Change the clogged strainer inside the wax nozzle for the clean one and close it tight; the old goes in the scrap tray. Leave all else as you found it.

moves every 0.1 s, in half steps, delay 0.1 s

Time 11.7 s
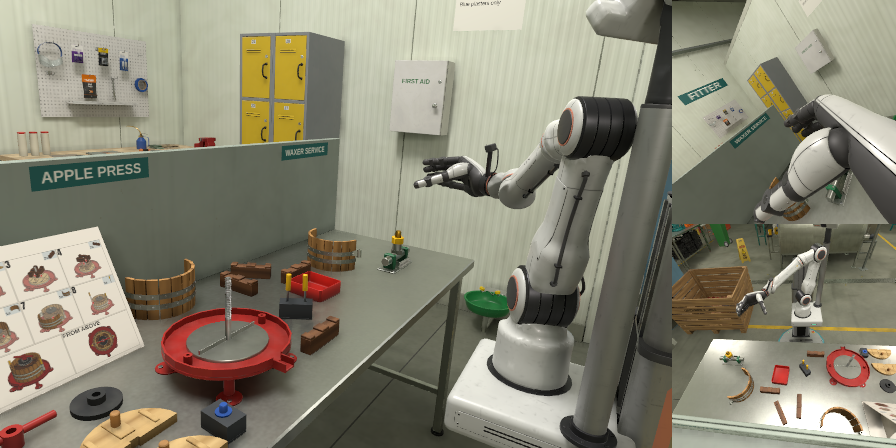C515 R566553597410522537532476592136t521485675i530648677m506649678r482650673l460647646e605510450

hold
B499496500
B498484500
B497469500
B495455500
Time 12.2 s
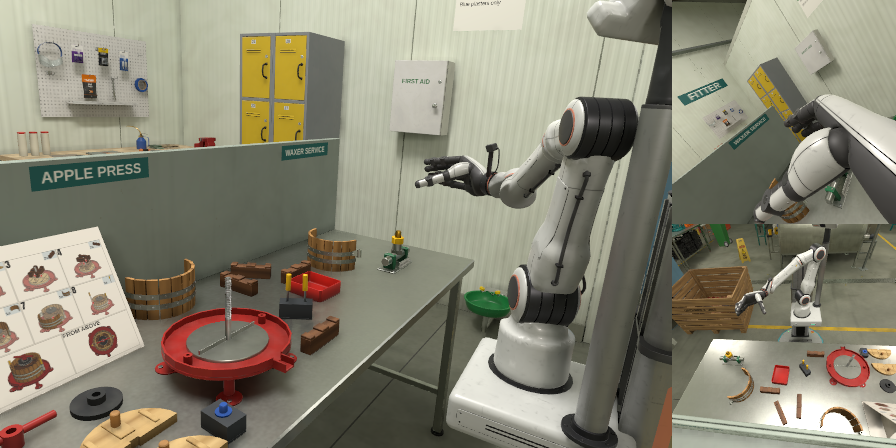C515 R568553599410522537532476592136t521484675i530648677m506649678r482650673l460647646e606510451

B494447500
B493444500
B493444500
B494450500
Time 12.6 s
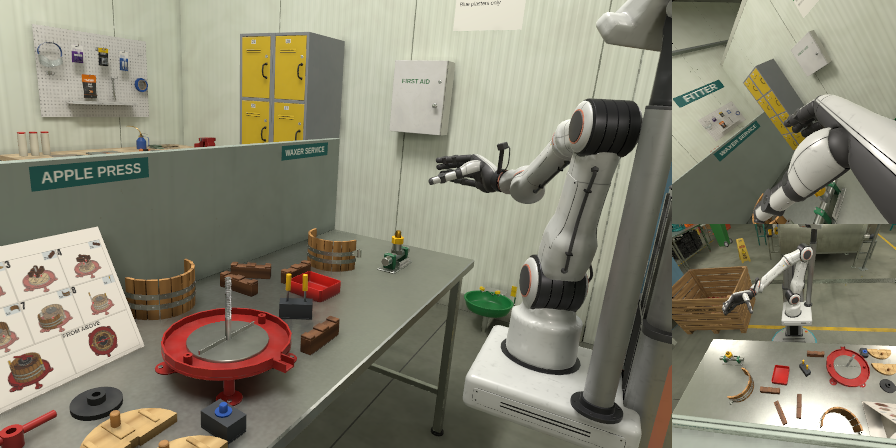C515 R583553619410522537532476592136t521484675i530648677m506649678r482650673l460647646e619510469

B495460500
B497473500
B499488500
hold
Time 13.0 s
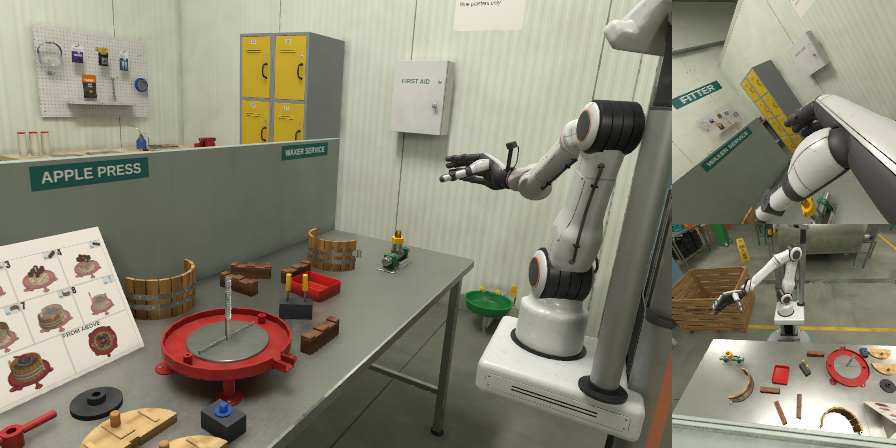C515 R593554632410522537532476592136t521484675i530648677m506649678r482650673l460647646e630510484

hold
hold
hold
hold
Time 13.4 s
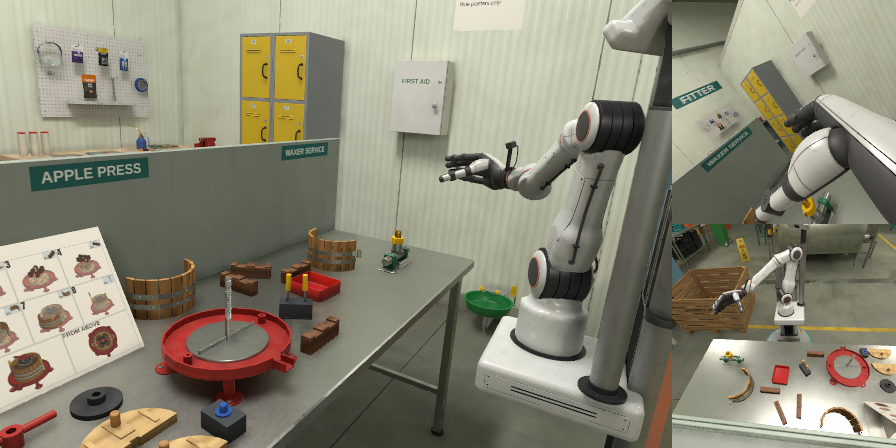C515 R592553631410522537532476592136t521484675i530649677m506649678r482650673l460647646e630510484

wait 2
R500502500
R500512500e500514500
R500528500e500530500
R500542500e500540502
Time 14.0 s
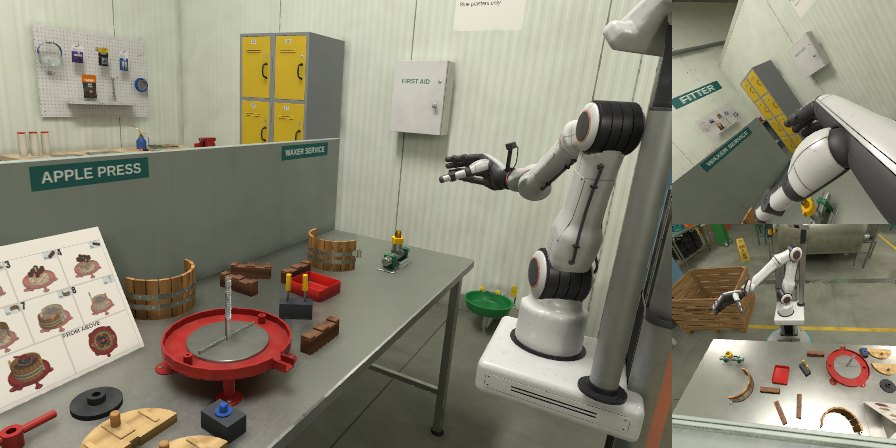C515 R592556631410522537532476592136t521484675i530649677m506649678r482650673l460647646e630513484

R500552500e501540506
R500552500e500540504
R500544500e500542500
R498540498e500544498
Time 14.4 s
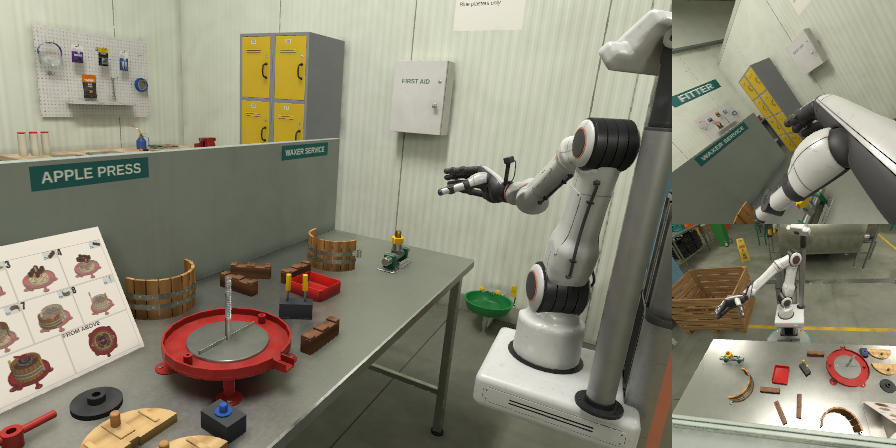C515 R592566631410522537532476592136t521484675i530649677m506649678r482650673l460647646e631522485

R500540498e500544498
R500538500e500542498
R500540500e500542500
R500538500e500542498
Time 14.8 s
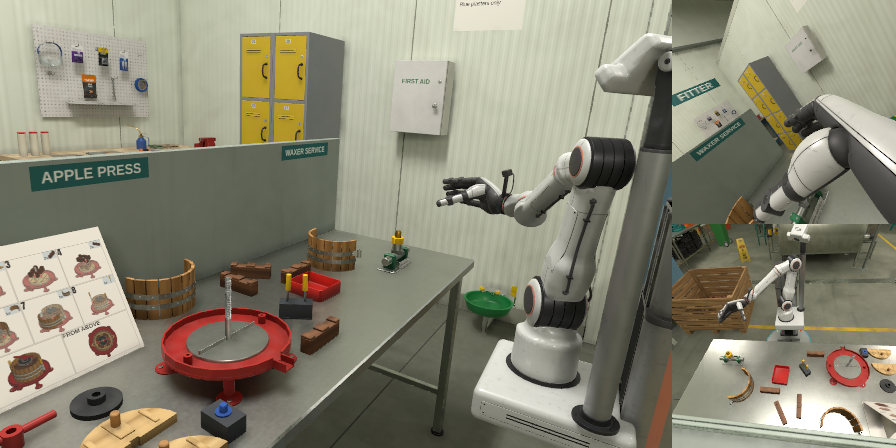C515 R592574631410522537532476592136t521484675i530649677m506649678r482650673l460647646e631529485

R500526500e499542494
hold
hold
R500500500
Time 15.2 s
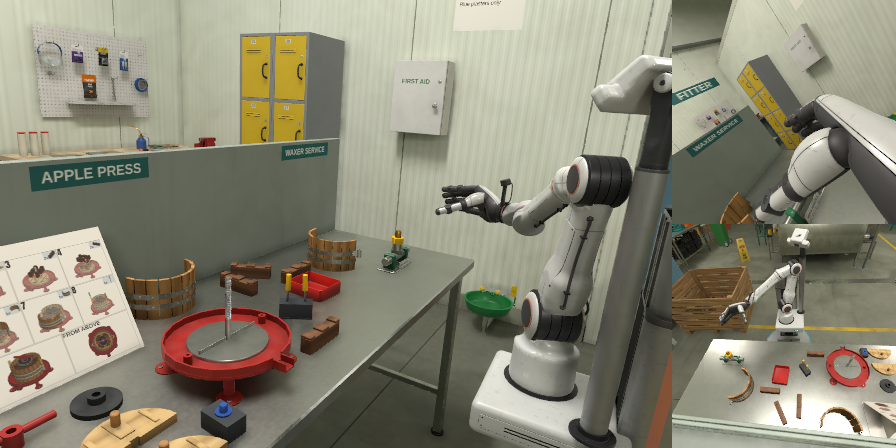C515 R592580631410522537532476592136t521484675i530648677m506649678r482650673l460647646e630537484

hold
hold
hold
Ri501500500r500497501
Ri502500500m501500500r500465500l501486506
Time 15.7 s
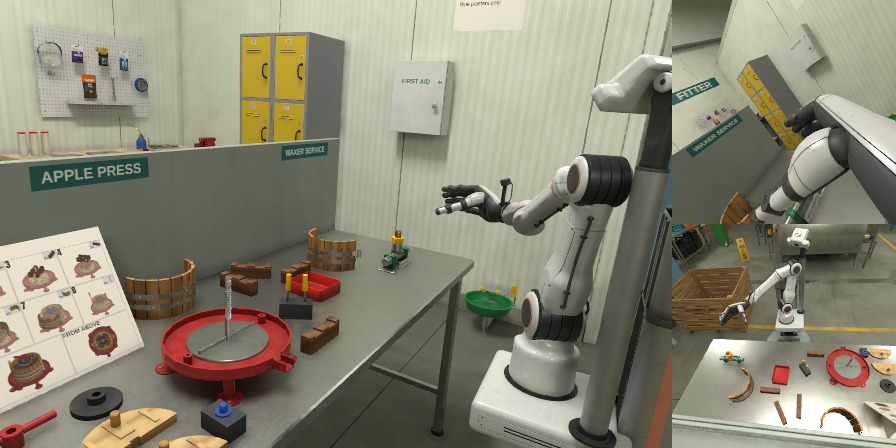C515 R592580631410522537532476592136t521484675i530648677m506649678r482649673l460647646e630536484

Ri503500500m502500500r501423476l505444506
Rm503500500r503417439l510413476
Ri502500500r504447424l508428440
Rl504465438
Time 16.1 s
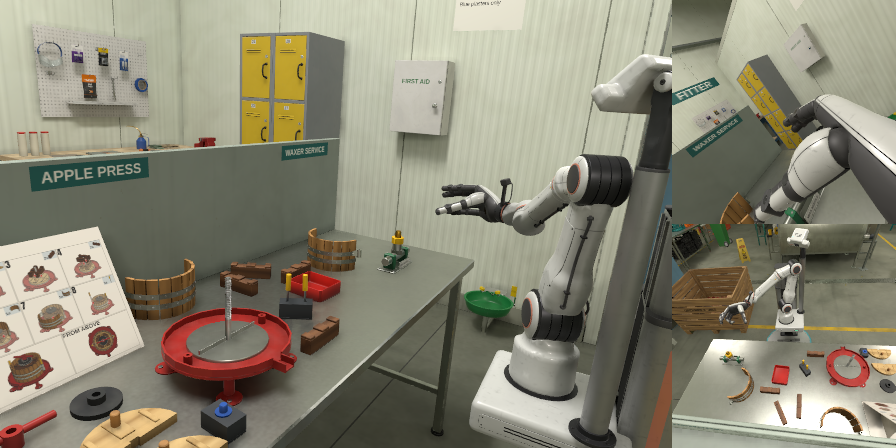C515 R592580631410522537532476592136t521484675i533648677m508649678r484563631l467571639e630536484

Rl501496462
Rr500501496l500501488
R498500500t500503501i500494501m500497500r500500498l501501495
R494502505501496494500t500509501i500488501m500491500
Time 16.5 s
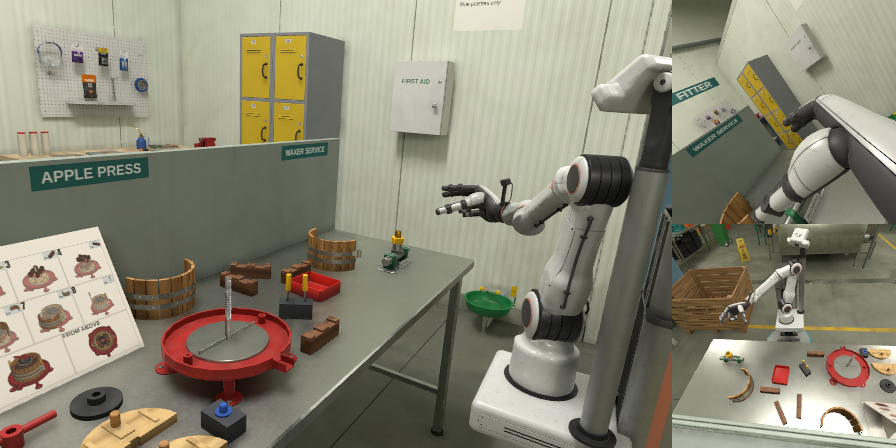C515 R592580631410522537532476592136t521484675i534648677m509649678r486557595l469555587e630536484

R491506511503490488500t500511501i500486500m500488500
R486510520506484481500t500511500i500489500m500488500
R481514524507480475500t500511500i500489500m500488500
R477516527507478473500t500513500i500487500m500488500
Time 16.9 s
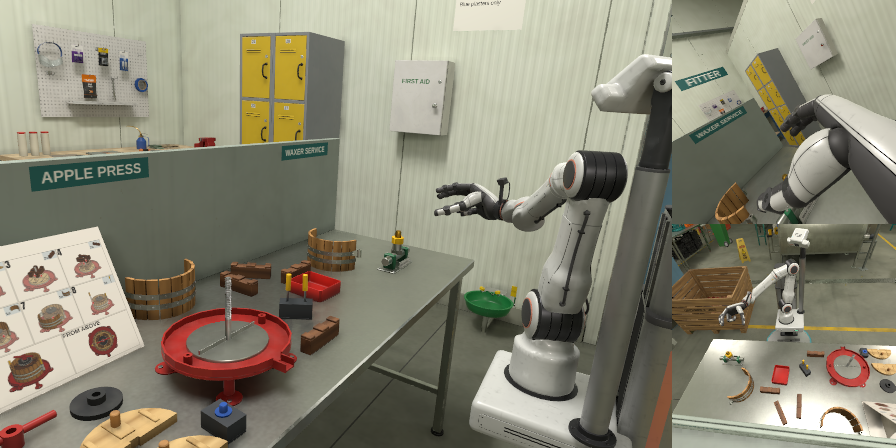C515 R589582634410531530521470593115t522497676i534632678m509636678r486557594l470555585e631535489

R477516527507478471500t500514500i500488500m500488500
R477516525507478471500t500513500i500488500m500488500
R477514525509478471500t500511500i500495500m500488500
R477514527509478473500t500510500i500495500m500489500
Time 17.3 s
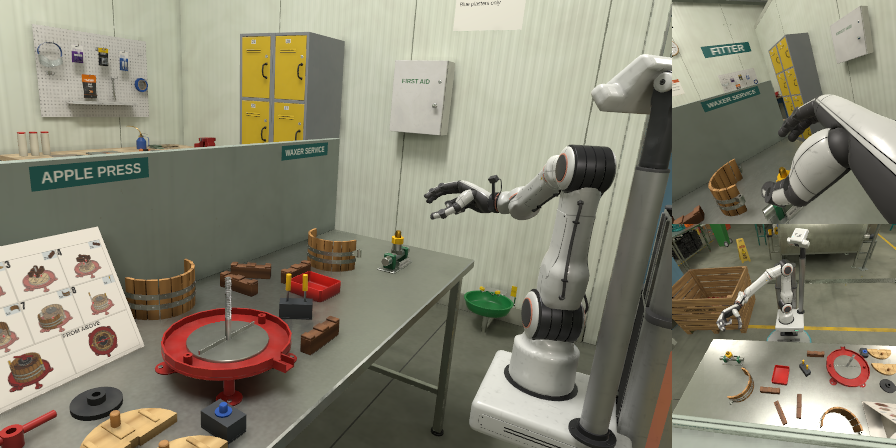C515 R585587639415550517497464593083t522513677i534616678m509620678r486557594l470555585e632533502

R475514527509480473500t500503500i500496500m500495500
R475516525507480473500t500503500m500497500
R474514523507478471500i500499500m500498500
R474514523509478473500t500511499i500495500m500493499r500500497l501500497
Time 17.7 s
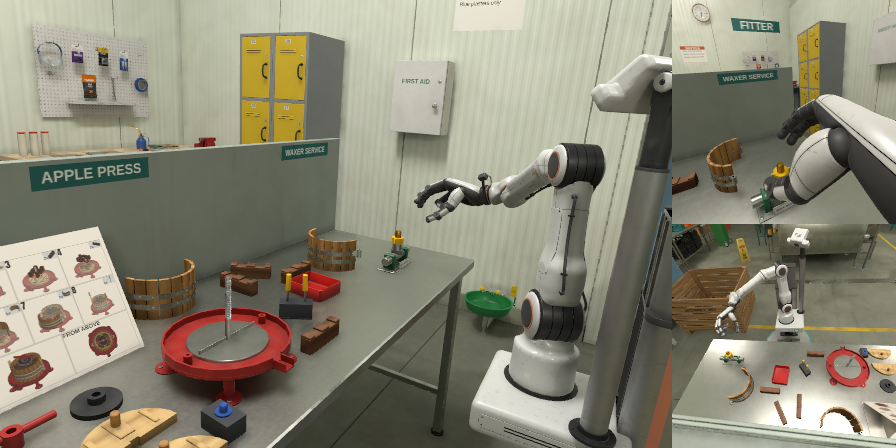C515 R579592645427568505471462588070t522520677i534612678m509612678r486557594l470555585e633533516

R473514525509478473500t500501500i500499500m500499500r499500500l501500500
R475516525509480471500t500508499i500495499m500496499r500500498l500500498
R472516523509480471500t500496501i500502500m500503501r500500502l500500501
R472514521509480473500
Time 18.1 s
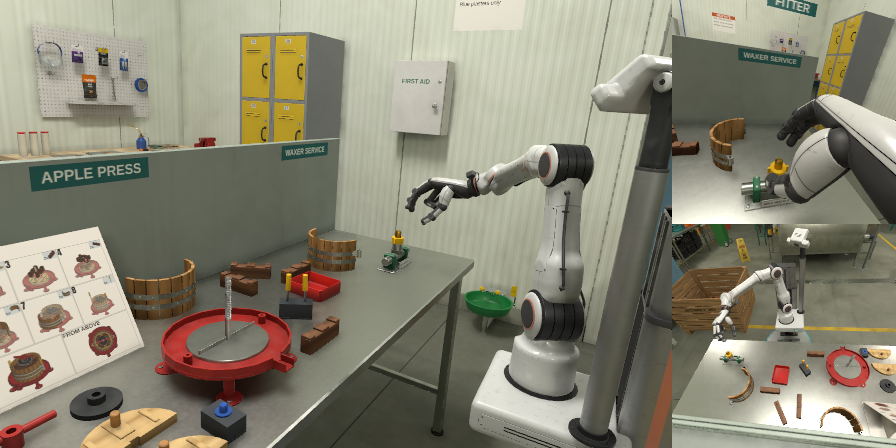C515 R574596650443582499449466579060t522527676i534608678m509608677r486557592l470555583e633535527

R472516523509478473500
R472516523509478473500t500498500m500501500
R472516523509478471500
R472516521509478473500
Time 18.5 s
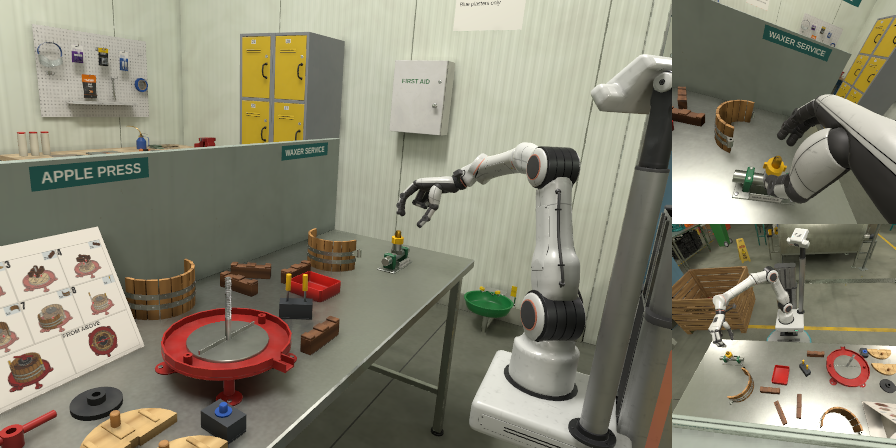C515 R570600655460592496432474568067t521522677i534611678m509611678r486557594l470555584e631537535

R470516521509478473500
R470518521507478473500
R472516519507480473500
R474518519509480473500
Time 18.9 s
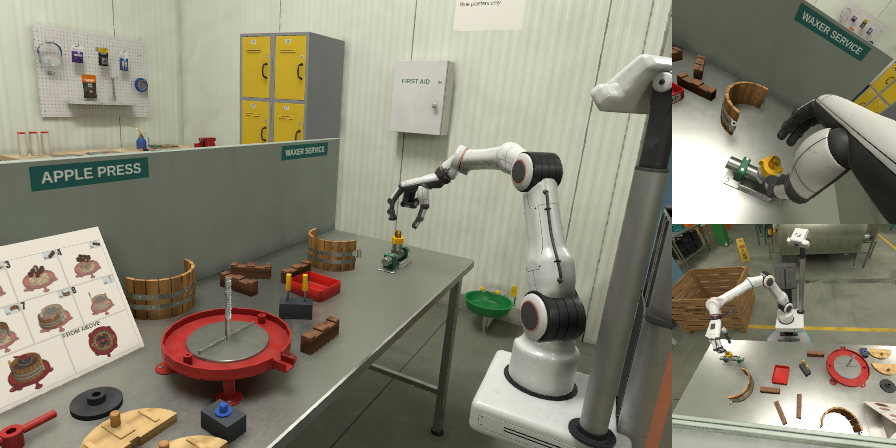C515 R565605660481598496417487554068t521522677i534611678m509611678r486557594l470555584e626542546

R474514517509480475500
R481512512506486481500
R489506507505490489500
R494502503
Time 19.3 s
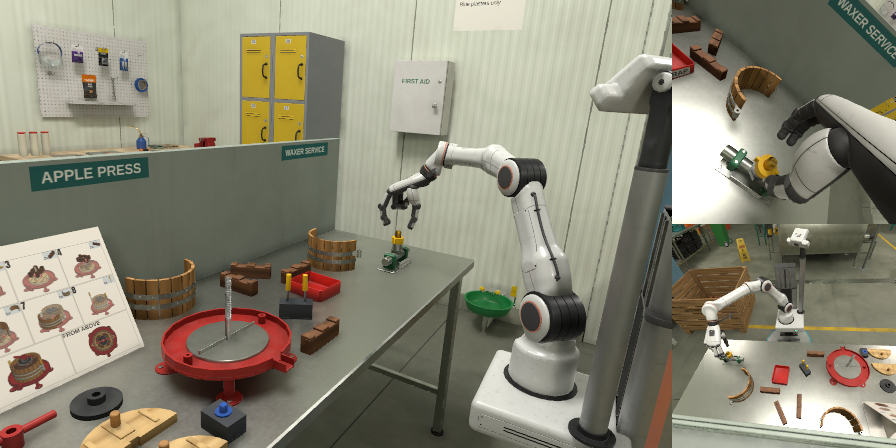C515 R561608664499600499410499543068t521522677i534611678m509611678r486557594l470555584e621547554

hold
R502496498500500500500
hold
R502498498
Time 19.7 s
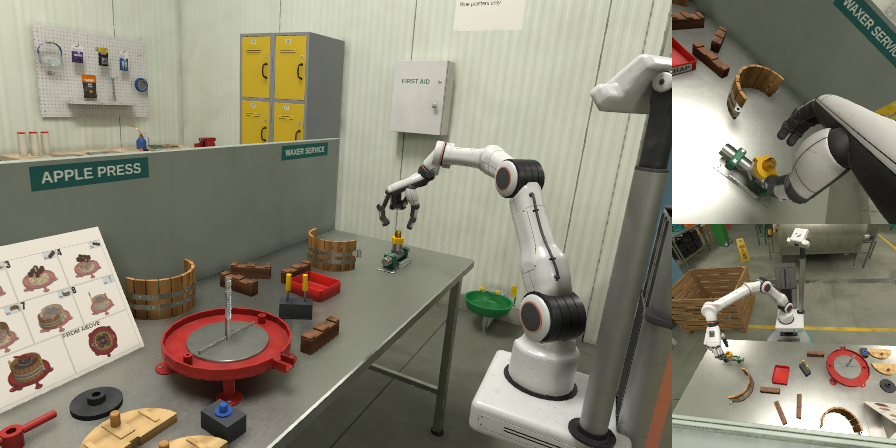C515 R560608664500600500409500542068t521522677i534611678m509611678r486557594l470555584e620548555

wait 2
R502496496
hold
R502496496
hold
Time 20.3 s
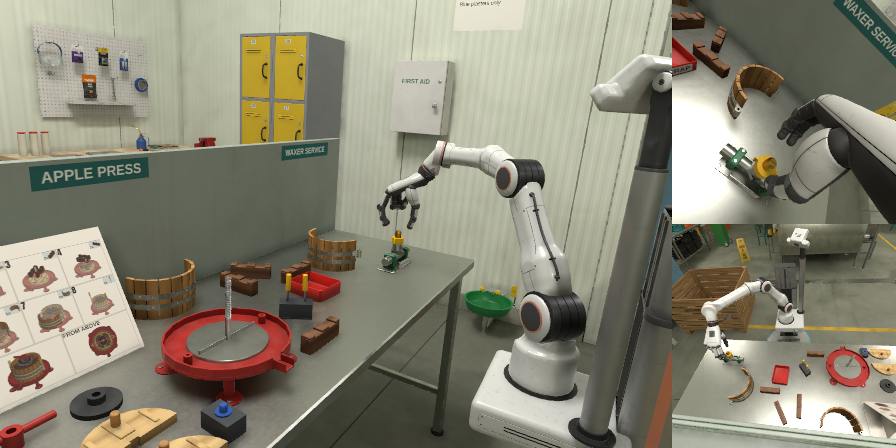C515 R561608664500600500409500542068t521522677i534611678m509611678r486557594l470555584e620547555

hold
R500500500
R501512512
R500526522
R501542526
R499550524
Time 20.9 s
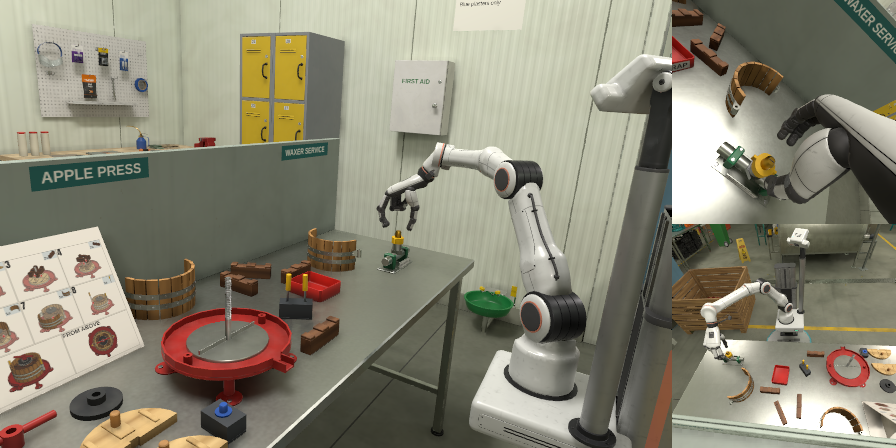C515 R561611666500600500409500542068t521522677i534611678m509611678r486557594l470555584e620549558

R498548514
R494538505
R490522505
R485504512
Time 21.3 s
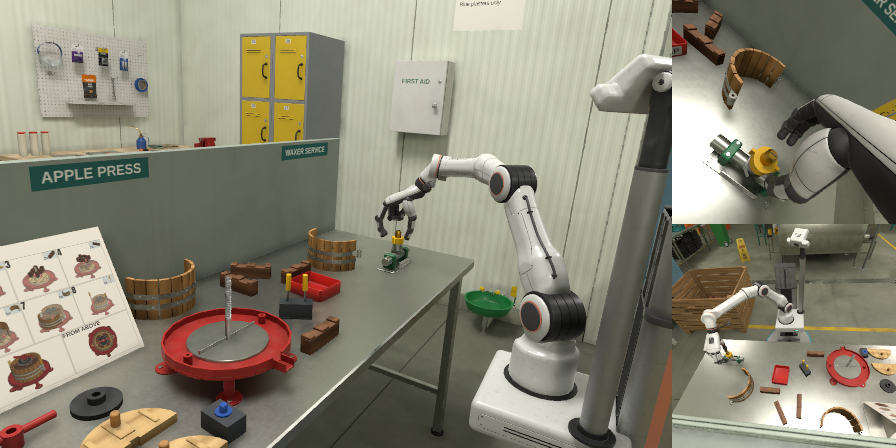C515 R560621670500600499409500542068t521522677i534611678m509611678r486557594l470555584e619552562

R484496516
R482498516
R473498515
R463498512t500503500
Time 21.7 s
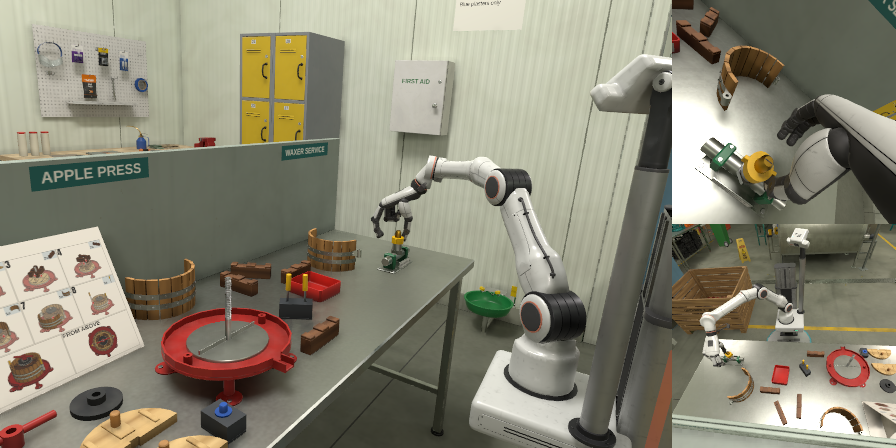C515 R557622674500600500409500542070t521520677i534611678m509611678r486557594l470555584e617556566

R456496503
R457496491
R463496476t502503500
R470496463
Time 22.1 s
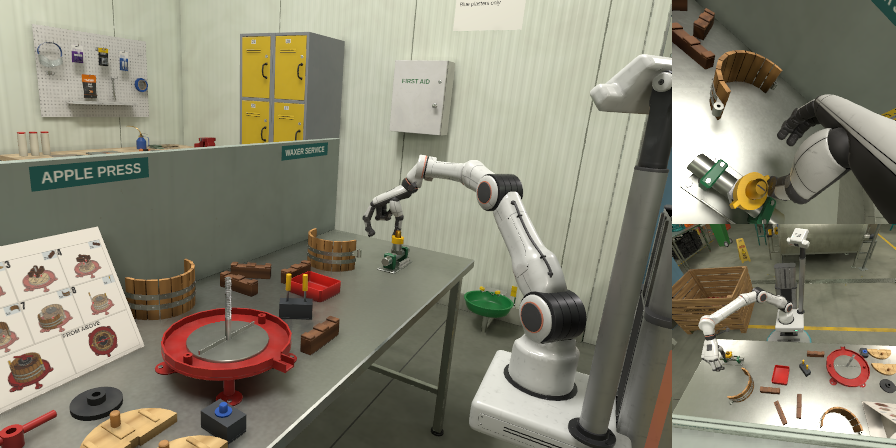C515 R548622675500600500409500541068t519522677i534611678m509611678r486557594l470555584e613560568

R481496456t504500500
R495498452t504498500
R509498453t504496500
R521498455
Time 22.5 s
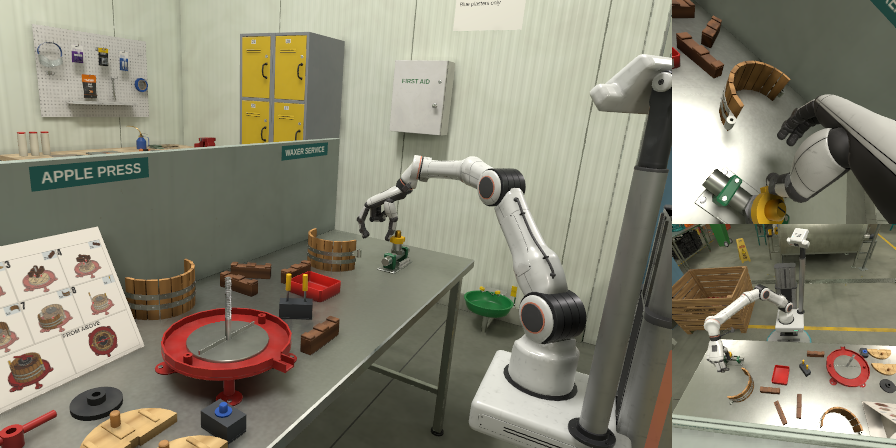C515 R543622668500600500409500541063t521526676i534611678m509611678r486557594l470555584e612554562

R534498466t501494500
R542498477
R545496491t500495500
R542496501t499496500
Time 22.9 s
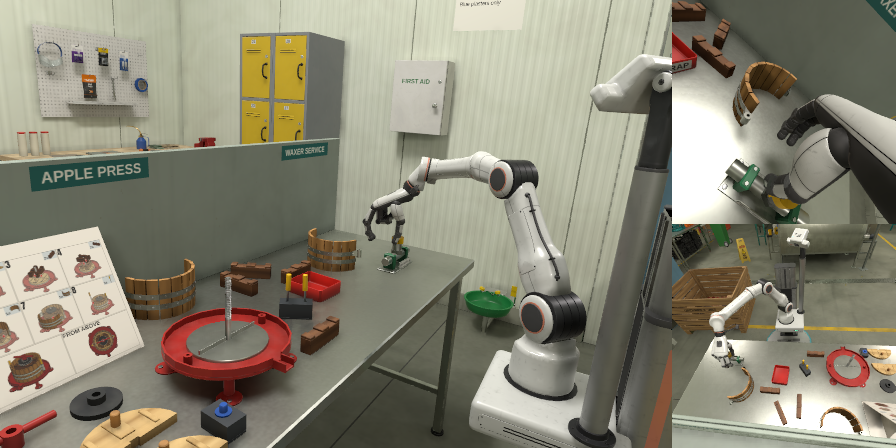C515 R551622660500600501409500542067t524522676i534611678m509611678r486557594l470555584e617547554

R540498516t498497500
R533498529
R524498538t497499500
R513498541
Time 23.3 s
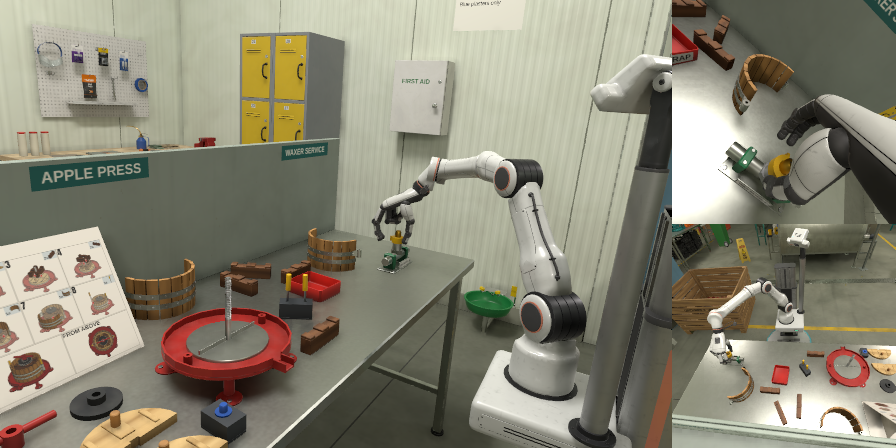C515 R558622665500600500409500542070t524520676i534611678m509611678r486557594l470555584e619549558

R496498541t496501500
R484498538
R471498531t497503500
R464498522
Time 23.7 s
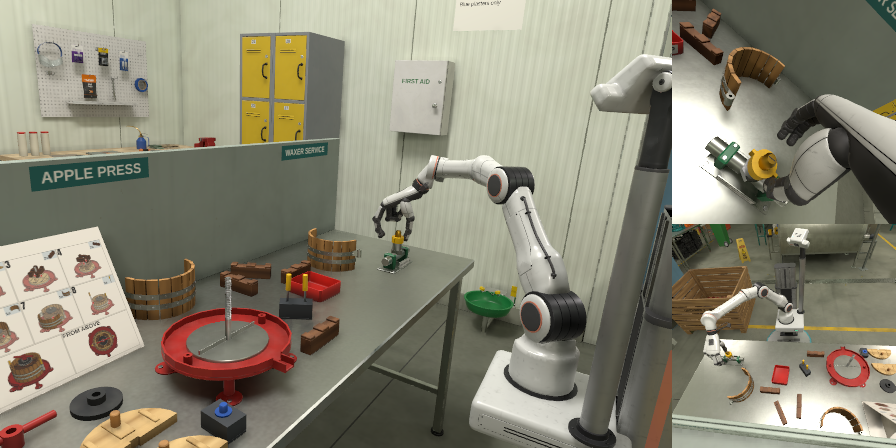C515 R558622673500600499409500542071t521518676i534611678m509611678r486557594l470555584e617555564

R457496509t499504500
R457496495t500504500
R460496480t501504500
R464496470t502504500
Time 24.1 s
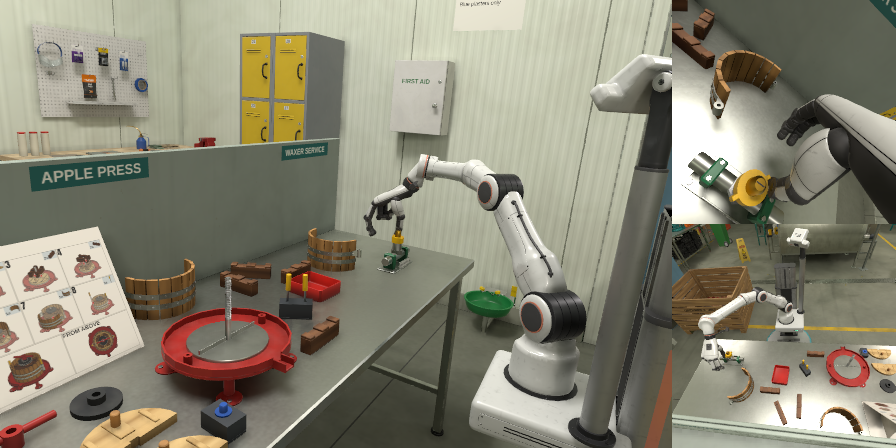C515 R549622676500600499409501542069t518520676i534611678m509611678r486557594l470555584e613560569

R476496460t504502501
R489498455t505500501
R503498451t505498501
R515498454t504496500
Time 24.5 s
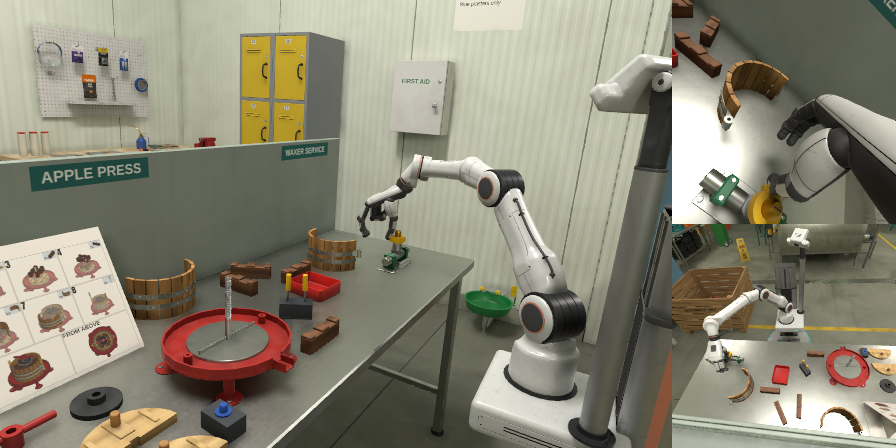C515 R543622669500600500409500541063t519527677i534611678m509611678r486557594l470555584e612555563

R528498463t503495500
R537498472t502494500
R544498483t500494500
R546496495
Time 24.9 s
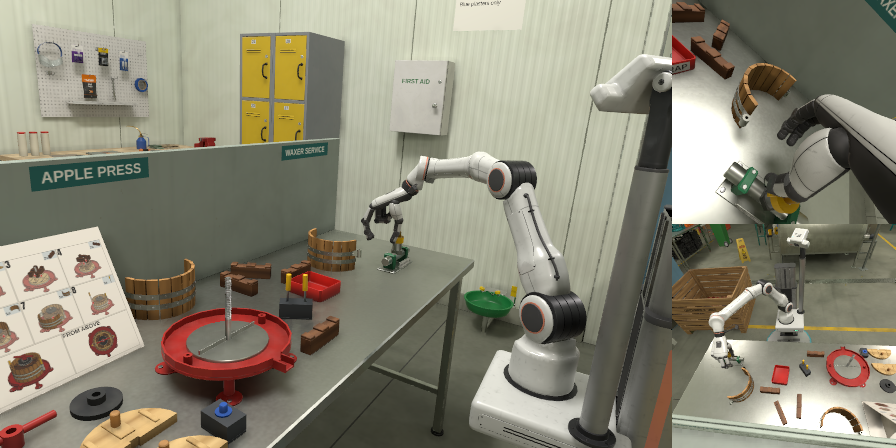C515 R548622661500600500409500542065t524524677i534611678m509611678r486557594l470555584e616548555

R544496511t498496500
R539498524
R528500533t497498500
R518498538
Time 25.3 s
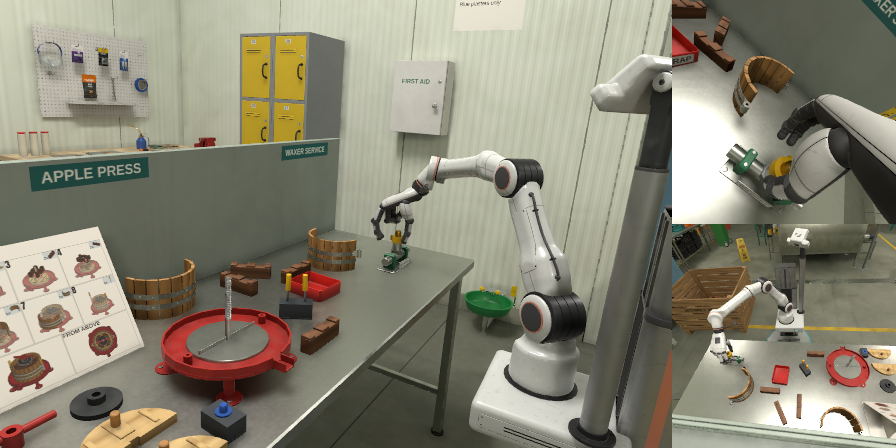C515 R557621663500600500409500542069t524520677i534611678m509611678r486557594l470555584e619547555

R503498542t497500500
R490498541t497501499
R478498535t497502499
R467496526t497503499
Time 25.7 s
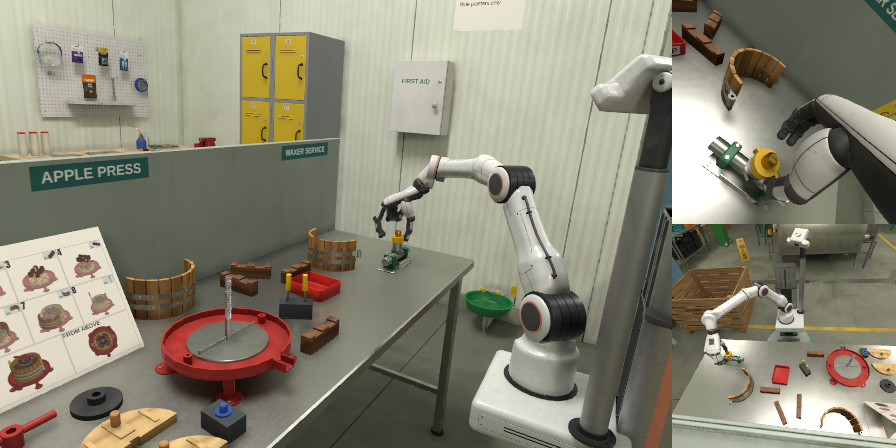C515 R558621672500600500409500542071t522518677i534611678m509611678r486557594l470555584e618554563

R459496515t498504500
R456496501t499504500
R458498488t500505500
R463498476t502504500
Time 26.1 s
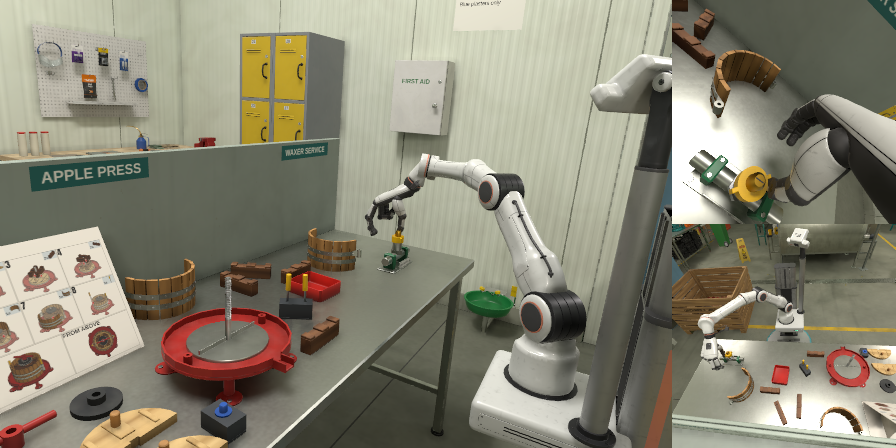C515 R549621676500600499409500542069t518520676i534611678m509611678r486557594l470555584e613560568

R470496463
R481496456t505501501
R495496452t505498501
R511498453t505497501
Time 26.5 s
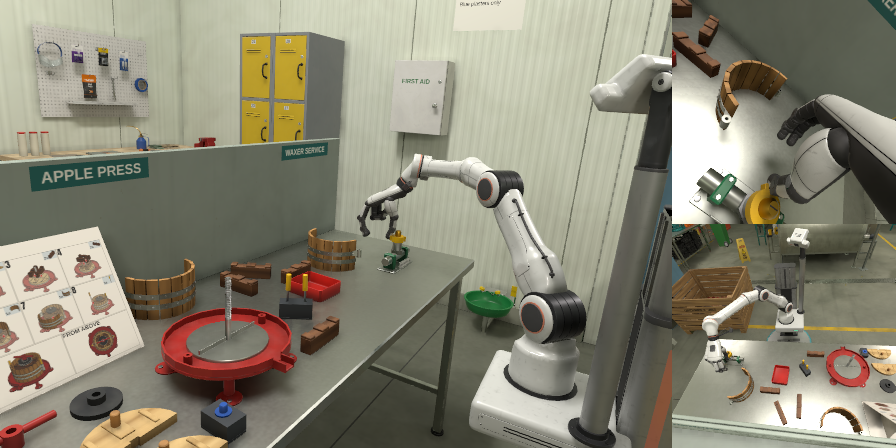C515 R543621669500600500409500541063t519526676i534611678m509611678r486557594l470555584e612554562

R524498459t503495501
R532498466t502495500
R540498477t501495500
R545496491t500495500
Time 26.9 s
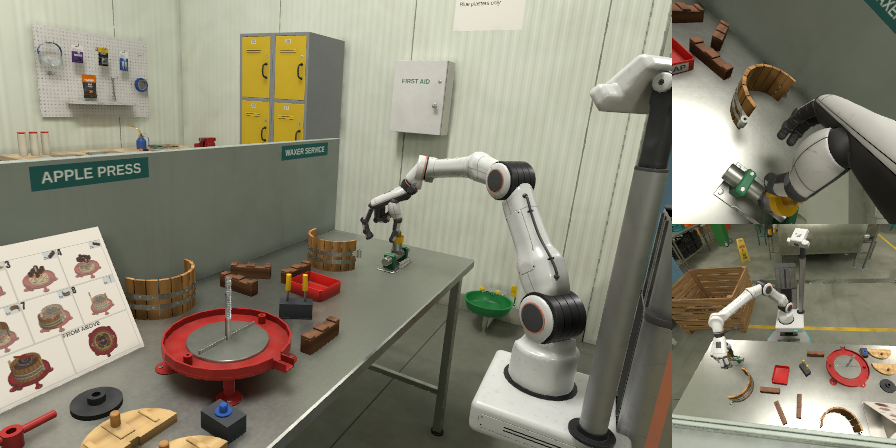C515 R547621661500600500409500542065t523524677i534611678m509611678r486557594l470555584e615549555

R545498505t499496500
R540498516t498496500
R531498529t497498500
R522498536
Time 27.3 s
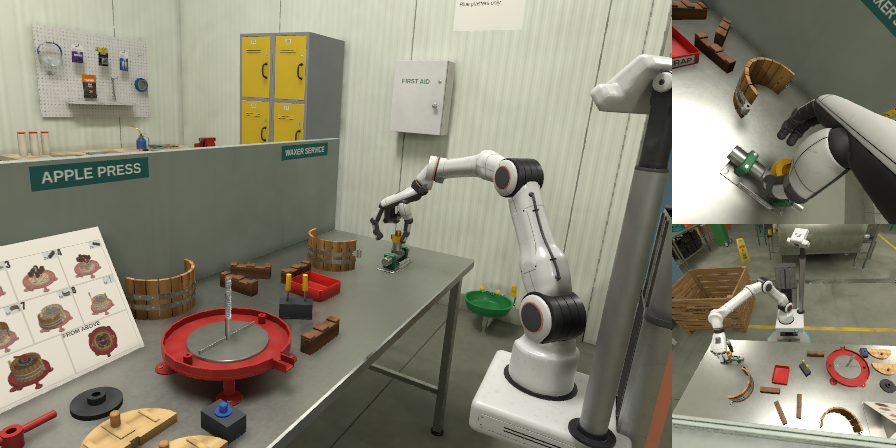C515 R556621662500600500409500542069t524521677i534611678m509611678r486557594l470555584e619547554

R511498541t496499500
R497498543
R484498538t496502499
R477498531
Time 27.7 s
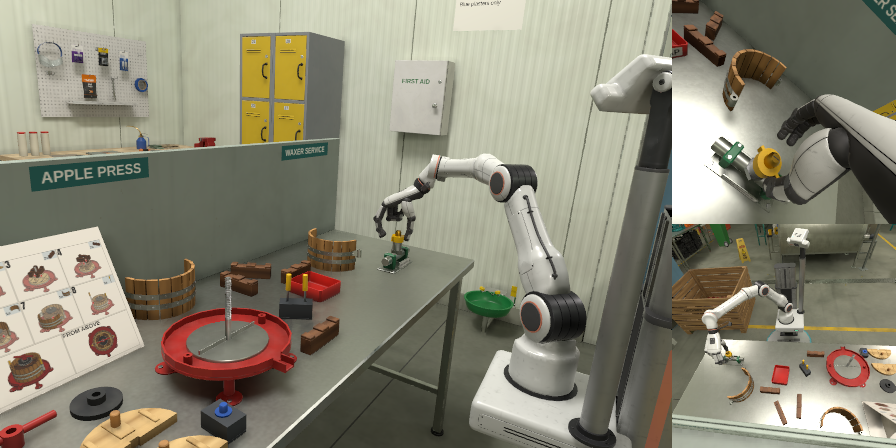C515 R559621671500600500409500542071t522518677i534611678m509611678r486557594l470555584e618553562

R489496523t498504499
R506496513t501502500
R520496496
R526494477t502500501
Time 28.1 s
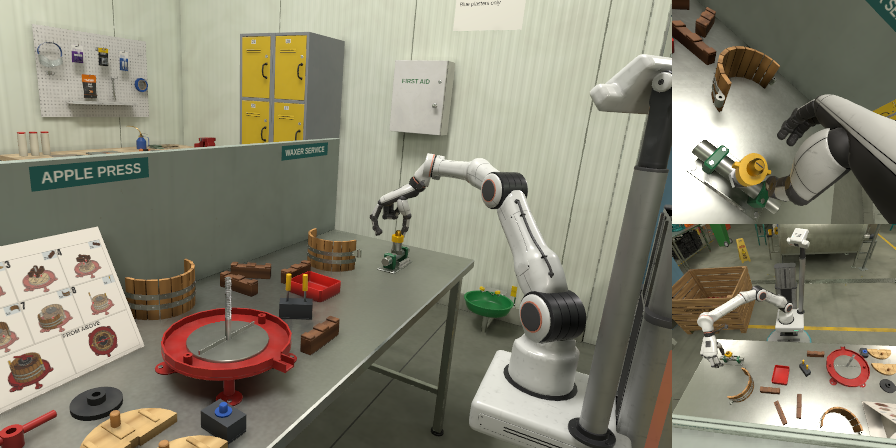C515 R557621676500600499409500542068t519522676i534611678m509611678r486557594l470555584e616558568

R527494455
R523496439
R514496444
R504496459
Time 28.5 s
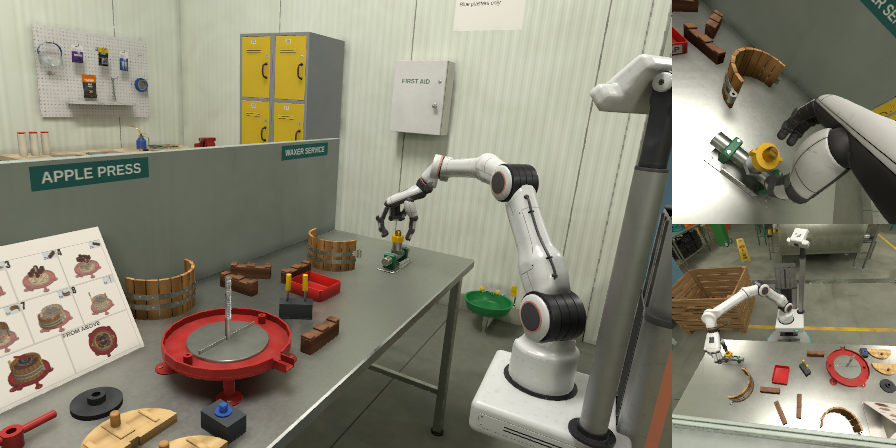C515 R562621668499600500409499542068t521521677i534611678m509611678r486557594l470555584e620550559

R499498476
hold
hold
hold
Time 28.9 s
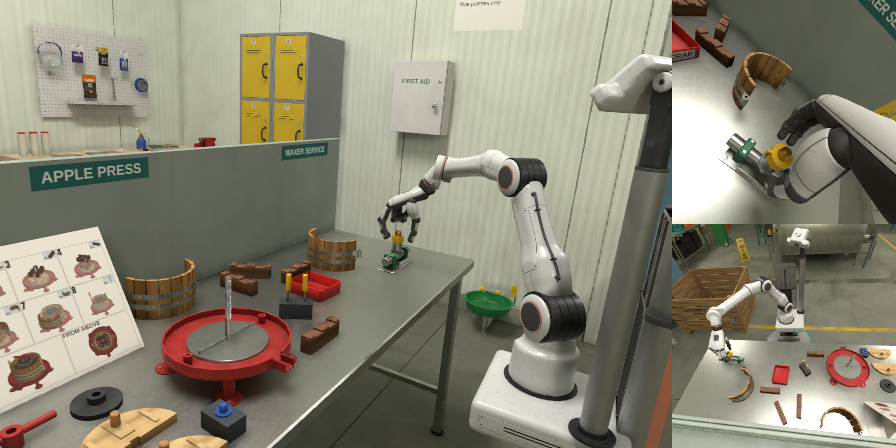C515 R562620663500600500409500542068t521521677i534611678m509611678r486557594l470555584e621547554

R500500500t500505500i500495500m500495500
R498500500
Rt500505500i500495500m500495500
Rt500501500i500499500m500499500
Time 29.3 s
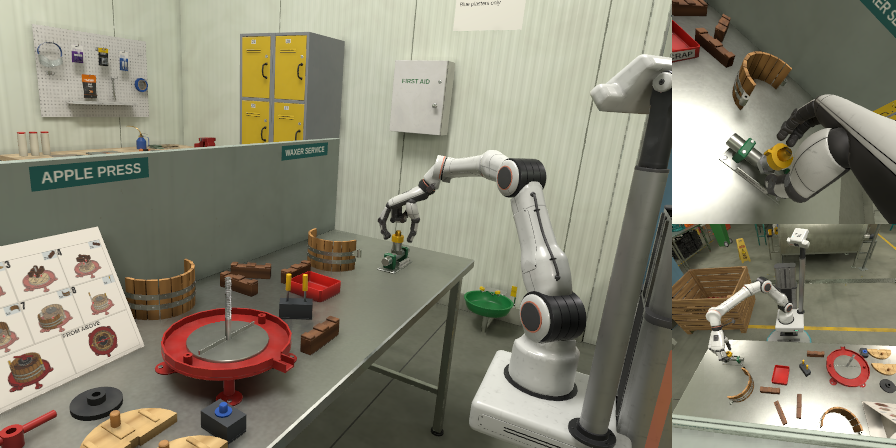C515 R562621663500600500409500542061t521525677i534607678m509607678r486557594l470555584e620547555

Rt500504499i500498499m500498499r500500499l500500499
Rt500502500i500498500m500497500r500501500l501500500
Rt500505500i500495500m500495500r500500501
Rt500504500r500500501
Rt500505500i500495500m500495500
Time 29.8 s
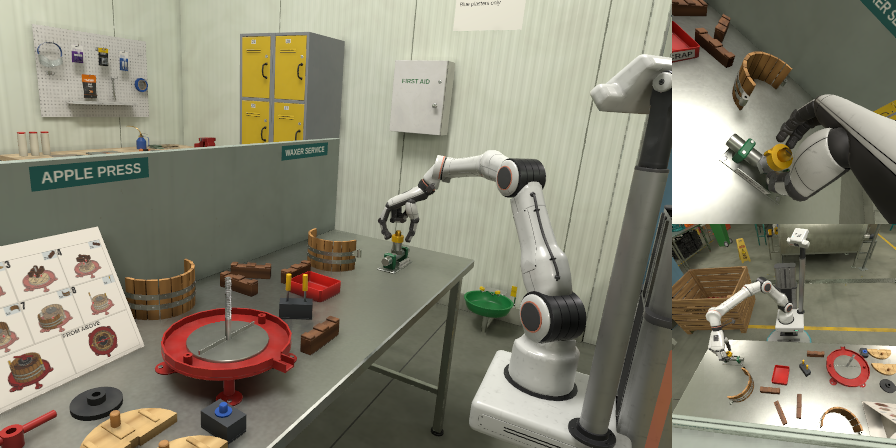C515 R562621663500600500409500542050t522530677i534602678m508602678r486557594l470555584e620547555

Rt500504500i500495500m500495500
Rt500504500i500495500m500495500
Rt500504500i500495500m500495500
Rt500505500i500495500m501495500
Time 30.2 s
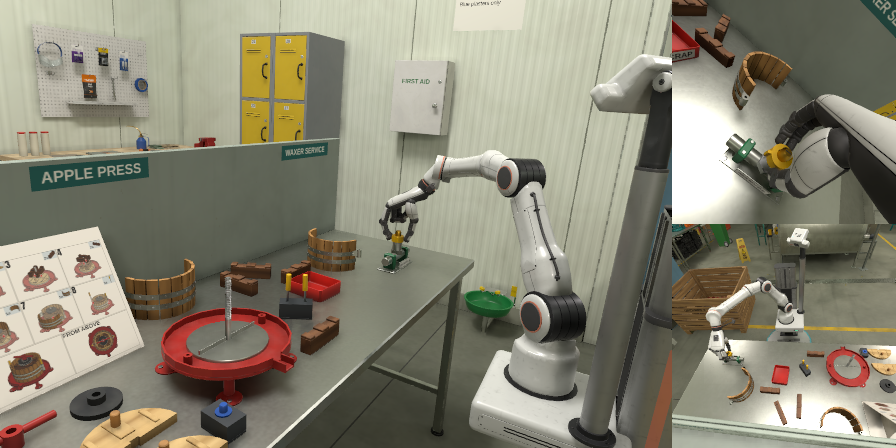C515 R562621663500600500409500542041t522534677i533597678m508597678r486557594l470555584e620547555

Rt499500500i500495500m501495500
Rt500503499i500499500m500498499r500500499
Rt500510498i499497499m499496498r500500496l500501497
Rt501516496i499495498m499494497l501500496
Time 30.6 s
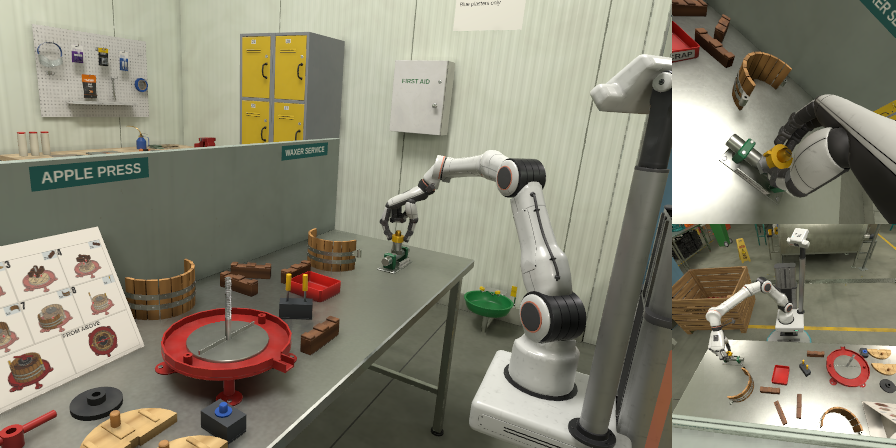C515 R562621663500600500409500542037t521535677i534594678m509594679r486557594l470555584e620547555

Rt501516496i499494498r500500496l501500496
Rt501516496i499493498m500492497r500500496l501501496
Rt501515497r500500496l501501496
Ri499492498r500501496
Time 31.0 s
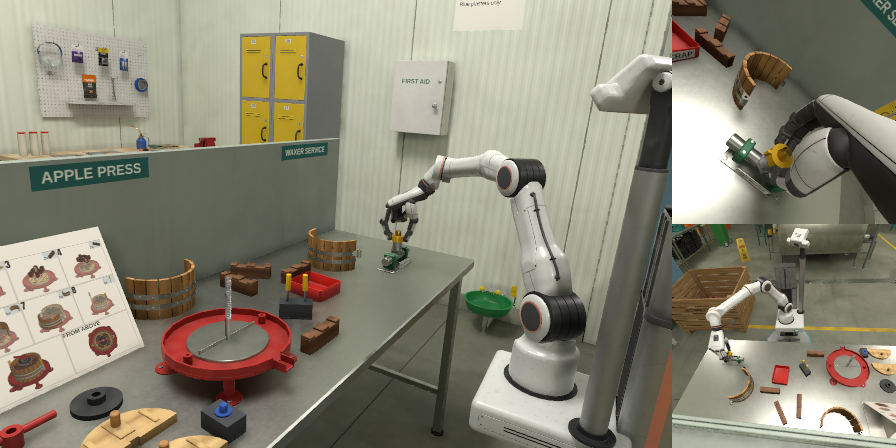C515 R562621663500600500409500542034t522538676i533594678m508594678r486557588l470556579e620547555

Rr500501496l500501497
hold
Rr499501496l500501497
R502494498500492500500
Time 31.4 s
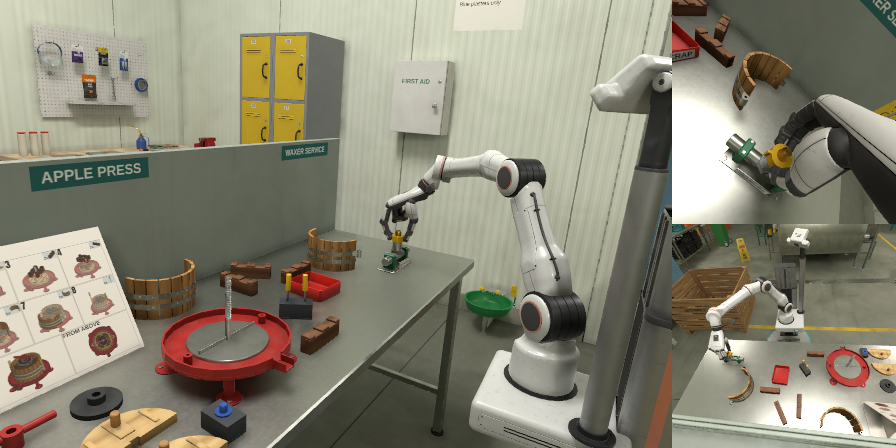C515 R562621663500600500409500542034t522538676i534594678m509594678r486558584l470558576e620547555

R502490498500486500500r499501497l500501497
R502484498500484500500
R500476498500486500500r500502498
R500468498500492500500
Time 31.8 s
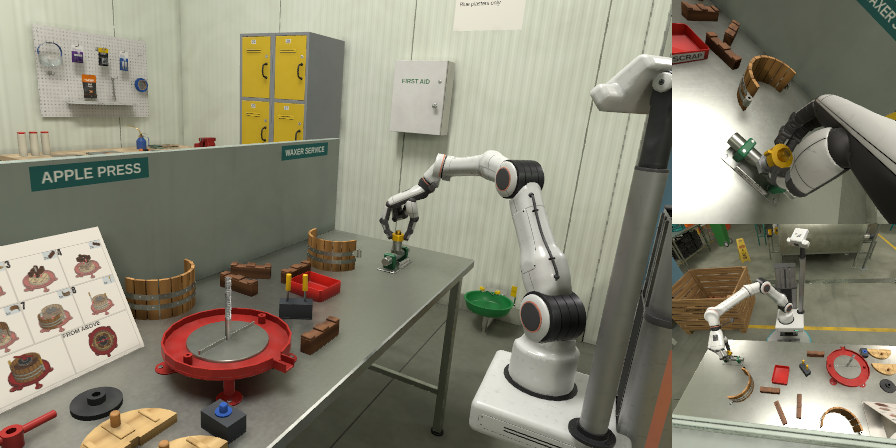C515 R562619663500600500406500534034t522538676i534594678m509594678r486558581l469559573e620548557

R500460498
R502454498r499502499
R501452494
R502452478500502500500
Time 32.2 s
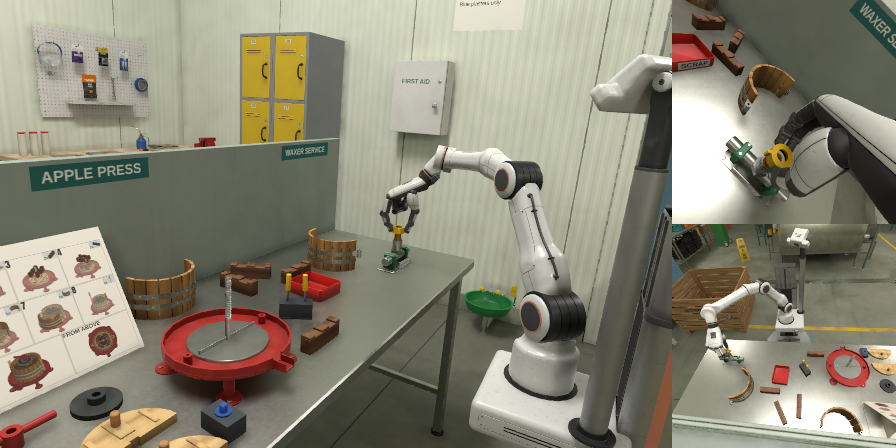C515 R562611663500600500405500530034t522538676i534594678m509594678r486560580l469559572e620549558

R505454457500504500500
R508470429500506500500
R510490406500508500500
R509502398500508500500
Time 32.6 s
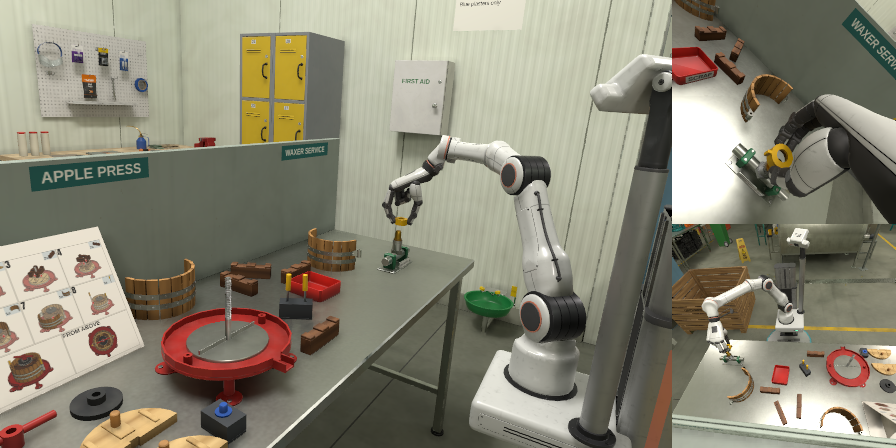C515 R563603652500600500406500534034t522538676i534594678m509594678r485561579l469559572e623540543

R511504398500508500500
R509514402498508498500
R508526407498506498500
R508550423498504498500
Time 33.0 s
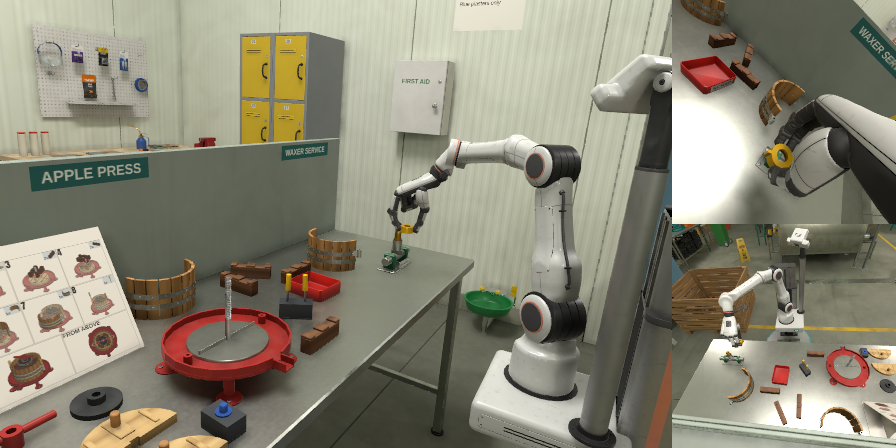C515 R564606630500600501408499540034t522538676i534594678m509594678r485561579l469559572e629534521

R508572443498504500500
R504590467
R502596486
R500594496
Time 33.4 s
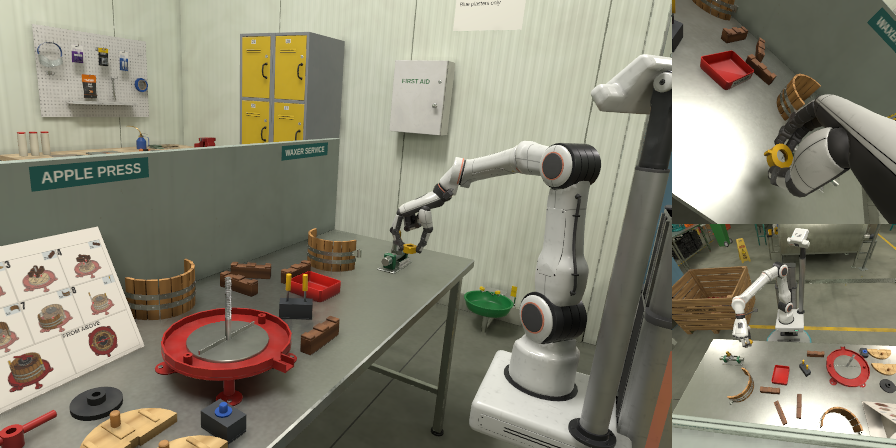C515 R566619620500600501409499542034t522538676i534594678m509594678r485561579l469559572e631533515

R500586498
R502564500
R502542500
R502520500
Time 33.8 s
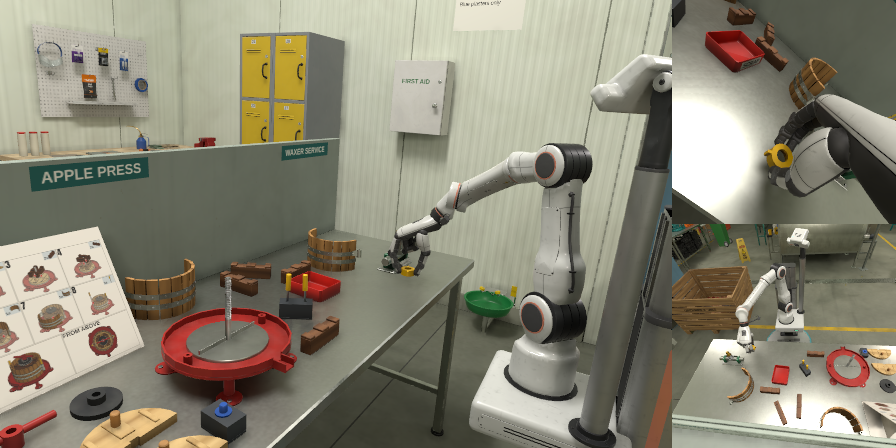C515 R565638620500600500409500542034t522538676i534594678m509594678r485561579l469559572e629534521

hold
hold
hold
R500506500
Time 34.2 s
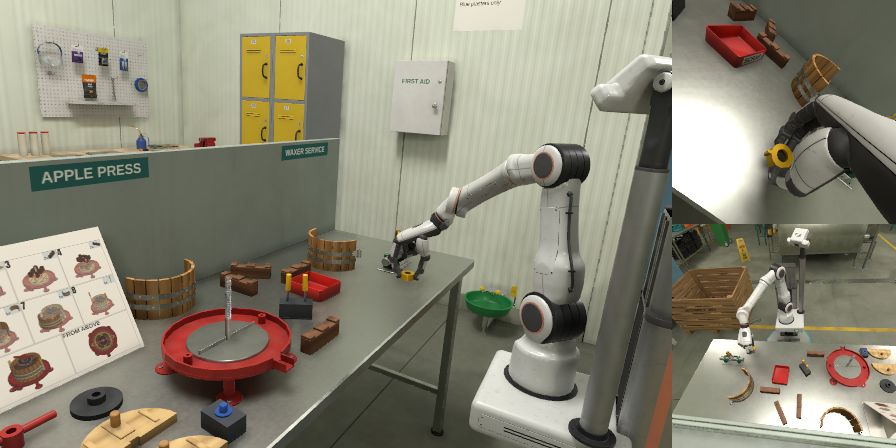C515 R566640620500600500409500542034t522538676i534594678m509594678r485561579l469559572e628534522

R500516500
R500520498
R500516498t501511498i499494499m500494499
R500510500t500504499i500498499m500498499
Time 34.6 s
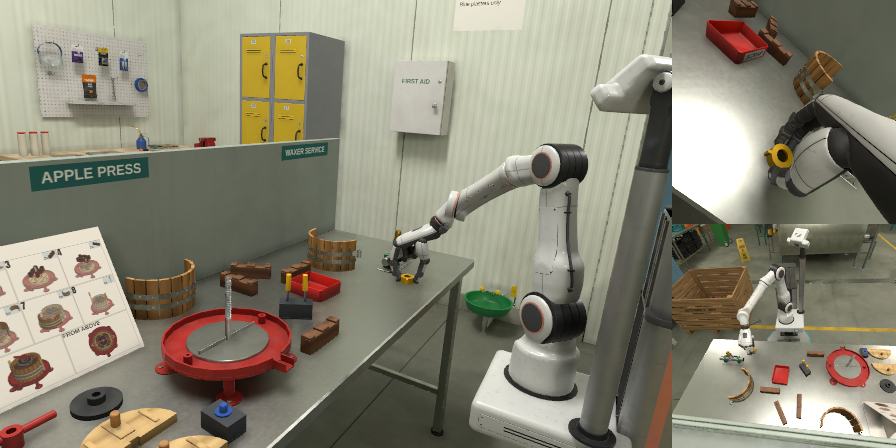C515 R566644620500600500409500542034t522538676i534594678m509594678r485561579l469559572e628534523

Rt500499500i500501500m500501500l500500501
Rt500499500i500502500l500500501
Rt500498500i500502500m500502500l501500500
Rt500497500i500502500m500502500l501500500
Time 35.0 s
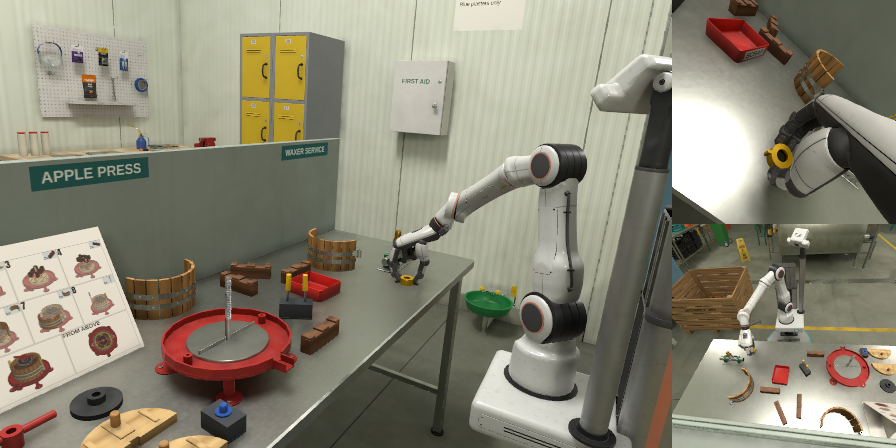C515 R565645620500600500409500542038t522536677i534596678m509595678r485561579l468559573e628534523

Rt500494500i500505500m500507500r500499502l501499501
Rt500492500i500507500m500509500r500500505l500500504
Rt499492500r500497508l500498504
Rt499494500r500499504l501498508
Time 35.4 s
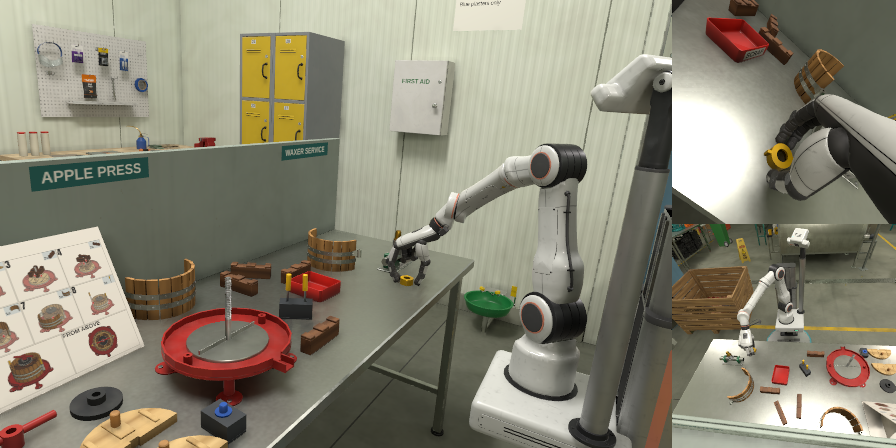C515 R566645620500600500409500542051t522530676i534602678m509603678r485560583l469558575e628534523

Rt499496500m500502500r501496506
Rr501497505l501500504
Rt500499500r500499507l501499504
Rt501506500i500498500m500498500r500501503l501499502
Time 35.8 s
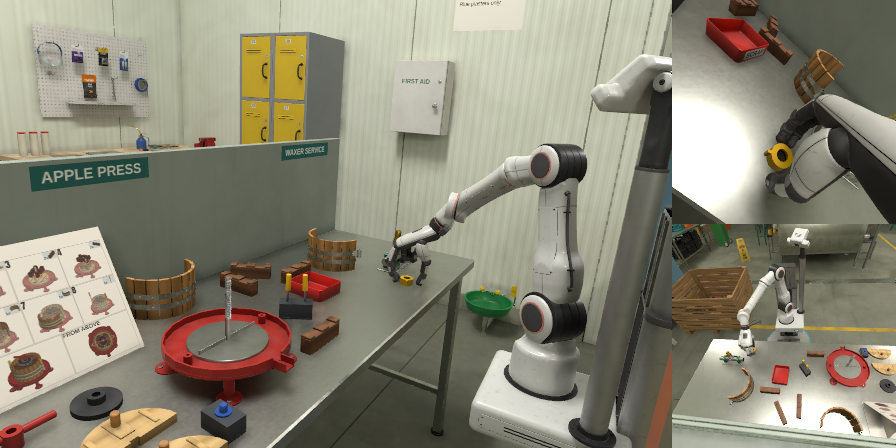C515 R566645620500600500409500542057t521526676i534603678m509605678r486556590l469556582e628534523

Rt501512499i499496500m500495499r500502498l501500499
Rt501517497i499493499m500493498r500500496l501501496
Rt500499500i500502500m500501500r500500502l500500501
Rm500503501r500500503
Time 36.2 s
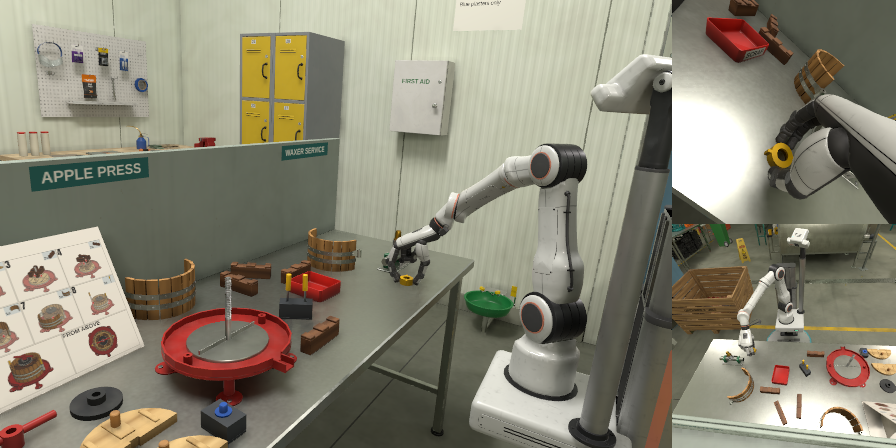C515 R566645620500600500409500542039t522538675i533599677m509600676r486557590l470556581e628534523

R500500500t499490502i501506501r500500503
Rt500496501r500500501
hold
Rt500498500
hold
R500496498
R500486498
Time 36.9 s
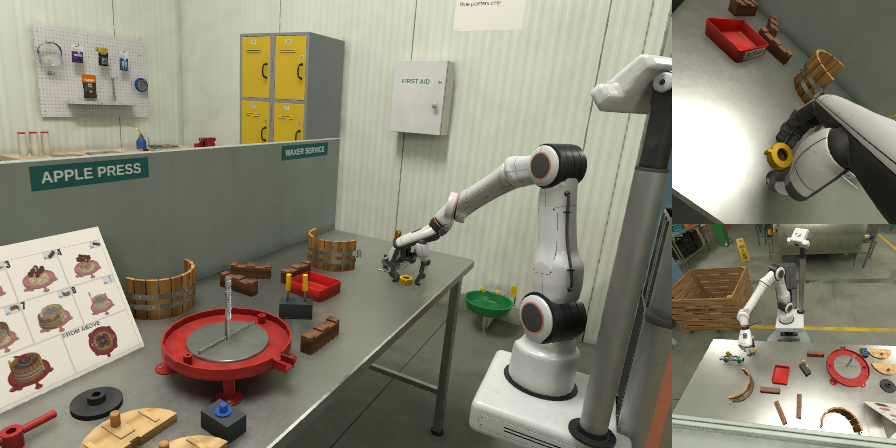C515 R565645620500600500409500542053t521529676i534604678m509603678r486557593l470556584e628534524

R500472500t500501500i499500500
R502462500i500499500
R502450500t500506500i500493500m500495500
R500436502t500510500i500489500m500490500
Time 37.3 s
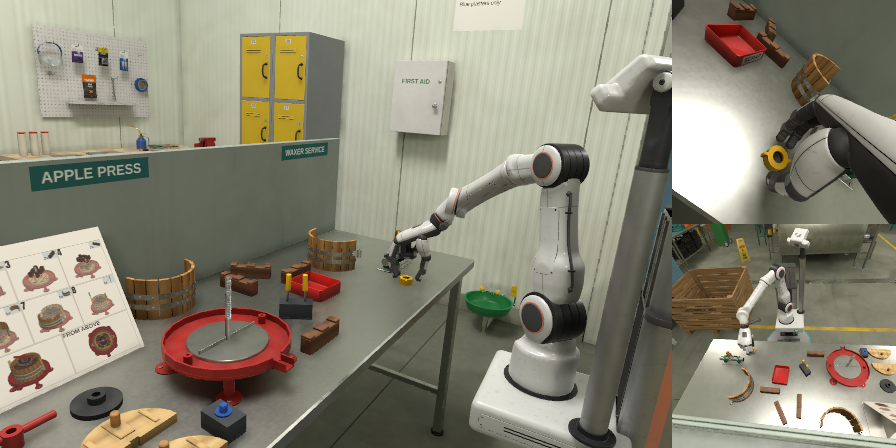C515 R566639620500600500409500542053t521529676i534604678m509603678r486557593l470556584e629534520

R499418506t500504500i500498500m500498500
R499408510500500502500i500498500m500499500
R498406522t500503500i500497500m500497500
R498408538500500502500t500503499i500495499m500497499
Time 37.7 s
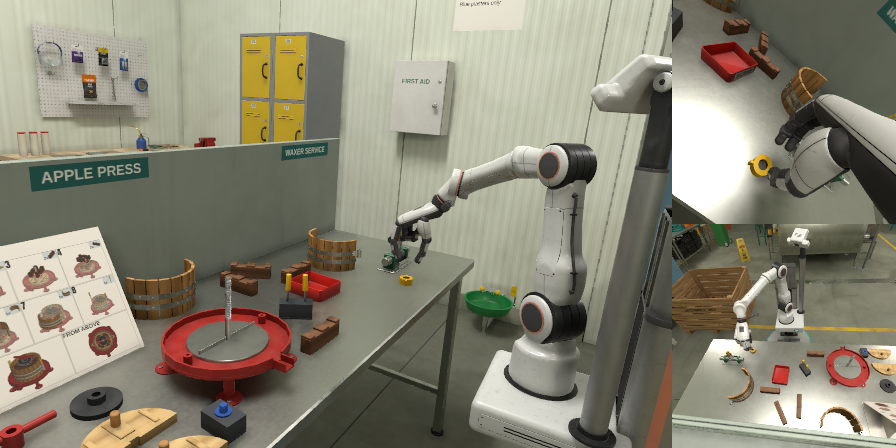C515 R565623621499600501409499542042t521535676i534598678m509599678r486557594l470556584e630533517

R496430559500500502500t501509498i499494498m500495498r499501496l501501497
R493460581500500502500t500502500i500499500m500499500r499500500l500500501
R490486596500500502500t500502500i500498500m500499500r499500500l501500500
R491500600t500506499i500496500m500497500r500500498l500500498
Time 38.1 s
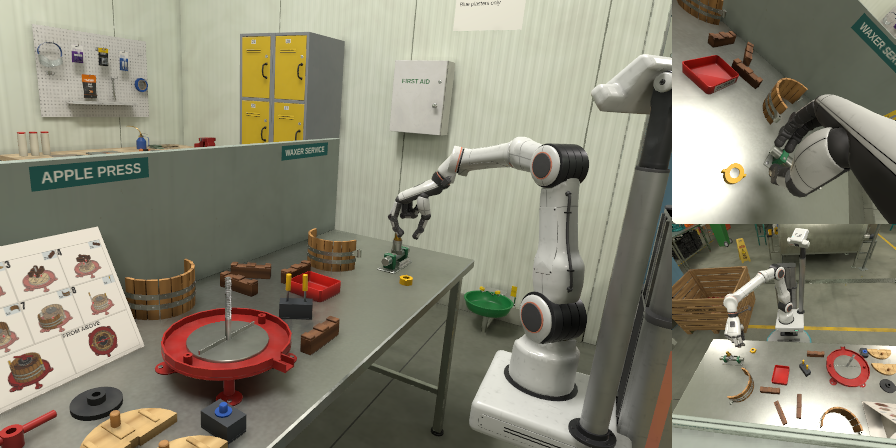C515 R564608634498600501409497542030t522541675i533592677m509593676r486557591l470556583e628535525

R493506597502500504500t499498501i500501500m500501501r500500501l500500501
R492506593t500503500i500499500m500499500r501500500l501500500
R494506577t499496502i500504501m500502501r500500503l500500502
R496504557504500502500l501500501
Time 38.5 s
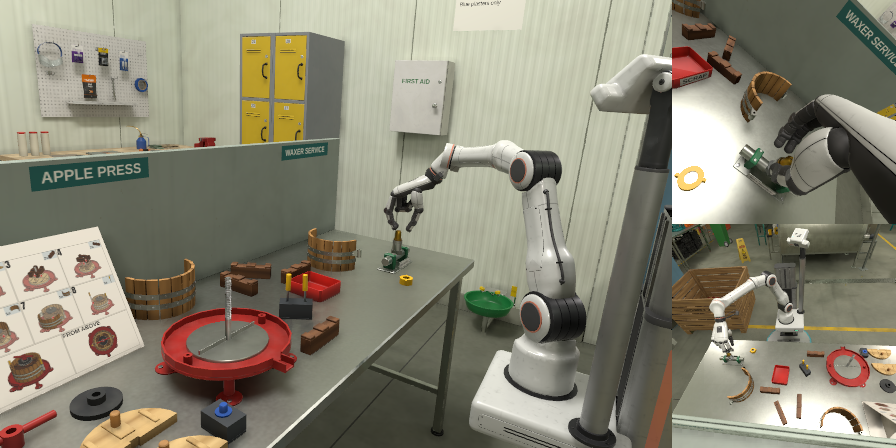C515 R563608655496600501409496542029t522541676i533592678m509593677r486557593l469556584e623541545

R498502532
R497500512t500499500
R500500500502500502500
hold
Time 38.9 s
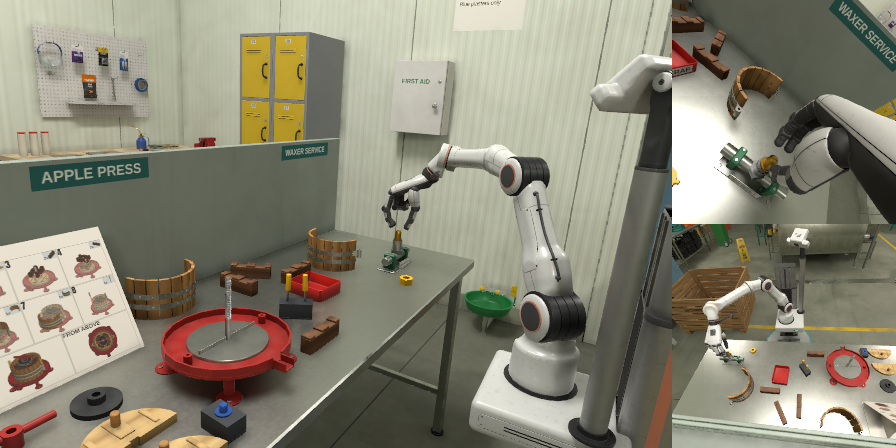C515 R562609663496600502409496542032t521540677i533594678m509594678r486557594l470556585e622546553

hold
R500498498
hold
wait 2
R500514496
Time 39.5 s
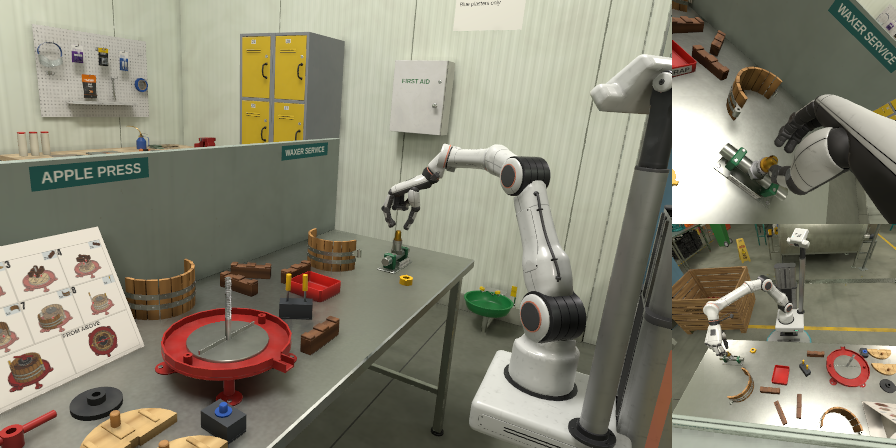C515 R562609663495600502409495542033t521540677i533594678m509594678r486557594l470556585e622545552

R502532496
R502542496
R502536498
R502522498
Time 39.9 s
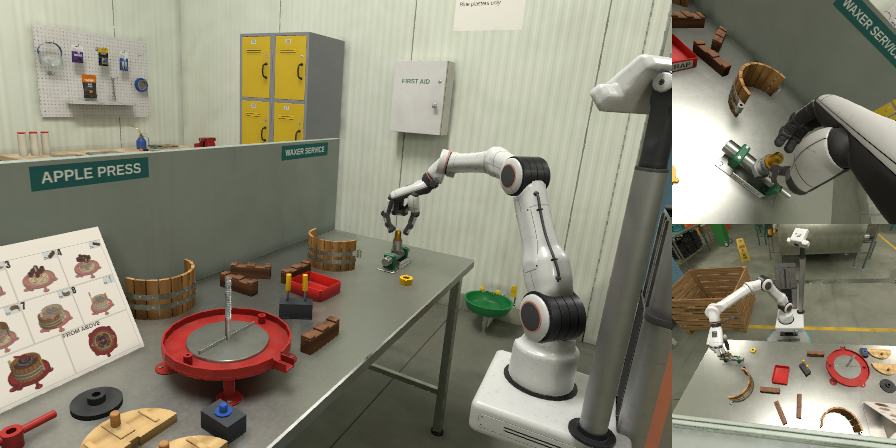C515 R562615663495600502409495542033t521540677i533594678m509594678r486557594l470556585e622545552

hold
hold
Rt500504500i500496500m500497500
Rt500506500i500494500m500495500
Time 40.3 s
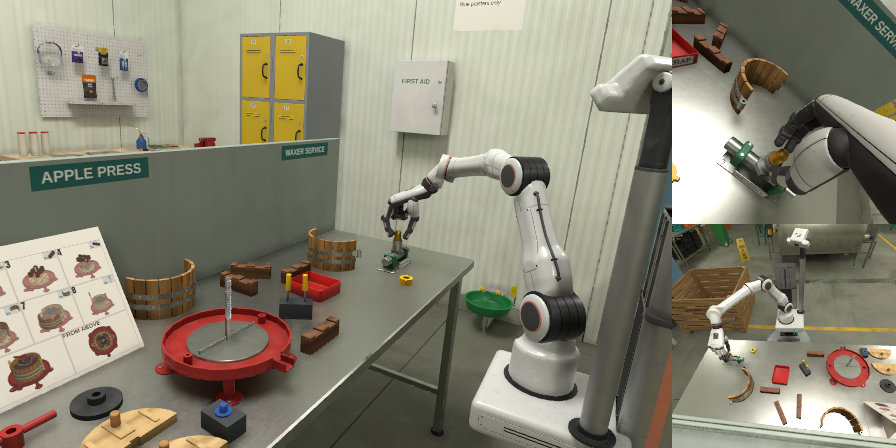C515 R562618663495600502409495542032t521540677i533593678m509594678r486557594l470556585e622545552

Rt500506500i500494500
Rt500505500i500494500m500495500
Rt500505500i500494500m500495500
Rt500505500i500494500m500495500
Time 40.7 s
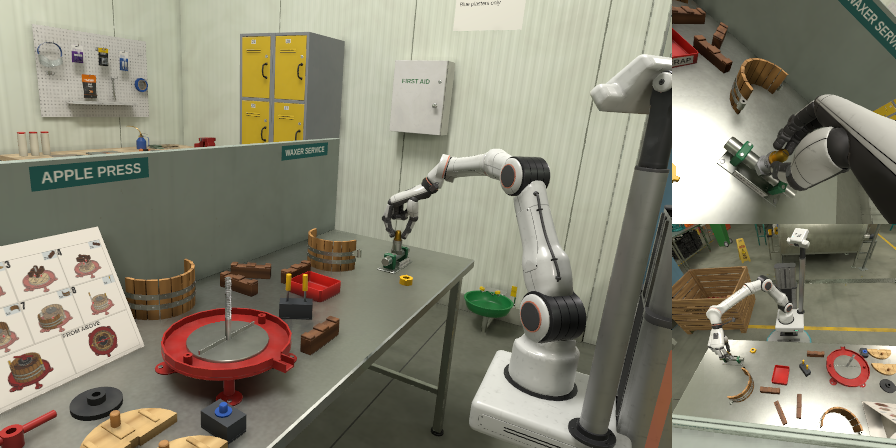C515 R562618663495600502409495542019t521547677i533586678m509588678r486557594l470556585e622545552

Rt500505500i500493500m500495500
R500498498t500500499i500499499m500495500
Rt500505498i500497498m500499499r500500499
Rt501510497i499496498m500498498r500500496l500500497
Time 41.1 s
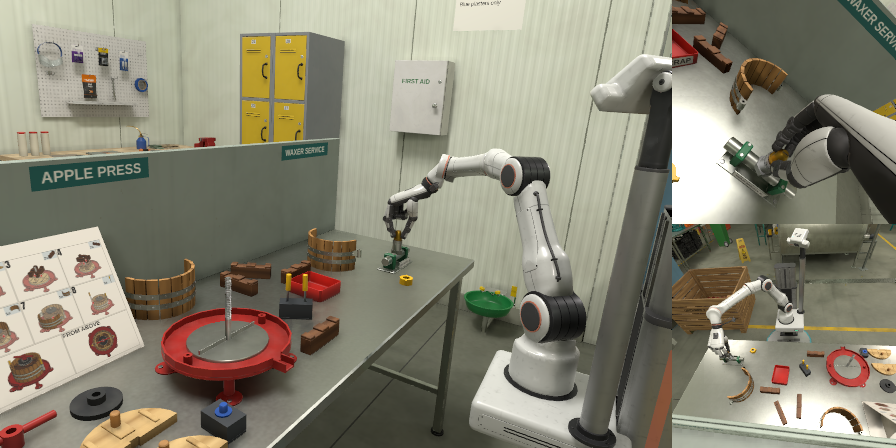C515 R562618663495600502409495542014t521547677i534582679m509583679r486557594l470556585e622545552

Rm500499499l501500496
Rt501507498r500500496
Rm500498499r500500496l501501496
Rr500500496
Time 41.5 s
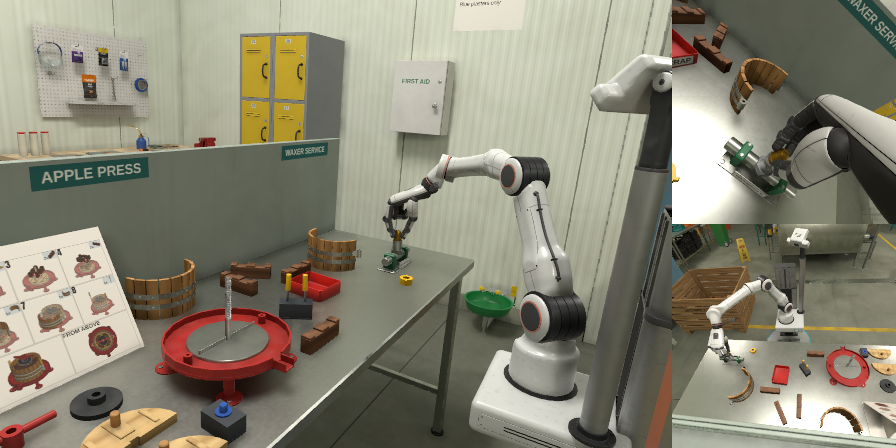C515 R562618663495600502409495542013t521549677i534583678m509585678r486557590l470556581e622545552

Rr500501496l500501497
R502496498r500501497l500501497
R502486498r500501497l500501497
R502474498t501507499r500501497
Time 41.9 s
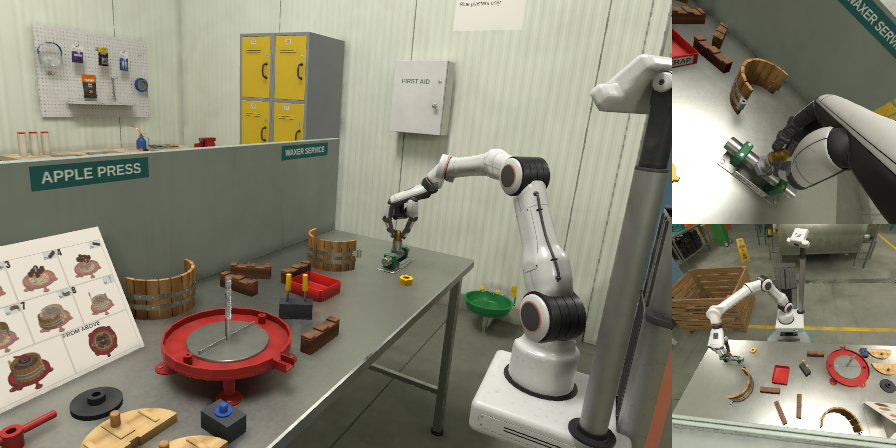C515 R562617663495600502409495542013t521549677i534583678m509584678r486558585l470558576e622545552

R500462498m500497499r499502498l500501498
R499458494t501508498r499502498
R491454477
R481456454t501509498i499495499r500502498l500500499
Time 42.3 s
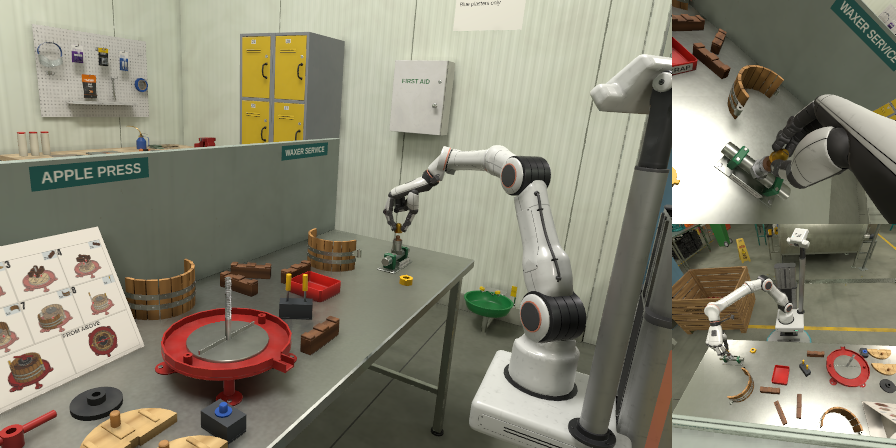C515 R562610662495600502409495542013t521549677i534583678m509584678r486559582l469559574e622545552

R470470427r500502498l500500498
R462492408r500501498
R459502398
R461504400
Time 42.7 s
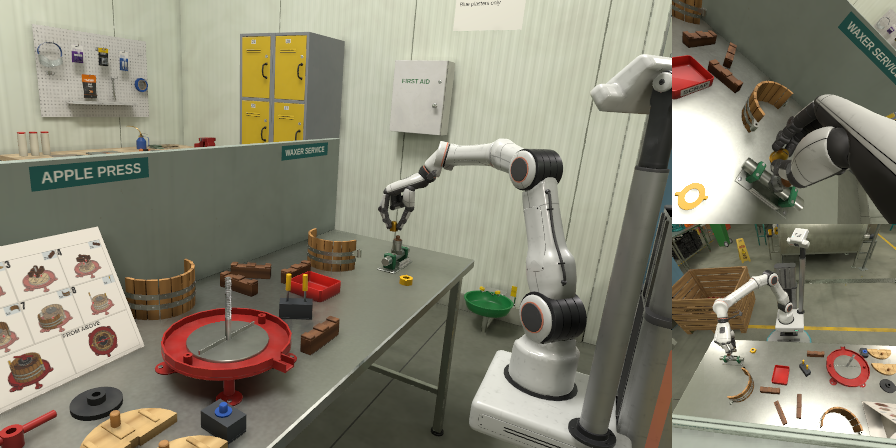C515 R554606646495600503409495542013t521549677i534583679m509585678r486561580l469559573e623539540

R459504400
R459510402498500500500
R461526406
R467548417
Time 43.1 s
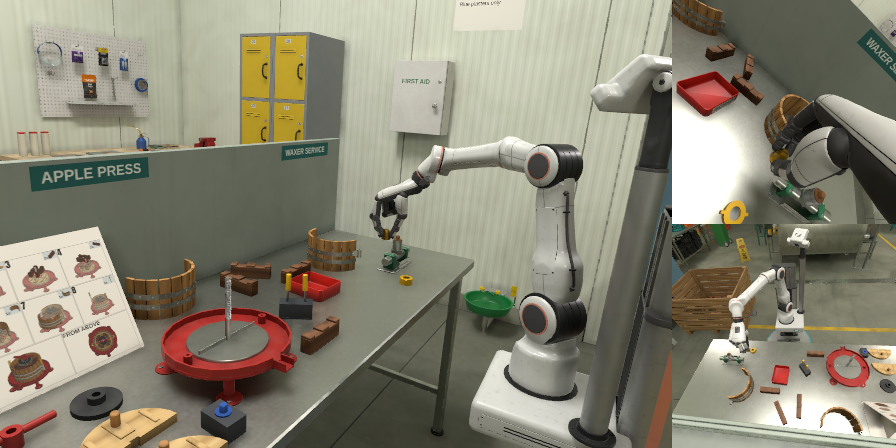C515 R545608625495600503409495542013t521549677i534583679m509585678r486561580l469559572e626535524

R475574438
R483590460
R491598477
R496594486
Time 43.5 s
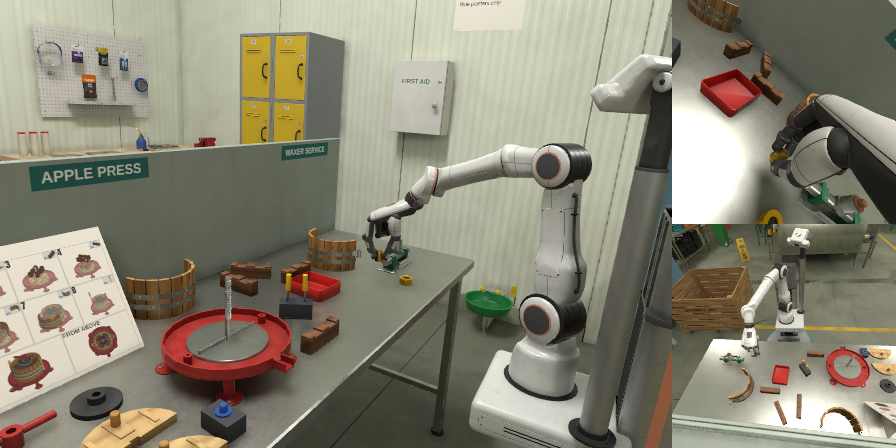C515 R540625613496600502409495542013t521549677i534583679m509585678r486561580l469559572e627534518

R499570492
R499546494
R500522496
hold
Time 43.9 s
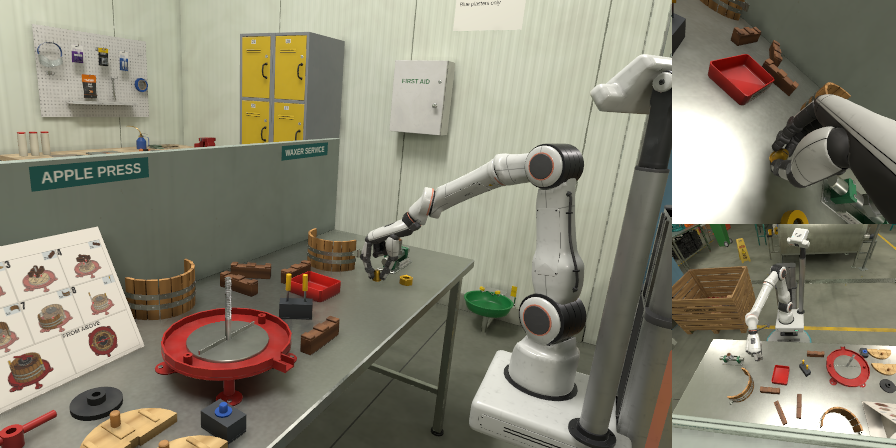C515 R539639611495600502409495542013t521549677i534583679m509585678r486561580l469559572e625534521

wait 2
R502498500
hold
R502502500
R502510502498502502500t502508498i499494498r500501499l501501500
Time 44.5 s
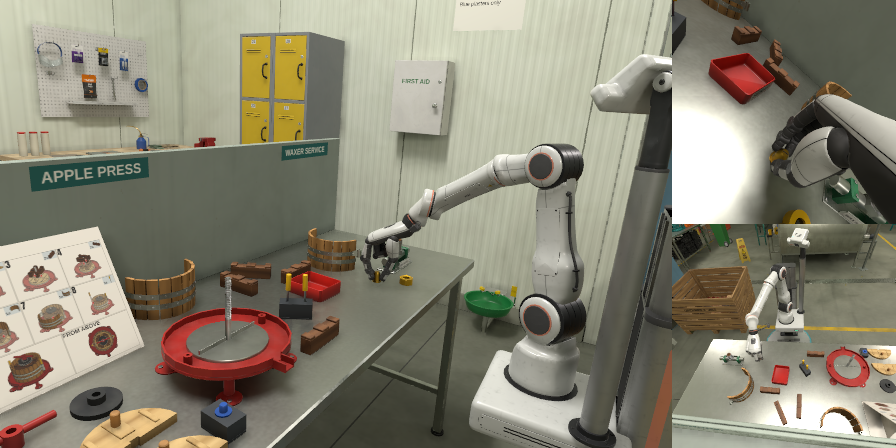C515 R539639611495600502409495542013t521549677i534583679m509585678r486561580l469559572e625534521

R502518502498502504500
R502520502498500504500
R502514500t501504499i499497499m500498499
Rt499500500i500501500m500501500r500499500l500499500
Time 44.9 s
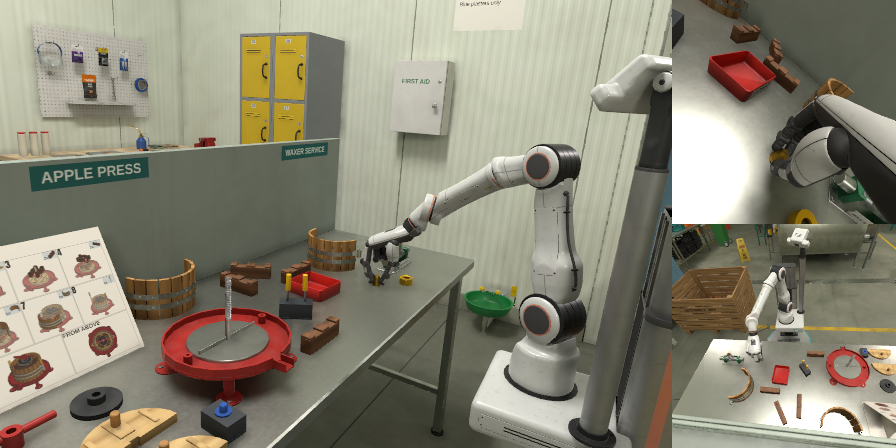C515 R540643612493600501410493543013t522549677i534582679m509584678r486562579l469560572e624535523

R502500498t500499500
Rt500498500i500502500m500502500
Rt500498500i500502500m500502500
Rt500497500i500503500m500503500
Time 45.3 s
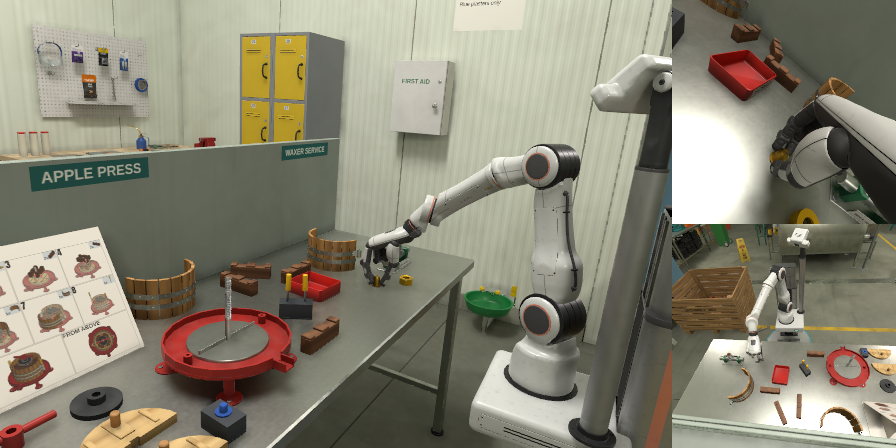C515 R540644612493600501410493543016t521547677i534585679m509586678r486561580l468559572e624535523

Rt500493500i500509500m500508500r500500504l500499502
Rt500492499i499509499r500498505l501498508
Rt500494499i499506499m500504500r500496506l501498506
Rr500498508
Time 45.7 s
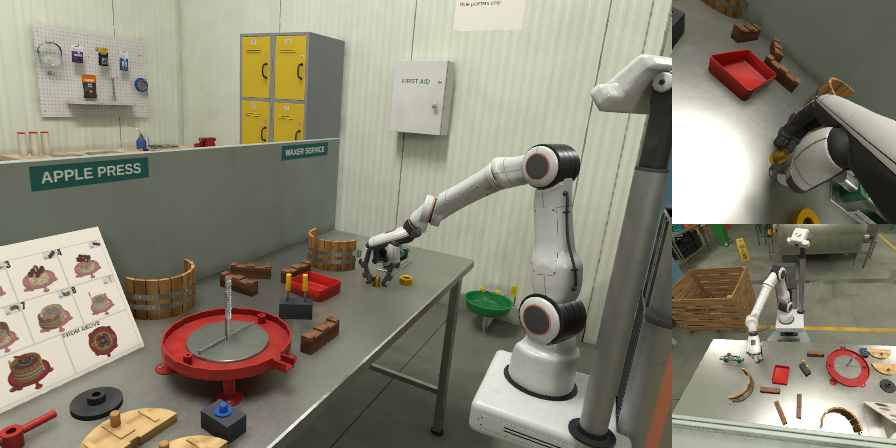C515 R540644612493600501410493543032t521540677i534593678m509594678r486559584l469557577e624535523

Rl501498504
Rr500500506
Rl501499504
Rr500500503
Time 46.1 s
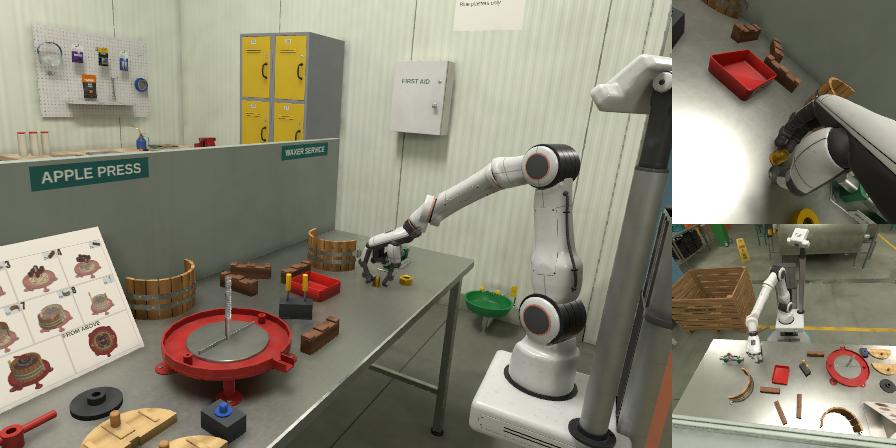C515 R540644612493600501410493543033t521539676i533594678m509594678r486557592l470555583e624535523

Rl501501502
Rl500501502
hold
R500490500
R500478500
R502464500
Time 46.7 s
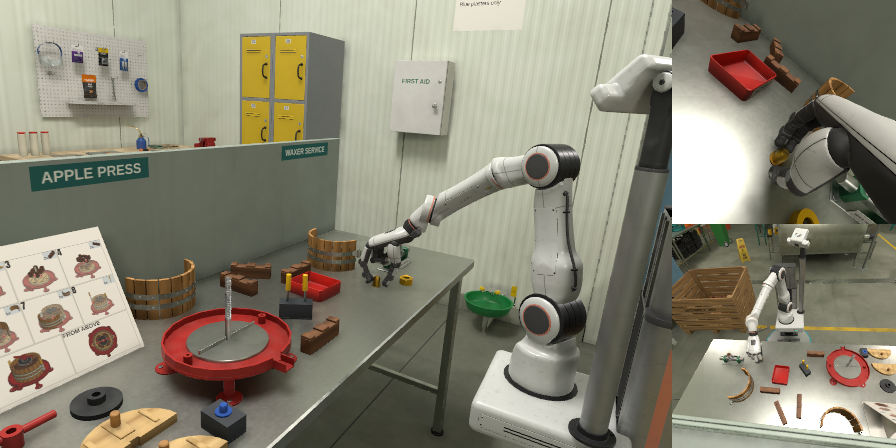C515 R540643612493600501410493543033t521539676i533594678m509594678r486558594l470556585e624534523

R502456498
R502444500498500500500t500504500i500496500m500496500
R502430504t501503500i500499500m500498500r500500499l501500499
R505418508t500501500i500499500m500498500r500499500l501500500
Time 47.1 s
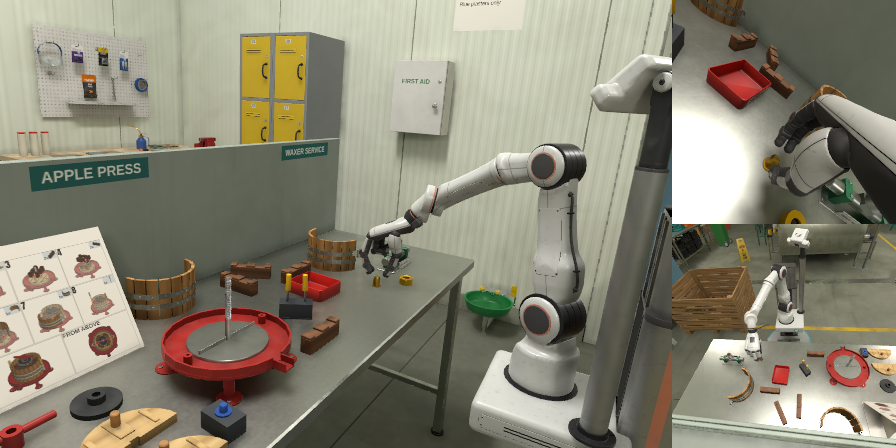C515 R540634612493600501410493543032t521539676i533593678m509593678r486558594l470556585e626534520

R506408513t501500500i501500500m500499500
R513412531502500498500t500504499i500497499m500497499r500500498l500500499
R522426554t500499500i500501500m500499500r499500500l500499500
R530452571t500503500i499499500m500498500r500500499l500500499
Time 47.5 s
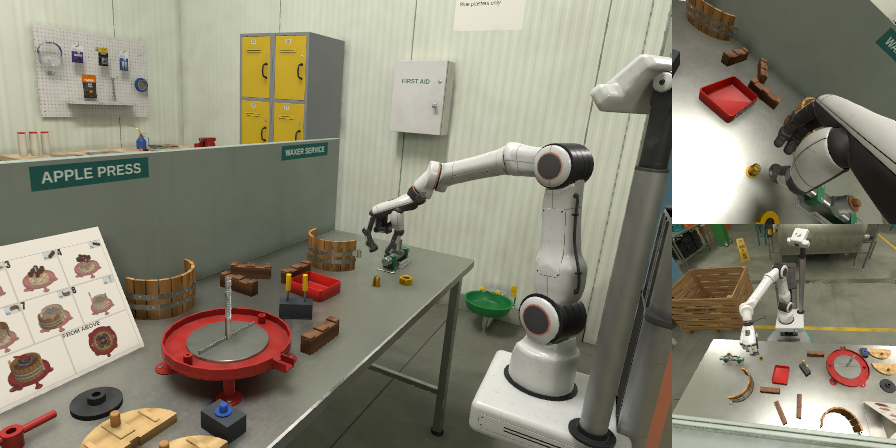C515 R541615615493600501410493543027t522542676i534591678m509590678r486557594l470556584e628533517

R537478584t500505499i500498500m500498499r500500496l500500496
R540496590l501501496
R541500594502500498500t500498500i500501500m500501500r500500502l500500502
R541500594t500499500i500501500m500500501r500500503l500500503
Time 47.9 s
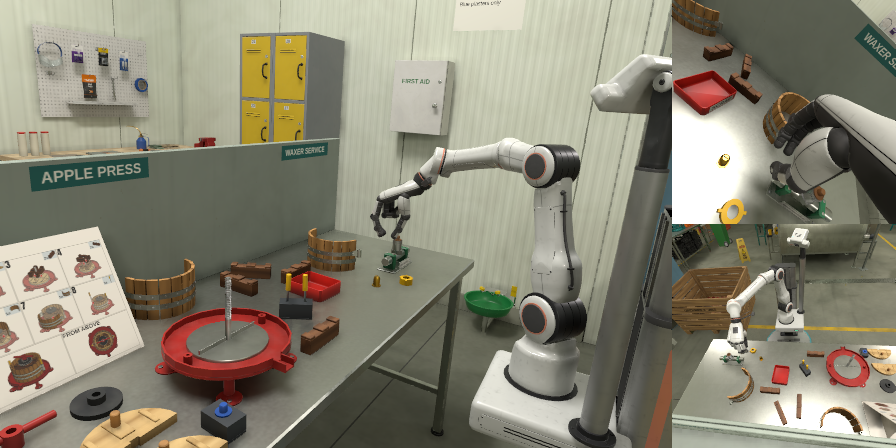C515 R550609635494600501410494542019t522547675i534589677m509587677r486557589l470556581e624537532

R540500592t500496501m500502501r500500504l500500503
R540502588502500500500t500501500i500499500m500499500r500501500
R537506582t500505499i500497499m500498499r500501497l501501497
R527514563i500497500r500500496
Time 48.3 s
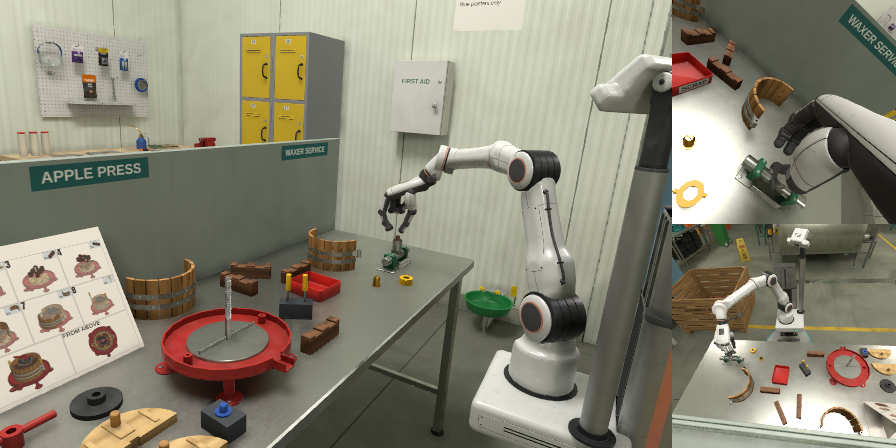C515 R558609653495600501409495542024t522544676i533590677m509589678r486557593l470556584e622541544

R519522542r500500496l501501496
R508518519t500495502i500502501m500503501r500500503l500499502
R502508504504500500500r500500503l500500503
R502500498
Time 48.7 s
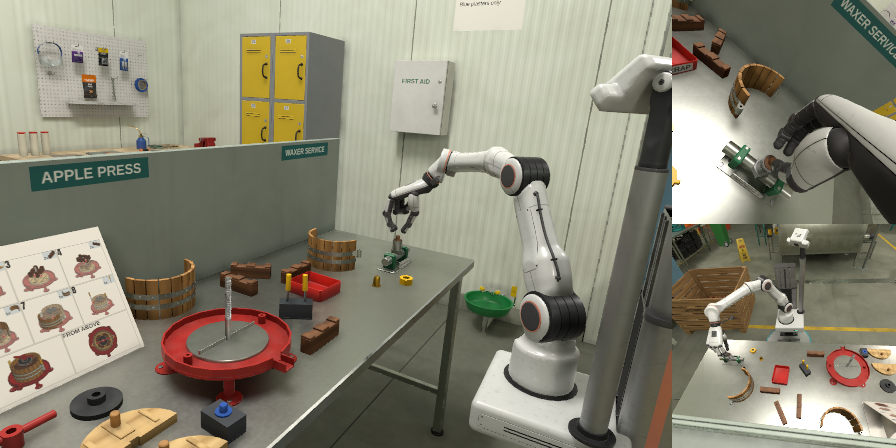C515 R562613663495600501409495542017t522548675i533588678m509587677r486557590l470557581e622546553

Rr499500502l500499502
Rl500499501
hold
hold
R500508498
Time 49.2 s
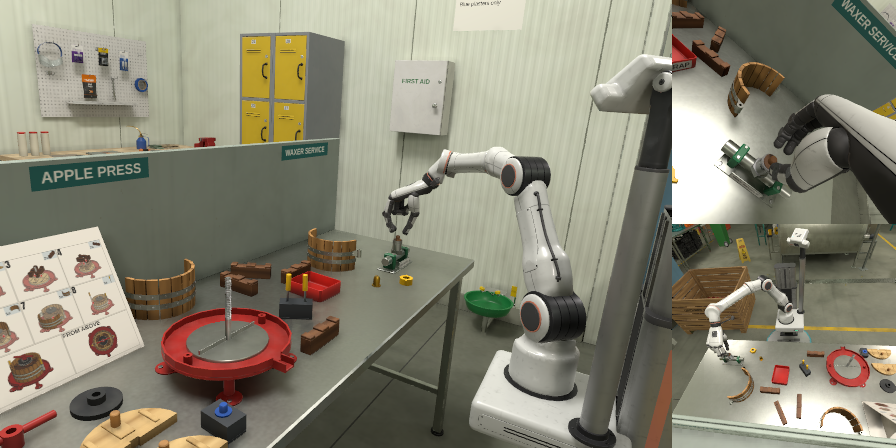C515 R562614663495600503409494542025t521543677i533590678m509590678r486557594l470555585e622545552

R500520496
R500526496
R500522496
R500512498
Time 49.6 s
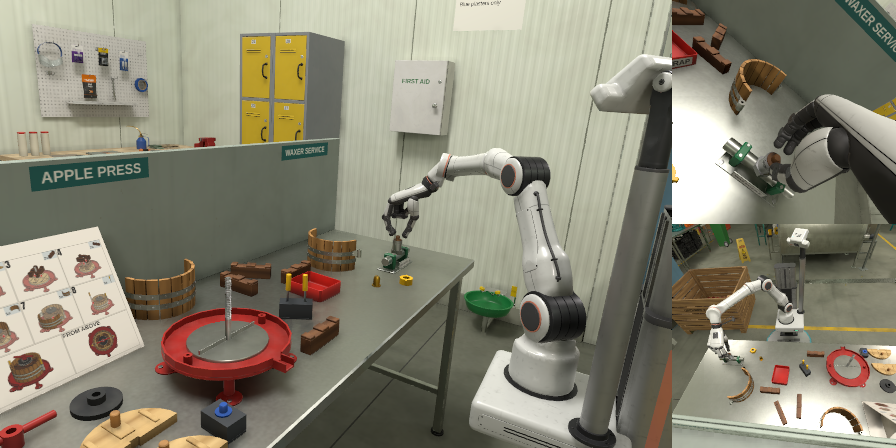C515 R562617663495600502409494542025t521543677i533590678m509590678r486557594l470555585e622545552

hold
hold
Rt500506500i500495500m500495500
R502498498
Rt500506500i500495500m500495500
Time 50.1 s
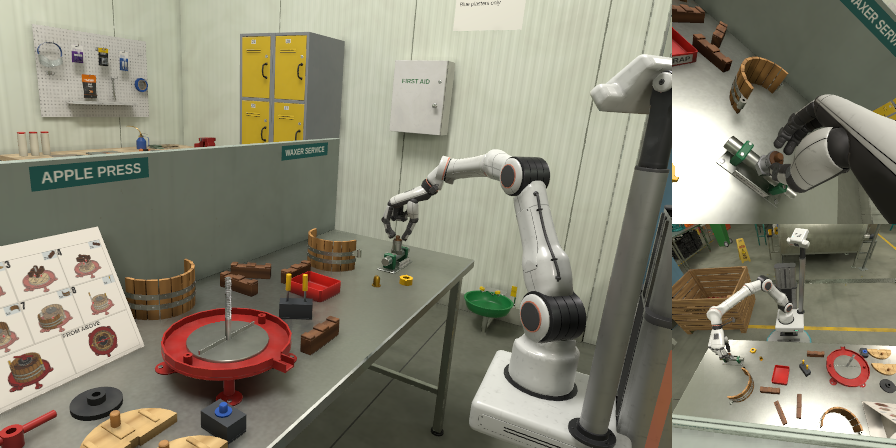C515 R562619663495600503409494542023t522544677i533589678m509589678r486557594l470555585e622546553

Rt500506500i500495500m500495500
Rt500505500i500495500m500495500
Rt500505500i500495500m500495500
Rt500500499i500495500m500495500
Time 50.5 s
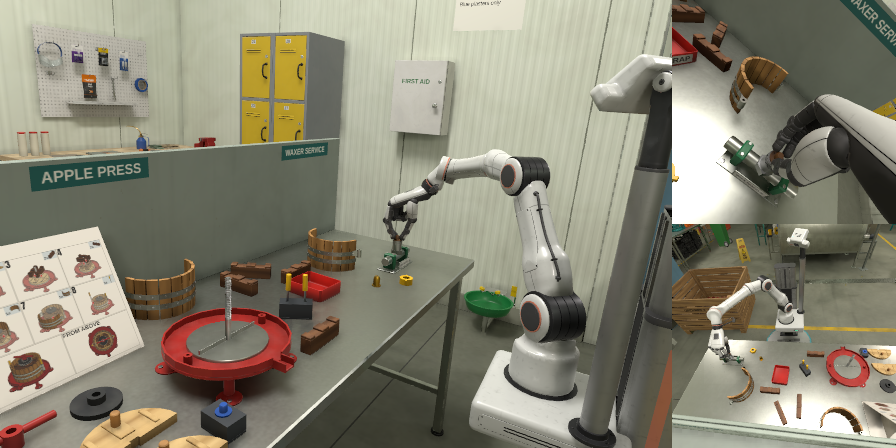C515 R562619663495600503409494542009t522551677i534582678m509582678r486557594l470555585e622545553

Ri500499500m500498500
Rt500506498i500498499m500499499r500500499
Rt501512497i499498498m500499498r500500496l501500496
hold
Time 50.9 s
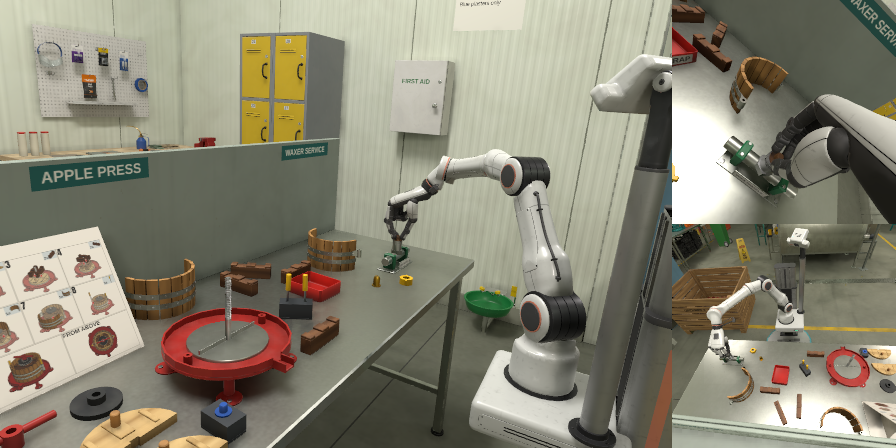C515 R562619663495600503409494542007t522551677i534579678m509579678r486557594l470555585e622545553

Rt500509498i499497499m500497499r500500496l501501496
Ri499496499r500500496l501501496
Rr500501496
Rr500501496l501501497
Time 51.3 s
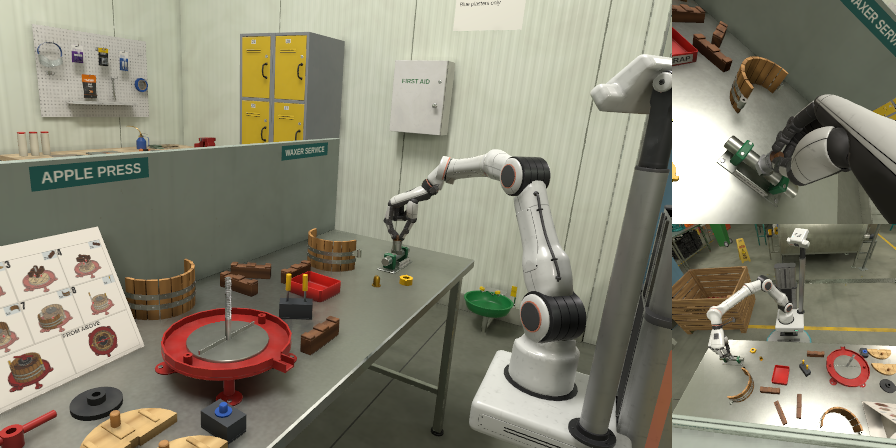C515 R562619663495600503409494542005t522554677i534580678m509580678r486557588l470556579e622545552

R500494498r500501496l500501497
R500484498
R500472498t501508498m500496498r500501496l500501497
R500462498500500500500
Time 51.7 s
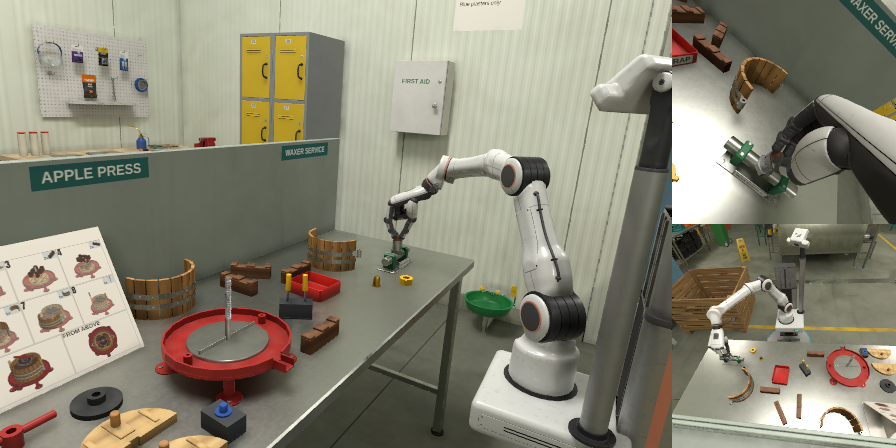C515 R562618663495600502409494542005t521554677i533580678m509580678r486558584l470558576e622545552

R500460498r500501497l500501497
R502456498r499502498l500501498
R495450489502496500500
R481442476506490503500
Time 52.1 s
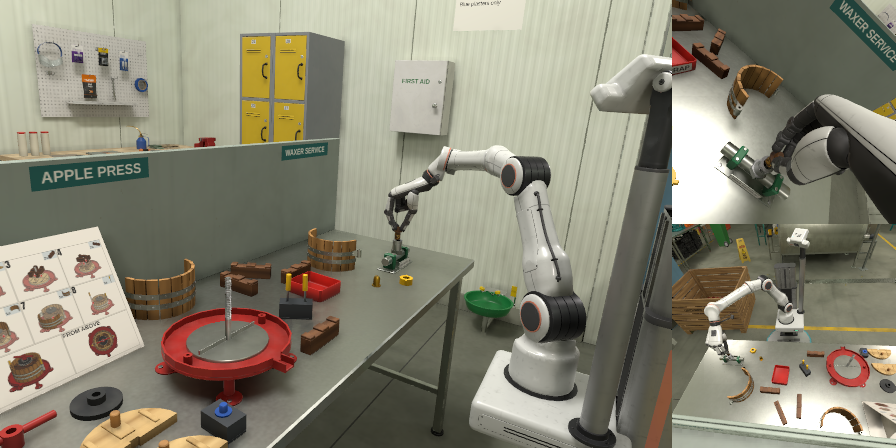C515 R562609663495600503409494542005t522554677i533580678m509580678r486559580l469559572e622545551

R463448456511480505500m499496498r500502499
R447466439513472507500
R436484427515468508500
R431494419517468510500
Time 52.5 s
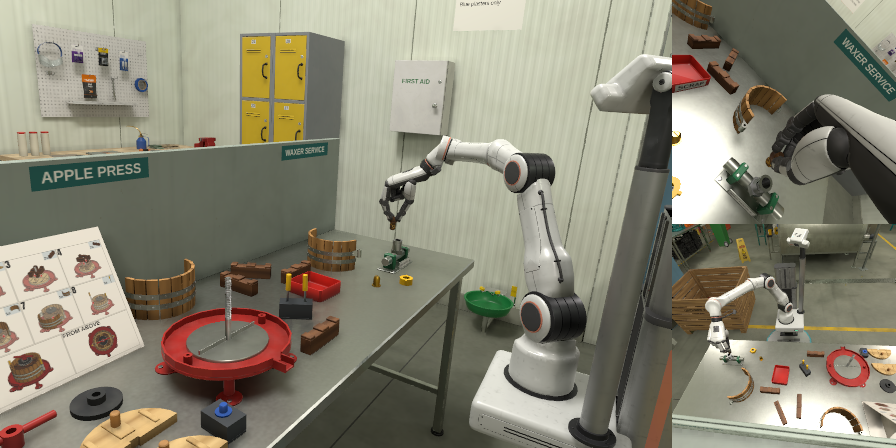C515 R554600655491599509405489528004t522554677i533580678m509580678r486561579l469559572e622542546

R428498415517470510500
R426502416515470508500
R424504414513468509500
R426504418513470511500
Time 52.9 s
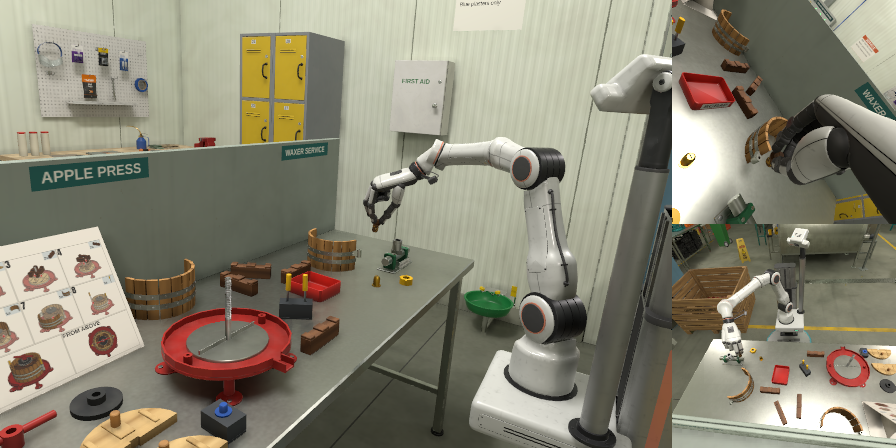C515 R538599638482597519402481503004t522554677i533580678m509579678r486561579l469559572e622538535

R428504417513470511500
R428504417515470510500
R426504418515470510500
R424502416513470509500
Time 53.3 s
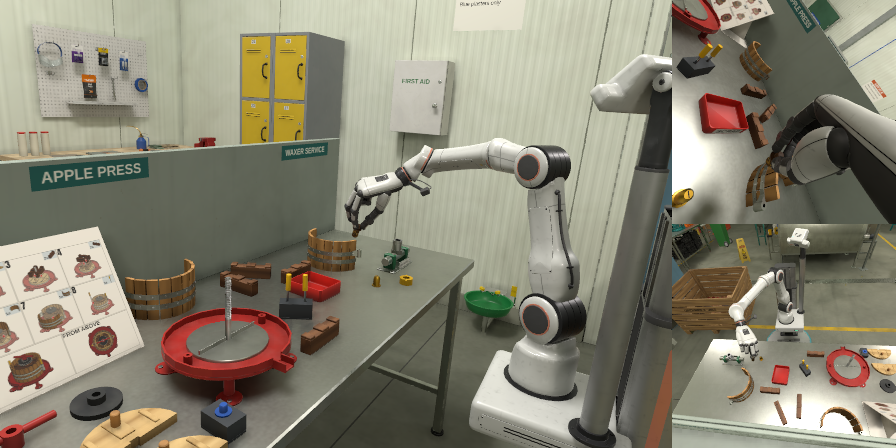C515 R521600621471592525405476479004t522554677i533580678m508579678r486561579l469559572e621536528

R426504418513470509500
R429506419515470510500
R431520423513472511500
R436542429511476507500
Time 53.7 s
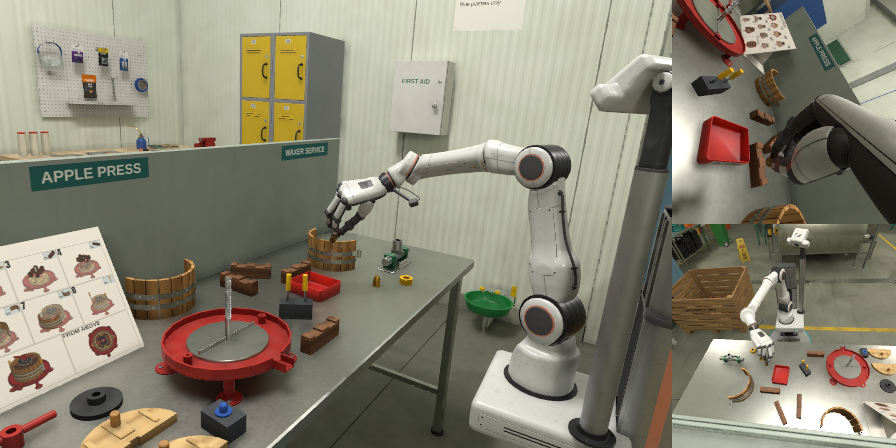C515 R504601603460587528414475456004t522554677i533580678m509579678r486561579l469559572e620535525

R447568443507482505500
R461584460
R477582474
R488564483
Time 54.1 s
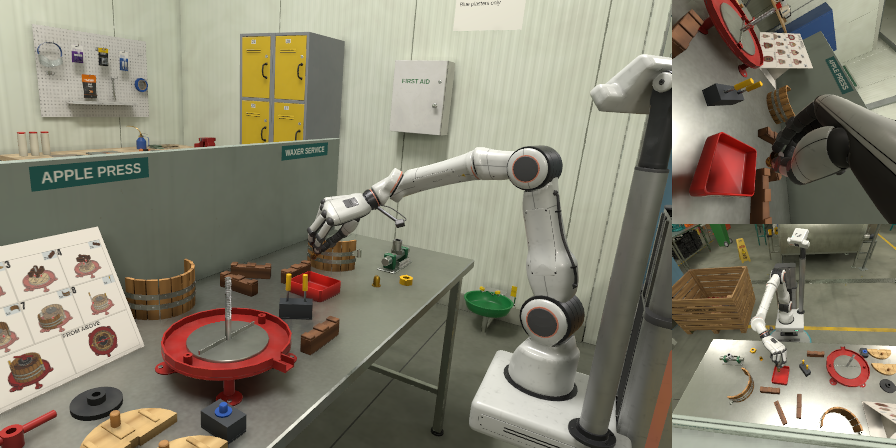C515 R491616590454584528421475444004t522554677i533580678m508579678r486561579l469559572e614537527

R495538492
hold
R502502500
hold
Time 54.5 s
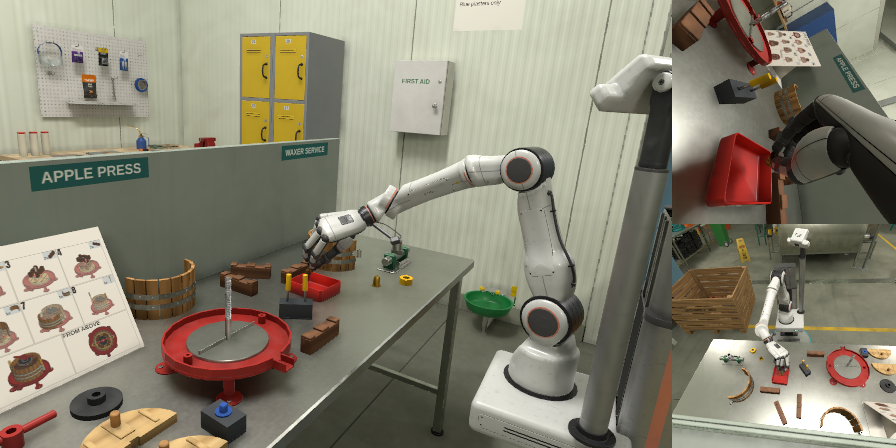C515 R489624589453584528421475444004t522554677i533580678m508579678r486561579l469559572e612537528

hold
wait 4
R504512500
R504528500
R502542500
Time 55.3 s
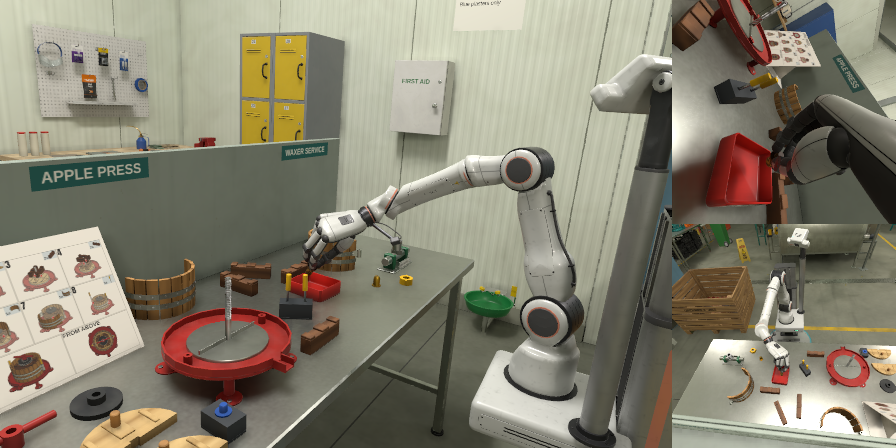C515 R489626589453584527421475444004t522554677i533580678m509579678r486561579l469559572e612538528

R500546500
R502542500
R502532500t500505498m500498499
R502516500t500502500i500499500m500499500
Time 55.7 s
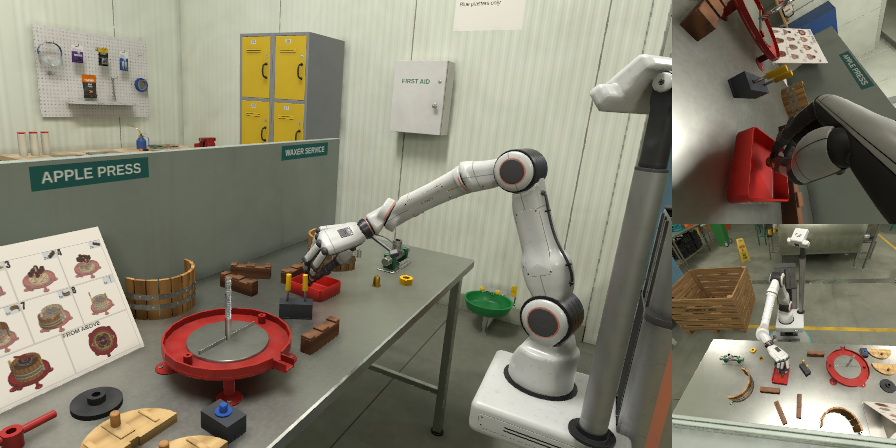C515 R489634589453584527421474444004t522554677i533580678m509579678r486561579l469559572e609539531

Rt500499500i500501500m500501500
Rt500499500i500502500
Rt500498500i500502500m500502500
Rt500498500i500503500m500503500
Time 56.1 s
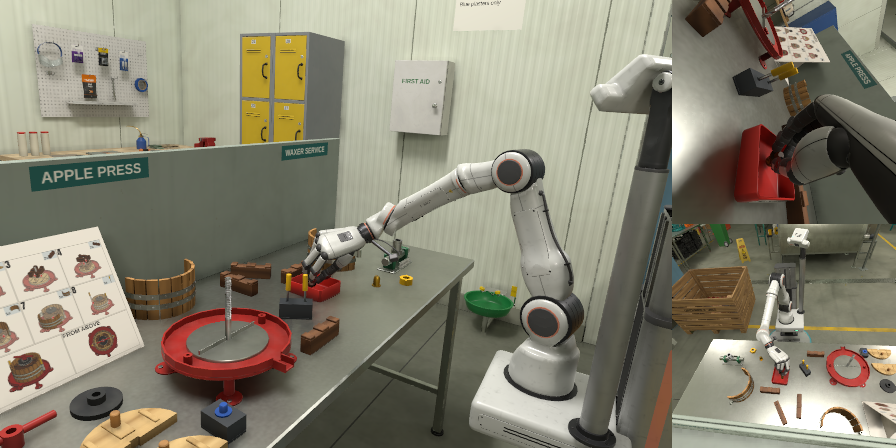C515 R489637589453584527421474444007t522552677i534582678m509580678r486561579l469559572e609539531

Rt500494500i500506500m500506500r500499502l500499502
Rt500492500i500507500m500508500
Ri500505500r500497508l501497507
Rr500498506l501499504
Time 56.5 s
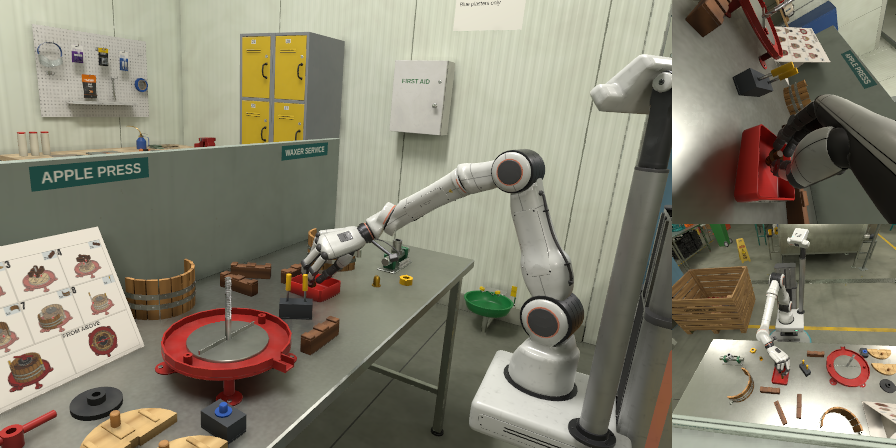C515 R489637589453584527421475444018t521547677i534587678m509586678r486560581l468558574e609539531

Rr500496506l501498508
Rr500497505
Rr500498504l501499506
Rr500500503
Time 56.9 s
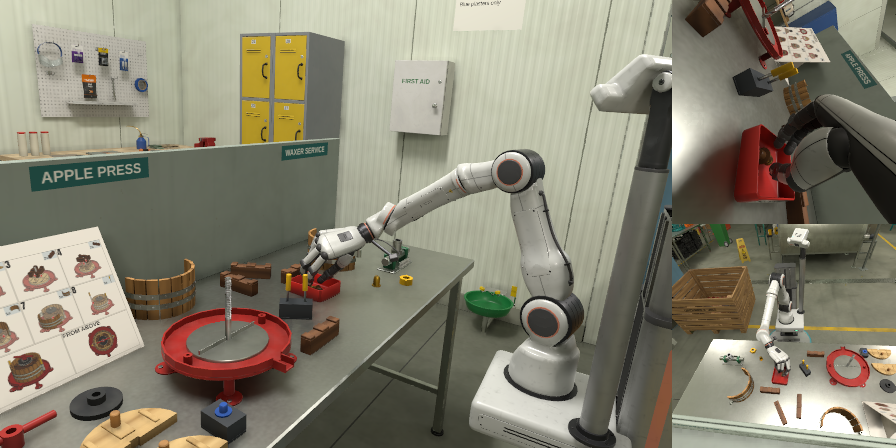C515 R489637589453584527421475444025t521543677i534590678m509590678r486556589l469556582e609539531

Rr500501502
Rr500501502
Rr500501502
R504496500
R510484495
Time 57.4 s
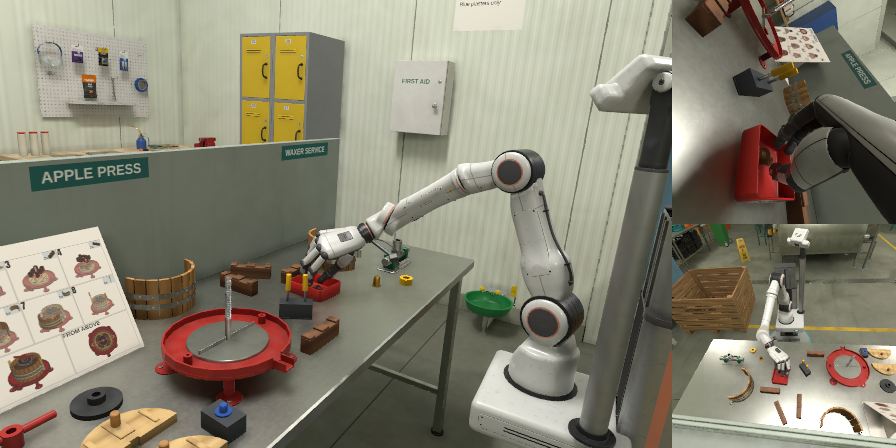C515 R489637589453584527421475444025t521543677i534590678m509590678r486556593l470556585e609539531

R517468490
R517450492
R511438495
R506430495500498498500
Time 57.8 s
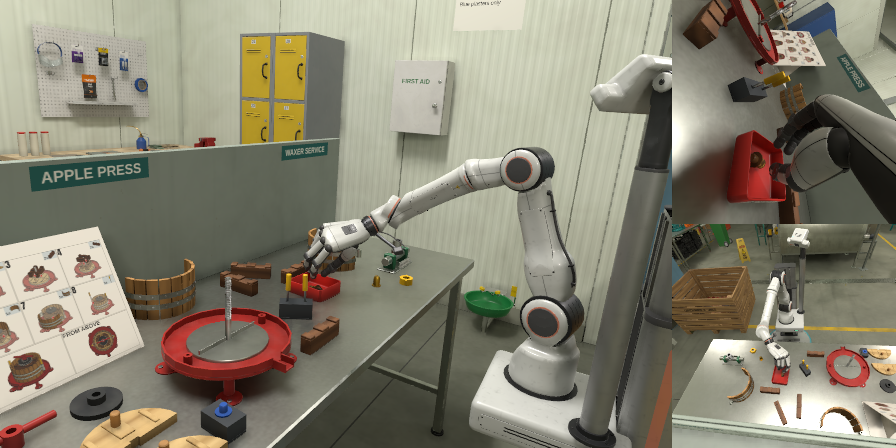C515 R492629588453584528421474444025t521543677i534590678m509590678r486557594l470556585e612538528

R503420494498496496500
R503408492495494490500
R506400485494492487500
R513406468494490485500
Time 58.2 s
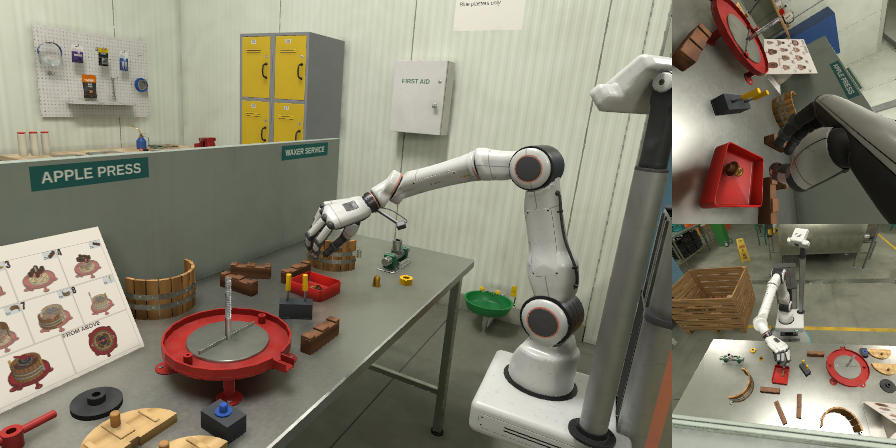C515 R493611586456586524422477442025t521543677i534590678m509590678r486557594l470556585e616536524

R518418448492490485500
R526446425492490483500
R530474410492490483500
R534490404490488485500
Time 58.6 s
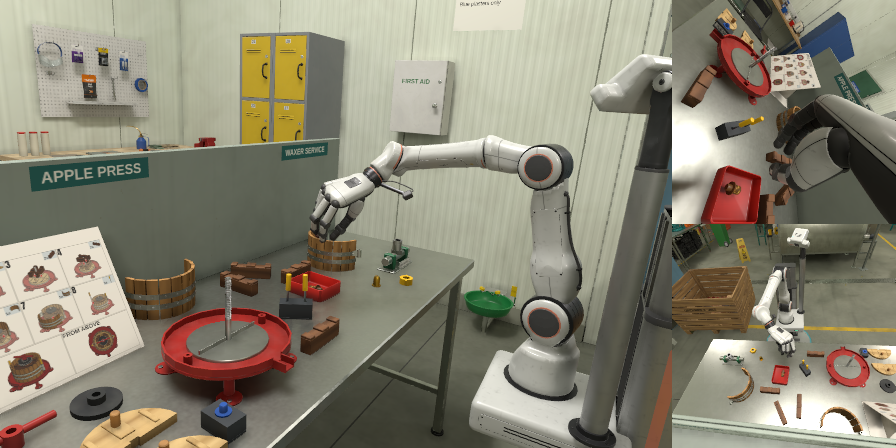C515 R498597573465592517424483437025t521543677i534590678m509590678r486557594l470556585e619535520

R535496402490488485500
R536500404492490485500
R533500402492490485500
R534498404492490485500
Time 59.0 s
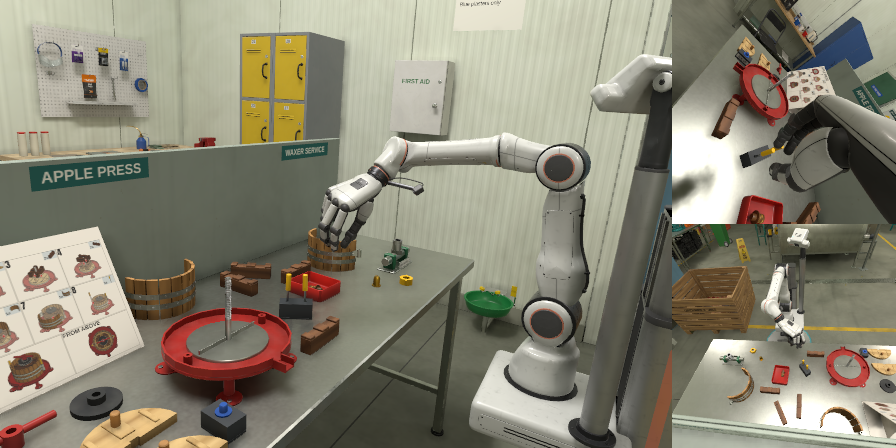C515 R505596551474596510427488432025t521543677i534590678m509590678r486557594l470556585e626533513

R531498414492490487500
R525500433493492489500
R517502454493494493500
R510500477
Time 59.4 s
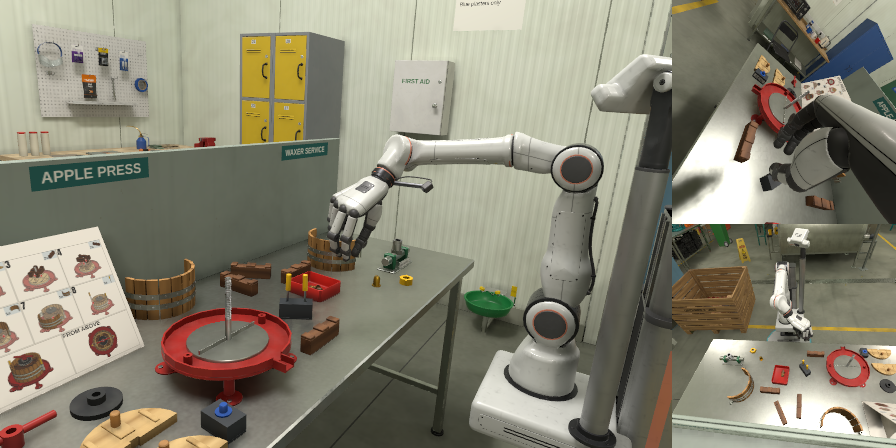C515 R511596535482598505430491429025t521543677i534590678m509590678r486557594l470556585e632533509

R503500494
hold
hold
hold
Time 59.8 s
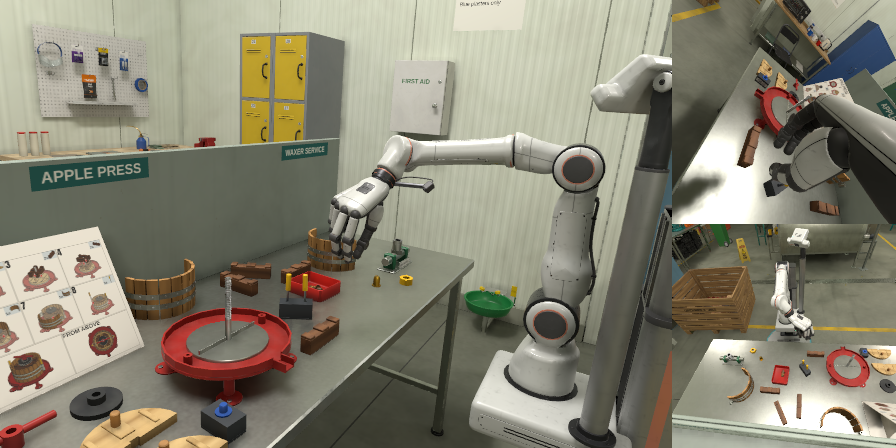C515 R512597533483598504431491428025t521543677i534590678m509590678r486557594l470556585e632533508

hold
R492500483498500502500
R482500464496500504500
R472500443497502508500
R464500428495502513500
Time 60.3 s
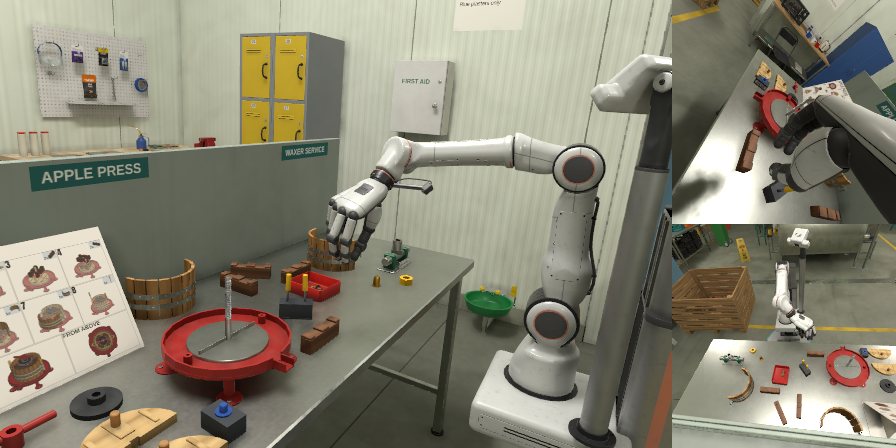C515 R509597527481598502431488428025t521543677i534590678m509590678r486557594l470556585e633533508

R457500416494502517500
R454502411492502517500
R454502411492502517500
R454502411494502517500
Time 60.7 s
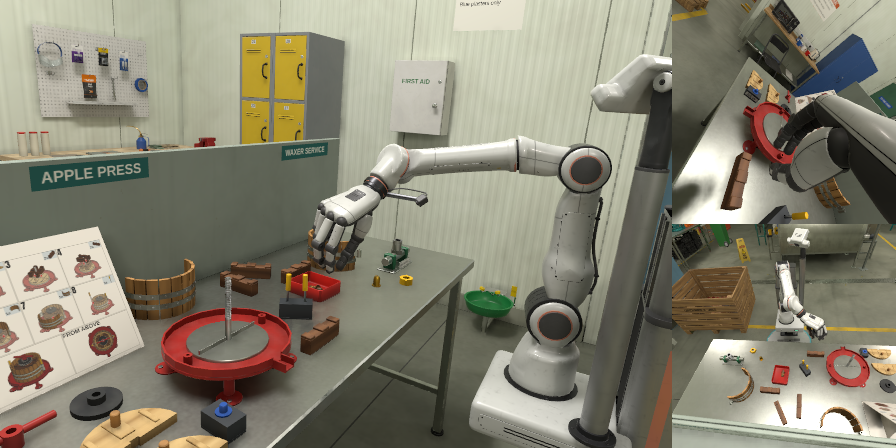C515 R499597512473596499432480430025t521543677i534590678m509590678r486557594l470556585e634533508

R452502409493502513500
R452504409493502509500
R450506409
R450506409496502502500
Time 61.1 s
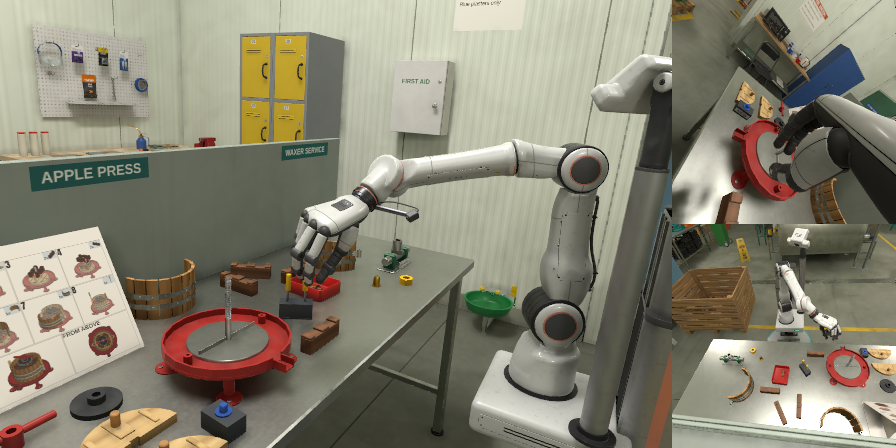C515 R488598492466594496432472432025t521543677i534590678m509590678r486557594l470556585e631533508

R448508409496502498500
R448510409495502494500
R448510409497502490500
R446510409498502486500
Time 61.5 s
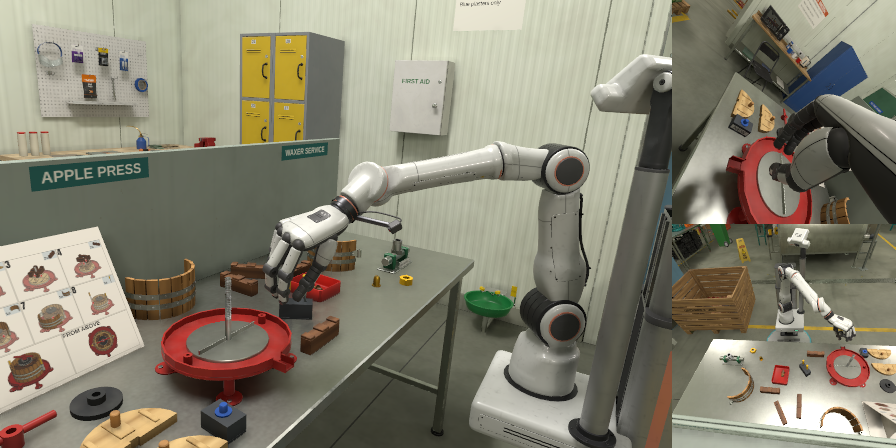C515 R477601472469595495430473434025t521543677i534590678m509590678r486557594l470556585e619534507

R446510411500502484500
R446512409500504482500
R446516409500504480500
R448524413500502480500
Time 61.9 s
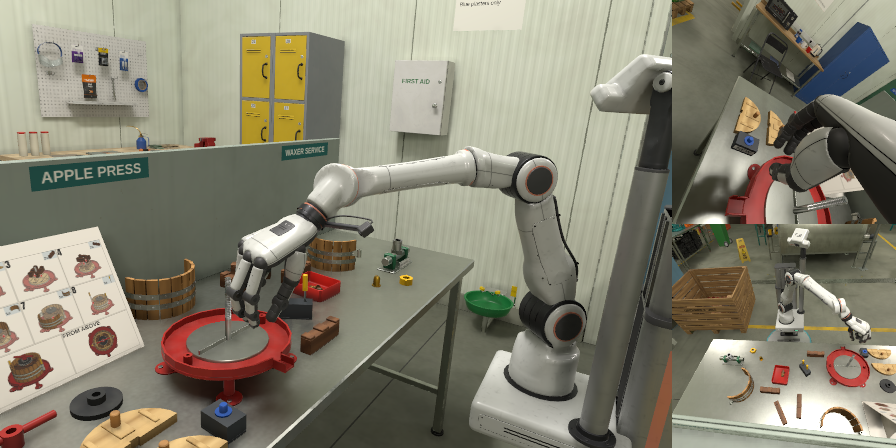C515 R465604453482598496426484435025t521543677i534590678m509590678r486557594l470556585e599540501

R456546426500502486500
R465568441501502490500
R477582460
R488582479498500500500
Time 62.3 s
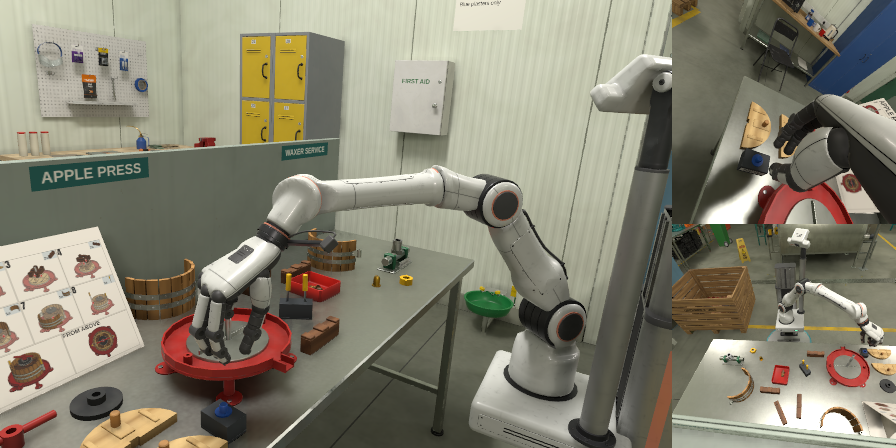C515 R456614437496600498423496436025t521543677i534590678m509590678r486557594l470556585e580552492

R497568490
R500546496
R500522500
hold
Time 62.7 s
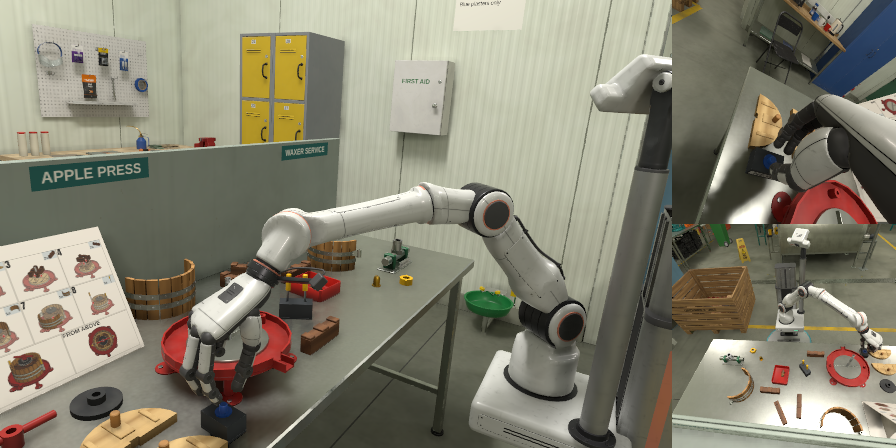C515 R454629433497600497423496436025t521543677i534590678m509590678r486557594l470556585e576556490

R502496502
hold
R502500500
R502508500
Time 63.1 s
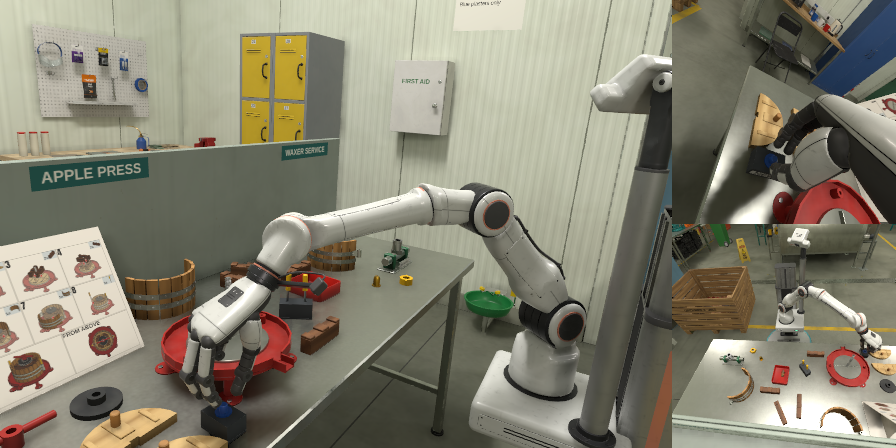C515 R454630433496600497423495436025t521543677i534590678m509590678r486557594l470556585e577555490

R502518500
R502522500
R502520500
R502510500
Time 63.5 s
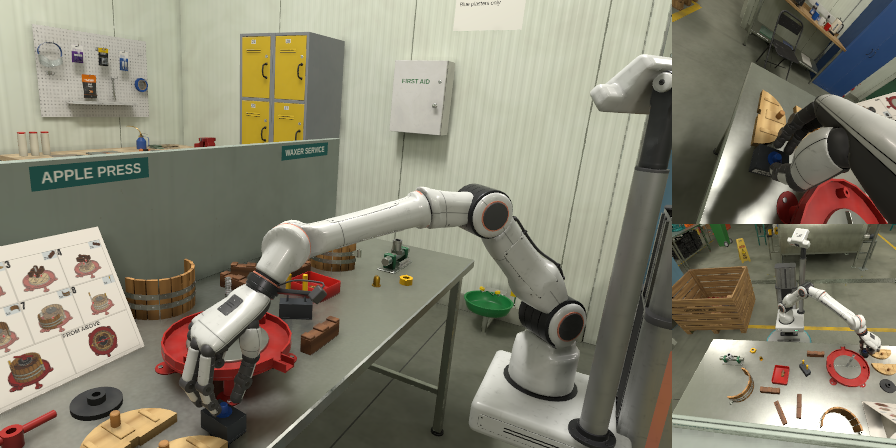C515 R453634433496600497423495436025t521543677i534590678m509590678r486557594l470556585e576556490

hold
hold
Rt500505500i500497500m500497500
Rt500507500i500495500m500495500
Ri500495500
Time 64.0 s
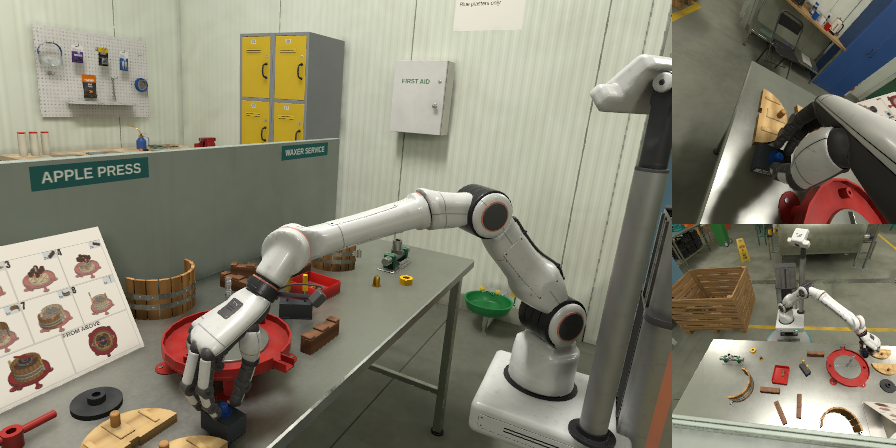C515 R453635433496600497423495436021t521545677i534588678m509588678r486557594l470556585e576556490

Rt500506499i500494500m500495500
Rt500506500i500494500m500495500
Rt500505500i500494500m500495500
Rt500499500i500494500m500495500
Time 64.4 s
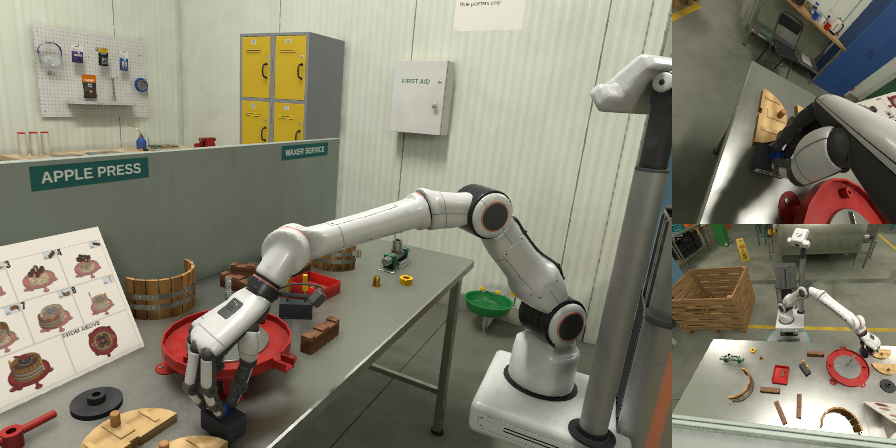C515 R453635433496600497423495436007t521552677i534581678m509582678r486557594l470556585e576556490

Rt500499499i500499500m500495500
Rt500506498i499498499m500499499
Rt501512497i499498498m500499498r500501497l500500497
Rr500500496l501500496
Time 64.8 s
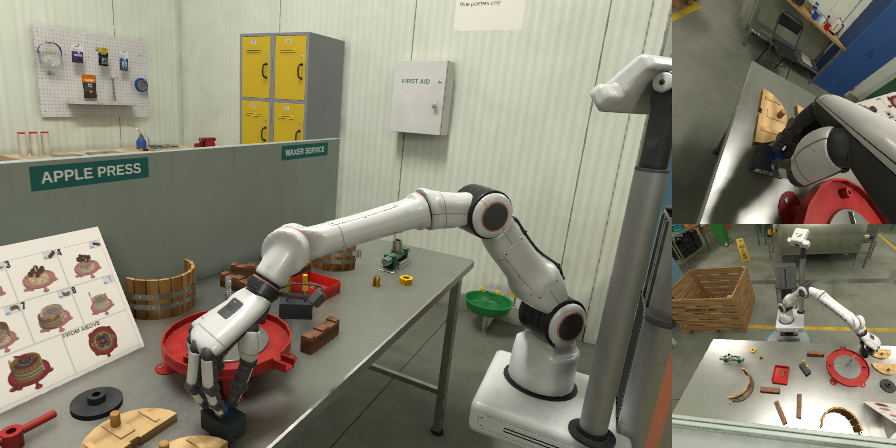C515 R453635433496600497423495436006t521552677i534579678m509579678r486557594l470556585e576556490

Rt500507498r500500496
Ri499496499r500500496l501501496
Rm500497499r500500496
Rr500500496l500501497
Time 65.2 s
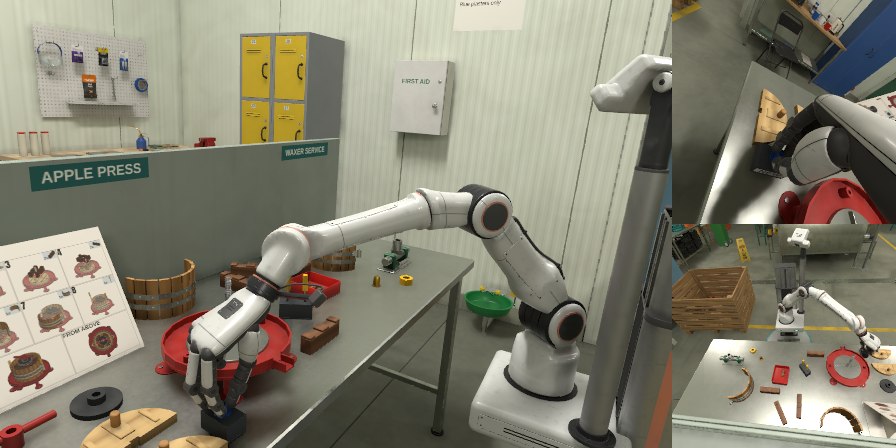C515 R453635433496600497423495436005t521554677i534580678m509581678r486557588l470556580e576556490

Rr500501496l500501497
R502496500l500501497
R502488502r499501497
R504476502t501507499r499502498l500501498
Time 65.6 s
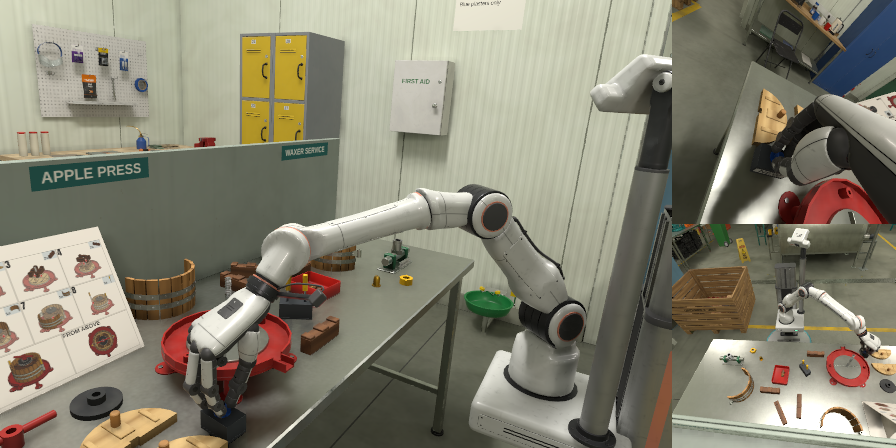C515 R453635433496600497423495436005t521554677i534580678m509581678r486558584l470558576e576556490

R502466502t501507498r499502498
R502462500i499496499
R502458500m500496499r500502498l500500499
R502452502
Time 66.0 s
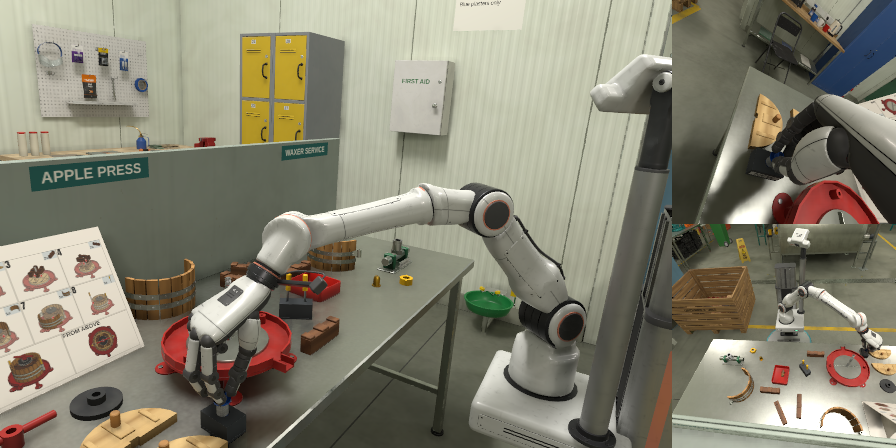C515 R453627433496600497423495436004t521554677i534580679m509581678r486560582l469559574e577555490

R504434504t500508498i499495498m500496498
R505418508l501501499
R510402515r500500499
R515398529500500502500
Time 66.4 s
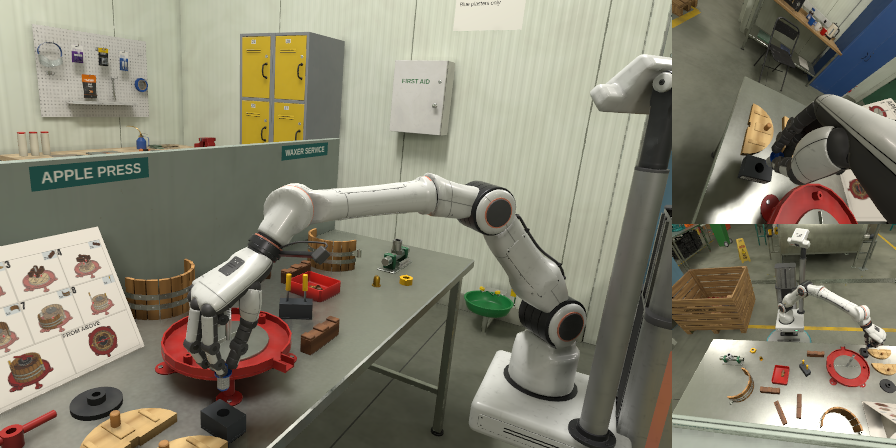C515 R454613434496600497423495436004t521554677i534579678m509580678r486561581l469559573e578554491

R528416553501502506500
R541446576503504510500
R549470593504506514500
R551486597504506514500
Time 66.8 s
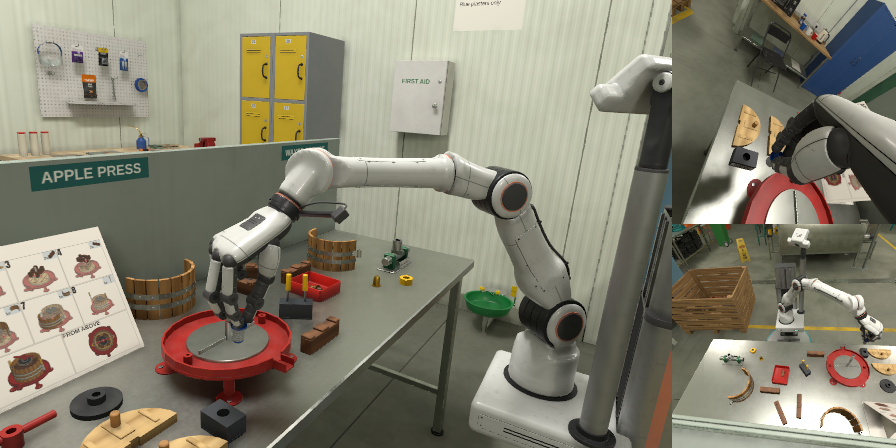C515 R461597449488599498422490438004t521554677i534579678m509580678r486561580l469559573e592544498

R553496601506506513500
R553496599506504515500
R553496599506504515500
R551496599506506513500
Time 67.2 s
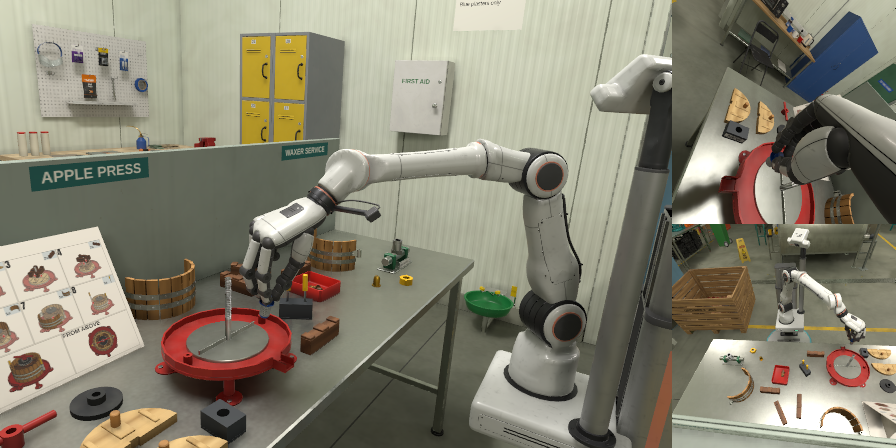C515 R470596468477597501422482440004t521554677i534579678m509580678r486561580l469559573e608537504

R551498599506506513500
R551498599506506513500
R551496599505506511500
R551496599505506511500
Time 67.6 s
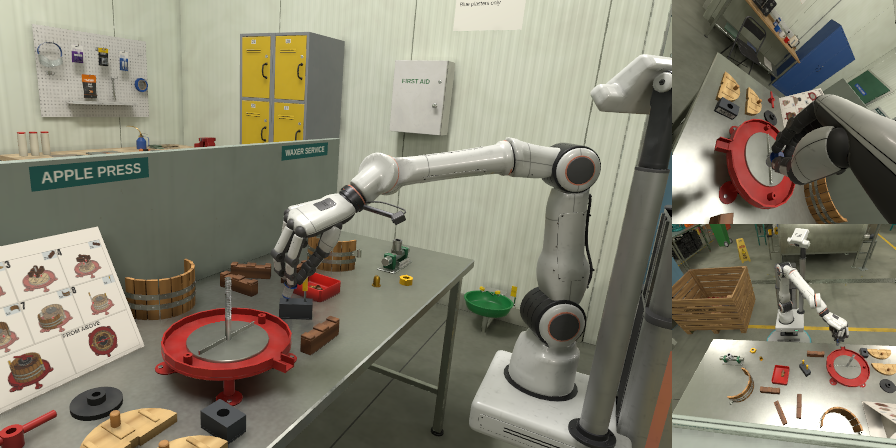C515 R481596490466594505421475444004t521554677i534579678m509580678r486561580l469559573e627533508

R549498601505506511500
R549498601505508510500
R549498601505510510500
R549498601503510508500
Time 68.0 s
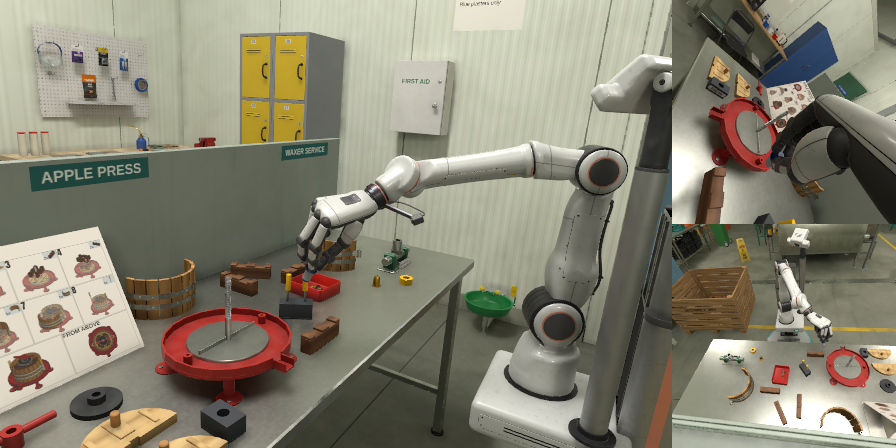C515 R491595512458590510421469447004t521554677i534579678m509580678r486561580l469559573e641533507

R547500601501510506500
R545500602500510504500
R545500602500512502500
R547498601500514502500
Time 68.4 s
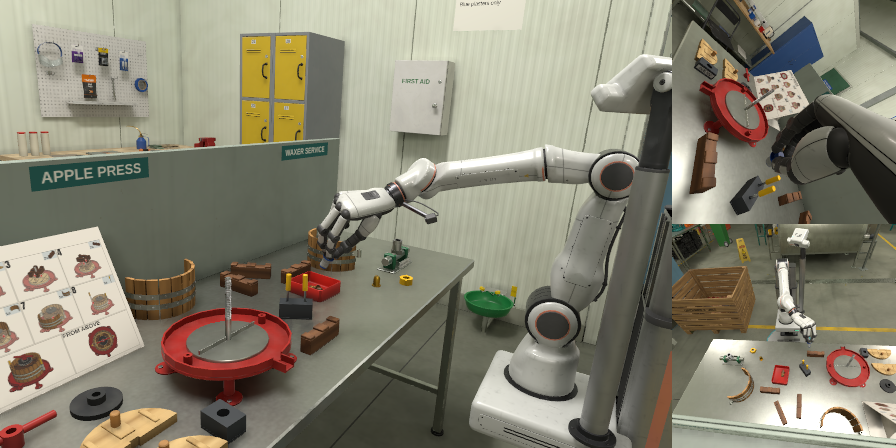C515 R503595536453587514419464454004t521554677i534579678m509580678r486561580l469559573e649535500

R547500601500514500500
R545500602498516500500
R543500602498516498500
R543500602498516496500
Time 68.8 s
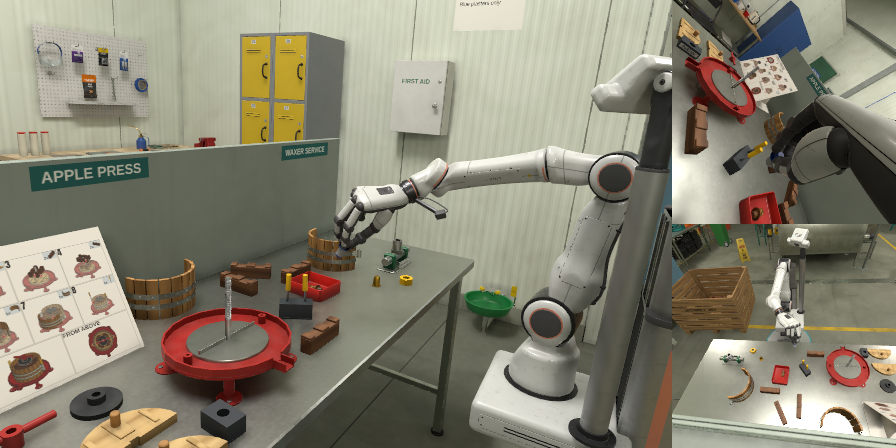C515 R512595555453587517416461463004t521554677i534579678m509580678r486561580l469559573e648535497

R544500604495518494500
R544500604493520495500
R543500602493520493500
R546500604493520491500t502508498r499501499l500500499
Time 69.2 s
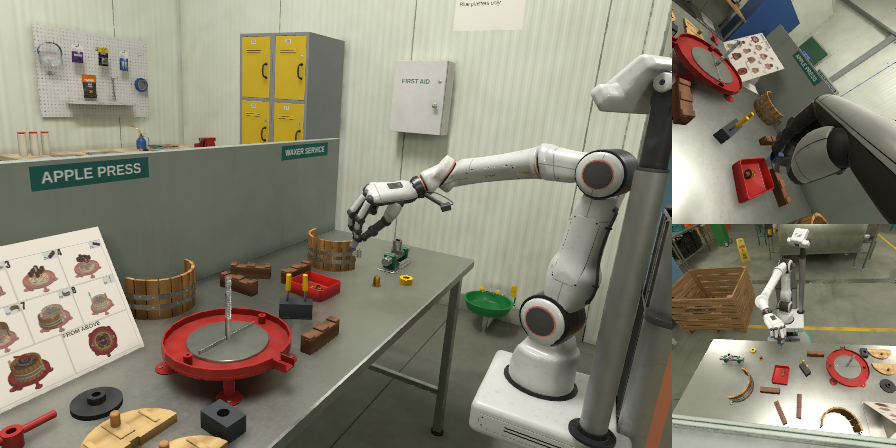C515 R522595576457589518411462476004t521554677i534579678m509580678r486561580l469559573e642534497

R543500602493520491500
R544502604493522489500
R542502604491522487500
R541500602489522487500
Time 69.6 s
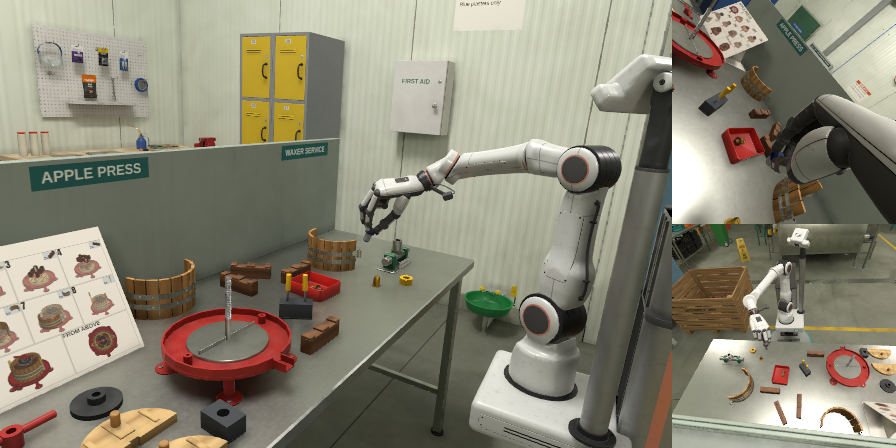C515 R533596598466592518406467492004t522554677i534579678m509580678r485561579l469559572e635533504

R544500606489524487500
R544502604491524487500
R542502604491524487500
R541502602491524489500
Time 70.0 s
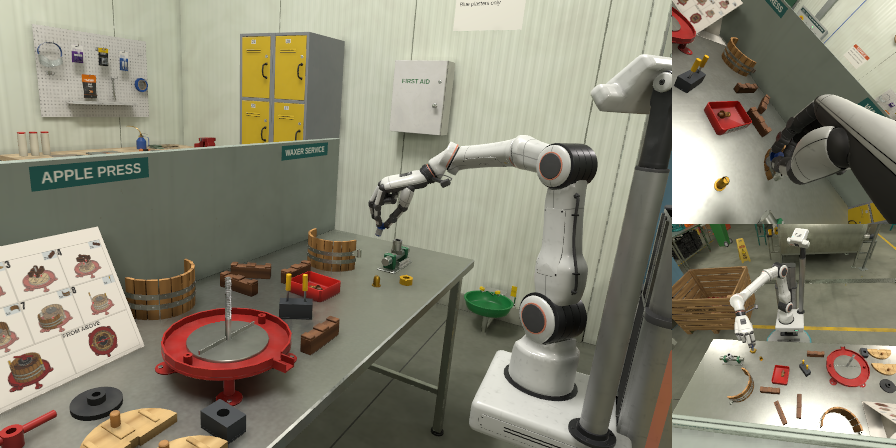C515 R543596620477596514404476510004t522554677i534579678m509580678r485561579l469559572e630533516

R544502604491524489500
R544502604491524487500
R541500602491522487500
R541504600491522489500
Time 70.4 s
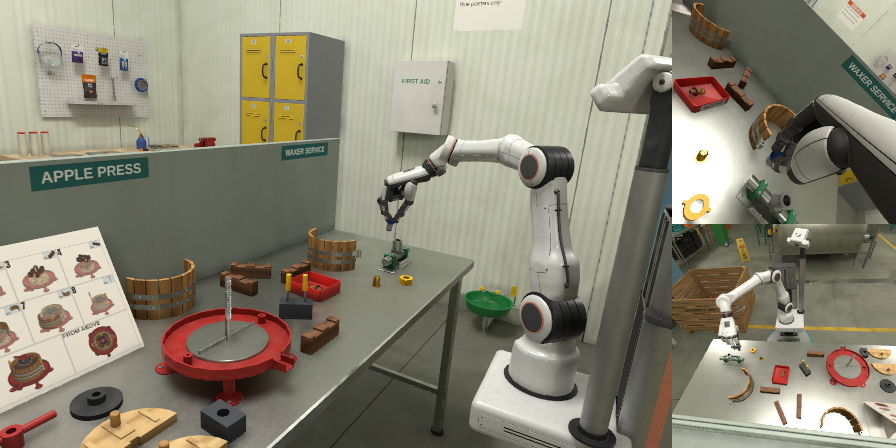C515 R553597642488599507405486529004t522554677i534579678m509580678r485561579l469559572e625536532

R540516592491520491500
R533528581493516493500
R524536556497510494500
R511534527t500508498
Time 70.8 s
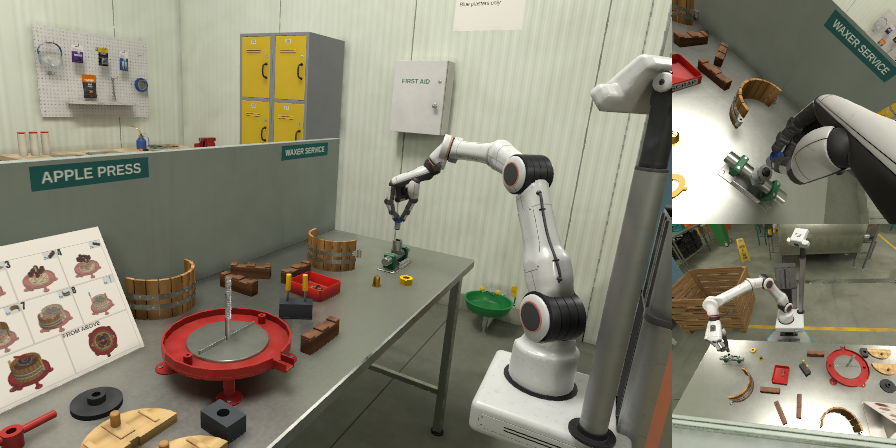C515 R562602661494600501409494542004t522554677i534579678m509580678r485561579l469559572e622544549

R503520508
hold
hold
hold
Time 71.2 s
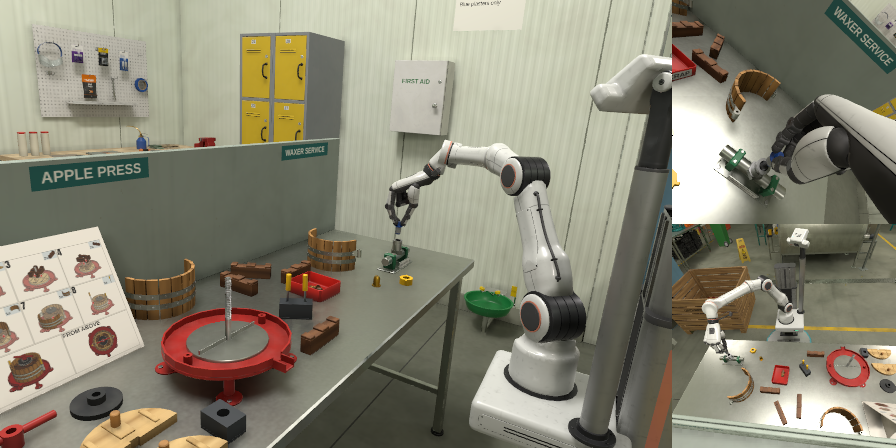C515 R562606663495600502409495542004t522554677i534579678m509580678r485561579l469559572e622545552

R502498498502500500500
hold
R500500498500500498500
R500506498498500496500
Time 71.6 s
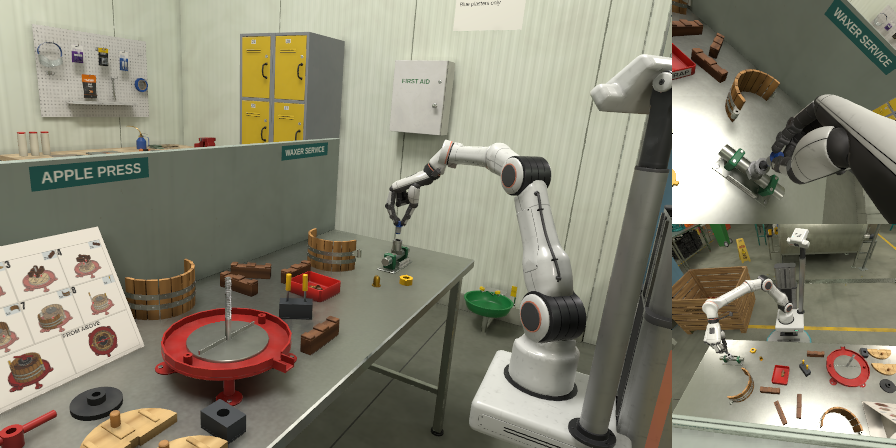C515 R563606663495600502409495542004t522554677i534579678m509580678r485561579l469559572e622545552

R500510496497500494500
R500510496497500494500
R500510496
R500516498500500498500
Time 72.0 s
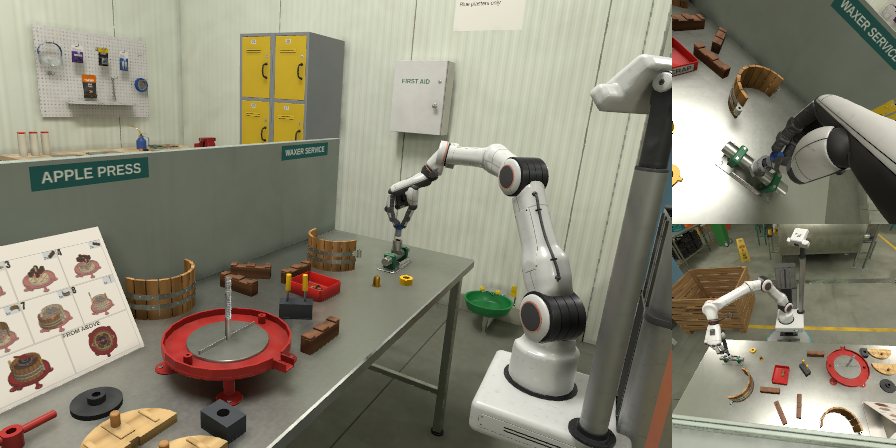C515 R563608663499600500409499542004t522554677i534579678m509580678r485561579l469559572e621546553

R500520498
R500522498
R502524496
R502526498
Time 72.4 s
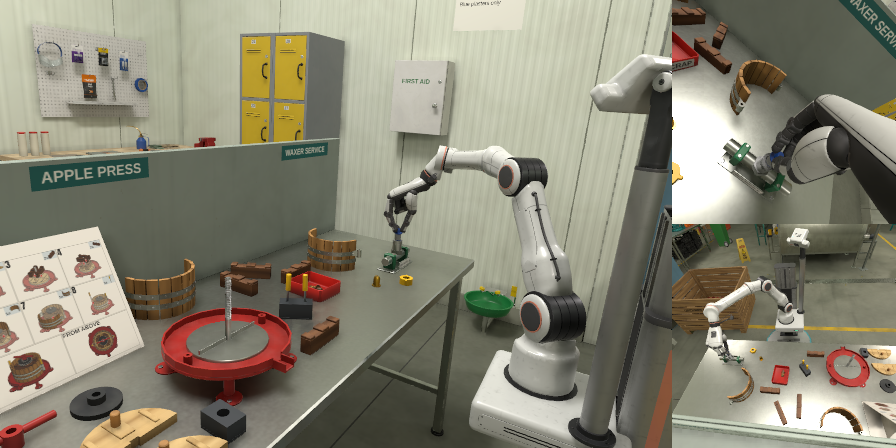C515 R562613663500600500409500542004t522554677i534579678m509580678r485561579l469559572e621546553

R502524498
R502520498
R502512498t500504498i500498499m500498499
Rt500501500i500499500m500499500
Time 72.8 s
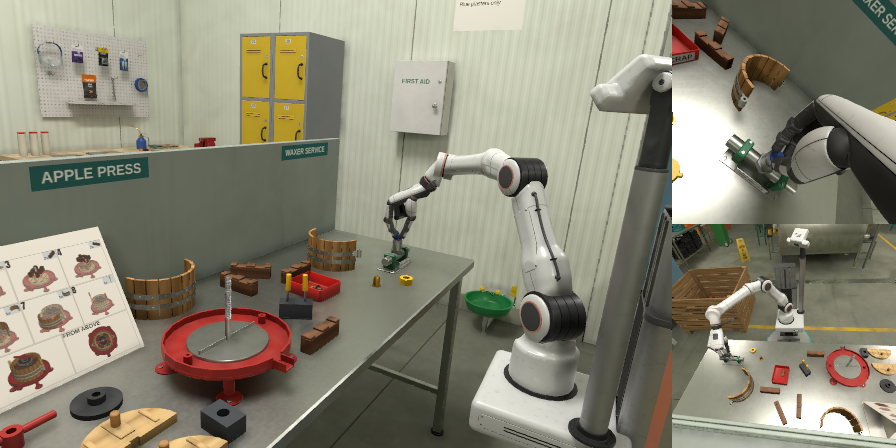C515 R563618663500600500409500542004t522554677i534579678m509580678r485561579l469559572e621546554

R500500498t500499500i500501500m500501500
Rt500498500i500502500m500502500
Rt500498500i500503500m500503500
Rt500497500i500503500m500503500
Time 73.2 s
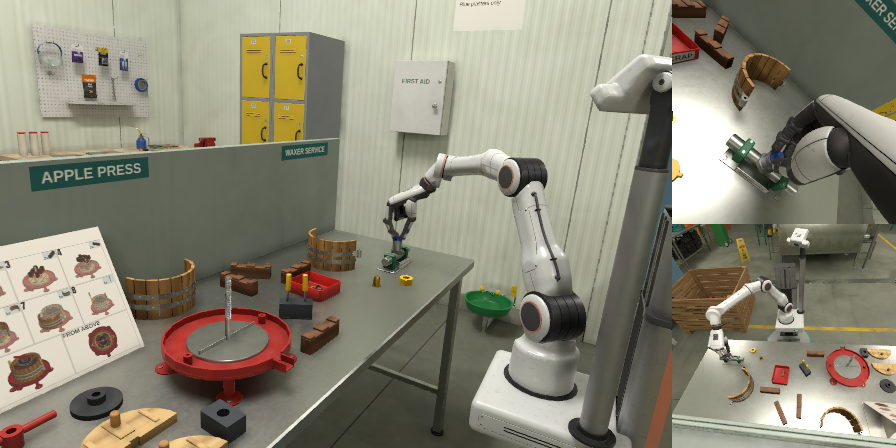C515 R563619663500600500409500542008t522552677i534581678m509582678r485561579l469559572e621546554

Rt500492500i499508500m500509500r500498505l501498505
Rt500492500m500507500
Rt500494499m500504500r500497510l501497508
Ri500502500r500499506l500499505
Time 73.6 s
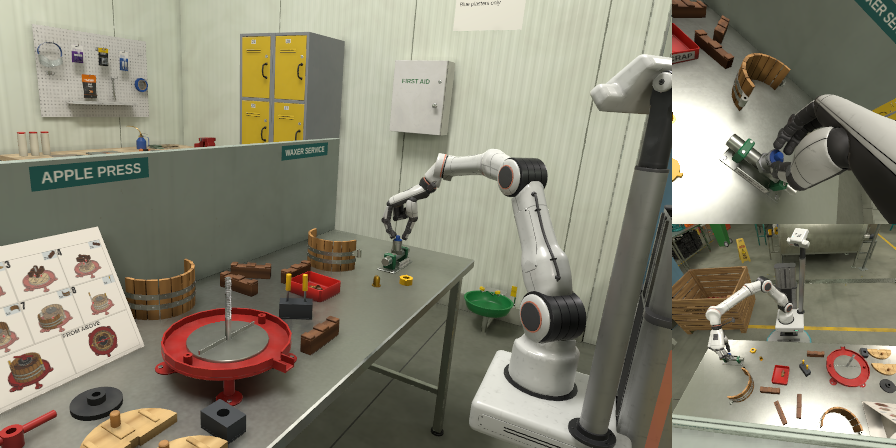C515 R563619663500600500409500542023t521544677i533589678m509590678r485559584l469557576e621546554

Rr500501505l500500504
Rr500500503l501500502
Rr500500503l501500502
Rl501500502
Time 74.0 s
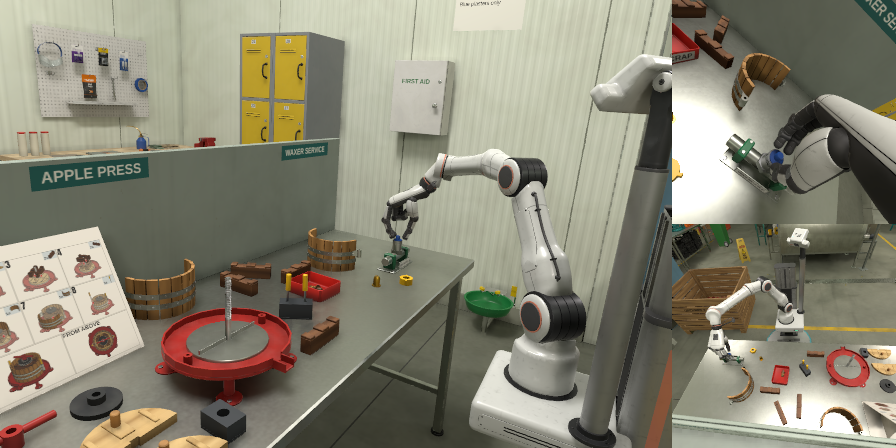C515 R563619663500600500409500542025t521543676i533590678m509589678r486559591l469556582e621546554

Rr500499502l501500502
hold
Rr500499501l501499501
Rr500499501
hold
R500498496
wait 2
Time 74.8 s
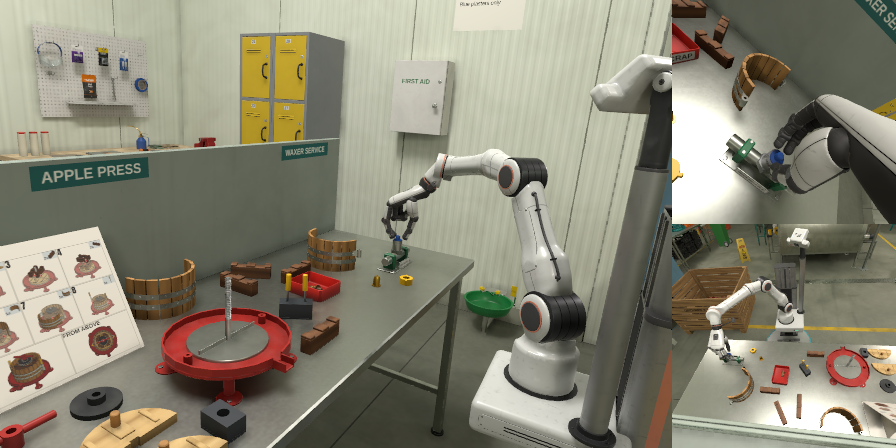C515 R562619663500600500409500542025t521543676i533590678m509589678r486557594l470555584e621546554

hold
R502488498
R502478498
R502470498
R499466494t500497500i500503500m500504500
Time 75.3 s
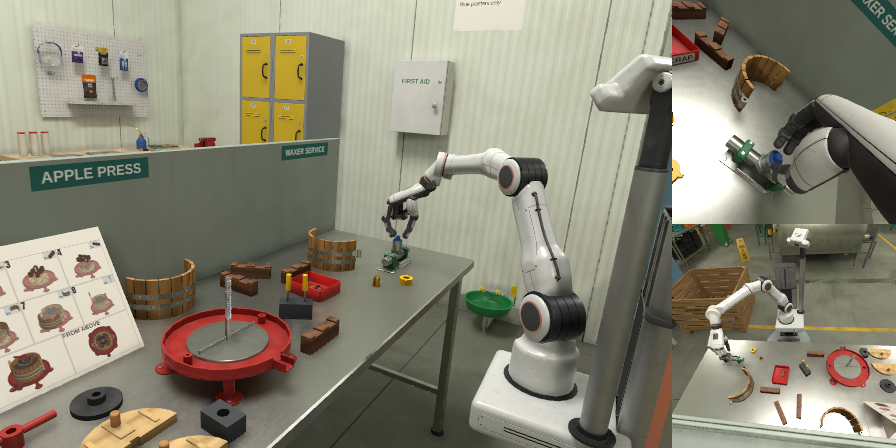C515 R562616663500600500409500542025t521543676i533590678m509589678r486557594l470555584e621546553

R492458479t500496500i500504500
R483456460
R473472435
R464492415500500502500
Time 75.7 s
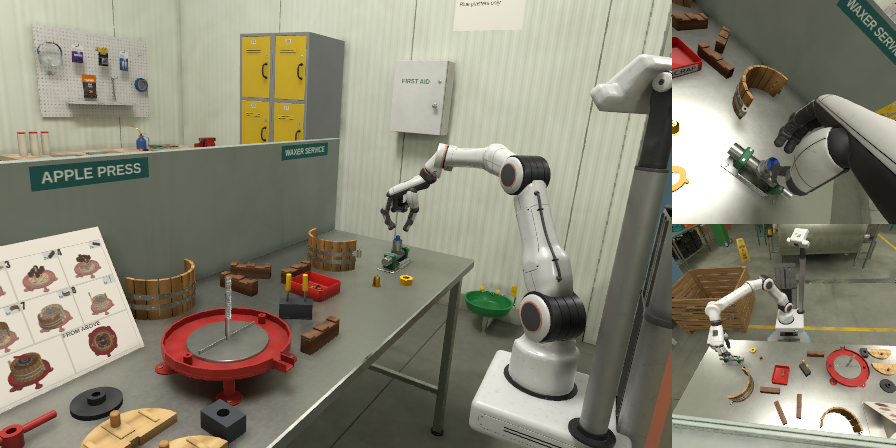C515 R561609658500600500409500542032t521540676i533593678m509593678r486557594l470555584e621544549

R459502404
R461504406500500502500
R461504406500500502500
R461506406500500502500
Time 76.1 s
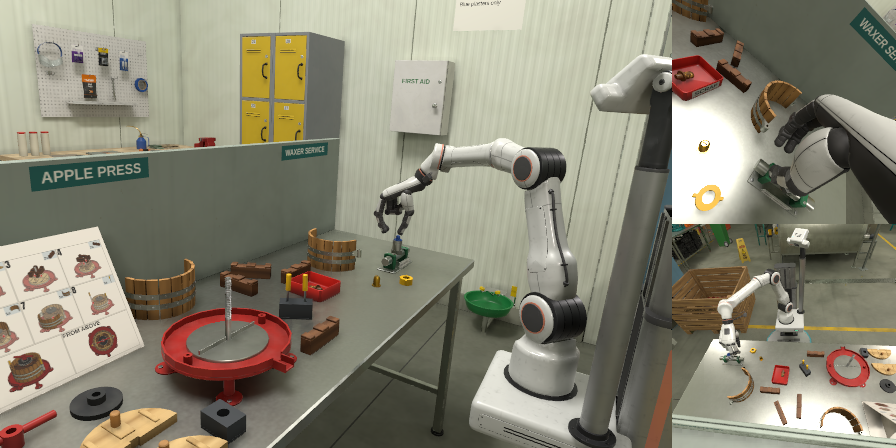C515 R552609640498600501410498543032t521539676i533594678m509593678r486557594l470555584e623537534

R462510408500500502500
R464522413500500502500
R472548429
R480572448500498502500
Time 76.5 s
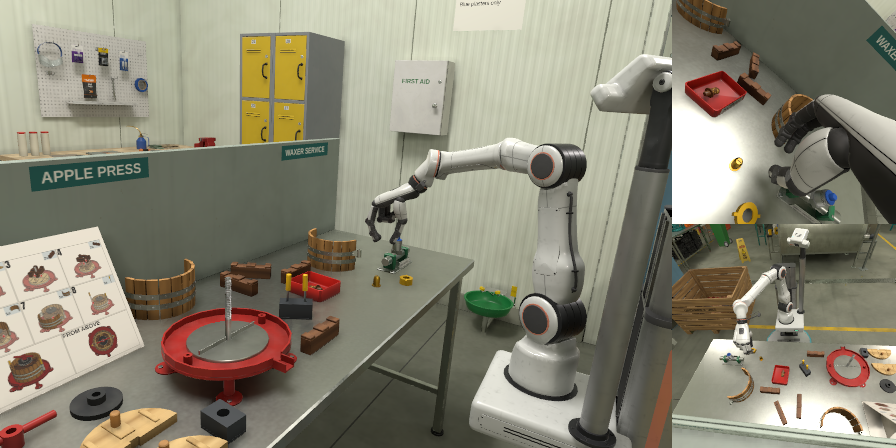C515 R542613618497600502410496543033t521539676i533594678m509593678r486557594l470555584e627534518

R486582467
R494580483498500504500
R497564490
R499544494
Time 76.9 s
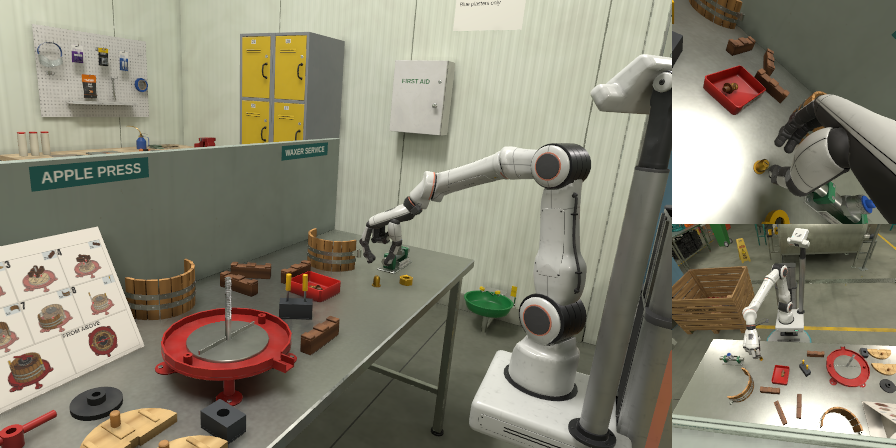C515 R540628612496600502410495542033t521539676i533594678m509593678r486557594l470555584e627534518

R500520496
hold
hold
hold
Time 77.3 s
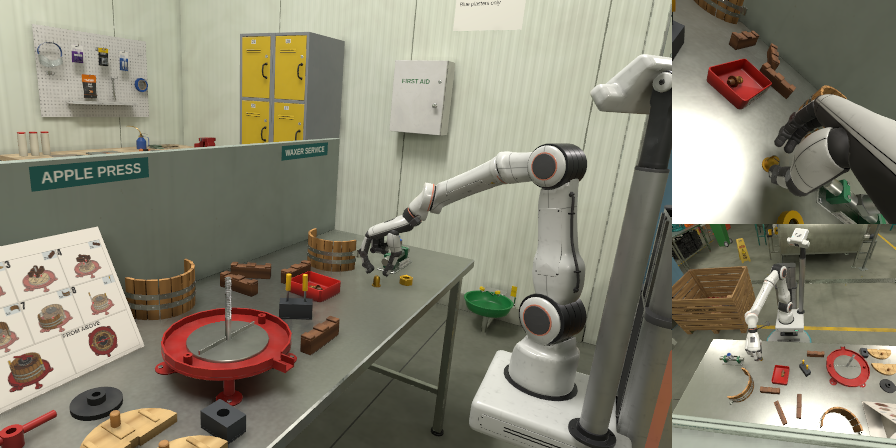C515 R539635611495600502410495543033t521539676i533594678m509593678r486557594l470555584e626534520

hold
hold
R502498502
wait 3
R500518500
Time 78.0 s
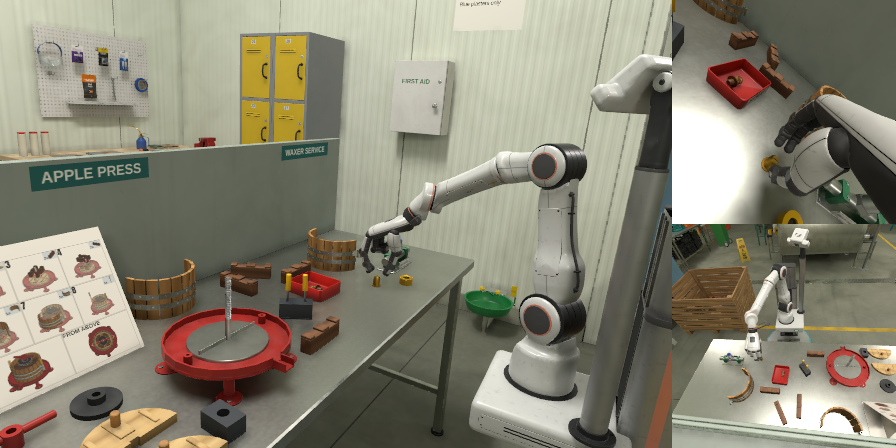C515 R539634611495600502410495543033t521539676i533594678m509593678r486557594l470555584e626534520

R500536500
R502544500
R502536500
R502522500
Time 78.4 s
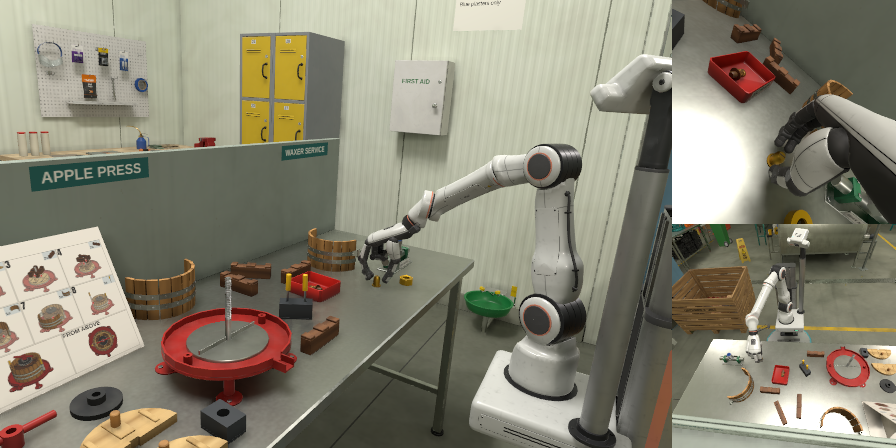C515 R539642612495600502410495543033t521539676i533594678m509593678r486557594l470555584e624534522

hold
R502498500502500500500
Rt500503500i500497500m500497500
Rt500505500i500495500m500495500
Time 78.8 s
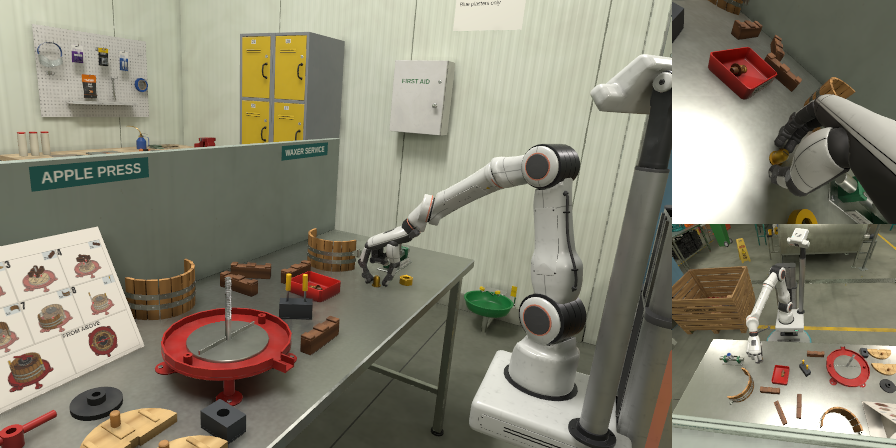C515 R540644612495600502410495543032t521539676i533594678m509593678r486557594l470555584e624535523

R500500500i500495500m500495500
Rt500504500i500495500m500495500
Rt500503500i500495500m500495500
Rt500503500i500495500m500495500
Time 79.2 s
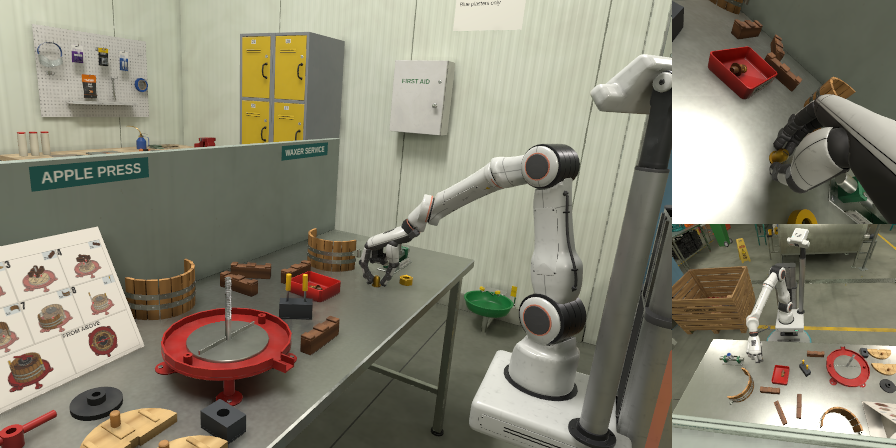C515 R539644612495600502410495543021t522545676i533587678m509587678r486557594l470555584e623535523

Rt500503500i500494500m500495500
Rt500504500i500494500m500495500
Rt500499500i500499500m500499500
Rt500504499i500499499m500499499r500500499
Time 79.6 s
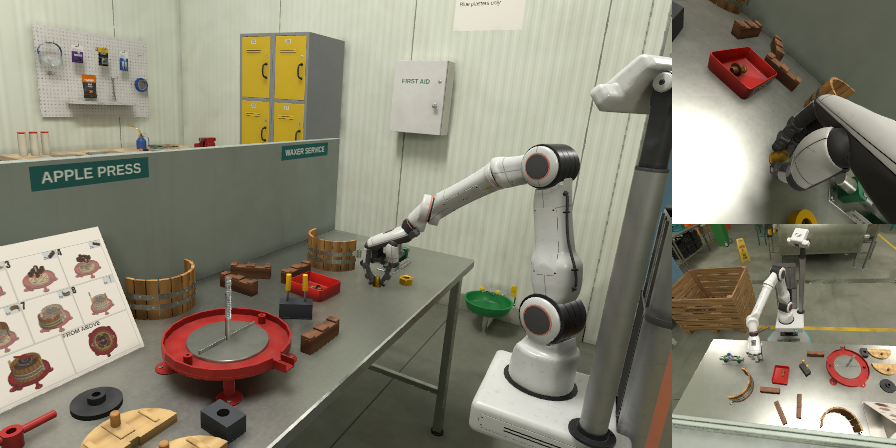C515 R539644612495600502410495543014t521546677i534582679m509582678r486557594l470555584e623535523

Rt501508497i499497498m500498498r500500496l500500496
Rt501508498l501500496
Rt500508498i499496499m500496499r500500496l501501496
Rt500507499r500500496l501501496
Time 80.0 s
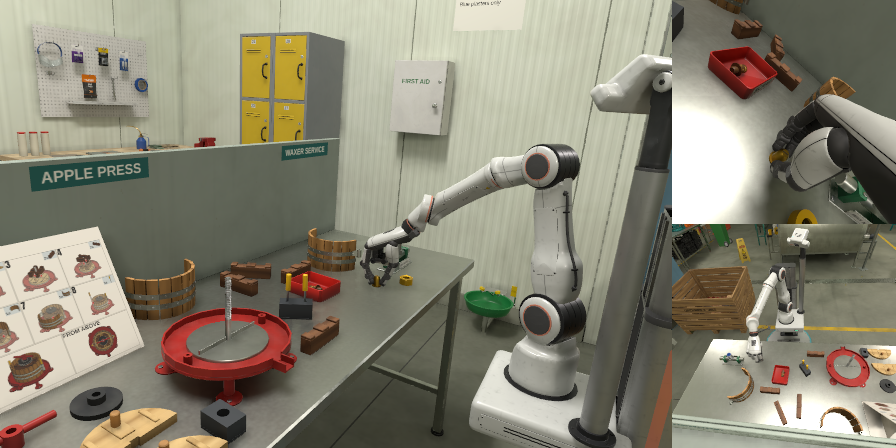C515 R539644612495600502410495543013t522548676i533583678m509582678r486557590l470556580e623535523

Rr500500496
Rr500501496l500501497
Rr500501496l500501497
R502496498
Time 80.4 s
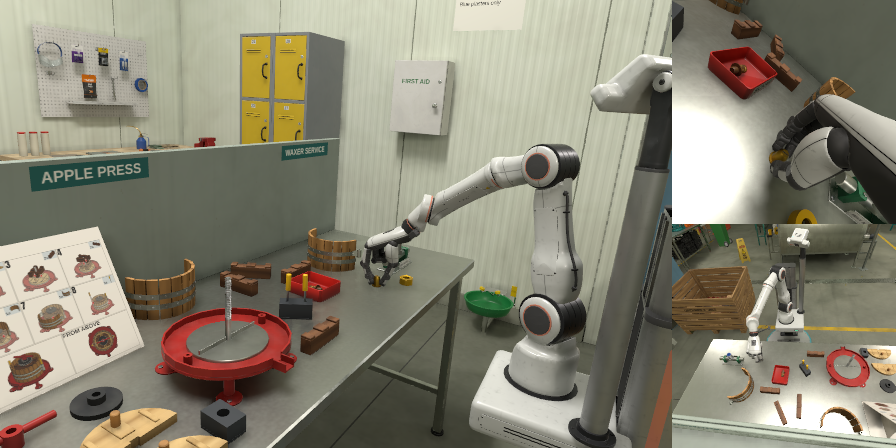C515 R539644612495600502410495543013t522548677i533583678m509582678r486557586l470557577e623535523

R502488498r500501496l500501497
R500476500
R500450502
R502424504r499502498l500501498
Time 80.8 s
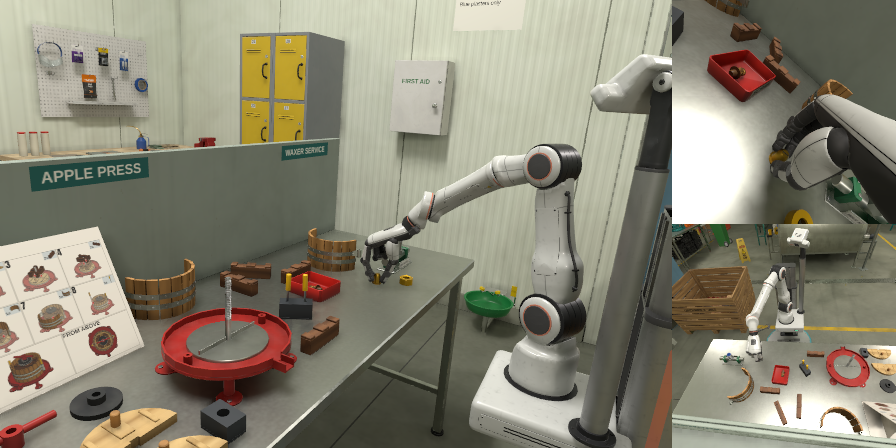C515 R539639612495600502410495542013t522547677i533582678m509582678r486558581l469558573e625534521

R505402508
R507394511
R511394523t501507498r500502499
R516404538
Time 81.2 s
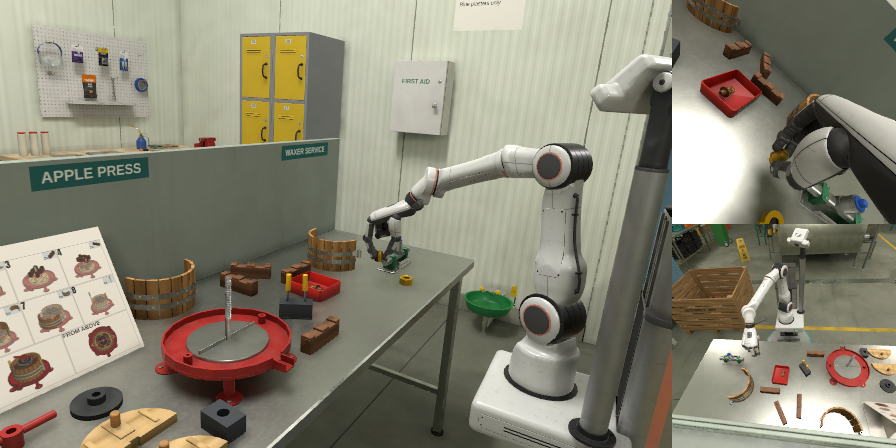C515 R540620614495600503410494542013t522547677i533582678m509582678r486560580l469559572e627533517

R527428561
R537454582
R543482596
R543498600
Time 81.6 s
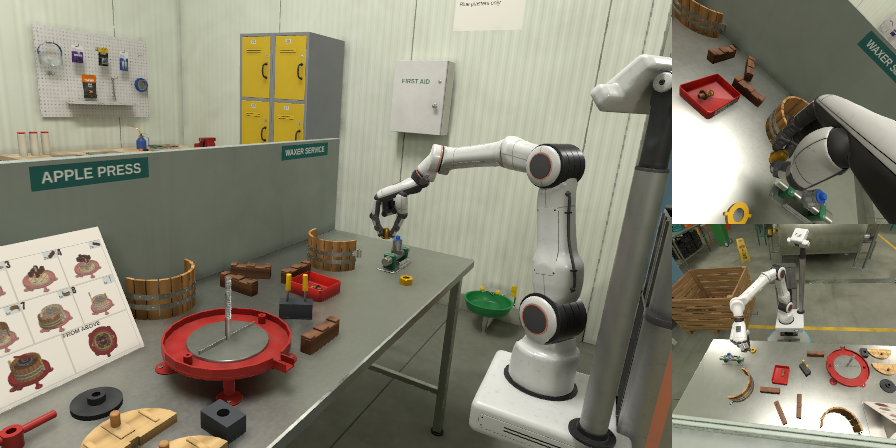C515 R547606628495600502410495542013t522548677i533582678m509582678r486561579l469559572e626534522

R543506600
R543506598
R543504594
R540504586
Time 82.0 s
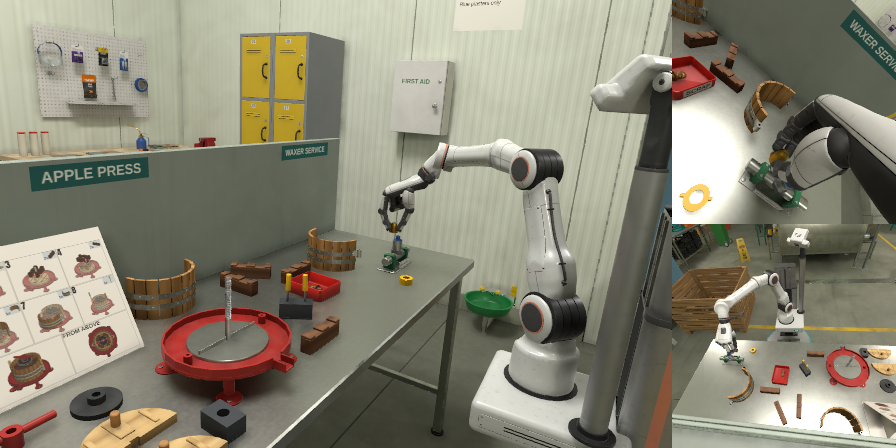C515 R557607652495600502410495542013t522548677i533582678m509582678r486561579l469559572e622541543

R529502565502500500500
R519500542
R510498519
R504498504
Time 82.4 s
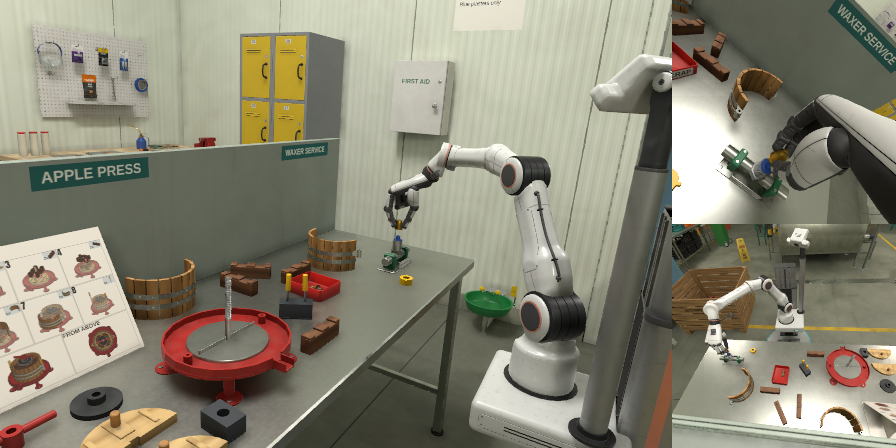C515 R562608663495600502409495542013t522548677i533582678m509582678r486561579l469559572e622545552

hold
hold
hold
hold
hold
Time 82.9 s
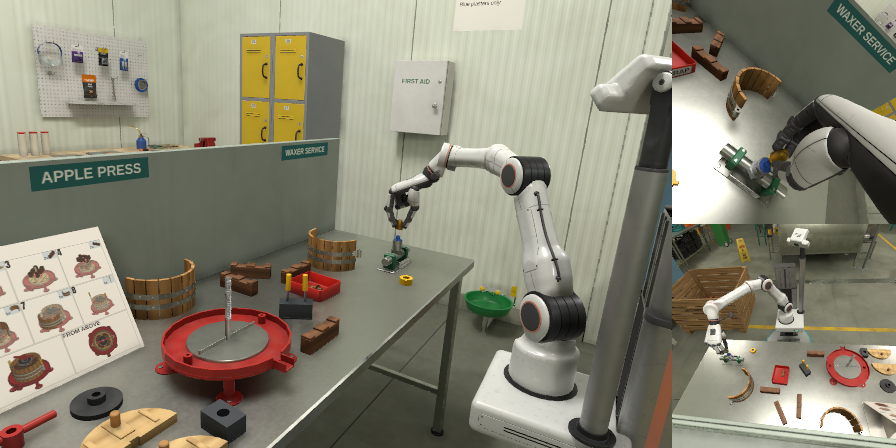C515 R562608663495600502410495542013t522548677i533582678m509582678r486561579l469559572e622545552

R500496496
hold
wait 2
R500506498
R500514498
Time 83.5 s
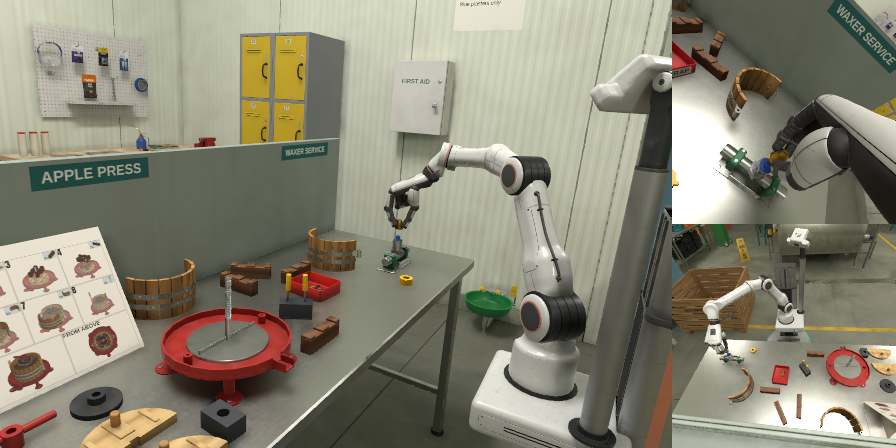C515 R562608663495600502410495542013t522548677i533582678m509582678r486561579l469559572e622545552

R500516498
R502514498
R502516498502500500500
R502520498
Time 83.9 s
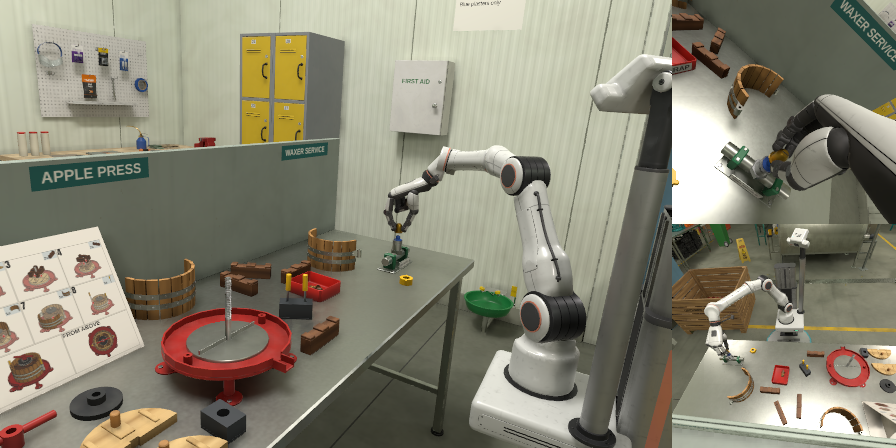C515 R562612663496600503410495542013t522548677i533582678m509582678r486561579l469559572e622545552

R500520498
R500518498
R500516498
R502514498t500505498i500497499m500497498
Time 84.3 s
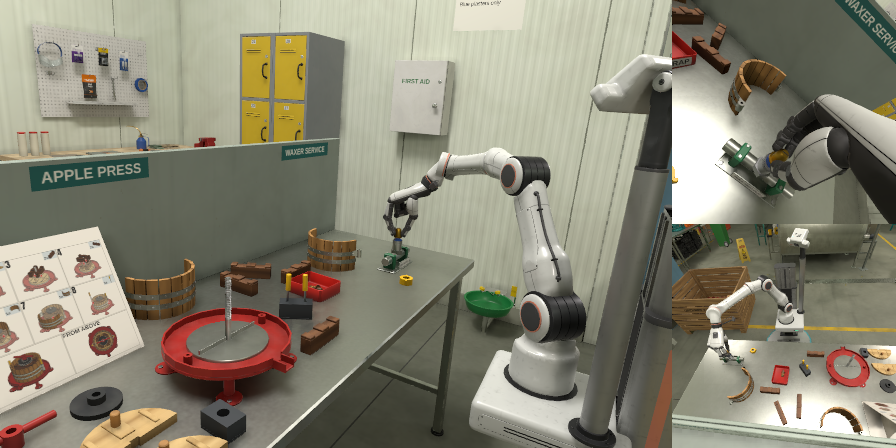C515 R562617663496600503409495542013t522548677i533582678m509582678r486561579l469559572e622545552

R502506498t500502500i500499500m500499500
Rt500499500i500501500m500501500
Rt500499500i500502500m500502500
Rt500498500i500502500m500502500
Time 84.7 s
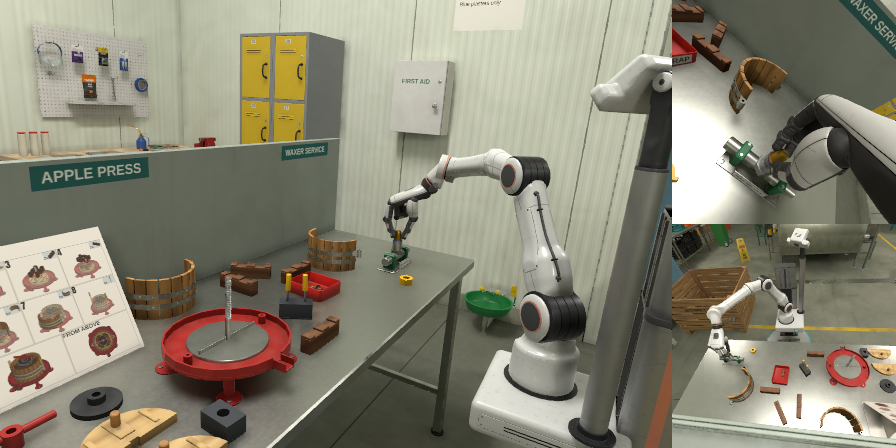C515 R562618663496600503410495542016t522546677i534584678m509583678r486561579l469559572e622545552

Rt500498500i500503500m500503500
Rt500495500i500507500m500507500r500499502l500499502
Rt500493500i500509500m500509500l501496504
Rt500495500r500497508l500499506
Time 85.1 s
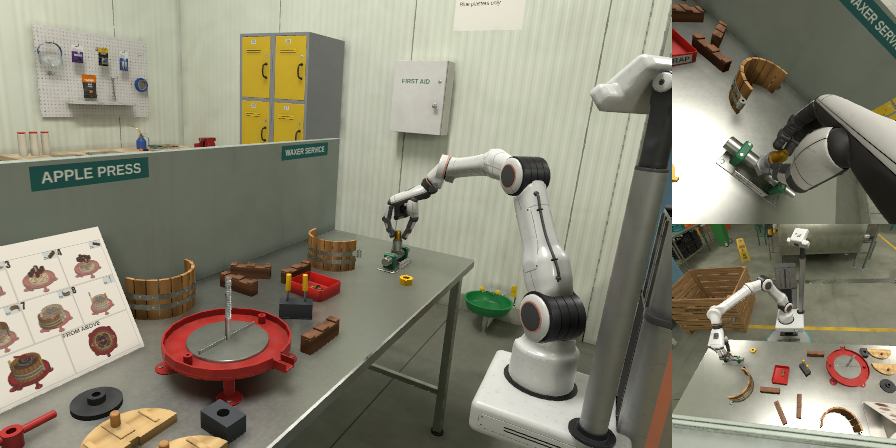C515 R562618663496600503410495542024t521543677i534589678m509588678r486560580l469558573e622545552

Rt500498500r500498506l502497506
Rr500496506l501499507
Rr500497505l501499506
Rr500498504
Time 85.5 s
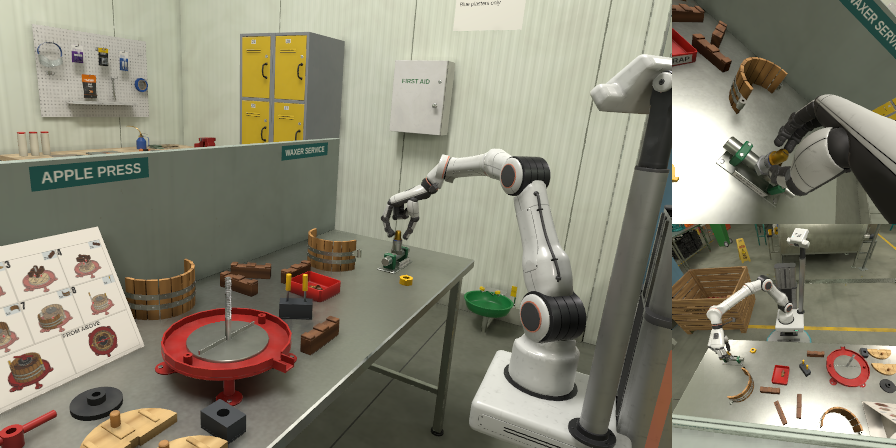C515 R562618663496600503410495542033t521539677i534594678m509594678r486556589l470555582e622545552

Rr500500503
Rr500501502l501500501
Rr500501502
Rl500500501
R500496498r500501502
R500484498
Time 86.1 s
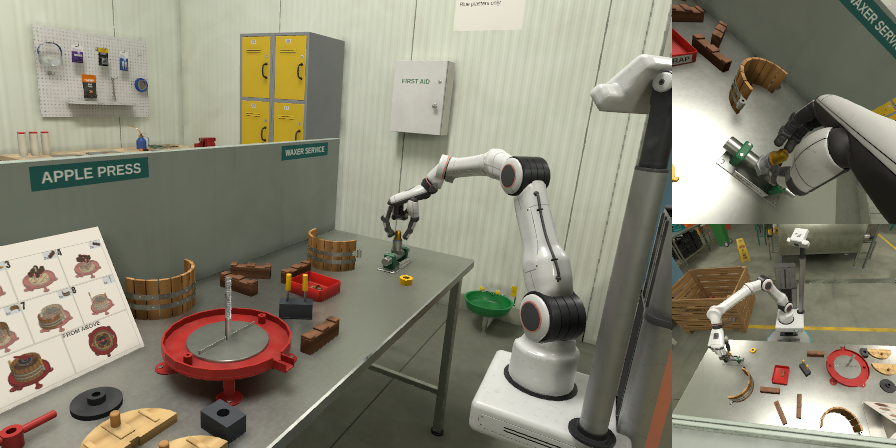C515 R562618663496600503410495542033t521539677i534594678m509594678r486556593l470555584e622545552

R500470498
R502458498
R501452494t500498500i500502500m500502500
R503448475t500492500i500507500m500508500
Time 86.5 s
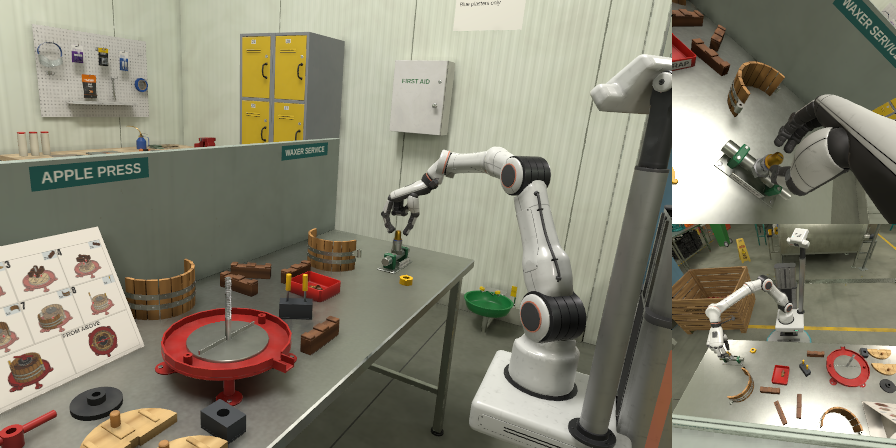C515 R562613663496600503410495542033t521539677i534594678m509594678r486557594l469555585e622545552

R505454451t500490500i500509500m500510500
R508472423500500498500
R509494402498500496500
R510506392
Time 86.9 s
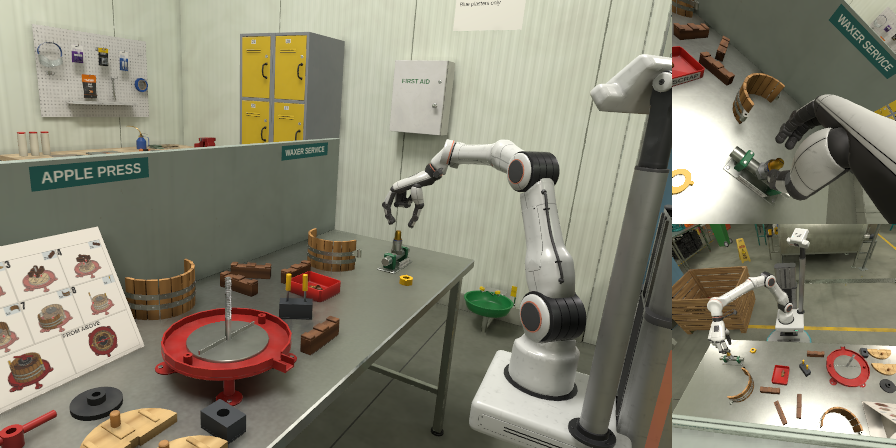C515 R563604654496600503410495542051t521530677i534602678m509603678r486557594l469555585e624540542

R510512394498500496500
R511530400
R508550411496498496500
R507572437
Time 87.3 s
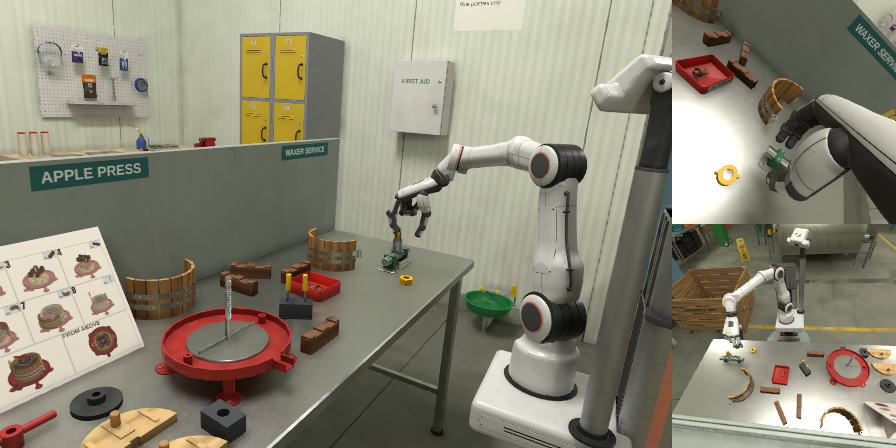C515 R565608631498600503410497543053t521529677i534603679m509604678r486557594l469555585e629534522

R503590457496500498500
R501596476496500498500
R502590484
R503572490500500498500
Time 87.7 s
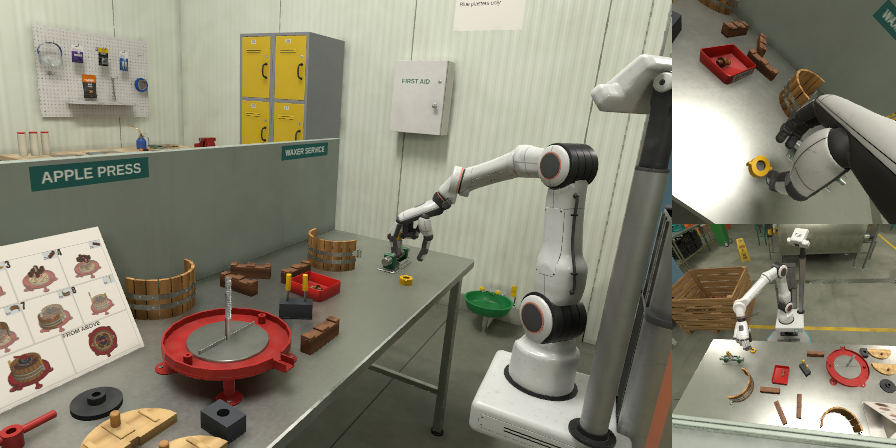C515 R565626621499600501409499542053t521529677i534603679m509604678r486557594l469555585e630533517

R501548494
R502522498
R502506498500500500500
hold
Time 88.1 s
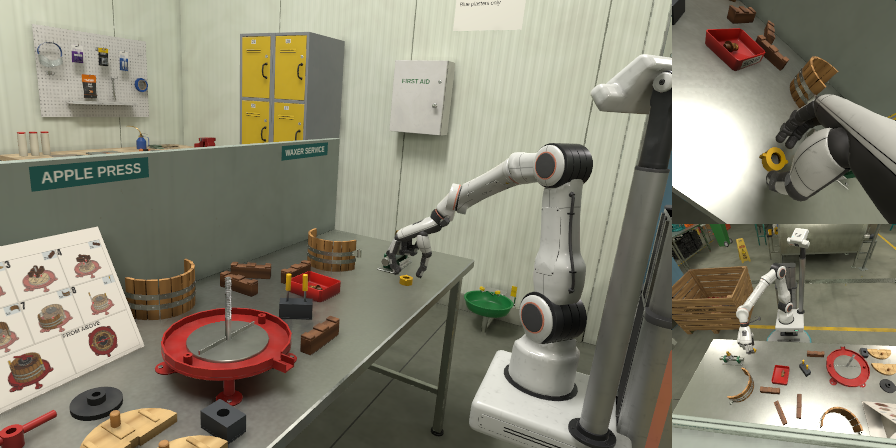C515 R566638619500600500409500542053t521529677i534603679m509604678r486557594l469555585e629534520

R500496500
R500498500
R498508502
R494516503
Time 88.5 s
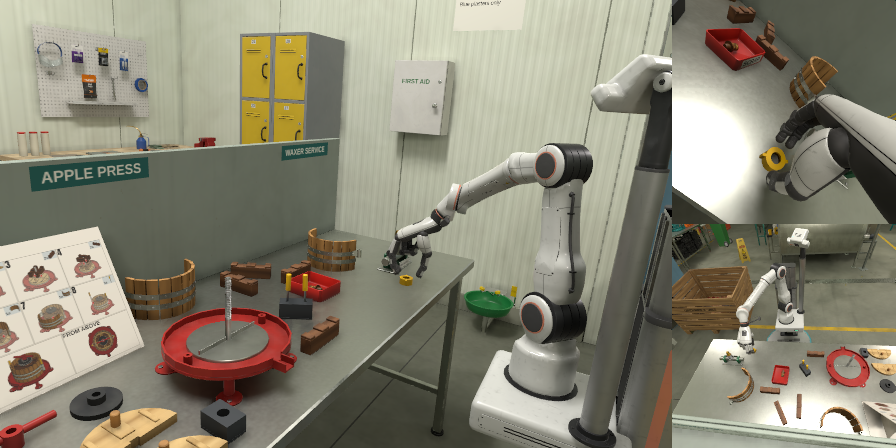C515 R566638619500600500409500542053t521529677i534603679m509604678r486557594l469555585e629534520

R496522502
R500522500
R500518500
R500514498
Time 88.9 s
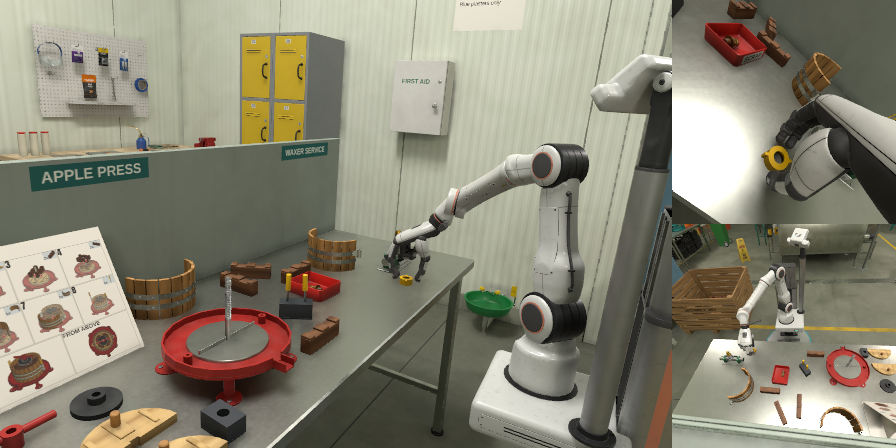C515 R565642620500600500409500542053t521529677i534603679m509604678r486557594l469555585e628534522

R500508498
hold
hold
Rt500504500i500496500m500496500
Rt500506500i500493500m500494500
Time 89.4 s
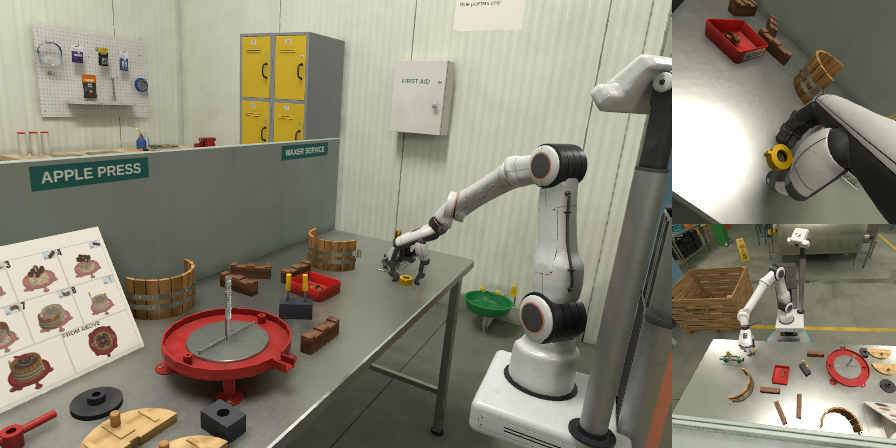C515 R565644620500600500409500542053t521529677i534603679m509604678r486557594l469555585e628534523

Rt500506500
Rt500505500i500493500m500494500
Rt500504500i500493500m500494500
Rt500504500i500493500m500494500
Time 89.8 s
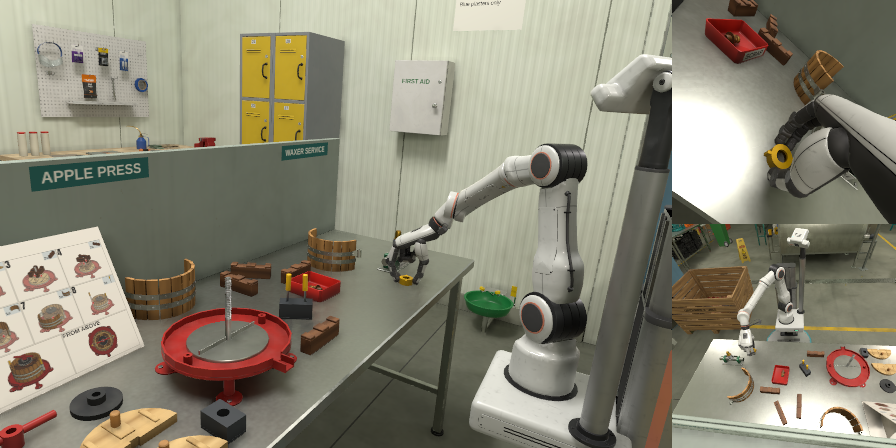C515 R565644620500600500409500542040t521535677i534596679m509597678r486557594l469555585e628534523

Rt500503499i499497499m500498499r500500499
Rt501510498i499497498m499497498r500501497l501500497
Rt501516496i499494497m499495497r500500496l501501496
Rt501516496i499493498r500500496
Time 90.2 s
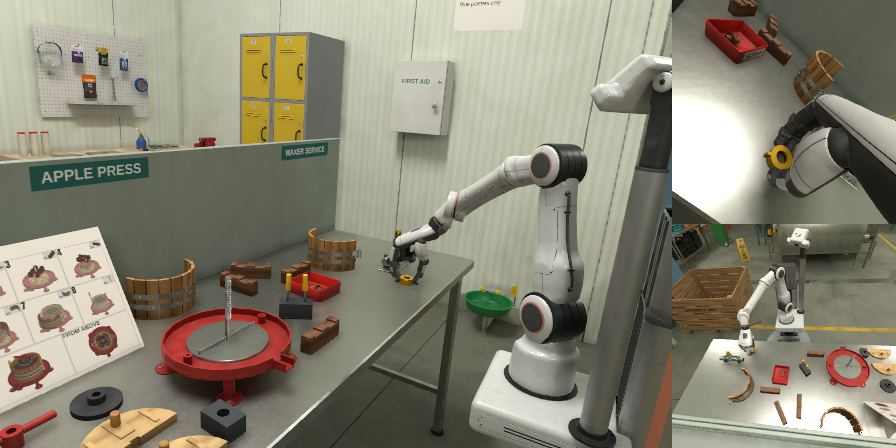C515 R565644620500600500409500542037t521535677i534593678m509595678r486557593l470555584e628534523

Rt501516496i499492498m500493498r499500496l501501496
Rt501515497r499500496
Ri499491498r500500496l501501497
Rr500501496l500501497
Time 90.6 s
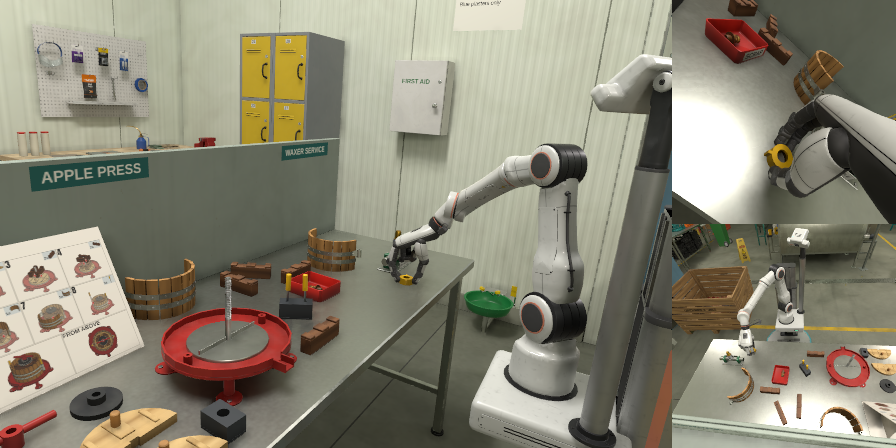C515 R565644620500600500409500542035t521538676i534593678m509595678r486557588l470557579e628534523

hold
Rr500501496l500501497
hold
R502500500r500501497l500501497
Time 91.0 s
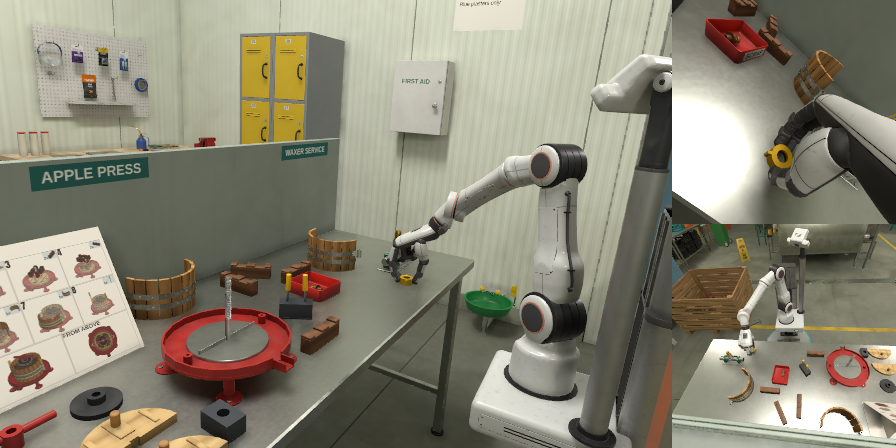C515 R565644620500600500409500542035t521537676i534593678m509594678r486558584l469558576e628534523

hold
Rr499502498l500501498
hold
R500498500
Rr500502499
R500494500
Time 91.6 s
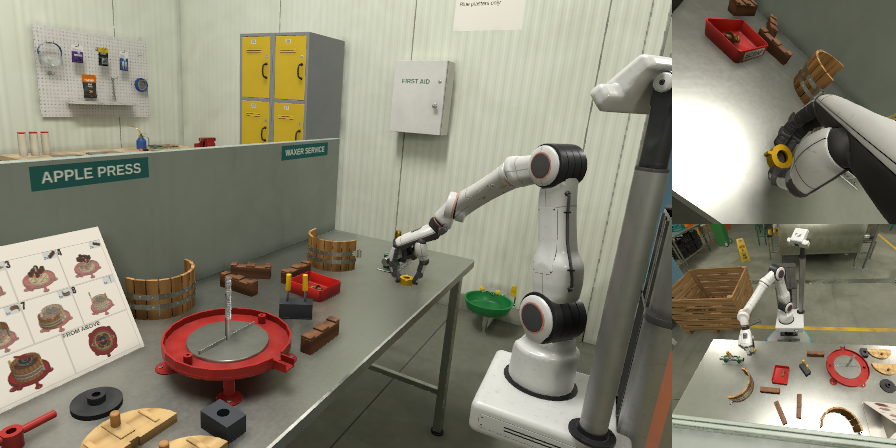C515 R565644620500600500409500542035t521537676i534593678m509594678r486560580l469560572e628534523

R502486500
R502462500
R500434502
R498410504
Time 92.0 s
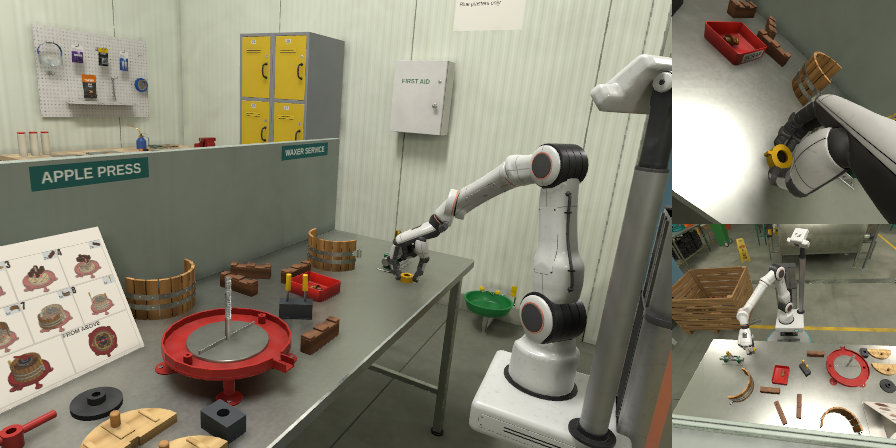C515 R565639620500600500409500542035t521537676i534593678m509594678r486561579l469560572e629534520

R499396508
R500392516
R499394526
R497408547
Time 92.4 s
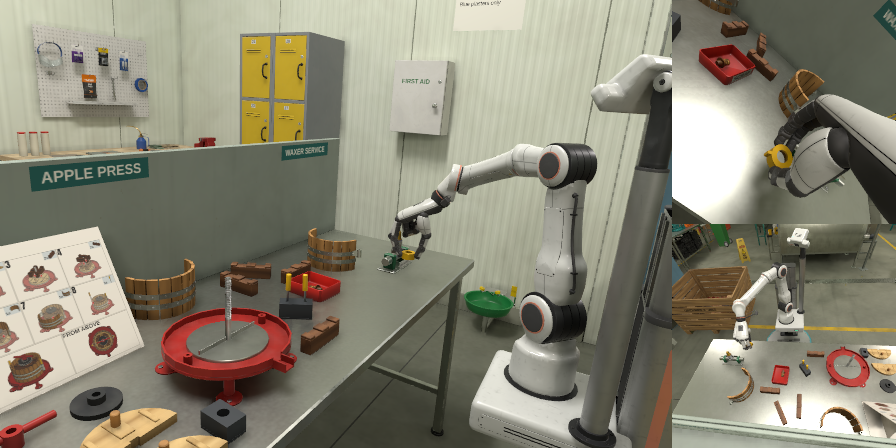C515 R565620622500600501409500542035t521537676i534593678m509594678r486561579l469560572e630533517

R494430573
R492458593
R491484604
R492500606
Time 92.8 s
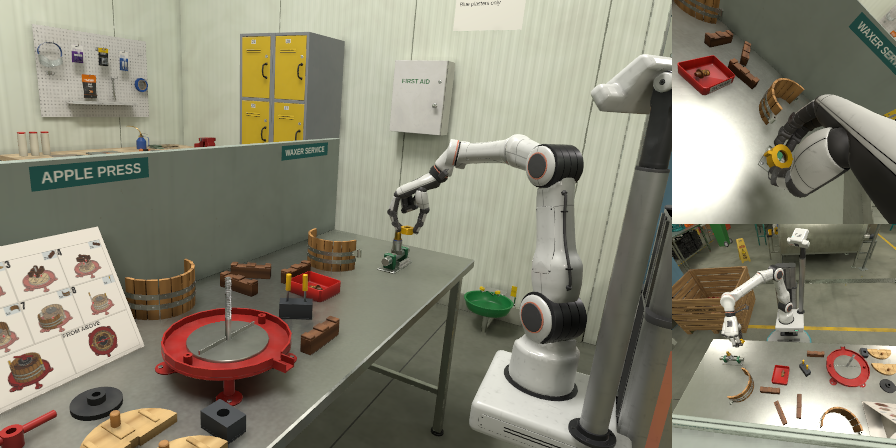C515 R564604637500600500409500542035t521537676i534593678m509594678r486561579l469560572e626536529

R491506604
R494506587
R495504565
R498502538
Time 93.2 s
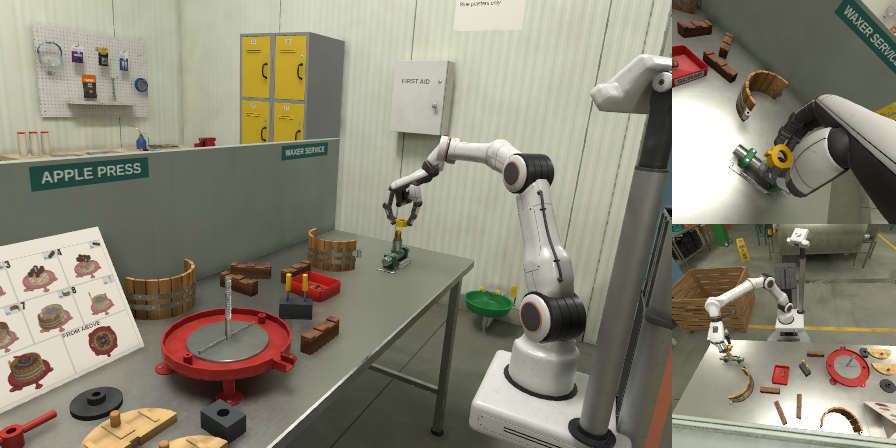C515 R562604658501600499409501542035t521537676i534593678m509594678r486561579l469560572e621544550

hold
R500500502
hold
hold
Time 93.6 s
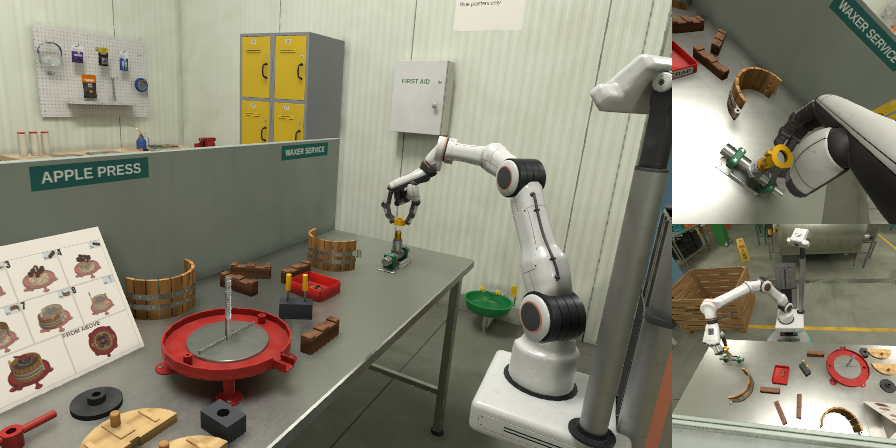C515 R562604663500600500409500542035t521537676i534593678m509594678r486561579l469560572e620547555

R500506496
R499512494
R499516494
R500516496502498500500
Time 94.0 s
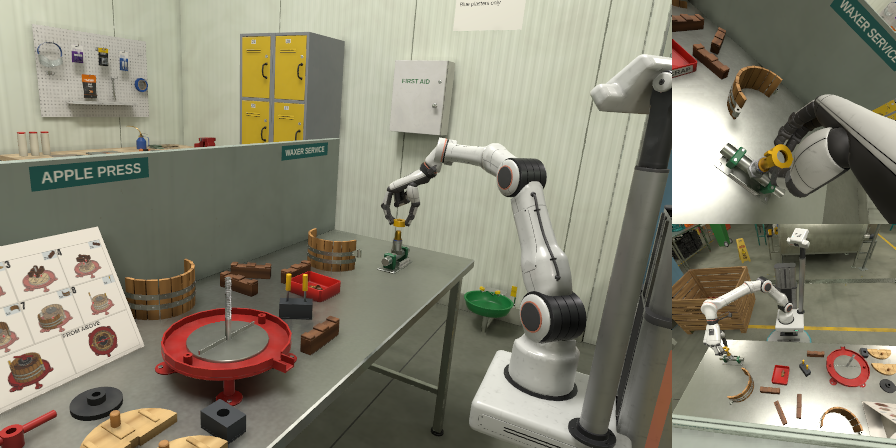C515 R562606663500600500409500542035t521537676i534593678m509594678r486561579l469560572e621547554

R500522498
R502530496
R502532498
R502530498
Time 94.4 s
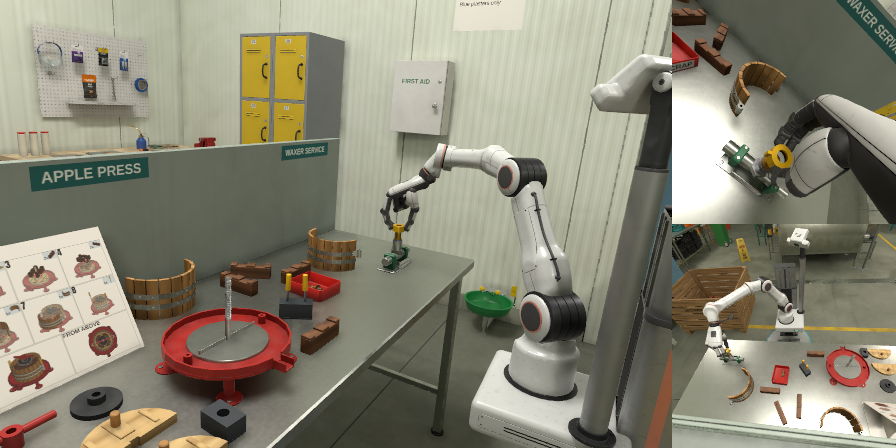C515 R562612663500600501409500542035t521537676i534593678m509594678r486561579l469560572e621546554

R502526498
R500524498
R500520498
R502516498
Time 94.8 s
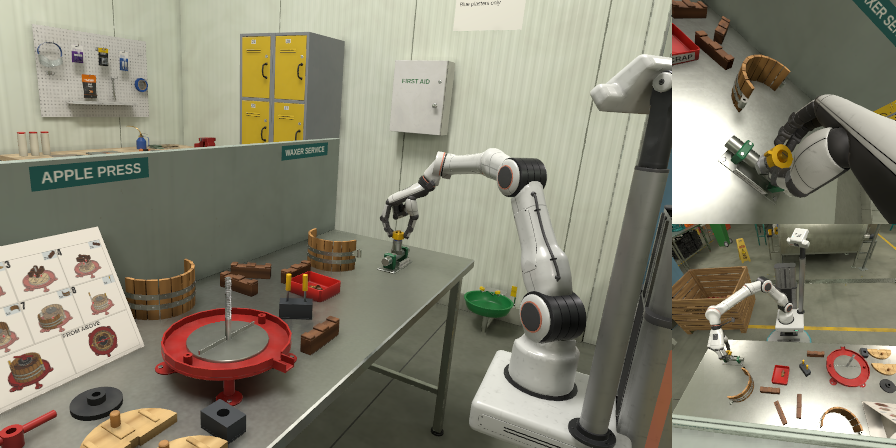C515 R562618663500600501409500542035t521537676i534593678m509594678r486561579l469560572e620547554

R502508498
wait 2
Rt502512498i499494499m500495499
Rt501504499i500498499m500498499
Rt500499500i500501500m500501500
Rt500499500i500501500m500501500
Rt500498500i500502500m500502500
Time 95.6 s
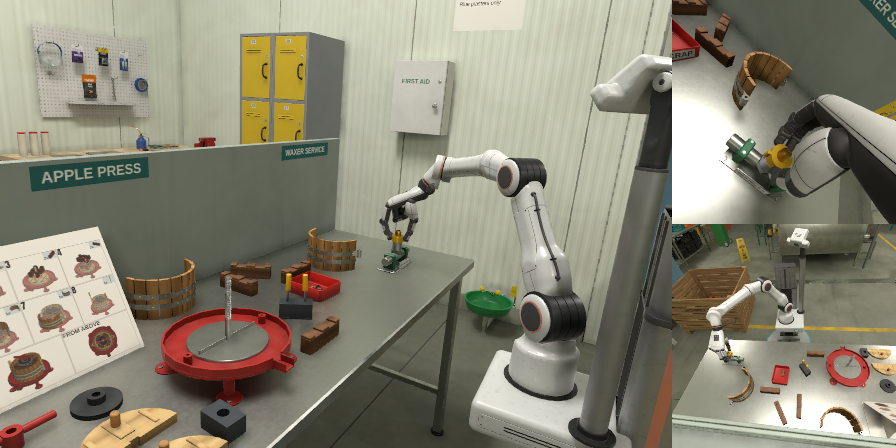C515 R562620663500600501409500542038t521535677i534594678m509596678r486561579l469560572e620547554

Rt500498500i500502500m500502500
Rt500494500i500508500m500506500r500499502l500499502
Rt500490500i499512500m500511500r500500505
Rt500488500i499514500m500513500r500497508l501497507
Rt500492500r500498504l501498504
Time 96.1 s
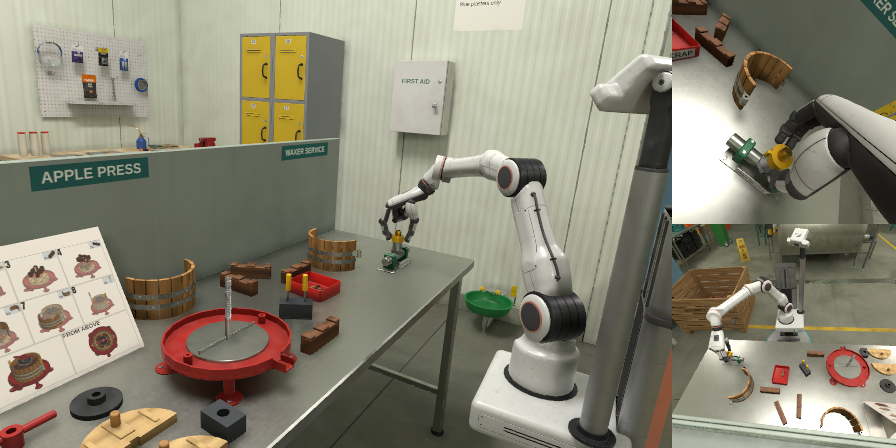C515 R562621663500600501409500542050t521530677i534602678m509602678r486561581l469559574e620547554

Rr500496506l501498507
Rr500498507l501499506
Rl501499506
Rr500500503
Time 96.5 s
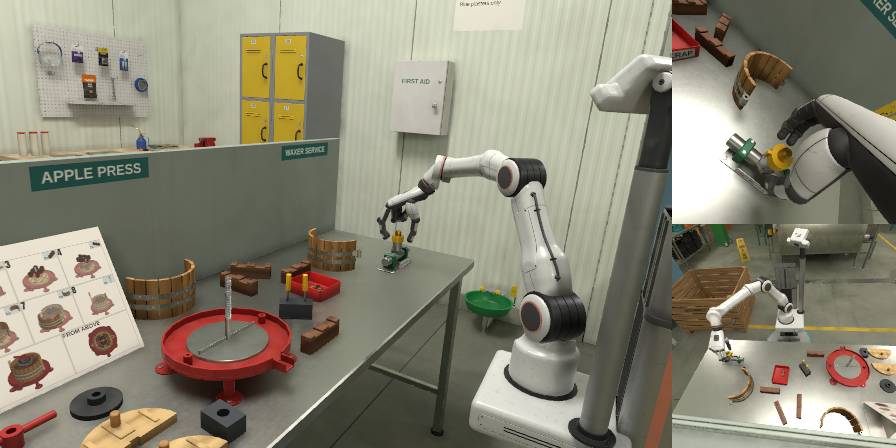C515 R562621663500600501409500542067t521522677i533611678m509611678r486557590l469556581e620547554

R498498496r500501501
R483500490
R468500481498500500500
R462500482
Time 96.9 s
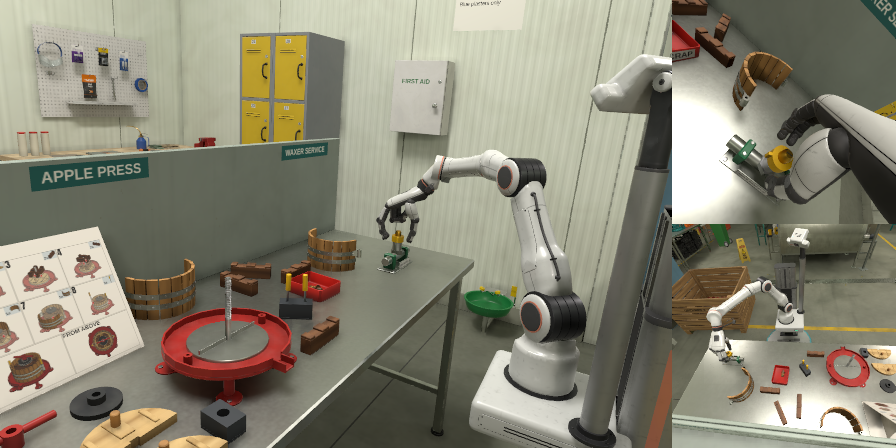C515 R560621662500600501409500542068t521522677i533611678m509611678r486557593l470555584e620547554

R462498488
R461498496
R458498501
R459498513
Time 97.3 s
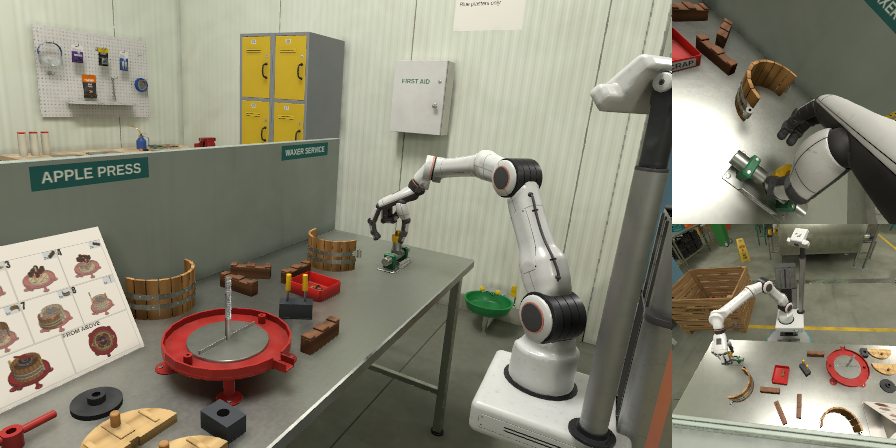C515 R552621660500600500409501542069t521520677i533611678m509611678r486557593l470555584e617547554

R464498522t500503500
R475500533
R487498542t498504500
R501498544502500502500
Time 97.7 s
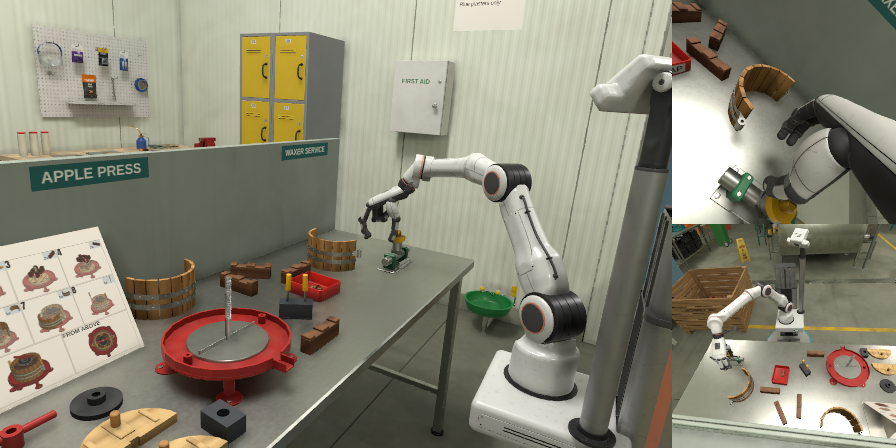C515 R544621665501600499409501542068t524521677i533611678m509611678r486557593l470555584e613552560

R515500543
R528500535t496499499
R537500528
R544498513t497496500
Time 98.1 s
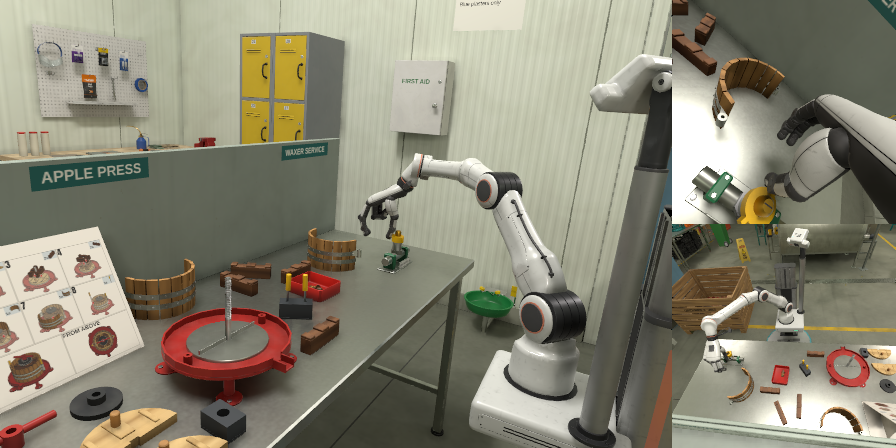C515 R546621674500600500409501542063t522526677i533611678m509611678r486557593l470555584e612558567

R547498503t498495500
R545498487t500494501
R540498476
R528496465t501495500
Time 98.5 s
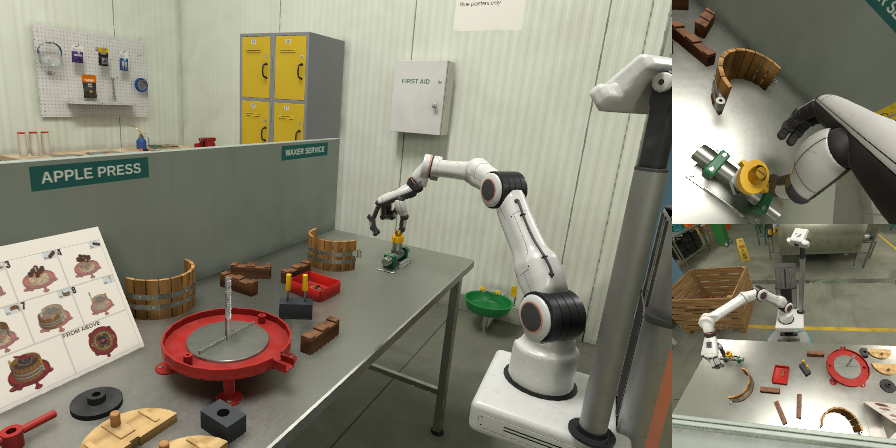C515 R555621675500600500409500542066t519524676i533611678m509611678r486557593l470555584e616557566

R517498458
R505498453t502498500
R493498453
R479498460t503500501
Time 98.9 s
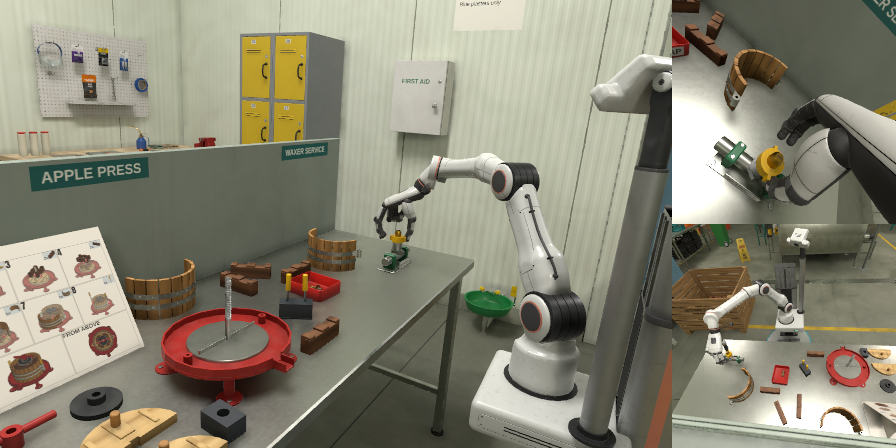C515 R559621667500600501409499542070t519520676i533611678m509611678r486557593l470555584e619549558

R468498465
R459498478t504502500
R457498491
R456498507t503503500
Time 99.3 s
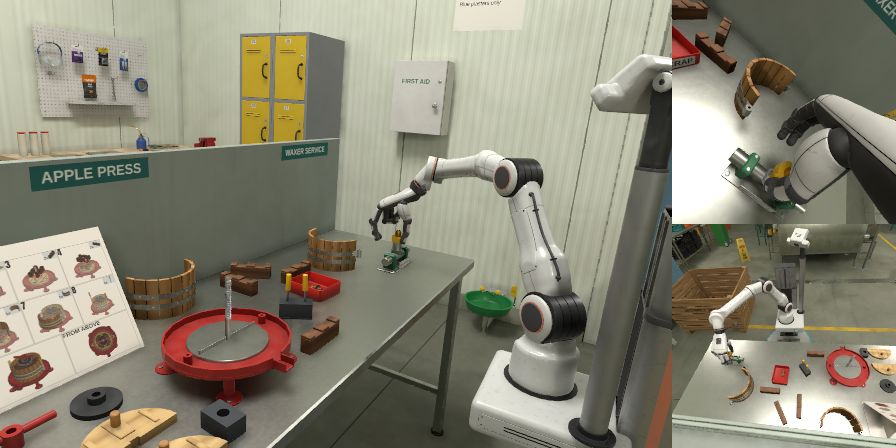C515 R553621660500600500409500542071t521518677i533611678m509611678r486557593l470555584e618547553

R462498518t501504500
R471498529
R482498538
R497498543t498503499
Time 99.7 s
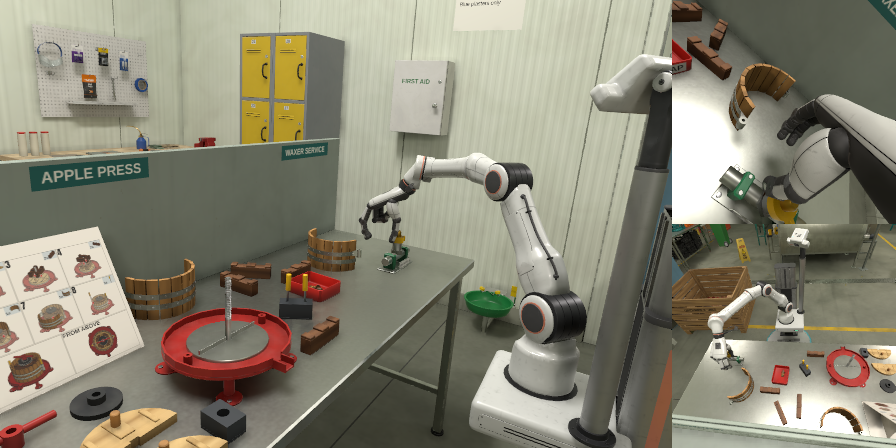C515 R544621664500600500409501542069t524521677i533611678m509611678r486557593l470555584e613551559

R509500541t497502499
R522498538t496500500
R534498532t496498500
R542500519t496496500
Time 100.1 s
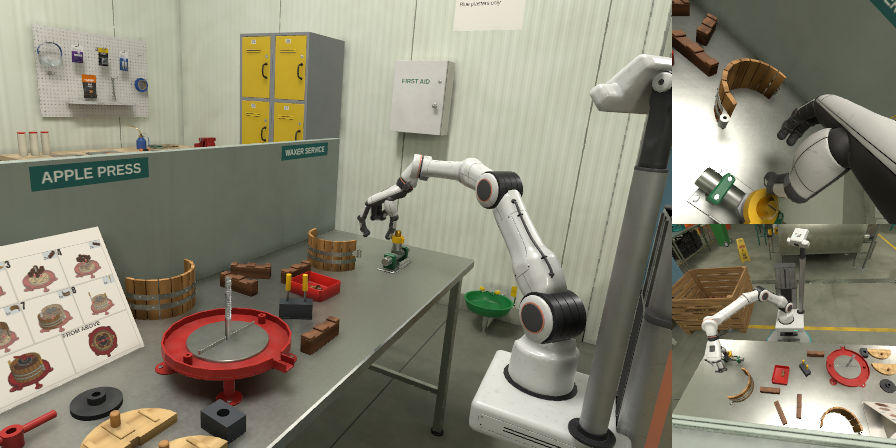C515 R545621673500600500409500542063t524526676i533611678m509611678r486557593l470555584e612558566

R547500507t497495500
R545498491t498494500
R542498479
R535498468t500495501
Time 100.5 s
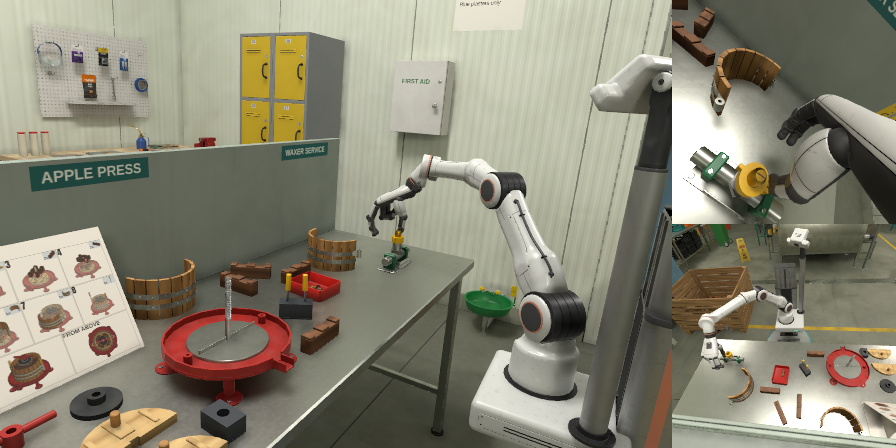C515 R554622675500600500409500542065t520524676i533611678m509611678r486557593l470555584e615557567

R524498459t501496501
R509498455t502497501
R497496454
R483498458t503499500
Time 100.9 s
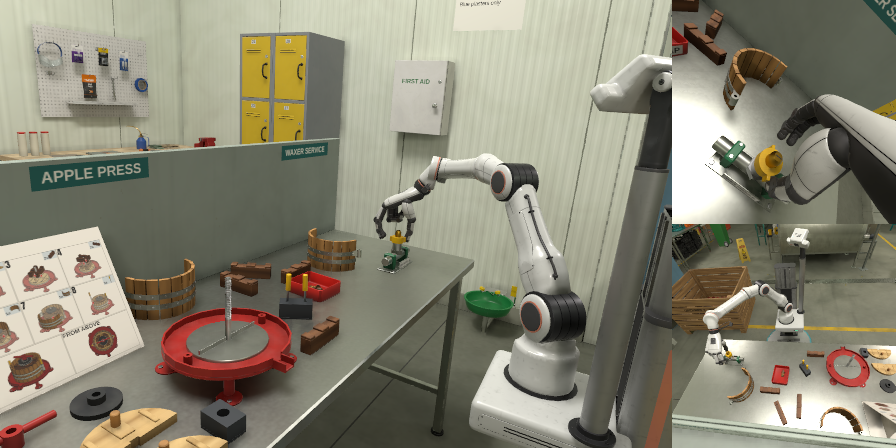C515 R559622668500600501409499542069t519520677i533611678m509611678r486557593l470555584e619550559

R472498463t503500500
R461498474t504501500
R458496487t504503500
R458498501
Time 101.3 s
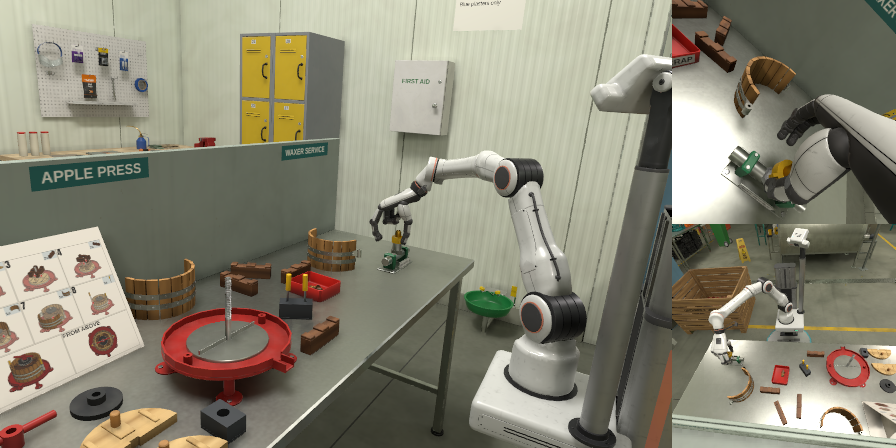C515 R554622661500600501409500542071t520518677i533611678m509611678r486557593l470555584e618547554

R459498513t502504500
R467498526t501505500
R476500535
R490500541t499505499
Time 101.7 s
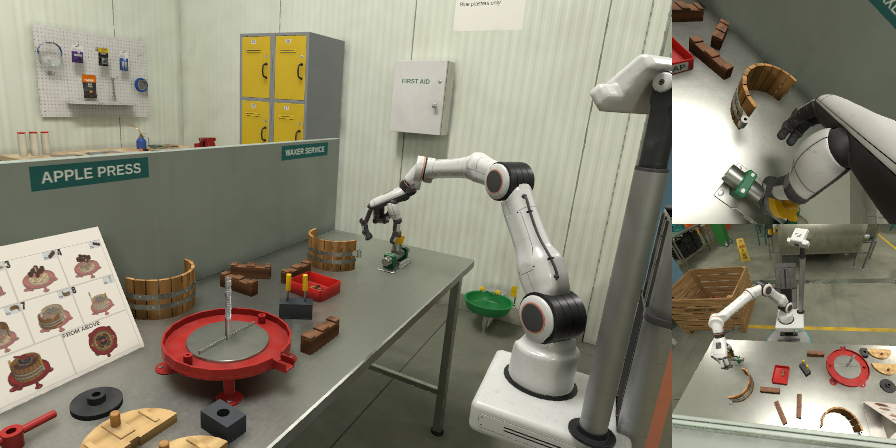C515 R544622664500600500409500542069t525521677i533611678m509611678r486557593l470555584e613552560

R503498542t497503499
R519498540t496501499
R530498535t496499500
R539500524t496497500
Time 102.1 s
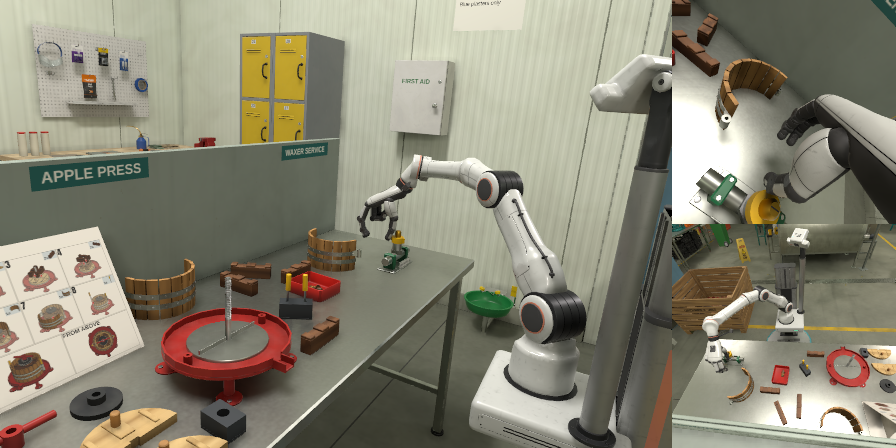C515 R544622672500600500409500542063t524526676i533611678m509611678r486557593l470555584e612558566

R544500511t497495501
R546500497
R544498483t499494501
R537496472t500495500
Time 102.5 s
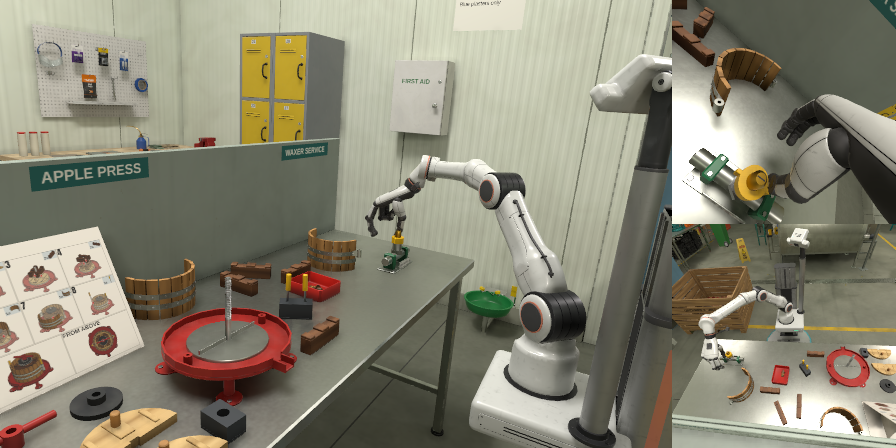C515 R553622676500600500409500542065t520524676i533611678m509611678r486557593l470555584e615558567

R528498463
R513498456t501497500
R503498453t502498500
R489498455
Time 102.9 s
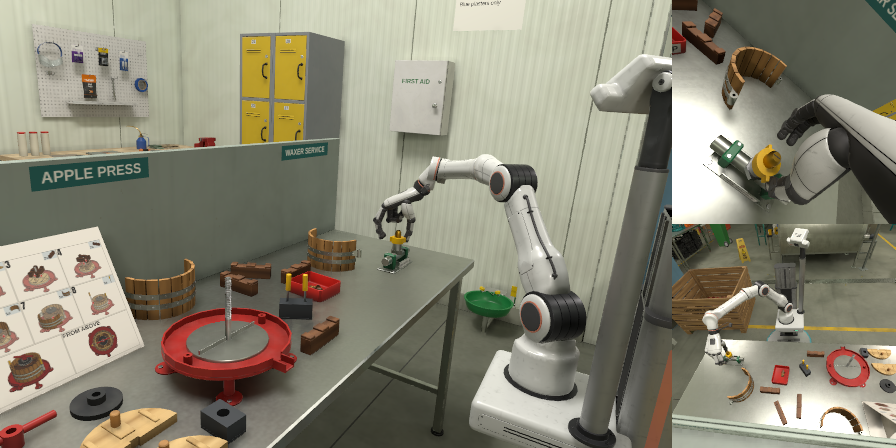C515 R559622669500600500409499542069t519520677i533611678m509611678r486557593l470555584e619551560

R476498460t503499500
R464496470t503500500
R463496478t503502500
R478498480t503503500
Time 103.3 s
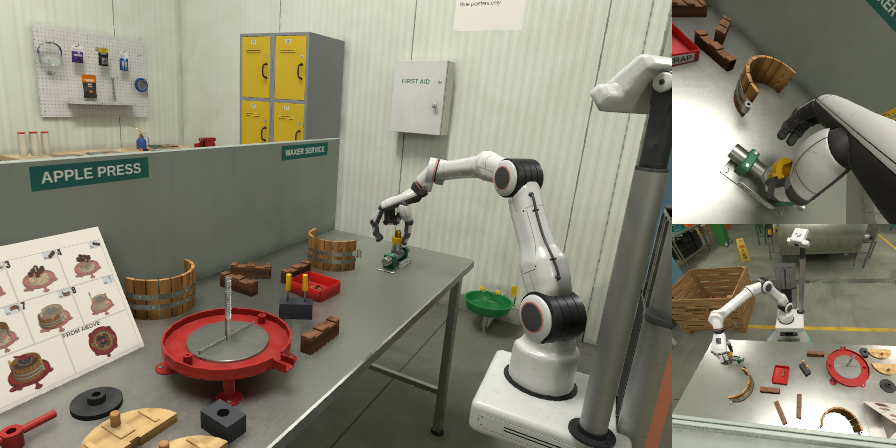C515 R554622661500600500409500542071t520518677i533611678m509611678r486557593l470555584e618547554

R498500480t502504500
R511498491500506500500
R516496502500514500500t499502500
R523496510500522500500
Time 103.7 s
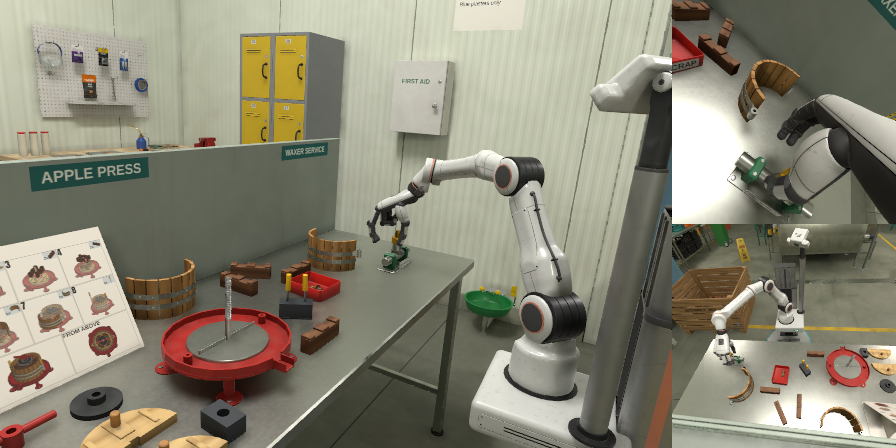C515 R552623658500600500410500543068t523521677i533611678m509611678r486557593l470555584e618545551

R530496515500526500500t499500500
R534496514500528500500
R532498515500528500500
R525498509502522500500
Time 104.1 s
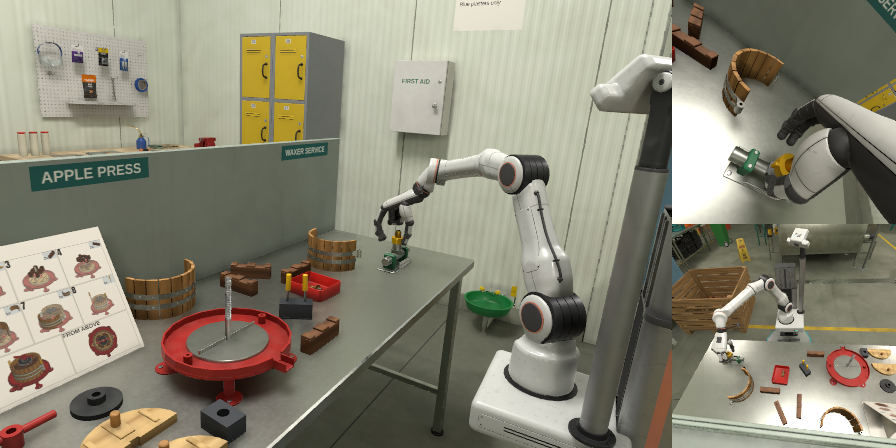C515 R558622661500600500420500559067t522522677i533611678m509611678r486557593l470555584e620544548

R517496506502516500500
R508496503
hold
hold
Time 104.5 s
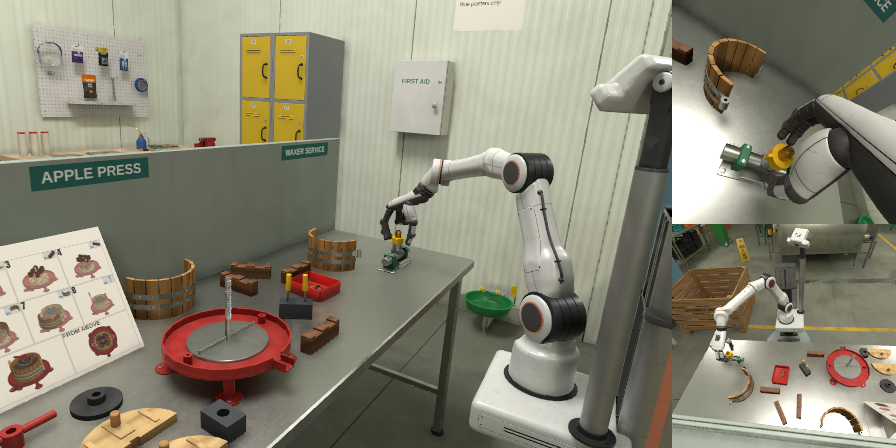C515 R562622663499600500428500569067t522522677i533611678m509611678r486557593l470555584e621542546

hold
R500500498
Rt500503500i500497500m500497500
R502500498t500505500i500495500m500495500
Ri500495500m500495500
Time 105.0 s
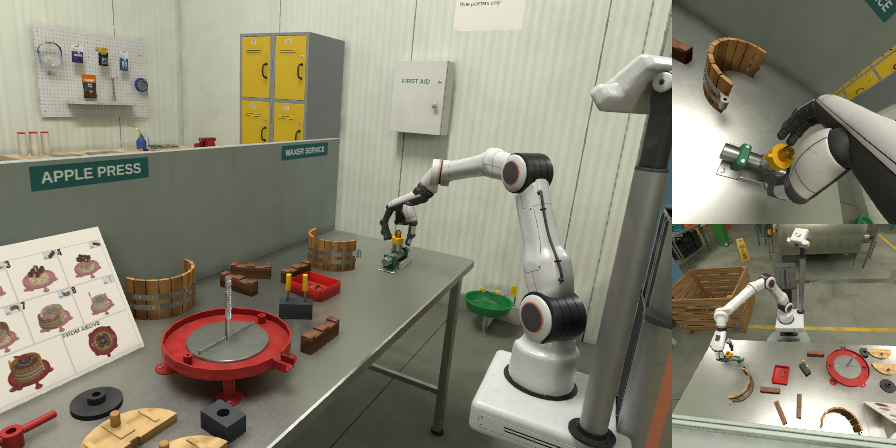C515 R562622663500600500428500569067t522522677i533610678m509611678r486557593l470555584e621543547

Rt500504500i500495500m500495500
Rt500504500i500495500m500495500
Ri500495500m500495500
Rt499504500i500495500m500495500
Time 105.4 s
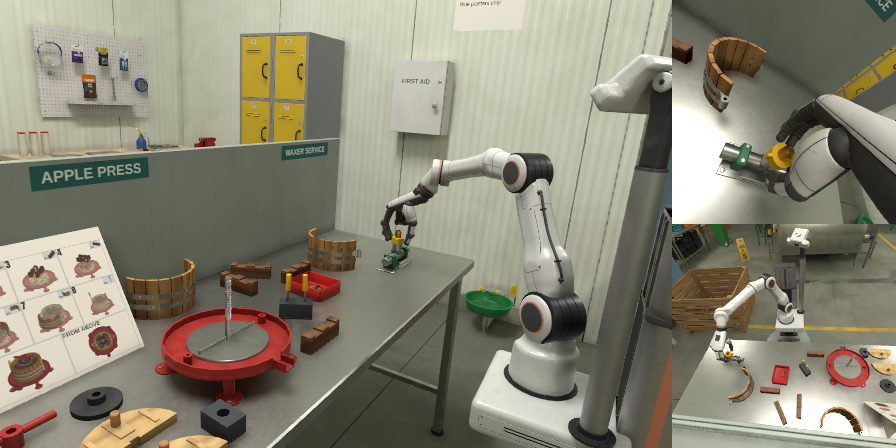C515 R562623663500600500428500569054t522528677i533604678m509604678r486557593l470555584e621543546

Rt499504500i500495500m500495500
Rt500504500i500495500m500495500
Rt500504500i500495500m500495500
Rt500504500i500495500m500495500
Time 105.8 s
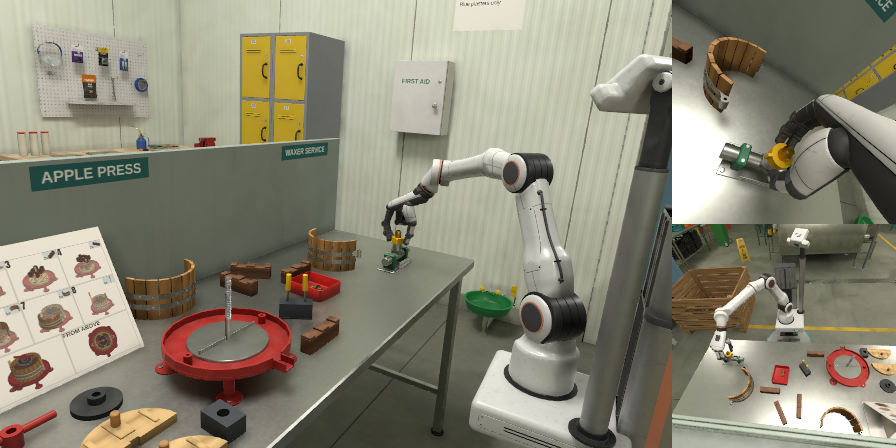C515 R562623663500600500428500569044t521532677i533597678m509598678r486557593l470555584e621543546

Rt500504500i500499500m500499500
Rt500505500
Rt500505499i500496499m500496499
Rt501516496i499489497m500490496r500500497l500501497
Rt502526492i498483495m499484494r500500496l501500496
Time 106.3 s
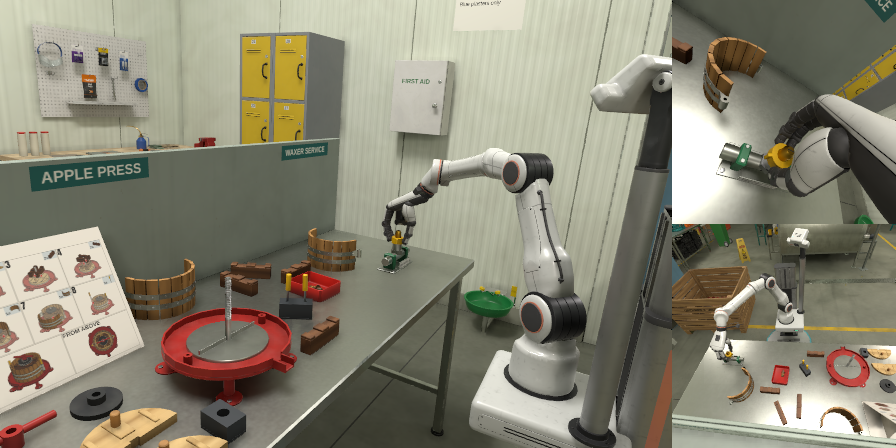C515 R562622663500600500428500569037t521537677i534596678m509595678r486557593l470555584e621542546

R500498498500504500500t503530491i498482495m499484494r500500496l501501496
R500496498500520500500m499484494r500500496l501501496
R502496498500538500500r500500496
R502498496502546500500r500501496l500501497
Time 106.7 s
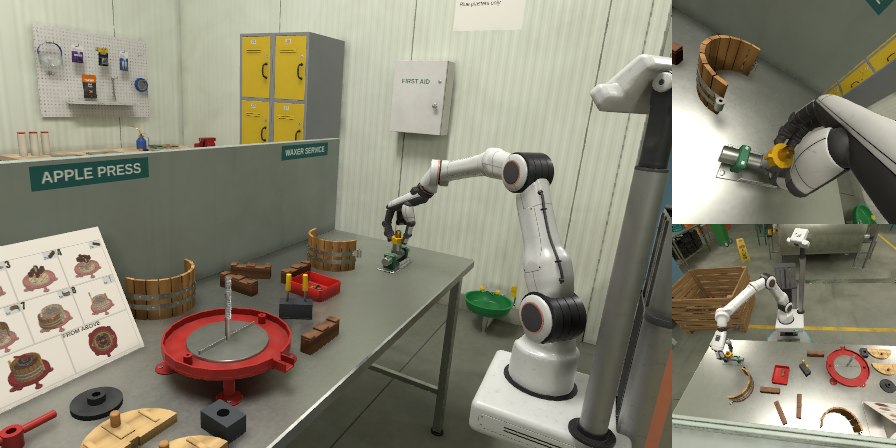C515 R562623663500600499438500579034t521538676i534593678m509594678r486557587l470557579e620541544

R502498496502548498500r499501496l500501497
R502498496500548498500
R502498498500548498500r499501496l500501497
R502498498502548498500
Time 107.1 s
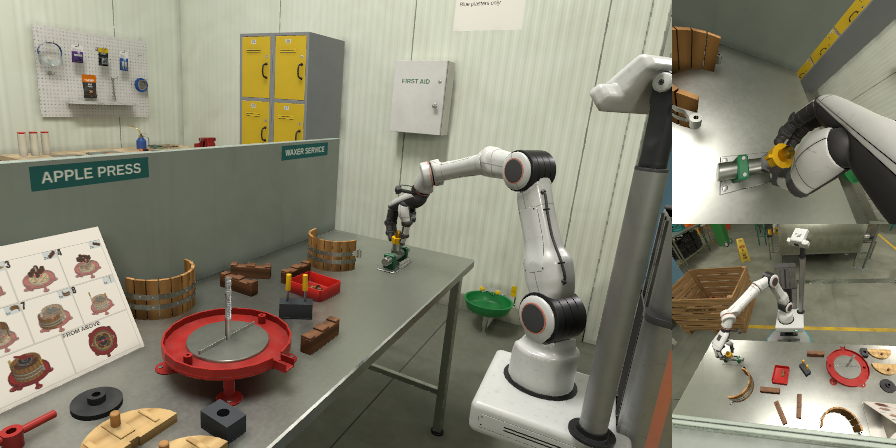C515 R562623663499600499465500594034t520538676i535593678m509594678r486558584l469558576e619540541

R502498496502550498500t505530491r500501497l500501497
R502496498500548498500t506530491r500502498
R502496498500548498500
R504496498500550498500t509530491m499483494r500502499
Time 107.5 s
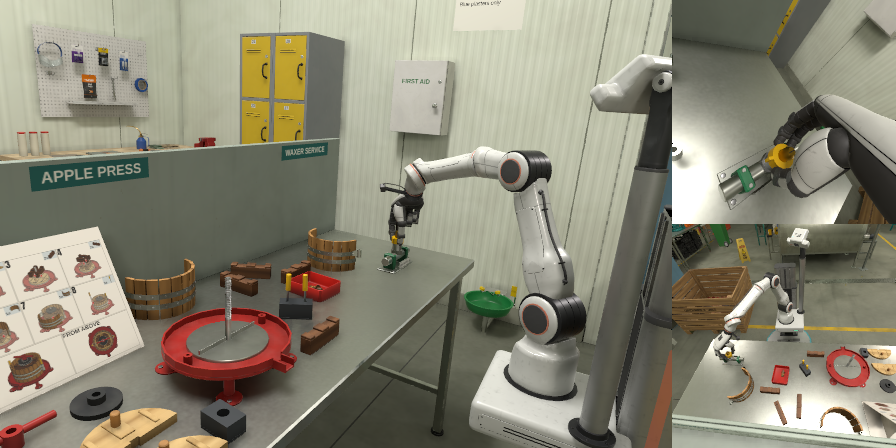C515 R561623663499600500500500600034t517538676i535592678m509595678r486560580l469559573e616540540

R504496498500546498500
R502496498500530498500t512529491
hold
R504496498500504498500t514529492i496486496
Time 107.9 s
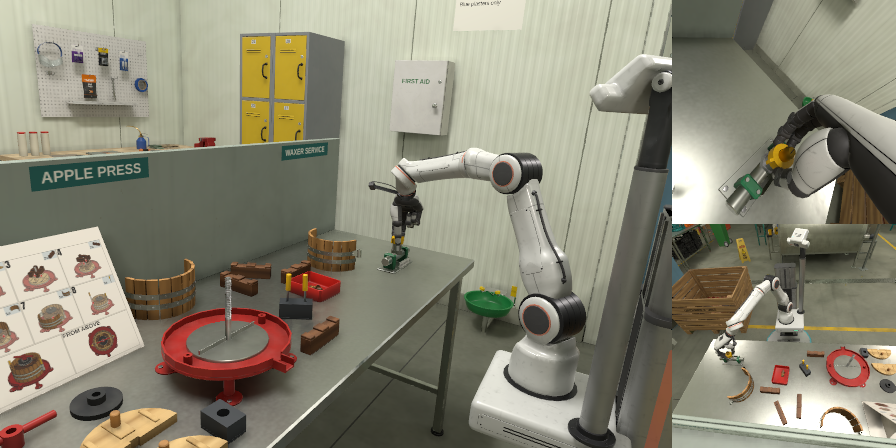C515 R561623663499600500526500597033t515539676i535591678m509595678r486561580l469559572e612542542

hold
Rt515529491
Rt512522494i497489497m500487495
Rt504508499i499496499m500495499
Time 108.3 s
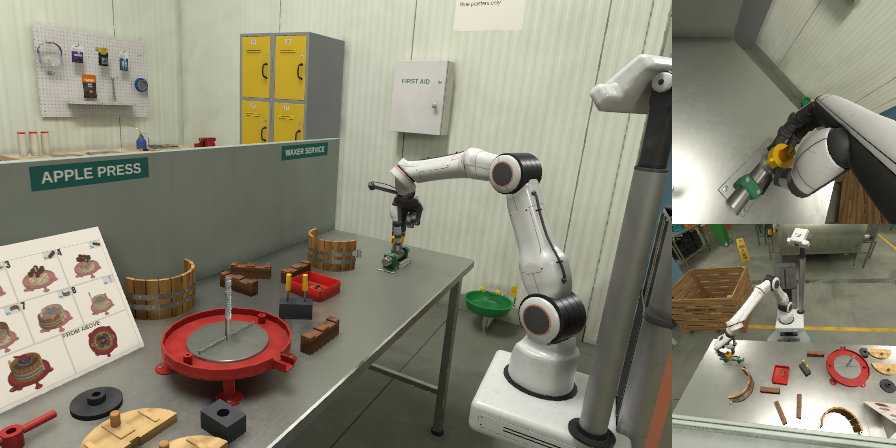C515 R561623663500600501526500597033t516539676i535592678m509595678r486561580l469559572e612542542

Rt499500500i500501500m500501500
Rt500499500i500501500
Rt500499500i500502500m500502500
Rt500498500i500502500m500502500
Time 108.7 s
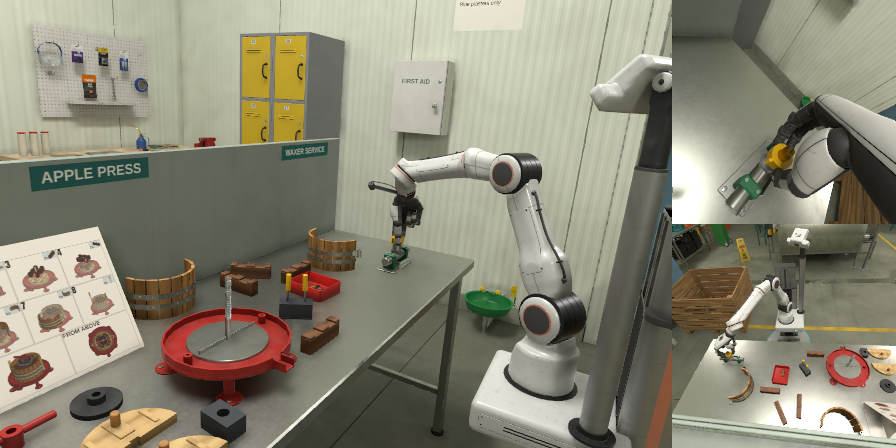C515 R562622663500600500527500596037t515536676i536594678m509597678r486561580l469559572e612542542

Rt501495500i499507500m500505500r500499502l500499502
Rt504490500i499512500m499511499r500498506
Rt505493500i499509500m500509499r500498505l501497507
Ri499505500m500504500r500498509l501499504
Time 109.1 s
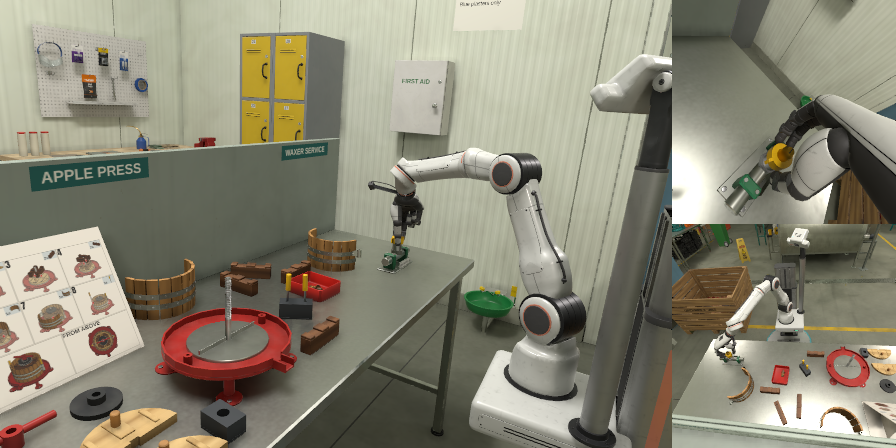C515 R562622663500600500527500596053t517529676i535603678m509605678r486559583l469558574e611543542

Rt502500500m500499500l501498507
Rt501500500i499500500r500499506l501499506
Rt501500500
Rr500500503
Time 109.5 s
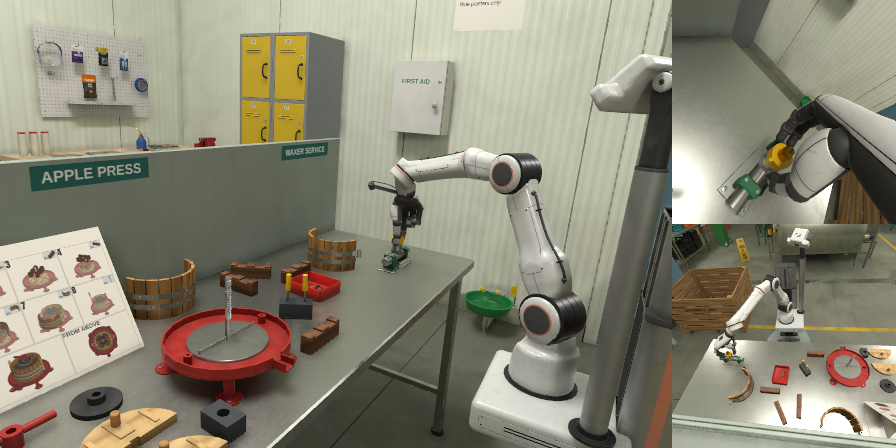C515 R562622663500600500527500596056t520528676i534605678m509606678r486557592l470556583e611543542

R502494498l500500501
R502478498
R502456498
R503434494502498502500
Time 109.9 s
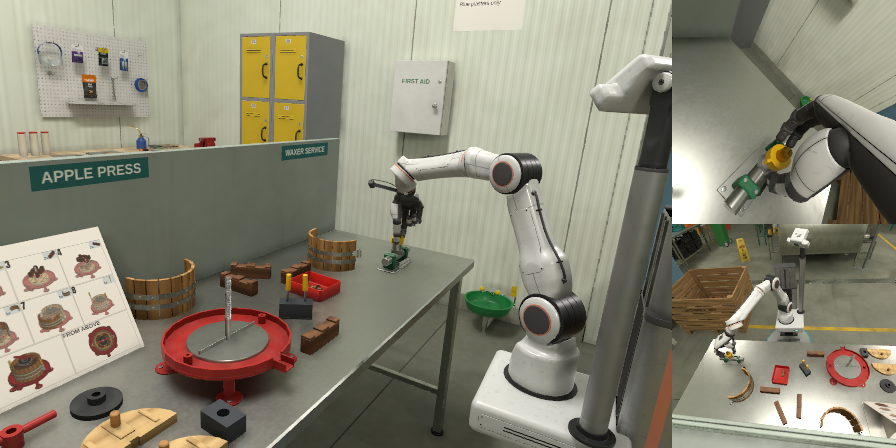C515 R562620663500600500527500596056t521528676i534605678m509606678r486557594l470556584e612542542

R507422487506498503500
R515426468517496506500
R523438451527492509500
R528446441534490512500
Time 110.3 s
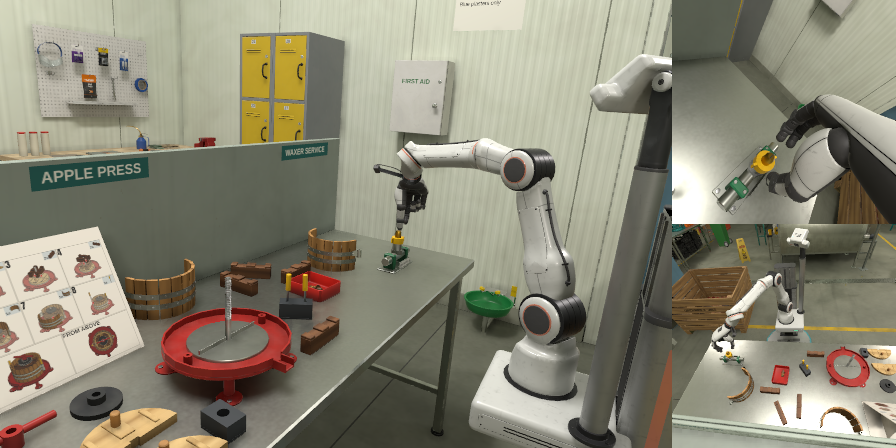C515 R563605659497600509525492597056t521528676i534605678m509606678r486557594l470556584e616539535

R530454440536490512500
R528460441536490512500
R528460441534490514500
R528462443532492513500
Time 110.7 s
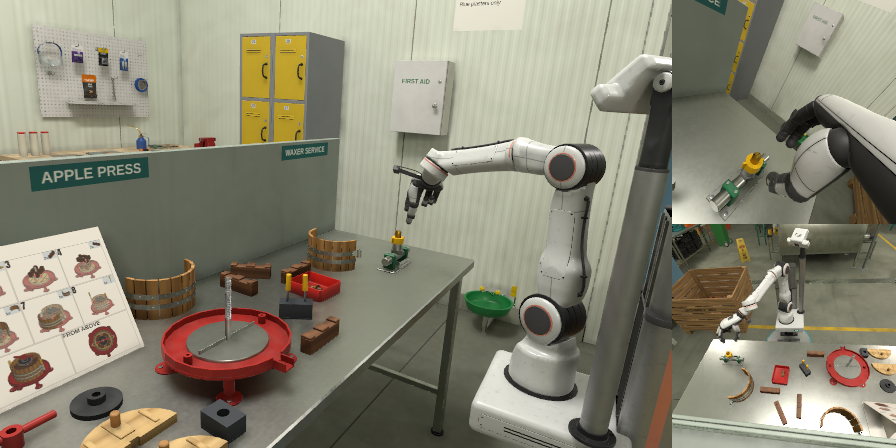C515 R569593646484591538518465592056t521528676i534605678m509606678r486557594l470556584e635533506

R526464447529492511500
R518474460521494510500
R513484472515496506500
R507492487506498503500
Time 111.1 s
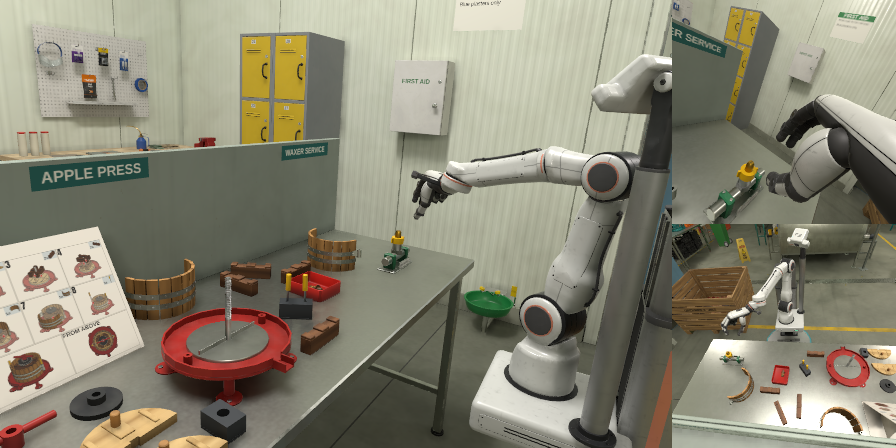C515 R573587638476582552517451585056t521528676i534605678m509606678r486557594l470556584e643535493

R502498498
hold
R500500500500500500500
hold
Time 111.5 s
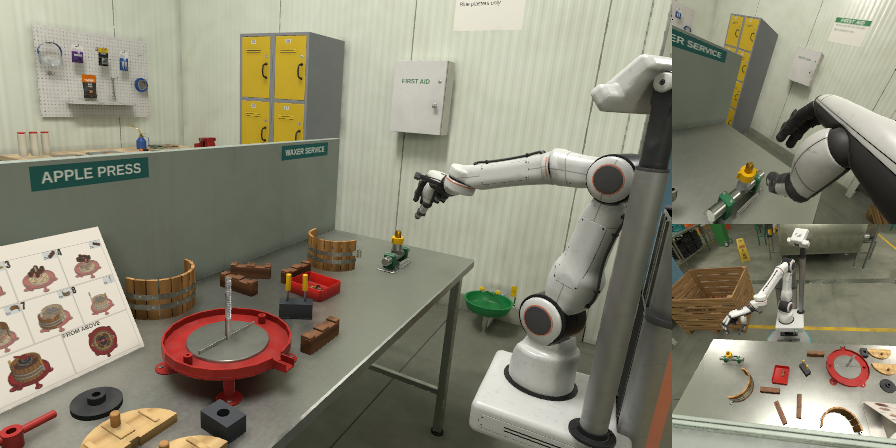C515 R573586637475581553517449584056t521528676i534605678m509606678r486557594l470556584e645536490

hold
hold
hold
hold
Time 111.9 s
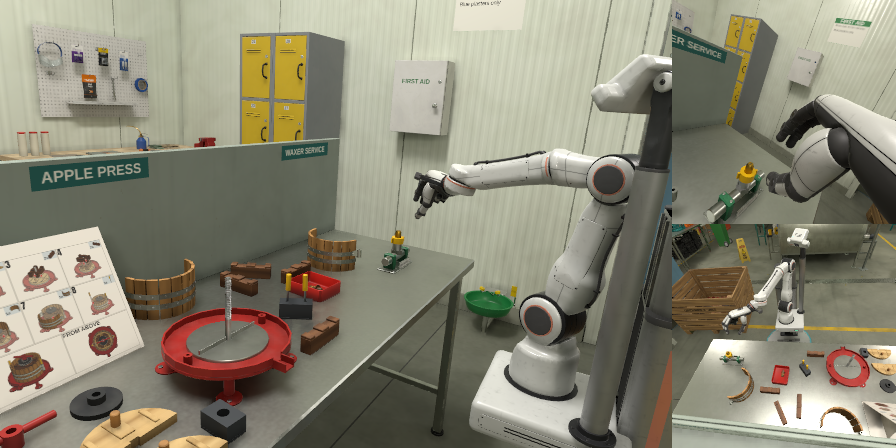C515 R573586637475581554517449584056t521528676i534605678m509606678r486557594l470556584e645536490

hold
hold
hold
hold
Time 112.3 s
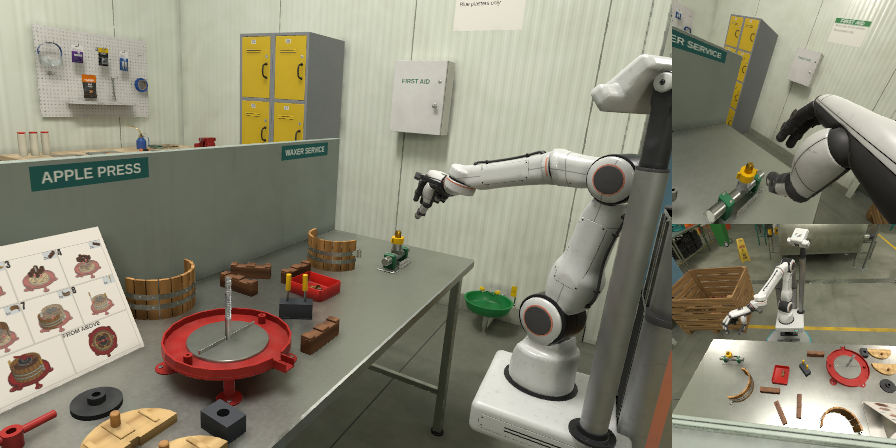C515 R573586637475581554517449584056t521528676i534605678m509606678r486557594l470556584e645536490

done
